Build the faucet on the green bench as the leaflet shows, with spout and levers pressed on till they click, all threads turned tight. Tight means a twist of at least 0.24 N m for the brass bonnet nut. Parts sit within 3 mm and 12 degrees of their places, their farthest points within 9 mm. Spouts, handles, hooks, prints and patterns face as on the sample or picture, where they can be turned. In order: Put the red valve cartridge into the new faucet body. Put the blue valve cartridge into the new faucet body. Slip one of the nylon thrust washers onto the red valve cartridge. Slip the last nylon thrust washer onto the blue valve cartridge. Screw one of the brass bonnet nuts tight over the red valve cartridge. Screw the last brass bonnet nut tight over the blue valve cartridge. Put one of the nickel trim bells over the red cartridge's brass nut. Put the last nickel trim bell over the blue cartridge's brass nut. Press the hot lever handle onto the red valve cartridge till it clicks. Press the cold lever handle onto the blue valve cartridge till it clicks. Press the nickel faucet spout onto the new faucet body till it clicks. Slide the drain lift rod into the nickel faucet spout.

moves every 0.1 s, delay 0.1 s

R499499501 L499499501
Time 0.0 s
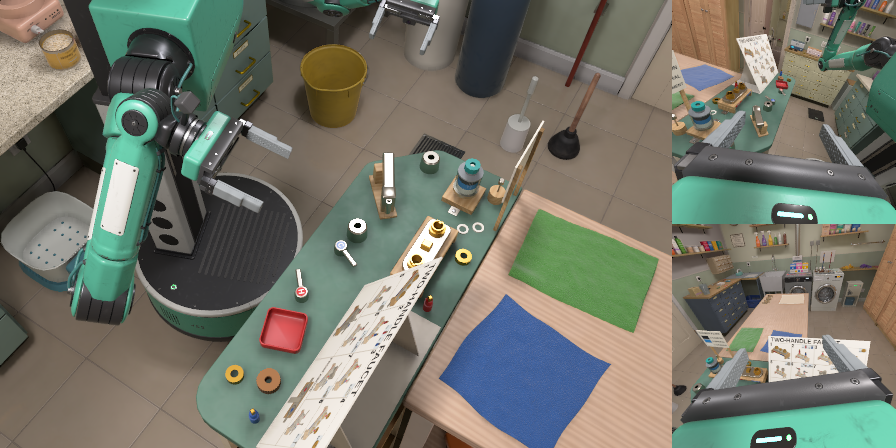C557 R480693397590528466467492406110e397756380 L538741530464529412407494536110e503780629

R499496501 L499496501
R499489502e500489499 L499489501e501491499
R499481502e500482500 L499481501e500482499
R498476502e500477500 L499477502e500477500
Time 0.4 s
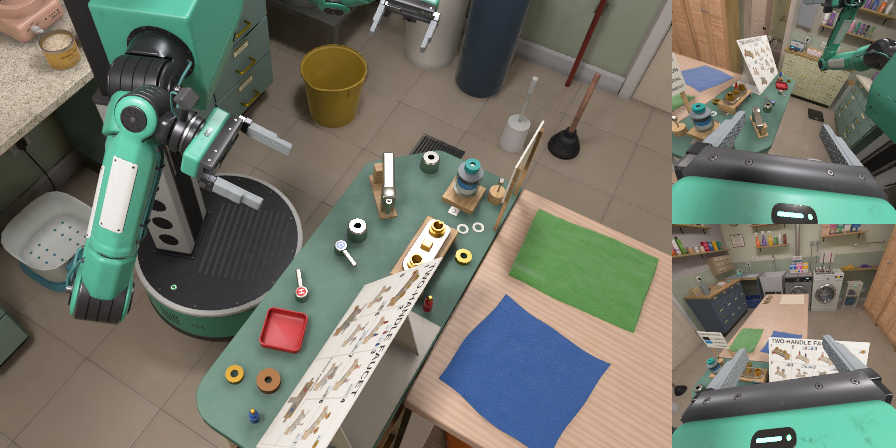C557 R480690397590529466467492406110e397754380 L538737530464529412407494536110e503779629

R498477501e499478500 L499477502e500478500
R499479501e499481501 L499480501e499480500
R499487501e500488502 L499487501e499486499
Le499495500
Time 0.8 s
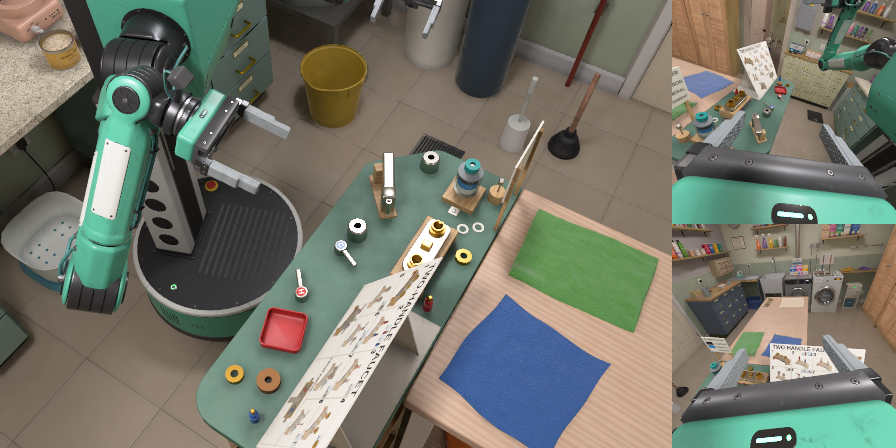C557 R480680397590528466467492406110e397745380 L538728530464529412407494536110e503769629

hold
hold
hold
hold
B502499497
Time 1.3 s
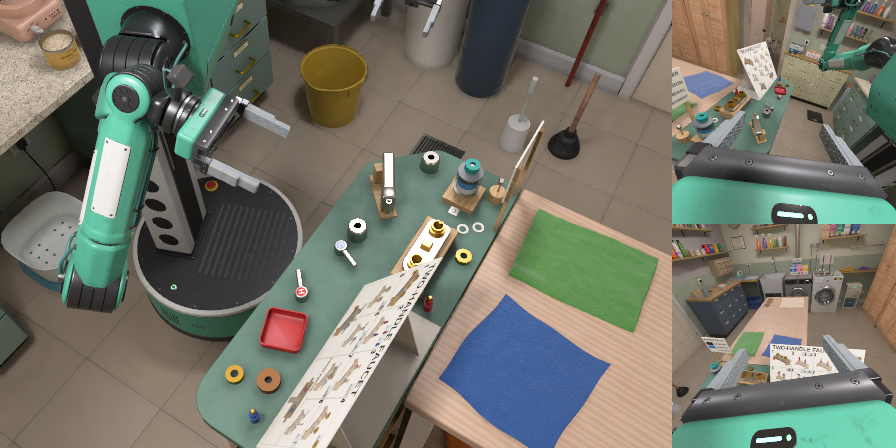C557 R480680397590529466467492406110e397744380 L538728530463529412407494536110e503768629

L499499501 B507494485
B514487469
B521480454
B527475441
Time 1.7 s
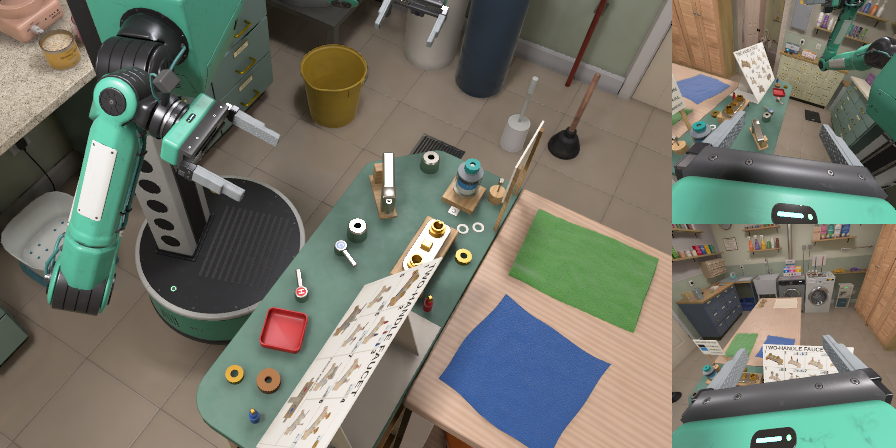C557 R474680389587528461461491408110e393744378 L541728519458529414409494542110e509768621

B529472434
B529472434
B528473437
R497497504 B525477444
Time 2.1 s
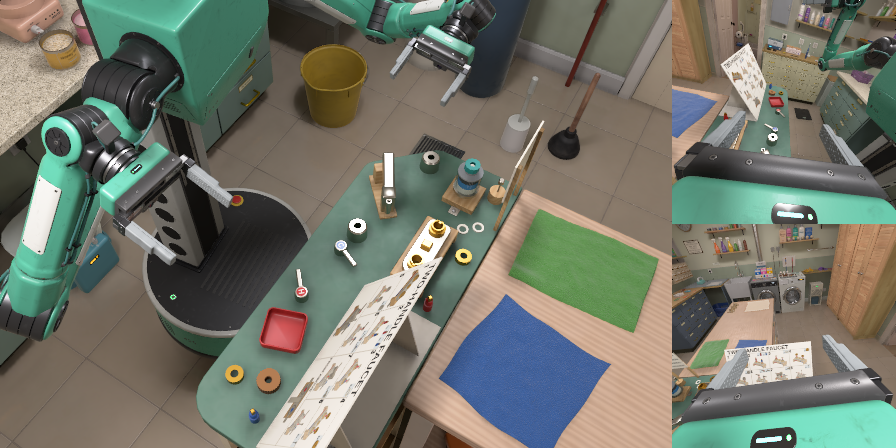C557 R454681362578529445444492417110e373744369 L544728477442529424419494559110e533768586

B518483458
B511489474
hold
hold
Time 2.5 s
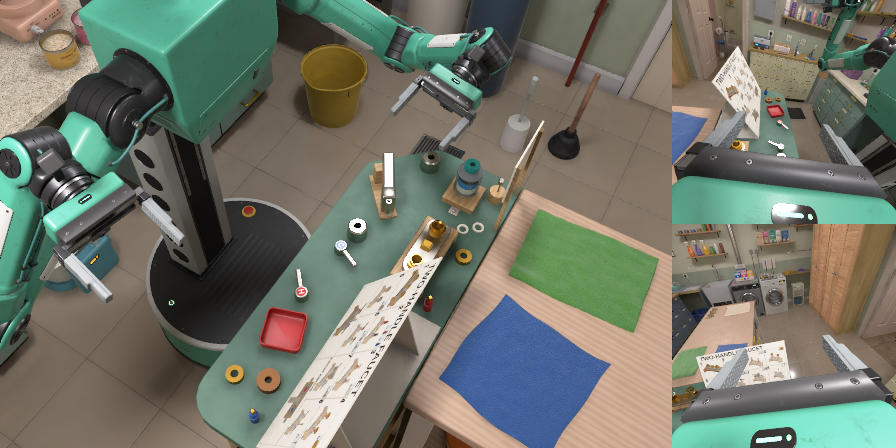C557 R440681350572529436436492424110e358744365 L542728454434529431426493567110e545768560

hold
hold
hold
hold
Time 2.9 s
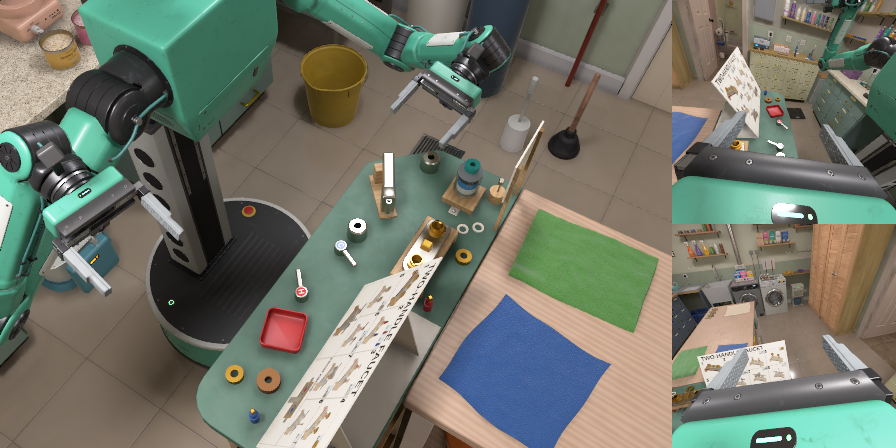C557 R440680351572528436436492424110e357744365 L542728455434529431426494567110e545768560

hold
hold
hold
hold
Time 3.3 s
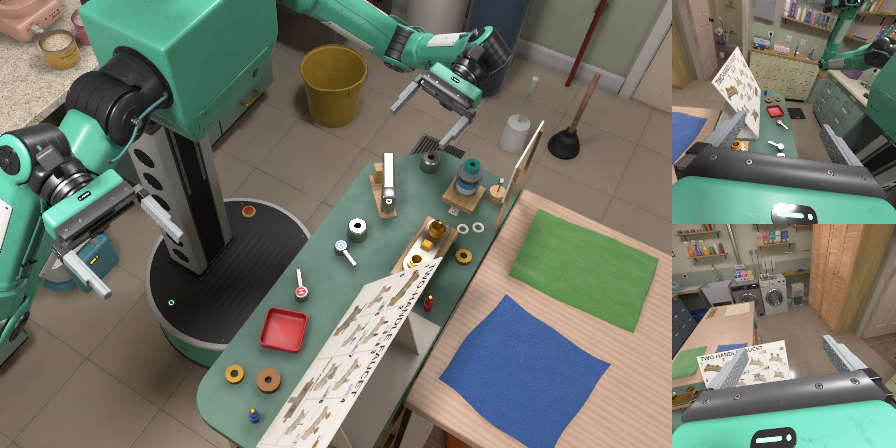C557 R440680351572528436436492424110e357744365 L542728455434529431426494567110e545768559

L501502496501499499500
L502504491502498499460
L505509482503495497460
L508514474505492496460
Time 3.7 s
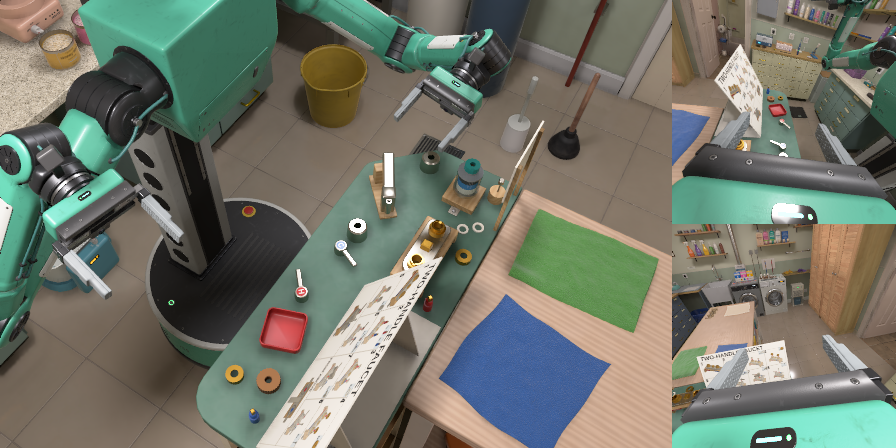C557 R440680351572529436436492424110e357744365 L543730452436532430425493565087e545767558

L509518469508490495460
L510520467510488494465
L509520468511487494500
L508519471511487494500
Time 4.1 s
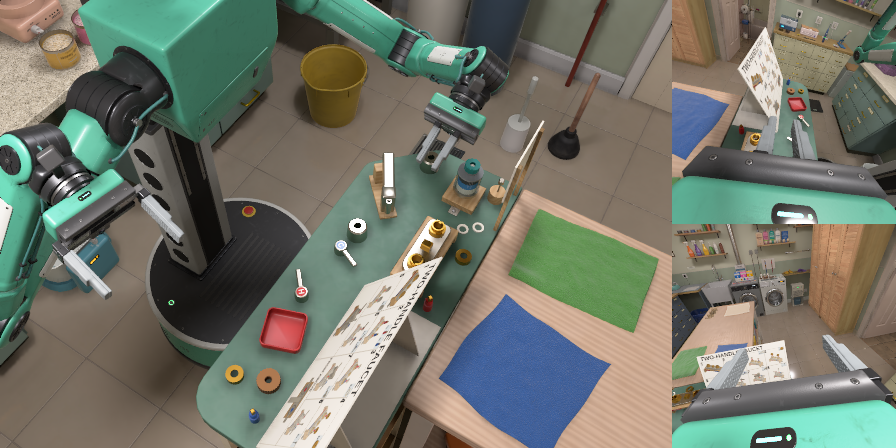C557 R440680351572529436436492424110e357744365 L548738438450545426415492552022e548764552

L508519474511487494500
L508519476511487495500
L508519477512487496500e503493478
L507520478512487497500
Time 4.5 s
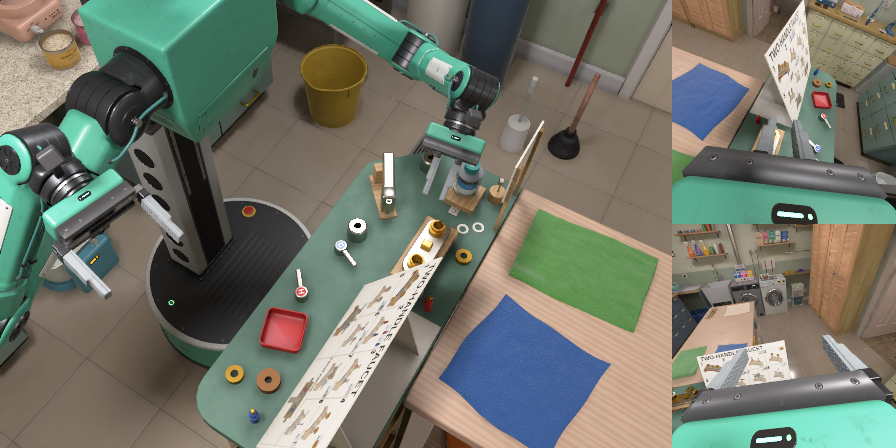C557 R440680351572529436436492424110e357744365 L551747426468561427406491534022e551760545

L506520478512487498500
L506521479512487498500
L507522480512487498500
L506523481512487499500
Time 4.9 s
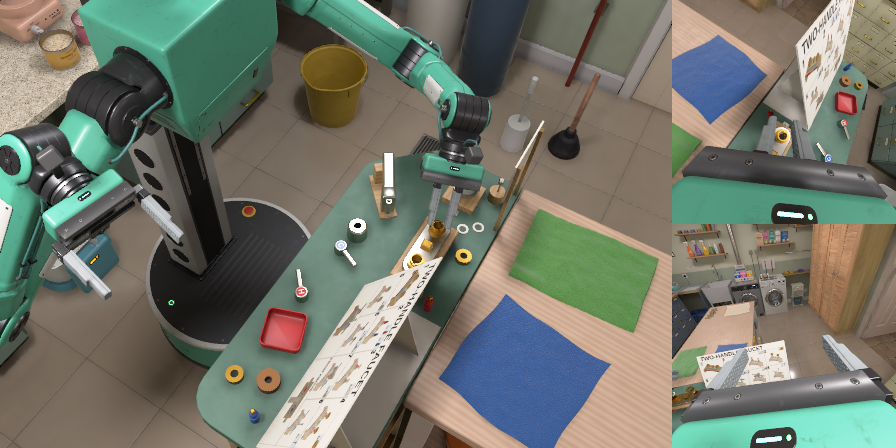C557 R440680351572529436436492424110e357744365 L554756416484575435401490513022e551757535

L506525482512487500500
L506528482512487500500
L505532483512487501500
L504536484512488502500
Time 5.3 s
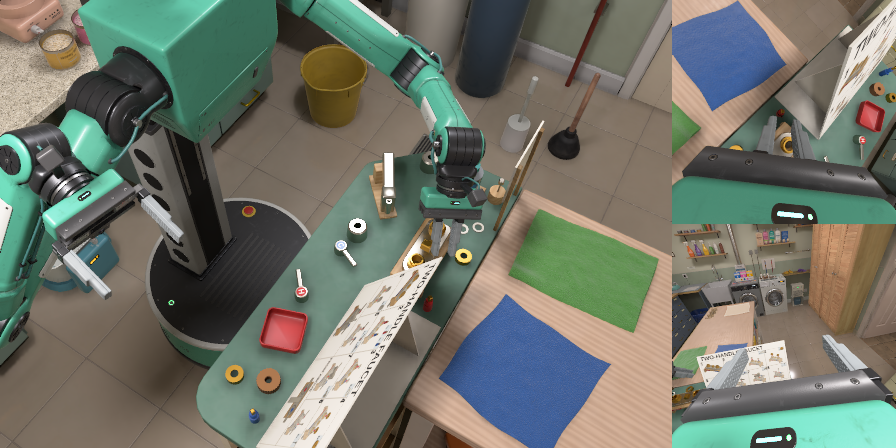C557 R440680351572529436436492424110e357744365 L557769407495585448401489492022e550754524

L503539488510489502500
L501539493509490502500e487507482
L495530497505494501500e488510489
L489518499
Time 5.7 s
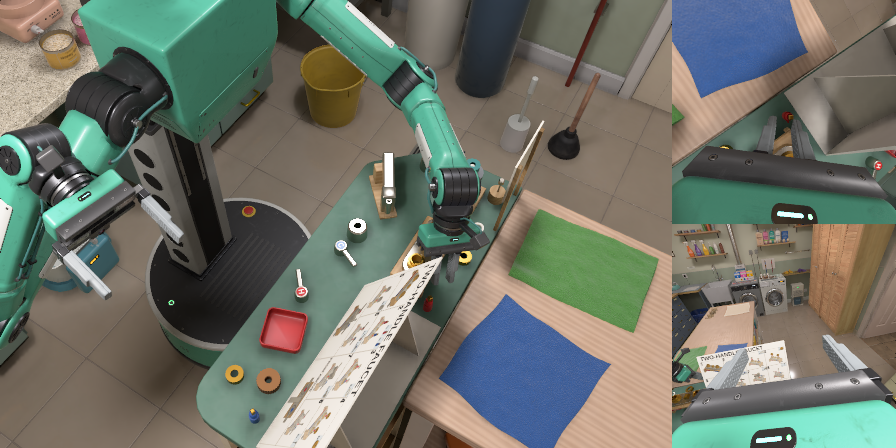C557 R440680351572529436436492424110e357743365 L558785402499592461404488475022e546755514

L490507501500500500500
L495501501
L498499501
L499499501
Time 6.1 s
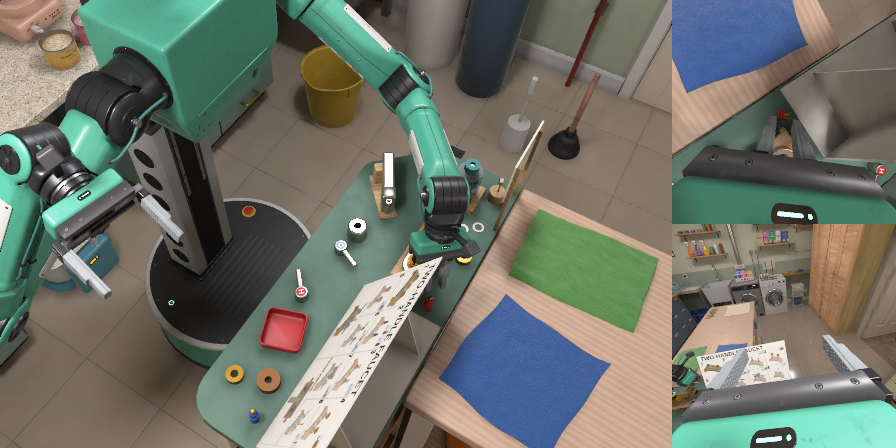C557 R440680351572528436436492424110e357743365 L555789402499592462404488474022e544758513

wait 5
L500498502
L499498503
hold
hold
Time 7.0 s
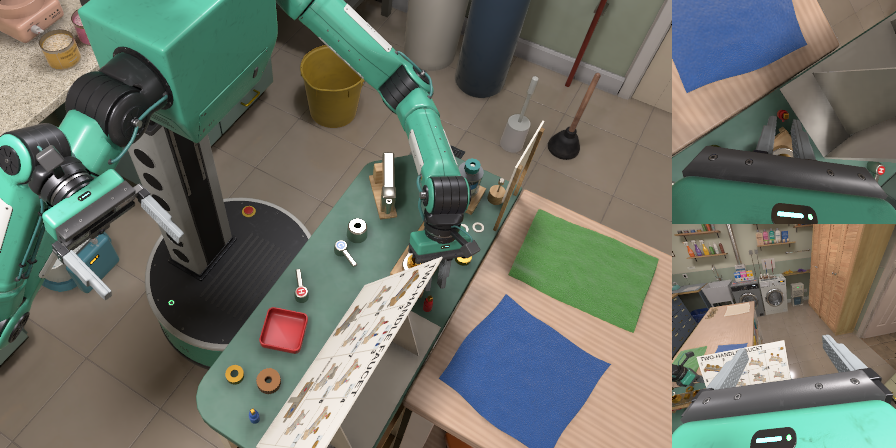C557 R440680351572529436436492424110e357743365 L555788402499592461404488474022e544758513

L500499501
L500500501
L499504499
L499509497
L498514496
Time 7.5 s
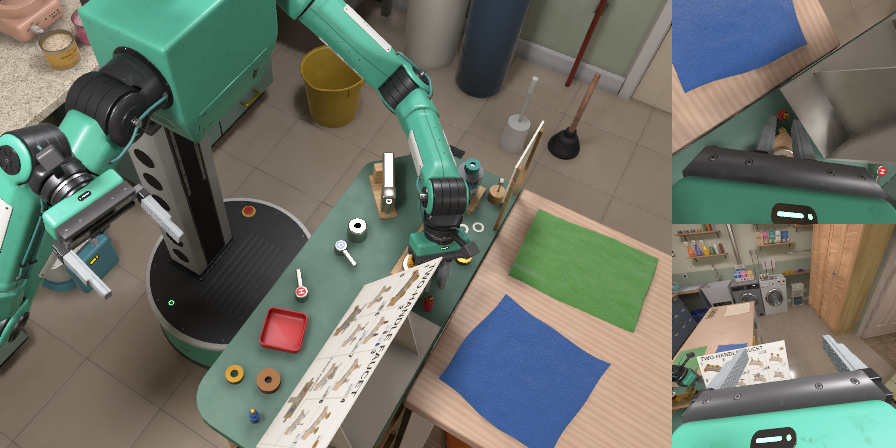C557 R440680351572529436436492424110e357743365 L555790402499592462404488474022e543758513

L498518496
L498518496
L498516497500499500500
L499510499
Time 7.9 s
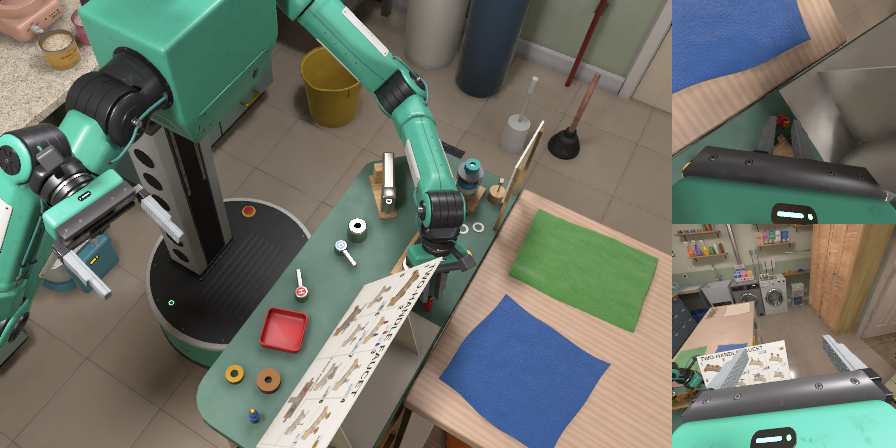C557 R440680351572529436436492424110e357743365 L554798399499592462404488474022e541760512

L500505500
L500501501
hold
L500498501500500500485
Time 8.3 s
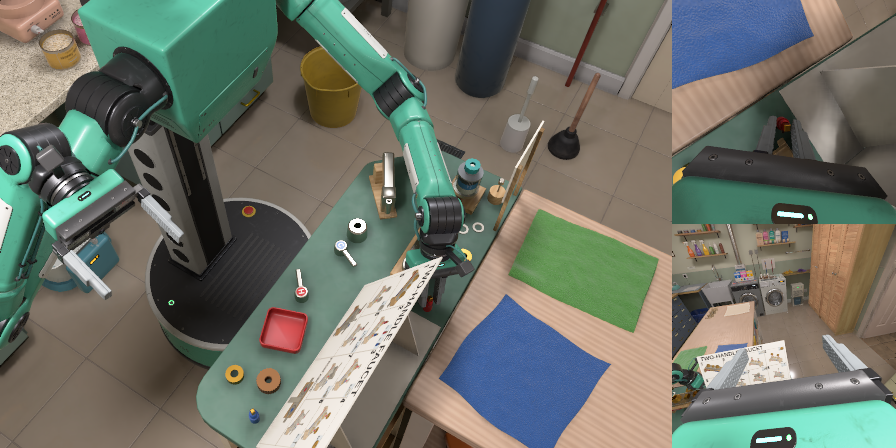C557 R440680351572529436436492424110e357743365 L554800399499592462404488474022e540761511

hold
hold
L499499502
hold
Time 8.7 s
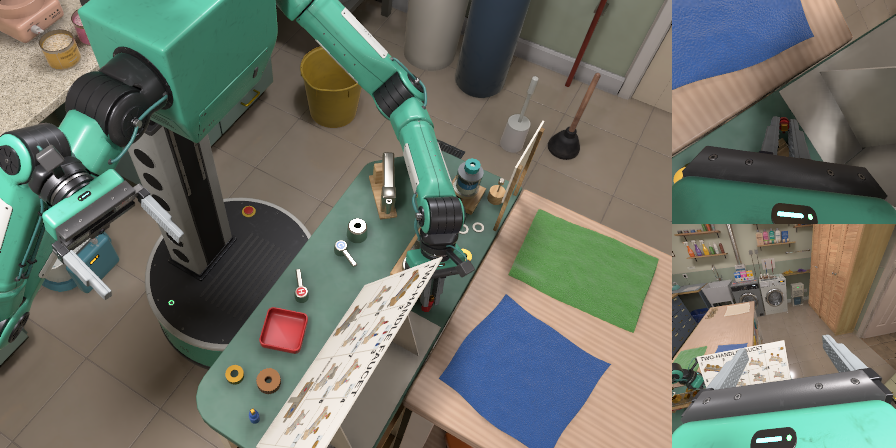C557 R440680351572529436436492424110e357743365 L554800399499592462404488474014e540760511

hold
hold
L500494502
L500487504
L501480506
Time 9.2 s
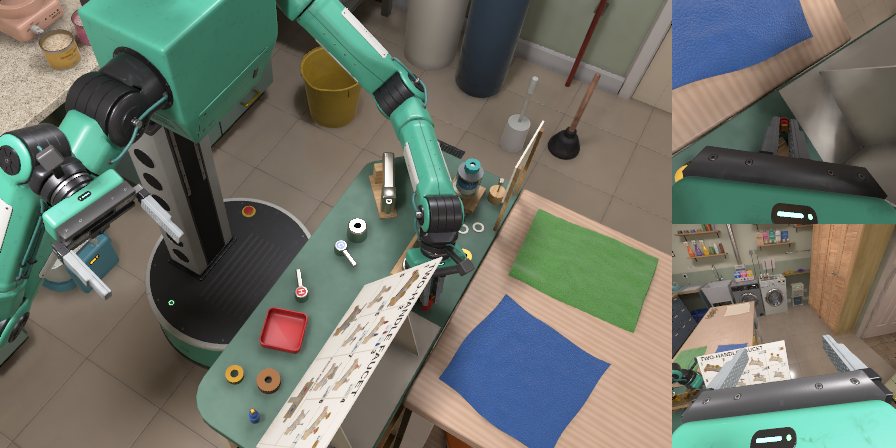C557 R440680351572529436436492424110e357743365 L554799399499592462404488474014e540760511

L503476507
L507476507
L510477507500501500500
L509474508500506499500e507490501
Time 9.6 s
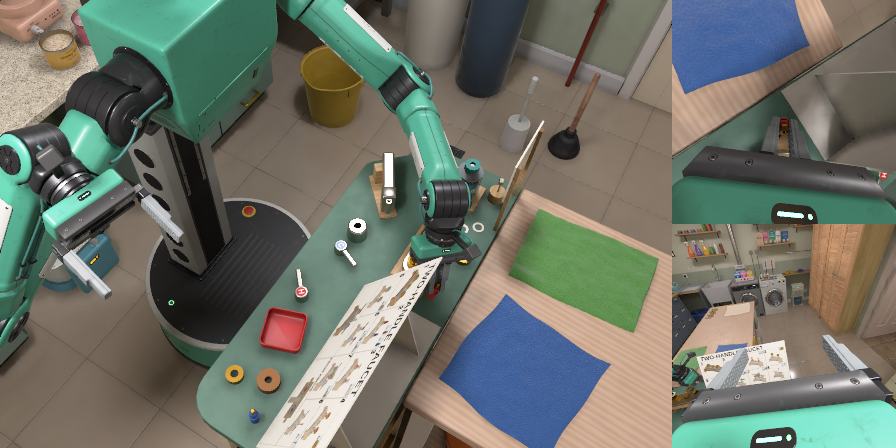C557 R440680351572528436436492424110e357743365 L556789401499592462404488474014e544757512

L506469510500511498500
L503468515500515498500
L501470519500518498500
L501475523500519497500
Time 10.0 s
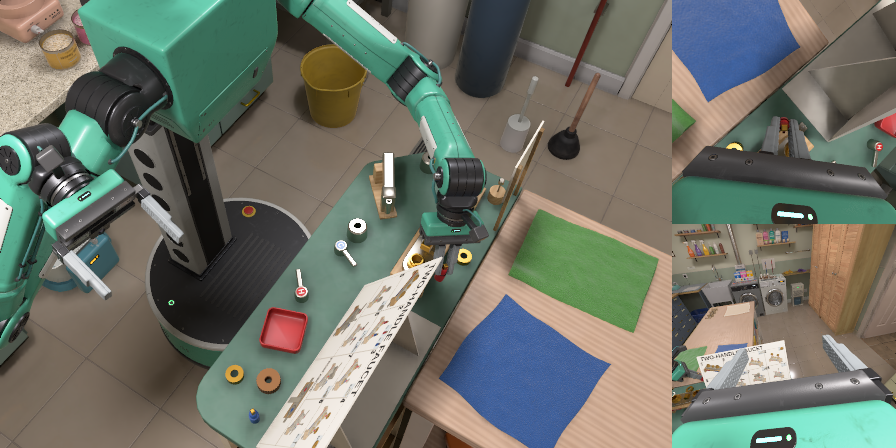C557 R440680351572528436436492424110e357743365 L559777406495593462401491491014e548752515

L500481525500519497500
L501484526500518497500
L501487526500518497500
L501491528500518497500
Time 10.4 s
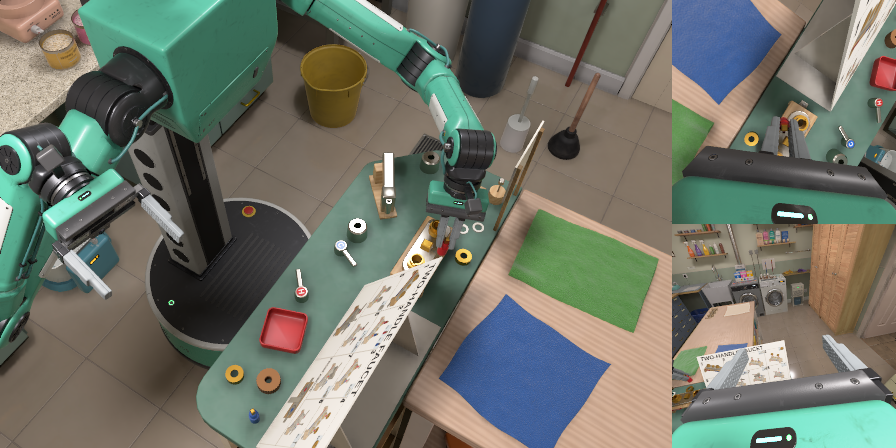C557 R440680351572528436436492424110e357744365 L559769416489593465402496519014e553748522

L501494529499518498500
L501496531499519498500
L501501532499519498500e503504523
L501508533499518498500
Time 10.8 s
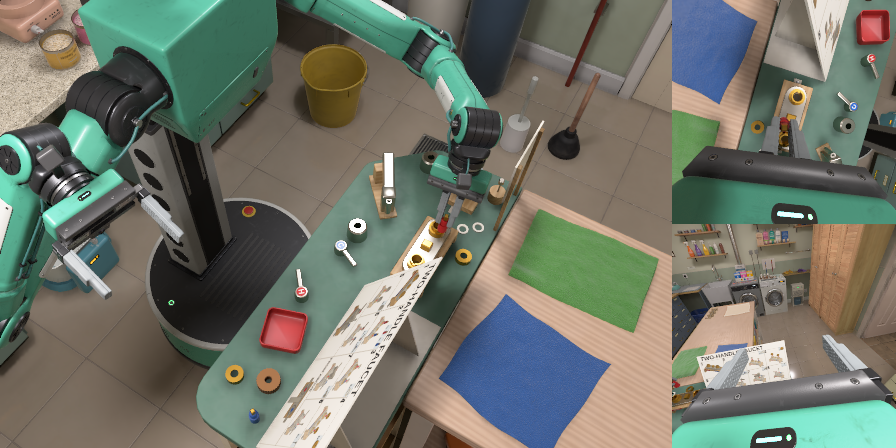C557 R440680351572528436436492424110e357744365 L560767429483593468411500546014e557747532

L501515530499516498500
L501519521499512498500
L500520511499508499500
L499514504
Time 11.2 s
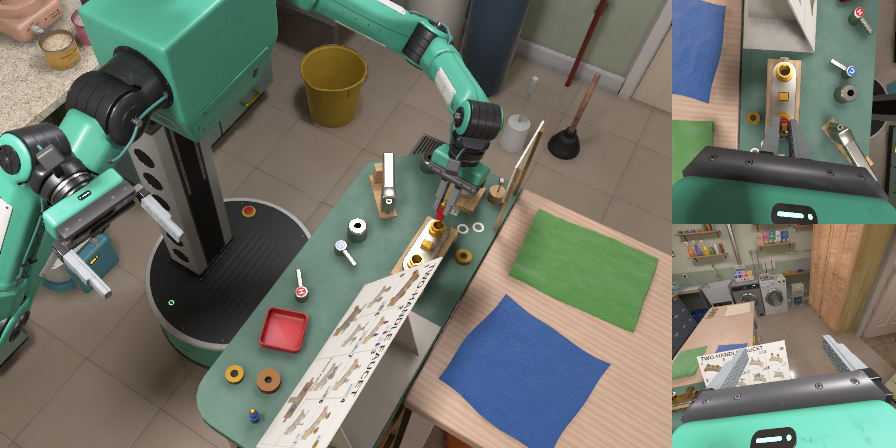C557 R440680351572528436436492424110e357744365 L560774439479593470423503564014e557750542

L499507502500501500500
L500502502
hold
L500499501
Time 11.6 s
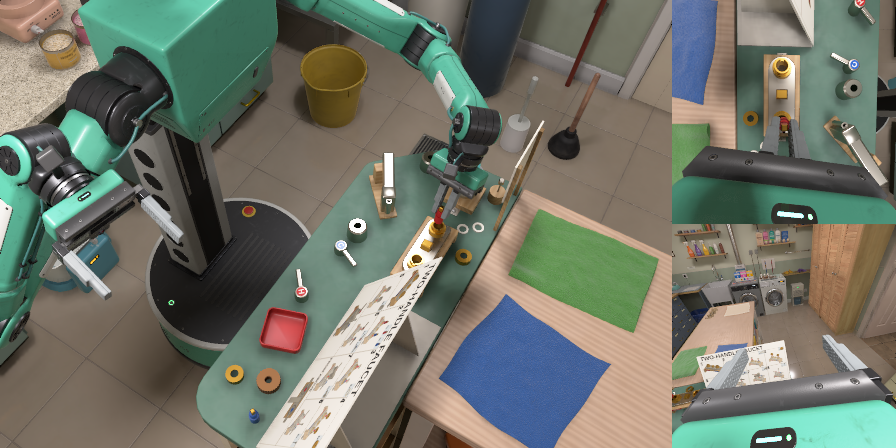C557 R440680351572529436436492424110e357744365 L560777440478593471424503565014e556751544

hold
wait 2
L500504500
L501509500
L500512500499501500500
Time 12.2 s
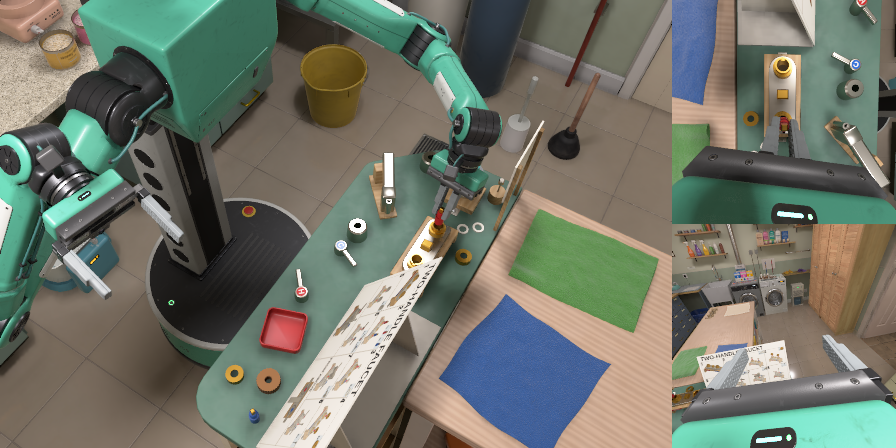C557 R440680351572529436436492424110e357744365 L560778439478593471424503565014e556751543

L500511501
L500508501
L500506501
L500504501
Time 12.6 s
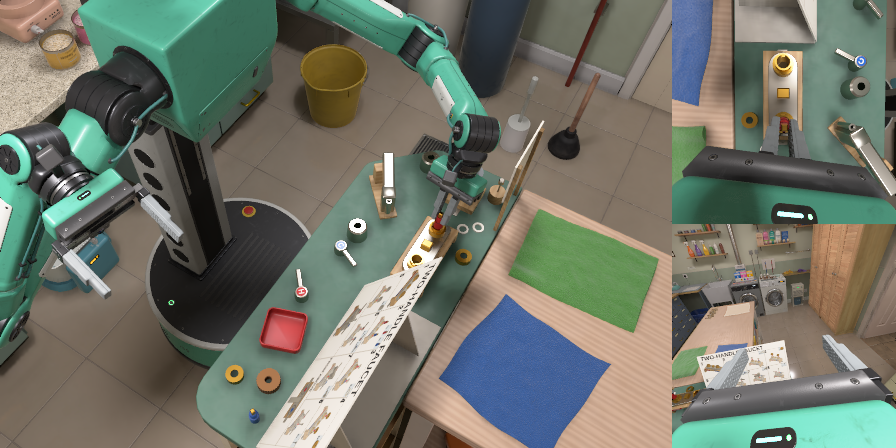C557 R440680351572528436436492424110e357744365 L560782439478593470425503566014e555753544

hold
hold
hold
L500504501
L500508500
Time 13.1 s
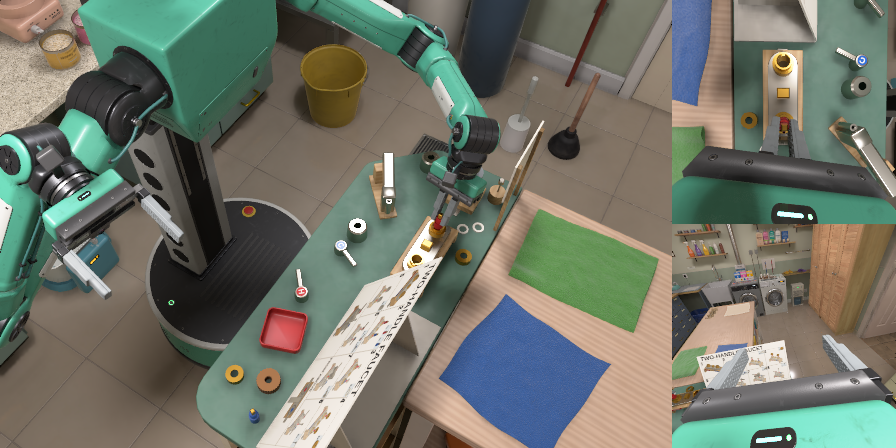C557 R440680351572529436436492424110e357744365 L560783439478593470425503566014e555753544

L499511500
L499512500
L499513500
L498513499
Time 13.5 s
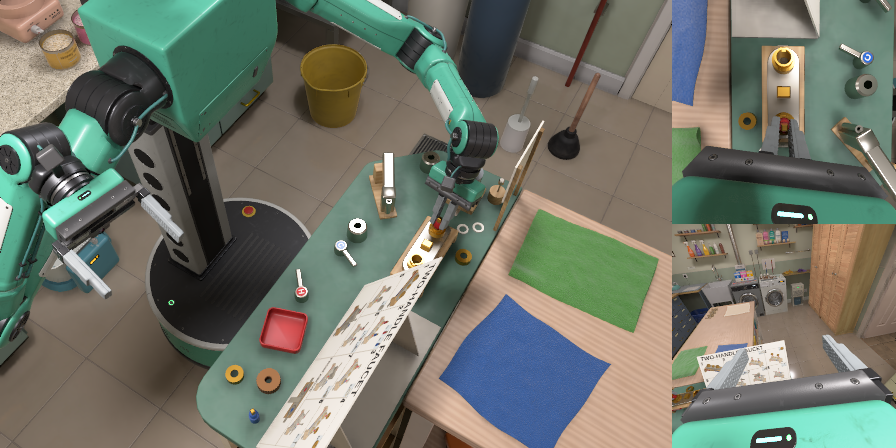C557 R440680351572528436436492424110e357744365 L560786439478593470425503566014e554755544

L498515499
L498516499
hold
hold
hold
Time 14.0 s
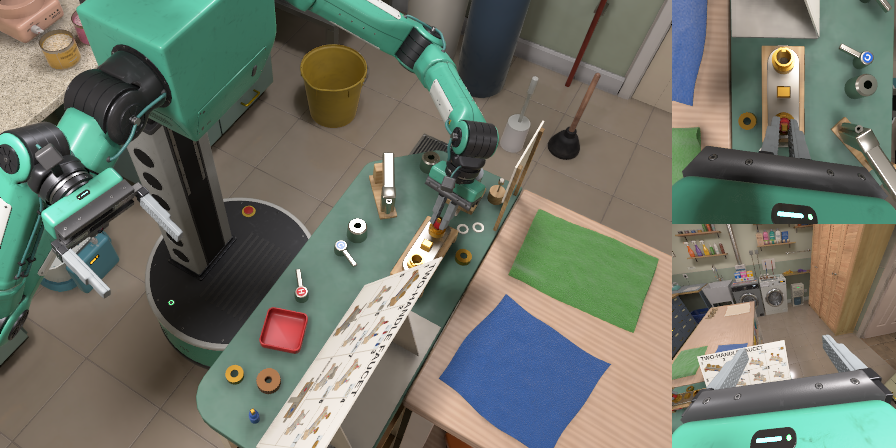C557 R440680351572528436436492424110e357744365 L560786439478593470425503566014e554754544

L499513500
L499510500
L499505501
L500501501
L500500501
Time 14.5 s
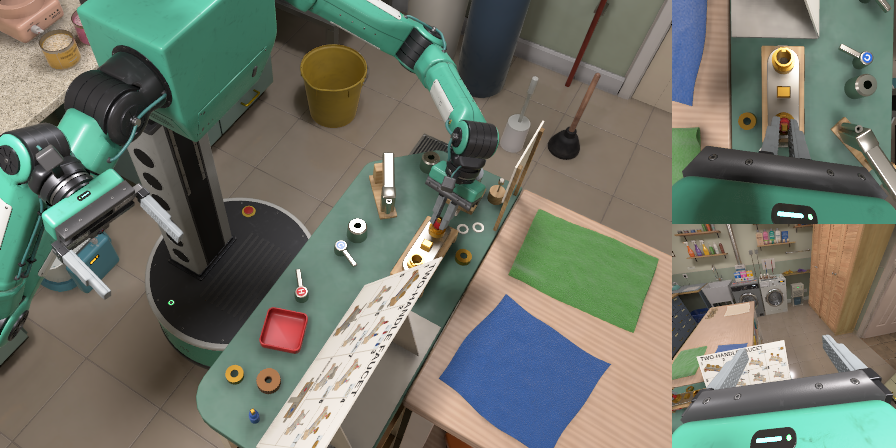C557 R440680351572529436436492424110e357744365 L560786439478593470425503566014e554755544

L500499501
hold
hold
hold
L500499501500500499513
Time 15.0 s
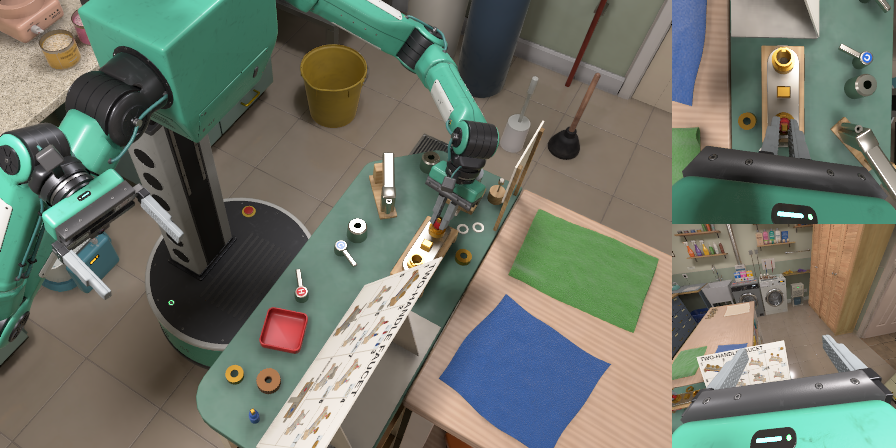C557 R440680351572528436436492424110e357744365 L560786439478593471425503566014e554754544

hold
hold
hold
R501501501500499500500 L499497502
R503505500501498501500 L499492502
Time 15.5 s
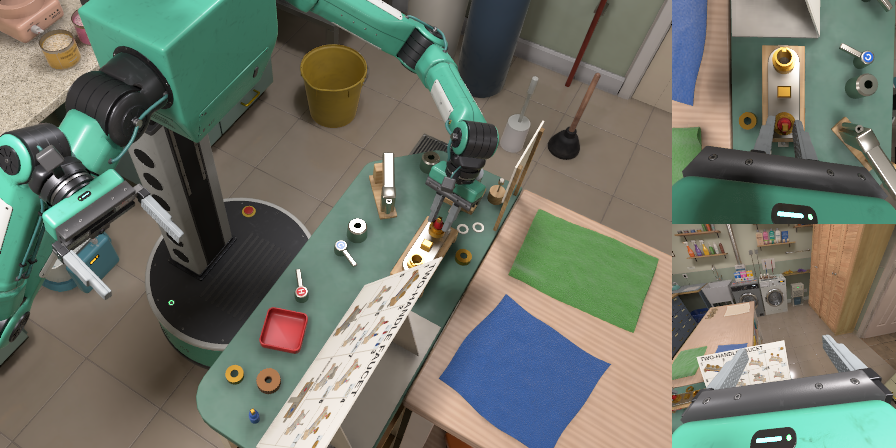C557 R440680351572529436436492424110e357744365 L560786439478593471425503566027e554754544

R507513499502495503460 L500483502
R510522497503491504460 L501472503e504493497
R512528496505488506460 L505467512
R513531497505485508460 L510469527
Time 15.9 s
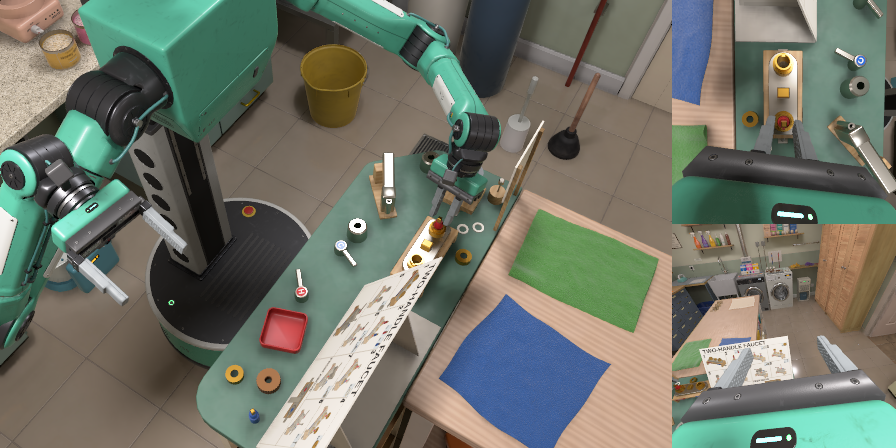C557 R443686349575533443442492419084e358748367 L561779440479593471425503566027e556752544

R512531498505483509461 L516474539
R511531499505483509500 L518480546
R510529498504483509500 L519486547
R510528497504483510500 L519490547
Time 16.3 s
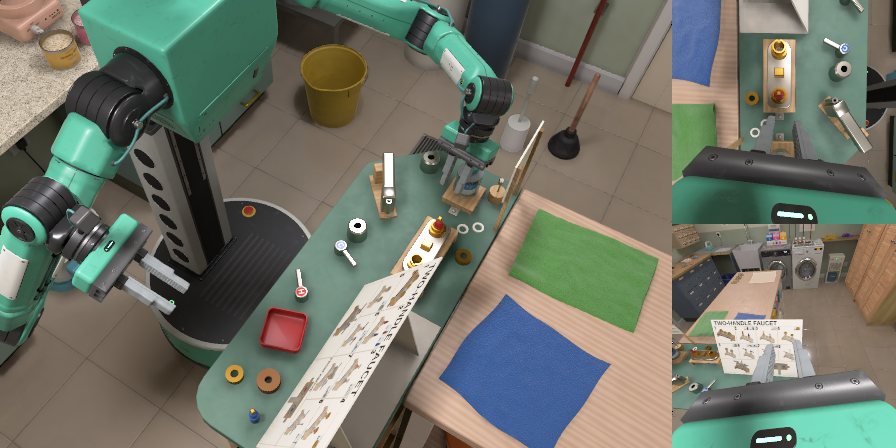C557 R449700347581547465464493407027e358755371 L566768454479593470425504566027e558747556

R509527497503483511500 L519492547
R508527498502482511500 L519493548
R507527499502482511500 L519495547
R507527498501482512500 L518496545
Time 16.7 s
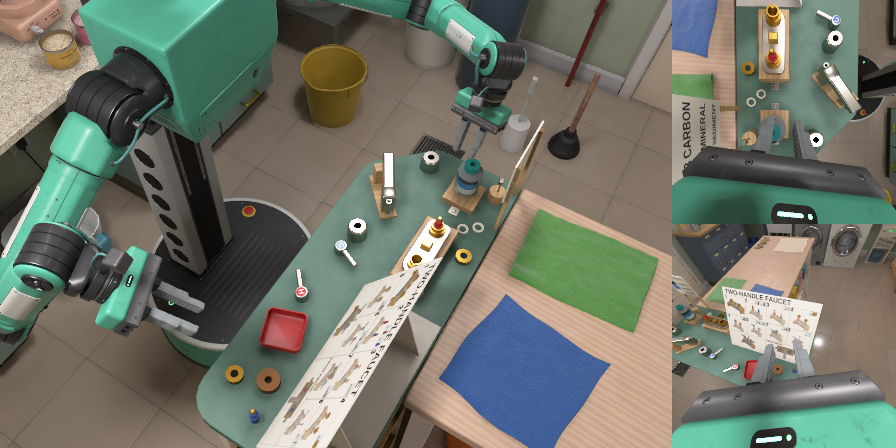C557 R453713346579561489491494401027e357753371 L575764474479593470425504566027e558743573

R507526498500482512500 L515497537
R507527498499481512500 L511498528
R506528498498480512500 L507499518
R506529497497479513500 L503500510
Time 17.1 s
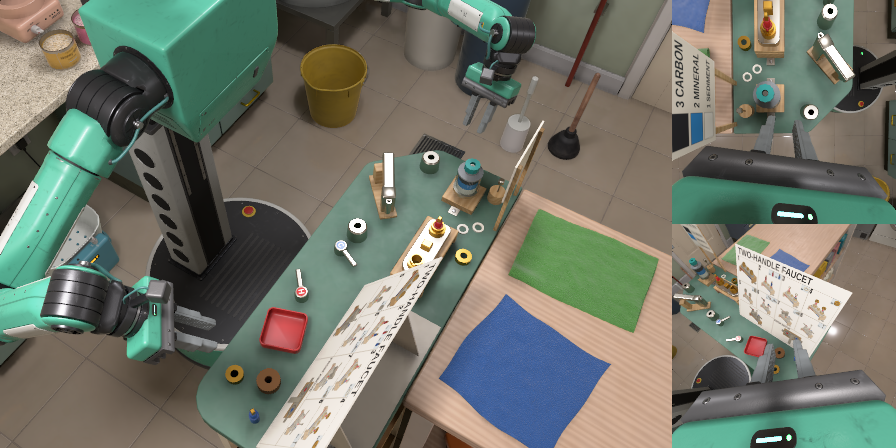C557 R457725345567574510520495402027e356745367 L581763490478593470425504566027e555740586

R507530497495479513500 L501500505
R507531498494479512500e501451483
R505528499494480511500e501448485 Le499504497
R503523499494484509500e502452488
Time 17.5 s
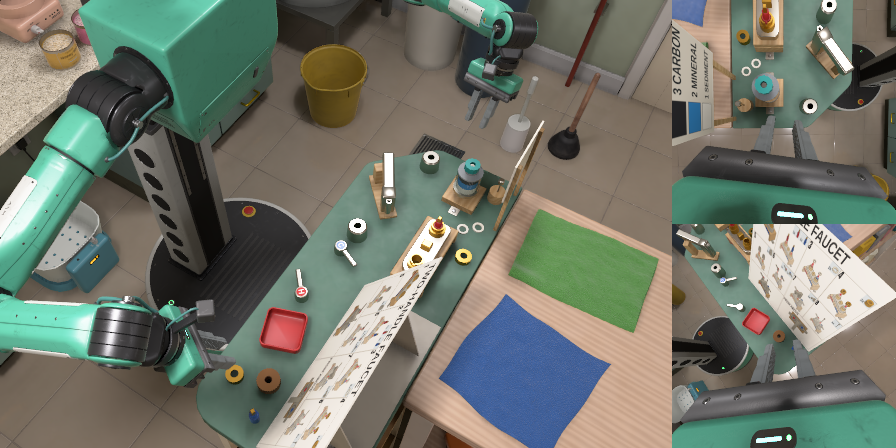C557 R460739343545586523551496414027e355729361 L582763493478593471425503566027e554739588

R502519499495487507500e510476490
R501519499495487506500e519509492
R503526498493483507500e526529493
R506537498490478510500
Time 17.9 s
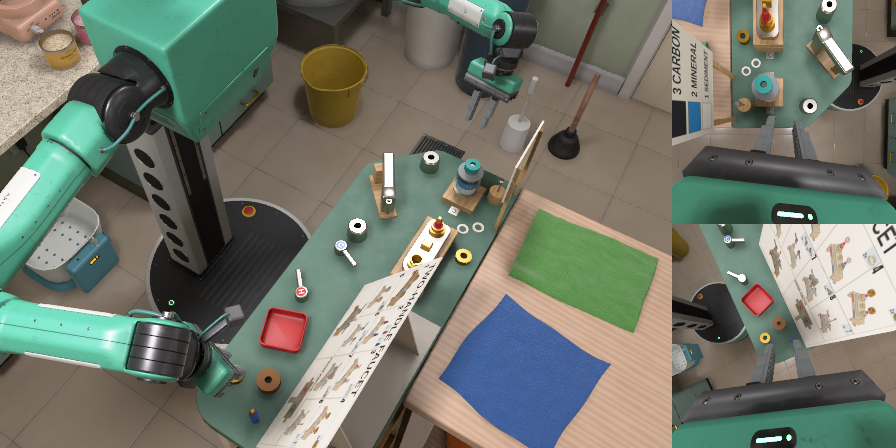C557 R461748342529592524569497428027e359719356 L582763493478593471425503566027e554740588

R507544497487475510500
R507548497485474509500
R504548498486476507500
R503548499487479506500
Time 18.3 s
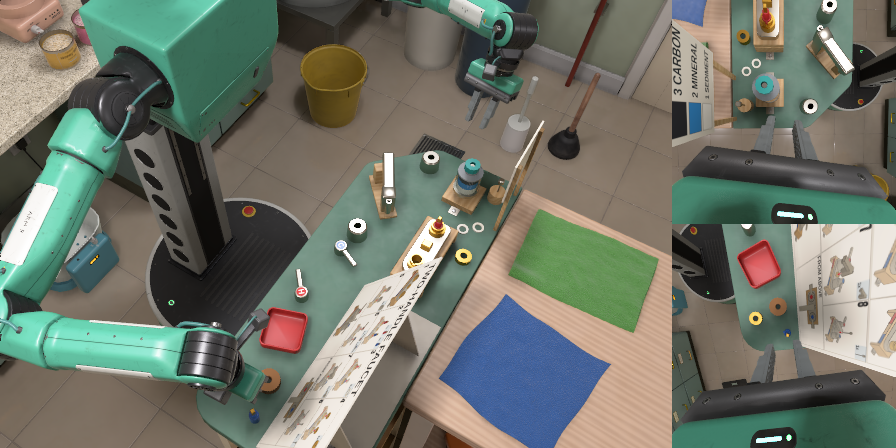C557 R464767340508599514590499457027e371732354 L583763492478593471425503566027e554740588

R501541500490485504500
R500531500494490502500
R500518500497495500500
R500508501
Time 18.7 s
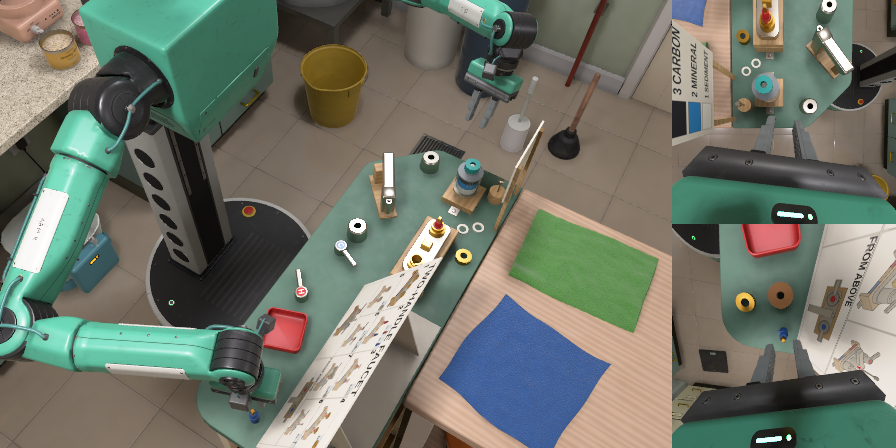C557 R465785339500600501598501480027e374738355 L582763493478593471425503566027e554740588

R499502501
hold
hold
hold
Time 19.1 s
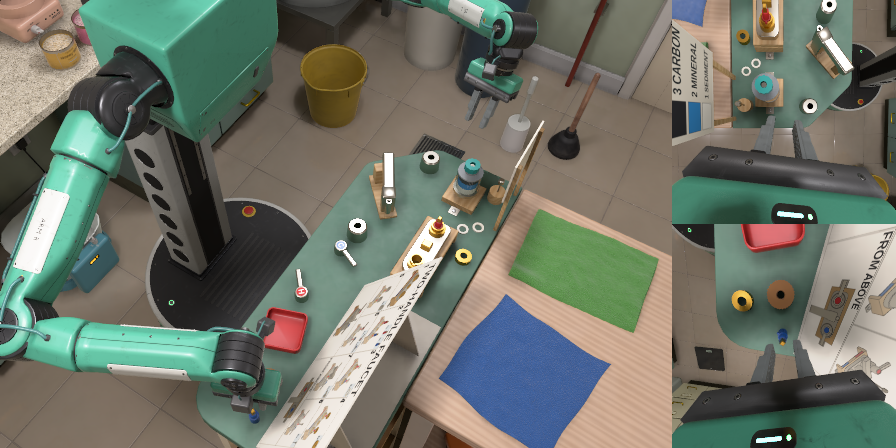C557 R465787339500600500598500482027e374738356 L582763493478593471425503566027e554740588

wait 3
R499499502
R498498502
hold
hold
R498503499
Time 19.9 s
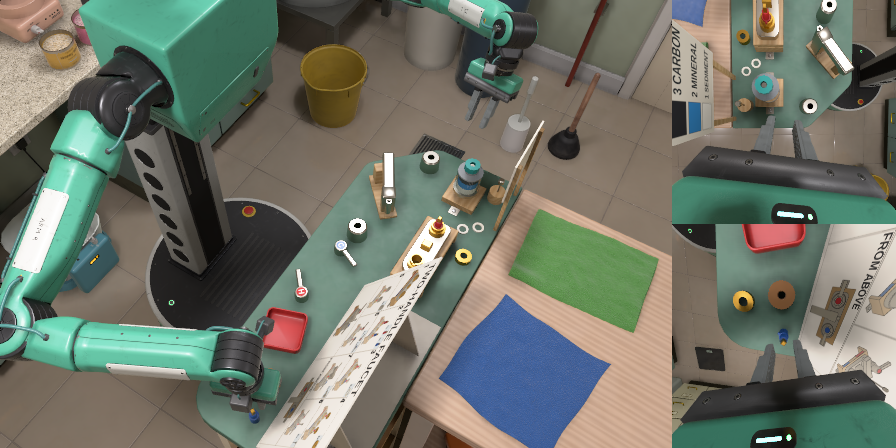C557 R465787340500600500598500482027e373738356 L582763493478593471425503566027e554740588

R497507497
R497512497
R497516497
R498518499
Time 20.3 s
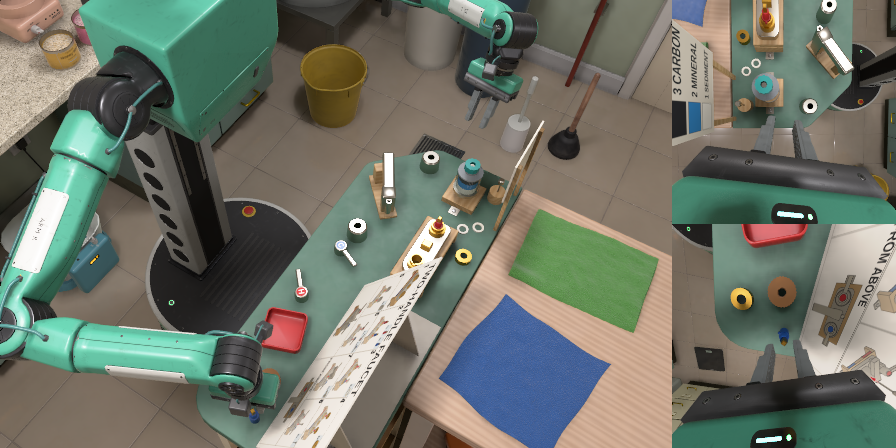C557 R464790338500600500598500482027e373738356 L582763493478593471425503566027e554740588

R499517500
R499514501
R500512501
R500508501
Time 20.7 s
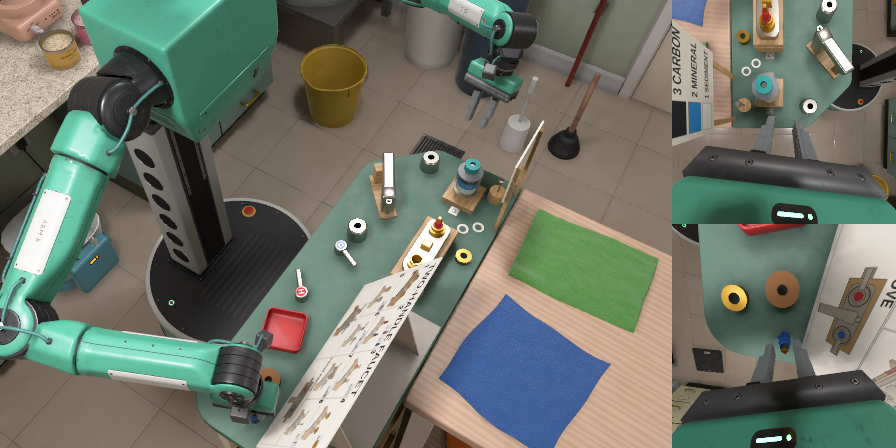C557 R464798338500600500598500482027e373740357 L582763493478593471425503566027e554740588

R499504501
R499500501
hold
R499499501500500500480
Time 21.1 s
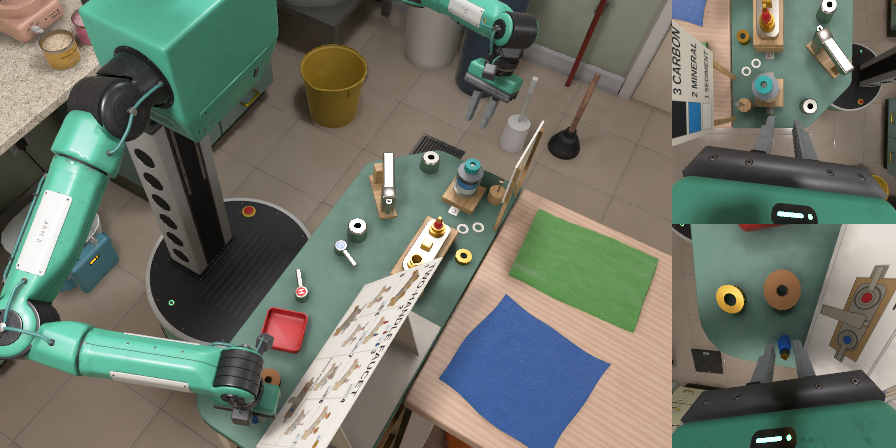C557 R464800338500600500598500482027e373741357 L582763493478593471425503566027e554740588

hold
hold
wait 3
R499494502
R500488505500498500500
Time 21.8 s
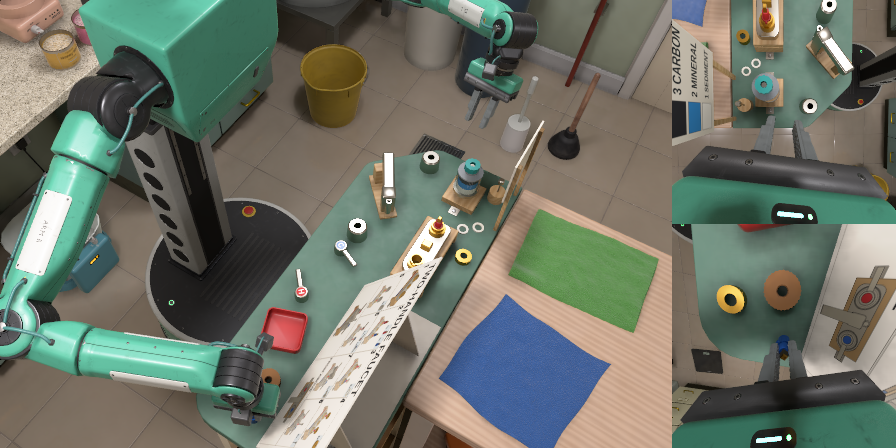C557 R464800338500600500598500482013e373741357 L582763493478593471425503566027e554740588

R503480514500494500500
R506475525500490500500e504502499
R513472534500486500500
R521473539500482500500
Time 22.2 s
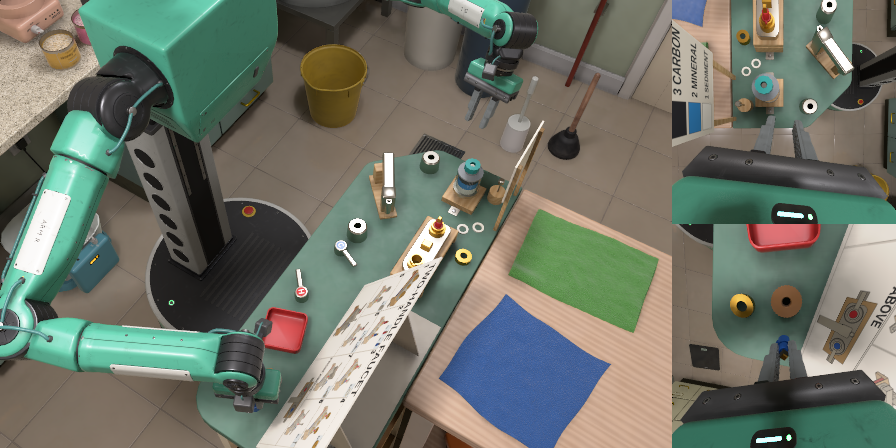C557 R465793343500600500599500490013e373740357 L582763493478593471425503566027e554740588

R526476540500479500500
R529479539500477500500
R531480540500475500500e541504494
R532482540501473500500e542491490
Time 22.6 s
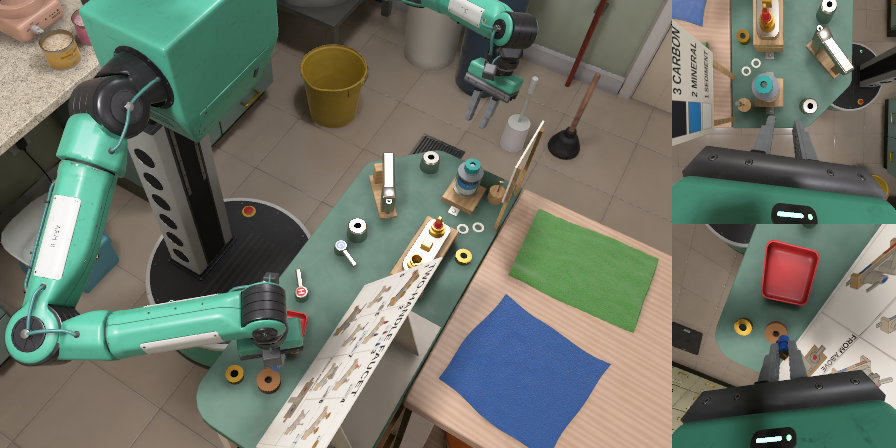C557 R476783360500600500598500520013e385745356 L582763493478593471425503566027e554740588

R533484539501472500500e544489491
R533486539501472500500e546487493
R534487538500471499500e549486496
R535488537500470499500e549485498
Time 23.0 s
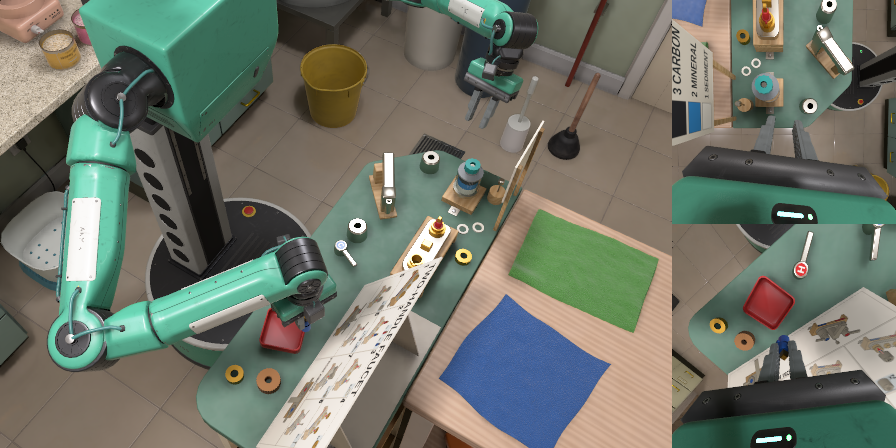C557 R491776377499600500581500558013e404740352 L582763493478593471425503566027e554740588

R536489537501471500500e553488503
R537490537501471500500e552486505
R537491536500471500500e552488509 L499499500
R537492536500472500500e551486512
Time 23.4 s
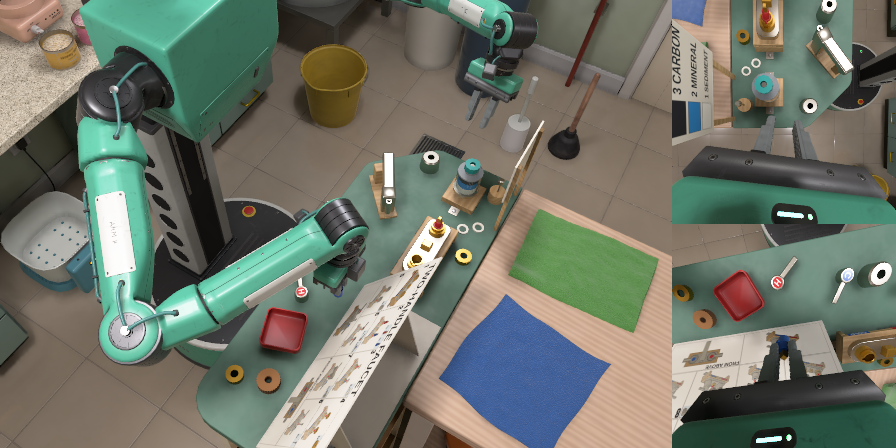C557 R507772393499600501548500588013e426734353 L583763493478593471425503566027e554740588

R538494535500474500500e549484514
R539495533500475499500e549488519
R540497532501477499500
R542499531501478500500
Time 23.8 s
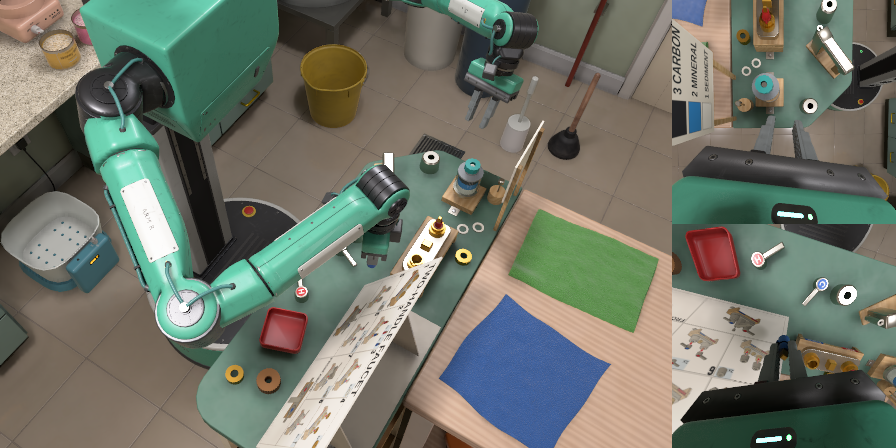C557 R524769408498600500510500600013e448728359 L583763493478593471425503566027e554740588

R542504525500481500500
R539509518500484499500
R527513506500490499500 L498499500
R514515496500494499500
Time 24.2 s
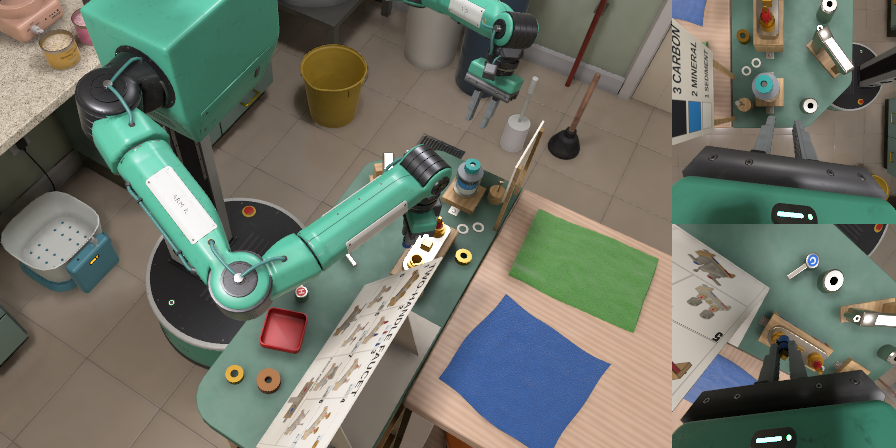C557 R543771420498600500480499598013e465727371 L583763493478593471425503566027e554740588

R504512494
R499506497
hold
R499500500
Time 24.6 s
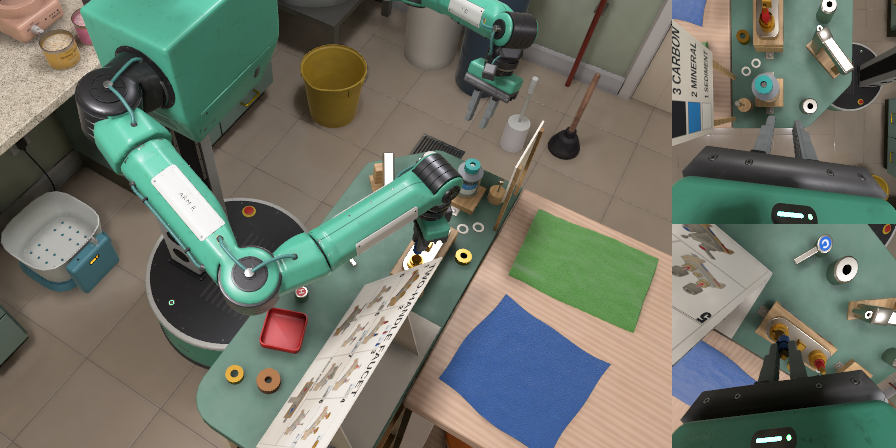C557 R547776418498600500475500597013e467728373 L582763493478593471425503566027e554740588

hold
hold
hold
hold
hold
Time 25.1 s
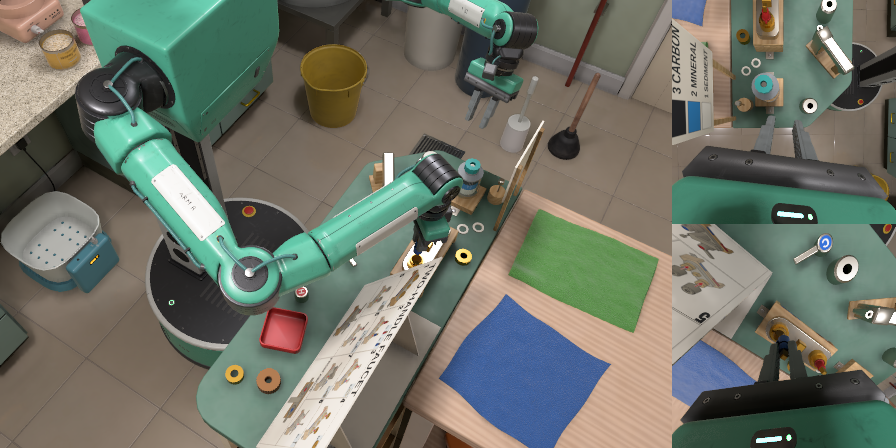C557 R547777419498600500475500597013e467728373 L583763493478593471425503566027e554740588

R497499499
hold
R498499499
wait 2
R499501497
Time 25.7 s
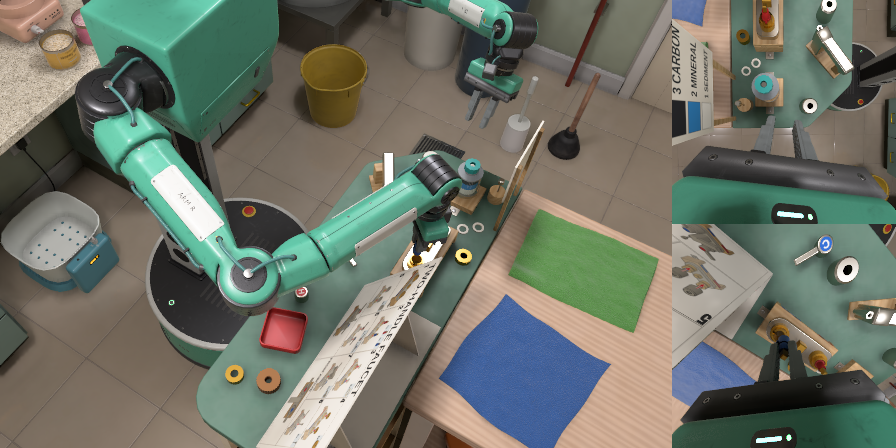C557 R547777418498600500475500597013e467728372 L583763493478593471425503566027e554740588

R499504495500501499500
R499508495
R499510496
R499510498499501500500
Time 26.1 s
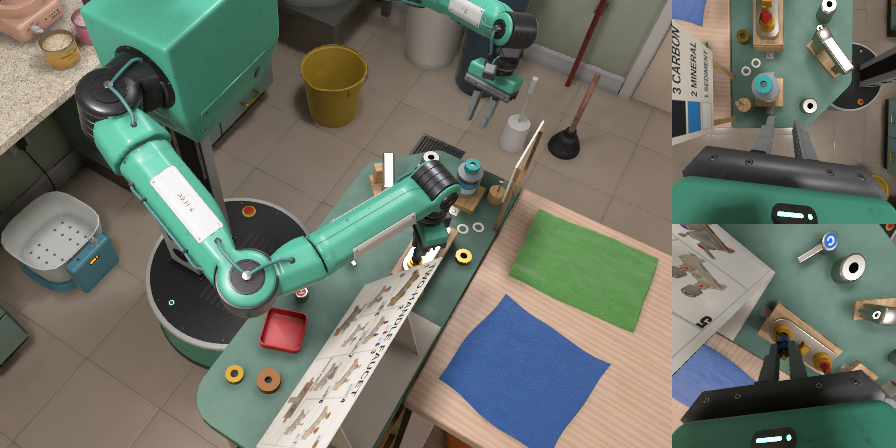C557 R547779417499600500476500597013e466729372 L582763493478593471425503566027e554740588

R499508499
R499505500
hold
R499504499
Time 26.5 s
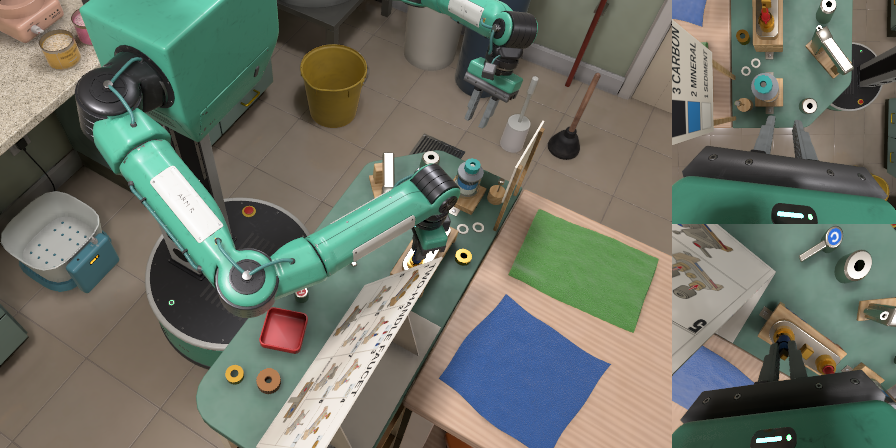C557 R547782416499600499477501597013e466730372 L582763493478593470425503566027e554740588

R499504499
hold
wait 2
R499506500
R499510500
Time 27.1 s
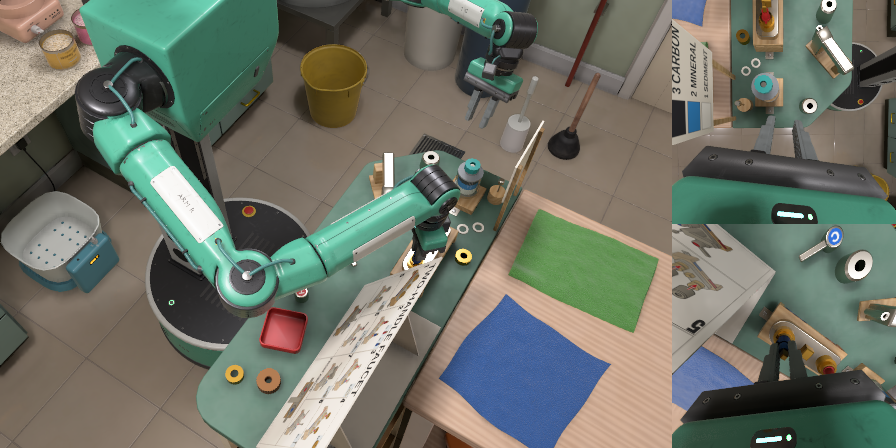C557 R547782416499600499476501597013e466730372 L582763493478593471425503566027e554740588

R499514499
R499516499
R499516500
R499515500
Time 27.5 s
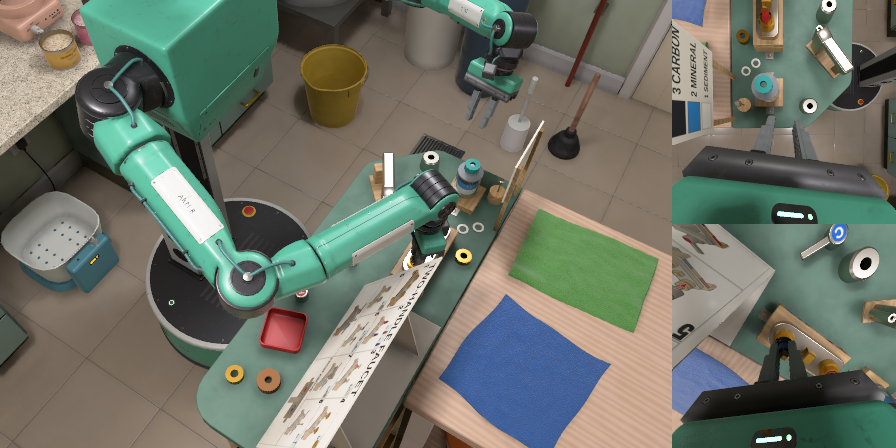C557 R547786416499600499476501597013e466732373 L582763493478593471425503566027e554740588

R499516500
R499517499
hold
hold
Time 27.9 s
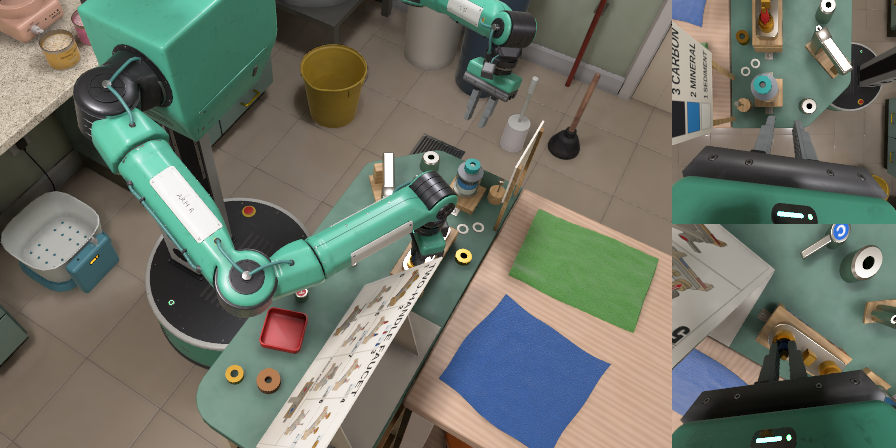C557 R547787416499600499476501597013e466732373 L582763493478593470425503566027e554740588

hold
R499514500
R499510500
R499505500
R499501500
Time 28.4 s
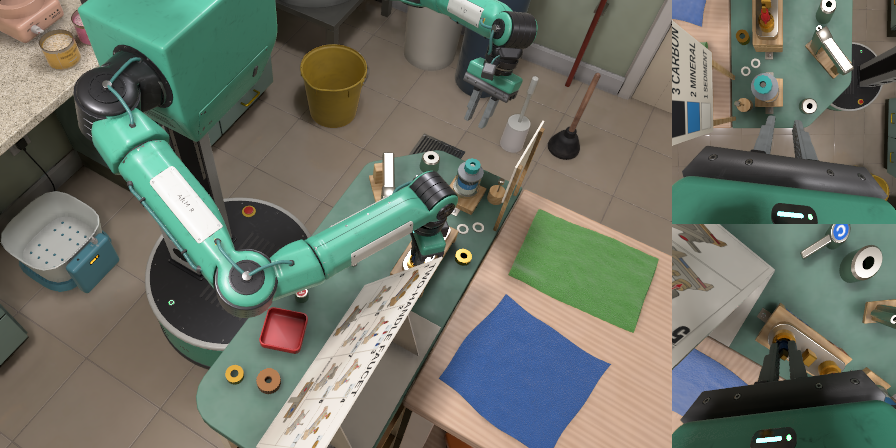C557 R547787416499600499476501597013e466732373 L582763493478593471425503566027e554741587

R499499500
R499498500
hold
hold
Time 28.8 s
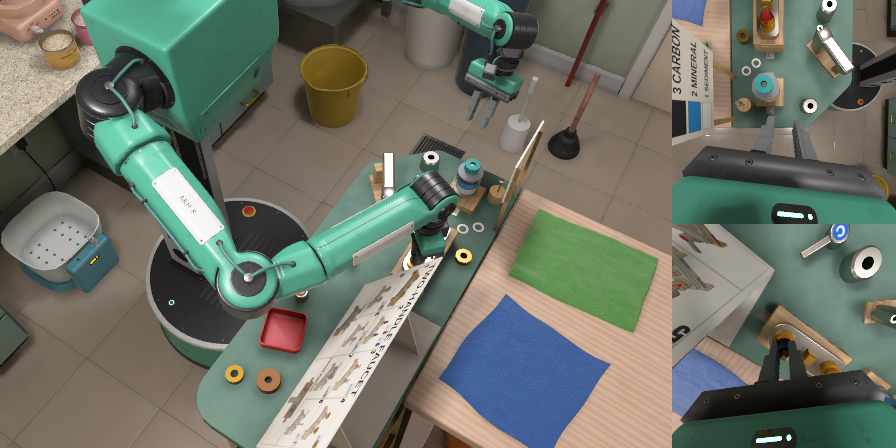C557 R547787416499600499476501597013e466732373 L583763493478593471425503566027e554740588

hold
R499498500500500499513
hold
hold
hold
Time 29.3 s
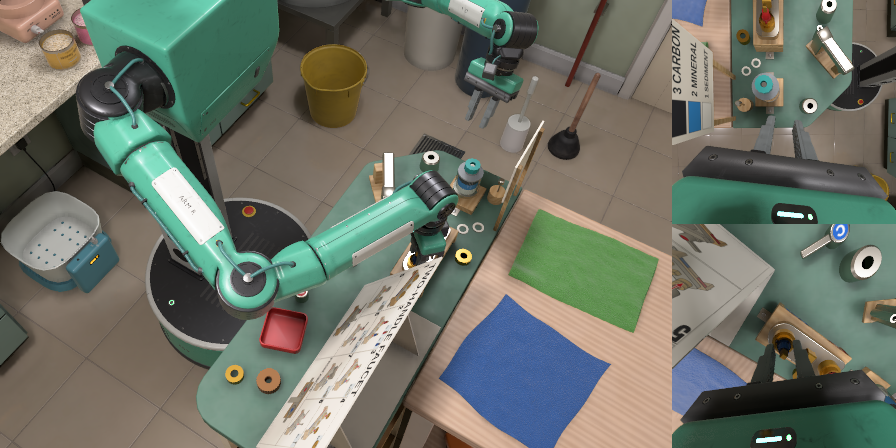C557 R547786416499600499476501597026e465732372 L583763493478593471425503566027e554740588

R498497499
R498491499
R497482502500503501500
R494472507500509502500
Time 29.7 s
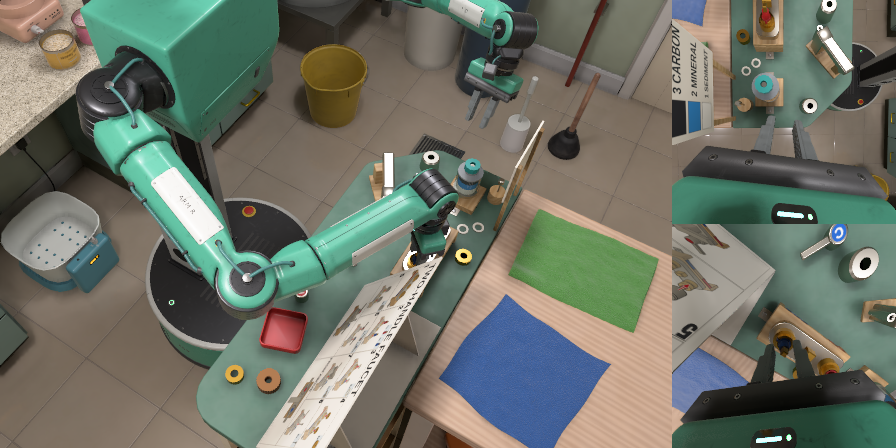C557 R547784416499600499477501597026e465731372 L583763493478593471425503566027e554740588

R495470514500519503500e510494507
R501474521500530505500
R509481524501537506510e524489519
R516487522501539506500e525484520
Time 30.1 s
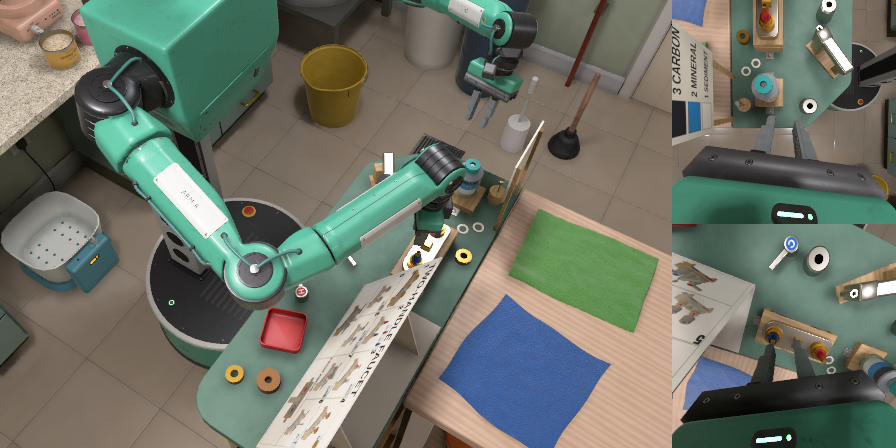C557 R547772423493600501511500599026e469728375 L582763493478593471425503566027e554740588

R519492518502539506500
R519495517504539505500
R518498516504539505500
R519500514505538504500
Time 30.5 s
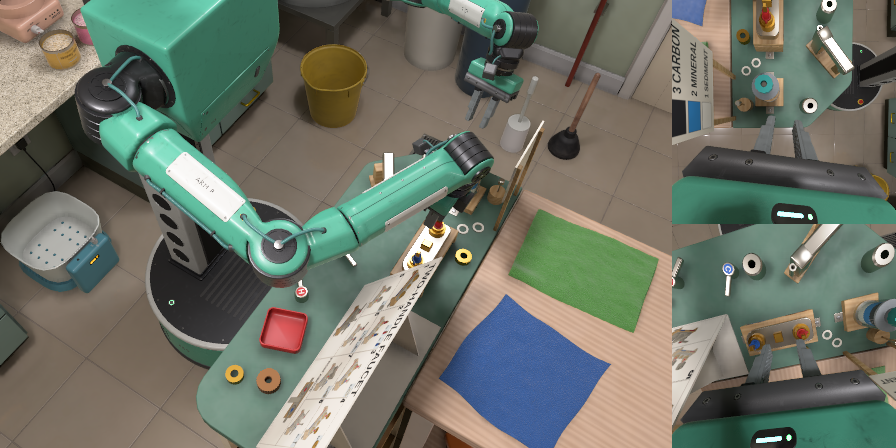C557 R556770432488599511565500576036e479724383 L583763493478593471425503566027e554740588

R520501514505539503500
R519502513506539502500
R518504512506539501500
R519505511506539501500
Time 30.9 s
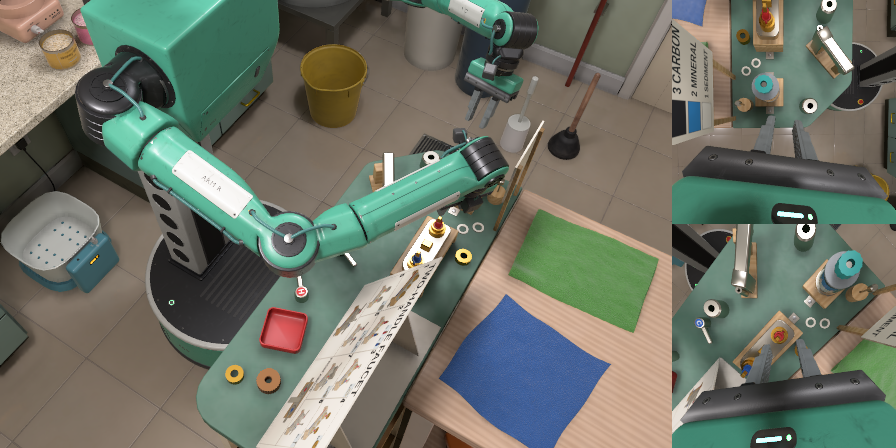C557 R564771438493597524596500528036e482727389 L583763493478593471425503566027e554740588

R519505511506539500500e500515507
R519507511506539499500
R519509510506539498500
R519510510506539497500
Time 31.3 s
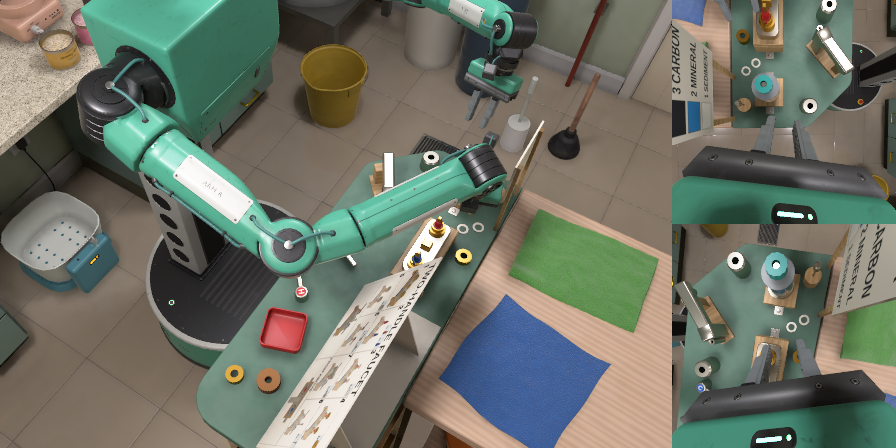C557 R574774442510594532595500470036e482733391 L583763493478593471425503566027e554740588

R518512509506539496500
R517515508505539495500
R517517508504540495500e497521511
R516520508504539494500
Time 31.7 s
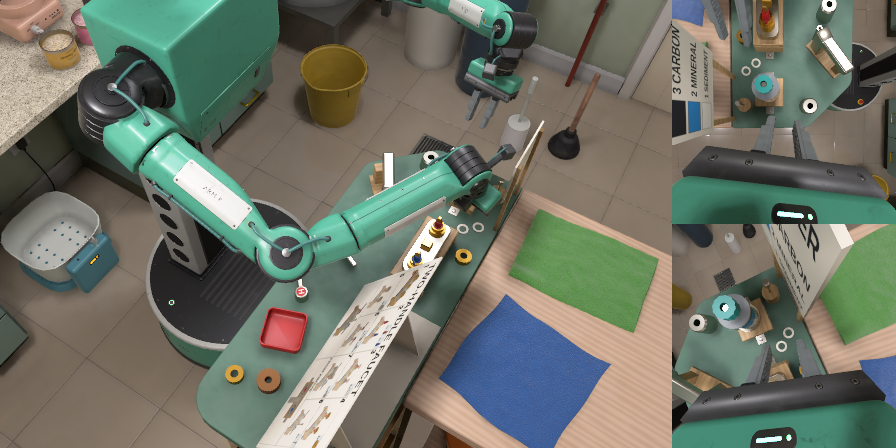C557 R582780446533590526563499422036e480740392 L583763493478593471425503566027e554740588

R514525506503538494500
R510527503502535494500
R507527502501530495500
R503524501500521497500
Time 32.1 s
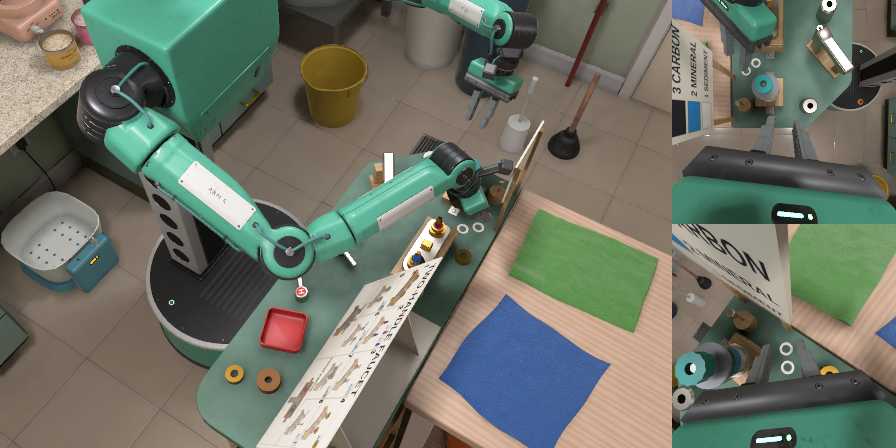C557 R588792449550586507514500401036e479749399 L583763493478593471425503566027e554740588

R500518500500512498500
R499510499500505499500
R498504499
hold
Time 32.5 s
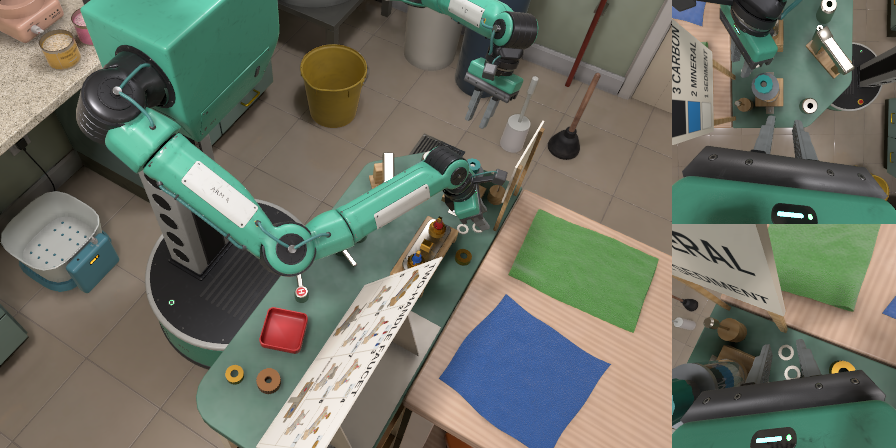C557 R589799449553585498498500400036e479754403 L583763493478593471425503566027e554740588

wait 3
R499499500
hold
hold
R498504500
R498509501500501499500
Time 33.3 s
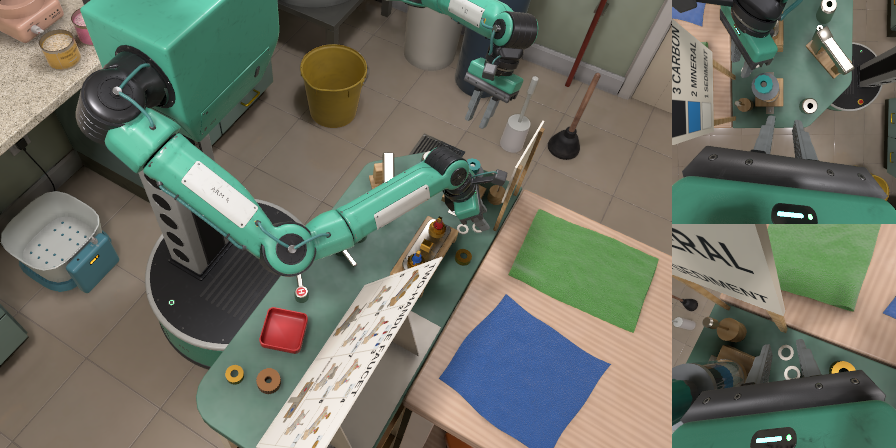C557 R589799449553585499498500400036e479754404 L583763493478593471425503566027e554740588

R499513500
R499514500
R499511500
R498505500
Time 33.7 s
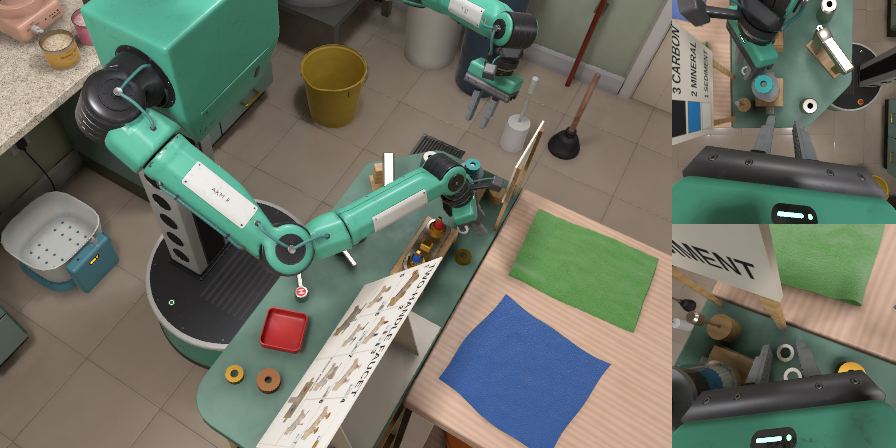C557 R589805449553585498497500400036e478756405 L583763493478593471425503566027e554740588

hold
hold
R499499499500500500487
hold
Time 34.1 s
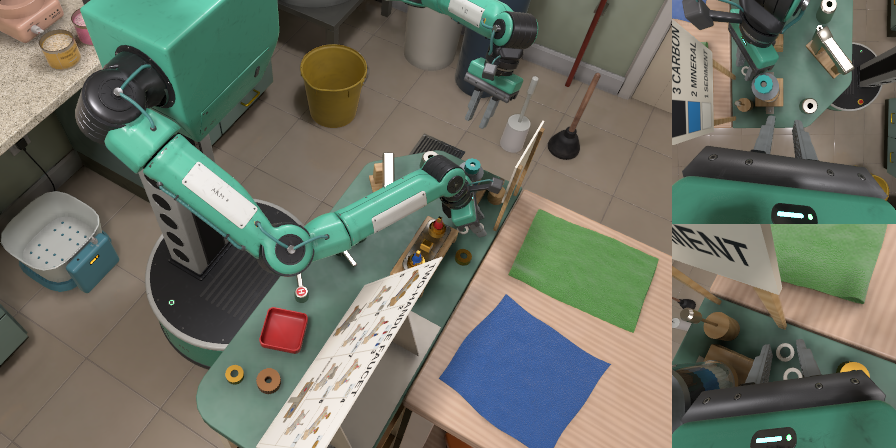C557 R589806449553585498497499400036e478757405 L582763493478593471425503566027e554740588

hold
hold
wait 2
R496494501
R493487501
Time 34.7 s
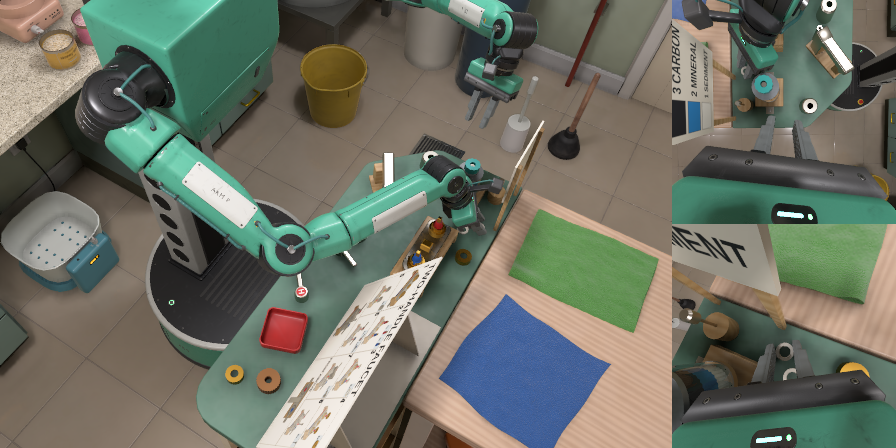C557 R589806449553585498497499400025e478757405 L583763493478593471425503566027e554740588

R487477502
R480469502
R474462499
R470458495
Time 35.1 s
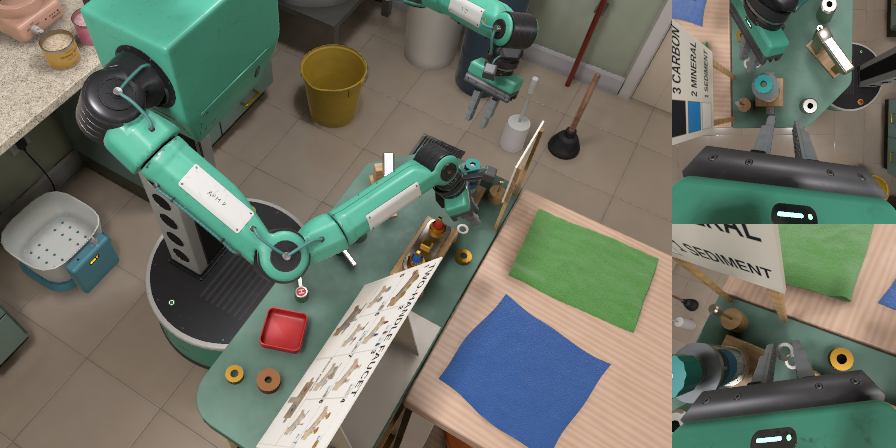C557 R582795450553584498497499400025e476755401 L583763493478593470425503566027e554740588

R468456490
R467459486
R467464480
R469472477
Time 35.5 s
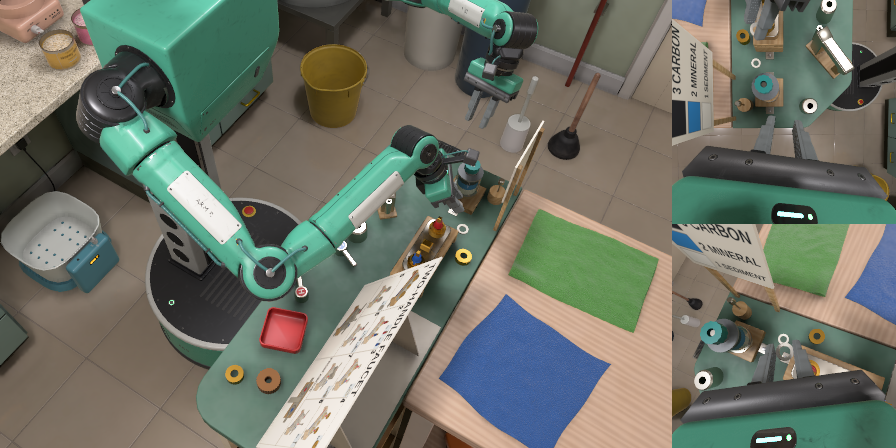C557 R569777445554584498497500400025e471751389 L583763493478593470425503566027e554740588

R478490481
R486505488
R494510495
R498505498499499500500
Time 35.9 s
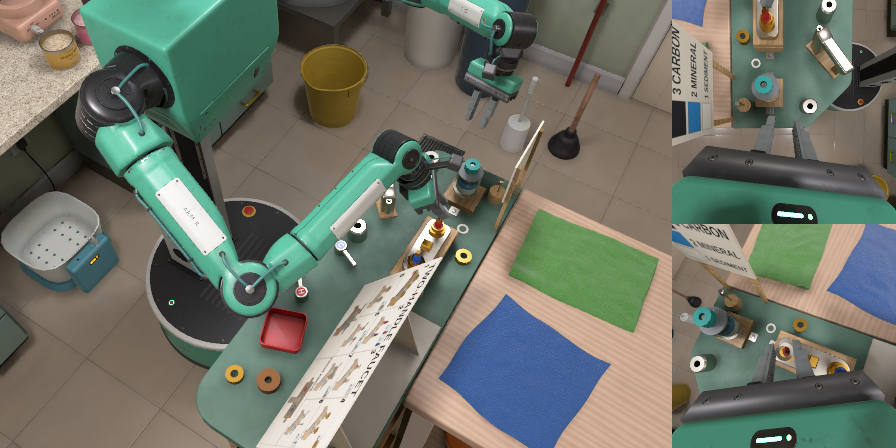C557 R561775438553585498497500400025e464750381 L582763493478593471425503566027e554740588

hold
R498500499500500500500
hold
hold
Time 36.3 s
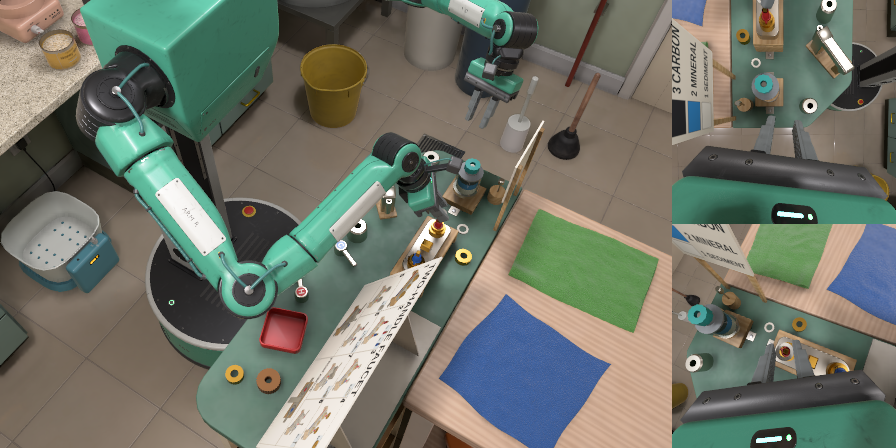C557 R561776438553585498498499400025e463751381 L583763493478593471425503566027e554740588

hold
R499503500
R499507499500500501500
R499510499
R499510500
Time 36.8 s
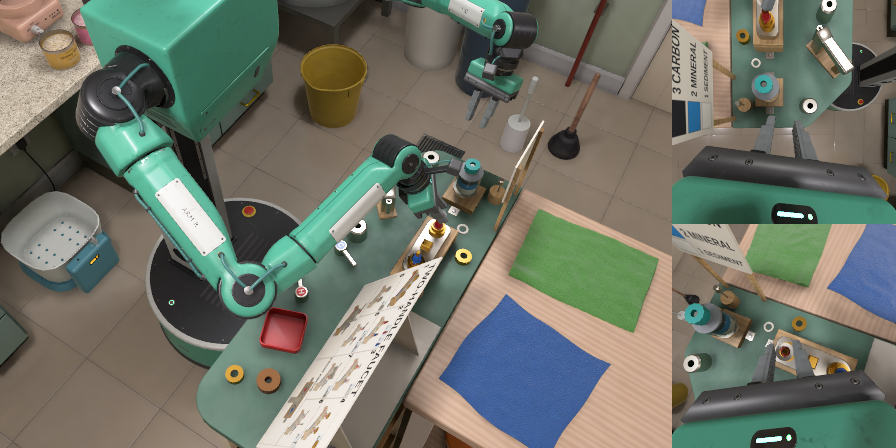C557 R561777438553585498498499400025e463751381 L583763493478593471425503566027e554740588

R498510500
R498510500
R499510499
R499509499
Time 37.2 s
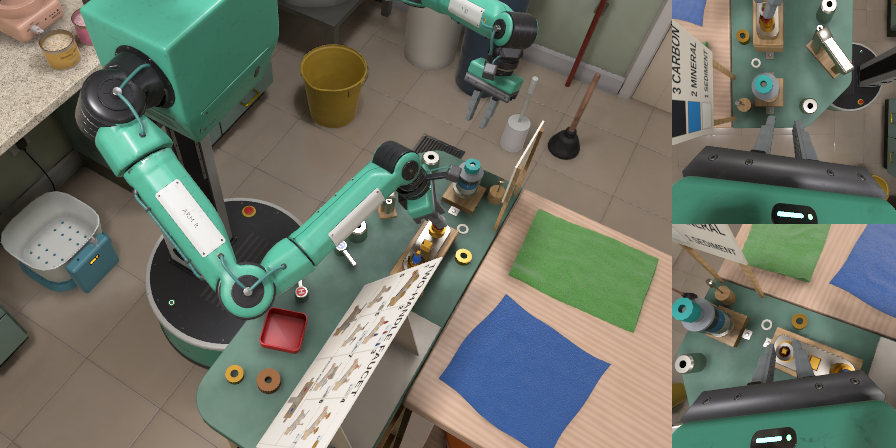C557 R561782438552585498498499400025e462753381 L583763493478593471425503566027e554740588

R499507500
R498503500
R498501500
hold
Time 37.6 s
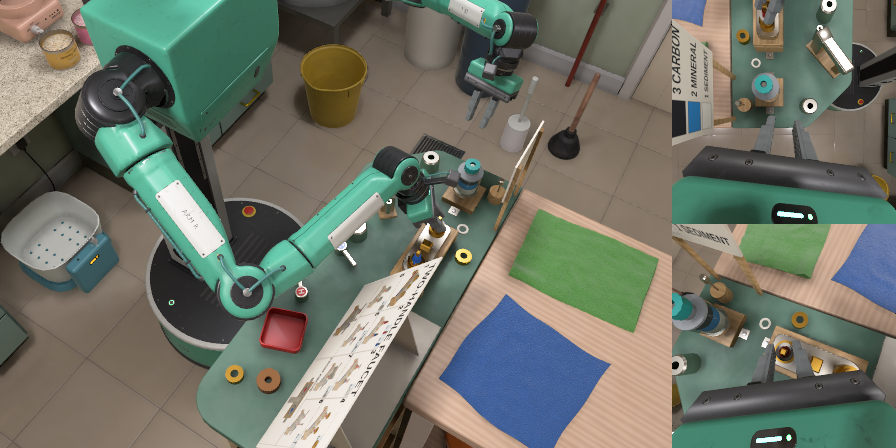C557 R561786438552585498498499400025e461755382 L583763493478593471425503566027e554740588

hold
L501499504
R499499500500500500511 L505499509
L510499517
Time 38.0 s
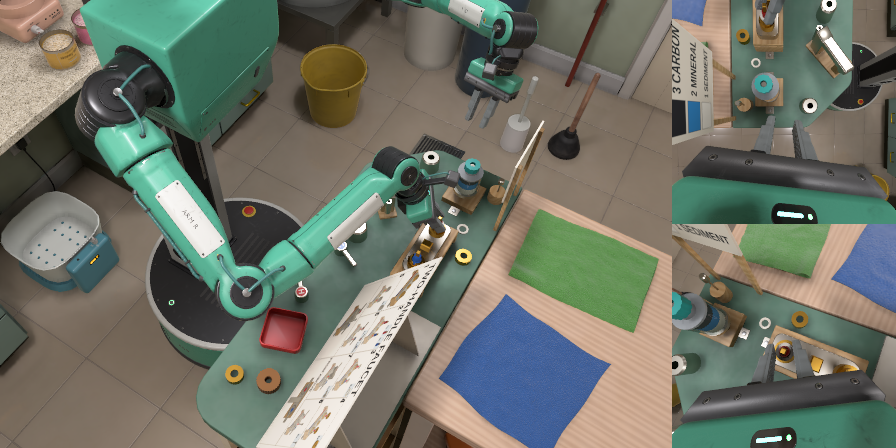C557 R561786438552585498498499400025e461755382 L583763493478593471425503566027e554740588

R499498500 L514499524
R498493500 L518499530
R497486500 L519499531
R494477502500498501500 L516499526
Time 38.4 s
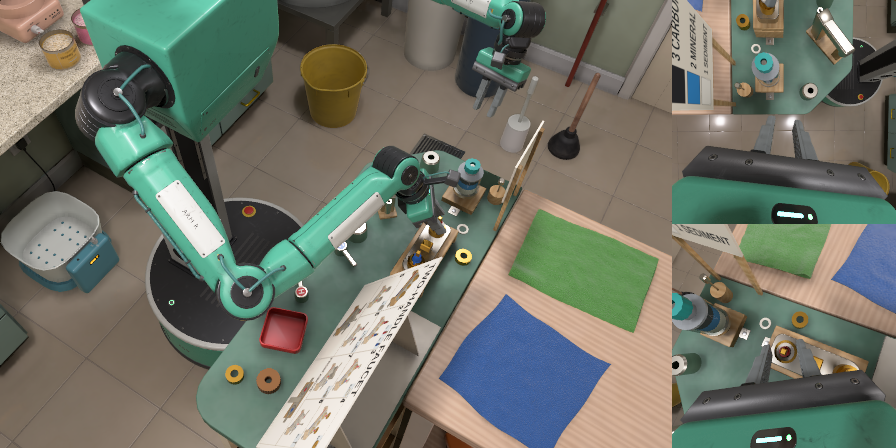C557 R561785438552585498498499400036e461754382 L589764503478593471425503566027e552738594

R490470507500494502500 L511499518
R489473515500489505497 L506499510
R491482523500485507500 L501499504
R502496523499483507500 L500499502
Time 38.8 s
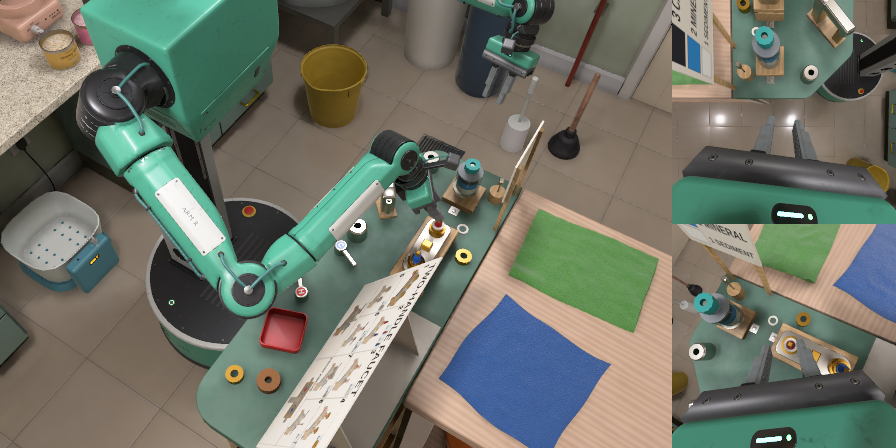C557 R558775441549587502506499400034e464749380 L595763512478593470425503566027e551736599

R511509518498483507500
R516516512498483508500
R517518508498483508500
R516518505498483507500
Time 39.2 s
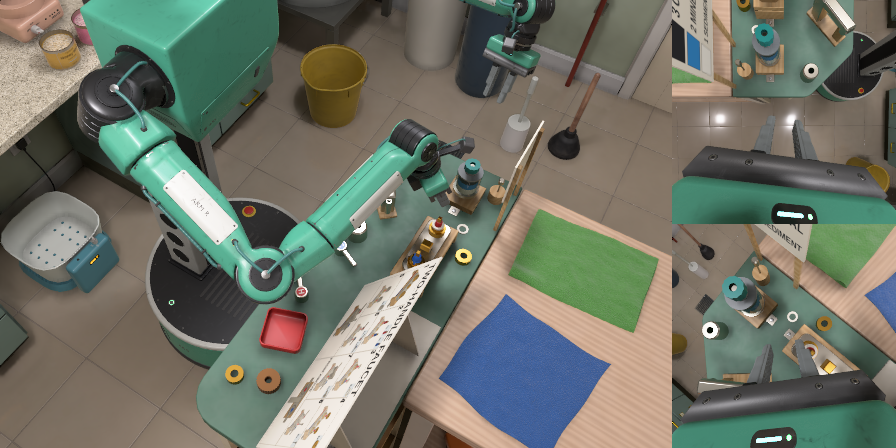C557 R562777449537592511532499405033e472745386 L595764513478593471425503566027e551735599

R515519503497483506500
R515521501496483506500
R516522499496483506500
R517523497496484505500
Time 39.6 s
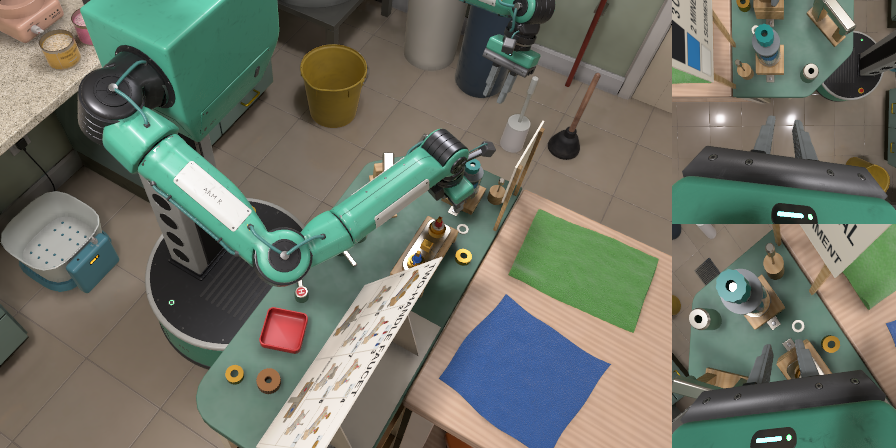C557 R570786451523596515555500416033e479743393 L595764513478593471425503566027e551735599

R516525495496485504500
R513523495497488503500
R509519496498492502500
R504512497
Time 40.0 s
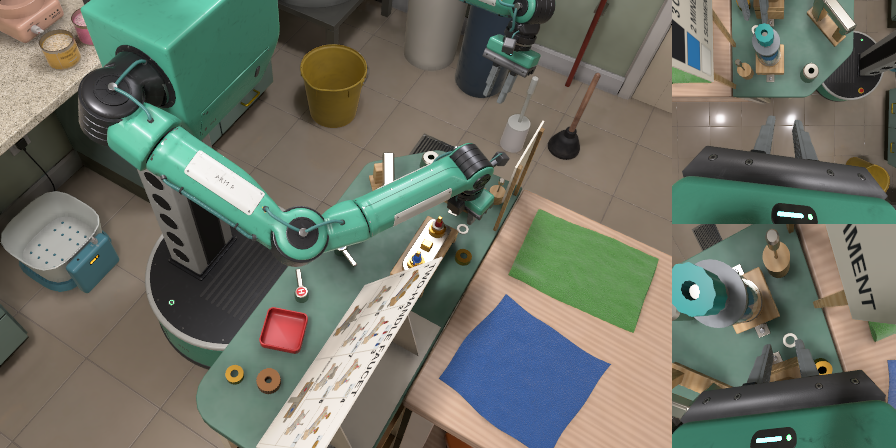C557 R577797449512598514572500431033e485741403 L595764513478593471425503566027e551735599

R500505498
R499501499
R499500500
hold
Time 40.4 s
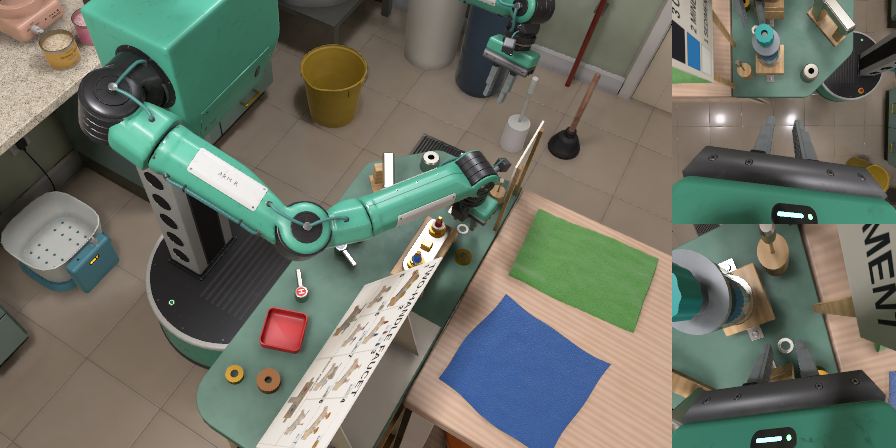C557 R578801449511599513574500433033e486741405 L595764512478593471425503566027e551735599

R498499500499500500500
hold
hold
hold
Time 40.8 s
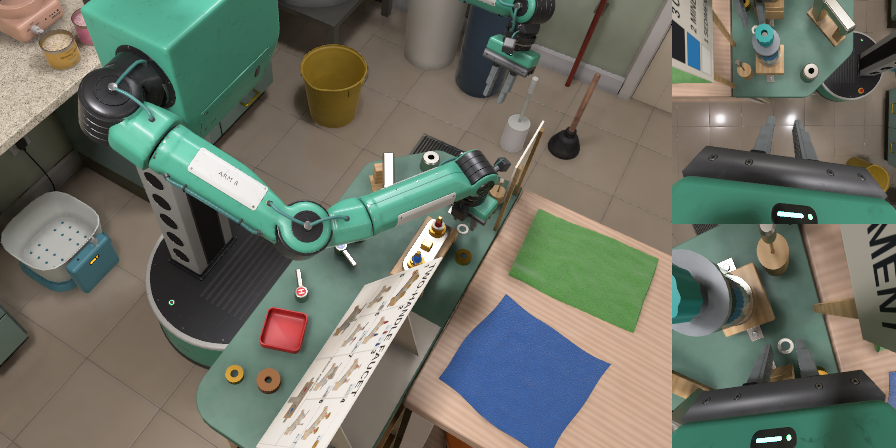C557 R578801449511599512574500433033e486741405 L595764513478593471425503566027e551735599

hold
L498499499
L497498498
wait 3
R499503499
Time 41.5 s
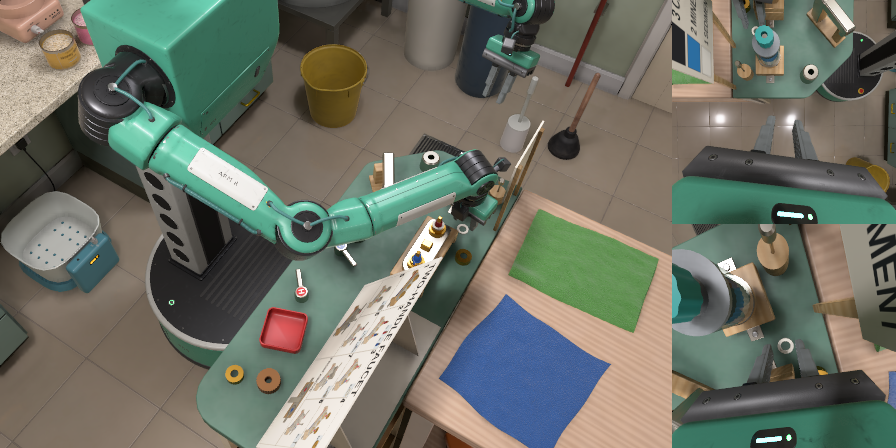C557 R578801449511599512574500433033e486741405 L595763512478593471425503566027e551735599

R499508499
R499511499
R499512500
R498508500501500499500
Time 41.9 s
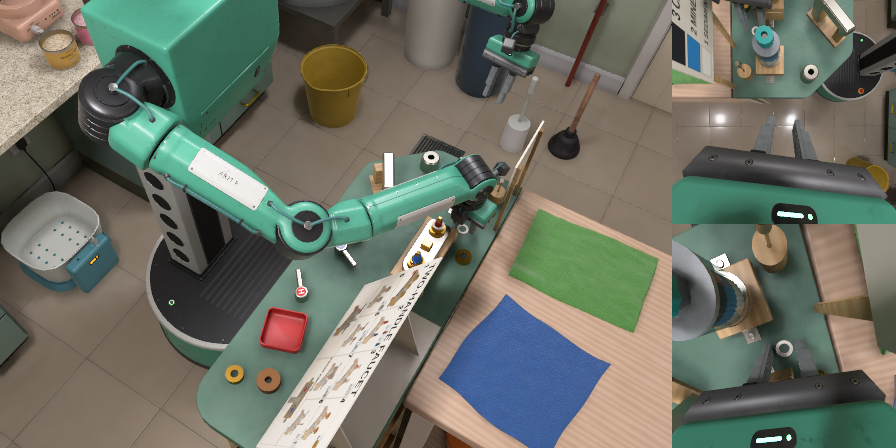C557 R579805448511599512574500433033e486742406 L595763512478593471425503566027e551735599

R498503500
hold
hold
R499499500500500500490 L499499500
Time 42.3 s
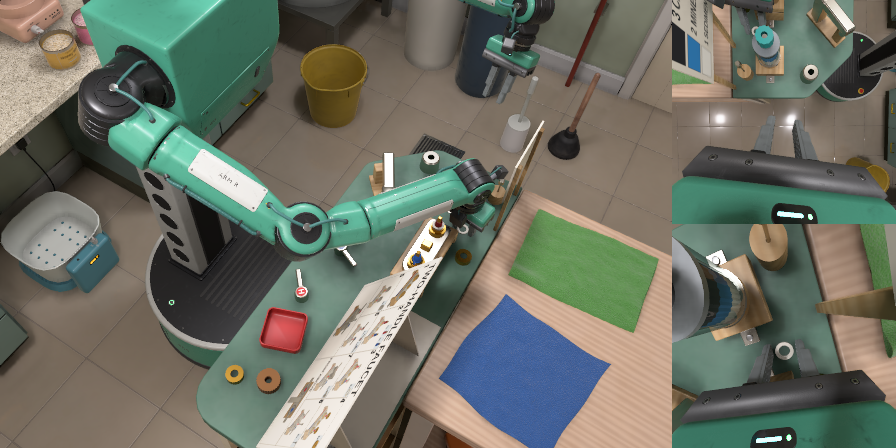C557 R579807448512598513574500433033e486744406 L595763512478593471425503566027e551735599

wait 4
R498499500500500500497
hold
hold
R498493500
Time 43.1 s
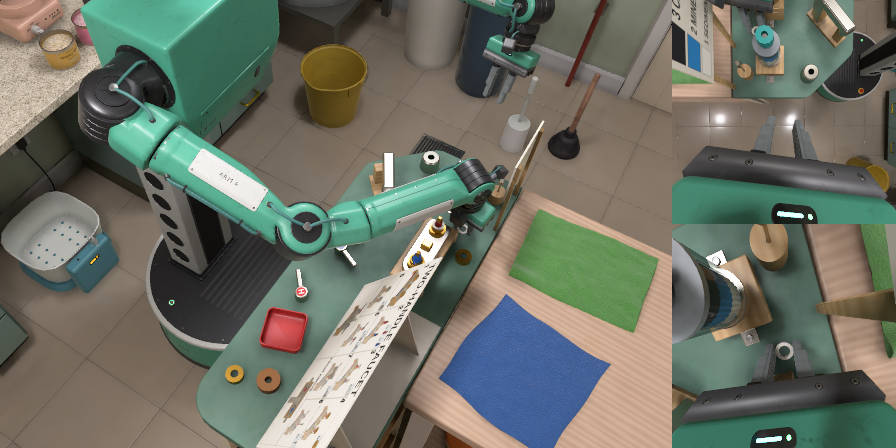C557 R579807449512598513574500433026e486744407 L595763512478593471425503566027e551735599

R498486499
R499477499e502494499
R497470498
R493460495
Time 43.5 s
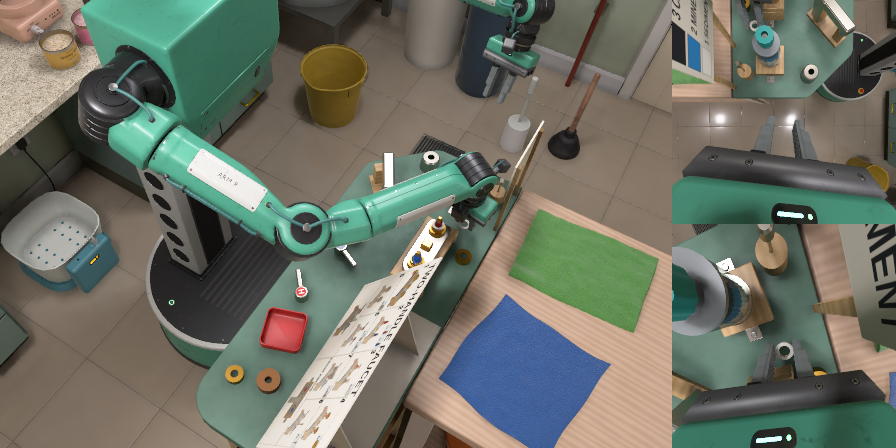C557 R579800448512598513574500433026e486742405 L595763512478593471425503566027e551735599

R488453490500502500500
R482453483500508500500
R477457477500514500500
R472463472500517500500
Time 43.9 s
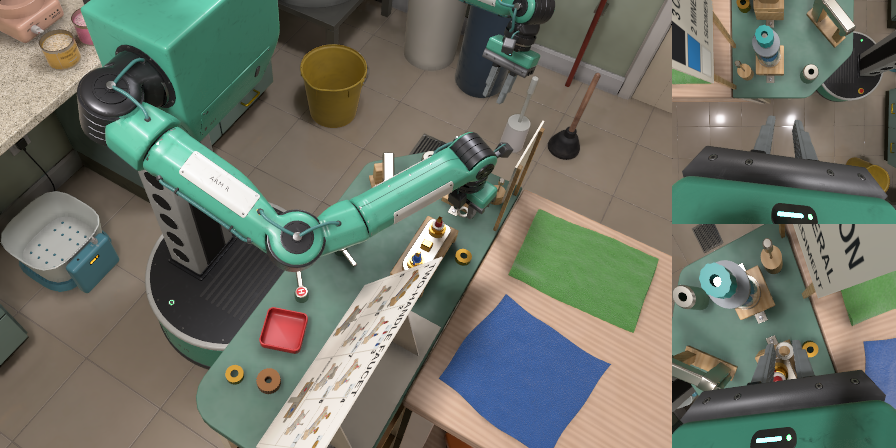C557 R573781443513598512568499427026e484736396 L595763512478593471425503566027e551735599

R468469469500517500500
R464476465500514500500e473500467
R462485464501510500500
R463498464501506501500
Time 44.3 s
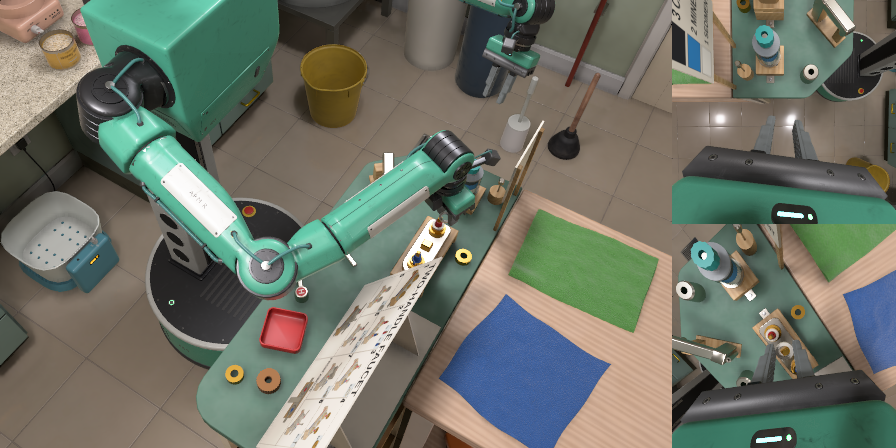C557 R560769429516598508550499414026e473733381 L595763512478593471425503566027e551735599

R466508466500502501500
R476518477
R489521490
R496516497
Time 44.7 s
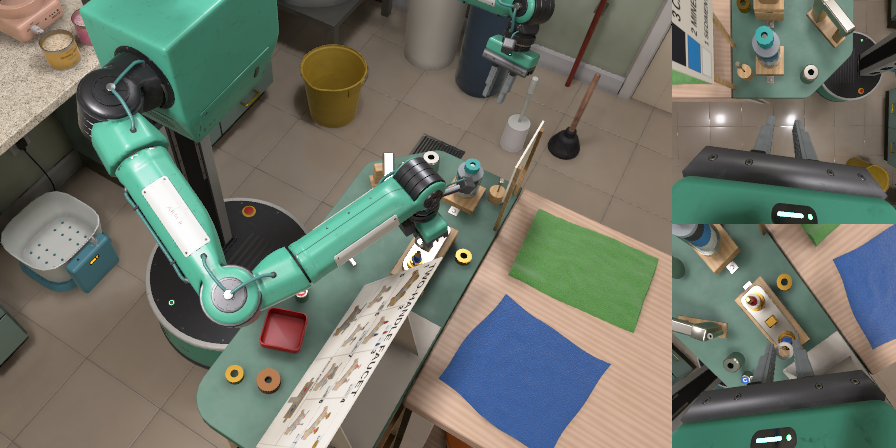C557 R548773417516598508548500412026e460736369 L595763512478593471425503566027e551735599

R498507499
R499501500
hold
hold
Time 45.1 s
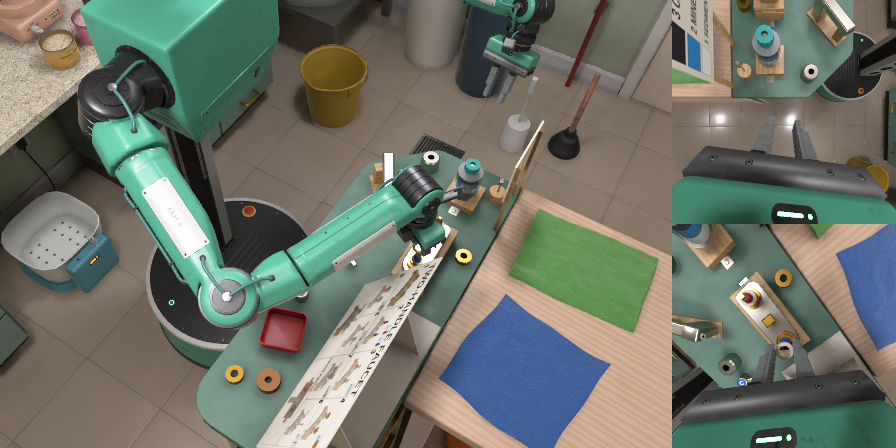C557 R548776417516598508548500412026e458738369 L595763512478593471425503566027e551735599

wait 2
R498504499
R498508498
R499510498
R499510499
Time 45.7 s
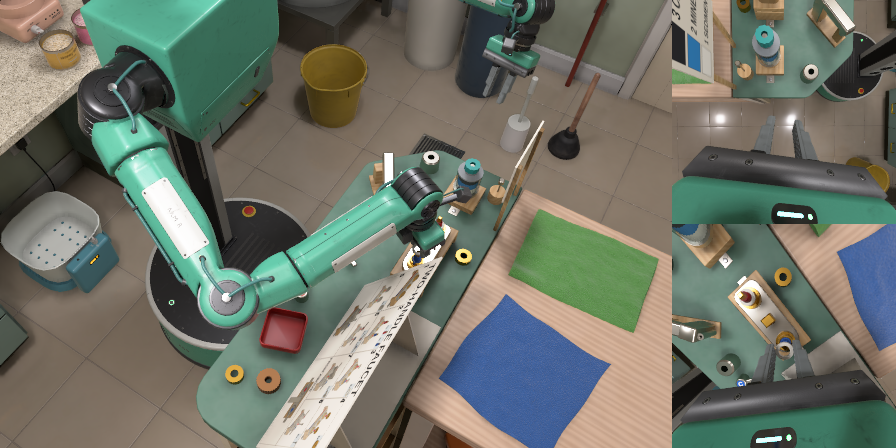C557 R547778417516598508548500412026e458739369 L595763512478593471425503566027e551735599

R499511500
R498511500
R498510500
R499510500
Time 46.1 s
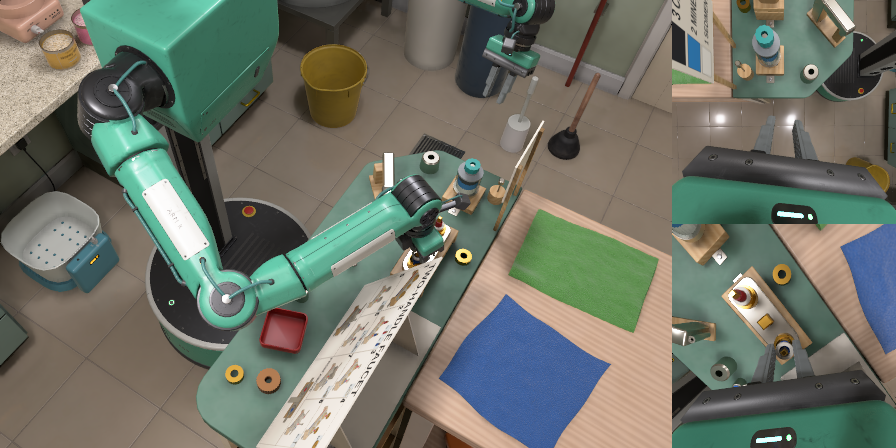C557 R548783417516598508548500412026e457741370 L595763512478593471425503566027e551735599

R499507500
R498503500
R498501499
hold
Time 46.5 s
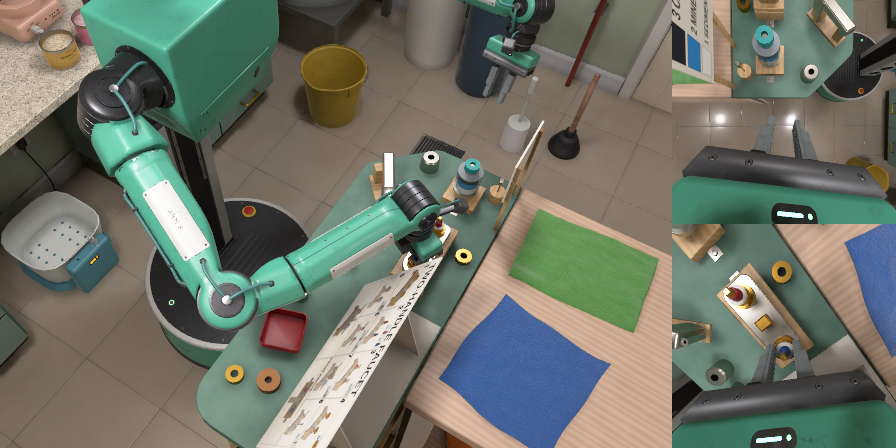C557 R548787417516598508548500412026e456742370 L595763512478593471425503566027e551735599

R499499500
hold
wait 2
R499499500500500500511
hold
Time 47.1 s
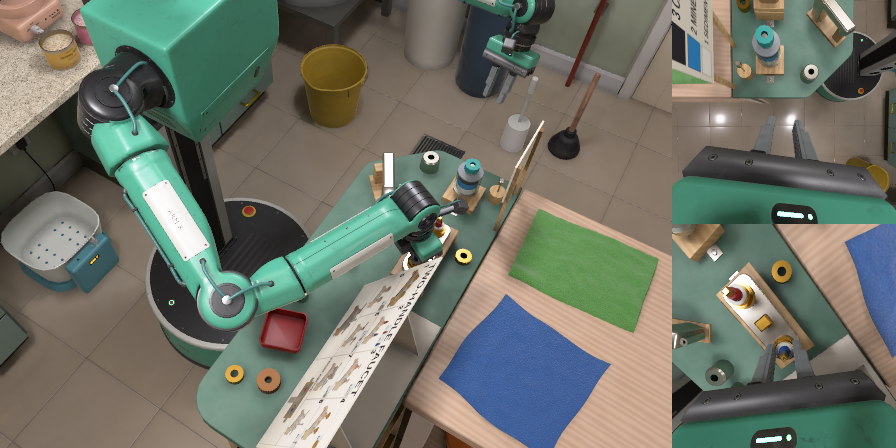C557 R548787417516598508548500412026e456743370 L595763512478593471425503566027e551735599

hold
R498499499
R498496499
R498492500
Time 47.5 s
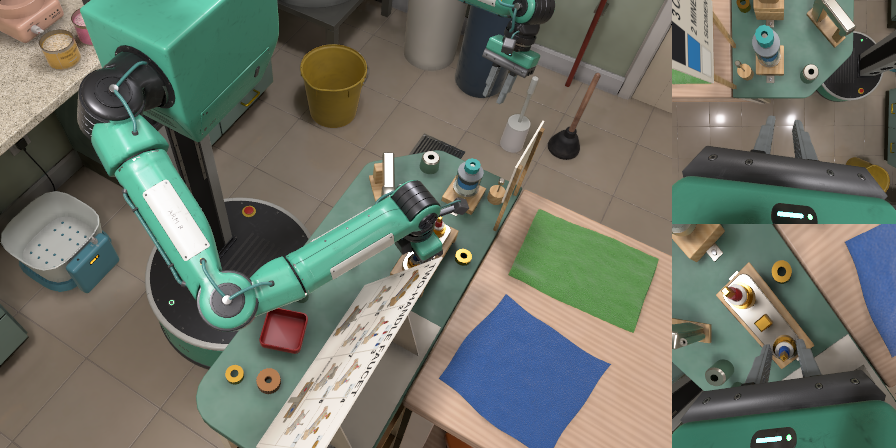C557 R548787417516598508548500412037e457742370 L595763512478593471425503566027e551735599

R499482500500501500500
R500472500500502501500
R508470504499506501510
R521477509498512503500
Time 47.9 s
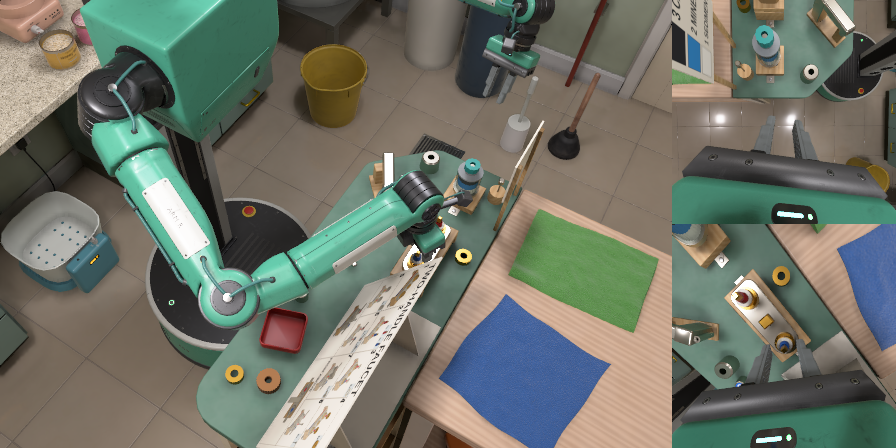C557 R548778417515599508545500411037e458739370 L595763512478593471425503566027e551735599

R529490512498516504500
R529502513499517504500
R526510511499517504500
R523514510499518504500
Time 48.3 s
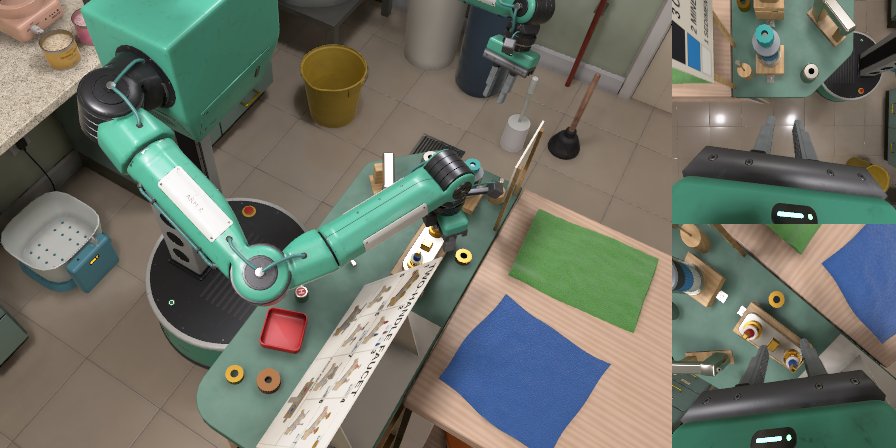C557 R561776422510599503523500403047e471735379 L595764512478593471425503566027e551735599

R521517509499518504500
R521520509499517504500
R520523509500516503500
R517528508500516503500
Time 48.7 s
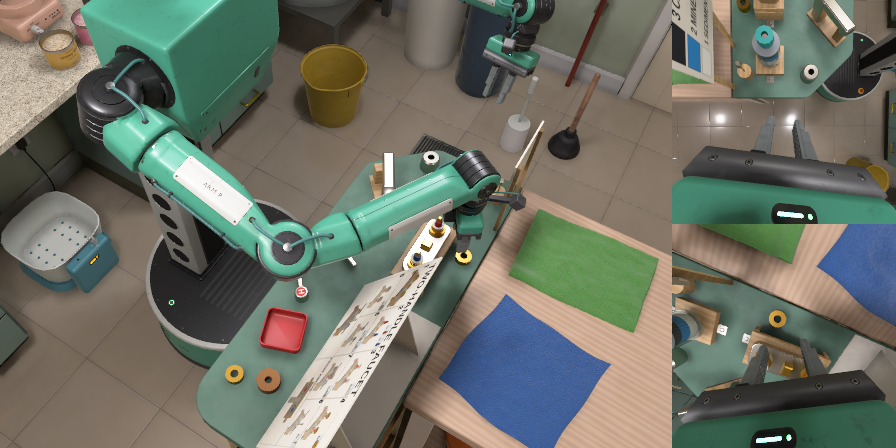C557 R571784426503600499497500400047e481735391 L595763512478593471425503566027e551735599

R512528505500513503500
R505524503500508502500
R501516501500504500500
R499509499
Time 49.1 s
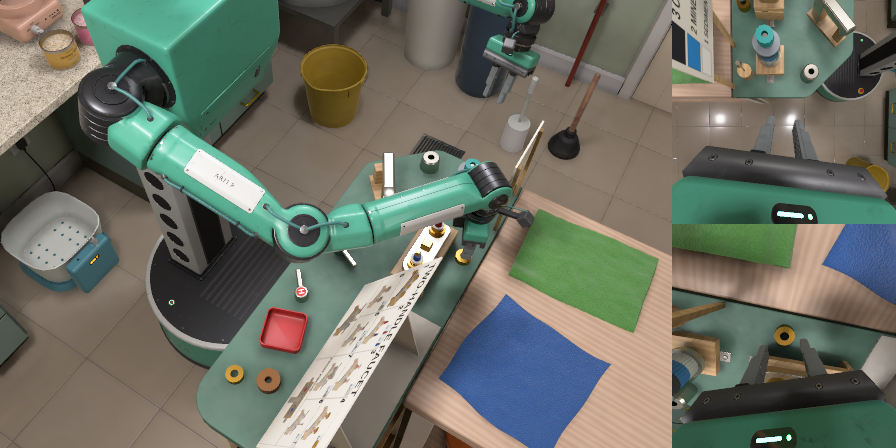C557 R575796428499600499481499402047e486738402 L595764512478593471425503566027e551735599

R499503500
hold
hold
hold
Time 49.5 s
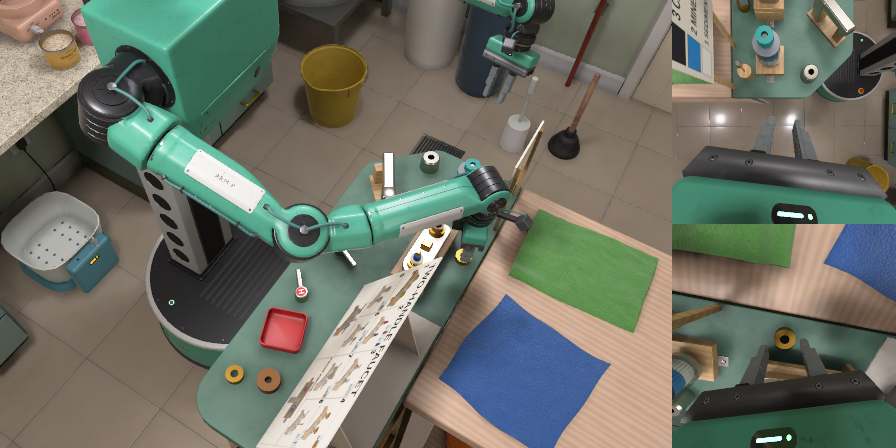C557 R575797428499600499480499402047e486739402 L595763512478593471425503566027e551735599

R498499499
hold
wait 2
R498503499
R498507499
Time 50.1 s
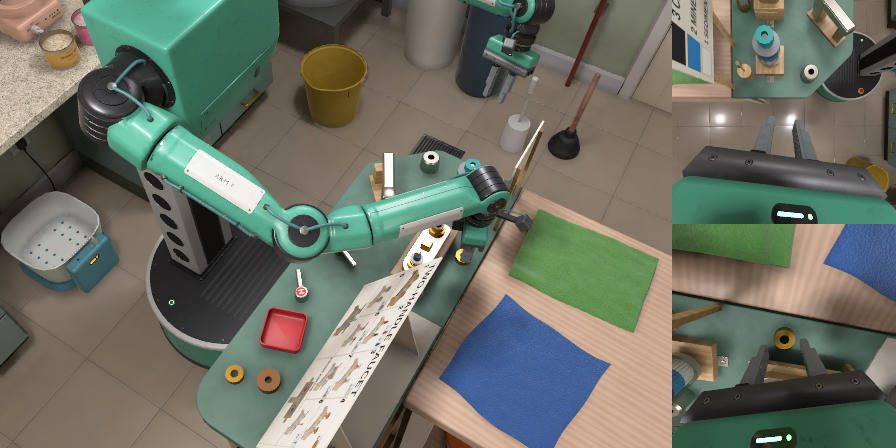C557 R575797428500600499480499402047e486739402 L595763512478593471425503566027e551735599

R498512499500501500500
R499515499
R499515499
R498512500
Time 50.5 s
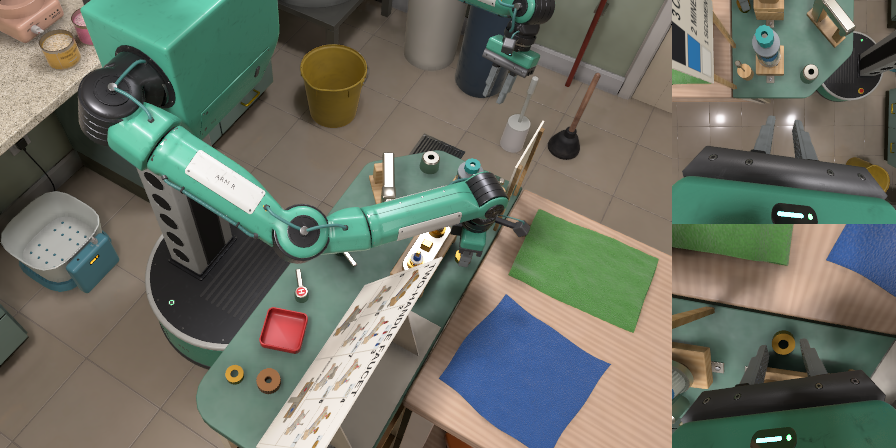C557 R575803428499600499479499402047e486741404 L595763512478593471425503566027e551735599

R498507500
R498503500
hold
hold
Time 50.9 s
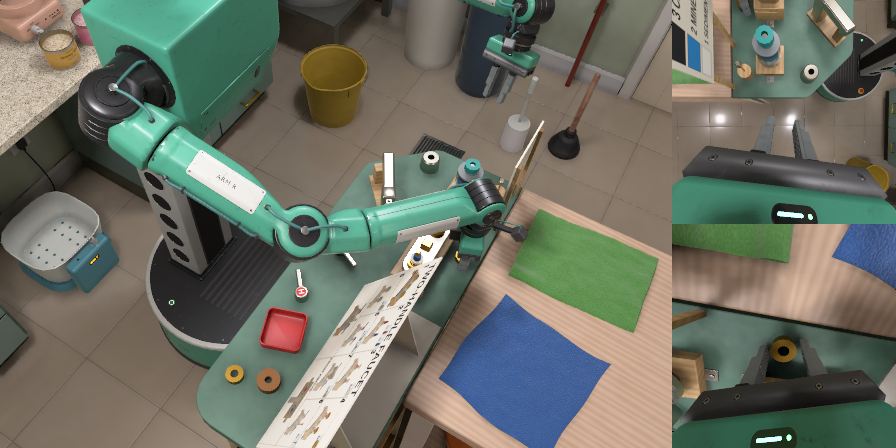C557 R575807428499600499480499402047e486742405 L595763512478593471425503566027e551735599

R499499499500500500480
Re501503506
hold
hold
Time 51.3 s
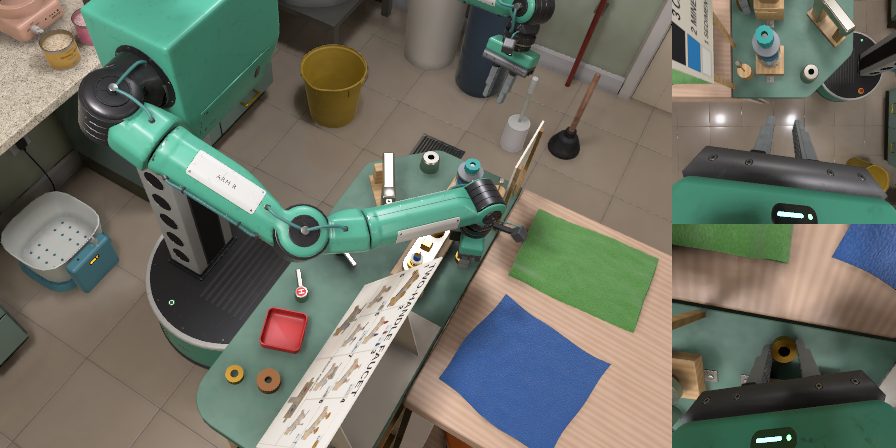C557 R575807428499600499480499402035e485743405 L595763512478593471425503566027e551735599

hold
hold
R498493500500499500500
R498486500500498500500
R497474500500494499500
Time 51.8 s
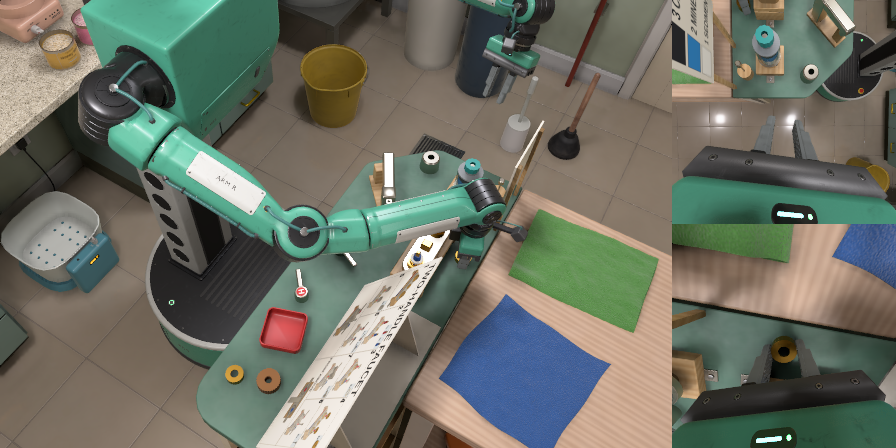C557 R575806428499600499480499402035e485743405 L595763512478593471425503566027e551735599

R495463502500490500500
R492456504500486500500
R490453506500483500500
R485455508500482501500
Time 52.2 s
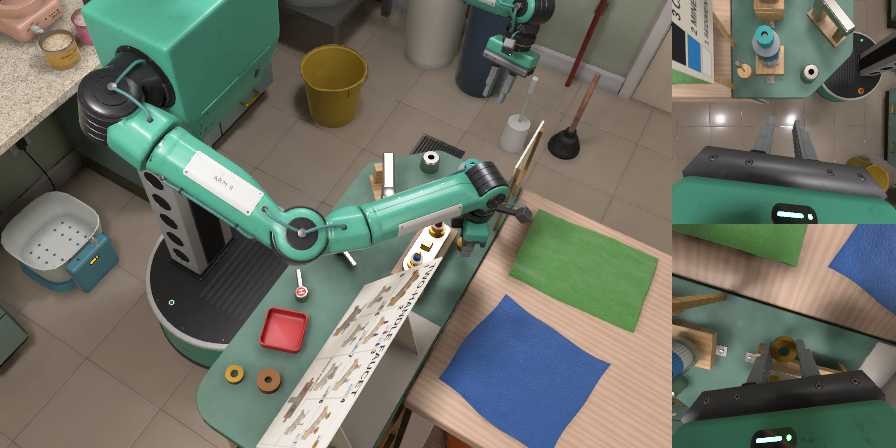C557 R574792429500600499494499400035e485738400 L595763512478593471425503566027e551735599

R481459511500482501500
R474467515500483500500
R470476517500485500500
R476494513500489501500
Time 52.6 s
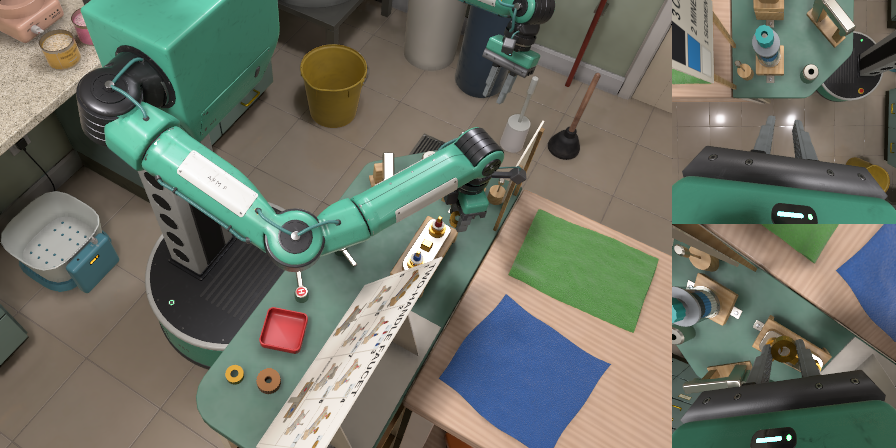C557 R566775434500600499521499402035e483732393 L595763512478593471425503566027e551735599

R485510508501494501500
R493513504
R498506501500499500500
R499501500
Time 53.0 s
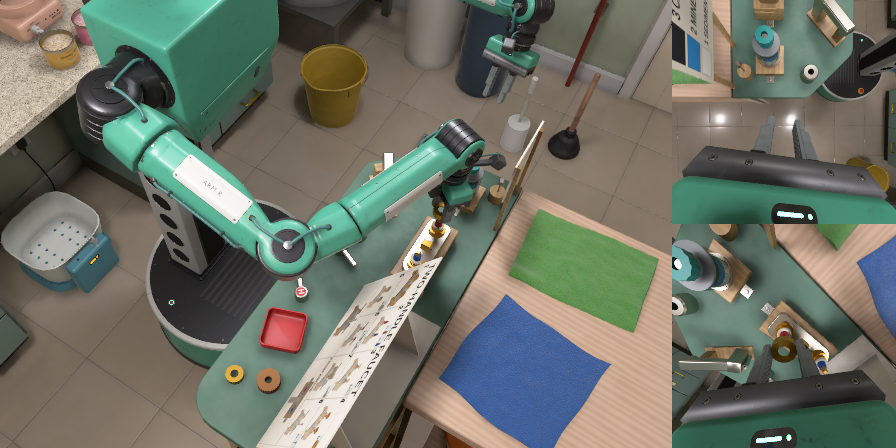C557 R560776438499600499531499405035e481734391 L595763512478593471425503566027e551736599

R498500500
hold
hold
hold
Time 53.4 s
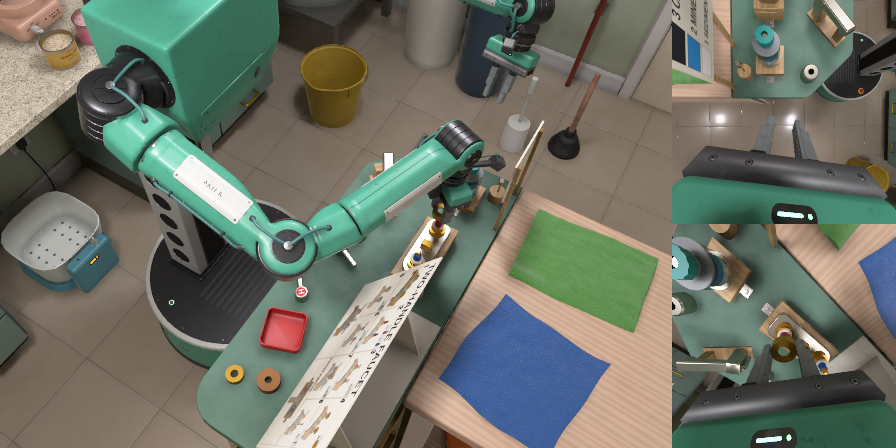C557 R560776438500600499532499405035e481734391 L595763512478593471425503566027e551735599

R499503499
R499507499
R499509499
R499510500e500508505
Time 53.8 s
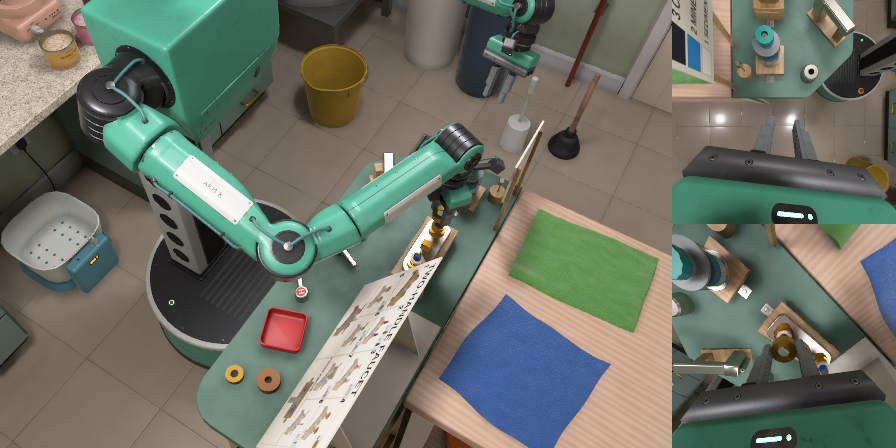C557 R560779438499600499532499405035e481735391 L595763512478593471425503566027e551735599

R498511500
R498511500
R499510499
R499510500
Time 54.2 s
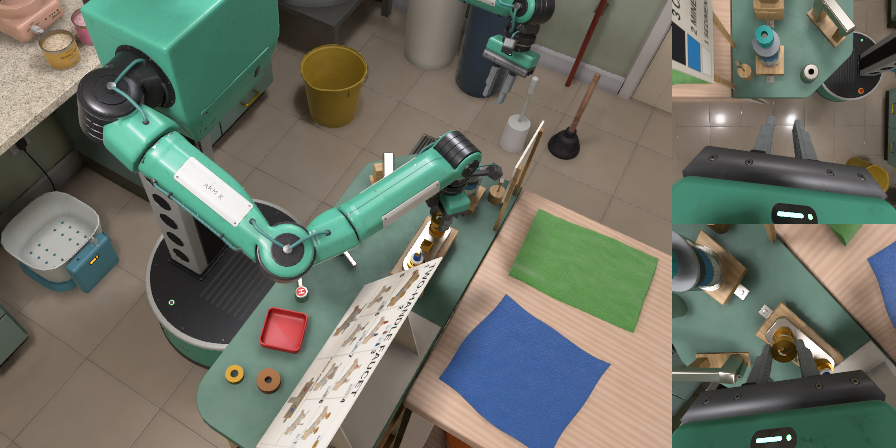C557 R560784437499600499532499405035e480738392 L595763512478593471425503566027e551735599

R498509500
R498507500500503500500
R499504500500514500500
R498501500500527500500
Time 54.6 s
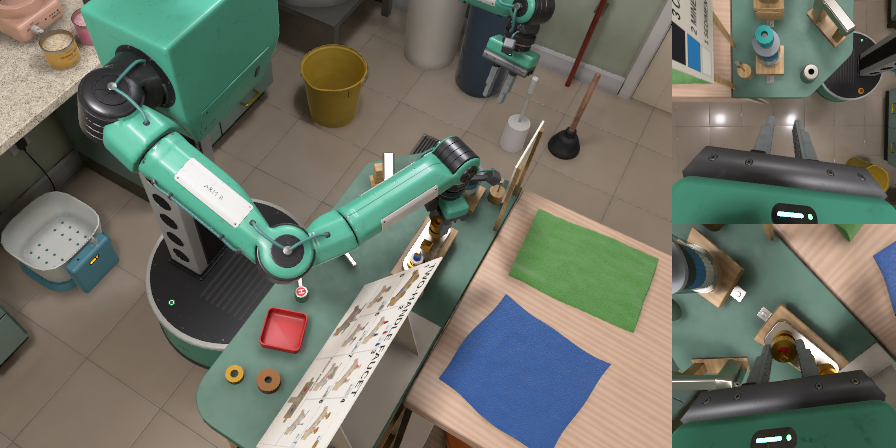C557 R560787438500600499528499404035e479740392 L595763512478593471425503566027e551735599

R498501500500540500500
R499501499500551500500
R499501499500555500500e499515510
R499501499500556499500
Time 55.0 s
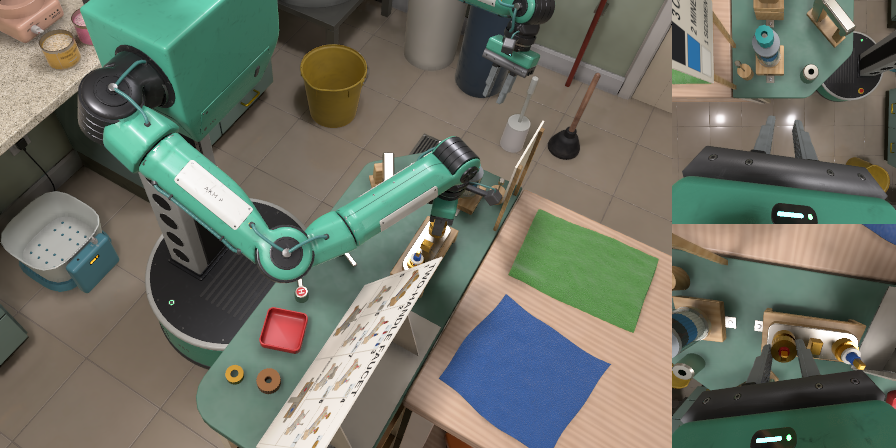C557 R560787438499600499466499406035e479743394 L595763512478593471425503566027e551735599

R499501499500557499500
R499501499500557500500
R499501499500556500500e500506506
R499500499499555499500
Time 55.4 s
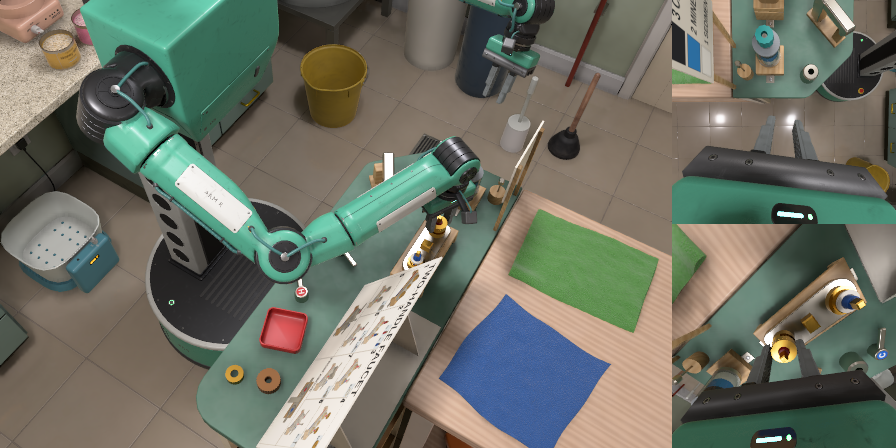C557 R560788438499600499408499462035e478749397 L595763512478593471425503566027e551735599

R498500499499557500500e501500501
R498500499500555500500
R498500499500546499500
R498500499499535500500
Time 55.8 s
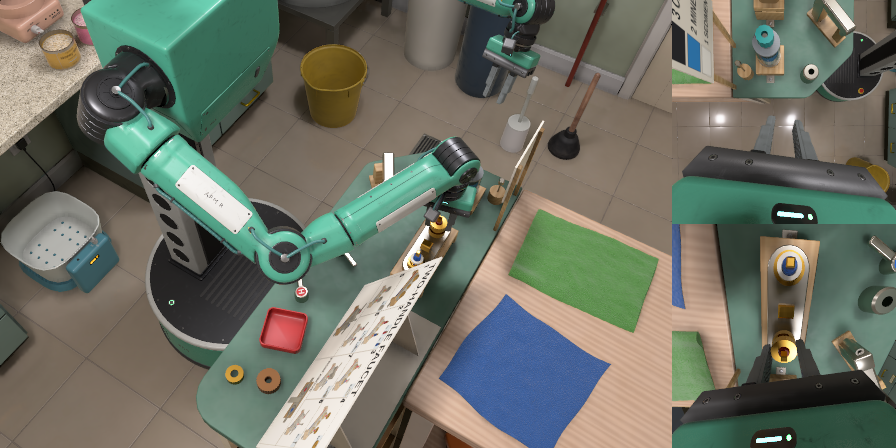C557 R560788438499600500409499540035e478750398 L595764512478593471425503566027e551736599

R498500499499520500500
hold
hold
hold
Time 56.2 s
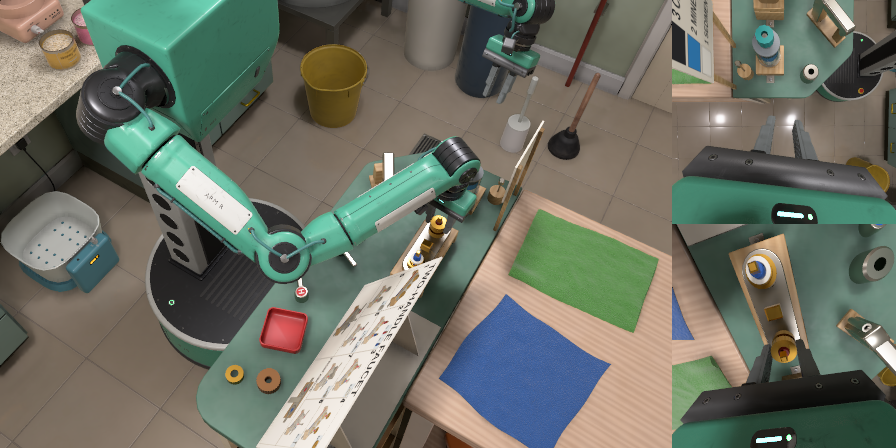C557 R560788438499600499421500562035e478752400 L595763512478593471425503566027e551736599

R499500499500499500510
R499500499500497500508
R499500499499487499500
R499499499500475499500
R499499500500462500500
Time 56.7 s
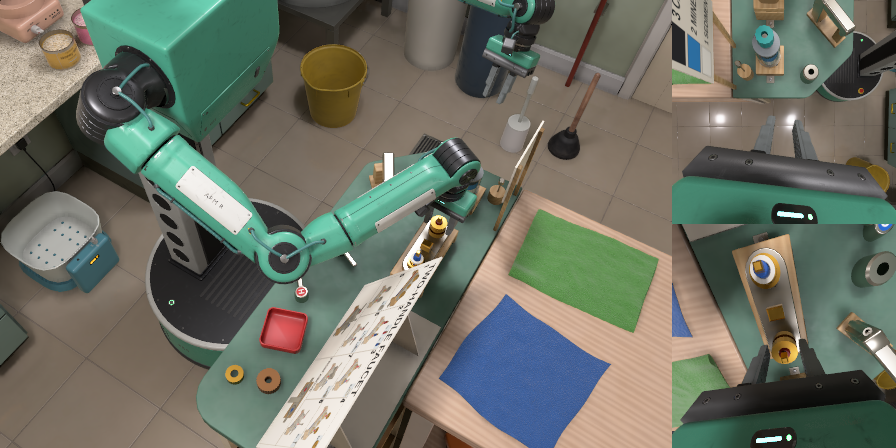C557 R560788438499600499416500555043e478752399 L595763512478593471425503566027e551736599

R499498499500453500500
R499499500500449500500
R498499500500449500500
R498499500501449500500
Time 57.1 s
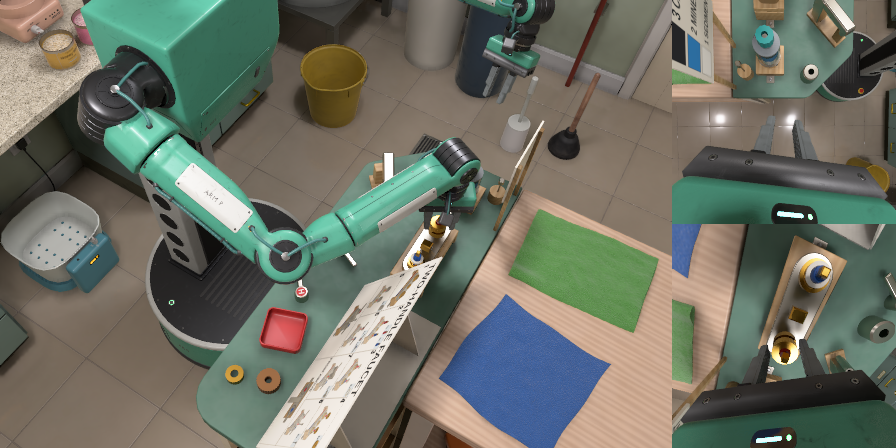C557 R560788437499600499400499493043e479746396 L595763512478593471425503566027e551736599

R498498499501449500500
R498499499500449500500
R499499500500449500500
R499499501500449500500
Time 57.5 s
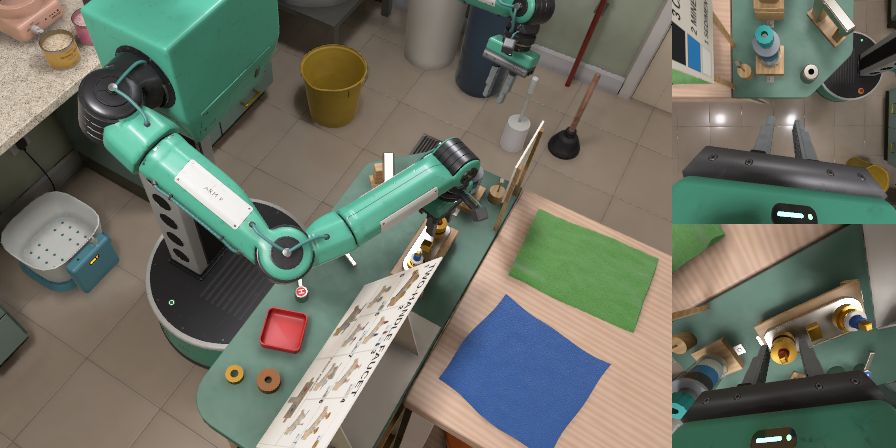C557 R560788437499600499434499425043e479741392 L595763512478593471425503566027e551736599

R498499500500449500500
R498499500501449501500
R499499499501448501500e502493500
R499499500501448500500
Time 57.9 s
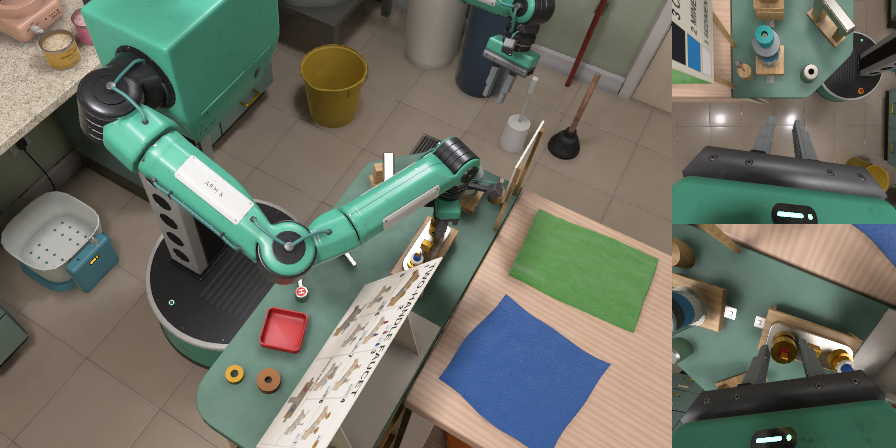C557 R560788438499600499504499400043e480736391 L595763512478593471425503566027e551736599

R498499500500448500500
R498499500500449500500
R499499500501448500500
R499499499501448500500
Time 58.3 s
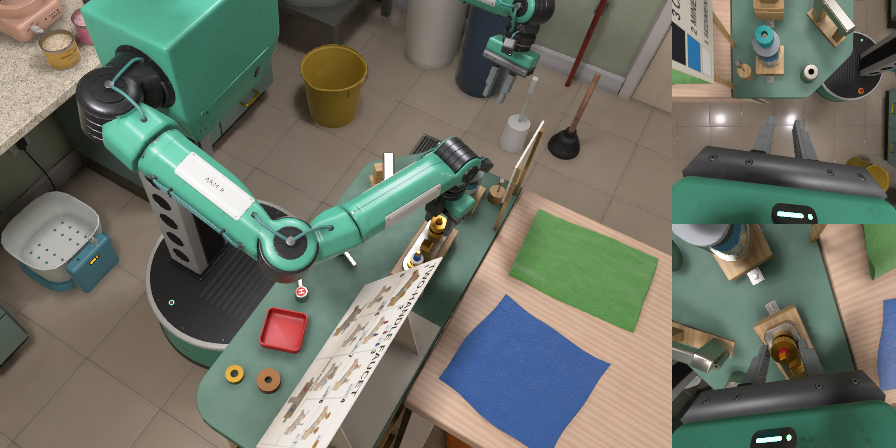C557 R560788438499600499573500432043e481732390 L595763512478593471425503566027e551735599

R498499499501448500500
R498499500500449500500
R498498500500449500500
R499499500501448500500
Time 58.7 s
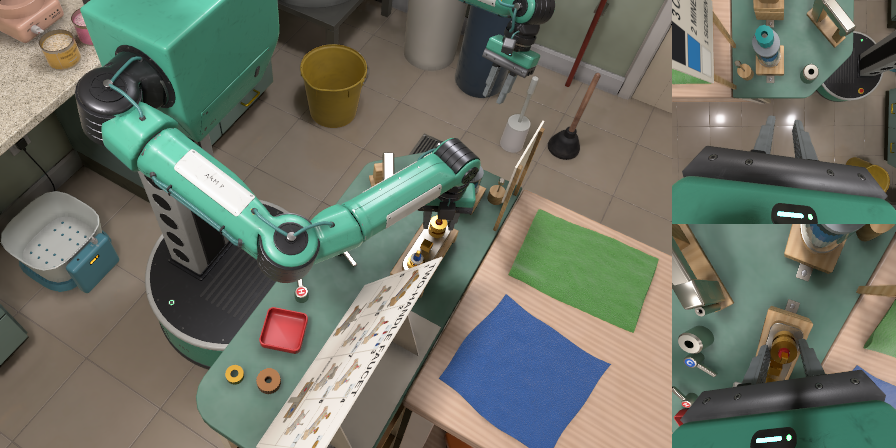C557 R560788437499600499600501502043e481728389 L595763512478593471425503566027e551735599

R499499500501449501500
R499499499500449500500e502498502
R498499500500449500500
R498500500500458500500
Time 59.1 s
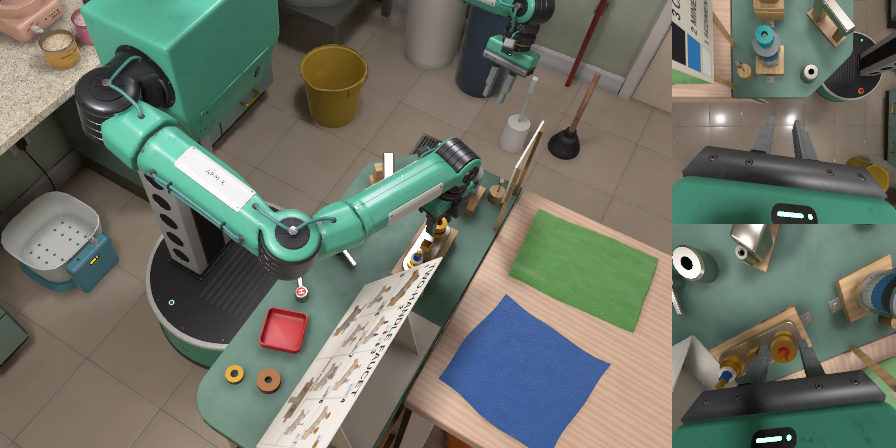C557 R560788438499600499570501572043e482726388 L595763512478593471425503566027e551735599

R499498500500470500483
R498499500500494500500
R498499499500519500500
R498499499500537500500
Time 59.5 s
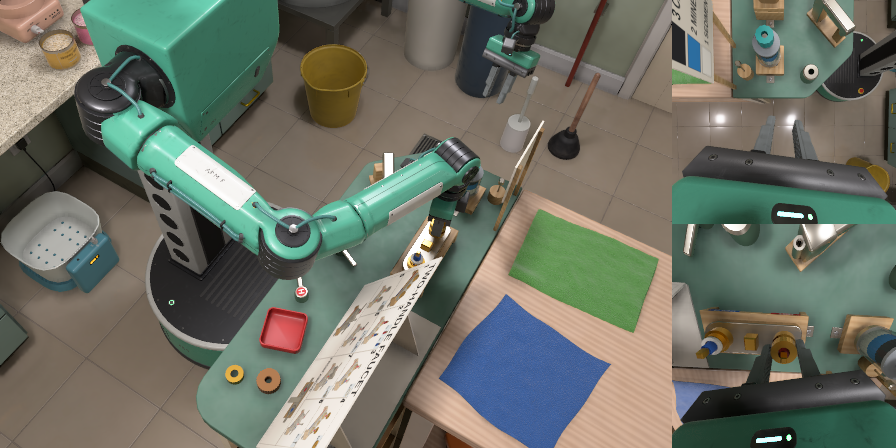C557 R560788438500600499536501593035e482724388 L595763512478593471425503566027e551735599

R498499500500547500500
R498499500500551500500
R499499500499551500500
R499498500499551500500
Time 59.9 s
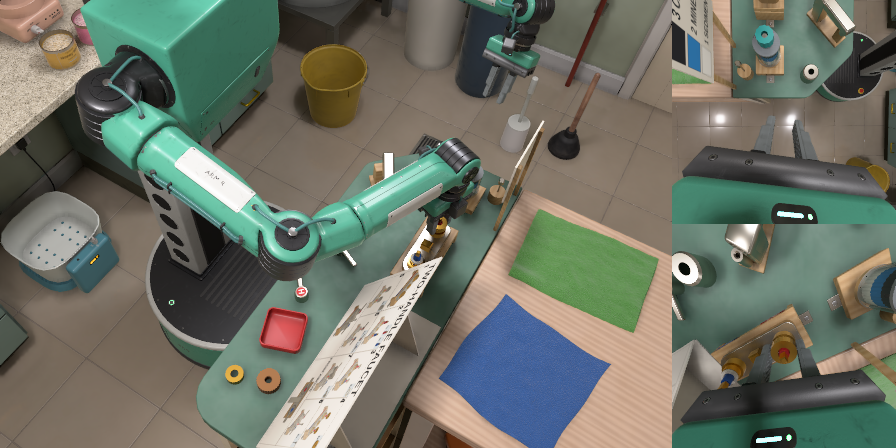C557 R560788438499600499585501553035e482726388 L595763512478593471425503566027e551735599

R499498500499552500500e499510504
R499498499499552500500
R499498499499551500500
R499498499499551499500
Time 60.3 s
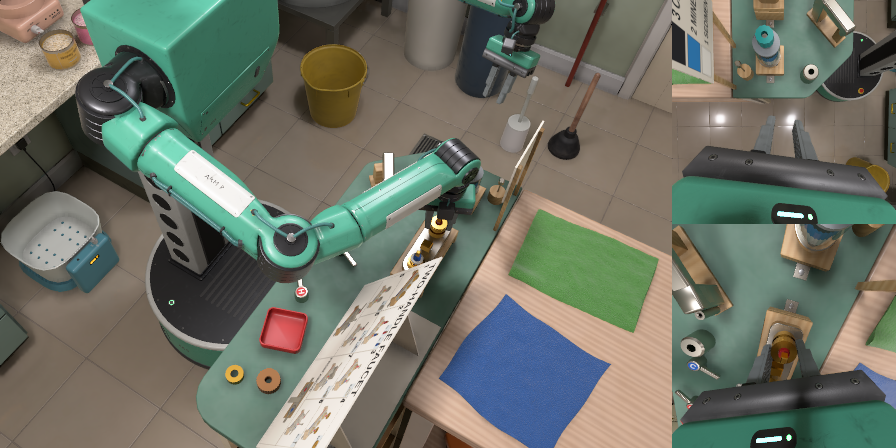C557 R560788438499600500598501479035e481730389 L595763512478593471425503566027e551735599

R499498500499552499500
R499498499499553500500
R499498499499551500500
R499498499499551499500e500512506
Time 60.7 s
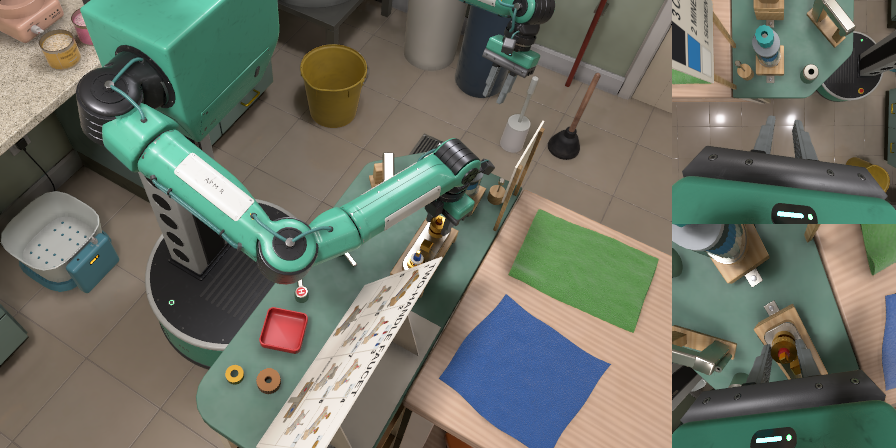C557 R560788438499600500555501416035e480733390 L595763512478593471425503566027e551735599

R499498499499551499500
R499498499498552500500
R499498499498552500500
R499497499498552500500
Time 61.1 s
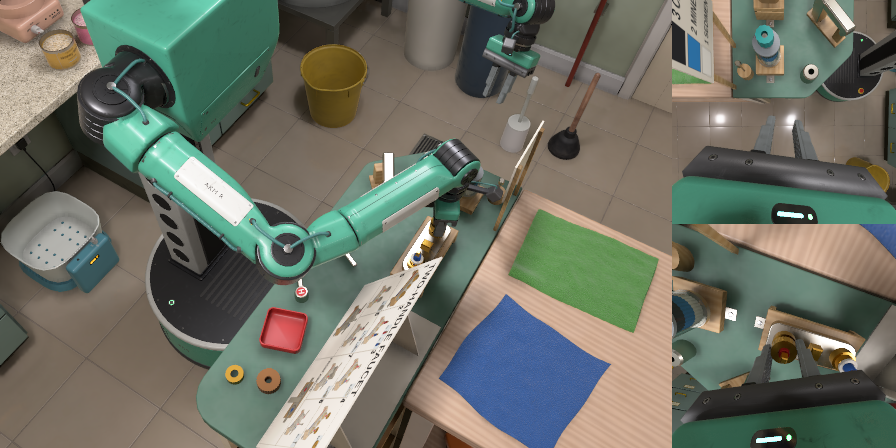C557 R560788438499600500481500402035e480738391 L595763512478593471425503566027e551735599

R499497499498551500500
R499497499498552500500
R499497499498551500500
R499497499498551500500e501512511
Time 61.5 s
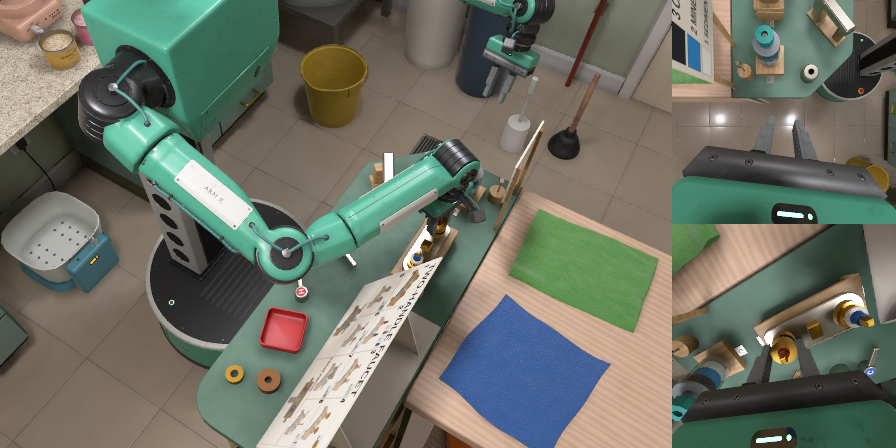C557 R560788438499600500418500443035e479742393 L595763512478593471425503566027e551735599

R499497499499551500500
R499497499499552500500
R499497499499550500500
R499497499500543500500
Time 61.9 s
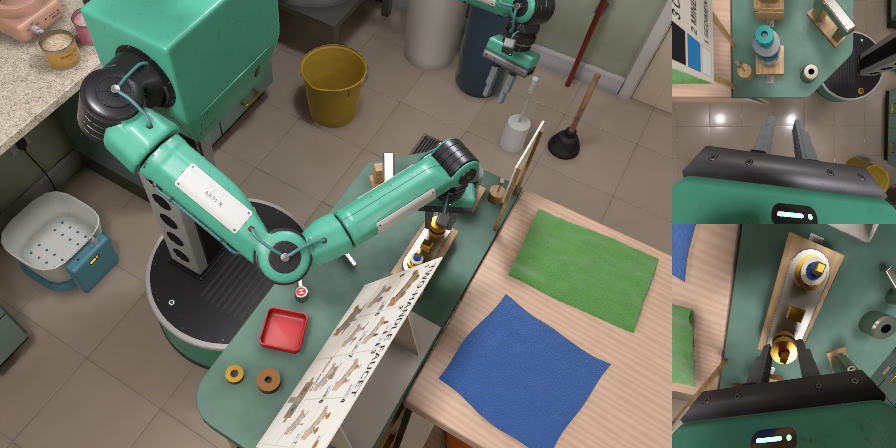C557 R560788438500600499401500517035e478748396 L595763512478593471425503566027e551735599

R499497499500532500500
R499497499499518500500
hold
R499497499500501500500
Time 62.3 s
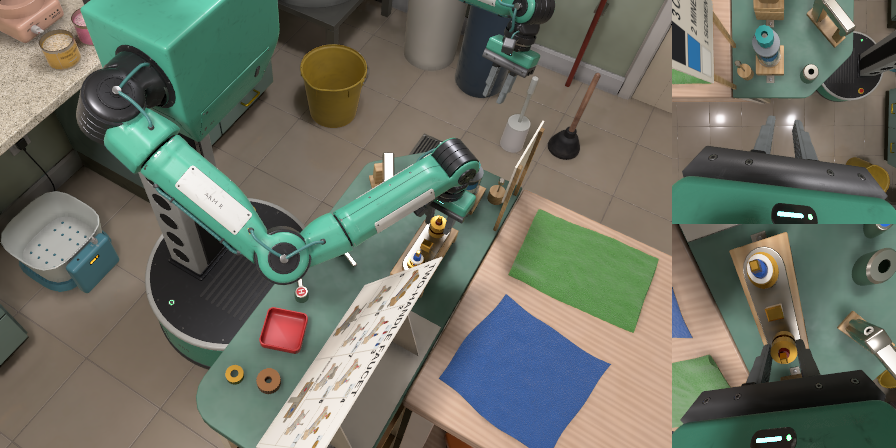C557 R560789438500600499421500561035e477751399 L595763512478593471425503566027e551735599

hold
R499497499500500500510
R499497499500499500508
R499498499500496500500
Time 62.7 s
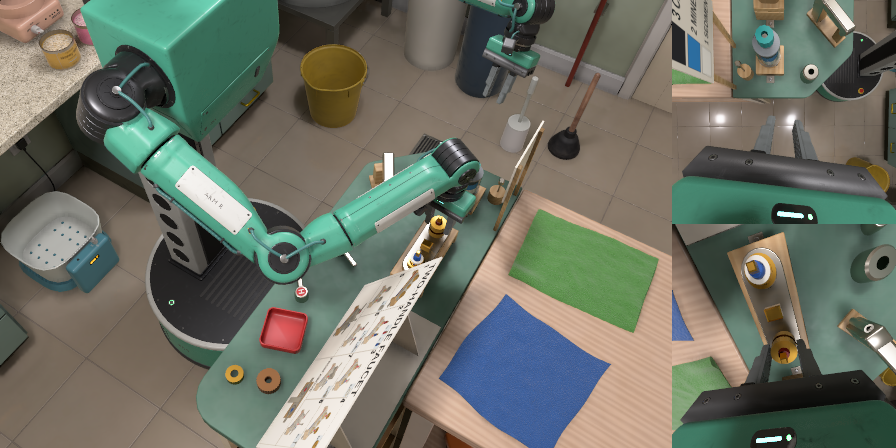C557 R560788438500600499422500562045e477751399 L595763512478593471425503566027e551735599

R498499500500486500500
R498499500500475500500
R498499500500462500500
R499500500500451500500
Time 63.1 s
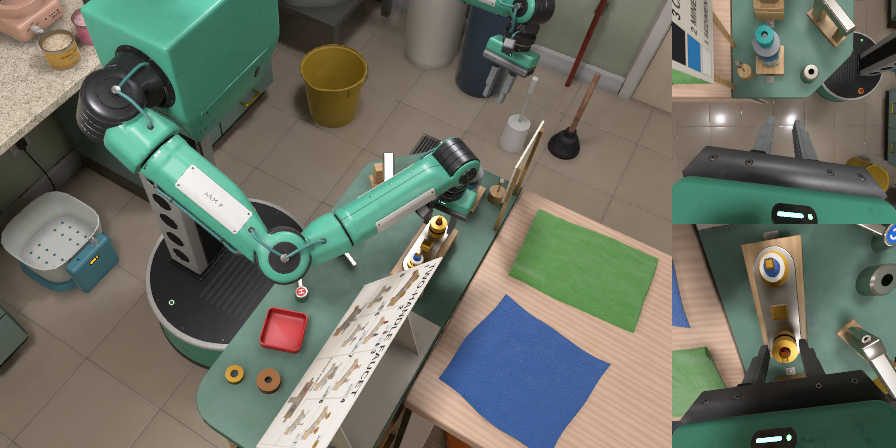C557 R560788438500600499411500545043e478749398 L595763512478593471425503566027e551735599

R498499500500447501500
R498499500500447501500
R498499500501446500500
R499499500501447500500e502490496
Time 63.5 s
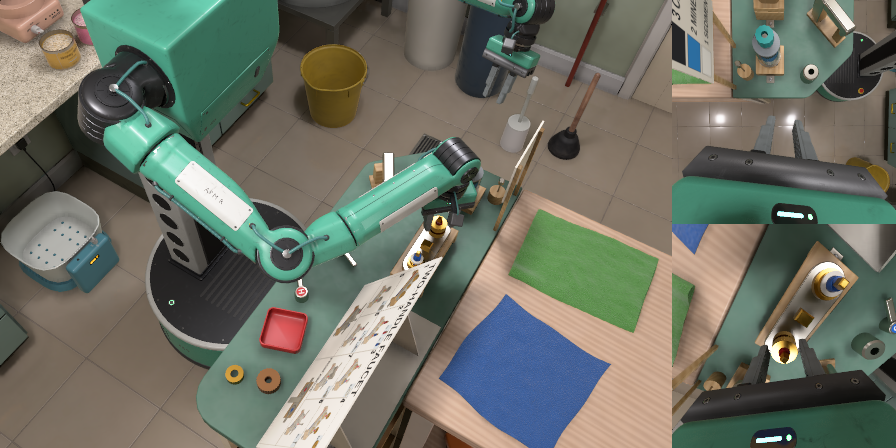C557 R560788438499600499404499471043e479743394 L595763512478593471425503566027e551735599

R499498499500447500500
R498499500500446500500
R498499500501447500500
R499499500501447500500
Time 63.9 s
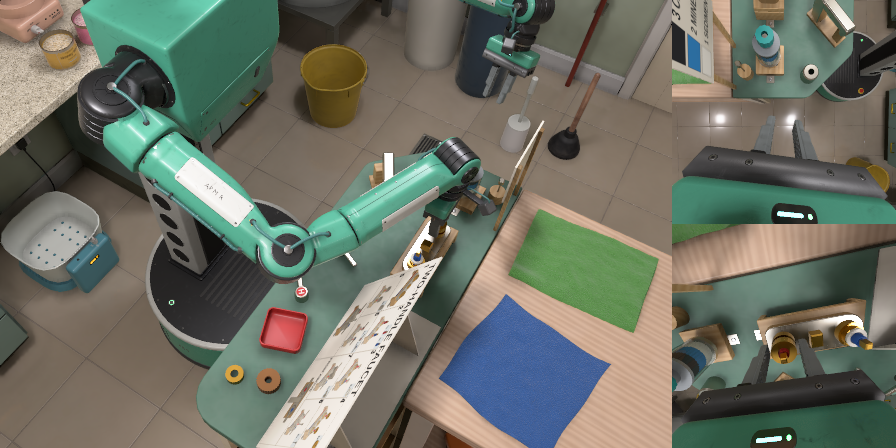C557 R560788437499600499454498411043e480739392 L595763512478593471425503566027e551735599

R499499500500448500500
R498499500500446500500
R498499499501446500500e502494499
R498499499501447501500
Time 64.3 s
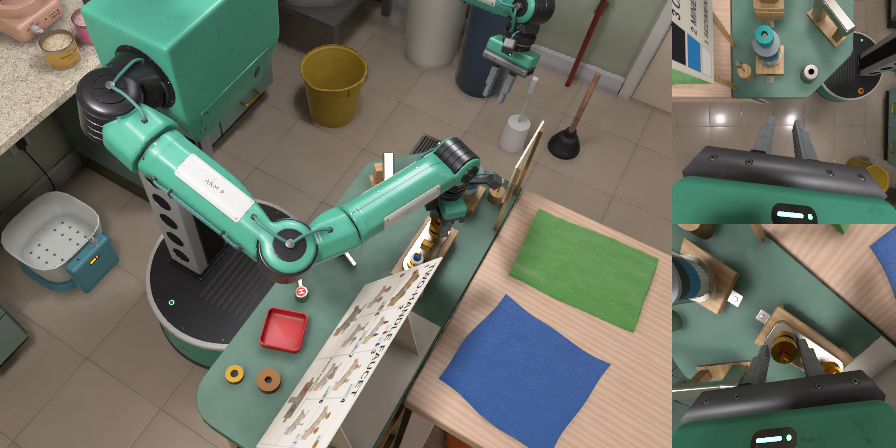C557 R560788438499600499532499405043e481734390 L595763512478593471425503566027e551735599

R498499500500447500500
R499498500500447500500
R499498500501446500500
R499499500501447501500
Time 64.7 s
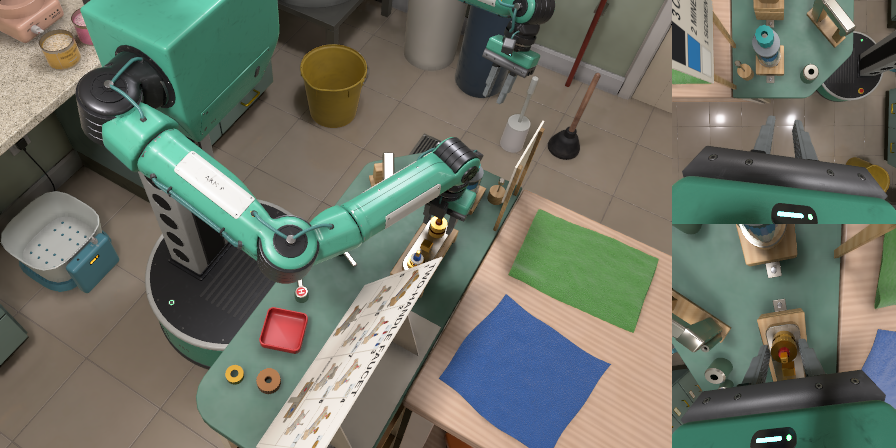C557 R560788437499600499590500457043e481730389 L595763512478593471425503566027e551735599

R498499499500447500500
R498499500500447500500
R498499500501446500500
R499499500501447501500
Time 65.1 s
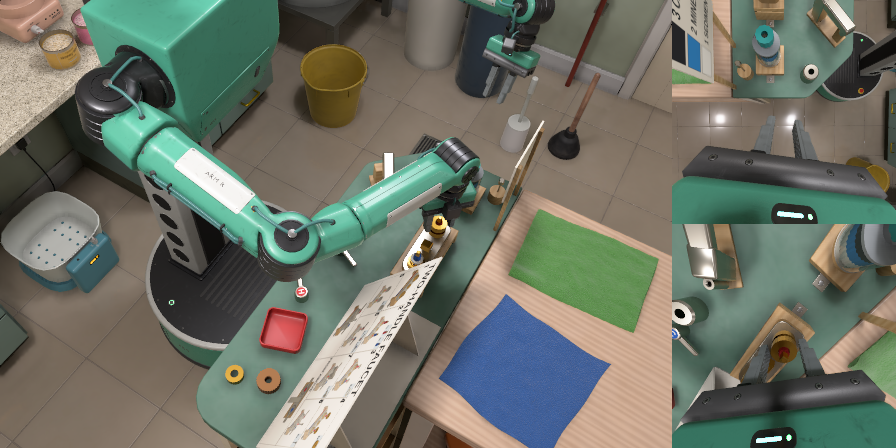C557 R560788438500600499594501534043e482727388 L595763512478593471425503566027e551735599

R499499499500447501500
R499499500500448500500e501500502
R498499500501456500500
R498499500501469500483
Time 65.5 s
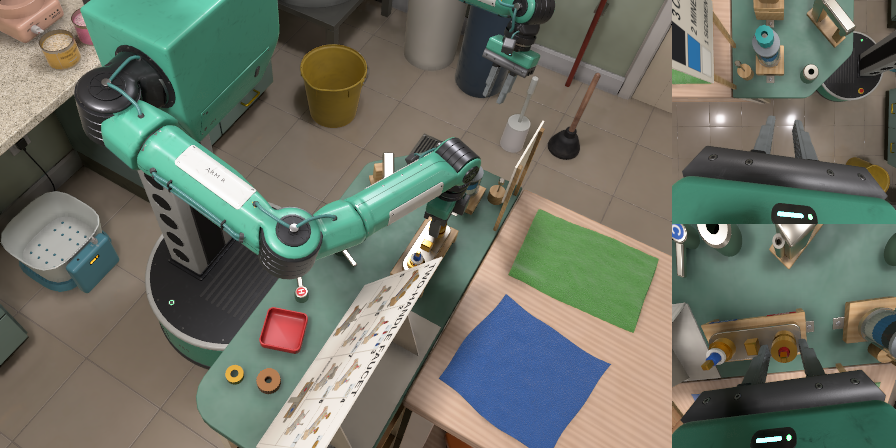C557 R560788438499600499541501591043e482724388 L595763512478593471425503566027e551735599

R499499499500494500500
R499499499499520500500
R499499499500538500500
R499499499499549500500
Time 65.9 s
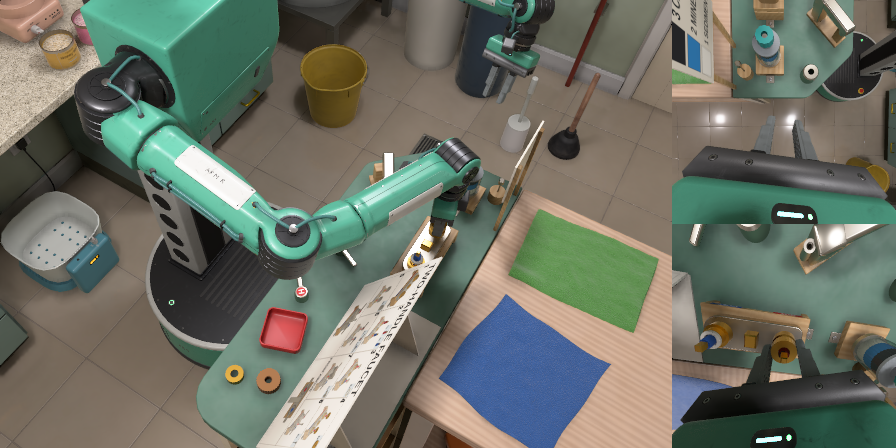C557 R560788438499600499530501596035e482725388 L595763512478593471425503566027e551735599

R499499499499553499500
R499499499499553499500
R499499499499554500500
R499498499499553500500
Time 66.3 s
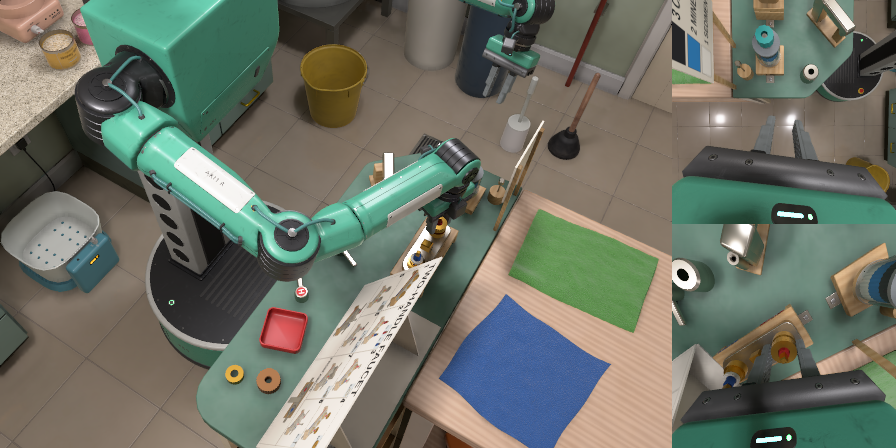C557 R560788438499600500587501548035e482727388 L595763512478593471425503566027e551735599

R499498499498553500500
R499498499498553500500
R499498499499553500500e501511506
R499498499499554500500
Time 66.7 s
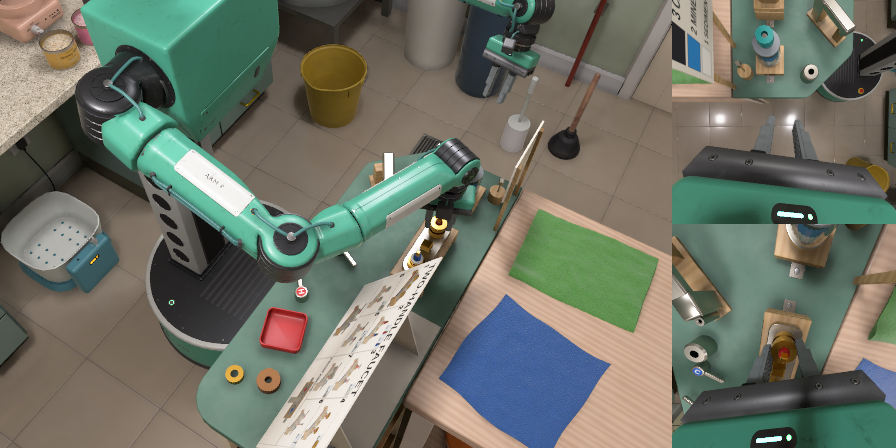C557 R560788438499600500596500471035e481729389 L595763512478593471425503566027e551735599

R499498499499554500500
R499498499499553500500
R499498499499553500500
R499498499499554500500
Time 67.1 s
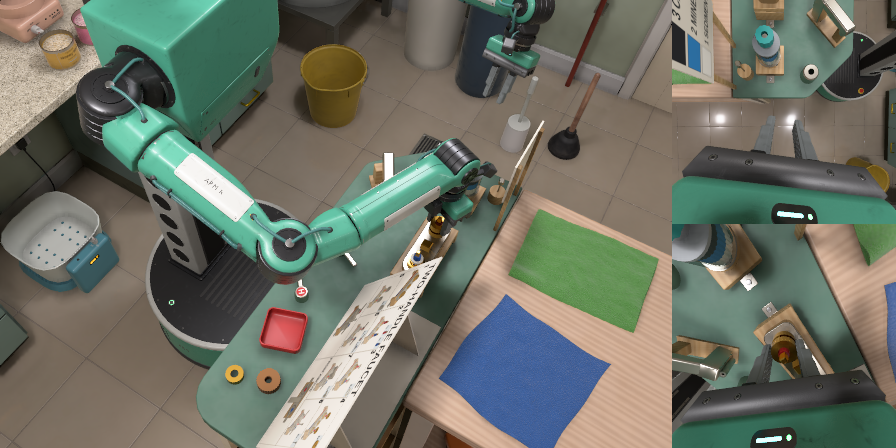C557 R560788438499600500546500411035e480734390 L595763512478593471425503566027e551735599

R499498499499553500500
R499498499499554500500
R499497499498553500500
R499497499498553500500e501511509
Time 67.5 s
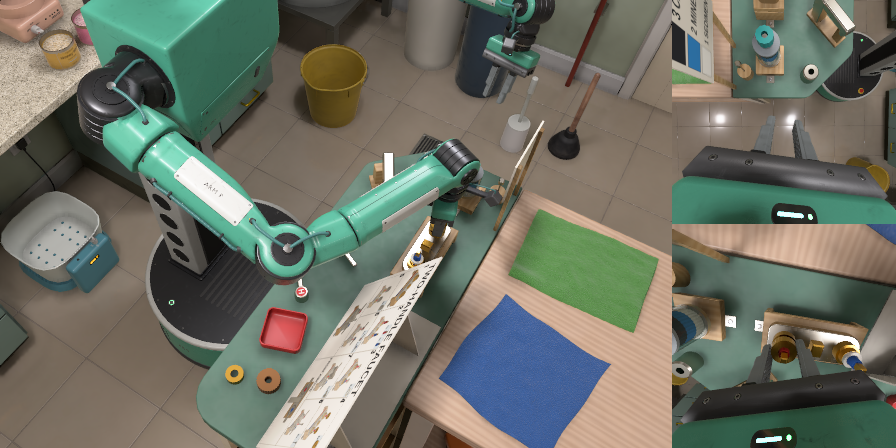C557 R560788438500600500468500405035e479738391 L595763512478593471425503566027e551735599

R499497499499553500500
R499497499499554500500
R499497499499553501500
R499497499499553501500
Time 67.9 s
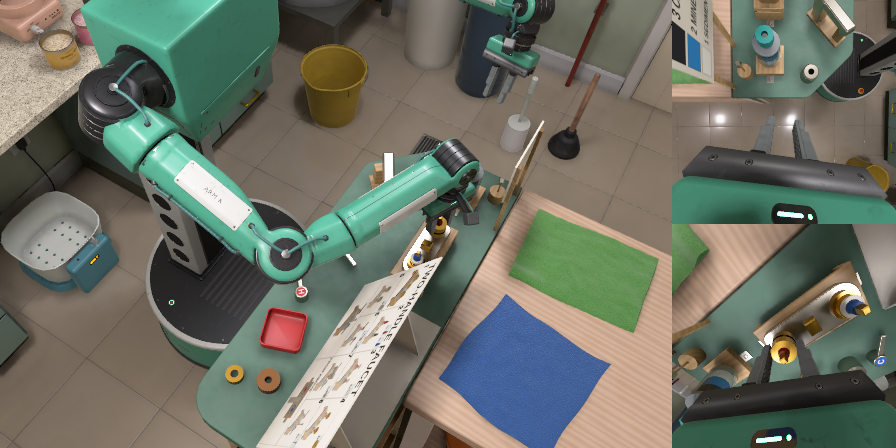C557 R560788438500600500410500457035e478743393 L595763512478593471425503566027e551735599

R499497499499554501500
R499497499499552501500
R499497499499544501500e502510512
R499497499499534501500
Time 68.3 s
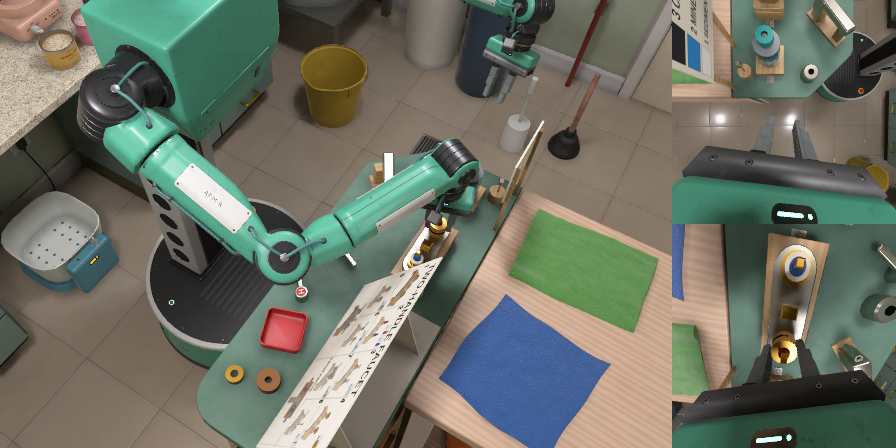C557 R560789438500600500406500533035e478748396 L595763512478593471425503566027e551735599

R499497499500518501500
R499497499500506500500
hold
hold
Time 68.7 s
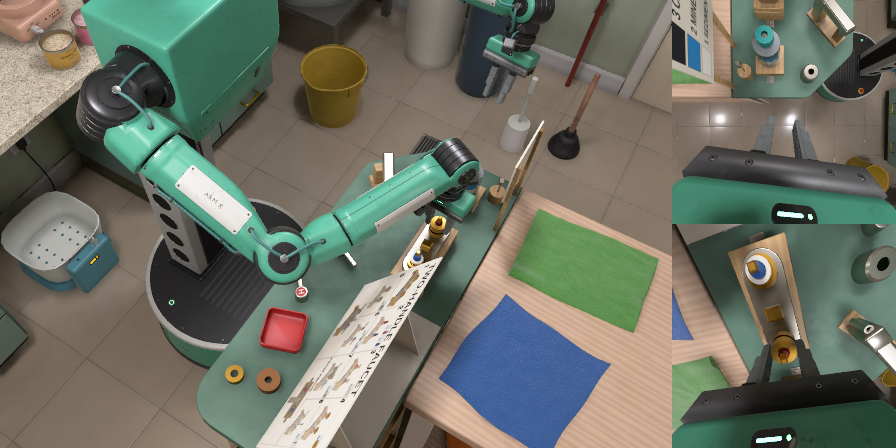C557 R560789438500600499421500562035e477751399 L595763512478593471425503566027e551735599

R499497499500499500510
R499497499500497500508
R499497499500486500500
R499497499500473500500
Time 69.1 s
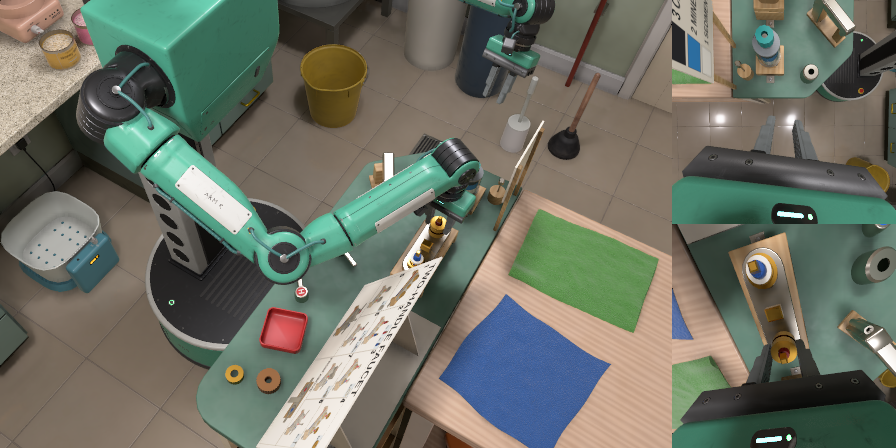C557 R560789438500600499419500559035e477751398 L595763512478593471425503566027e551735599

R499497499500460500500
R499497499500451501500
R499498500500446501500
R499499501501446500500
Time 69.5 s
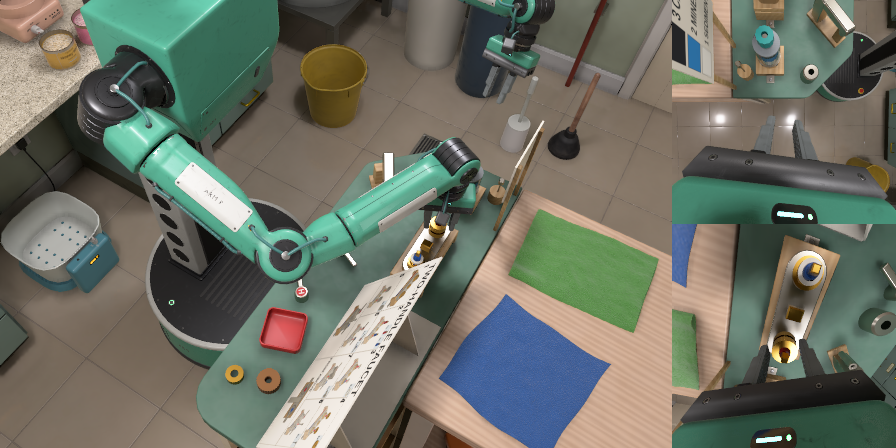C557 R560788437499600499400499501043e478746396 L595763512478593471425503566027e551735599

R498499500501446500500
R498499499500447500500
R498499500500446500500e503491498
R498499500501447500500
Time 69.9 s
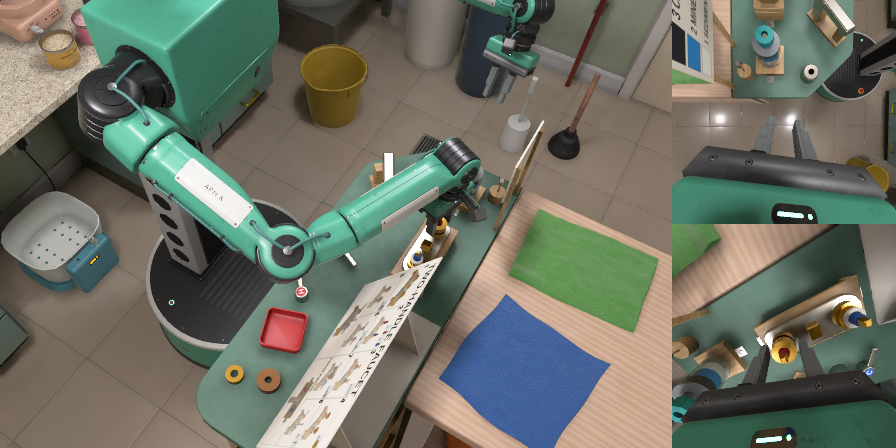C557 R560788437499600499430499428043e479740392 L595763512478593471425503566027e551735599

R498499500501446500500
R499499500500446500500
R499499500500447500500
R498499500501447500500
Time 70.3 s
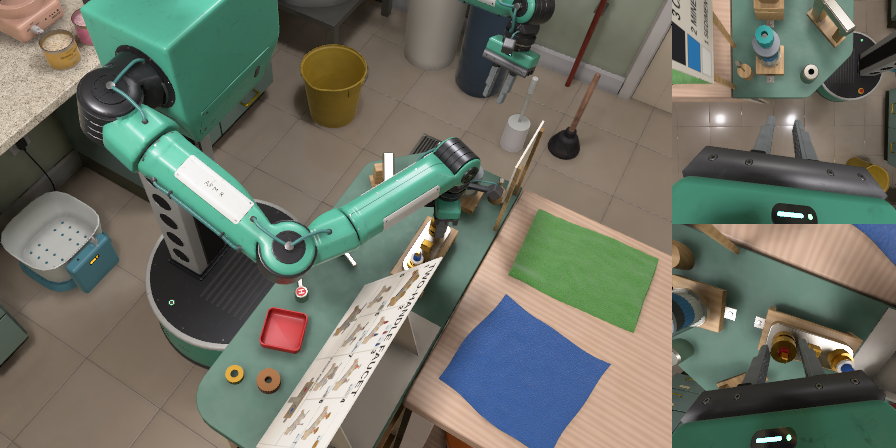C557 R560788438499600499504499400043e480736391 L595763512478593471425503566027e551735599

R498499499501447500500
R498499499500446500500
R499499500500447500500
R499498500500447500500
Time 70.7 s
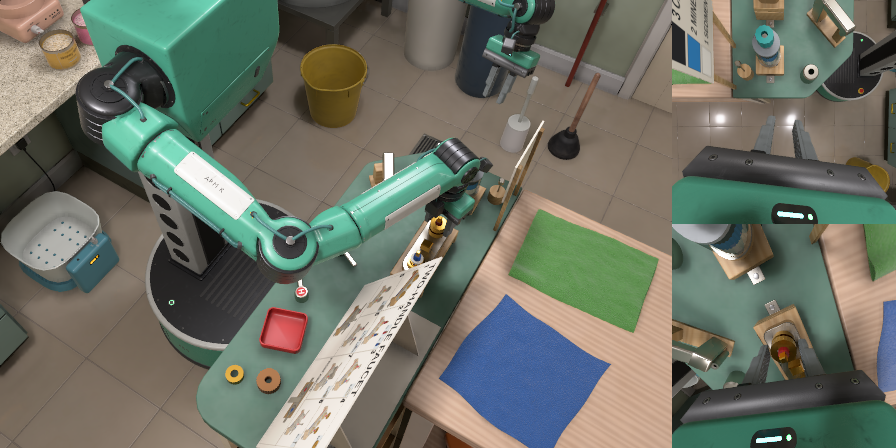C557 R560788437500600499574500433043e481732389 L595763512478593471425503566027e551735599

R498499500501446501500e502496501
R498499499501446501500
R499499500500446500500
R499499500500447500500
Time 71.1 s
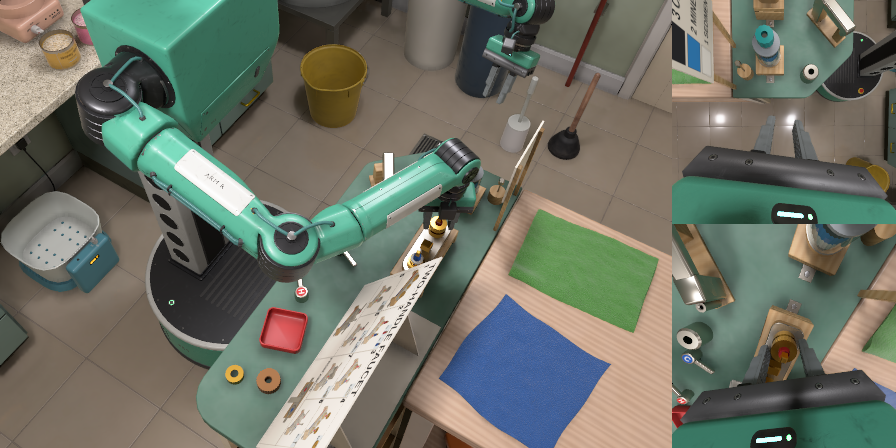C557 R560788437499600499600501507043e481729389 L595763512478593471425503566027e551735599

R498499500501447500500
R498499499501446500500
R499498500500447500500
R499499500500446500500
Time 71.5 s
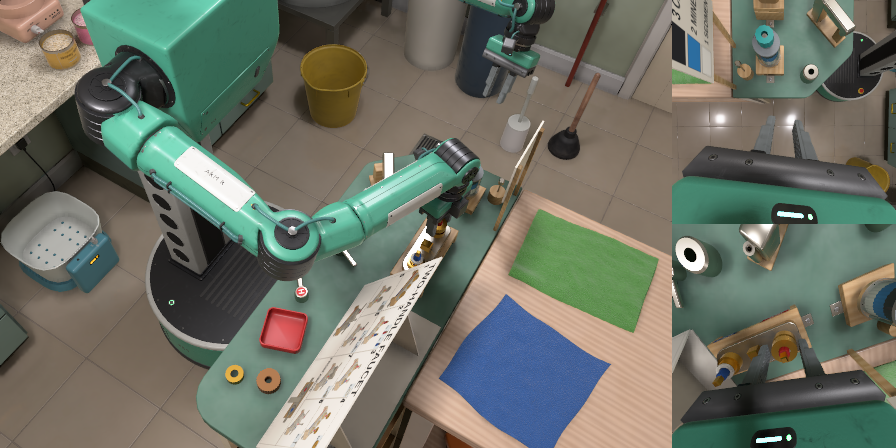C557 R560788437500600499564501577043e482725388 L595763512478593471425503566027e551735599

R498499500500446501500
R498499499500448501500
R499499500501456500500
R499499500501468500484
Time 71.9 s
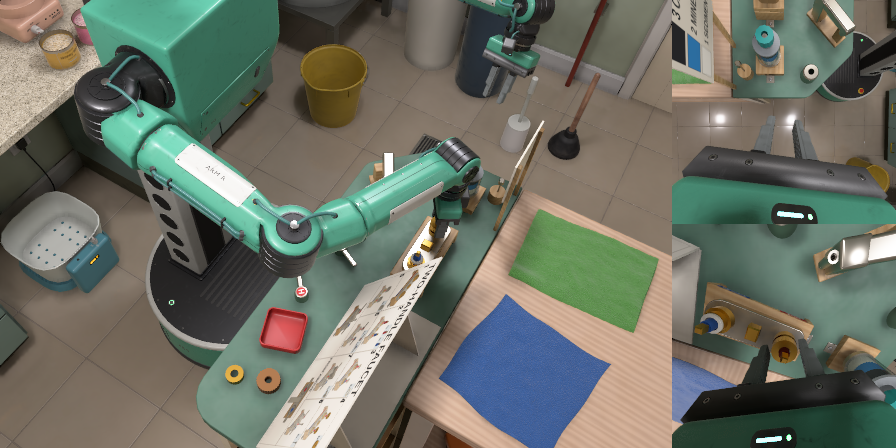C557 R560788437499600499492501600043e483722388 L595763512478593471425503566027e551735599

R498499500500494500500
R498499499499521500500
R498499499499540500500e500508503
R498499499499551500500
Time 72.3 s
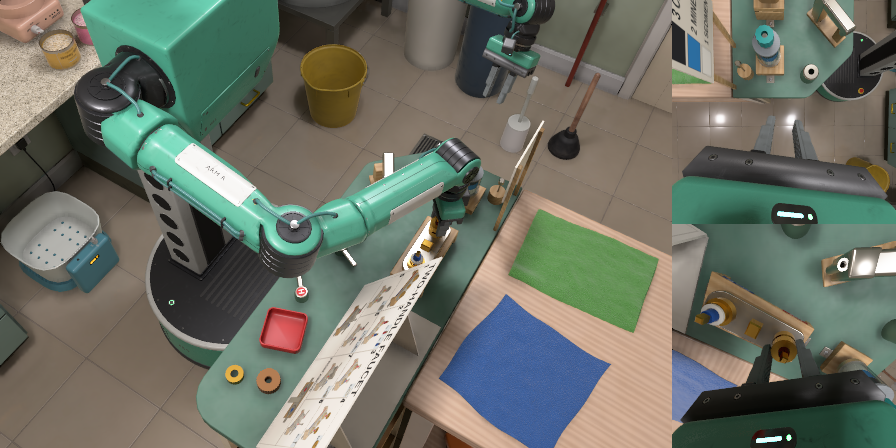C557 R560788438499600500495500600035e483722388 L595763512478593471425503566027e551735599

R498499499499556499500
R498499499499556500500
R498499500499556500500
R498499500499556500500
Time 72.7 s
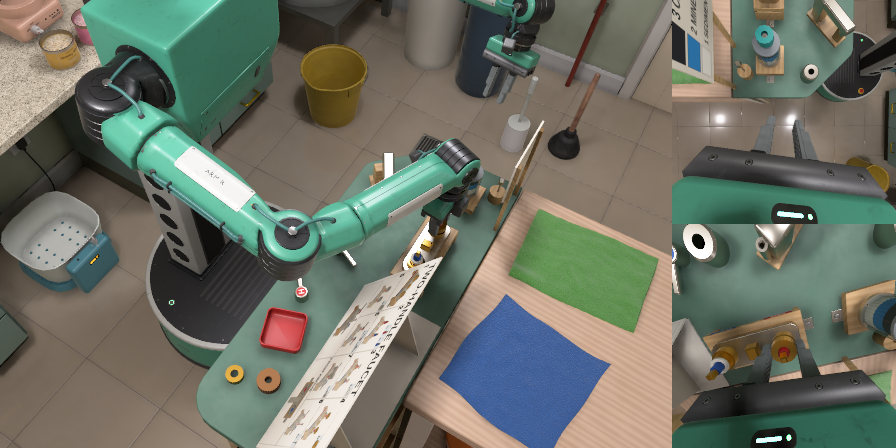C557 R560788438500600500570500571035e482725388 L595763512478593471425503566027e551735599

R498498500499555500500
R499498500499555500500
R499498500499556501500e501509506
R499498500499556501500
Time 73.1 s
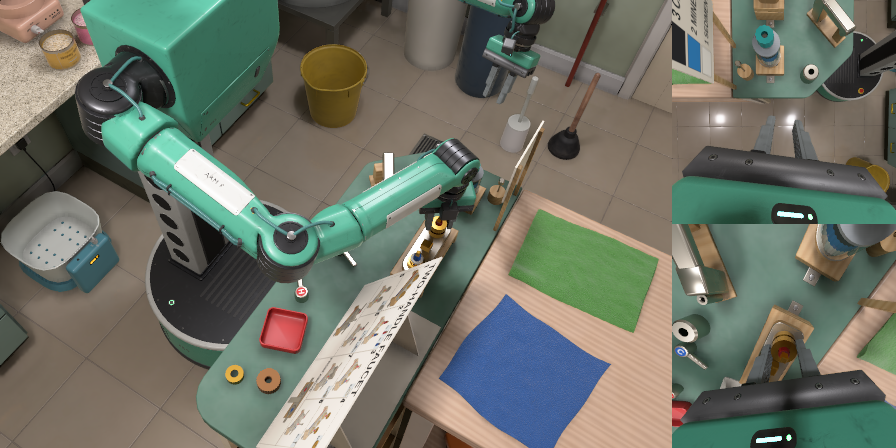C557 R560788438500600500600500496035e481728388 L595763512478593471425503566027e551735599

R499498499499556500500
R499498499499555500500
R499498499500556500500
R499498499500555500500
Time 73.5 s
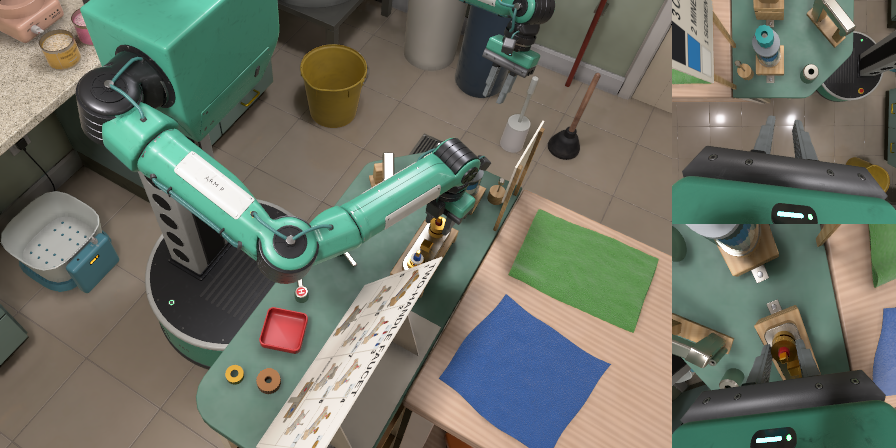C557 R560788438499600499565500424035e481731389 L595763512478593471425503566027e551735599

R499498499499556500500e500511506
R499498499499556500500
R499498499499555499500
R499497499499555499500
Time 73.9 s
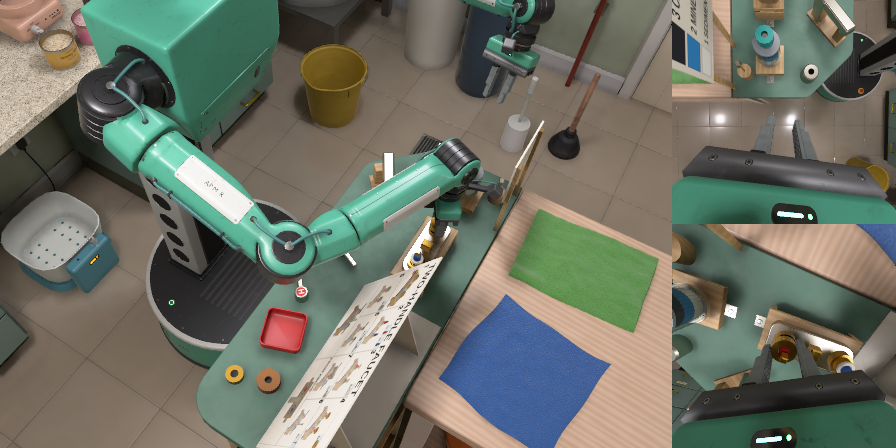C557 R560788438499600500486500401035e480736391 L595763512478593471425503566027e551735599

R499497499499555500500
R499497499499556500500e500513509
R499497499498556500500
R499497499498556500500
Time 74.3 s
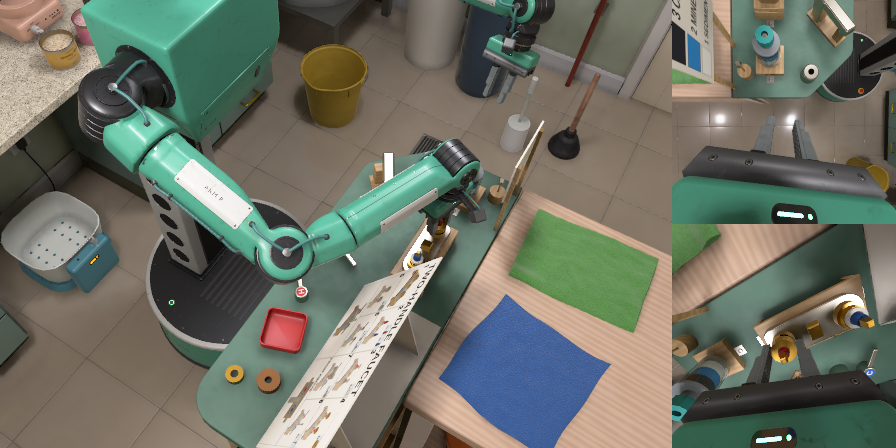C557 R560788438499600500418500443035e479741392 L595763512478593471425503566027e551735599

R499497499499555500500
R499497499499554500500
R499497499499546500500
R499497499499536500500
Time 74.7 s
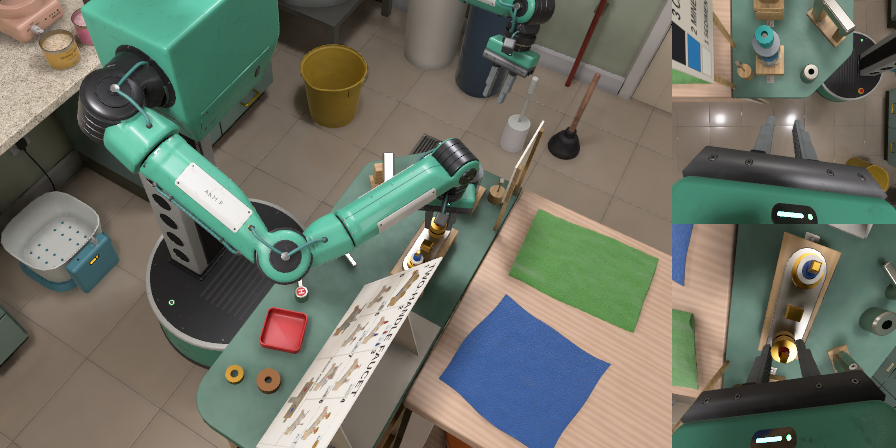C557 R560789438500600499402500520035e478746395 L595763512478593471425503566027e551735599

R499497499500520500500
R499497500500508500500
R500497500
hold
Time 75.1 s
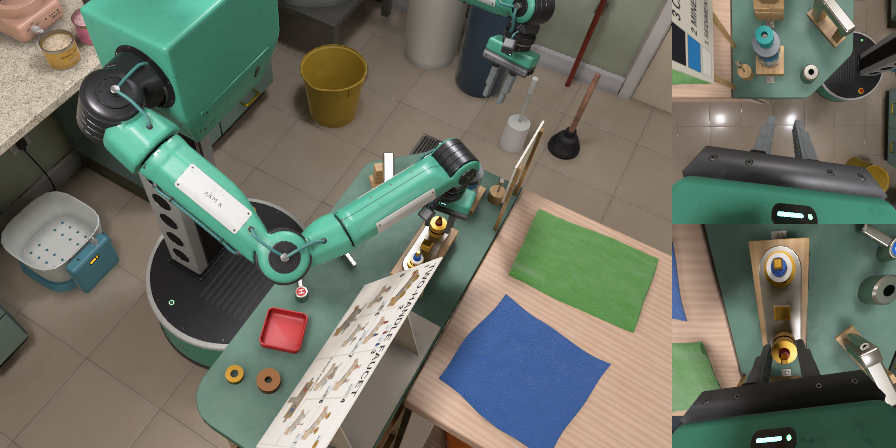C557 R560788437499600499410500543035e478748397 L595763512478593471425503566027e551735599

R500497500500501500510
R500497500500500500508
R500497500500498500500
R498499500501490500500
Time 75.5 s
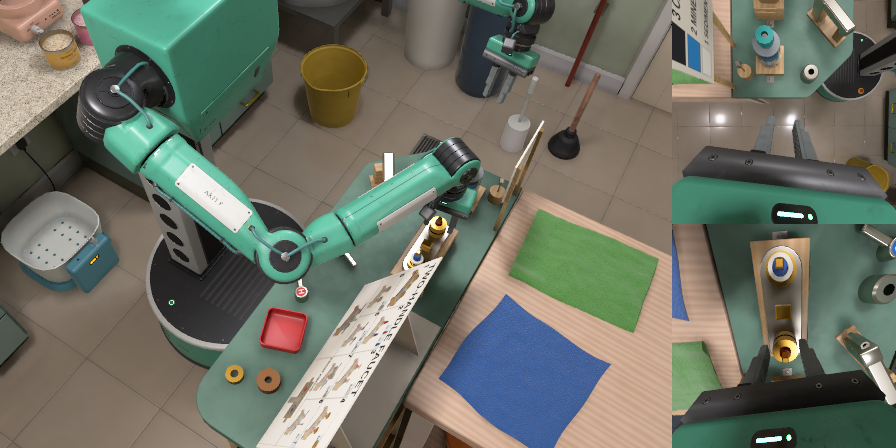C557 R560788437499600499409500543043e478748397 L595763512478593471425503566027e551735599

R498499500501481500500
R498499500500471500500
R498500500500464500500
R498499500500461500500
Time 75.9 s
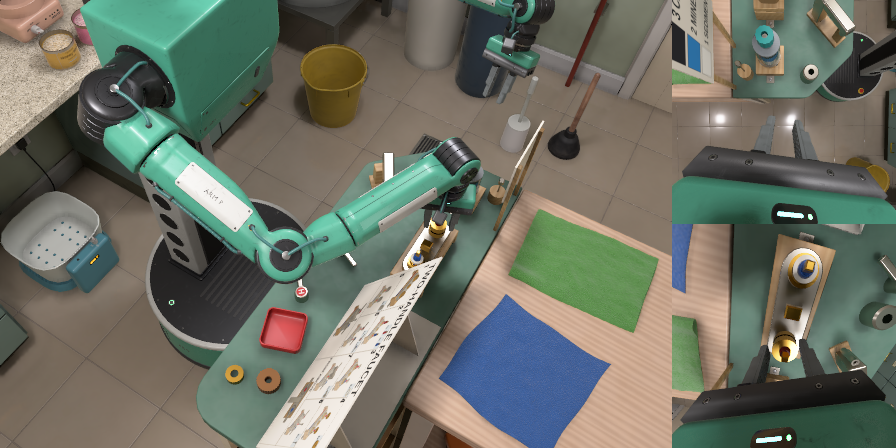C557 R560788438499600499400499510043e479746396 L595763512478593471425503566027e551735599

R498499500500461500500
R498499500500466500500
R499499499500476500484
R499499500501496500500
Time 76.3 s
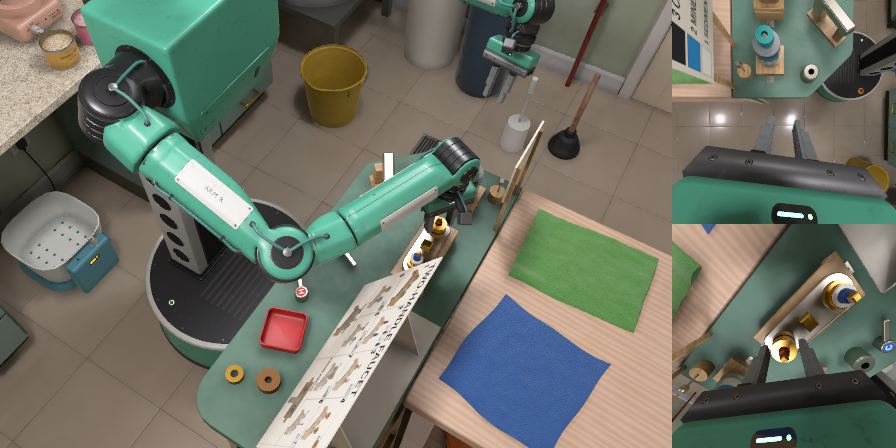C557 R560788438499600499409499458039e479742393 L595763512478593471425503566027e551735599

R499499500500515500500e500506505
R499499500500530500500
R499499500500538499500
R499499500500542499500
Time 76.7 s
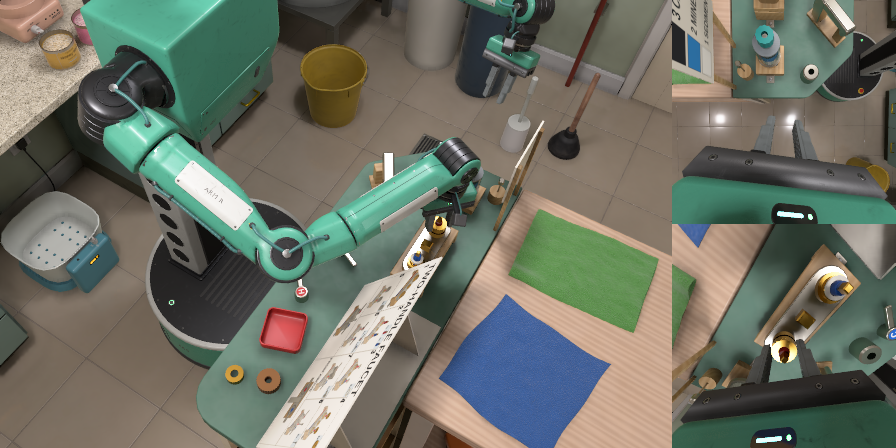C557 R560788437499600499402499482036e479743394 L595763512478593471425503566027e551735599

R499499501500542500500
R499499500500536500500
R499499500500528500500
R499499499500517500500
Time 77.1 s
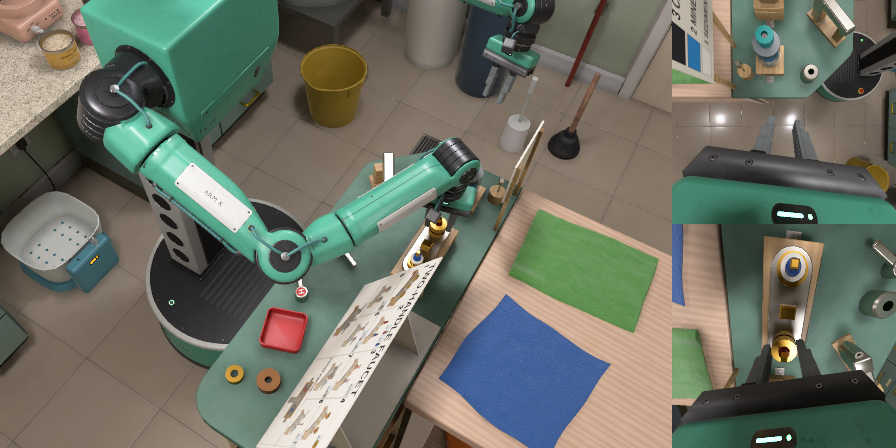C557 R560788437499600499406500533036e478747396 L595763512478593471425503566027e551735599

R500499500500508500500
hold
hold
R500499500500501499511
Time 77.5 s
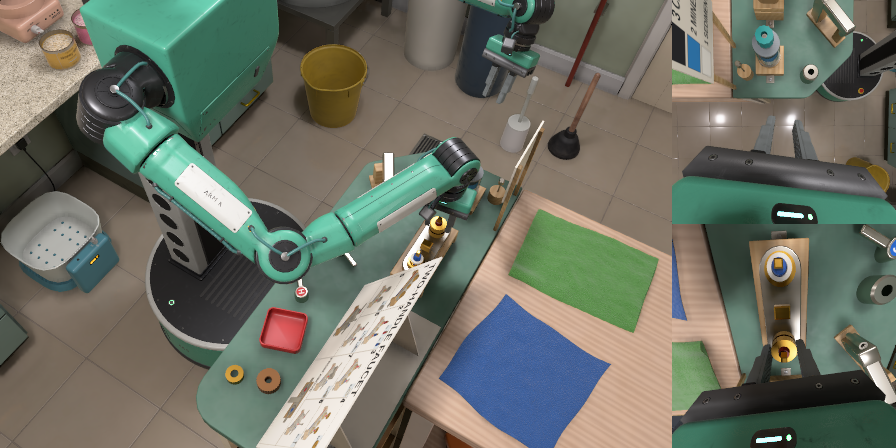C557 R560788438499600499409499542035e478748397 L595763512478593471425503566027e551735599

hold
hold
R498499500500501500500
R498498499
R498493499
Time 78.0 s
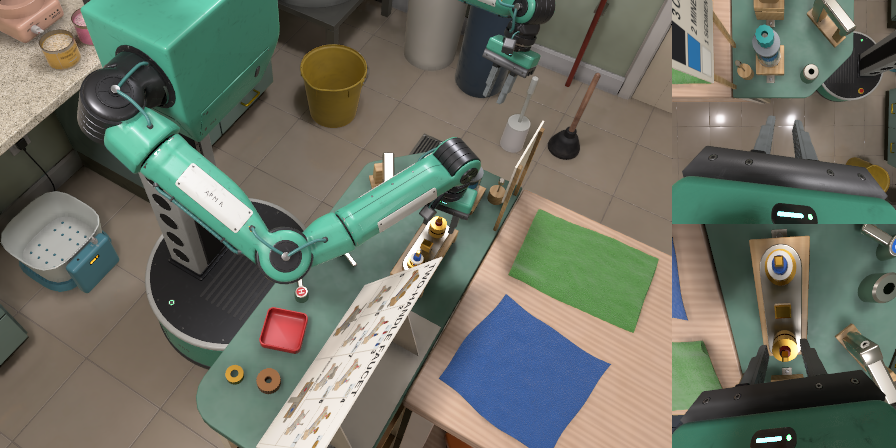C557 R560788438499600499410500543046e478748397 L595764512478593471425503566027e551735599

R498486499
R496475498500499500500
R491467495500497500500e501484489
R476471484500493500500e490476469
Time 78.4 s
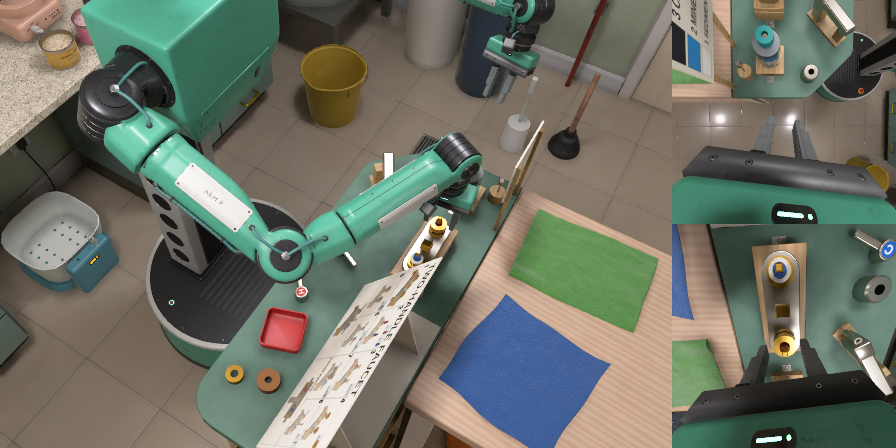C557 R560782437499600499410499543046e479745396 L595763512478593471425503566027e551735599

R462481473500489500500e476470451
R454490467500486500500e467475449
R453496467500484500500e463489458
R454499467501482501500e460497464
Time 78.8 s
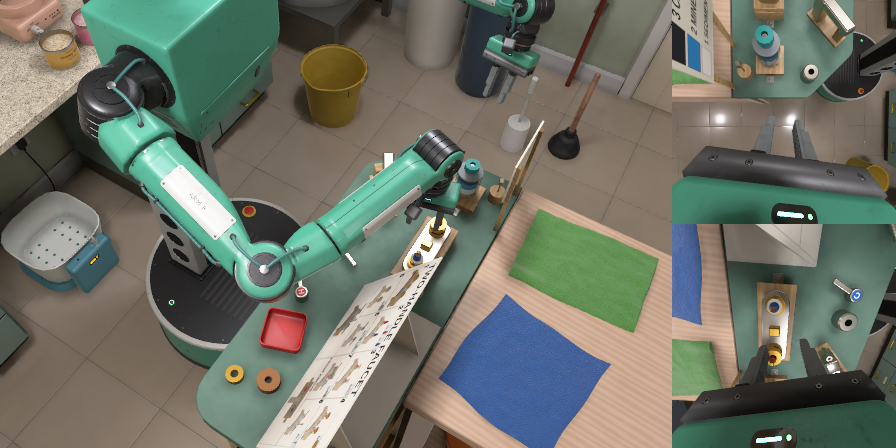C557 R546773428500600499404500529046e470735378 L595763512478593471425503566027e551735599

R455501469501481501500
R456502469500480501500
R458503470500481500500
R460503472500481500500
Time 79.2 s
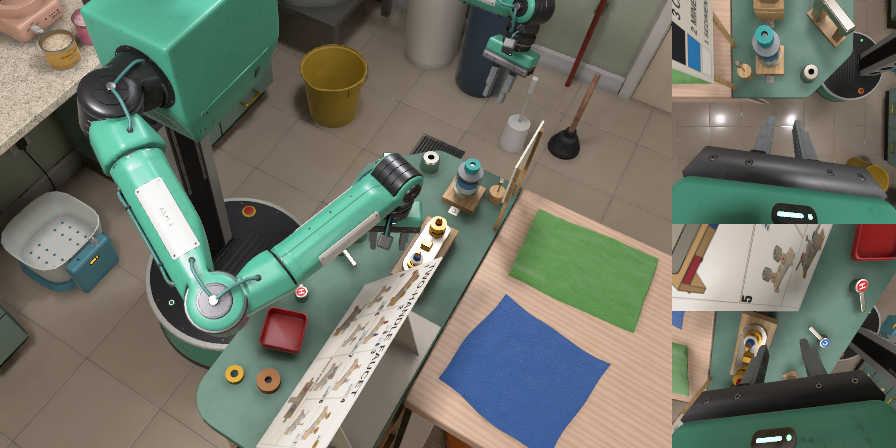C557 R528773414500600499400500502046e452734363 L595763512478593471425503566027e551735599

R460503473500481501500
R462504473500481501500
R463505473500481500500
R463505473500481500500
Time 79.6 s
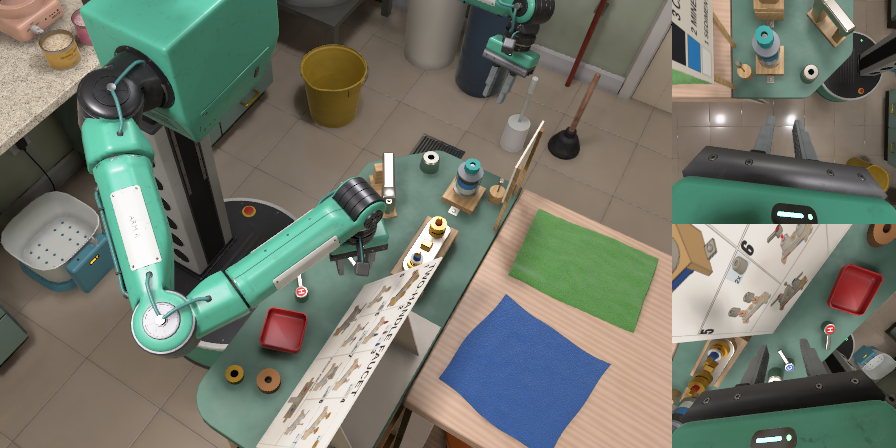C557 R511775402500600499404500473046e433732354 L595763512478593471425503566027e551735599

R462505474500481501500
R463506474501481501500
R463506474501481500500
R461507473500481500500
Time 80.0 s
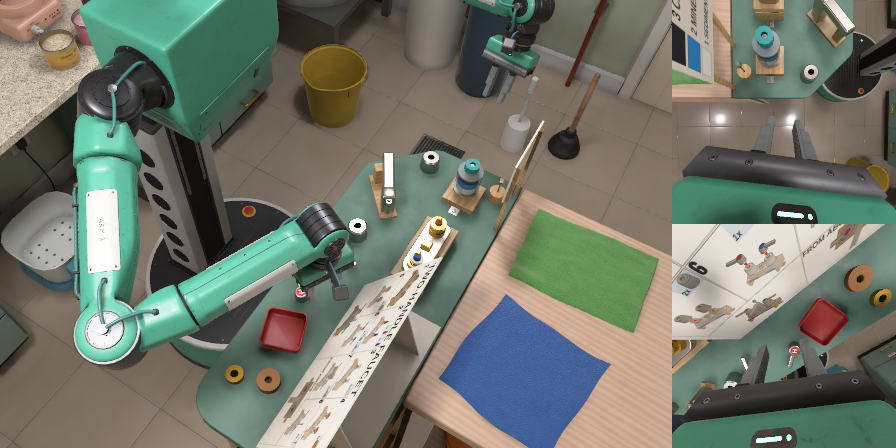C557 R495778390500600500415499447046e413729349 L595763512478593471425503566027e551735599

R460508472500481500500
R460509471500482500500
R458511471500481500500
R458513470500482500500
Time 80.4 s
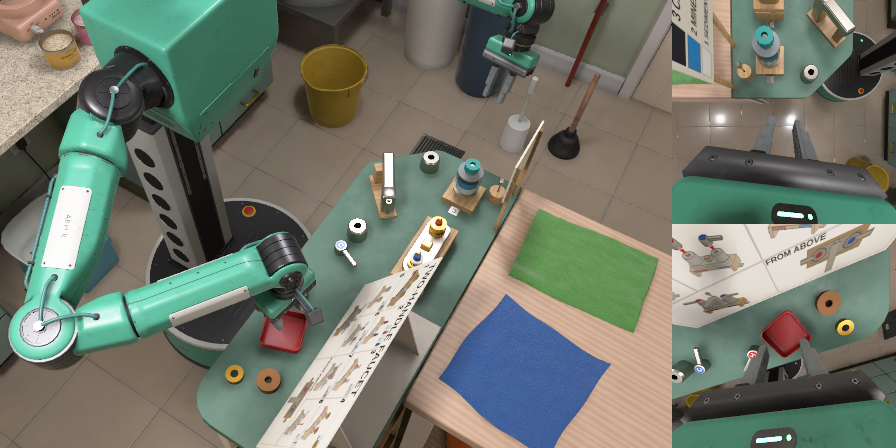C557 R478781378500600500434500425046e391724348 L595763512478593471425503566027e551736599

R458514470500483500500
R459517471500485500500
R463519474500488500500
R474521482499491500500
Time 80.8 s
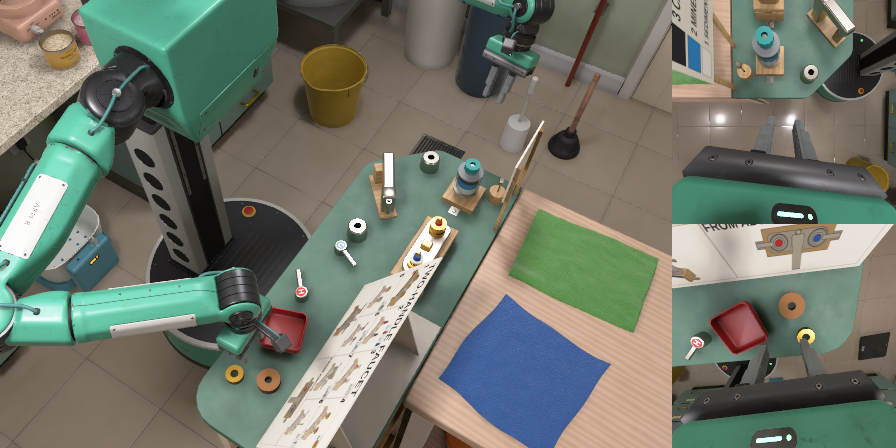C557 R460788365500600500455500411046e370716351 L595763512478593471425503566027e551736599

R485520490499494500500
R494513497
R498506500
R500502501
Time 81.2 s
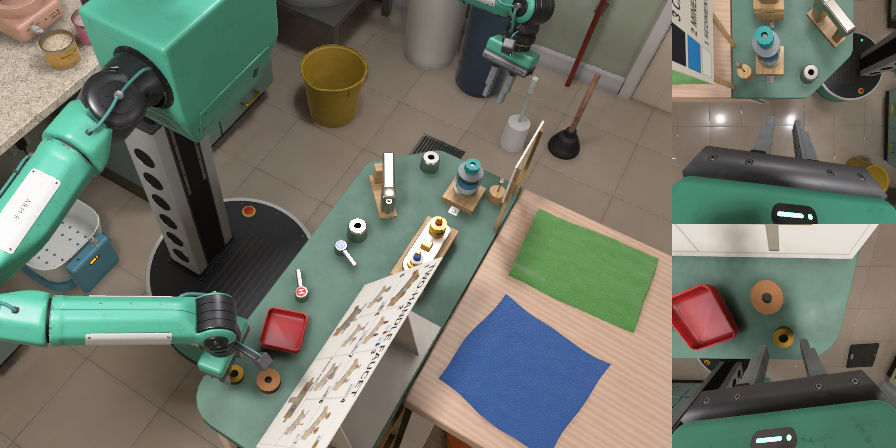C557 R453796359500600499464499407046e364714353 L595763512478593471425503566027e551736598

hold
hold
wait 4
R500500501
R500500502
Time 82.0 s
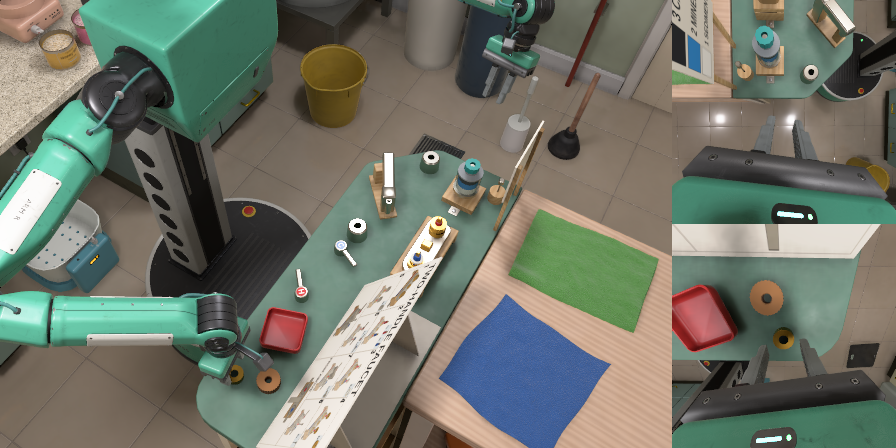C557 R453797359500600499463499407046e364714353 L595763512478593471425503566027e551736598

hold
hold
hold
R499503500
R499507500
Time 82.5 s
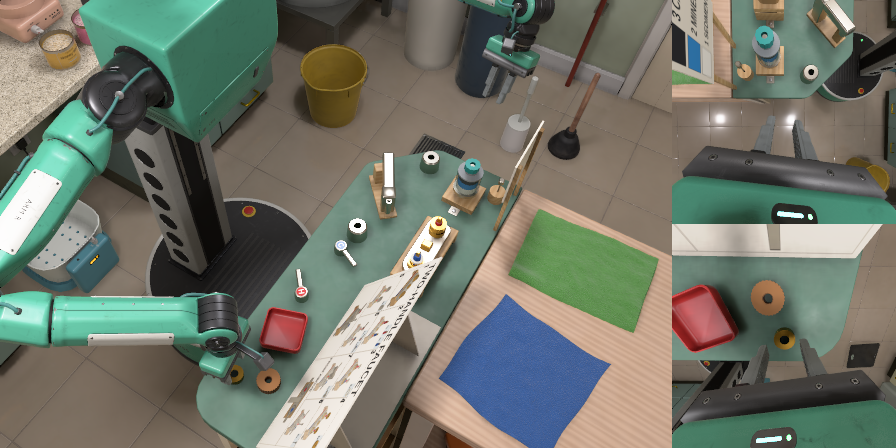C557 R453797360500600499463499407046e364714353 L595763512478593471425503566027e551736598

R499512501
R499515501
R500516501500500500500
R500513501
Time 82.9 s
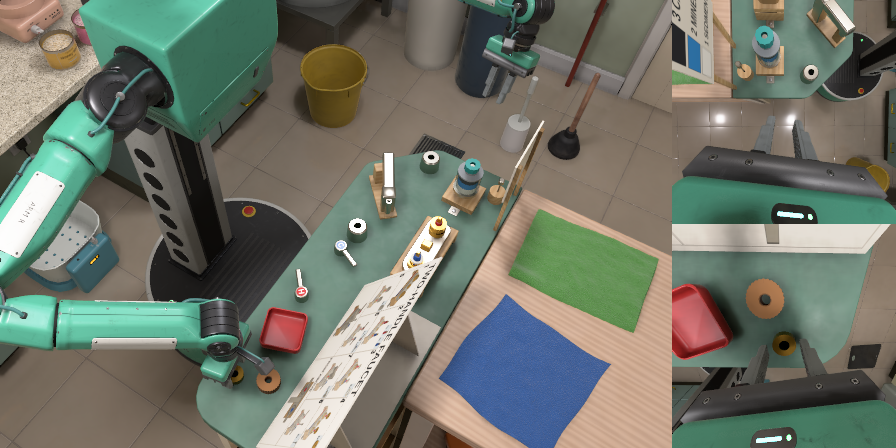C557 R453803359500600499463499407046e365716353 L595763512478593471425503566027e551736598

R499508500
R499503500500500500500
hold
hold
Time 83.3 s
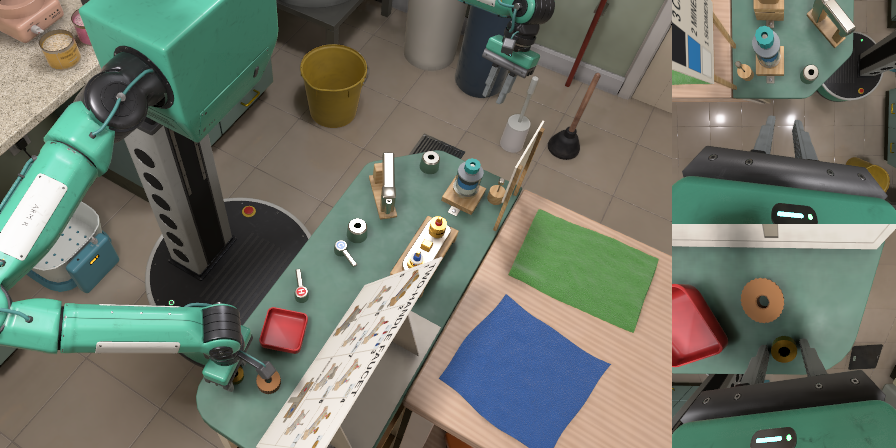C557 R453806359499600500463499407046e367718353 L595763512478593471425503566027e551736598

R499499501500500500480
hold
hold
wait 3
R499495503500499500500
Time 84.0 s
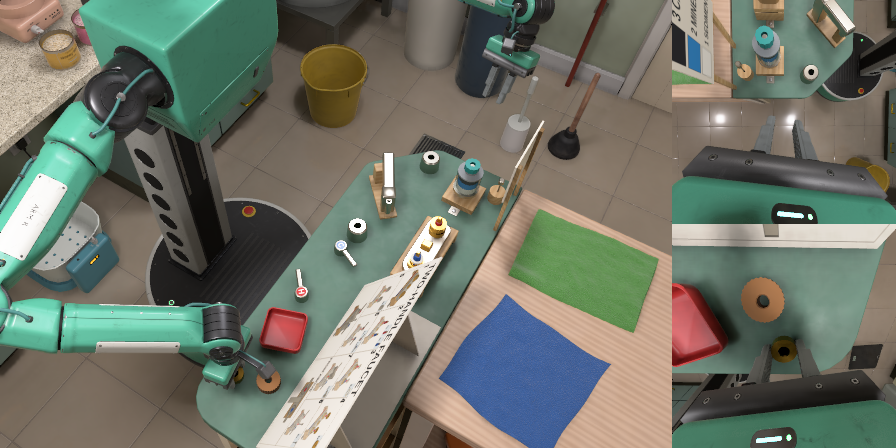C557 R453806360499600500463499407035e367718353 L595763512478593471425503566027e551736598

R500488506500498500500
R505480513500496500500
R511473520500493500500
R520470526500489500500
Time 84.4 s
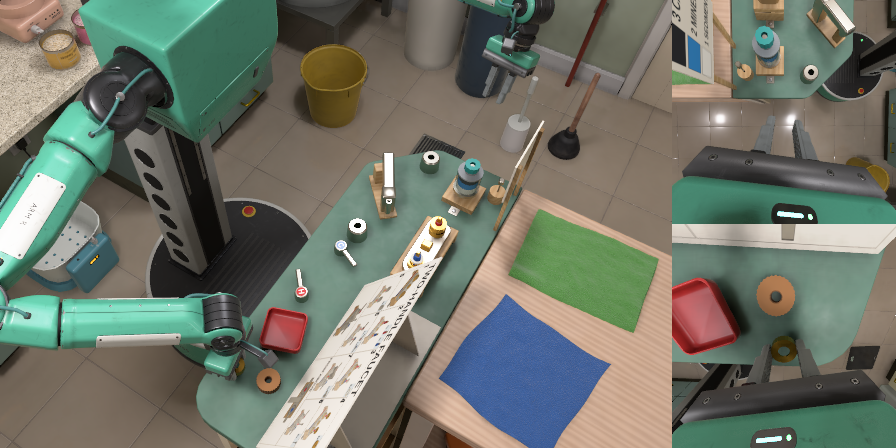C557 R454800363499600500468499405035e366717353 L595763512478593471425503566027e551736598

R528470529500486500500
R534473529500484500500e539513491
R538476527500483500500e545514491
R539478526500482500500e549515493
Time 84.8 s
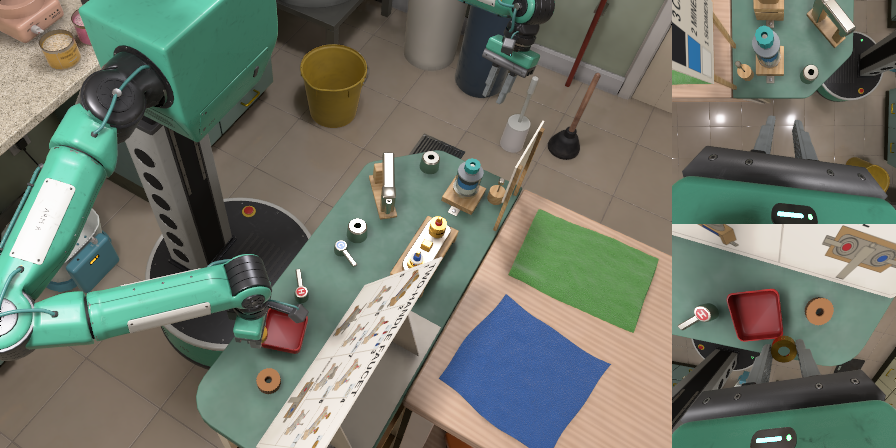C557 R468788375499600499489499401035e377721350 L595763512478593471425503566027e551735598

R538481525500482500500e549512495
R537482524500481500500
R537484522500481500500
R537486521500482500500
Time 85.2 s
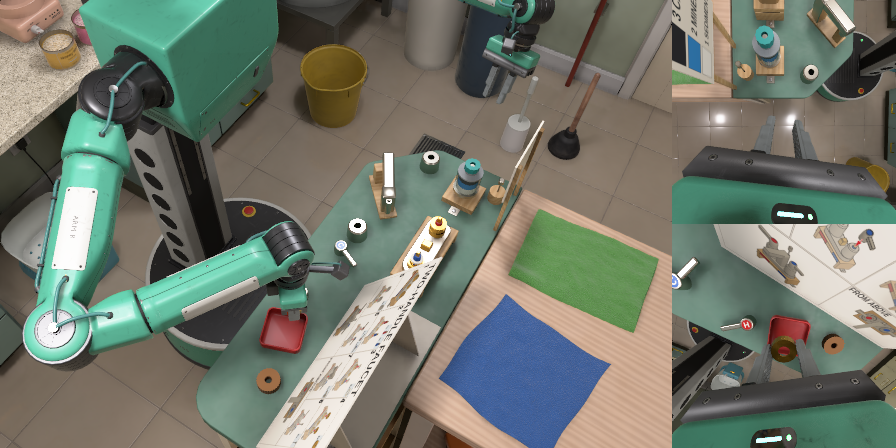C557 R485780386499600499517499401035e398726348 L595763512478593471425503566027e551735599

R537487521500482499500
R537488521500482499500
R538488520500482500500
R540488521500481500500
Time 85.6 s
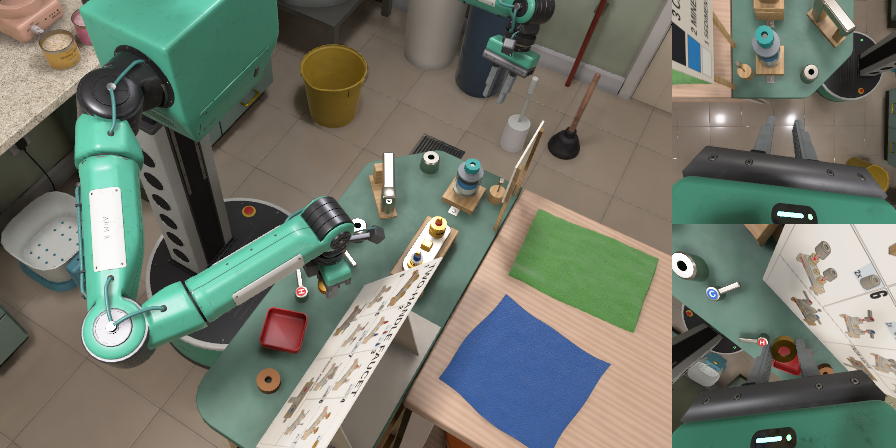C557 R501775395499600499543500410035e419728349 L595763512478593471425503566027e551735599

R540489521500482499500
R542491522500482499500
R543492522500482500500
R545493522500483500500
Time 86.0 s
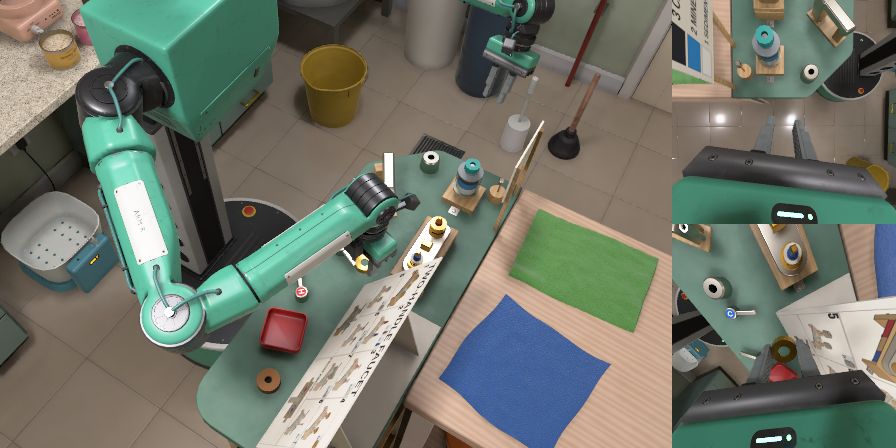C557 R520771404499600499566500425035e440728355 L595763512478593471425503566027e551735599

R547495522500484499500
R546500521500486499500
R540505519500488499500
R527511513500492499500
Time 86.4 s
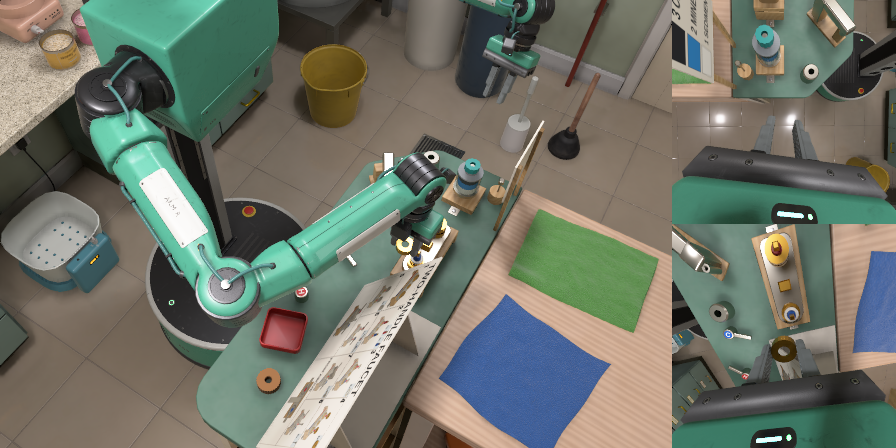C557 R540771414499600499582500442035e460726366 L595764512478593471425503566027e551735599

R514515506500496499500
R504513501500498499500
R500506500
R499501500
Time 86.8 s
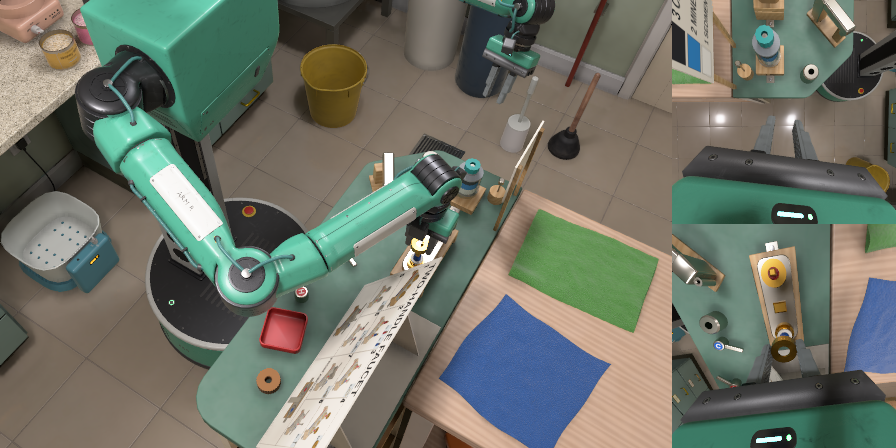C557 R547776417499600499585500448035e466727372 L595763512478593471425503566027e551735599

R499500500
hold
hold
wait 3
R497499499
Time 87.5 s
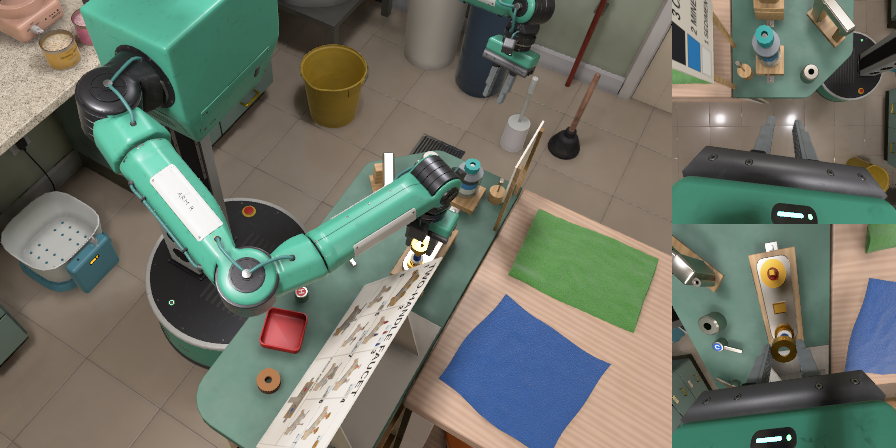C557 R547776417500600499585500448035e466728372 L595763512478593471425503566027e551735599

hold
R498499499
hold
hold
R499502499
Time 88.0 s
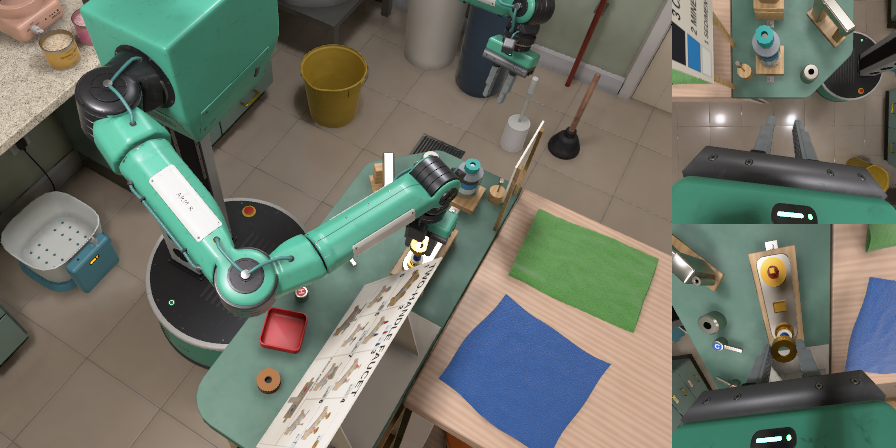C557 R546776416500600499585500448035e466728371 L595763512478593471425503566027e551735599

R499506498499500500500
R498510498
R498511499
R498511500
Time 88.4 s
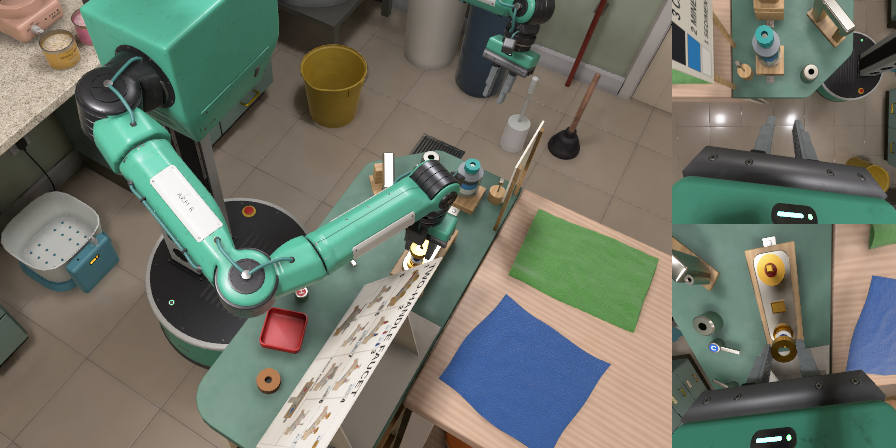C557 R547780416499600498585499448035e466729372 L595763512478593471425503566027e551735599

R498511500
R499511500
R499510500
R499509500
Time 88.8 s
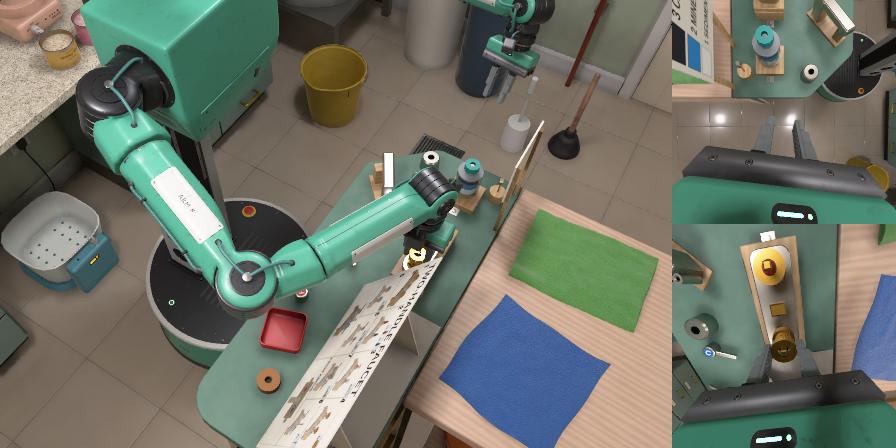C557 R546785416499600498585499448035e465731372 L595763512478593471425503566027e551735599

R499507499500502500500
R499503500500513500500
R499501499500526500500
R499501499500538499500
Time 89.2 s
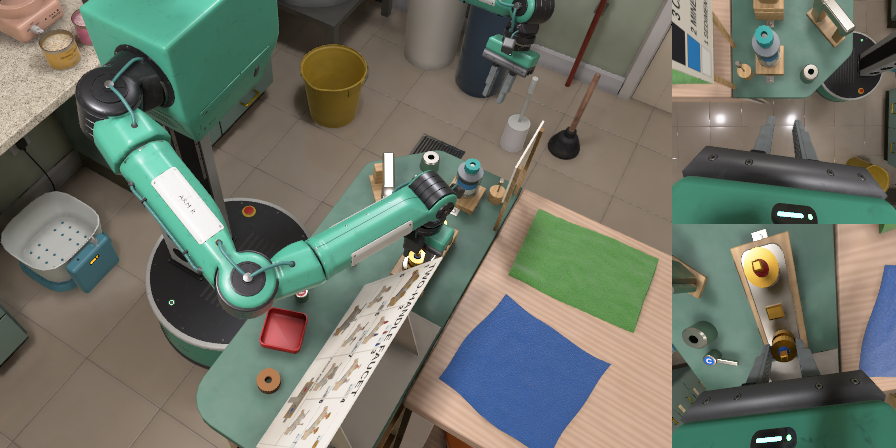C557 R546787416499600498578499437035e465733373 L595763512478593471425503566027e551735599

R499501499500548499500
R499501499500552499500
R499501499499552498500
R499501499499553498500
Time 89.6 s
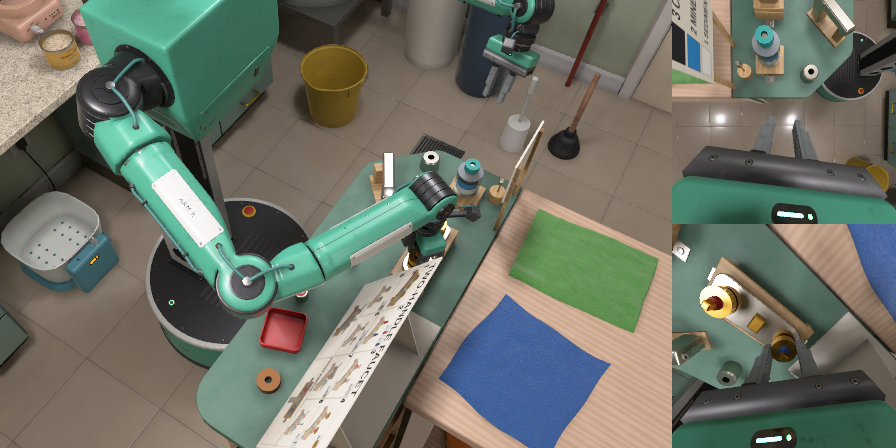C557 R546787416498600499520499402035e465736374 L595763512478593471425503566027e551735599

R499501498499553498500
R499500498498552499500
R499500498498551499500
R499500498499544499500
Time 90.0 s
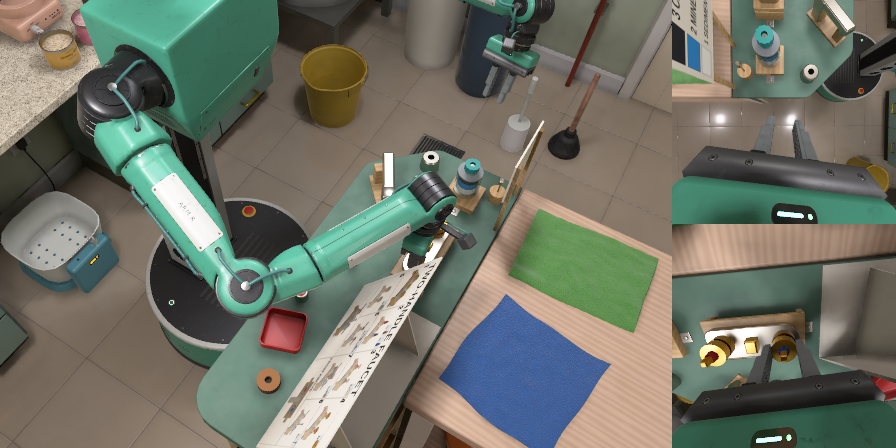C557 R546787416499600499446499416035e464740375 L595763512478593471425503566027e551735599

R499500498499534500500
R499500498499520500500
hold
hold
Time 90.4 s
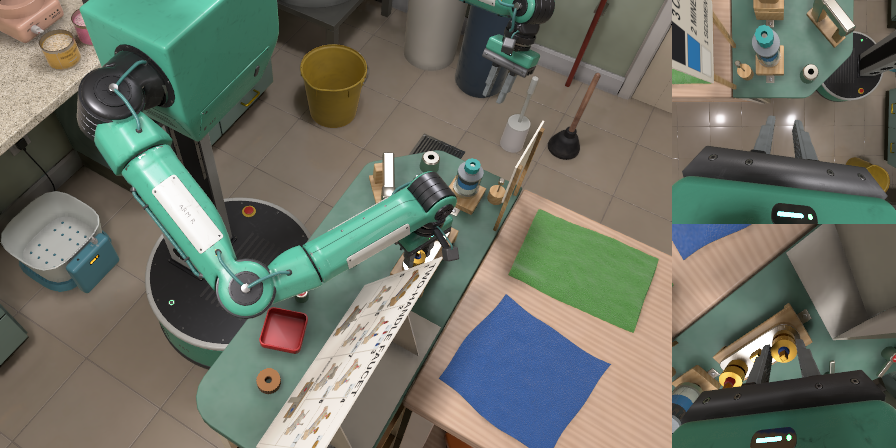C557 R546787416499600499417499444035e464744377 L595763512478593471425503566027e551735599

hold
R500500498499500500510
R500500498499498500508
R500500499499487500500
R499499500499474500500
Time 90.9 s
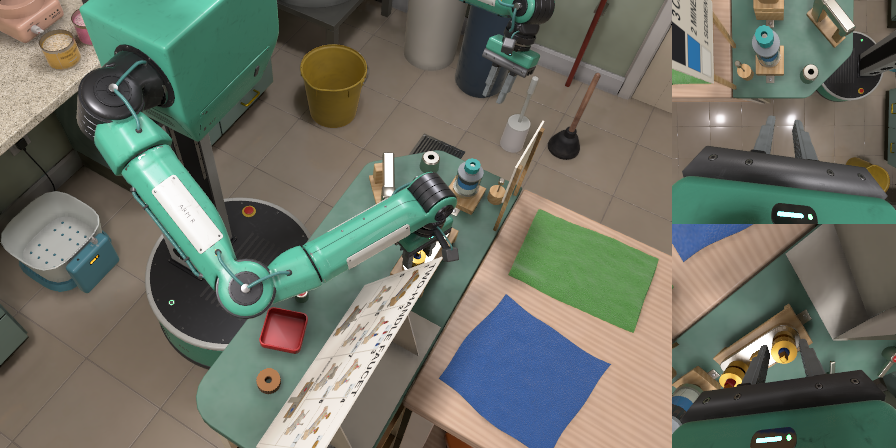C557 R547788416499600499417499444043e464744377 L595763512478593471425503566027e551735599

R498499500500460501500
R498499500500451501500
R499498500500447500500e503491497
R498499500501445501500
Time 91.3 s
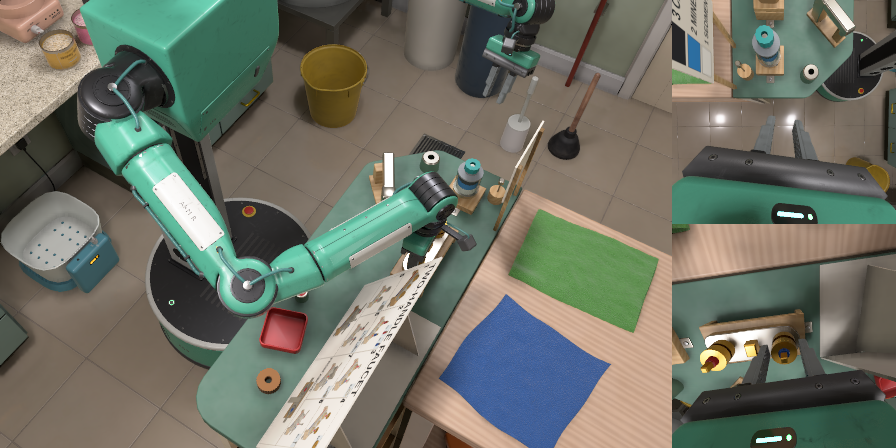C557 R547788416499600498459497409043e465739375 L595763512478593471425503566027e551735599

R498499499501445501500
R499499499501446501500
R499499500500445501500
R499499500500445501500
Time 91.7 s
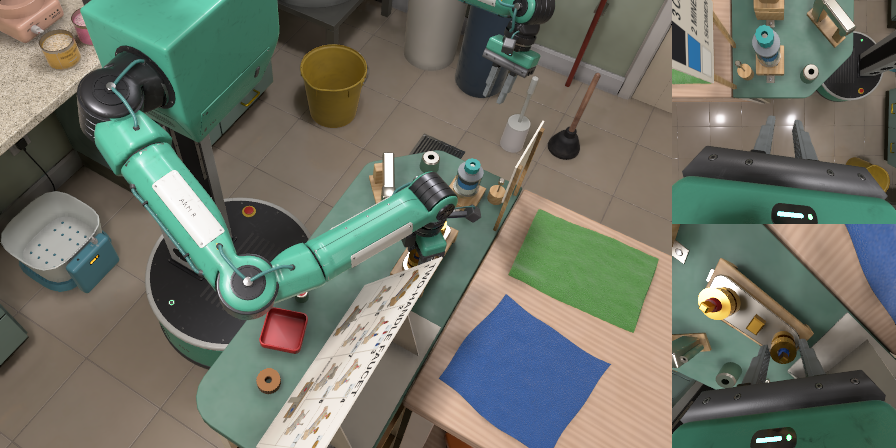C557 R547788416499600498538499408043e465735373 L595763512478593471425503566027e551736599

R498499500501445501500
R498499500501445501500
R498499500501446501500
R499499500501446501500
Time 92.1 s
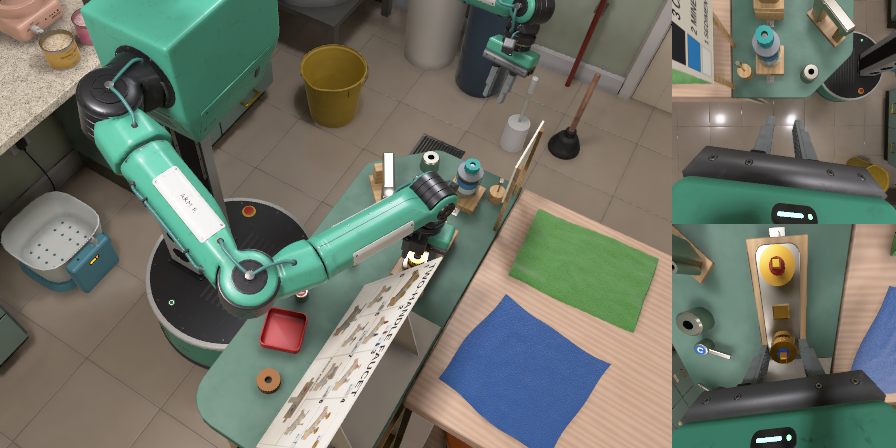C557 R547788416499600498594500466043e466730372 L595763512478593471425503566027e551736599

R499500500501445501500
R499499499501446500500
R498498499501446500500
R498499500500446501500
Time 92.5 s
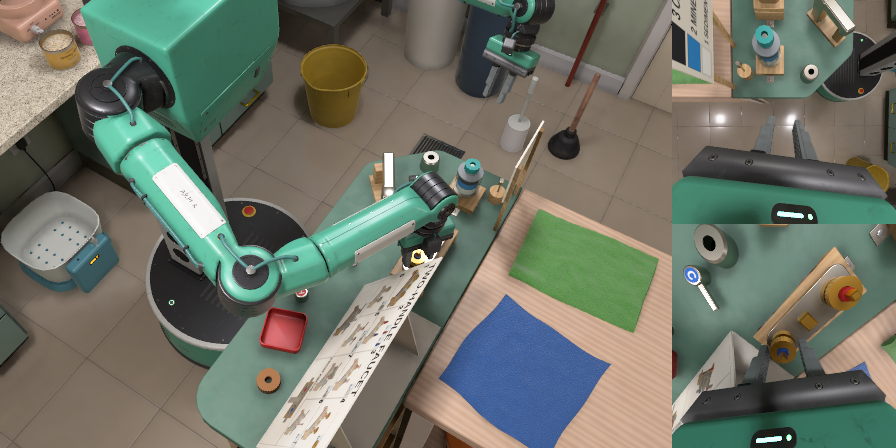C557 R547788416499600498590502544043e466727371 L595763512478593471425503566027e551736599

R498499500500455501500
R499499500500469501483
R499500500500494500500
R499499500500519499500
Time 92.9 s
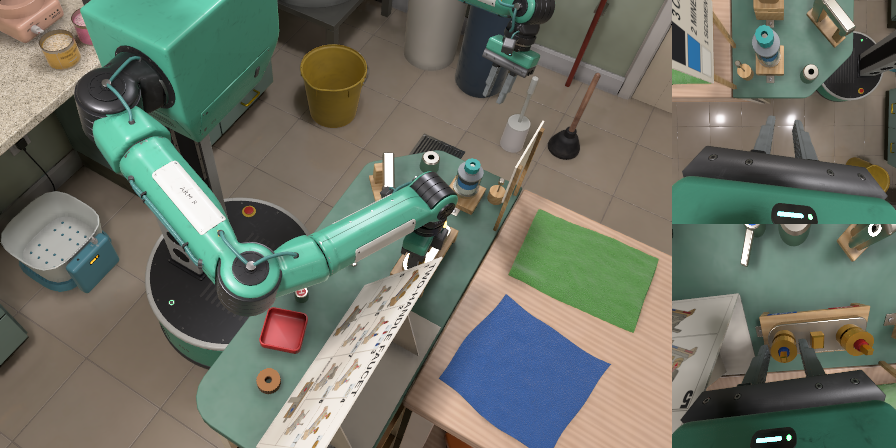C557 R547788416499600498544503590037e467724371 L595763512478593471425503566027e551736599

R499499500500539499500
R499499500500550499500
R499499500499554498500e499512503
R499499500499555498500
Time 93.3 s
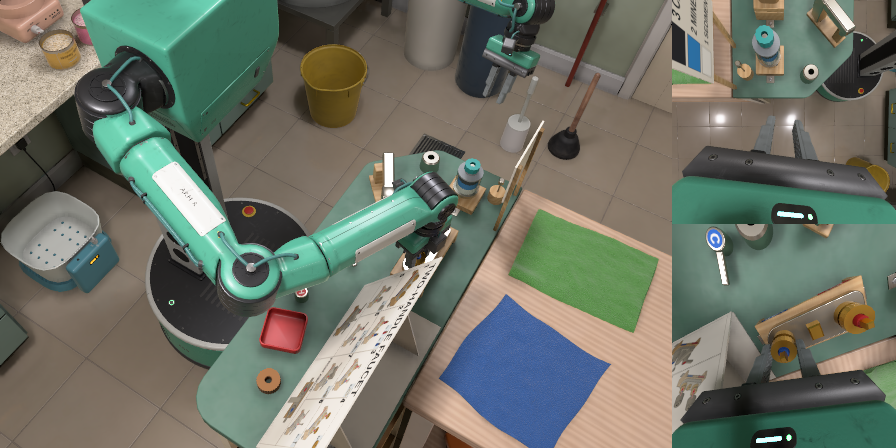C557 R547788416498600498581502559035e467726371 L595763512478593471425503566027e551736599

R499499500499554498500
R499499500499555498500
R500499500499554498500
R500499500499554498500
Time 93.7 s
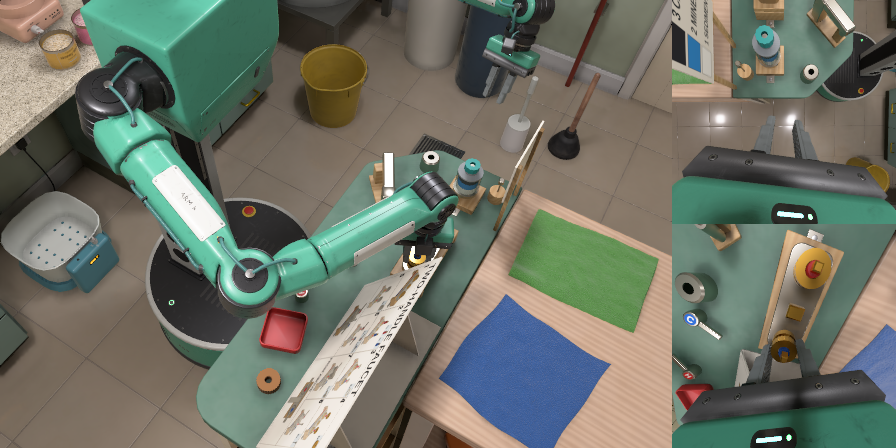C557 R546788416498600498598502481035e466730372 L595763512478593471425503566027e551735599

R500499500499555497500
R500499500498555497500
R500498500498555497500
R501498500498555497500
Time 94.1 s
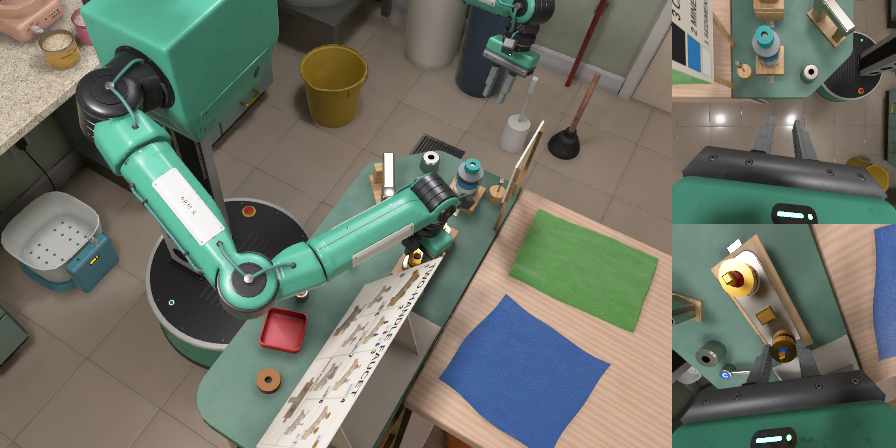C557 R546788416497600499553501415035e465734373 L595763512478593471425503566027e551735599

R501498499497554498500
R501498499497555498500e500513507
R501498499497556498500
R501498499497553498500
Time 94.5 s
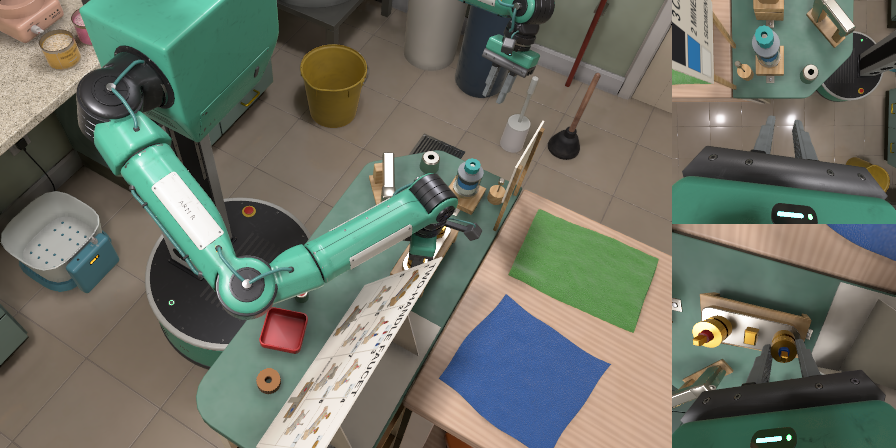C557 R546788416498600500474499403035e464739375 L595763512478593471425503566027e551735599

R501498499497545499500
R501498498498534499500
R501498498498519500500
hold
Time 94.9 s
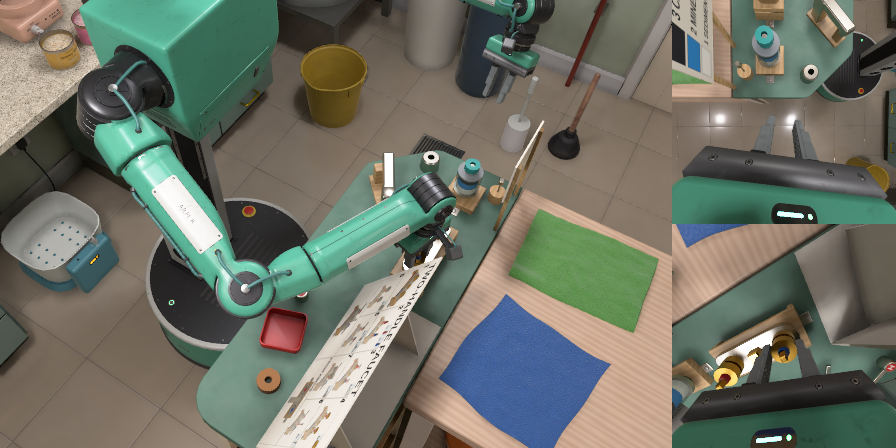C557 R546788416499600499420499440035e464744377 L595763512478593471425503566027e551735599

hold
R500498498499500500510
R500498498499497500508
R500498499499486500500
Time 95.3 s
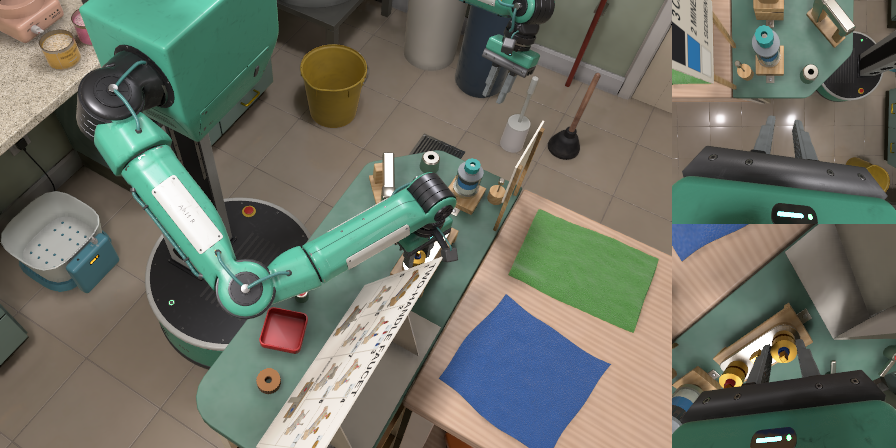C557 R546788416499600499416499445041e464744377 L595763512478593471425503566027e551735599

R499499500499474500500
R498499500499461501500
R497499500500451501500
R498499499501447501500
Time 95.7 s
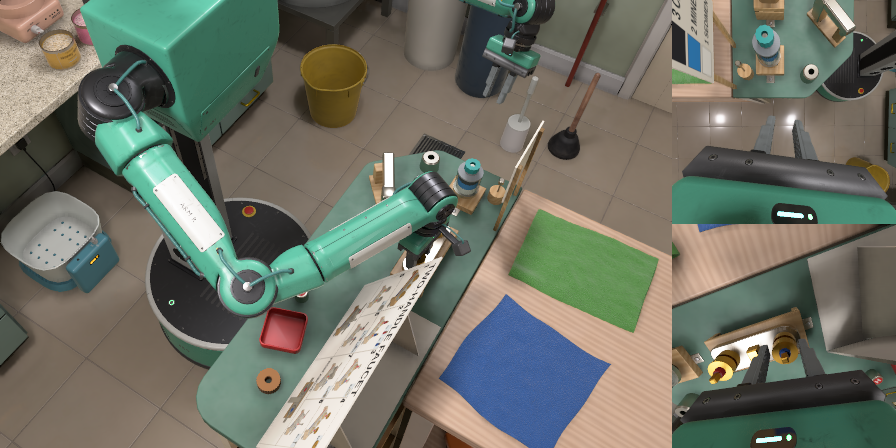C557 R547788416499600498442498419043e465741376 L595763512478593471425503566027e551735599

R498499499501446501500
R499499500501446500500
R498499500500446501500
R499499499500447501500
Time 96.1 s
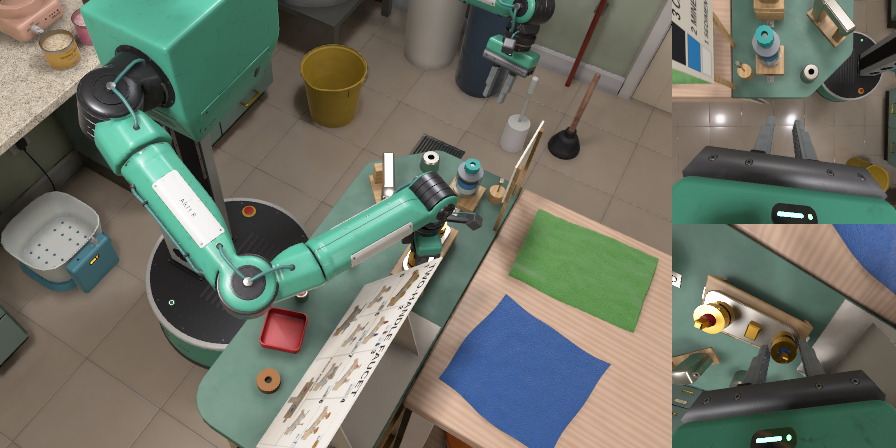C557 R547788416499600498518498402043e465736374 L595763512478593471425503566027e551735599

R499499500501447501500
R498499500501446501500
R498499500501446501500e501495499
R499499500501447501500
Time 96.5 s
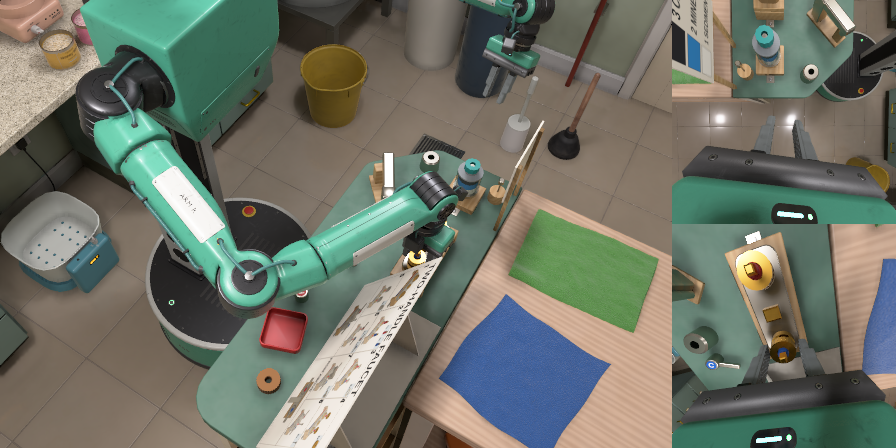C557 R547788416499600498584500445043e466731372 L595763512478593471425503566027e551735599

R499499500501446501500
R499499500501446500500
R498499500500446500500
R498499500500446501500
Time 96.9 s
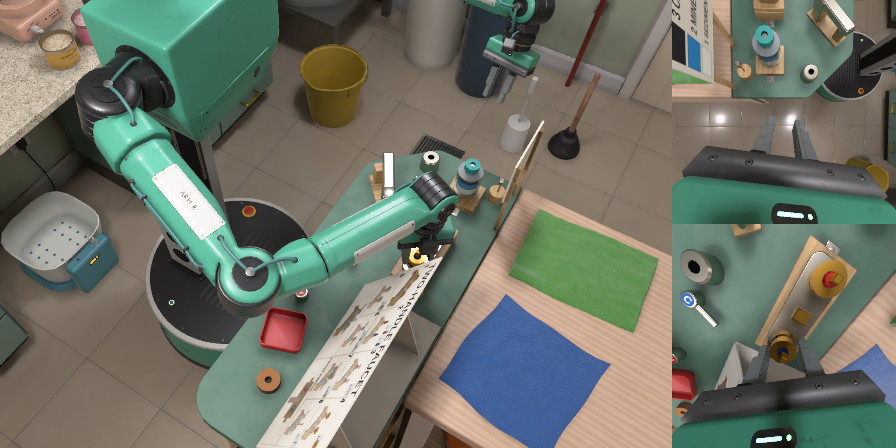C557 R547788416499600498597501522043e466728372 L595763512478593471425503566027e551735599

R499499500501446501500
R499499499501446501500
R498499499500447501500
R498499500500455501500
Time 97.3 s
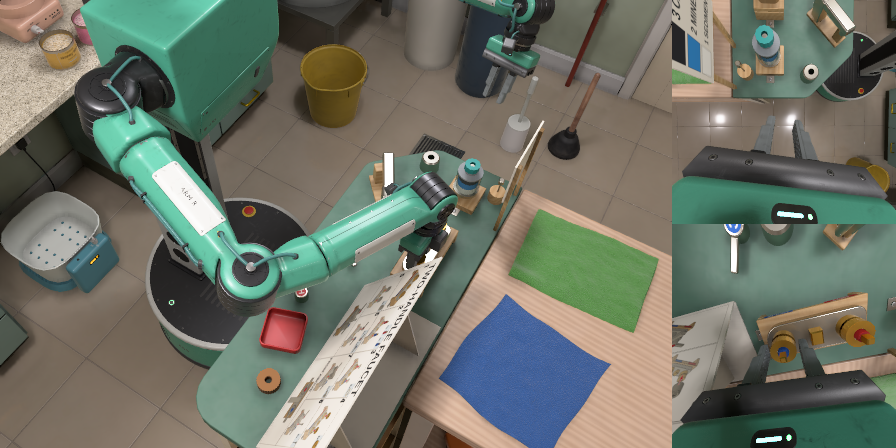C557 R547788416499600498551502586043e467725371 L595763512478593471425503566027e551735599

R499499500500469500483
R499499500500494500500
R498499499500520500500
R498499500500539499500
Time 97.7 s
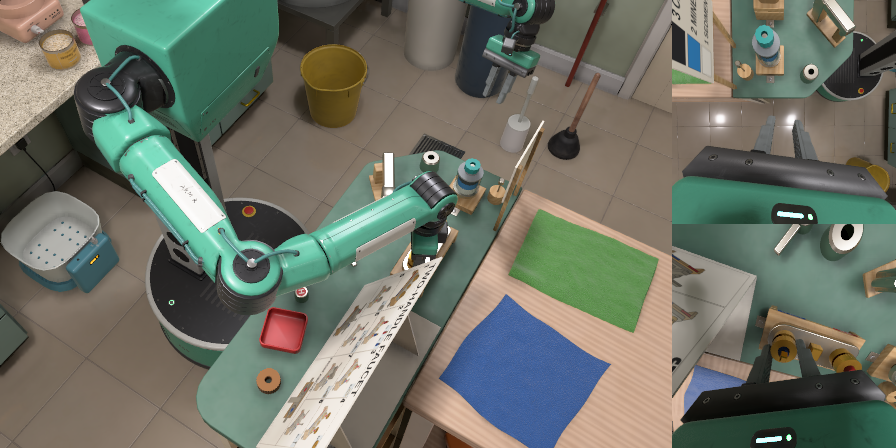C557 R547788416499600498510502599035e467723371 L595763512478593471425503566027e551735599

R498499500500549499500
R499499500500554499500
R499499500499554499500
R499499500499554498500
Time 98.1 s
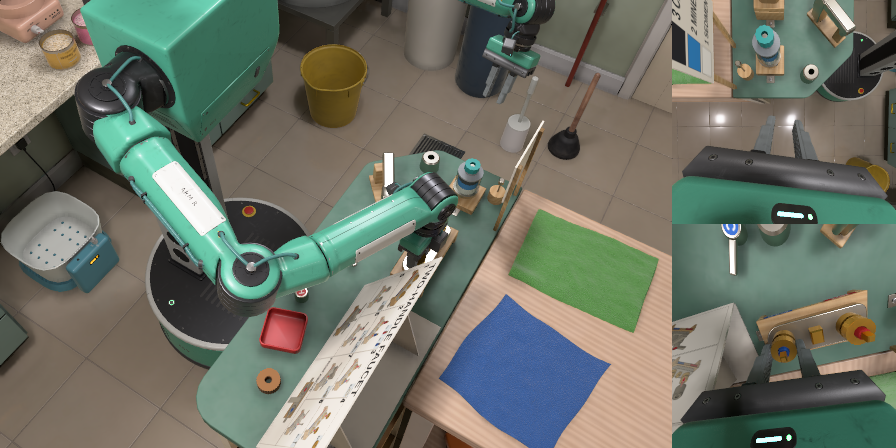C557 R547788416499600498570502571035e467725371 L595763512478593471425503566027e551735599

R499499500499554498500e498511502
R499499500499555499500
R499499500499554499500
R500499500499553498500
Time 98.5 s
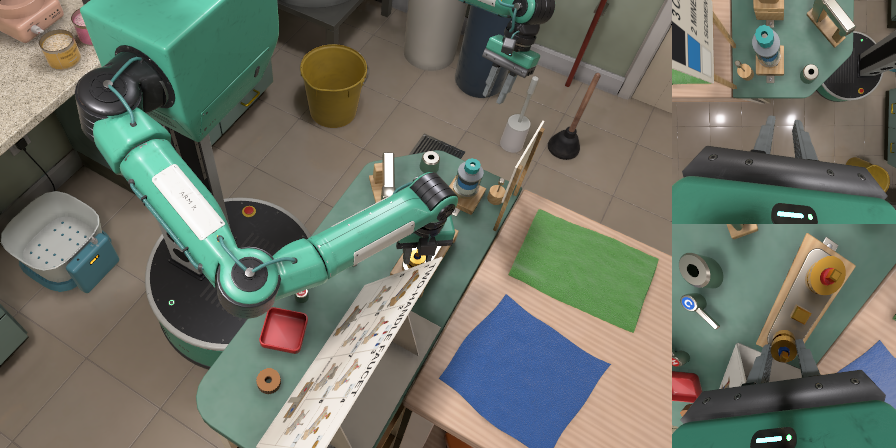C557 R547788416498600498600502498035e466729372 L595763512478593471425503566027e551735599

R500498500499555498500
R500498500499555498500
R500498500499554497500
R501498500498554497500
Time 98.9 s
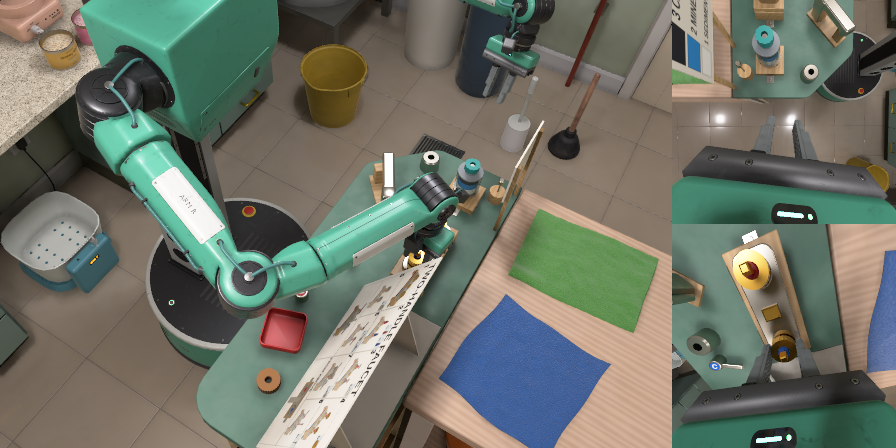C557 R546788416497600499568501426035e466733373 L595763512478593471425503566027e551735599

R501498500498554498500e499513505
R501498499498554498500
R501498499498554498500
R501498499497554498500
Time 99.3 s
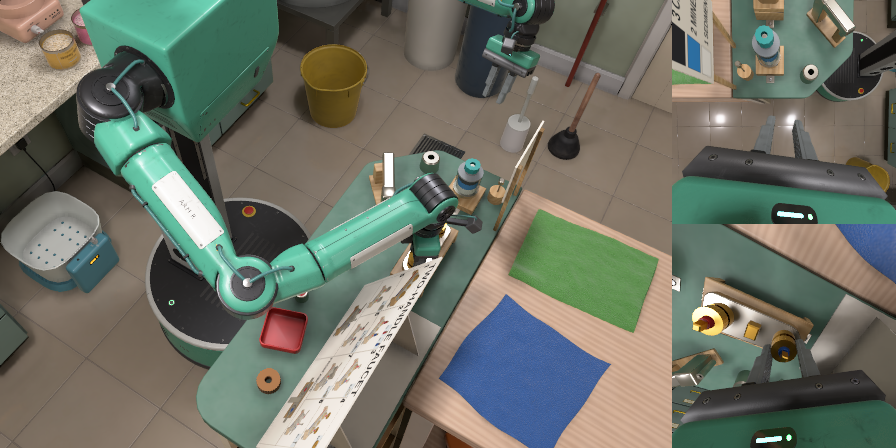C557 R546788416498600500493499400035e465738374 L595763512478593471425503566027e551735599

R501498499497553498500
R501498499497544498500
R501498498498534499500
R501498498498519500500
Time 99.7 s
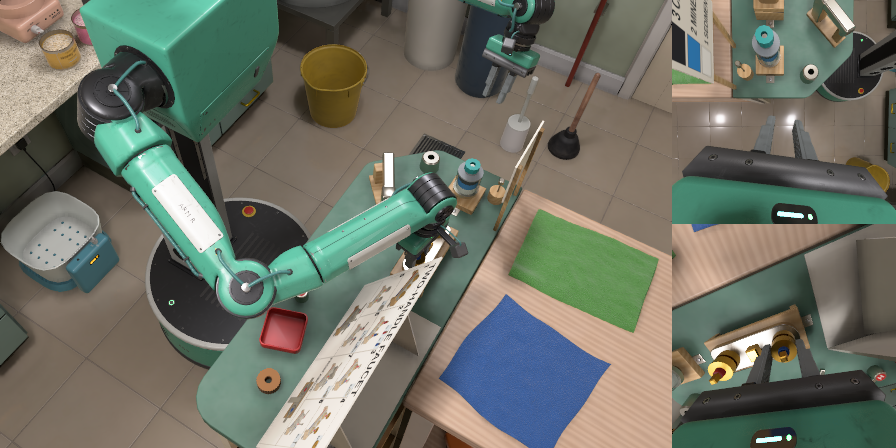C557 R546788416499600499427499432035e464742376 L595763512478593471425503566027e551735599

hold
R501498498499501500500
hold
R500498498499500500510
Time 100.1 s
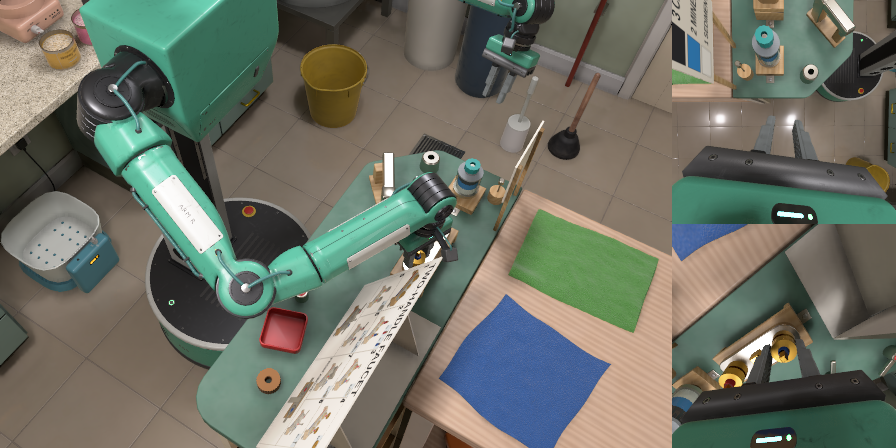C557 R546788416499600499416499445035e464743377 L595763512478593471425503566027e551735599

R500498498499499500508
R500498499499496500500
R499499500499486500500
R498499500500475500500
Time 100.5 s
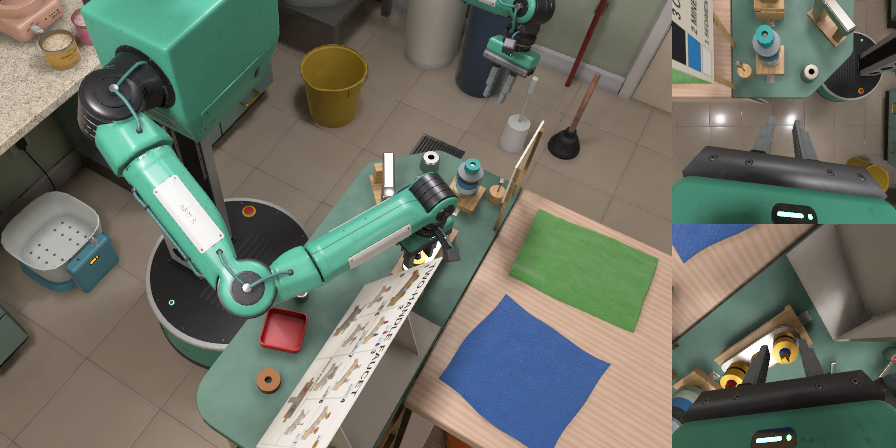C557 R547788416499600498417498444043e464743377 L595764512478593471425503566027e551735599

R497499500500462501500
R498499500500451501500
R499499500501447501500
R499499499501447501500
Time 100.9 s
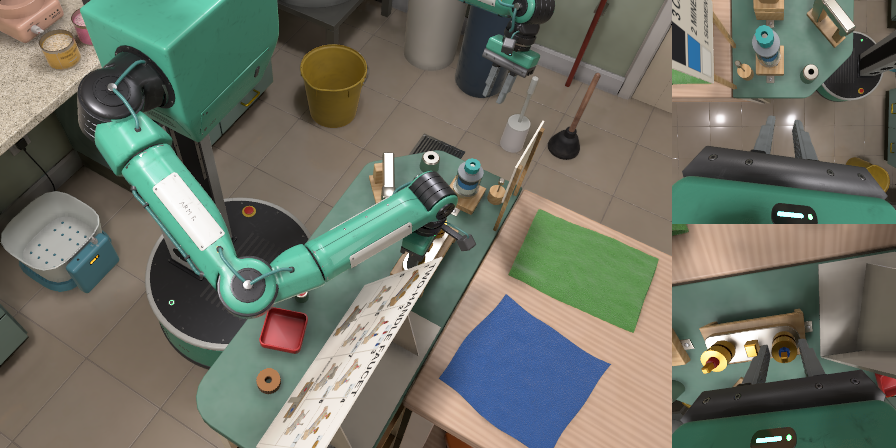C557 R547788416499600498458497409043e465739375 L595763512478593471425503566027e551735599

R498499499501447500500
R498499499501447500500
R498499500500447501500e502495500
R499499500500447501500
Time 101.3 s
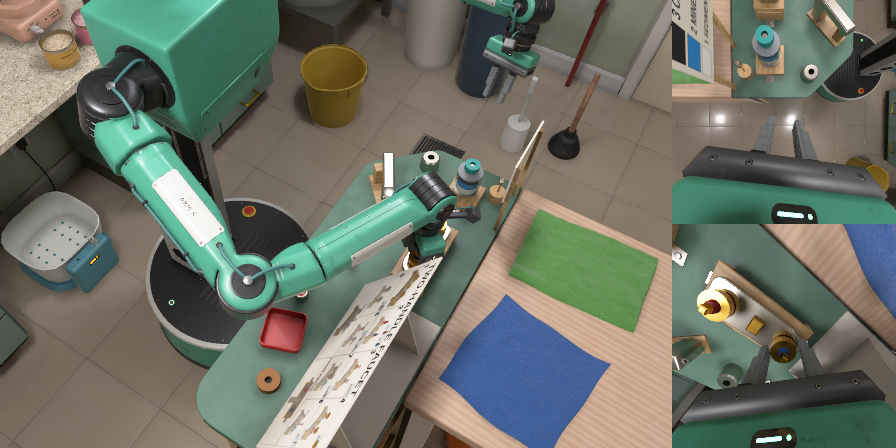C557 R547788416499600498536499407043e465734373 L595763512478593471425503566027e551735599

R499499500501447501500
R499499499501447501500
R498499500501447501500
R498499500501447500500
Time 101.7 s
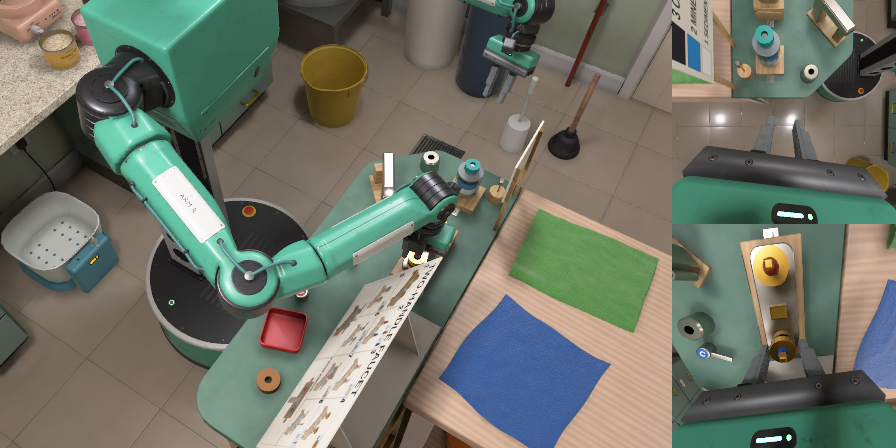C557 R547788416499600498592500460043e466731372 L595763512478593471425503566027e551735599

R499499500501448500500
R499499500500447501500
R499499500500447501500
R498499500501447501500
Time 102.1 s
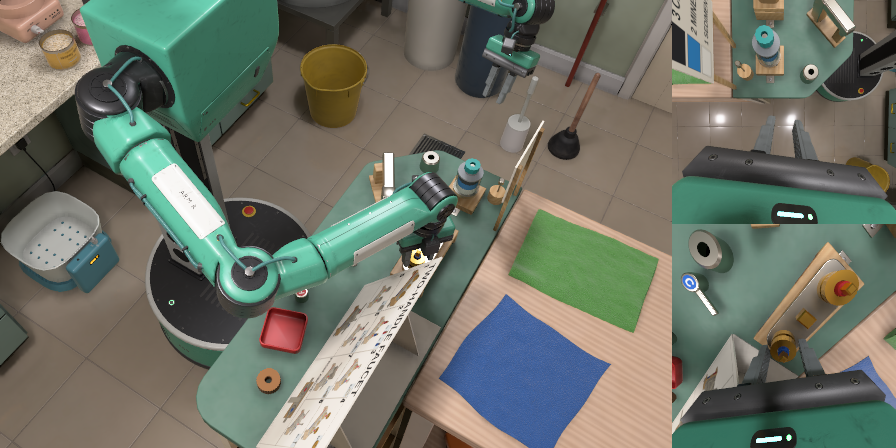C557 R547788416499600498593502538043e466727372 L595763512478593471425503566027e551735599

R498499500501447501500
R499498500500447501500
R499499500500446501500
R498500500501448501500
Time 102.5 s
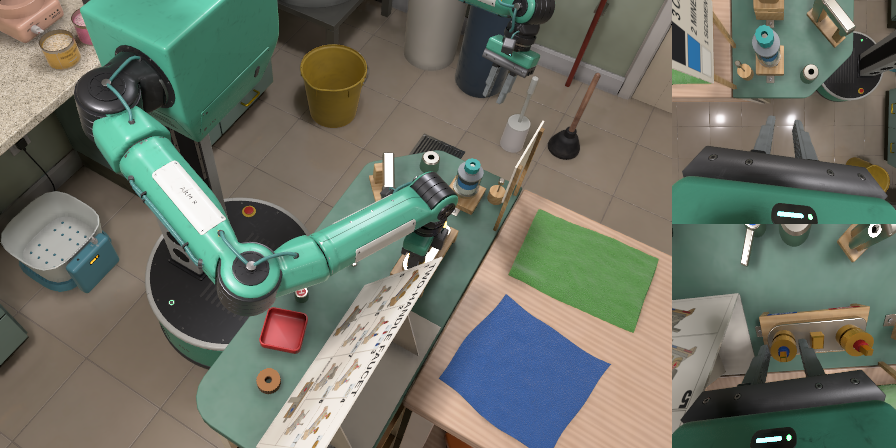C557 R547788416499600498538502593043e467724371 L595763512478593471425503566027e551735599

R498499499501457500500
R498499499500469500483
R499499500500494500500
R499499499500520500500
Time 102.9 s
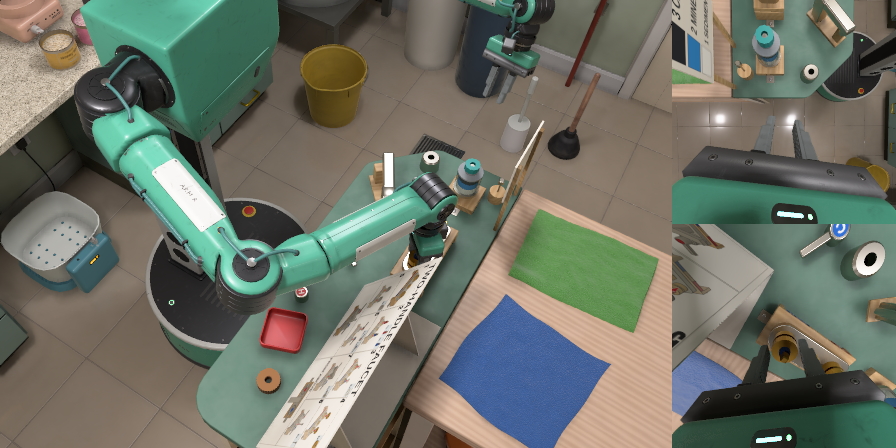C557 R547788416499600498475502597036e467722371 L595763512478593471425503566027e551735599

R499499499499539499500
R499499499499550499500
R499499499499554499500
R499499499499555499500
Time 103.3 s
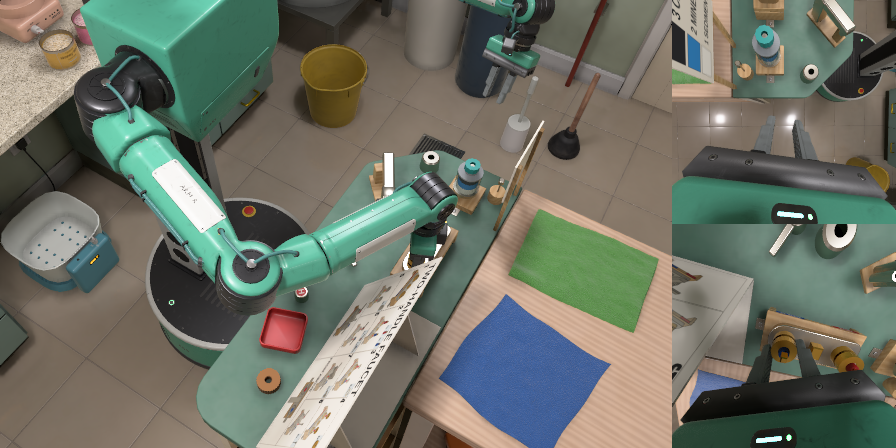C557 R547788416499600498523502597035e467723371 L595763512478593471425503566027e551735599

R499498499499554498500
R499498499498554498500
R500498499498555499500
R500498499499555499500e501511504
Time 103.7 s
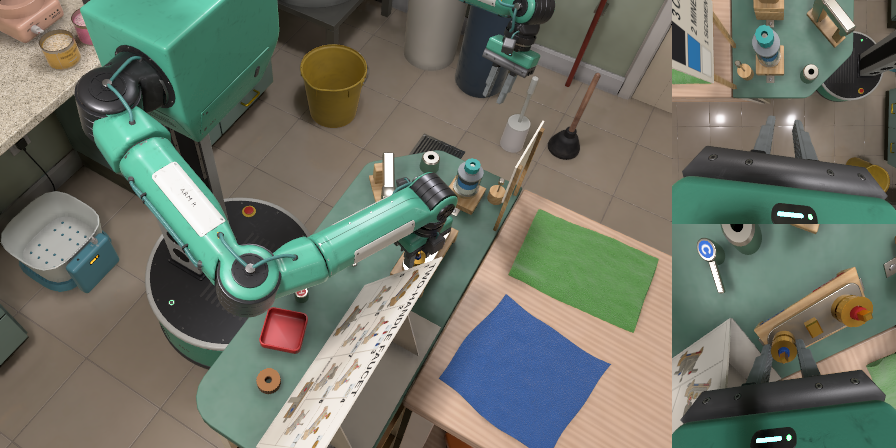C557 R547788416499600498587502550035e466726371 L595763512478593471425503566027e551735599

R500498499499554499500
R500498499499554499500
R500498499499555498500
R500498499498555498500
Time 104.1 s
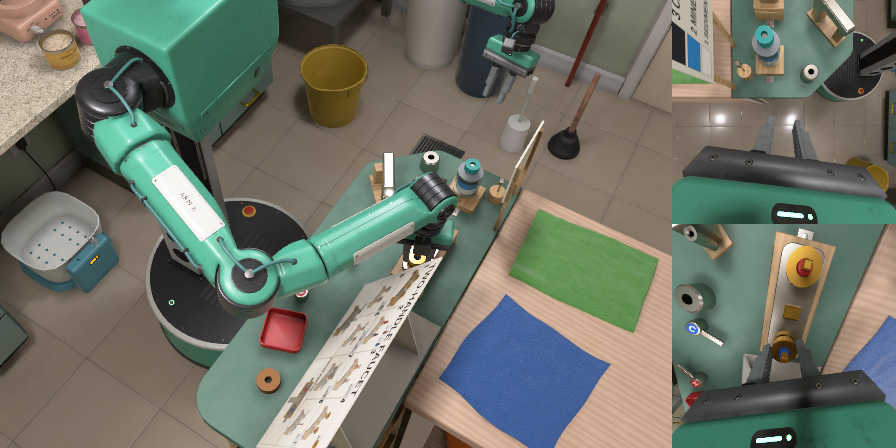C557 R547788416498600499596501472035e466730372 L595763512478593471425503566027e551736599

R500498499498554498500
R500498499498554498500
R500498499498555498500
R500498499498554498500e499512505
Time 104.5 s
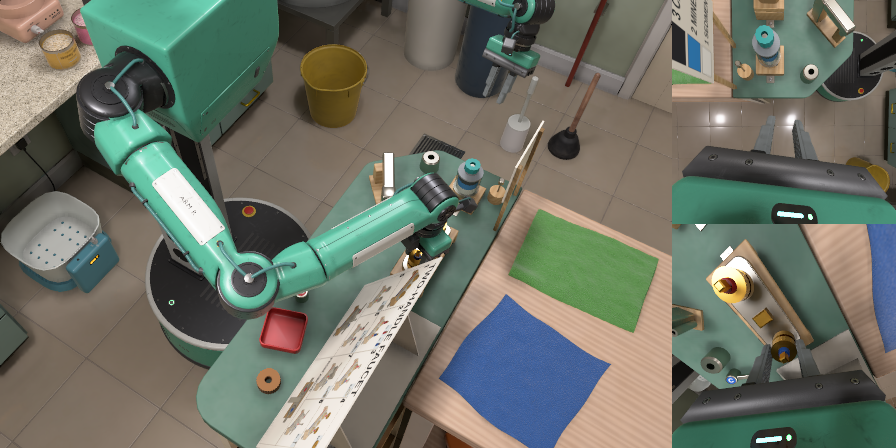C557 R546788416498600499545500410035e465734373 L595763512478593471425503566027e551736599

R500498499497555498500
R500498499497555498500
R500498499497554498500
R500498499498552499500
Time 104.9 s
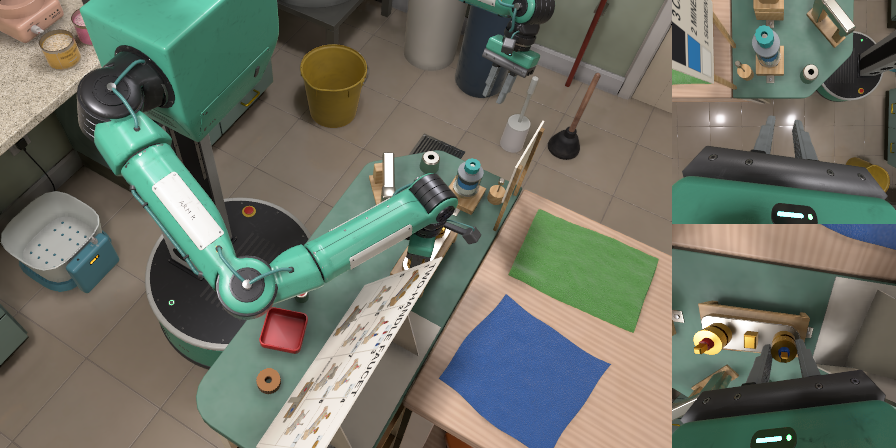C557 R546788416499600500465499406035e464739375 L595763512478593471425503566027e551735599

R500497499498545499500
R500497499498534499500
R500497499499519500500
R500497499499507500500
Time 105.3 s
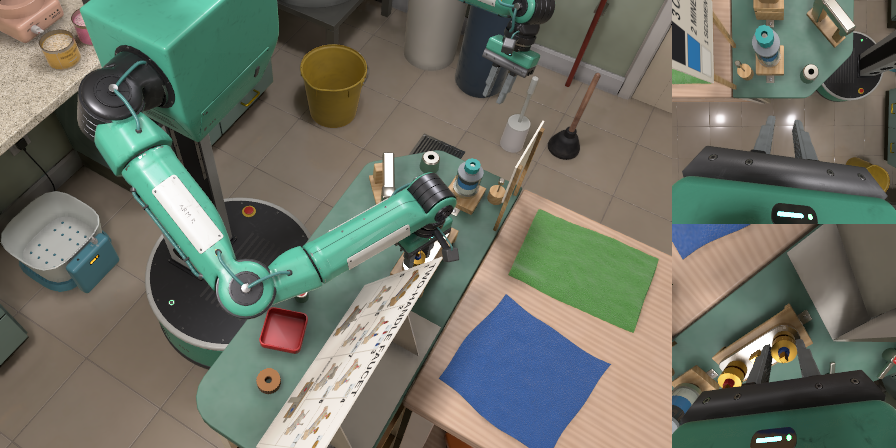C557 R546788416499600499415499447035e464743376 L595763512478593471425503566027e551735599

hold
hold
R500497499499499500510
R499497500499496500508
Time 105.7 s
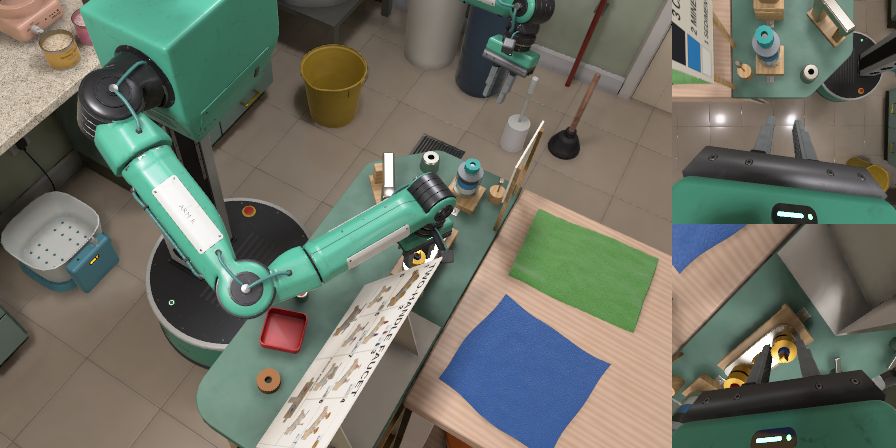C557 R546788416499600499412499453035e464744377 L595763512478593471425503566027e551735599

R498499501499486501500
R498500500500474501500
R498499500500460501500
R498499500500451500500
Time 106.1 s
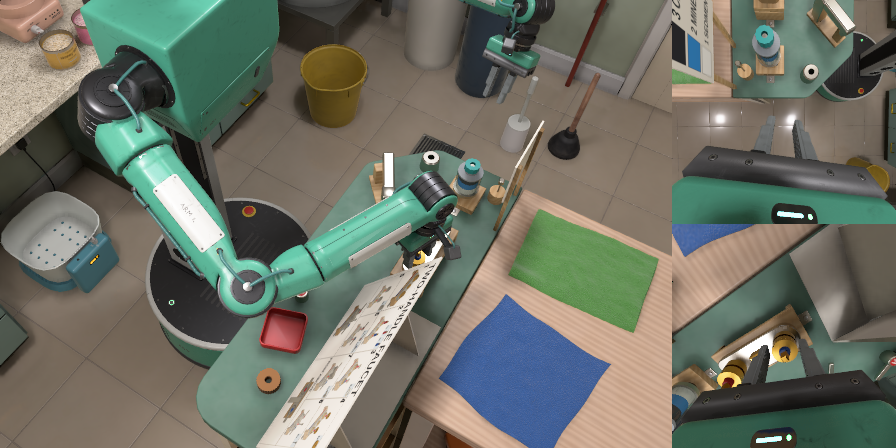C557 R547788416499600498423498436043e464742376 L595763512478593471425503566027e551735599

R499499500501446500500
R498499499501446501500e502492498
R499499499500445501500
R498500500500445501500
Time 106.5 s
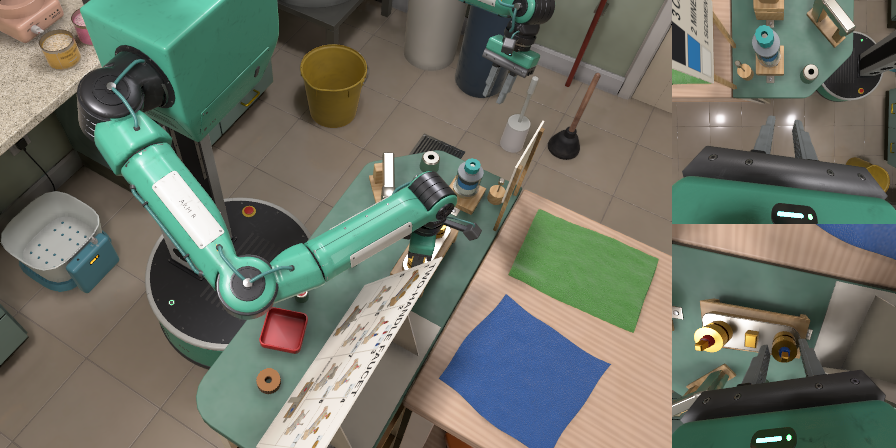C557 R547788416499600498489498401043e465737374 L595763512478593471425503566027e551735599

R499498500501446501500
R498499500501447501500
R498499499501446501500
R499499500501446501500
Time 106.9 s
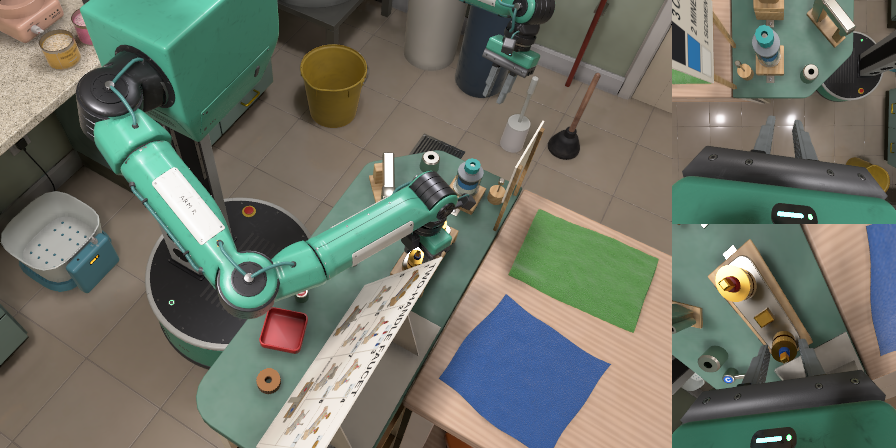C557 R547788416499600498565499424043e465733373 L595763512478593471425503566027e551735599

R499499500500446501500
R499499500500446500500
R498499500501445501500
R498499500501446501500
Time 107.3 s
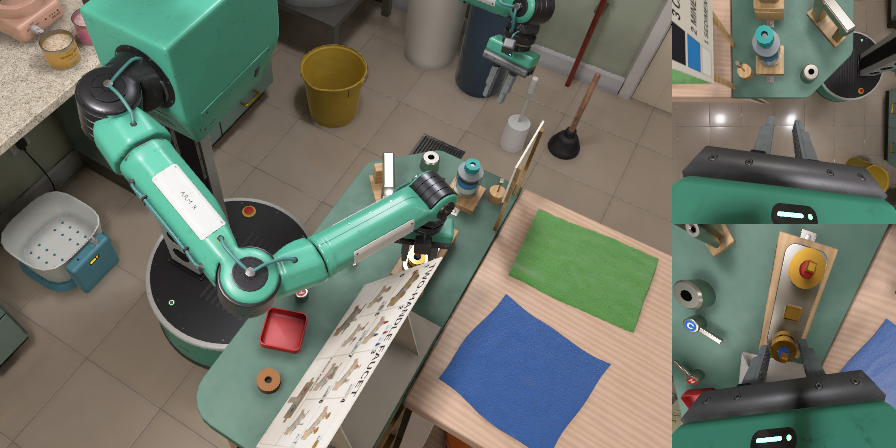C557 R547788416499600498600500495043e466728372 L595763512478593471425503566027e551735599

R499498500501446501500
R498499500500446501500
R499499500500446501500
R499499500501445501500
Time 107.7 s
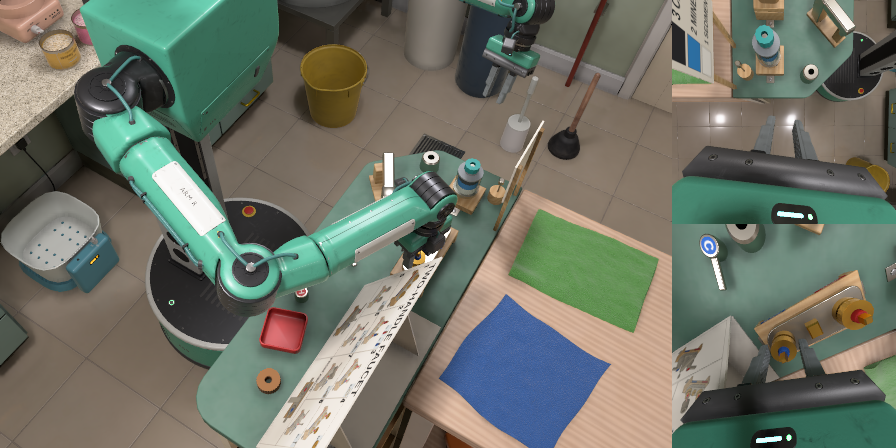C557 R547788416499600498572502569043e467725371 L595763512478593471425503566027e551735599

R498499500501446501500
R498499499501448501500
R499499499500455501500
R499499500500468500483
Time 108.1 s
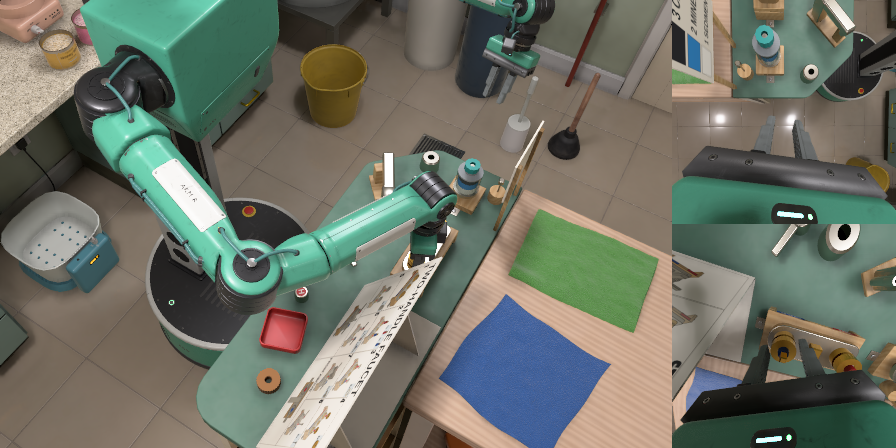C557 R547788416499600498500502600043e467722371 L595763512478593471425503566027e551735599

R499499500500494500500
R498499500500520500500
R498499500500540499500
R498499500500550499500
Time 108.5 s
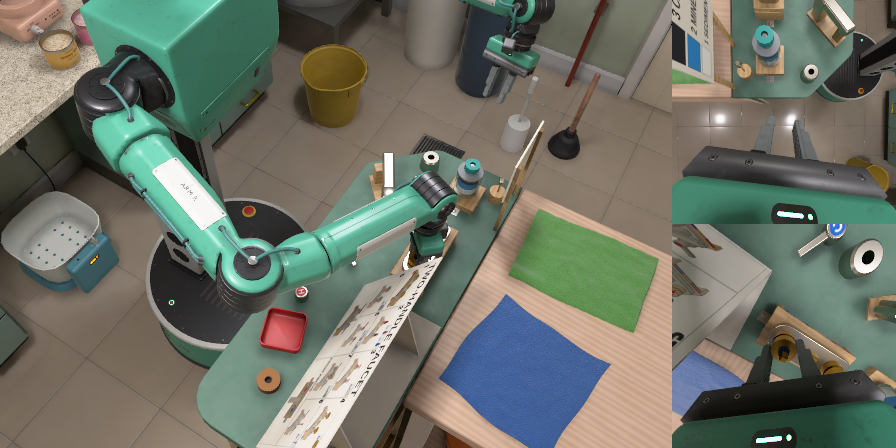C557 R547788416499600498488502599035e467721371 L595763512478593471425503566027e551735599

R498499500499554499500e500512503
R498499500499554499500
R498499500499553499500
R498499500499554499500
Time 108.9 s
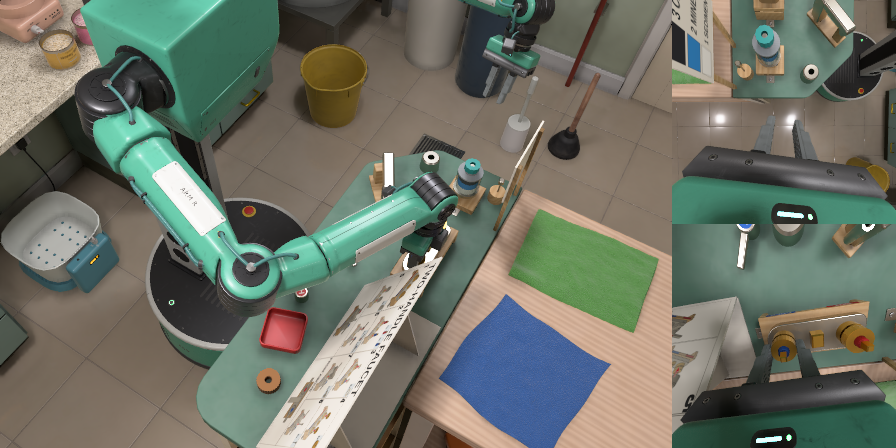C557 R547788416499600498560502580035e467725371 L595764512478593471425503566027e551735599

R499499500499555499500
R499499501499554499500
R499499501499554498500
R499499501499555498500
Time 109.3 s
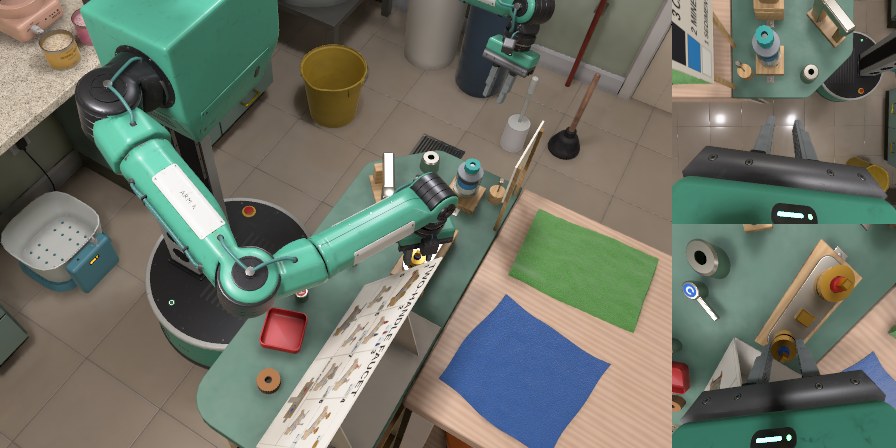C557 R547788416498600499599502511035e466728372 L595763512478593471425503566027e551735599

R499499500499554498500
R499499500499553498500
R499498500499555498500
R499498500498554498500
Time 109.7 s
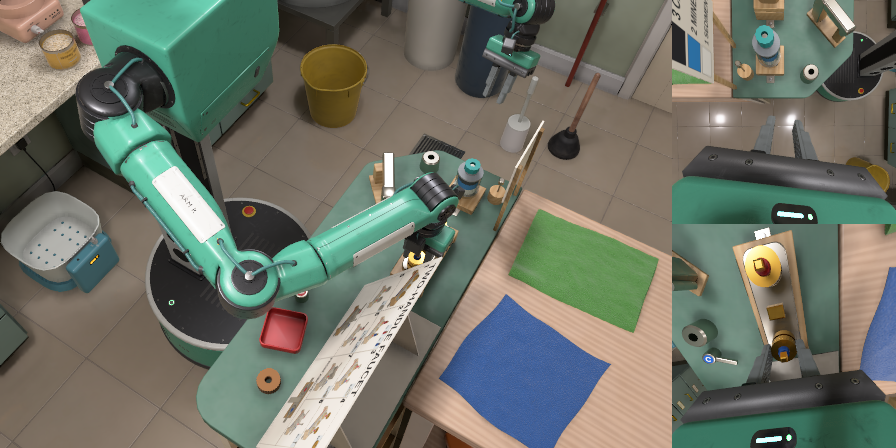C557 R546788416498600499576501435035e466732373 L595763512478593471425503566027e551735599

R500498500498554498500
R500498500498554498500
R500498500497555498500e500513506
R500498500497555498500
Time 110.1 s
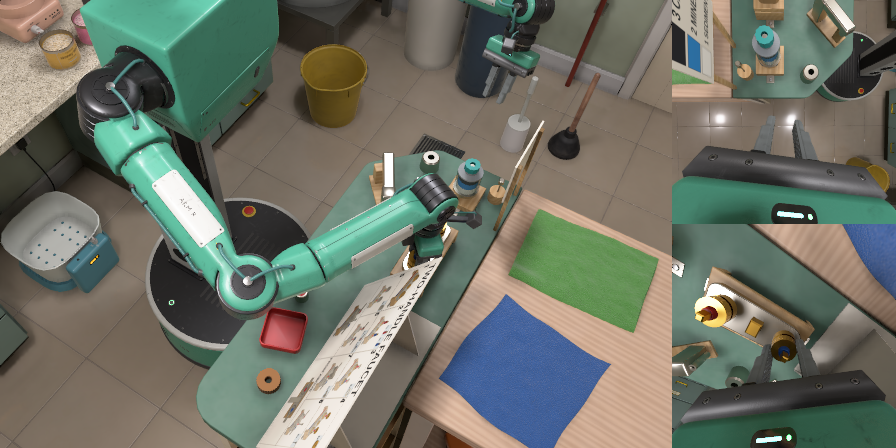C557 R546788416498600500506500400035e465736374 L595763512478593471425503566027e551735599

R500498500498555498500
R499498500499554499500
R498498500499547500500
R499498500499536500500
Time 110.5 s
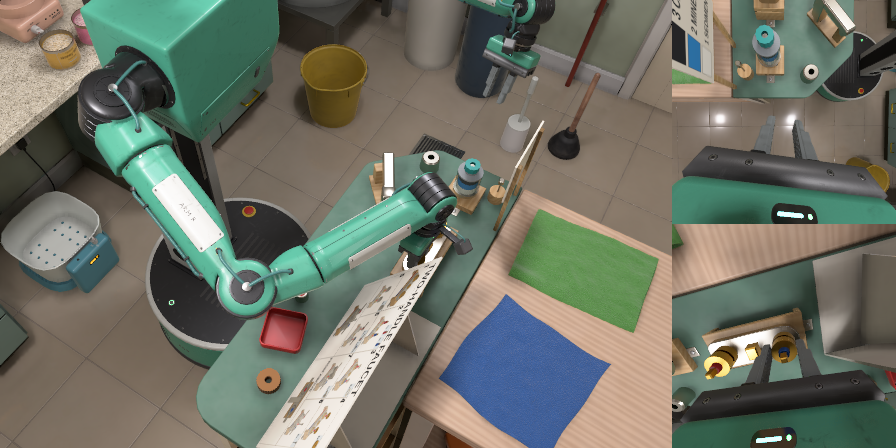C557 R547788416499600498433498426036e464741375 L595763512478593471425503566027e551735599

R499499500499522499500
hold
hold
hold
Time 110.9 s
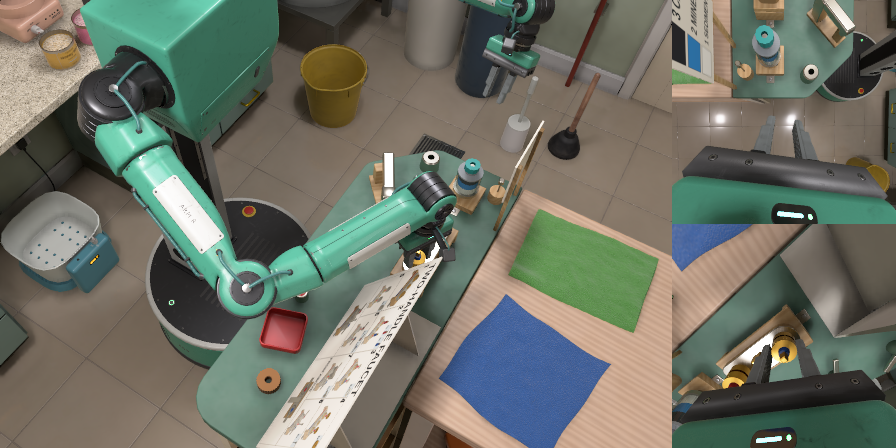C557 R547788416499600497413498451035e464743376 L595763512478593471425503566027e551735599

R499499501501502500511
hold
R499499501500502500500
hold
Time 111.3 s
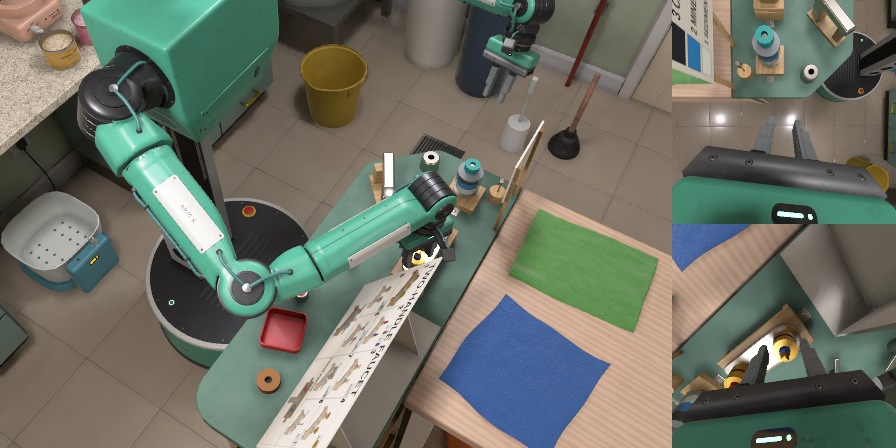C557 R547788416499600498412498452046e464743377 L595763512478593471425503566027e551735599

R498496499 L496499498499499500500
R498490499 L492499496499497500500
R498480499 L485500494499495501531
R498468499499499499500 L479501491498492502500
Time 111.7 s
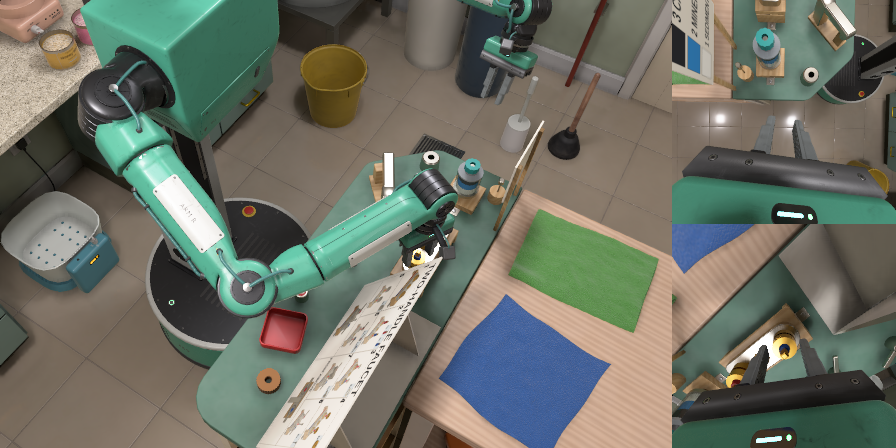C557 R547785416499600498412498452046e464742376 L593764511479593469423504563027e550736599

R496457496497495498500e504469489 L475503488497488503500
R491451491494491496500e500454481 L473505488497486503500
R487450483491488494500e491452476 L472506488496484503500
R483456479490486493500e485464478 L474507488496483503500
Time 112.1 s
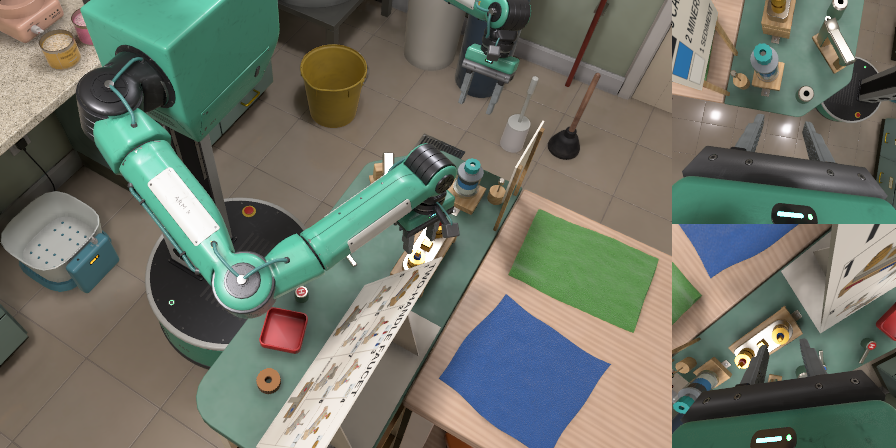C557 R545766413504600491417499444046e465730371 L583766506482591462412503548058e547737604

R481463477491486492500 L477508488496483503500
R481467475491486492500 L478510489496484503500
R480471473492486491500 L479511489495484502500
R480474473492486490500 L479512490495483501500
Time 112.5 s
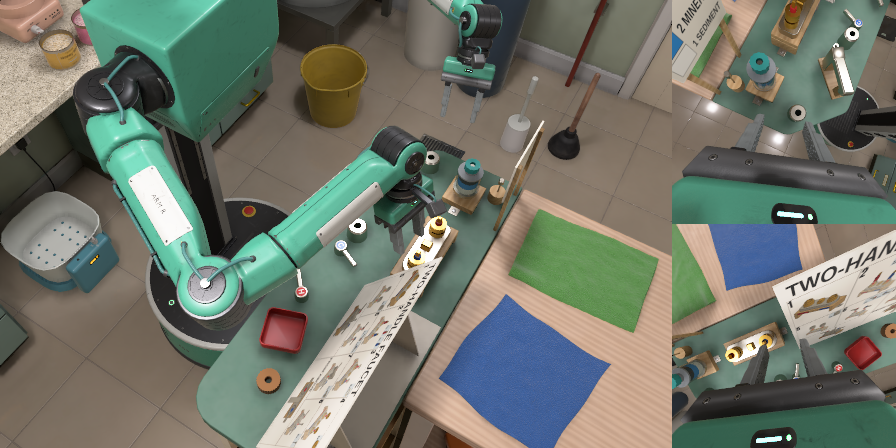C557 R537751403519596480430499428046e455717361 L573770501489587452403501525058e542738610

R478476473492486490500 L480514491495483501500
R477478472493485490500 L481518491495484502500
R477478469494485490500 L484522492495484501500
R476479468494486489500 L487526494495485500500
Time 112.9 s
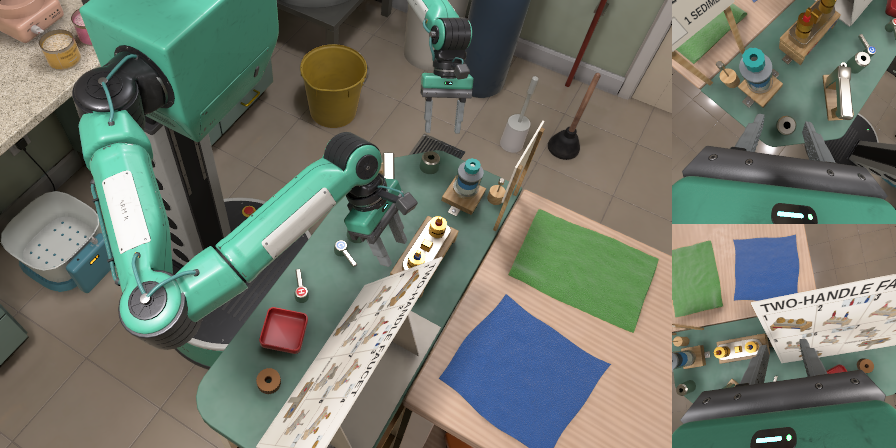C557 R528741391539589476448500415046e437713352 L566778497500583445400500500058e537740615

R474479466495487489500 L491526496496488500500
R473480465496487490500 L494522498498492500500
R475483469497489491500 L498515500499496500500
R480488475498493494500 L499509500
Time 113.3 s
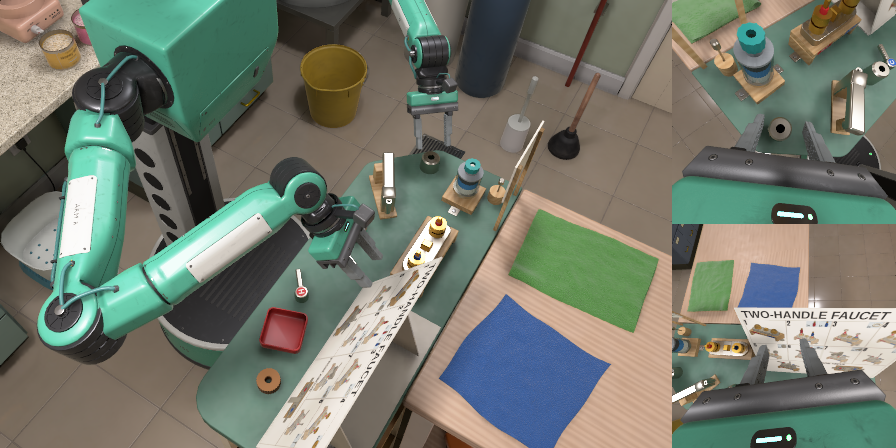C557 R517732376556580479466500406046e411712346 L562788495510581441401500484058e532744617

R487492484499496496500
R494496492 L500501501
R497498497 L500500501
R498499499500500500500
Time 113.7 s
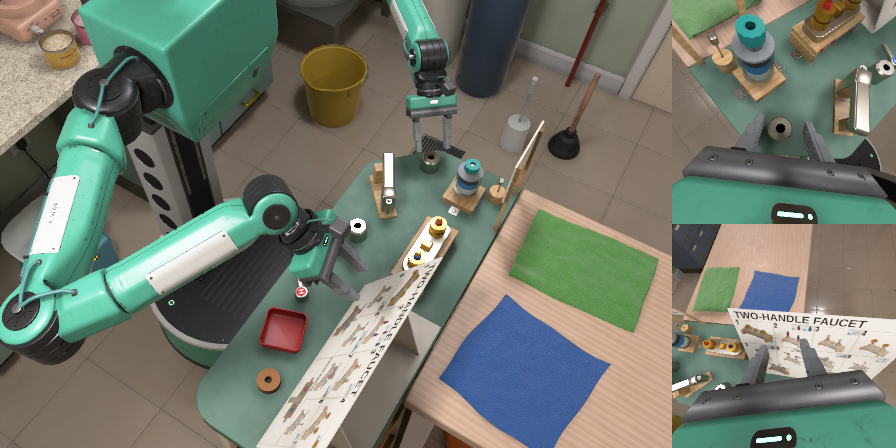C557 R513729370562577482471500404046e397711345 L562790495510580441401500483058e532745617

hold
hold
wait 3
R500499502 L500499501
hold
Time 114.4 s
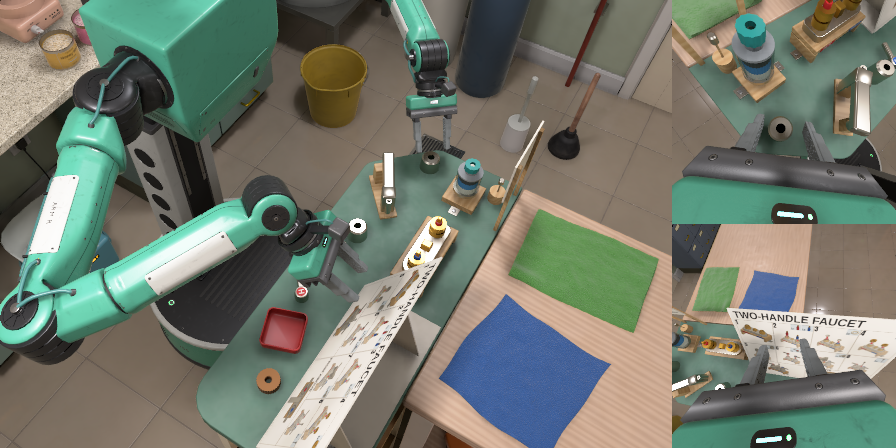C557 R513729370562577482471500404046e396711345 L562790495510580441401500484058e532745617

L500500501
hold
hold
L499503500
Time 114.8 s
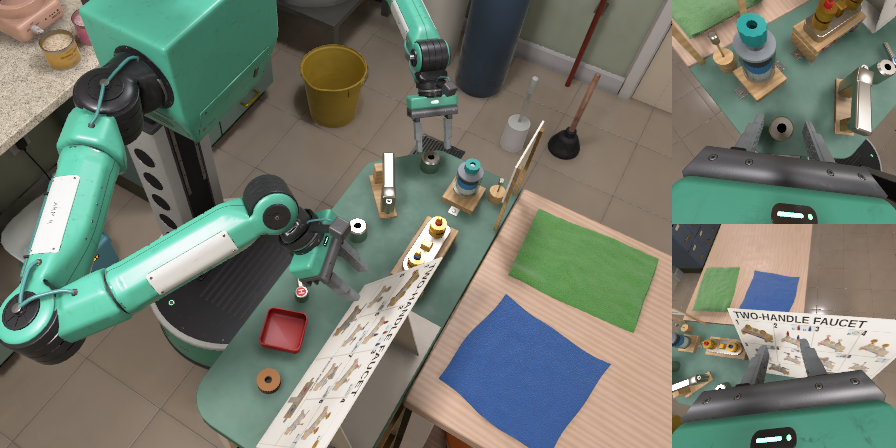C557 R513729370562577482471500404046e396711345 L563790496510580441401500484058e532745617

L499509500
L499515500
L499517500
L500517500
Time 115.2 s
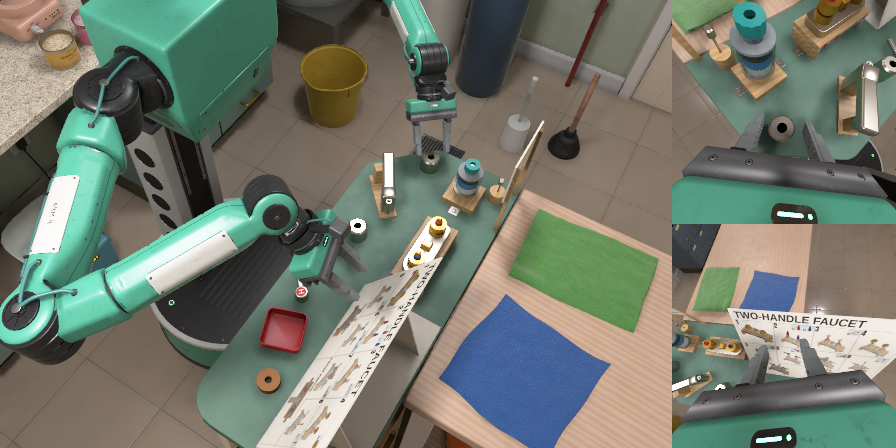C557 R513729370562577482471500404046e396711345 L563794495510580441401500484058e531746617

L499515500
L499510500
L500504501
hold
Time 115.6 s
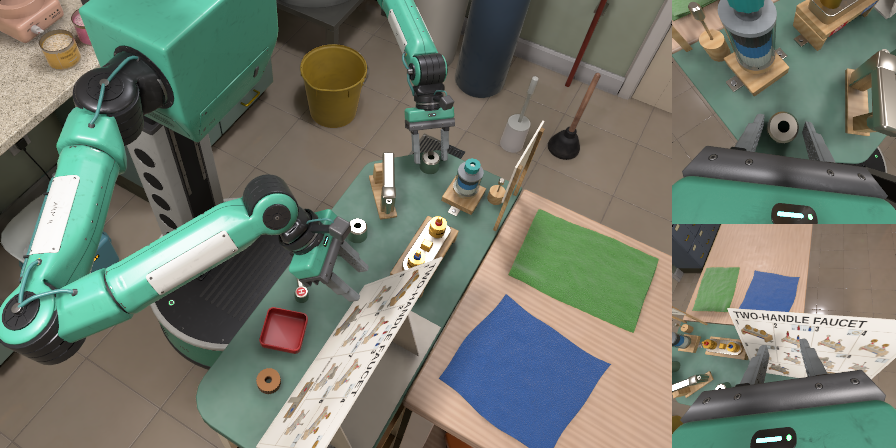C557 R513729370562577482471500404046e396711345 L563800495510580441401500484058e530749616

hold
L499499500500500500484
hold
hold
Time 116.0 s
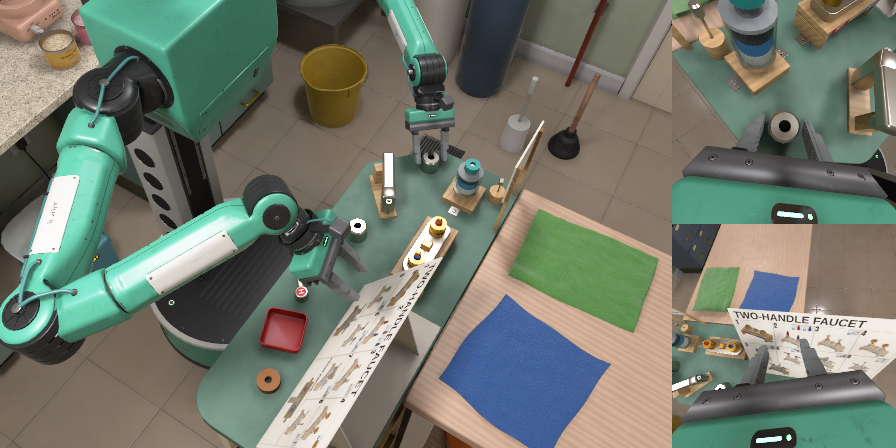C557 R513729370562577482471500404046e396711345 L563801495510580441401500484045e530749616

hold
L499499501500500500496
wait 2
L499494500
L499487499500499499500
L499476494
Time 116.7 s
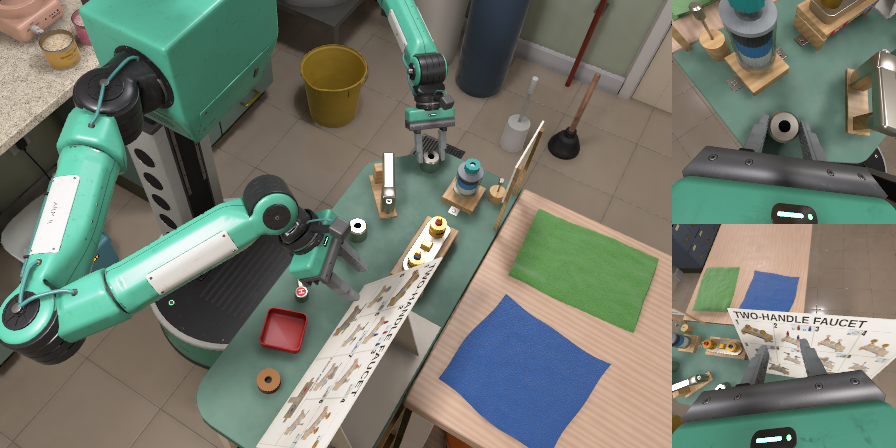C557 R513729370562577482471500404046e396711345 L563799495510580441401500483044e530749616

L499467487500498500500
L498463476500497501500
L497462466500497500500
L497466459500496500500
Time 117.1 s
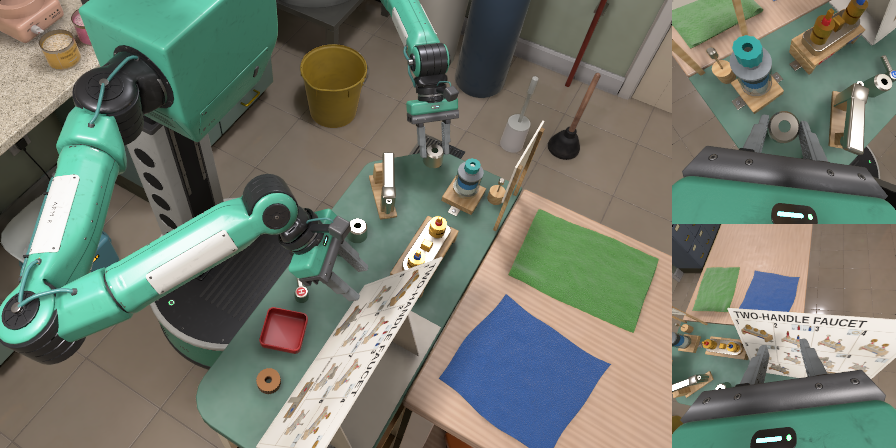C557 R513729370562577481471500404046e396711345 L563786487512580442402500480044e534750611

L497470456500496500500
L497474454500496500500
L496476452499495500500
L496480452499495500500
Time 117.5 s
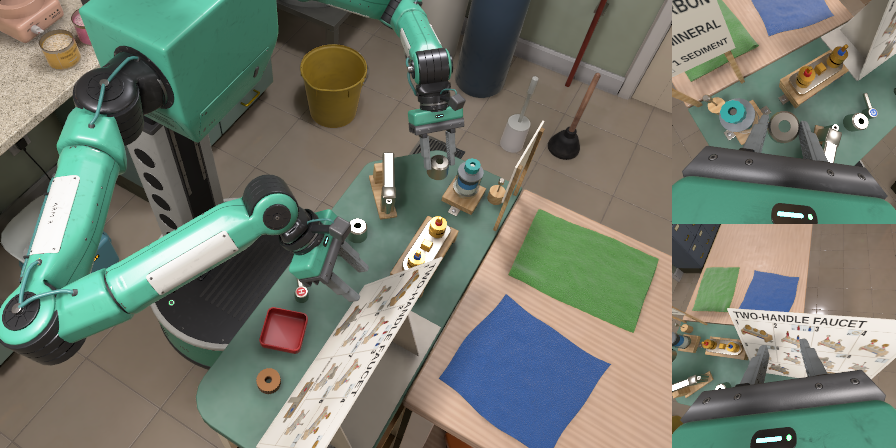C557 R513729370562577482471500404046e396711345 L562773468515581443404500474044e543759589

R499499501 L497483451500496499500
L497487451500497499500
L496493455500497500500
L497503468
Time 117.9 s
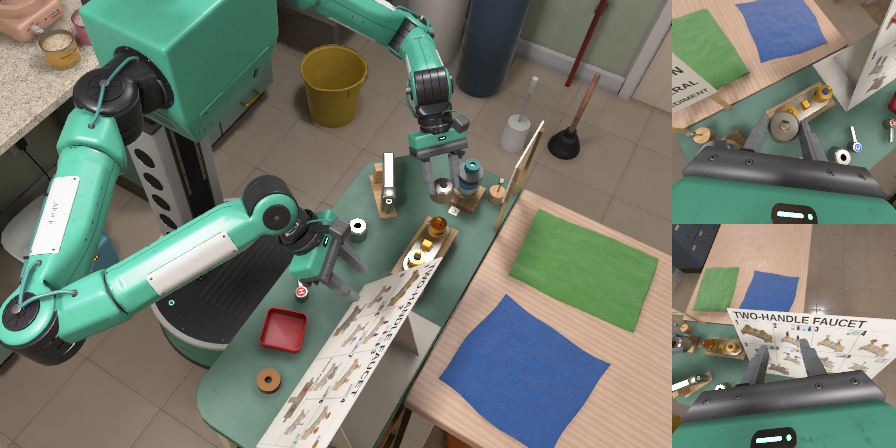C557 R513729370562577482471500404046e396711345 L561768446519581444405500468044e549762564

L498510482499499500500
L500509494
L499504500
hold
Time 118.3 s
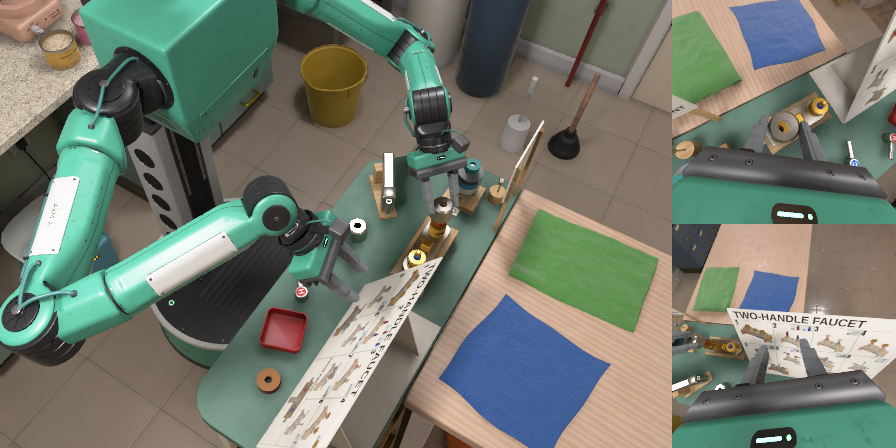C557 R513729370562577482471500404046e396711345 L561771438520580444406500466044e548764554

L500500502
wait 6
L499499502
hold
hold
hold
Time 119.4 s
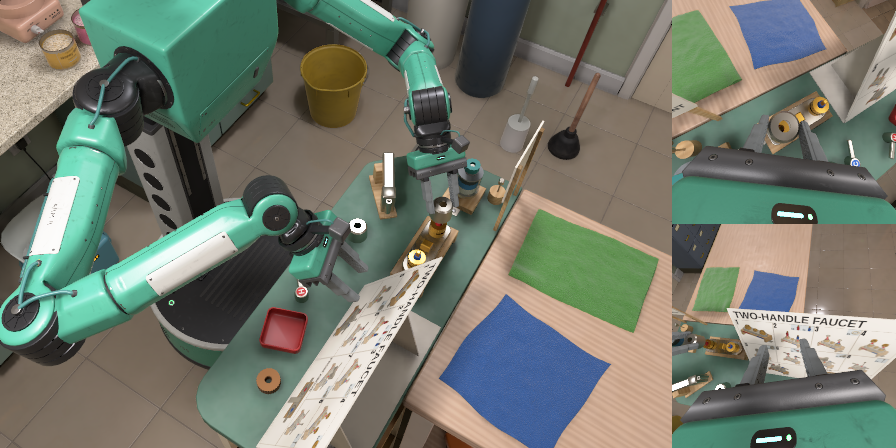C557 R513729370562577482471500404046e396711345 L561771439520580444406500467044e548764555

L500503501
L500508500500499499500
L500512501
L500514501
L500515501
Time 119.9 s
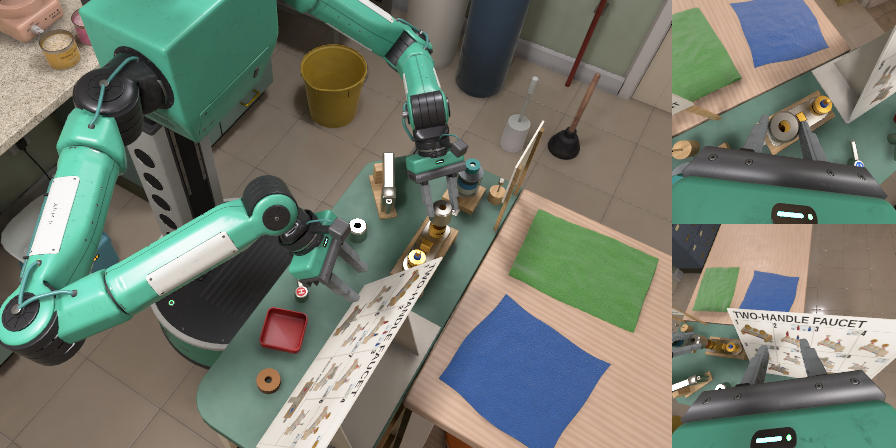C557 R513729370562577482471500404046e396711345 L561775439521580444406501466044e547765555

L500515501
L499514501
L499514502
L500514501
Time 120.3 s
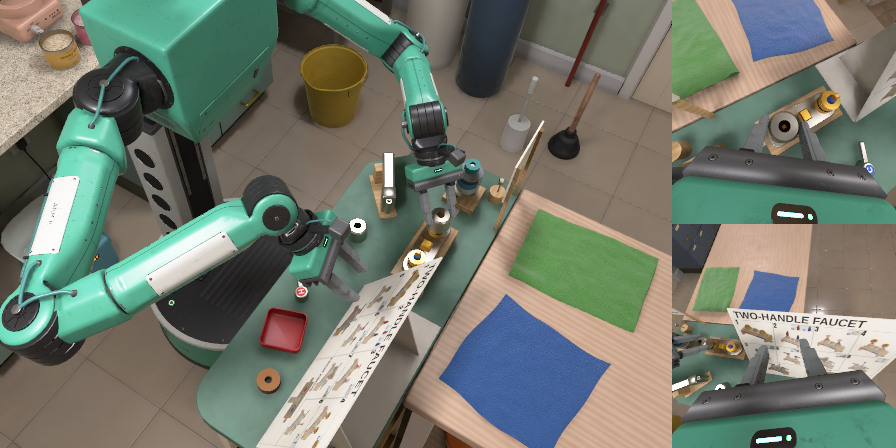C557 R513729370562577482471500404046e396711345 L561781438521580444406501466044e545768557

L500513501
L499509501
L499503501
hold
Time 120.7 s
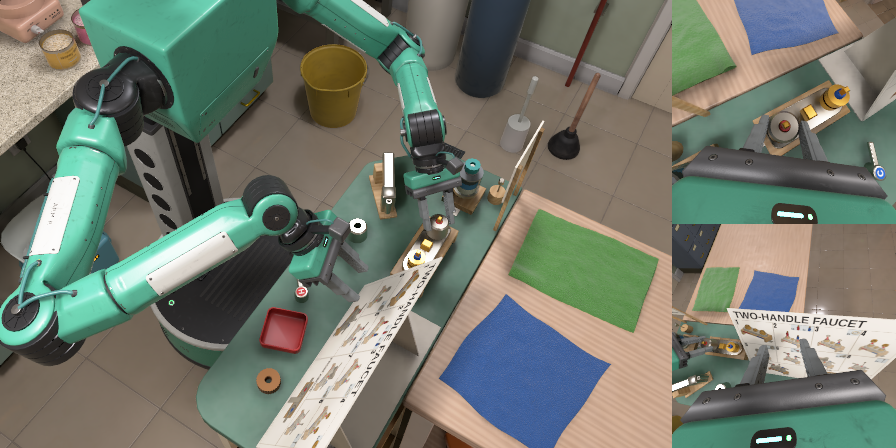C557 R513729370562577482471500404046e396711345 L561787438521580444406501466044e544769558

hold
hold
L500500501500500500513
hold
hold
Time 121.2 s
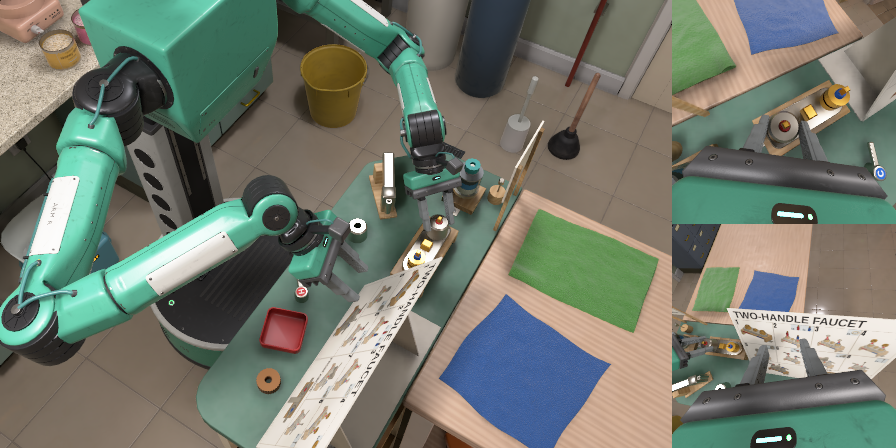C557 R513729370562577482471500404046e396711345 L561787438521580444406500466055e543770558

hold
L499496502
L499491502
L499481501
L497471501500501500500
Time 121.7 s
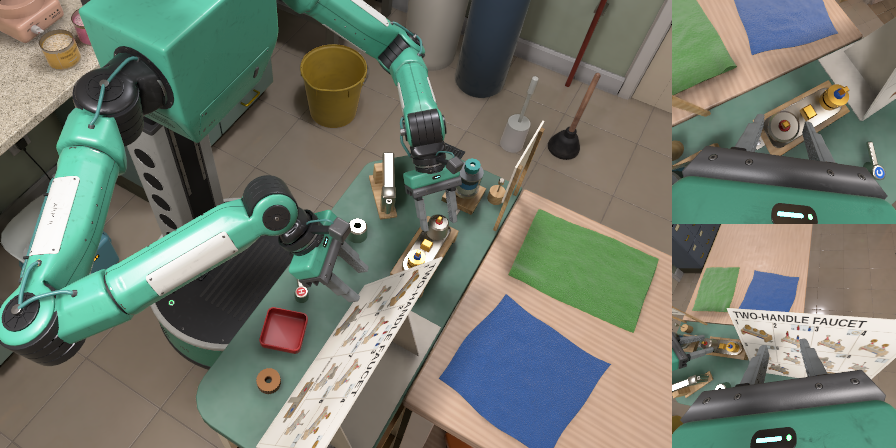C557 R513729370562577482471500404046e396711345 L561786439521580444406501466057e544769558

L485469504500503500500
L466478507500506500500
L452488509499509500500
L446497509499512500500
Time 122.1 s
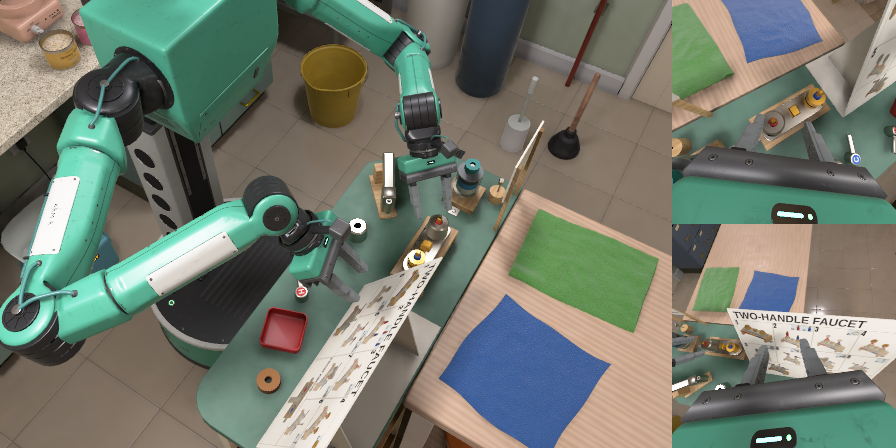C557 R513729370562577482471500404046e396711345 L554775440518580443405501470057e546766557

L446505510500513500500
L447511509500513500500
L451517509499512501500
L456523508499510501500
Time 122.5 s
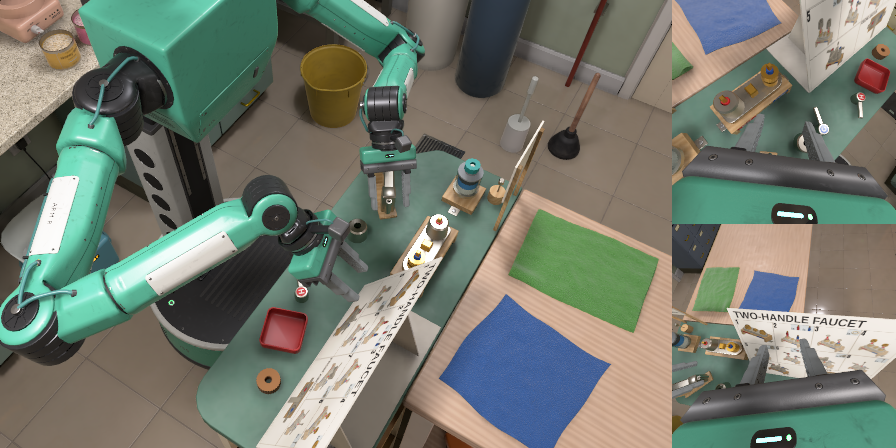C557 R513729370562577482471500404046e396711345 L531776443508580440401501488057e543770559

L469526506500508500500
L483525504500505500500
L494519502
L499510501
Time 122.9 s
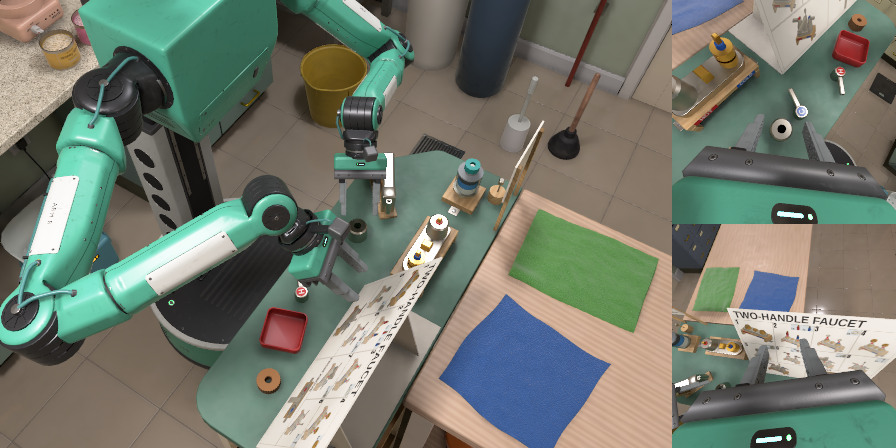C557 R513729370562577482471500404046e396711345 L517787445500579439400500500057e538775563

L499504501
hold
hold
hold
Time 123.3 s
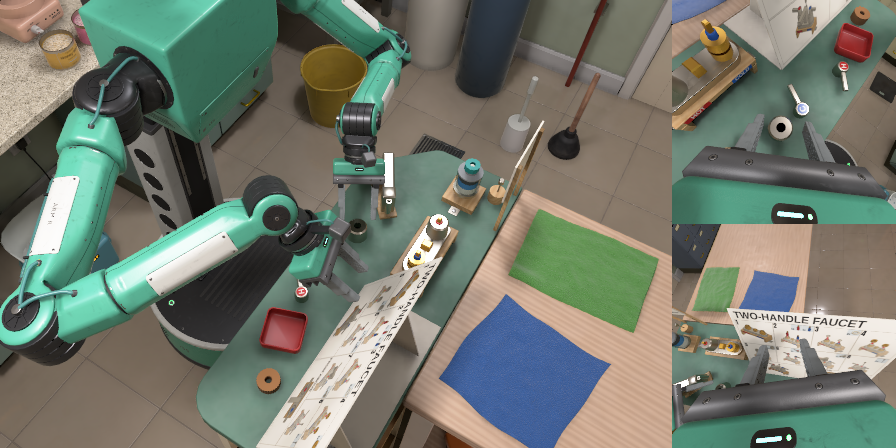C557 R513729370562577482471500404046e396711345 L516790445500579439400500500057e536776564

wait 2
L500504500500501500500
L501509500
L501514500
L500517500499500500500
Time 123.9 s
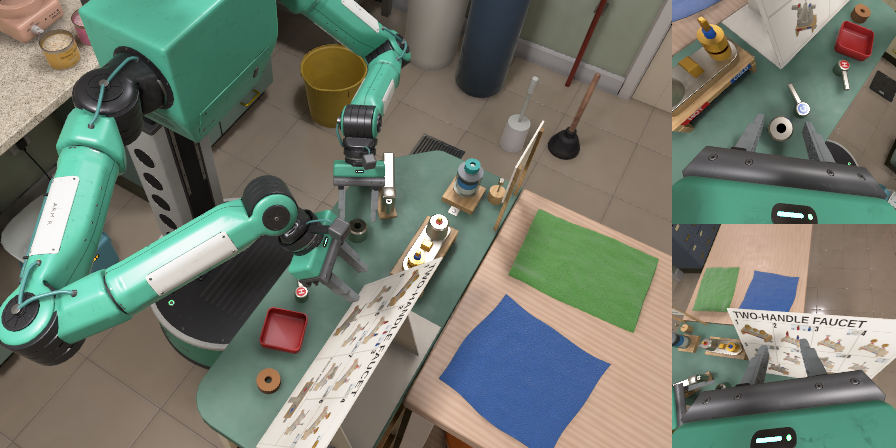C557 R513729370562577482471500404046e396711345 L517792445499579439400500501057e536776564

L499517501
L500516501
L500510501
L499504501
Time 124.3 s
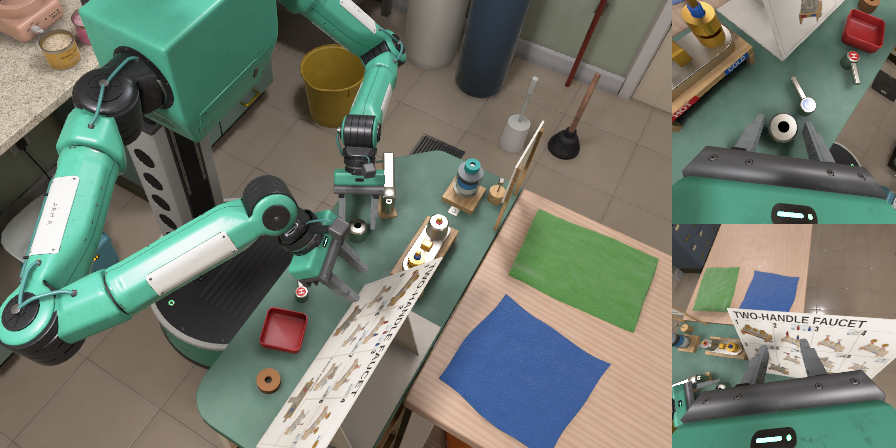C557 R513729370562577482471500404046e396711345 L517800445499579439400500501057e533778567

hold
L500500501
L500500501500500500484
hold
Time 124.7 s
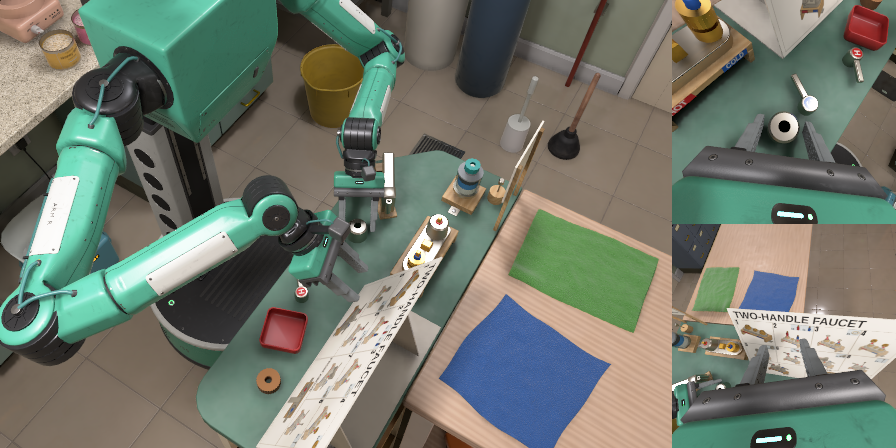C557 R513729370562577482471500404046e396711345 L517801444499579439400500501057e533779567

hold
hold
hold
L499499501500500500496
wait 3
L500493501
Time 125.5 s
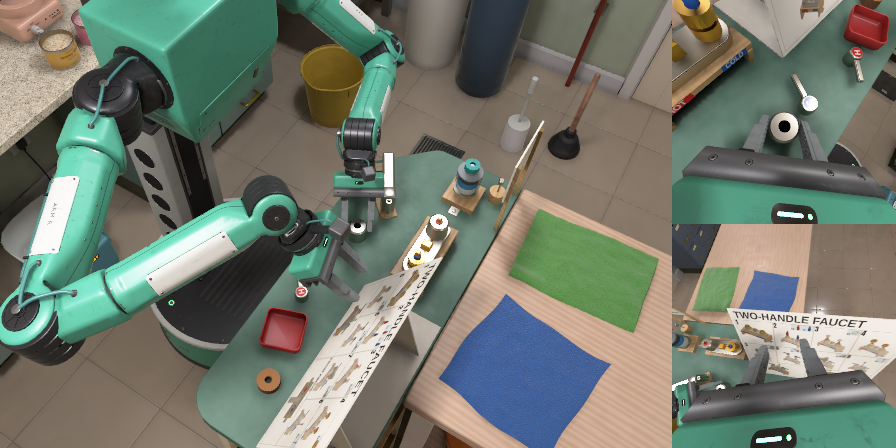C557 R513729370562577482471500404046e396711345 L517801444499579439400500501045e533779567

L501486501
L503477498500499500500
L506468495500497500500
L514461488500496500500
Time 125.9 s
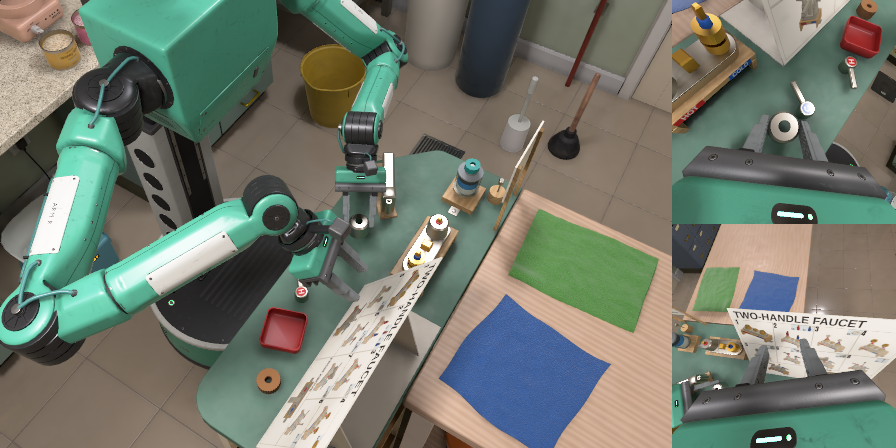C557 R513729370562577482471500404046e396711345 L518794444500579439400500500045e535777565

L520459482500496500500
L525461477500495500500
L529465475500494499500
L532469472500494499500
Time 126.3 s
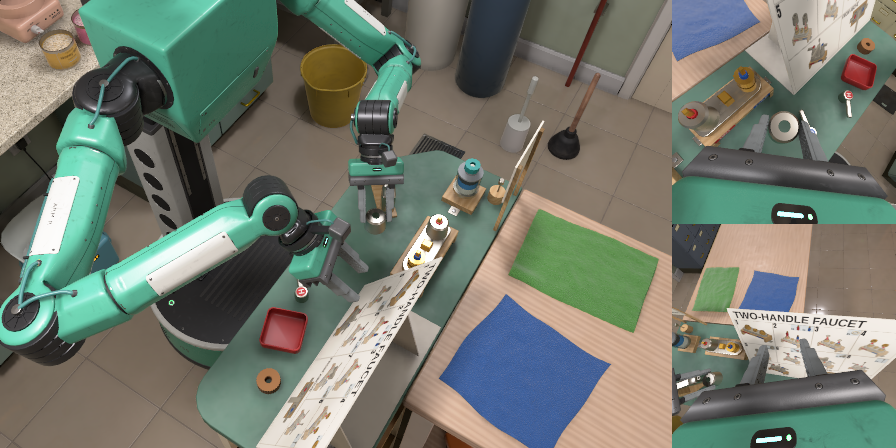C557 R513729370562577482471500404046e396711345 L527777435504579439400500493045e541772553

L533474471500495499500
L533481470500495500500
L531488472500496500500
L523499480499497499500
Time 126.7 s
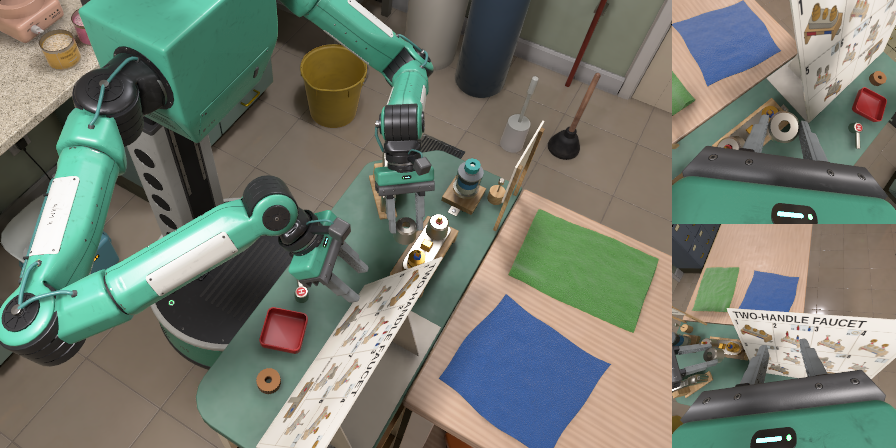C557 R513729370562577482471500404046e396711345 L542768422509580441401500485045e547765539

L512509490
L504510498
L501504501
L500501502500500500500
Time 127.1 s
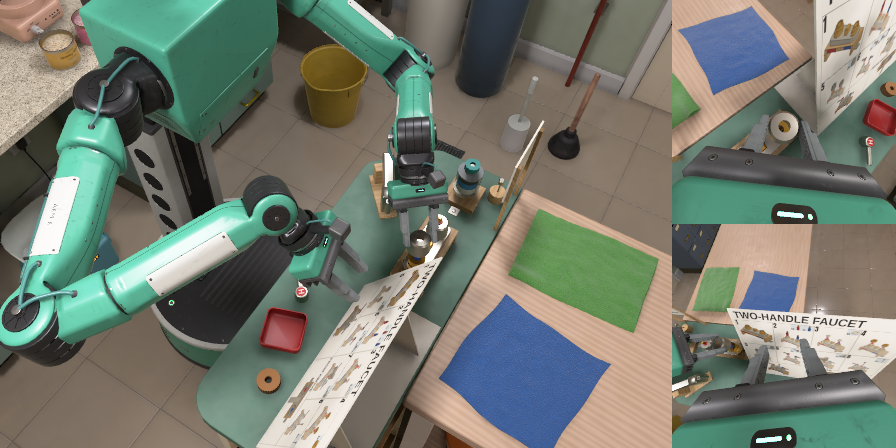C557 R513729370562577482471500404046e396711345 L547771417511579440401501483045e547764535

L499500501
hold
hold
hold
L500503501501500500500
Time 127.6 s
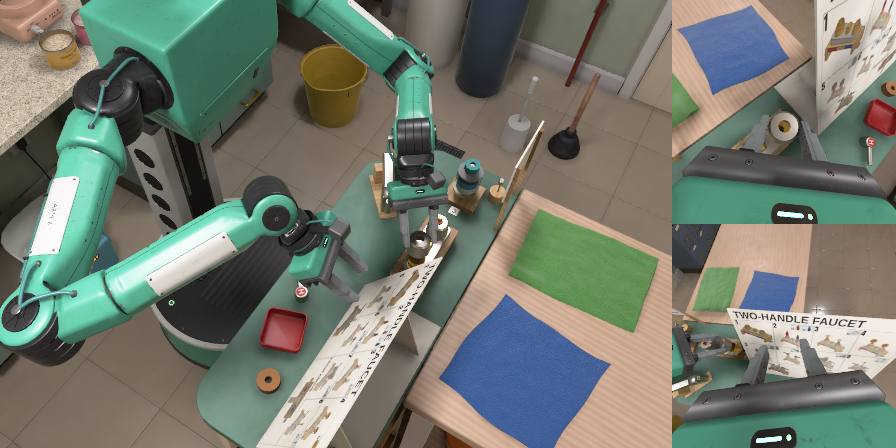C557 R513729370562577482471500404046e396711345 L547771417511580440401501483045e547764535

L501508501
L501512501
L500514501
L499515501
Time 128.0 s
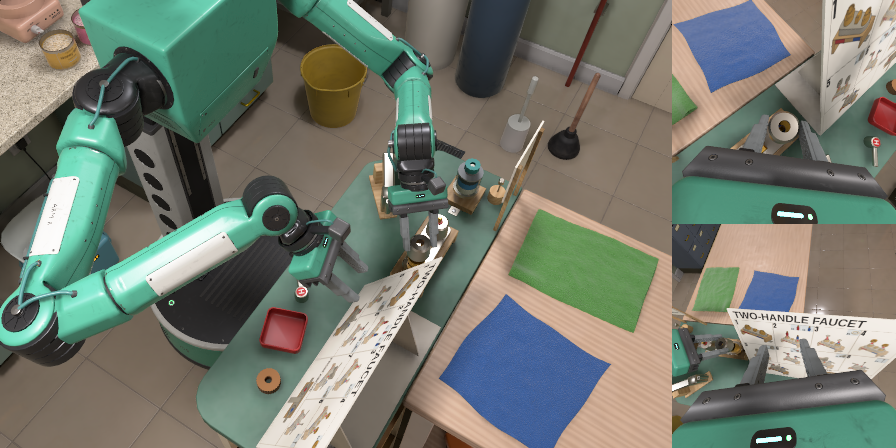C557 R513729370562577482471500404046e396711345 L547775417511580441401501483045e546765535

L500515501
L500515502
L500514502
L499514502
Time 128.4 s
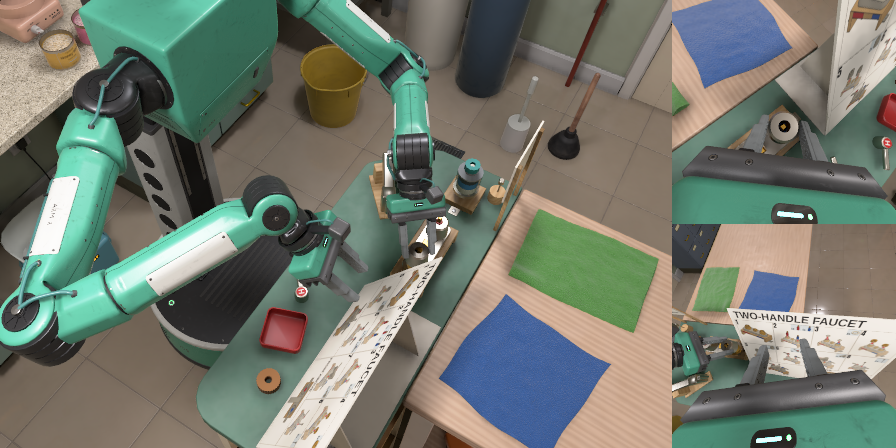C557 R513729370562577482471500404046e396711345 L547782417511580441401501483045e544767537

L499513501
L500508501
L500503501
hold
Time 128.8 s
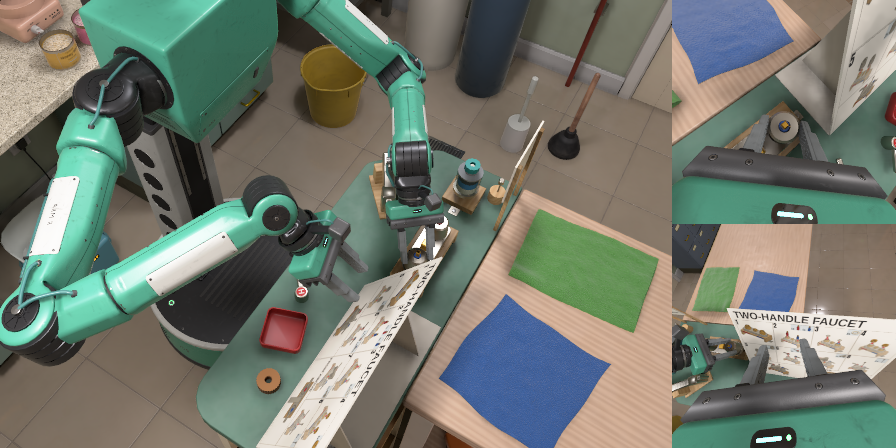C557 R513729370562577482471500404046e396711345 L547787417511580441401501483045e543769538

hold
hold
L500500502500500500514
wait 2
L499499501
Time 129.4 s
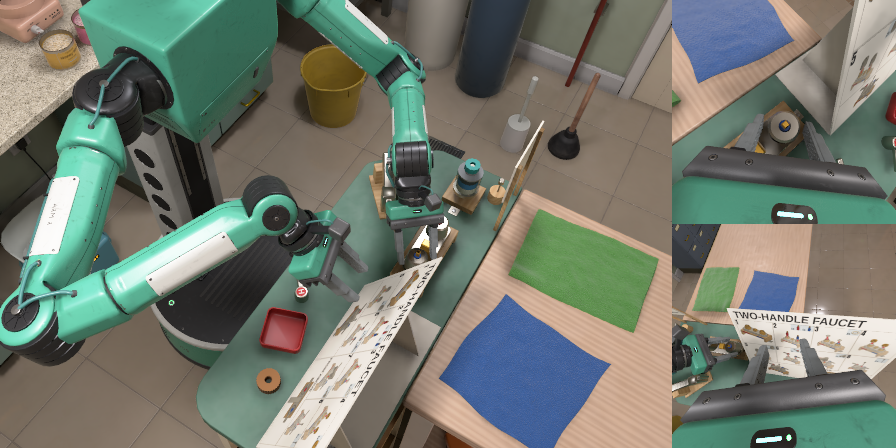C557 R513729370562577482471500404046e396711345 L547788417511580441401501483059e543770538

L499496501
L499491501
L499481501
L499471501
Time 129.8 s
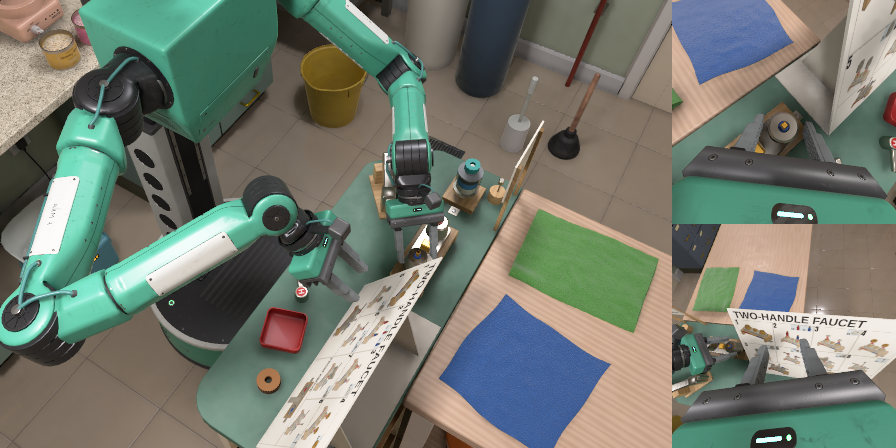C557 R513729370562577482471500404046e396711345 L547785417511580441401501483059e543769538

L489468499501501500484
L471472496501502500500
L457481494501503500500
L451492493502504500500
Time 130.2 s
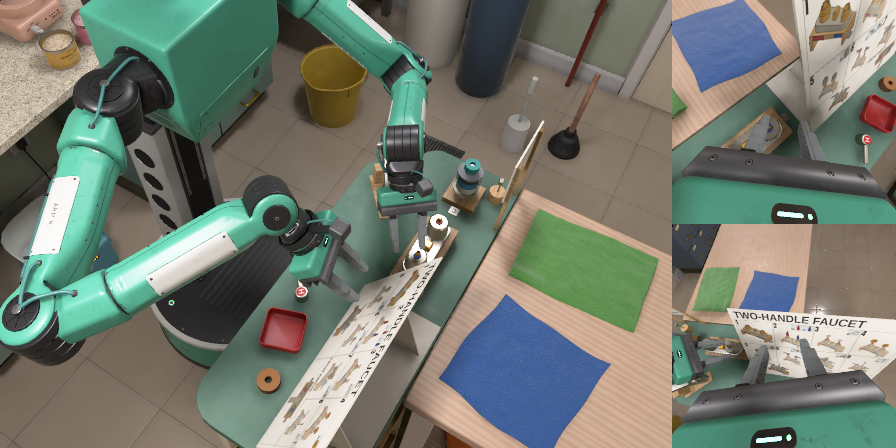C557 R513729370562577482471500404046e396711345 L539773415510581442401501485043e545765533

L449500492502505501500
L448505492502505501500e483509476
L449508492502505501500
L450511492502506500500
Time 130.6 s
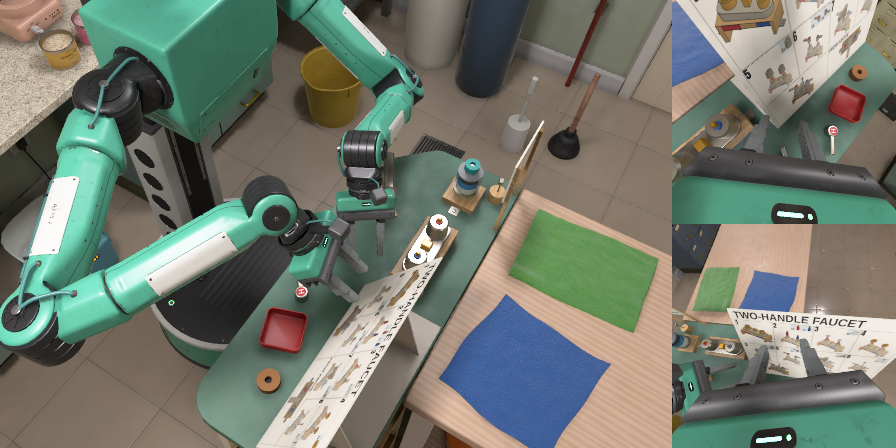C557 R513729370562577482471500404046e396711345 L517774411505583444400501492043e540767523

L450515492502506500500
L452518493502505501500
L455521493502504501500
L461525494501503500500
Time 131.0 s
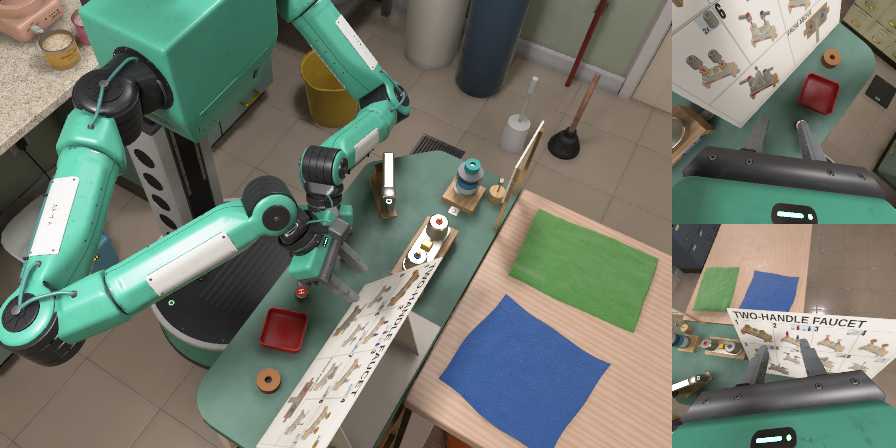C557 R513729370562577482471500404046e396711345 L496781407500584446400500500043e532771514

L471526496501503500500
L485523499
L495516501
L498509502
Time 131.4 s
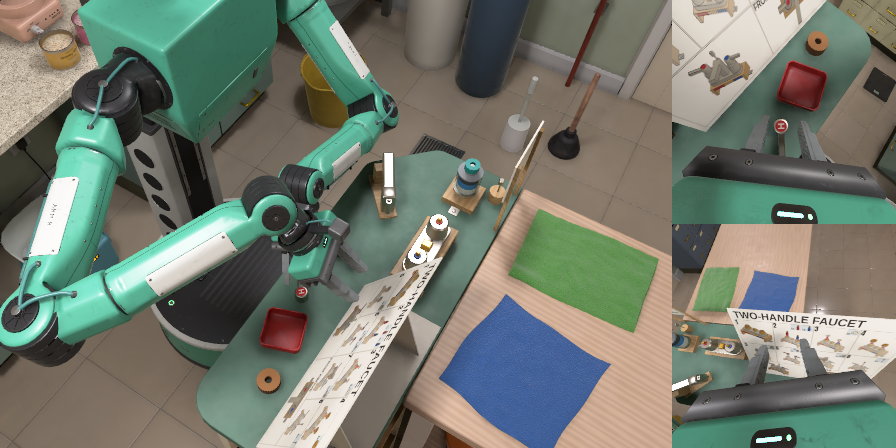C557 R513729370562577482471500404046e397711345 L486792405499585448400501503043e526775511

L499503501
hold
L500499501
hold
hold
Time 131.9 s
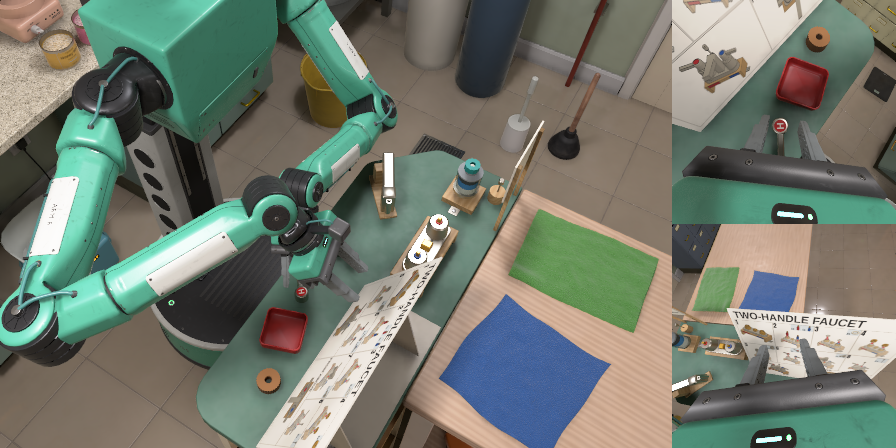C557 R513729370562577482471500404046e396711345 L485794405498585448400500503043e525776512

hold
L501504501
L502509500
L502515500500501500500
L501518500
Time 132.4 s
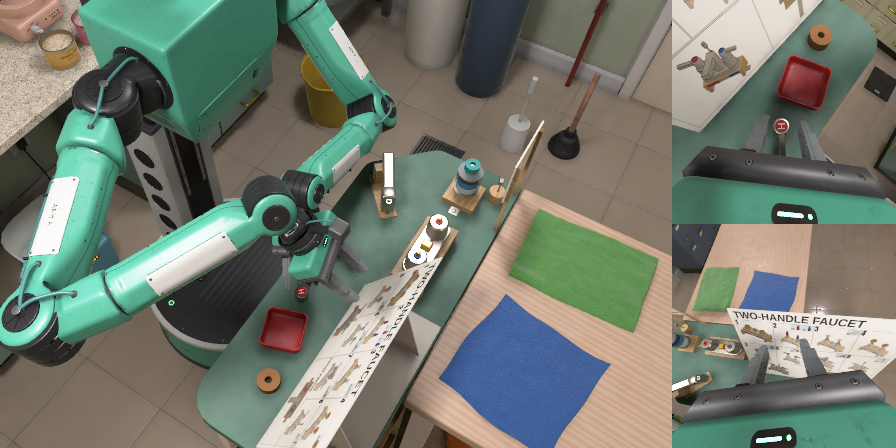C557 R513729370562577482471500404046e397711345 L486796404498585448400500503043e525777513

L500519501
L499516502
L499510501
L500504501
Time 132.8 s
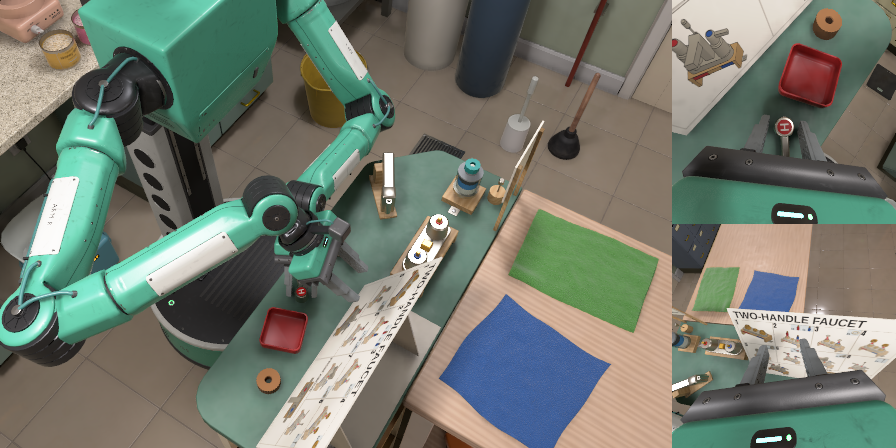C557 R513729370562577482471500404046e397711345 L486804404498585448400500504043e524779515

L500501501
hold
hold
L499499501500500500478
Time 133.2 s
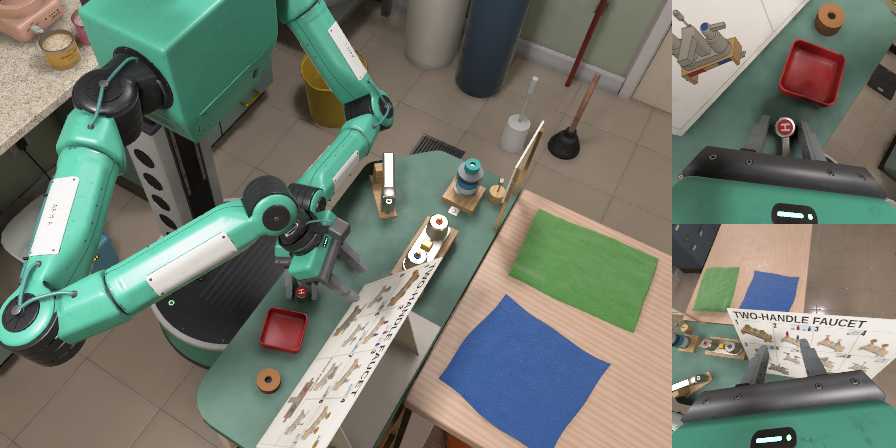C557 R513729370562577482471500404046e397711345 L486805404498585448400500504043e524779516

hold
hold
hold
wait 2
L500493502
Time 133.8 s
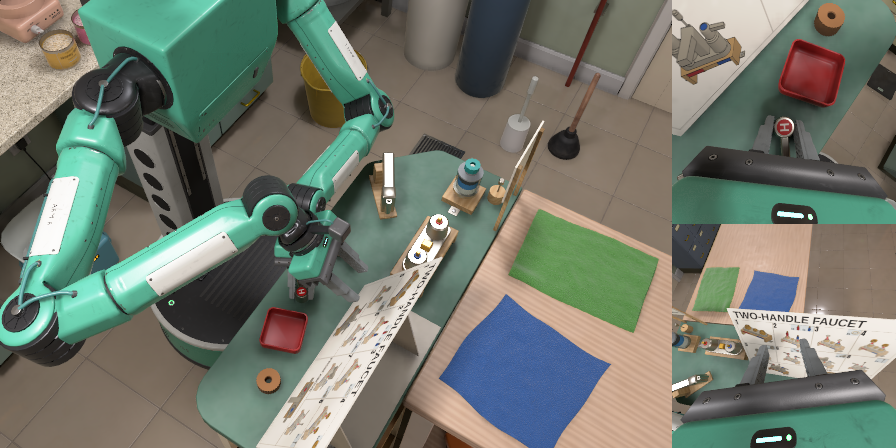C557 R513729370562577482471500404046e397711345 L486805404498585448400500504029e523779515

L502486503499501500500
L508477505499503500500e508493500
L515469508500505500500e515489502
L525466513500508500500
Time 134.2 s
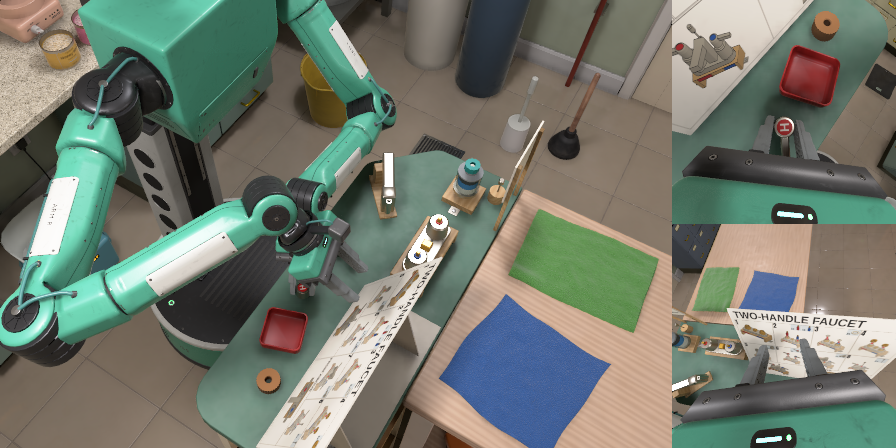C557 R513729370562577482471500404046e396711345 L488800405497585447400500506029e525778516

L534467518500510500500
L539470520500512500500
L541474521500513500500
L542477521500514500500
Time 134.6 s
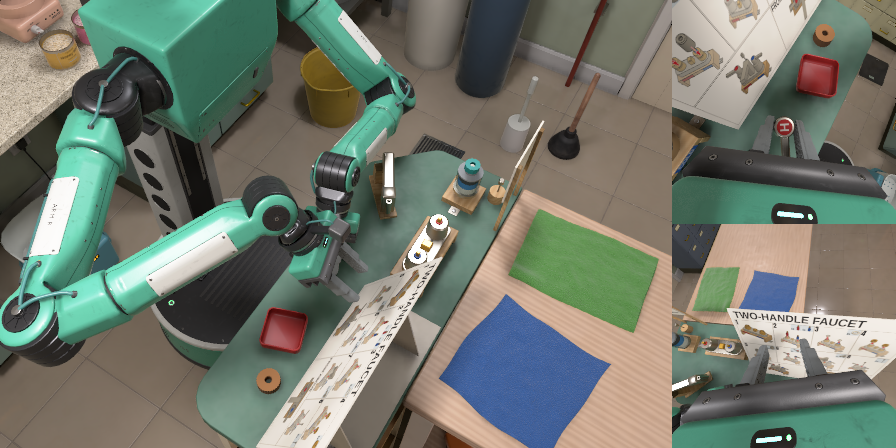C557 R513729370562577482471500404046e397711345 L501786411489585448402500520029e537770522

L543479521500514500500
L544482521500514500500
L545483522500514500500e518483522
L546484523500514500500e515484520
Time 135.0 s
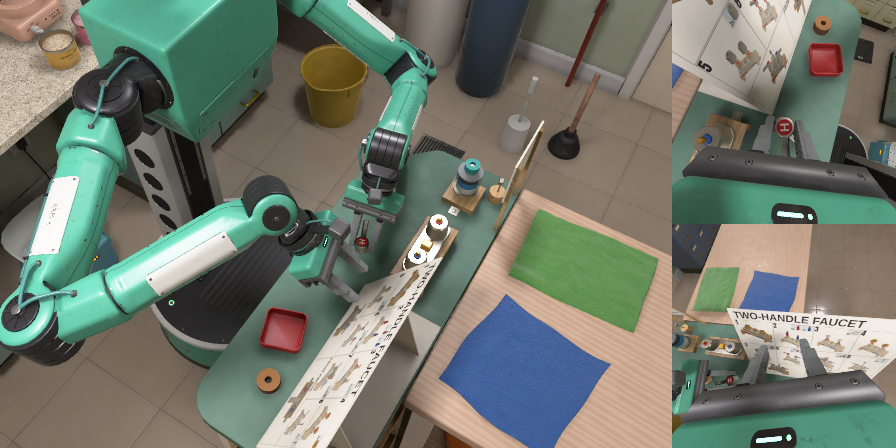C557 R513729370562577482471500404046e396711345 L520778420479585452409500540029e549760533

L545486523500514500500
L546488522500513500500
L546491523500512500500
L545494522500510499500
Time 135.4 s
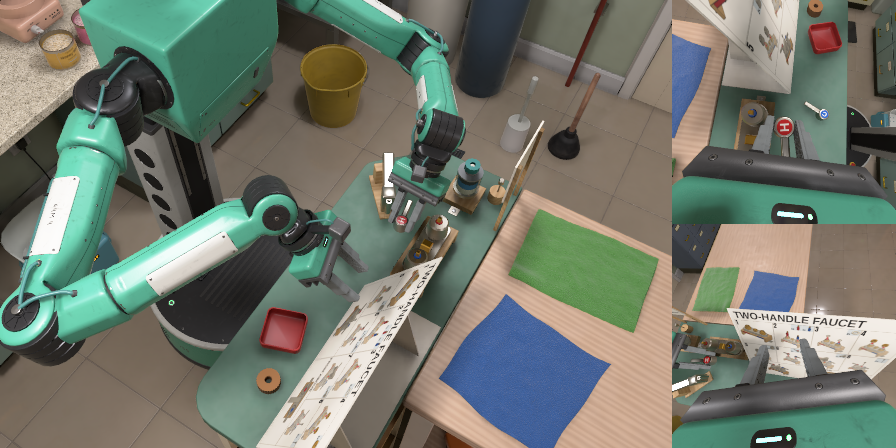C557 R513729370562577482471500404046e396711345 L540772430469585457419500558029e555753541

L542498521500509499500
L530504516500506500500
L518510510500503500500
L507509505
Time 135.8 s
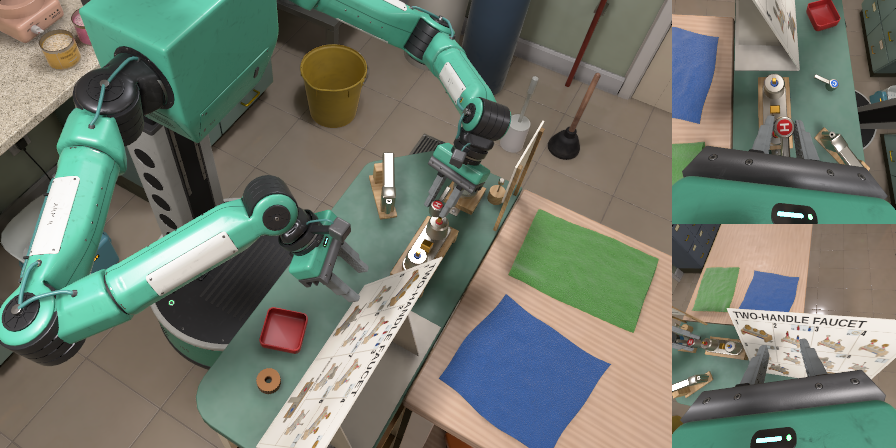C557 R513729370562577482471500404046e396711345 L557771438463585462427500569029e558749547

L501505502
L499502501
hold
hold
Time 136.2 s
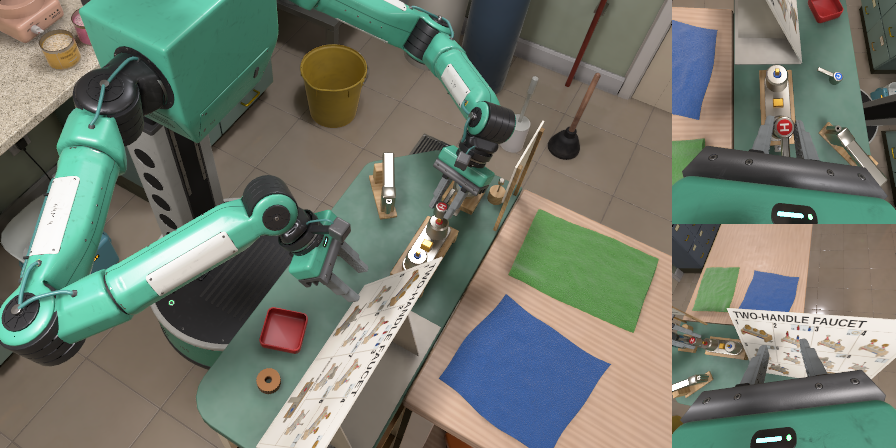C557 R513729370562577482471500404046e396711345 L559774439463585462428500569029e557749547

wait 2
L500502500
L501506500
L501510500500501500500
L500511501
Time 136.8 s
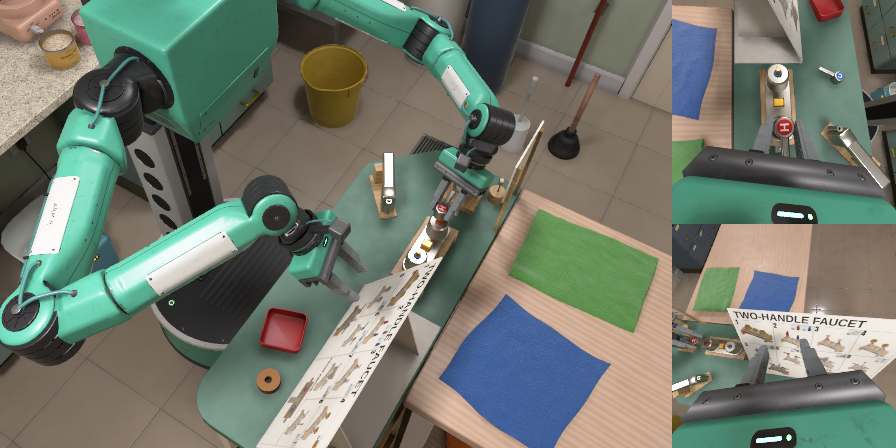C557 R513729370562577482471500404046e396711345 L559776439463585462428500569029e557750547

L500510501
L500508501
L499505501
L499503501
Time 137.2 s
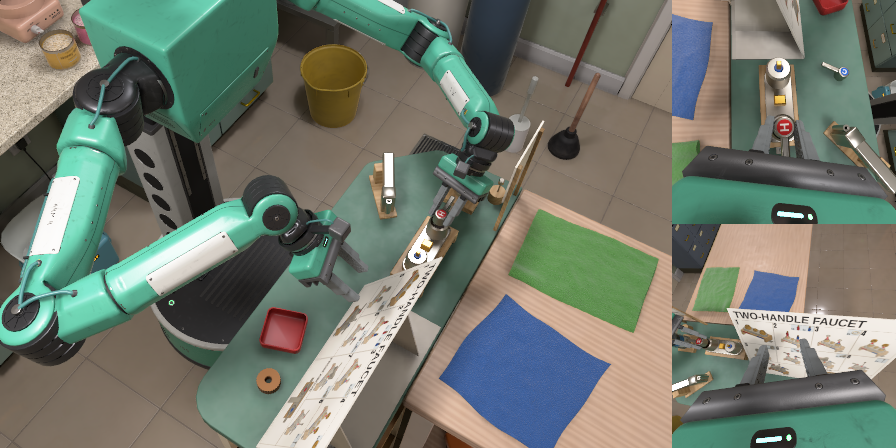C557 R513729370562577482471500404046e396711345 L560781438463585463428499570029e556751547

hold
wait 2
L499504501
L499507500
L498510499
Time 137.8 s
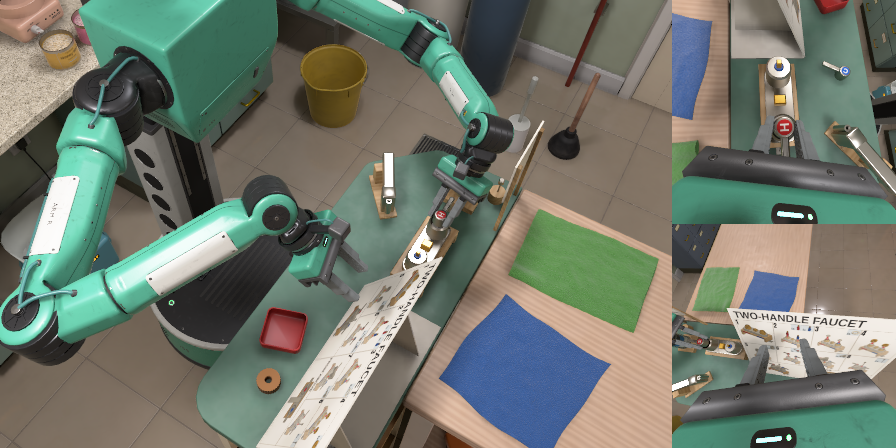C557 R513729370562577482471500404046e396711345 L560781439463585463428500570029e556752547

L497512499
L497513499
hold
L498514499
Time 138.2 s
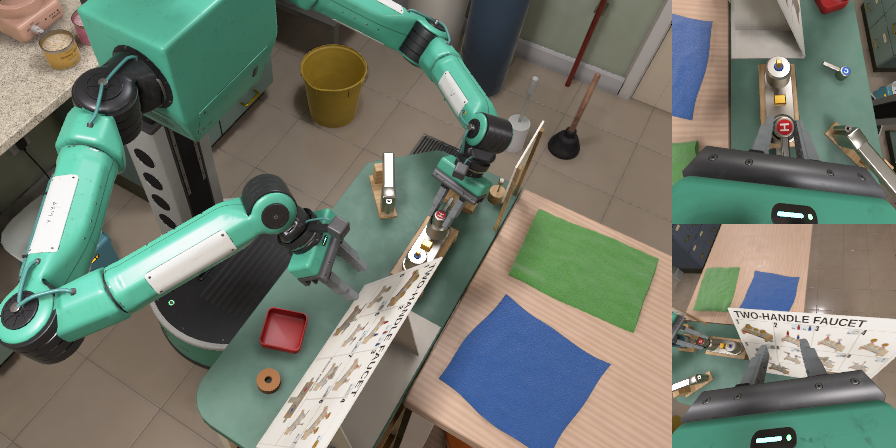C557 R512729370562576482471500404046e396711345 L559781438463585462428500570029e556752547

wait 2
L498511499
L499507500
L499503501
L500499501
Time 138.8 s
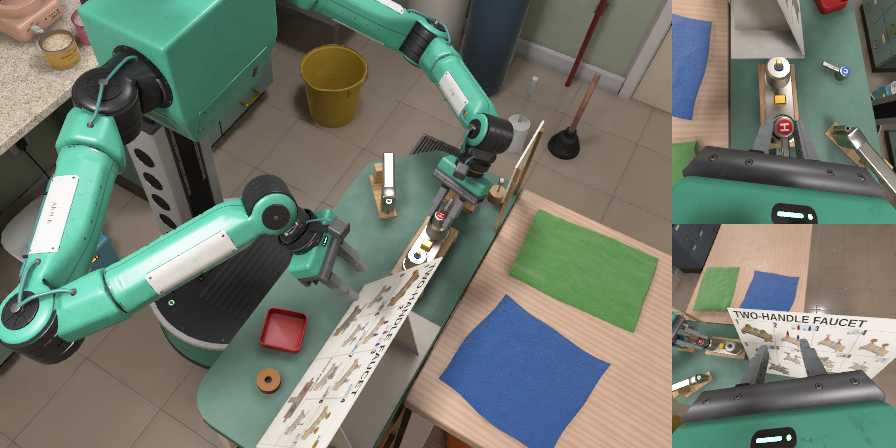C557 R513729370562577482471500404046e396711345 L560781438463585462429499570029e556752547

L500498502
L500497502
hold
hold
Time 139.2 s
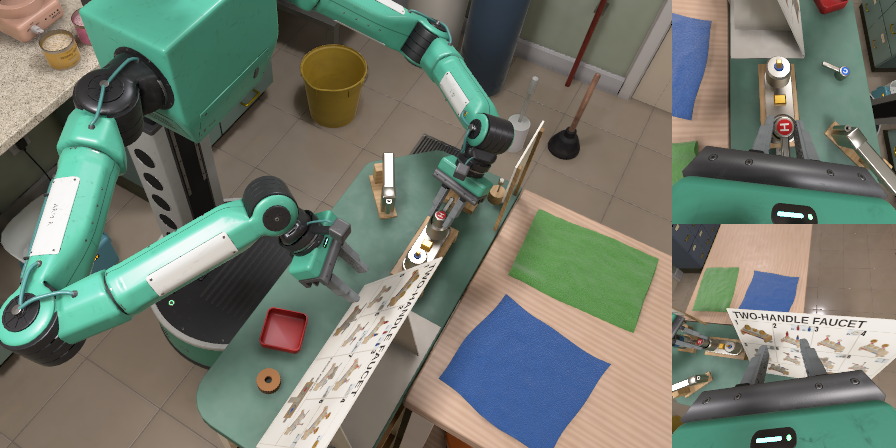C557 R513729370562577482471500404046e396711345 L560781438463585463429499570029e556752547

hold
L500497501500500499513
hold
hold
hold
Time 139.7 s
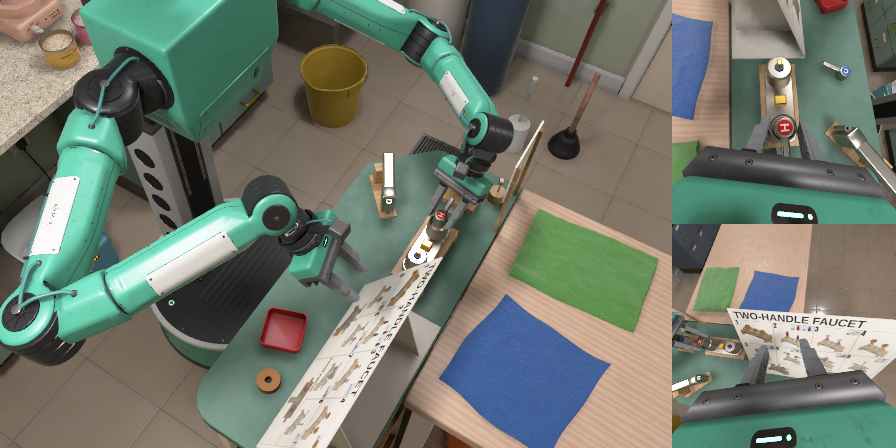C557 R513729370562577482471500404046e396711345 L560781438463585463428500570042e556751547

L499498502
L499492502
L497482501500498500500
L492472501500496500500
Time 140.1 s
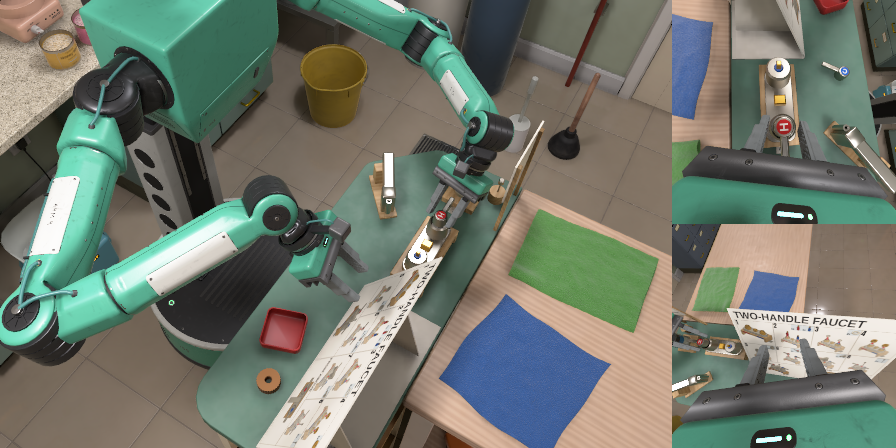C557 R513729370562577482471500404046e396711345 L560779439463585463428500570042e557751547

L480471500500492500500e501498501
L464479499500486500500
L455489498500483500500
L455497497500482500500
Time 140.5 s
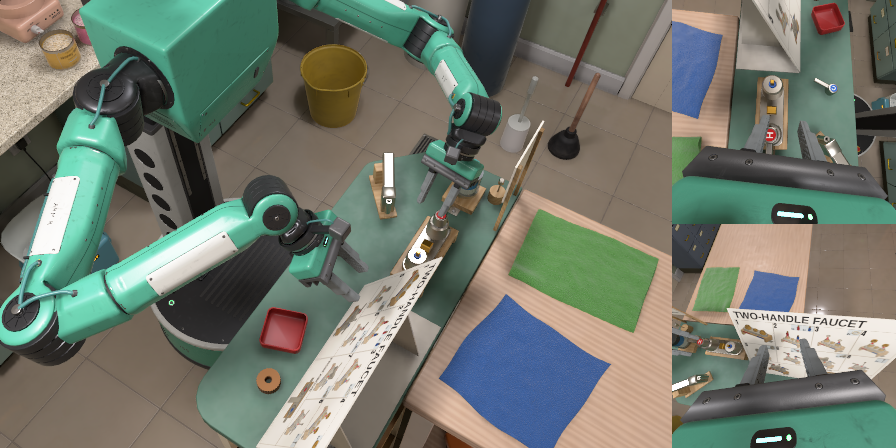C557 R513729370562577482471500404046e396711345 L551769438469585459420500560042e557750548

L458503497499481501500
L460507498499481501500
L461509499500481501500
L464512499500482500500
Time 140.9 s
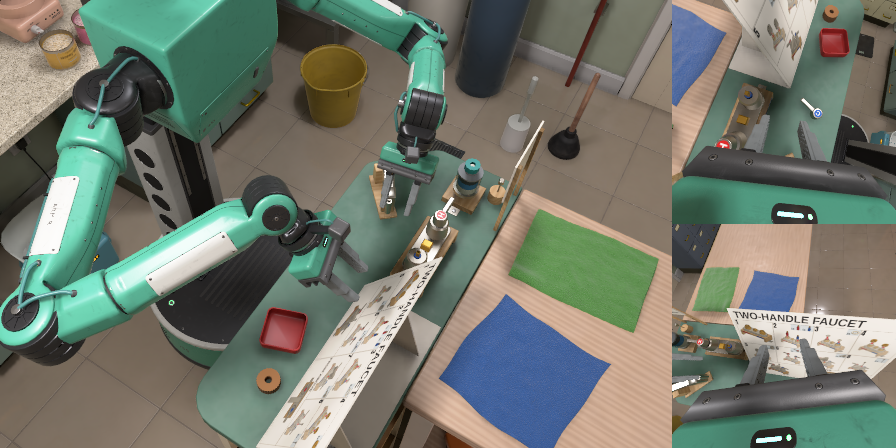C557 R513729370562577482471500404046e396711345 L533770436482585451406500535042e554755549

L463516498500482500500e483524488
L464520498500481500500
L466526499500482500500
L470532499500483500500
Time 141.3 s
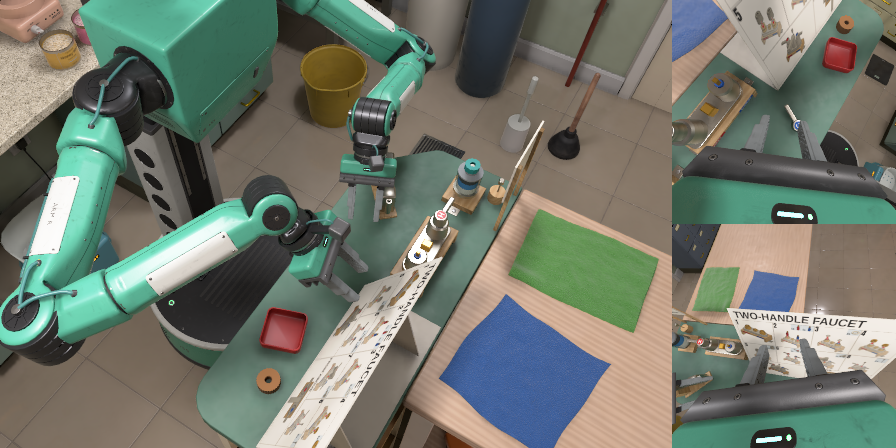C557 R513729370562577482471500404046e396711345 L517777435496585448400500508042e547765544

L478533500500486500500
L488529500500491500500
L496521501500496500500
L499511501
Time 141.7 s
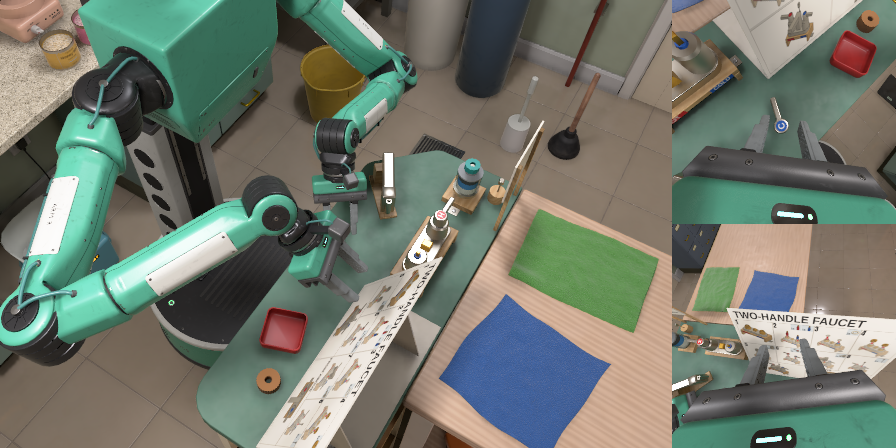C557 R513729370562577482471500404046e396711345 L507790434507585448401501488042e538775542

L500504502
hold
hold
hold
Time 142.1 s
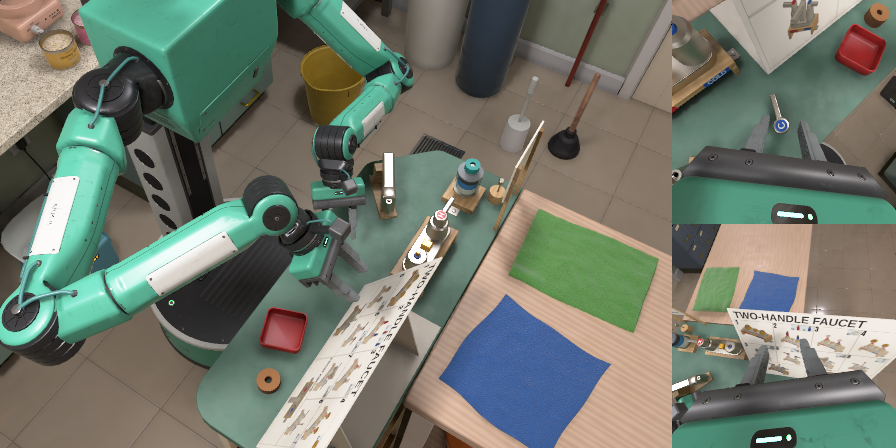C557 R513729370562577482471500404046e396711345 L507794434507585448401501487042e537776543

L500499501
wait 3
L500504500499499500500
L501510500
L501515500500499500500
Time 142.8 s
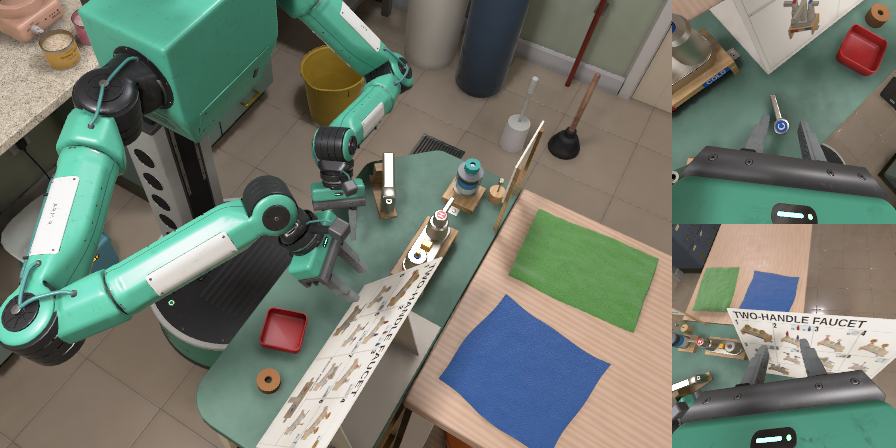C557 R513729370562577482471500404046e396711345 L507795434508585448401500486042e537777544

L501518500500498500500
L500518501
L500516502
L499511501
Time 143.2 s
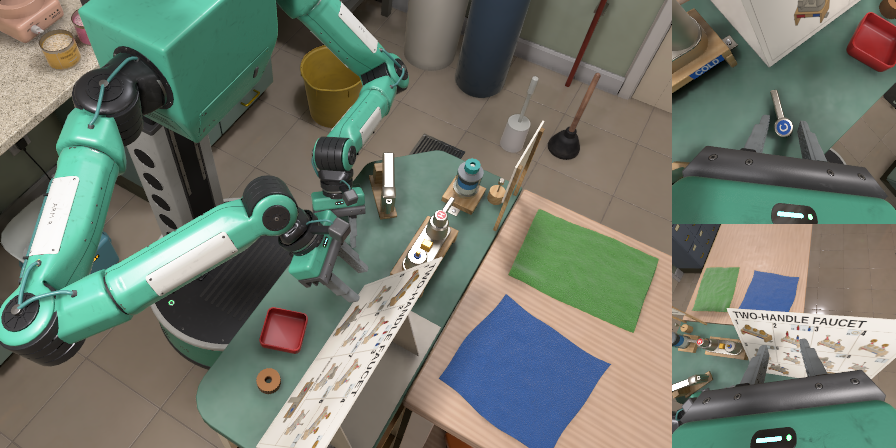C557 R513729370562577482471500404046e396711345 L508803433509585448401500484042e534779546

L499505501
hold
hold
L500499501500500500478
hold
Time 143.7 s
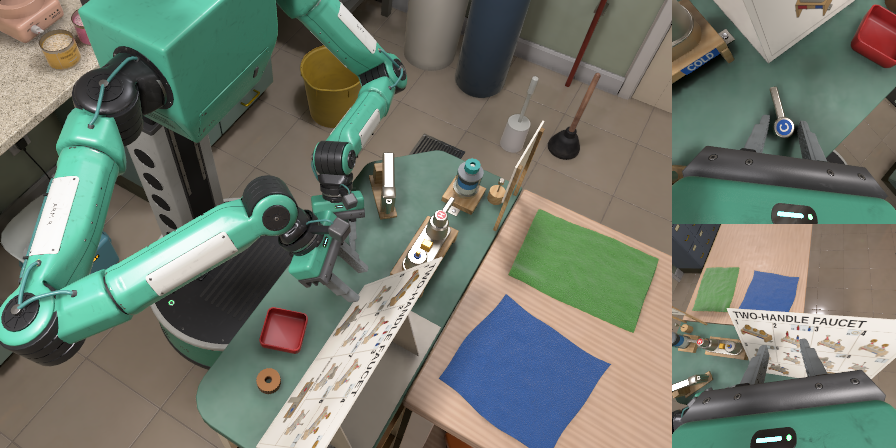C557 R513729370562577482471500404046e396711345 L508805433508585448401500485042e533780547

hold
hold
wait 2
L500494502499501500500
L500487501499503500500
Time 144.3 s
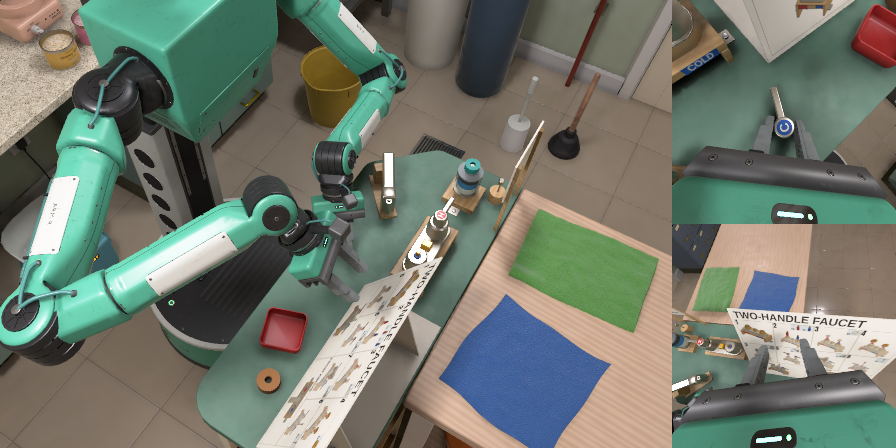C557 R513729370562577482471500404046e396711345 L508805433508585448401500485030e533780547

L503477500500507500500
L507469498500512500500
L512467496500516500500
L515467495500518500500
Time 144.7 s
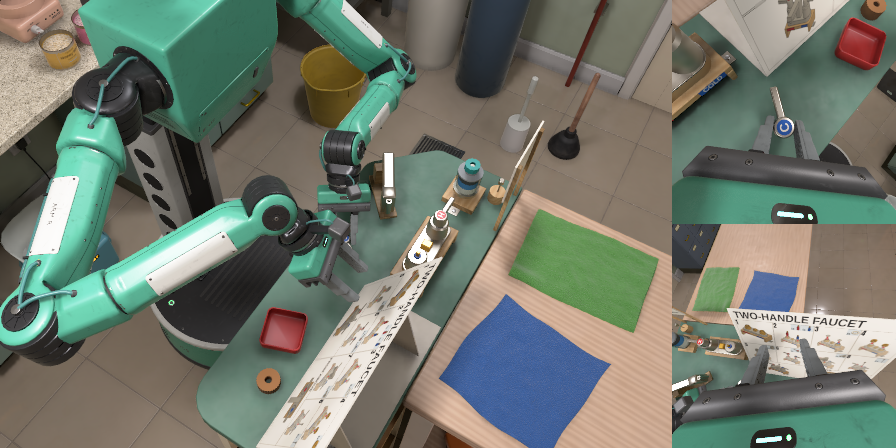C557 R513729370562577482471500404046e396711345 L510795432501585447400500498030e538775545

L516471494500518501500
L517473494500518500500
L518477494500519500500
L519478493500519500500
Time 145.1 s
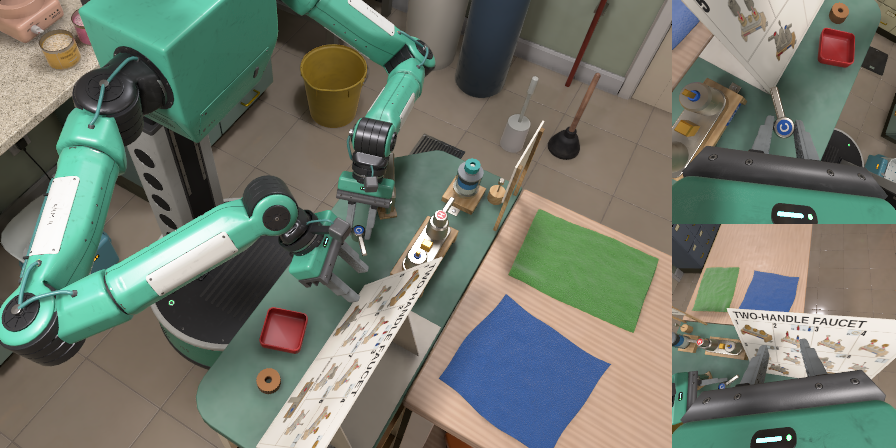C557 R513729370562577482471500404046e396711345 L517783429487585449403500525030e548764543

L519480493499518500500
L519481493499518500500
L521482492500518500500
L523483492500519500500
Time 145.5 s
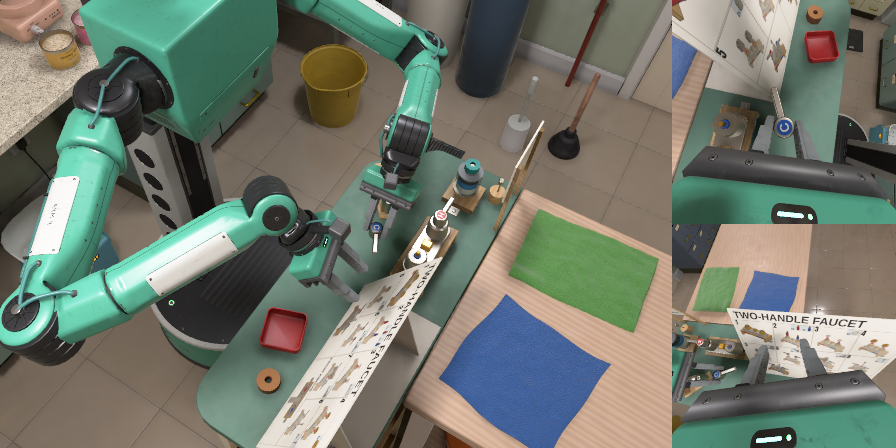C557 R513729370562577482471500404046e396711345 L526774426473585455414500551030e554755539

L525485491500518500500
L527486490500518499500
L530491489500518499500
L530498488499517499500
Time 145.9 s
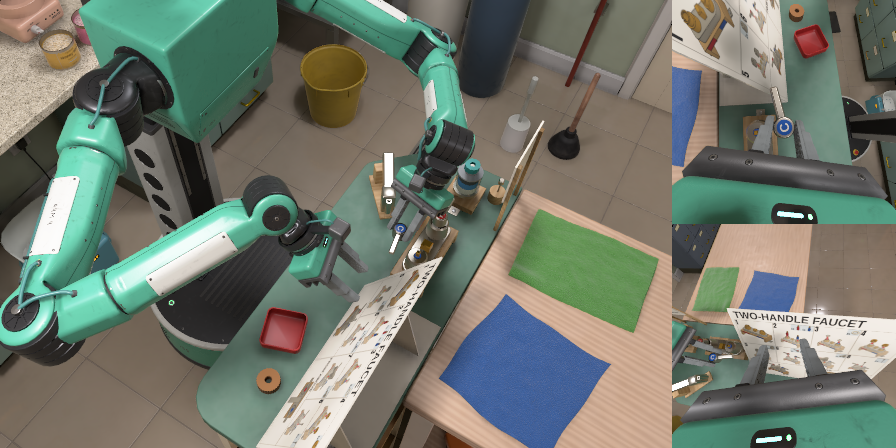C557 R513729370562577482471500404046e396711345 L538769421461585465432499573030e557746531

L522509492499512500500
L511516497500507500500
L504514500500503499500
L501506501
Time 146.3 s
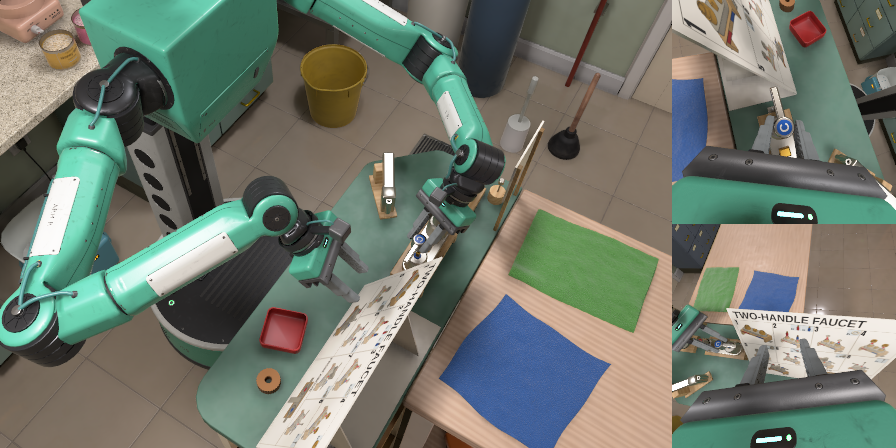C557 R513729370562577482471500404046e396711345 L546773418456585471444499583030e556743524

L499501502
L499500502500500500500
hold
hold
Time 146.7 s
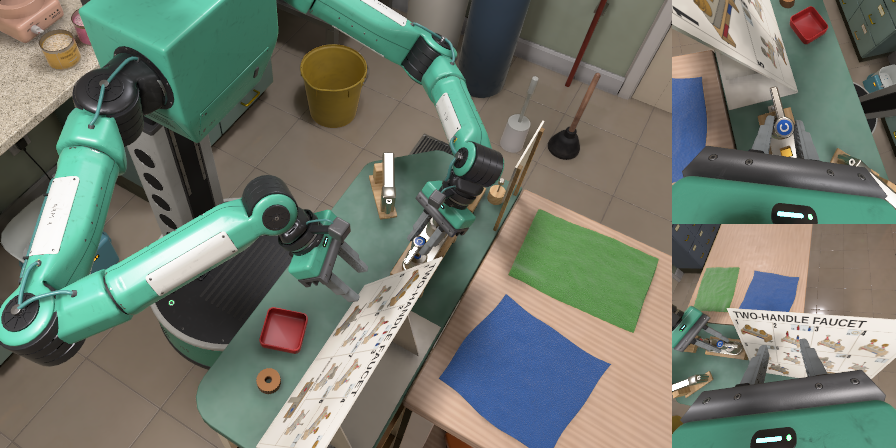C557 R513729370562577482471500404046e396711345 L546774418456585471444499583030e556744524

hold
L500502501
L501506500
L501509500
L500510501
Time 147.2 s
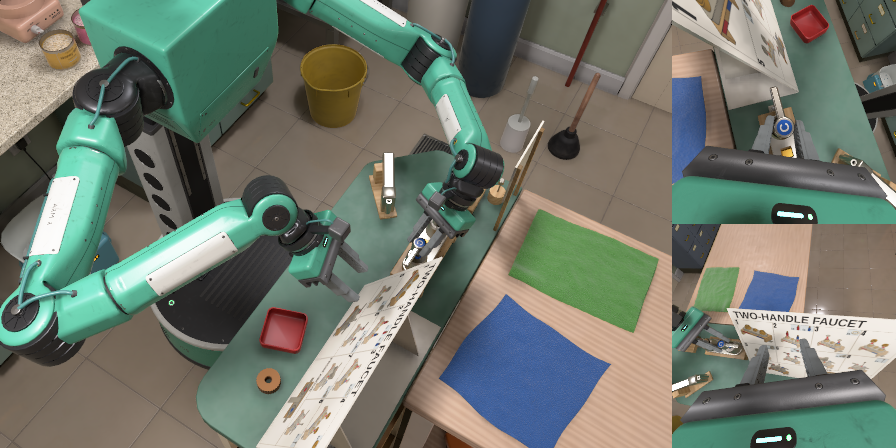C557 R513729370562577482471500404046e396711345 L546776417456585471444499583030e555744524

L499510502
L500509502
L500506501
L500502501
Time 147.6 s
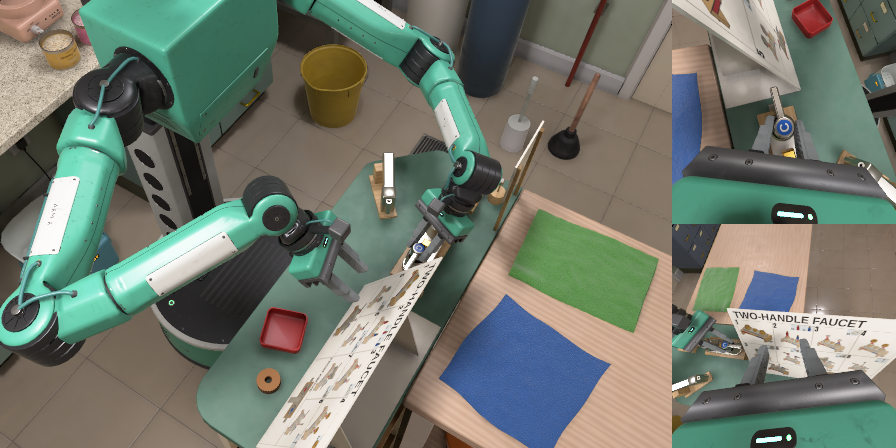C557 R513729370562577482471500404046e396711345 L546781417456585471444499583030e555746524

hold
L499501502
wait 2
L499504501
L498507501
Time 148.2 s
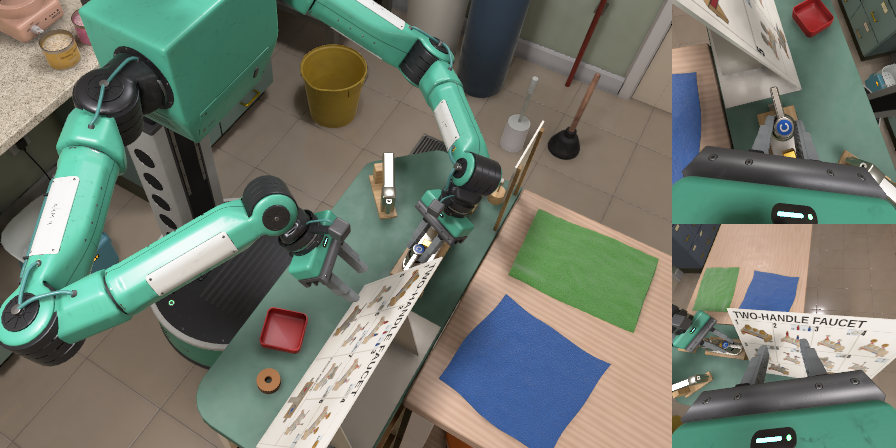C557 R513729370562577482471500404046e396711345 L546781417456585471444500583030e555746524

L497510500
L497512500
L497513500
hold
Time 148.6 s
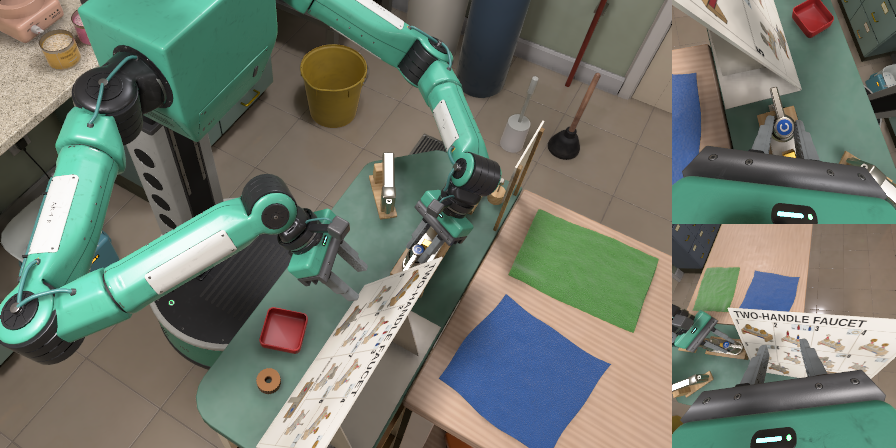C557 R512729370562576482471500404046e396711345 L546781417456585470444500583030e554747524

L497514500
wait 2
L498511501
L499507501
L500503502
L500498502
L500497502500500499500
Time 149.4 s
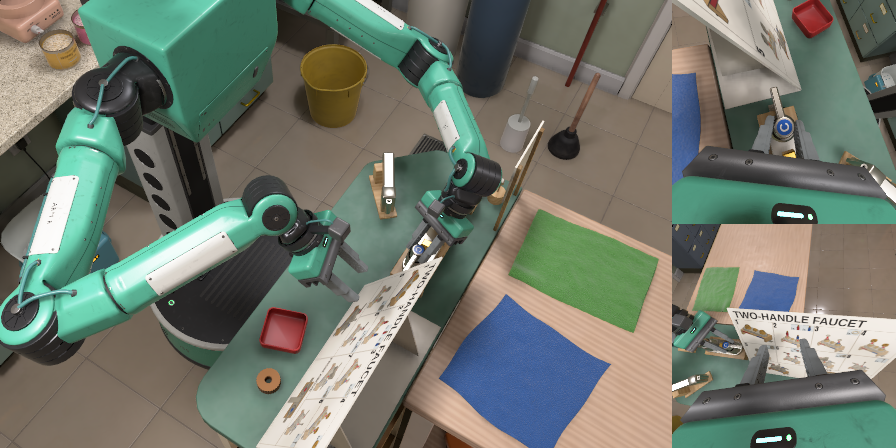C557 R513729370562577482471500404046e396711345 L546781417455585471445499583029e554747524

L500496502
hold
hold
hold
L501496502500500500513
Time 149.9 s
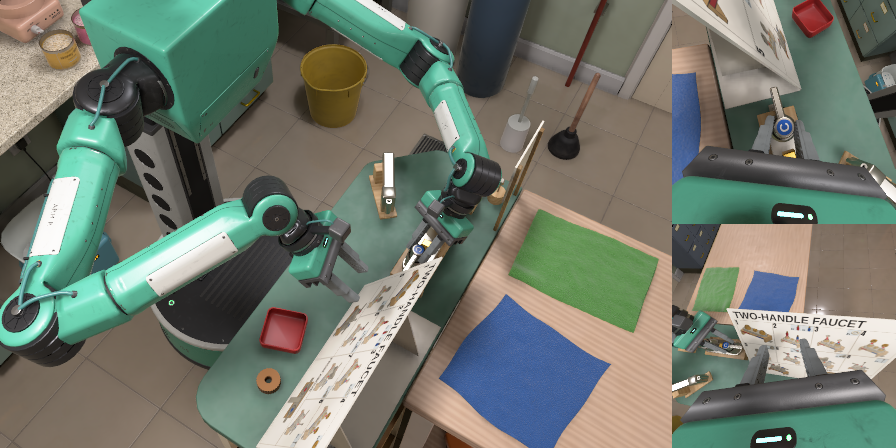C557 R513729370562577482471500404046e396711345 L546781417456585471445500583029e555747524

hold
hold
hold
L499498502
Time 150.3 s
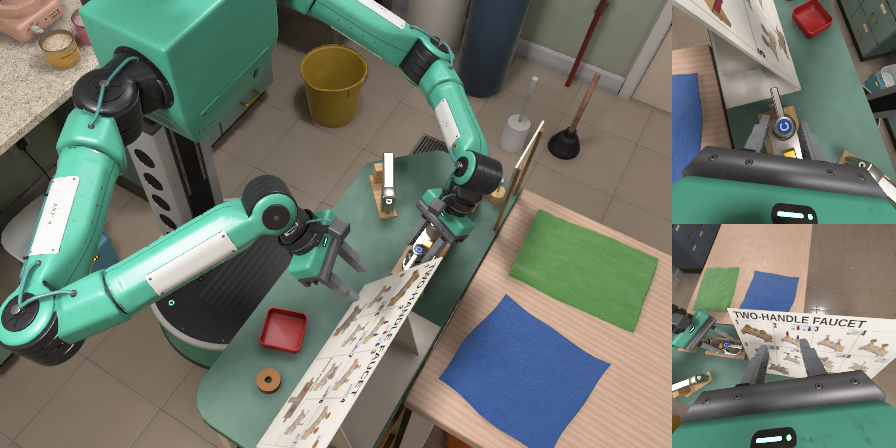C557 R513729370562577482471500404046e396711345 L546780417456585471445500583042e555746524

L499493502
L499484503500499499500
L498474505500496499500e503495502
L496471514501492499497
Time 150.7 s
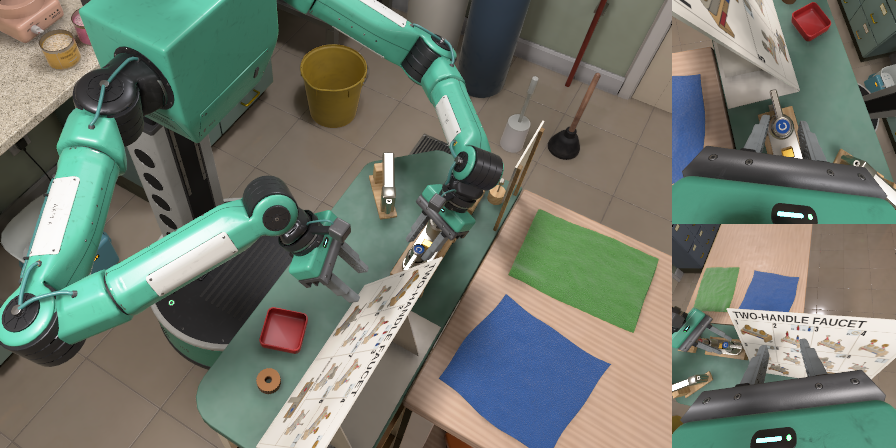C557 R513729370562577482471500404046e396711345 L546776418457585471443500582042e555745524

L494476526501487499500
L493483533501484499500
L492490535502483499500
L492496532502483498500
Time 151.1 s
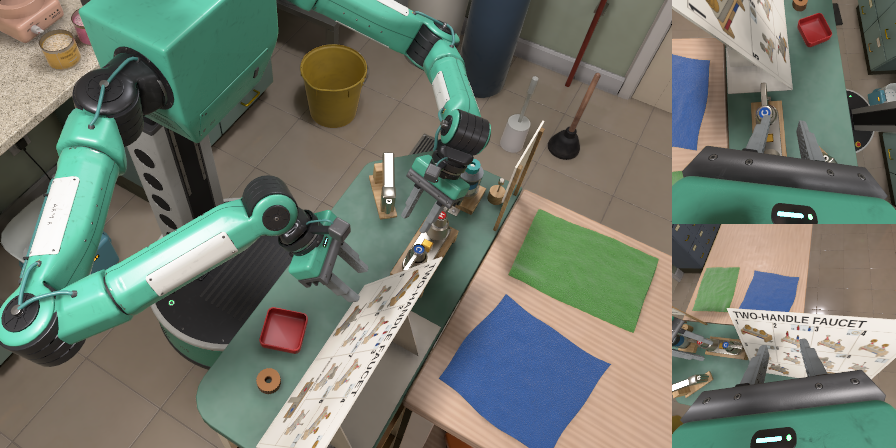C557 R513729370562577482471500404046e396711345 L544767428466587464428500569039e558744535

L492499530502483498500
L492501529502483499500
L493502529502484500500
L493504529503484499500
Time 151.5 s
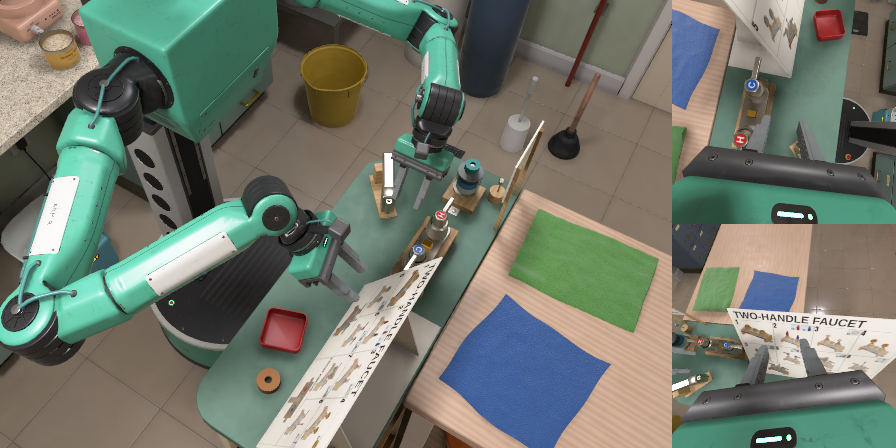C557 R513729370562577482471500404046e396711345 L540766441478589459412500548039e559745550

L493506529503483499500
L493508529503483499500
L492511530503483500500
L492515529503484500500
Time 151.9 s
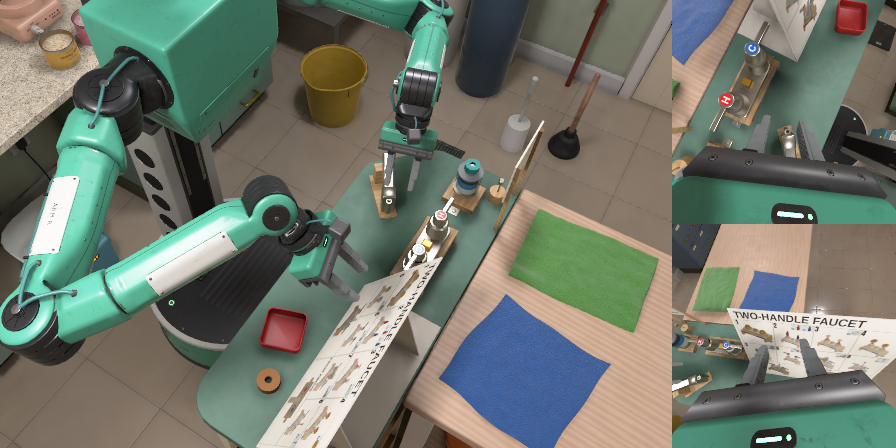C557 R513729370562577482471500404046e396711345 L537770453490591459403500524039e558747562

L493521528502485500500
L495523522502487500500
L497522513502492500500
L498517505501496500500
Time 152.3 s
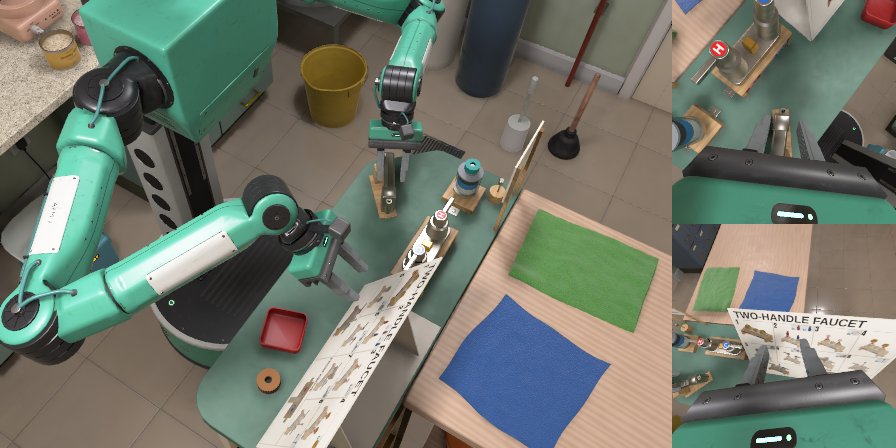C557 R513729370562577482471500404046e396711345 L535778463498592460400500504039e554750573

L499509502
L500503501
hold
hold
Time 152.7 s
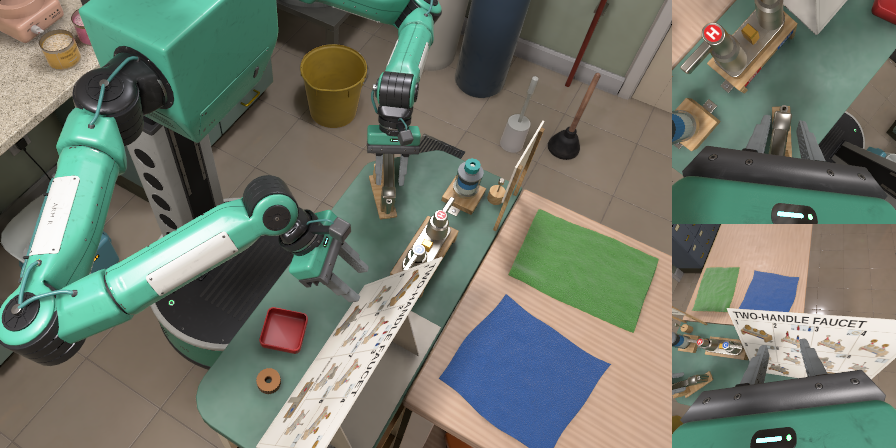C557 R513729370562577482471500404046e396711345 L535782464499592461400500501039e553752574

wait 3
L499504500
L500509499
L500514499500500499500
L500518500
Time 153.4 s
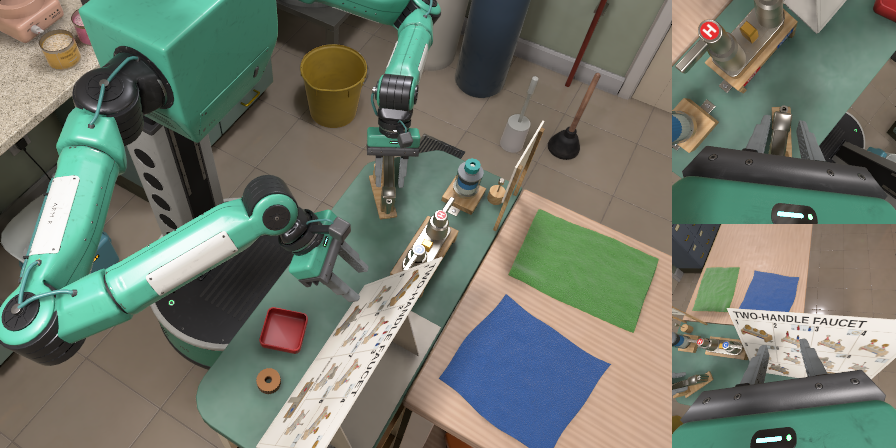C557 R513729370562577482471500404046e396711345 L535784464499592461400500502039e552753574

L499517501
L499515501
L500510501
L500505500
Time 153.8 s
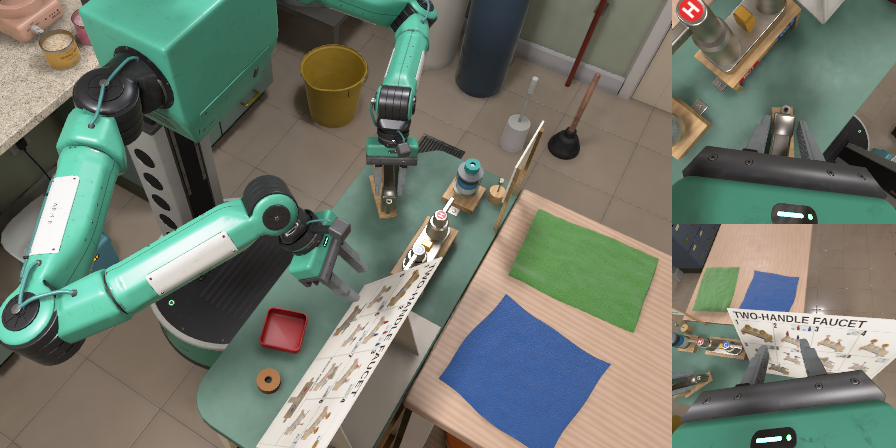C557 R513729370562577482471500404046e396711345 L535792464500592461400501502039e550756575

L499501501
hold
L499499501500501500482
hold
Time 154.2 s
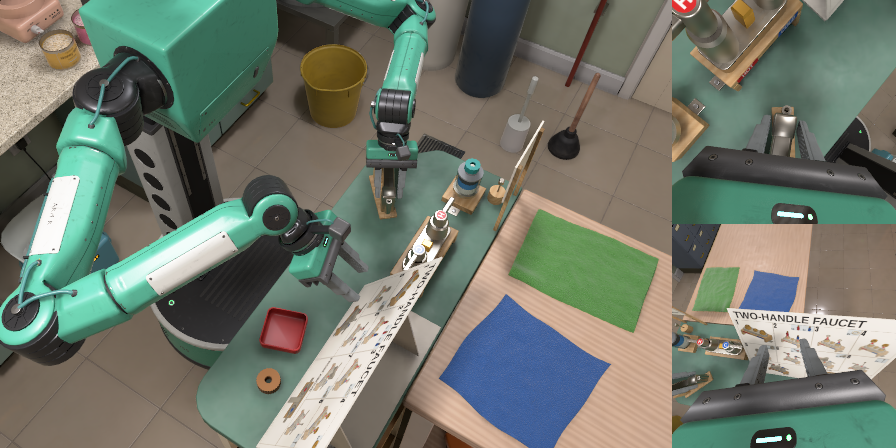C557 R513729370562577482471500404046e396711345 L535793463500592461400501502039e550756575

hold
hold
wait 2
L499494501
L497488502500498500500
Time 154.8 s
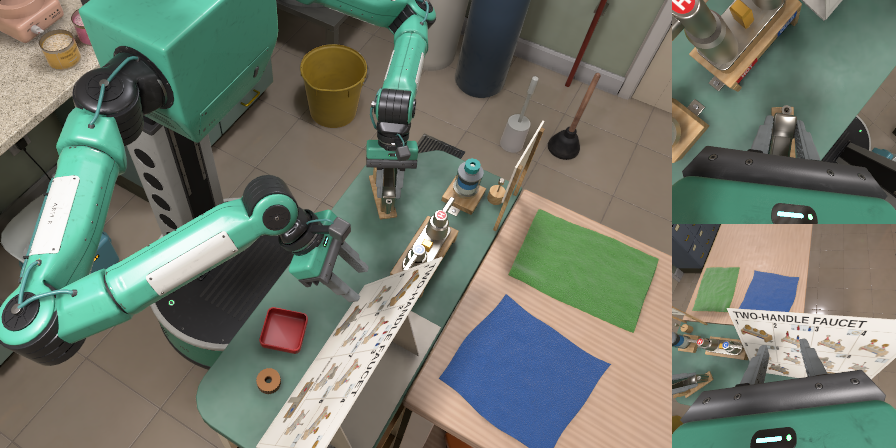C557 R513729370562577482471500404046e396711345 L535793463500592461400501502031e550756575

L493479502499494500500
L490470500500490500500
L492465494500487500500
L497466488500484500500
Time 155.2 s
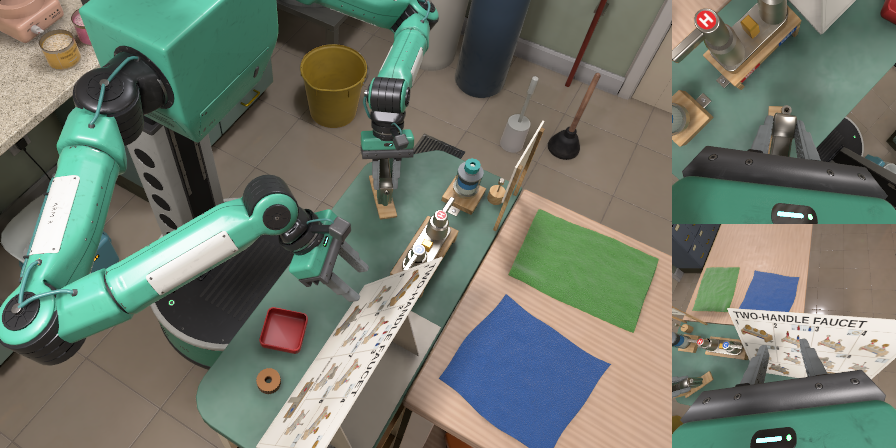C557 R513729370562577482471500404046e396711345 L532783463504592461400500492031e551755573

L504471484500483500500
L508475482500482500500
L510480481500482500500
L512483480500482500500
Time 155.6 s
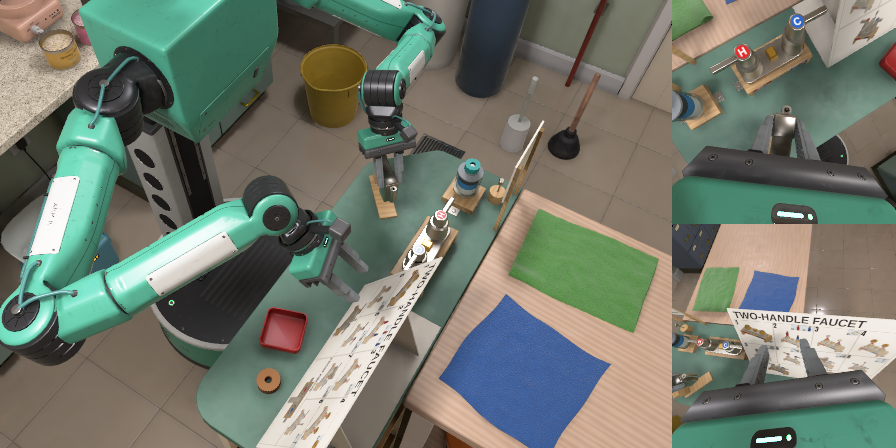C557 R513729370562577482471500404046e396711345 L534772456514592463406500466031e554754560

L514485479500483500500
L515487479500483499500
L515490479500483499500e506486472
L515491478499482500500e508480474
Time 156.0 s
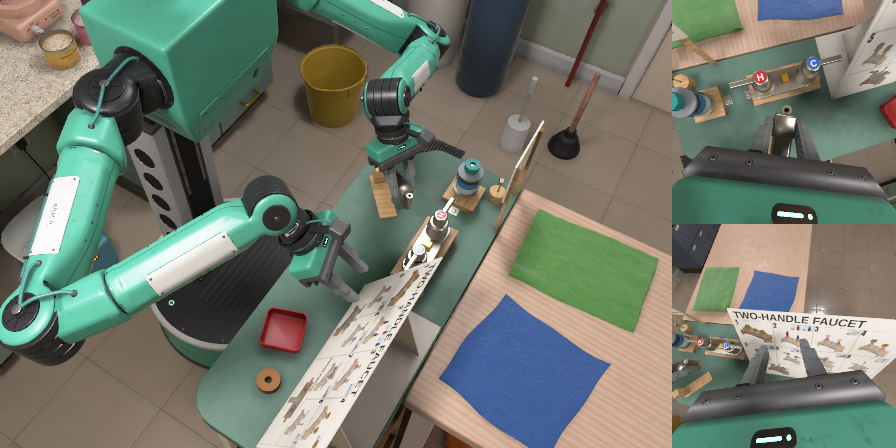C557 R513729370562577482471500404046e396711345 L541767446523592468418501443031e555753545

L517493477499482500500e508476475
L519497476500483500500e504481474
L520504475500484500500e499491474
L519510476500485500500e498493477
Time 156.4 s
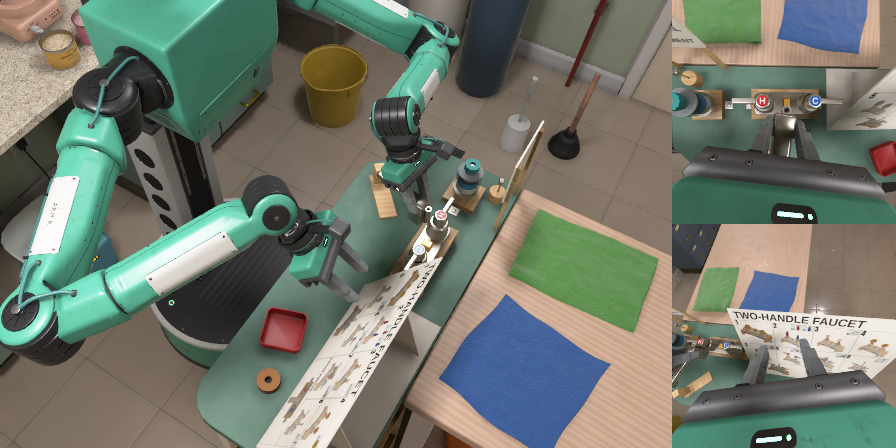C557 R513729370562577482471500404046e396711345 L549765435531592475436501423031e558744534

L513515484500489500500e501491486
L506516494499494499500e500497496
L501512500e499503500
L500504502
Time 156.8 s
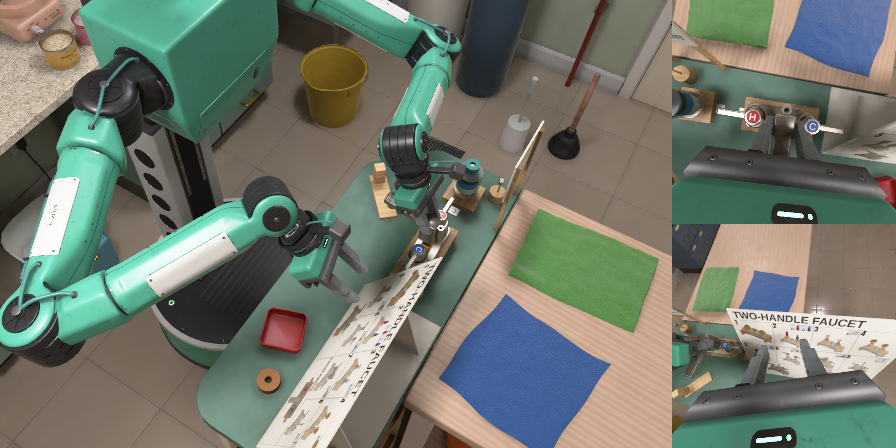C557 R513729370562577482471500404046e396711345 L554772429535591480448501415031e558742527

L499500502
hold
hold
L499499502
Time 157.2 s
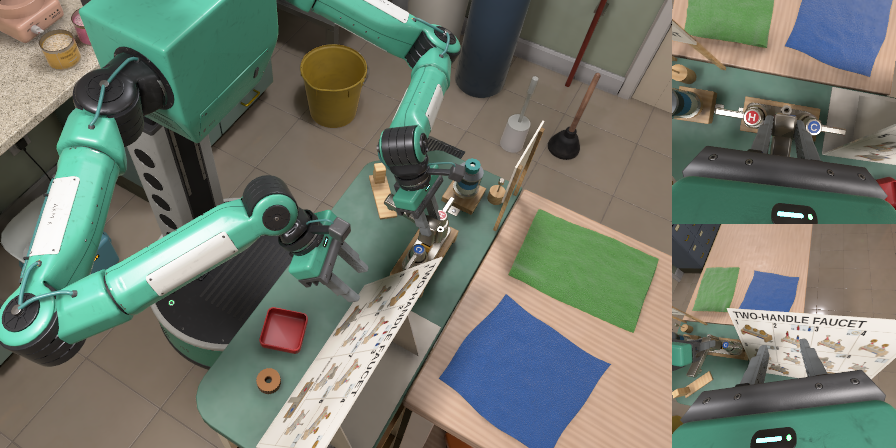C557 R513729370562577482471500404046e396711345 L554773429535591479448501415031e558742528

hold
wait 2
L501503501500500501500
L502508500
L501511501
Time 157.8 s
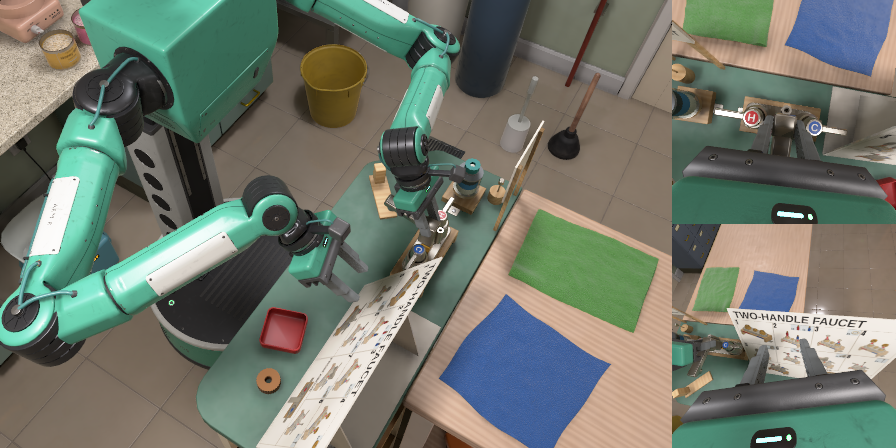C557 R513729370562577482471500404046e396711345 L554774429534592479448500415031e558743528

L500511501
L500510501
L499509501
L499507502
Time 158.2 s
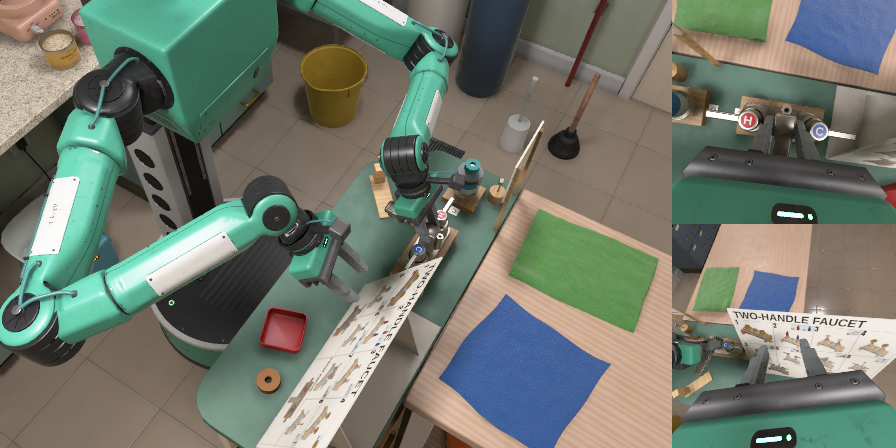C557 R513729370562577482471500404046e396711345 L555780428534592479448500415031e557745529

L499503502
hold
L500500501
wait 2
L500503501
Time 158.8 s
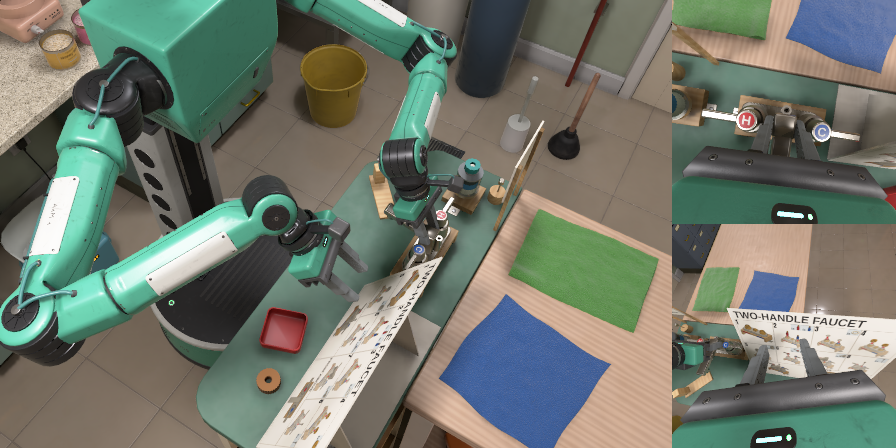C557 R513729370562577482471500404046e396711345 L554781428534592479448500415031e556746529

L501506501
L501510501
L502513500
L502514500
hold
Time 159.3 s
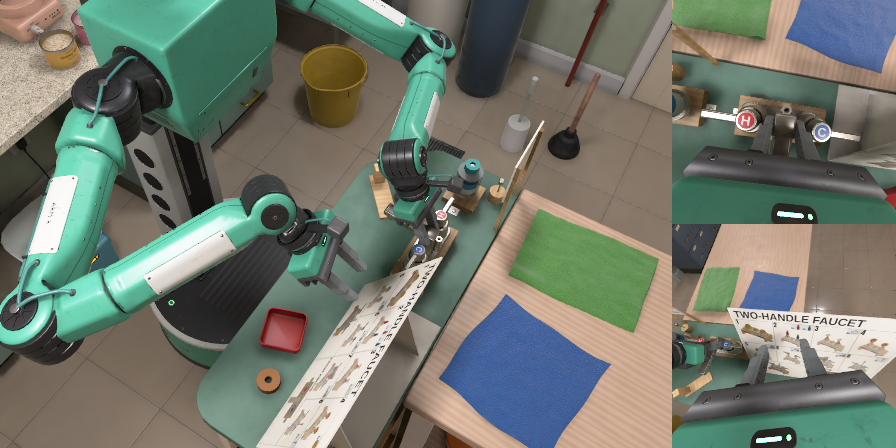C557 R512729370562576482471500404046e396711345 L554782428534592479447501415031e556746529

hold
hold
hold
L502511501
L501508501
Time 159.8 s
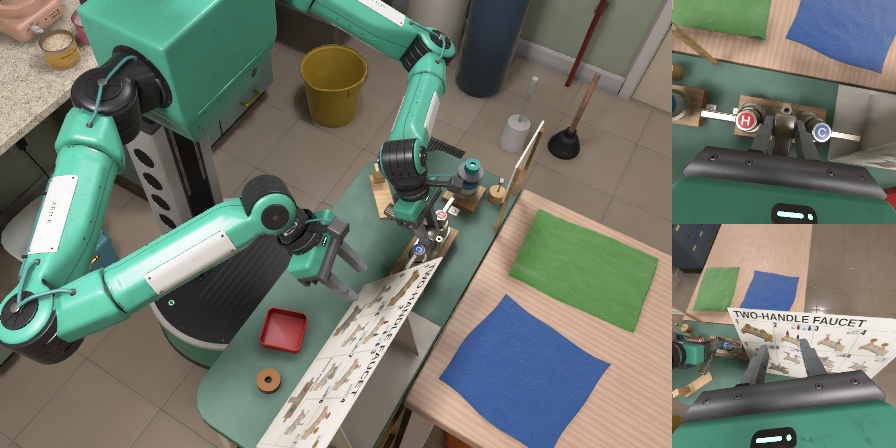C557 R512729370562576482471500404046e397711345 L554782428534592479447501415031e556746529

L500503502
L500499502
L499497502
L499496502
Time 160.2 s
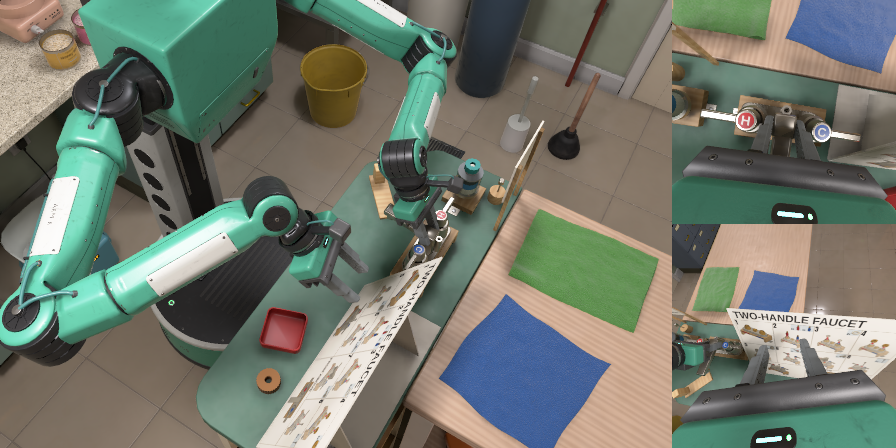C557 R513730370562577482471500404046e396711345 L554782428534592479447501415031e556746529

hold
hold
hold
L499497502500500501510
hold
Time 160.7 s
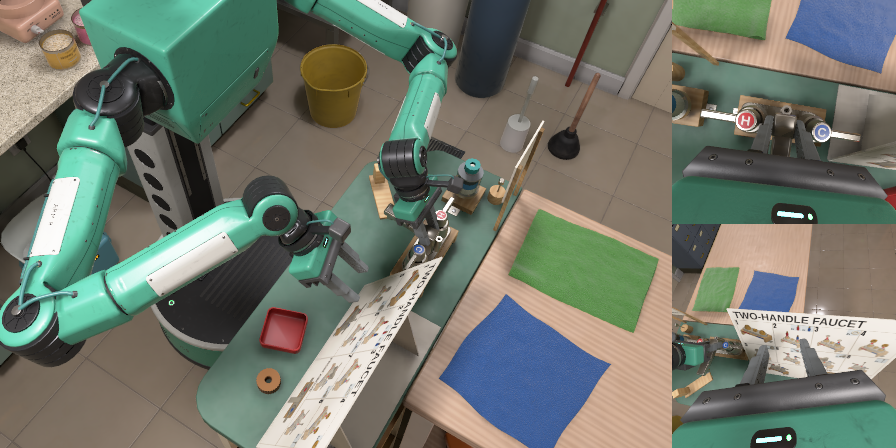C557 R513729370562577482471500404046e396711345 L554782428534592479447501415031e556746529

L499497502
hold
L500498501
L500493501
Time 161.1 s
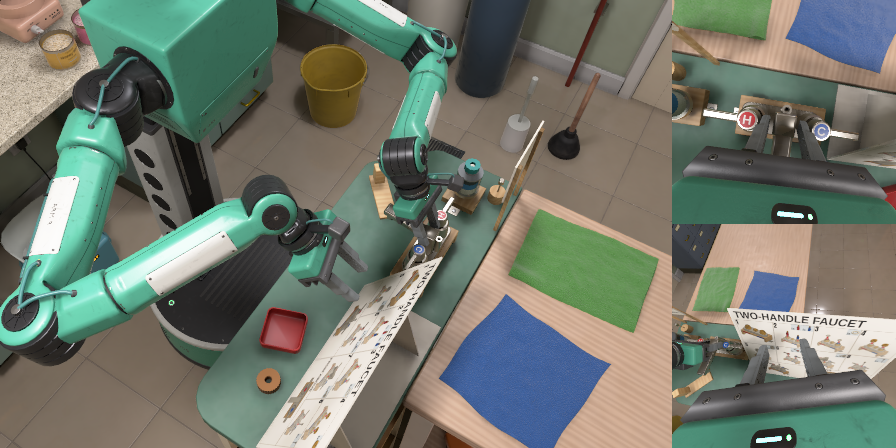C557 R513729370562577482471500404046e396711345 L554781429534592479448500415041e556746529

L502485504500501499500
L506477508500502499500
L516476517499505498486
L526481526497509497500
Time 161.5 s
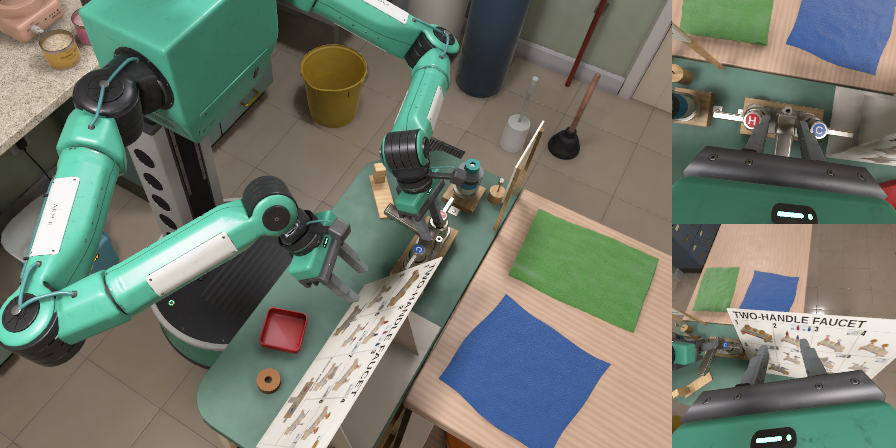C557 R513729370562577482471500404046e396711345 L556775430534592479446501416041e558743530

L534487532496512495500
L536491534495514495500
L535494534495516495500
L533496532494516495500
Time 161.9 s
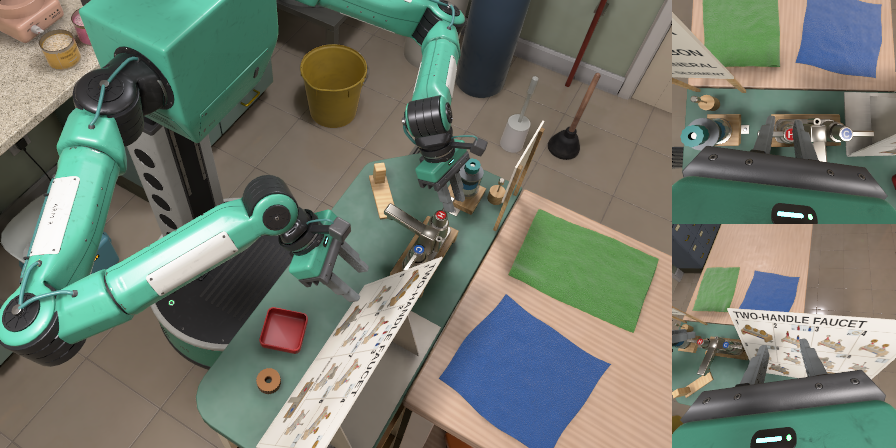C557 R513729370562577482471500404046e396711345 L569769442535588468433500426027e562739549

L532499531494516495500
L533500531494516495500
L534503532494515496500
L534506532493515497500
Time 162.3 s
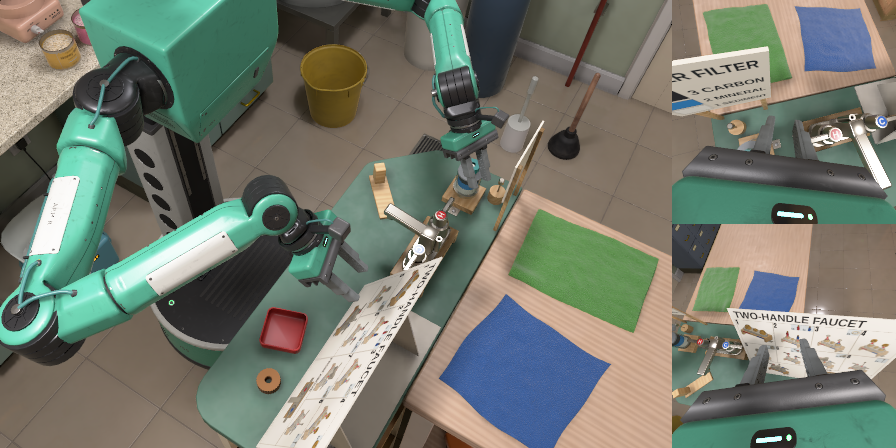C557 R513729370562577482471500404046e396711345 L583768455532582453417500444027e561736573

L532510530494513497500e489494538
L529516528495511497500e490495529
L521519520496508498500
L511519511497505499500
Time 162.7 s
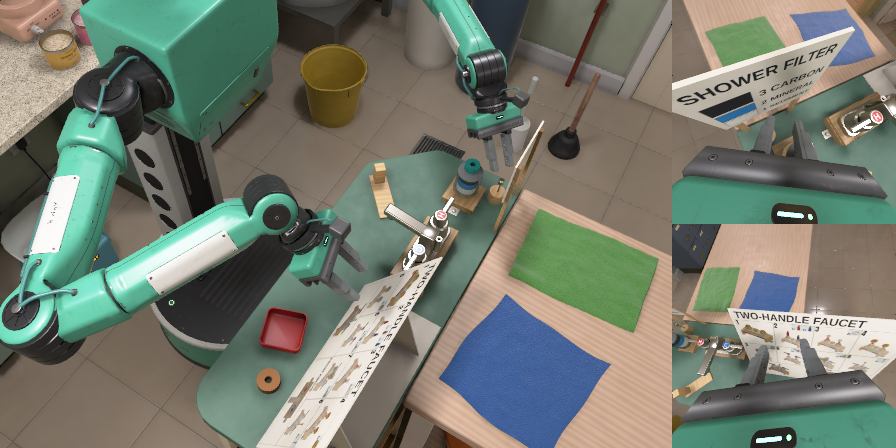C557 R513729370562577482471500404046e396711345 L597773468525576440408500462027e556734590

L503515504
L500509501500501500500
hold
L498500501
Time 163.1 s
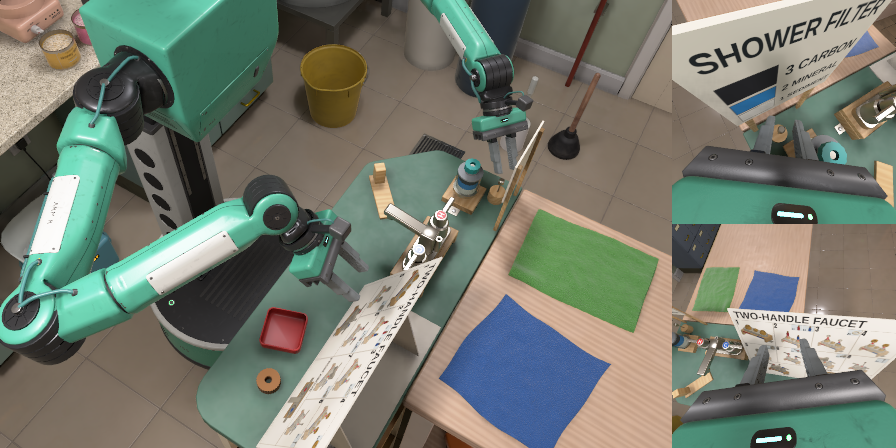C557 R513729370562577482471500404046e396711345 L601780471522575437406500466027e554735592

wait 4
L499499500
hold
L499499499
hold
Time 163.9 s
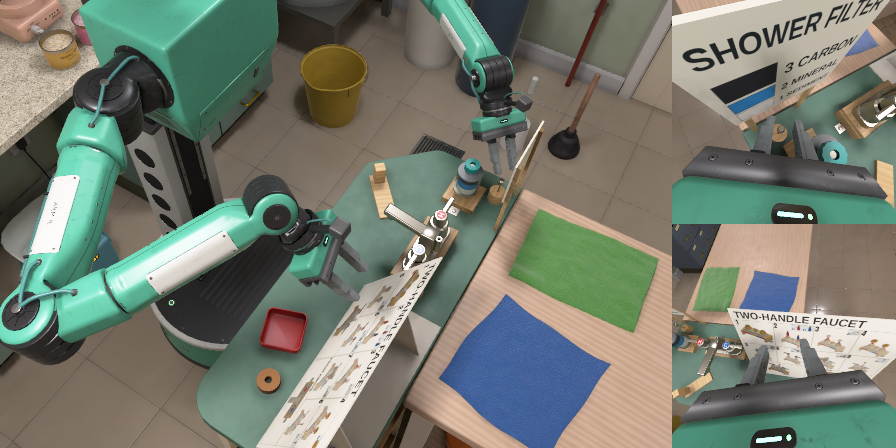C557 R513729370562577482471500404046e396711345 L600780471522575437406500467027e554735592

hold
hold
L499503500
L500508499
L500513499
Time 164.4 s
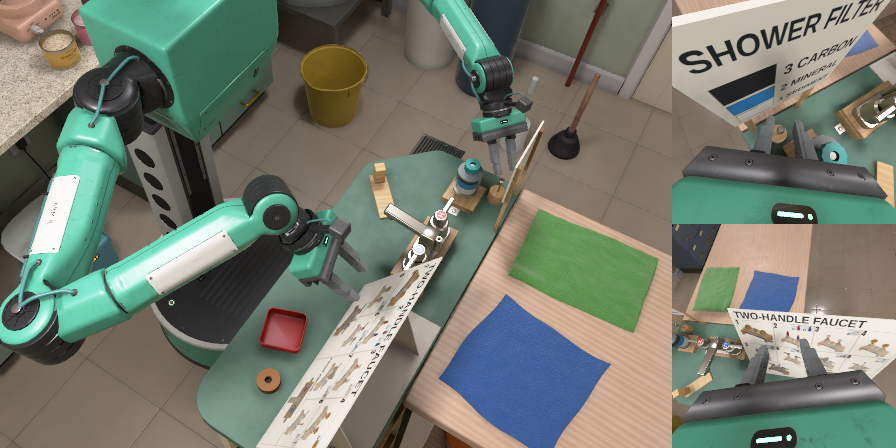C557 R513729370562577482471500404046e396711345 L600781471522575437406500467027e554736592

L500516500500500499500
L499516500
L499513500
L499508500
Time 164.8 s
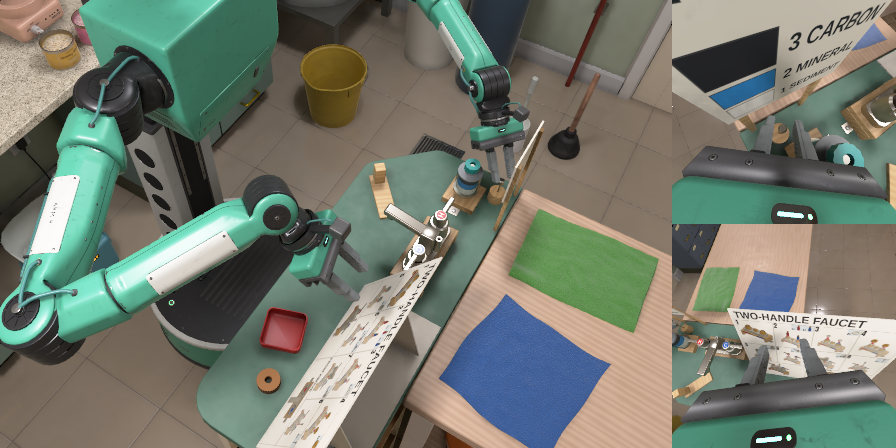C557 R513729370562577482471500404046e396711345 L601787470522575437406500467027e553739591

L499503500
hold
L500499501
L500499501500500500484
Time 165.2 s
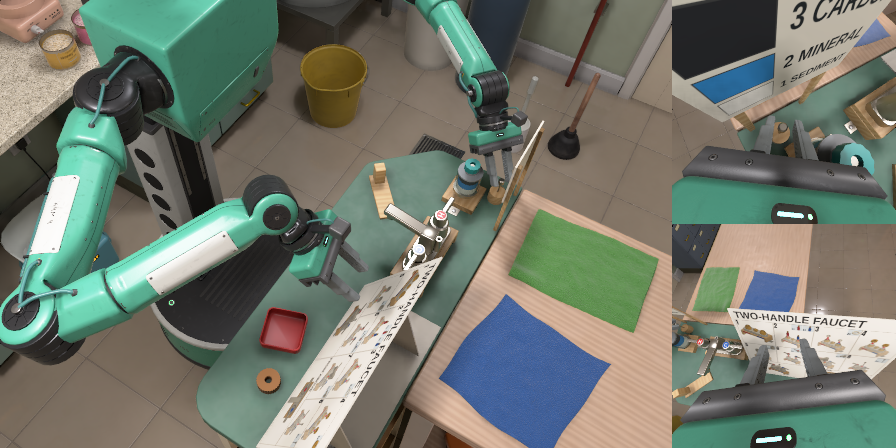C557 R513729370562577482471500404046e396711345 L601790470522575437406500467027e553740590

hold
hold
hold
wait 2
L499493501
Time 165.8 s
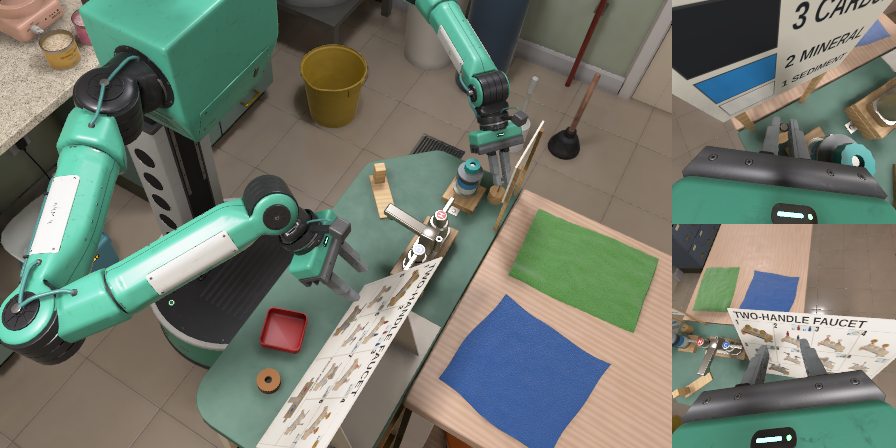C557 R513729370562577482471500404046e396711345 L601790470522575437406500467013e553740590

L499487501
L498478500
L496470498
L491463492
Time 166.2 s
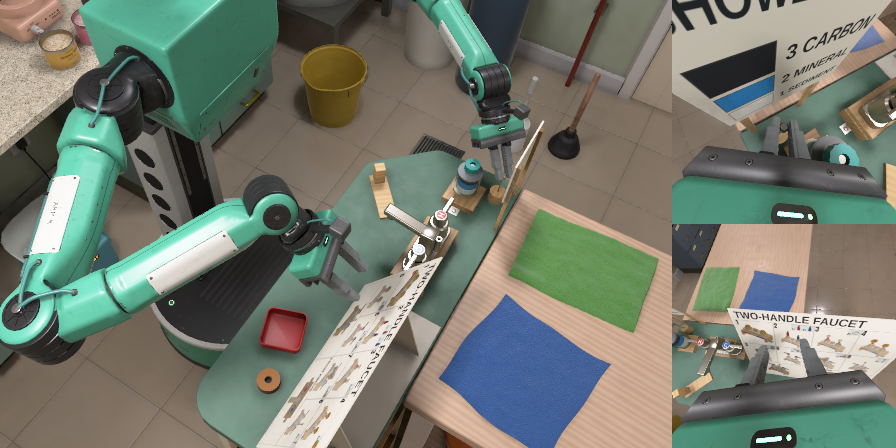C557 R513729370562577482471500404046e396711345 L600783470523575437406501467013e554738591

L484460485
L477463477
L471467470499500500500e511495477
L467473466e511497472
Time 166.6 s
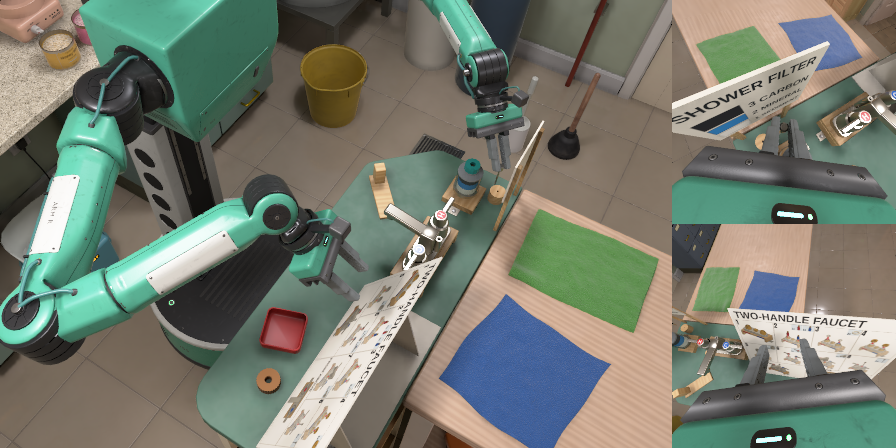C557 R513729370562577482471500404046e396711345 L593767462523575437406500467013e557734587

L465477464
L465481464
L464484463
L463487463499500500500
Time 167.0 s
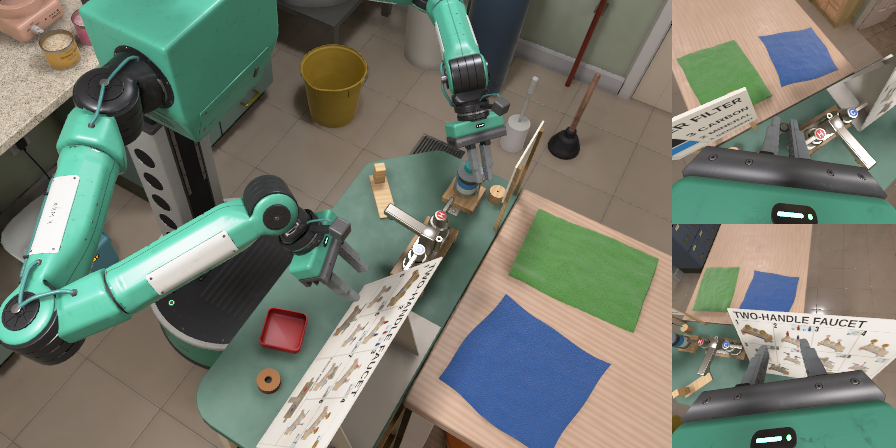C557 R513729370562577482471500404046e396711345 L579758446523574437406500466013e561734574

L464490463
L466495465e503503458
L468500467
L477507477
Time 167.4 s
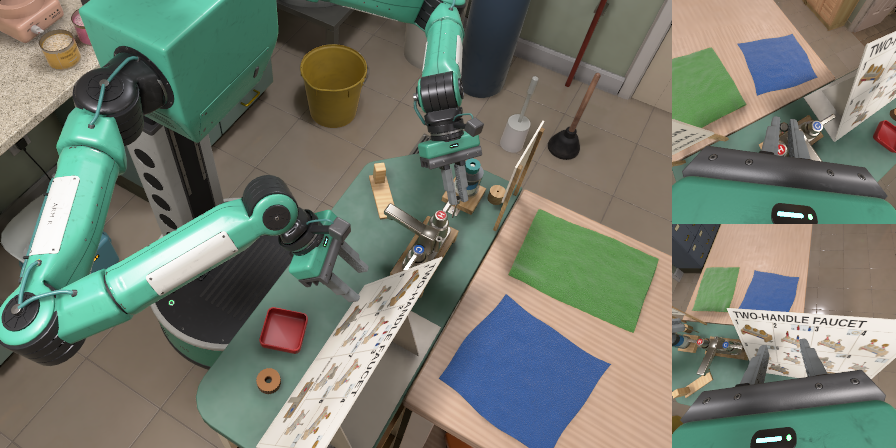C557 R513729370562577482471500404046e396711345 L564755430523574436406500466013e563736556

L486512487
L494510496
L498505501
hold
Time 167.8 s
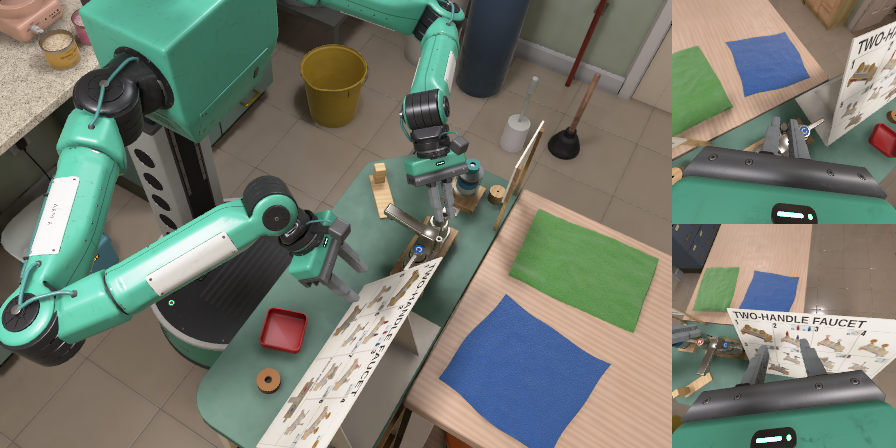C557 R513729370562577482471500404046e396711345 L559759424523574436406500466013e562739548

hold
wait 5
L500499502
hold
L500499502
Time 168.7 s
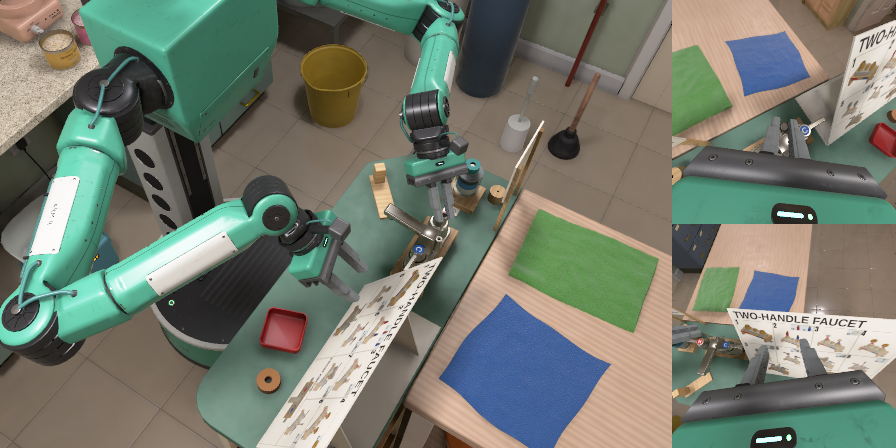C557 R513729370562577482471500404046e396711345 L559760424523574436406500466013e562739549

hold
hold
L500504501
L500509500
L500511500499500500500
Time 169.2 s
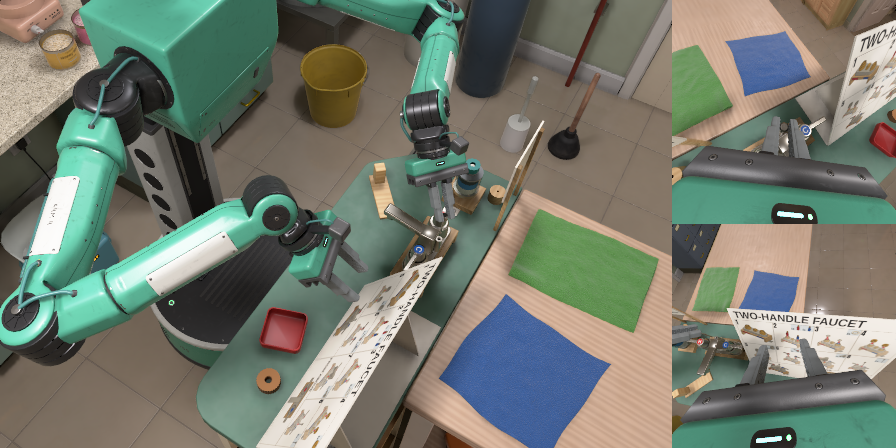C557 R513729370562577482471500404046e396711345 L559761425523574436406500466013e562739549

L500509500
L500507501
L499504502500500500497
hold
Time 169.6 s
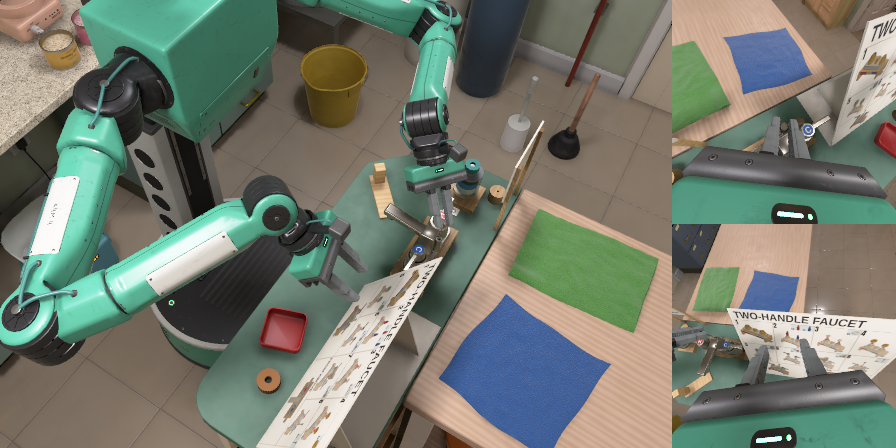C557 R513729370562577482471500404046e396711345 L559765424523573436406500466013e561742549

hold
L500499501
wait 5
L499504501
L499509501
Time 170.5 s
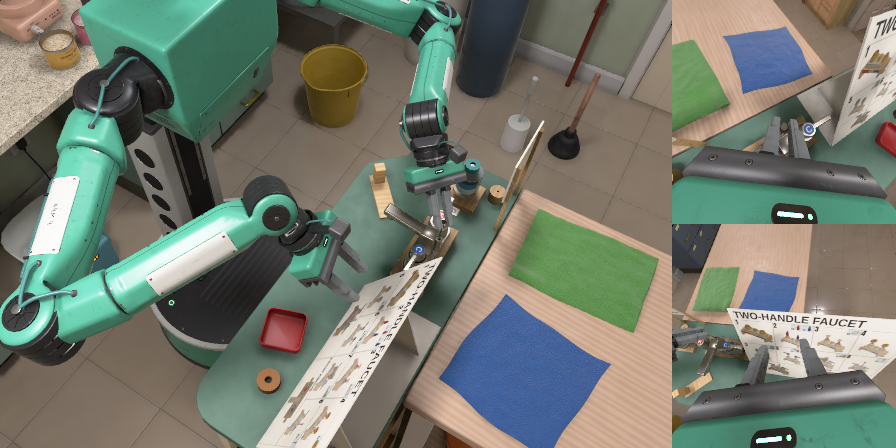C557 R513729370562577482471500404046e396711345 L559766424523573436406500466013e561742550

L500514502
L500515502
L499511502
L499505501
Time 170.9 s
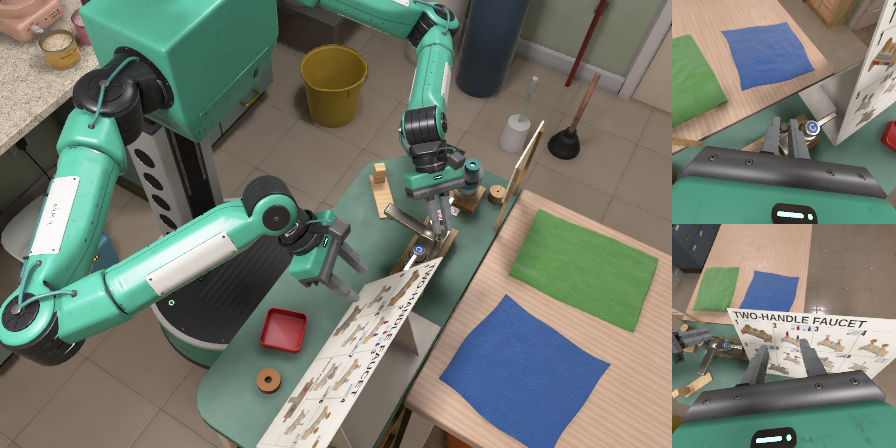C557 R513729370562577482471500404046e396711345 L559771424523573436406500466013e560745550

hold
hold
L499500501500500501514
hold
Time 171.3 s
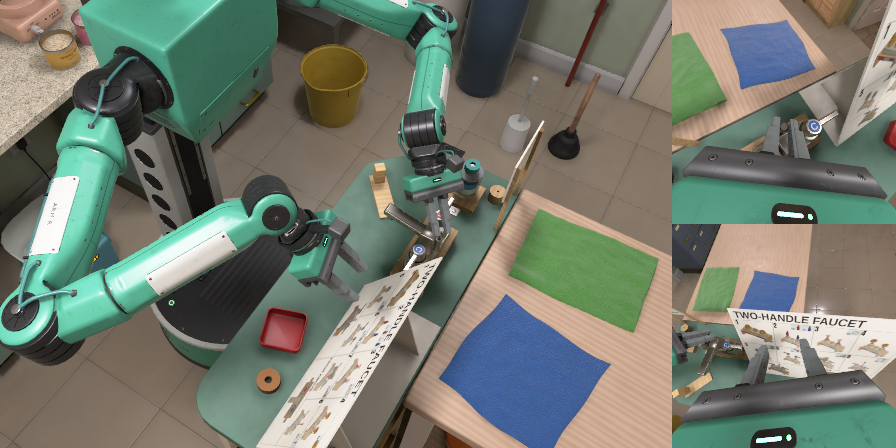C557 R513729370562577482471500404046e396711345 L559773424523573436406500466013e559746550

L500500501500500500500
hold
L499496502
L499491502
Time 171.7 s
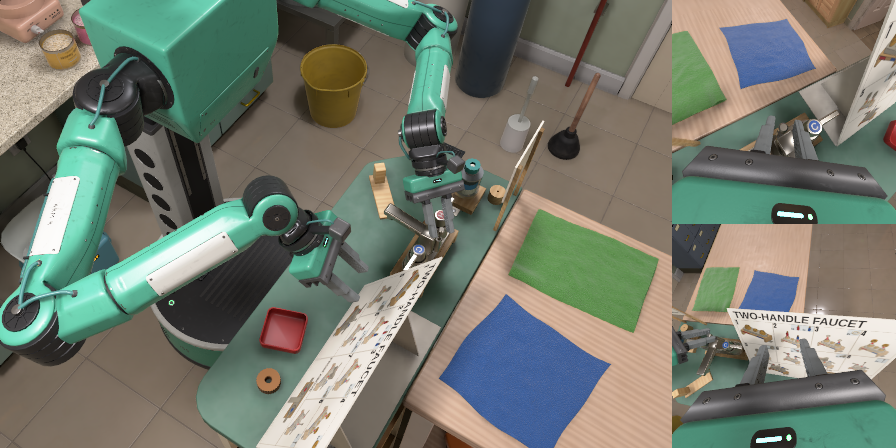C557 R513729370562577482471500404046e396711345 L559773424522573436406499466027e559746550

L497484503
L491476507e505488500
L484469513e506485503
L479464519
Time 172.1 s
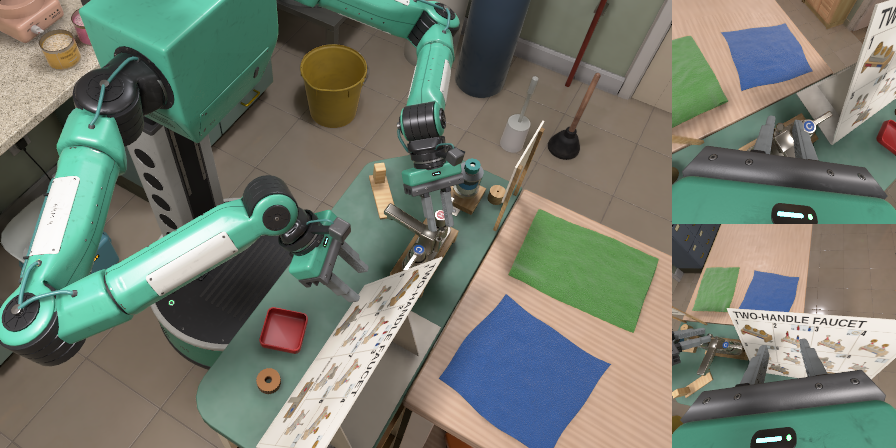C557 R513729370562577482471500404046e396711345 L557767425522573436406499466027e560743551

L476463526500500500533
L475467530
L477472533
L478478535
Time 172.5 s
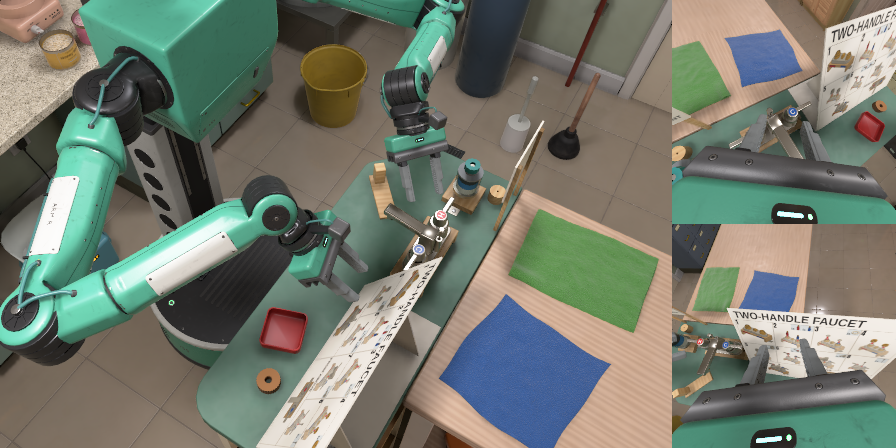C557 R513729370562577482471500404046e396711345 L548752435523573436406499466059e563737555

L482486532
L487494526
L492501517
L496503509
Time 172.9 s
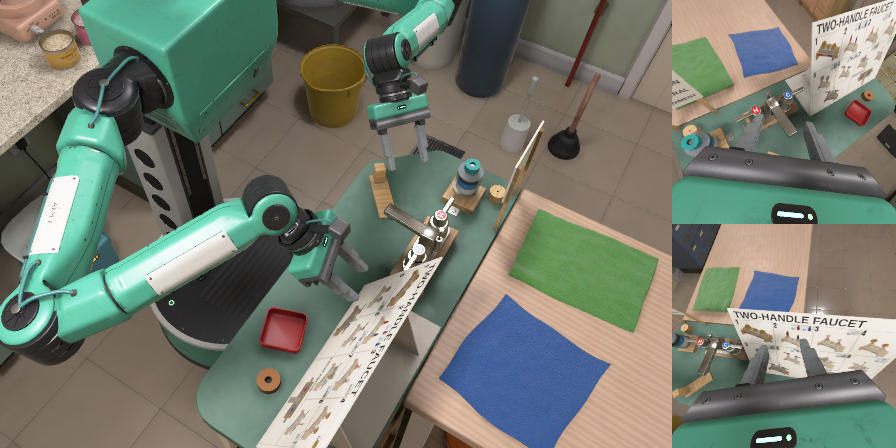C557 R513729370562577482471500404046e396711345 L540745448523573436406499466060e563734563

hold
hold
hold
hold
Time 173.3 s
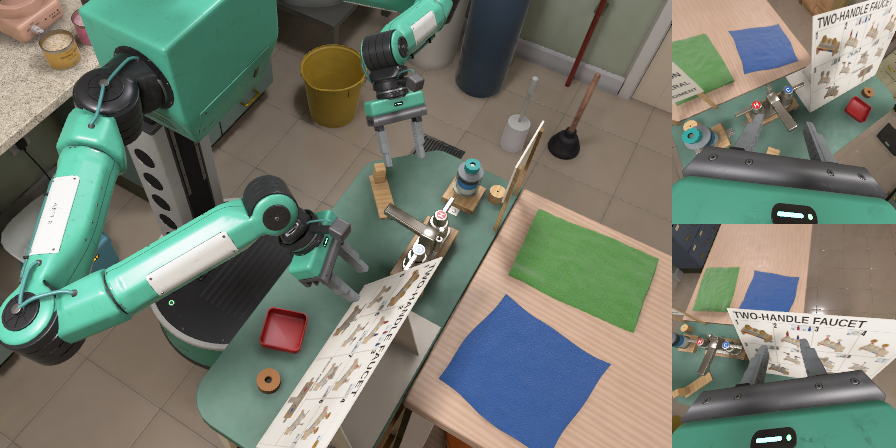C557 R513729370562577482471500404046e396711345 L539746450522573436406499466060e562735565

hold
hold
hold
hold
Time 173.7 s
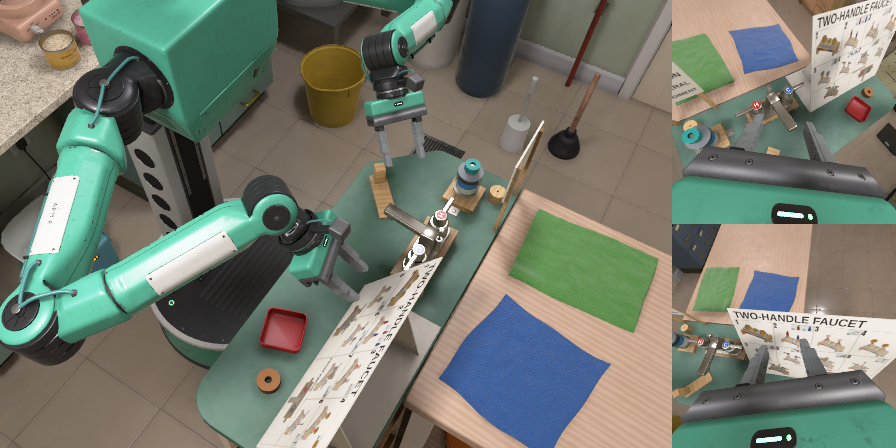C557 R513729370562577482471500404046e396711345 L539746450522573436406499466060e562735565

hold
hold
hold
hold
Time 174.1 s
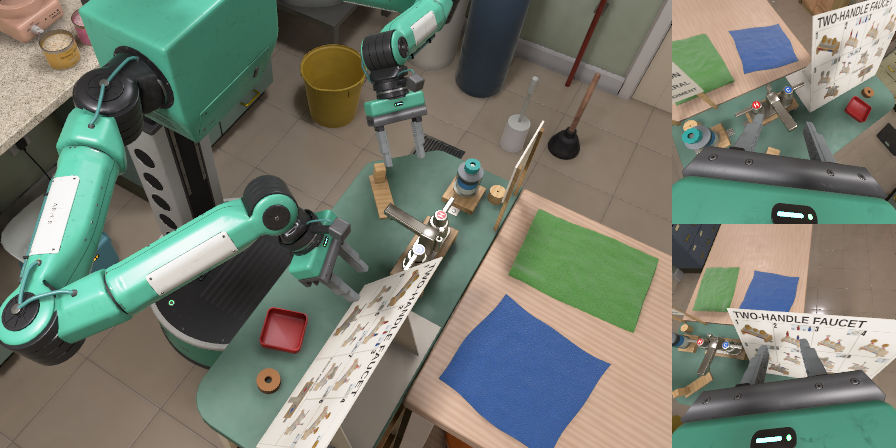C557 R513729370562577482471500404046e396711345 L539746450522573436406499466060e562735565

done
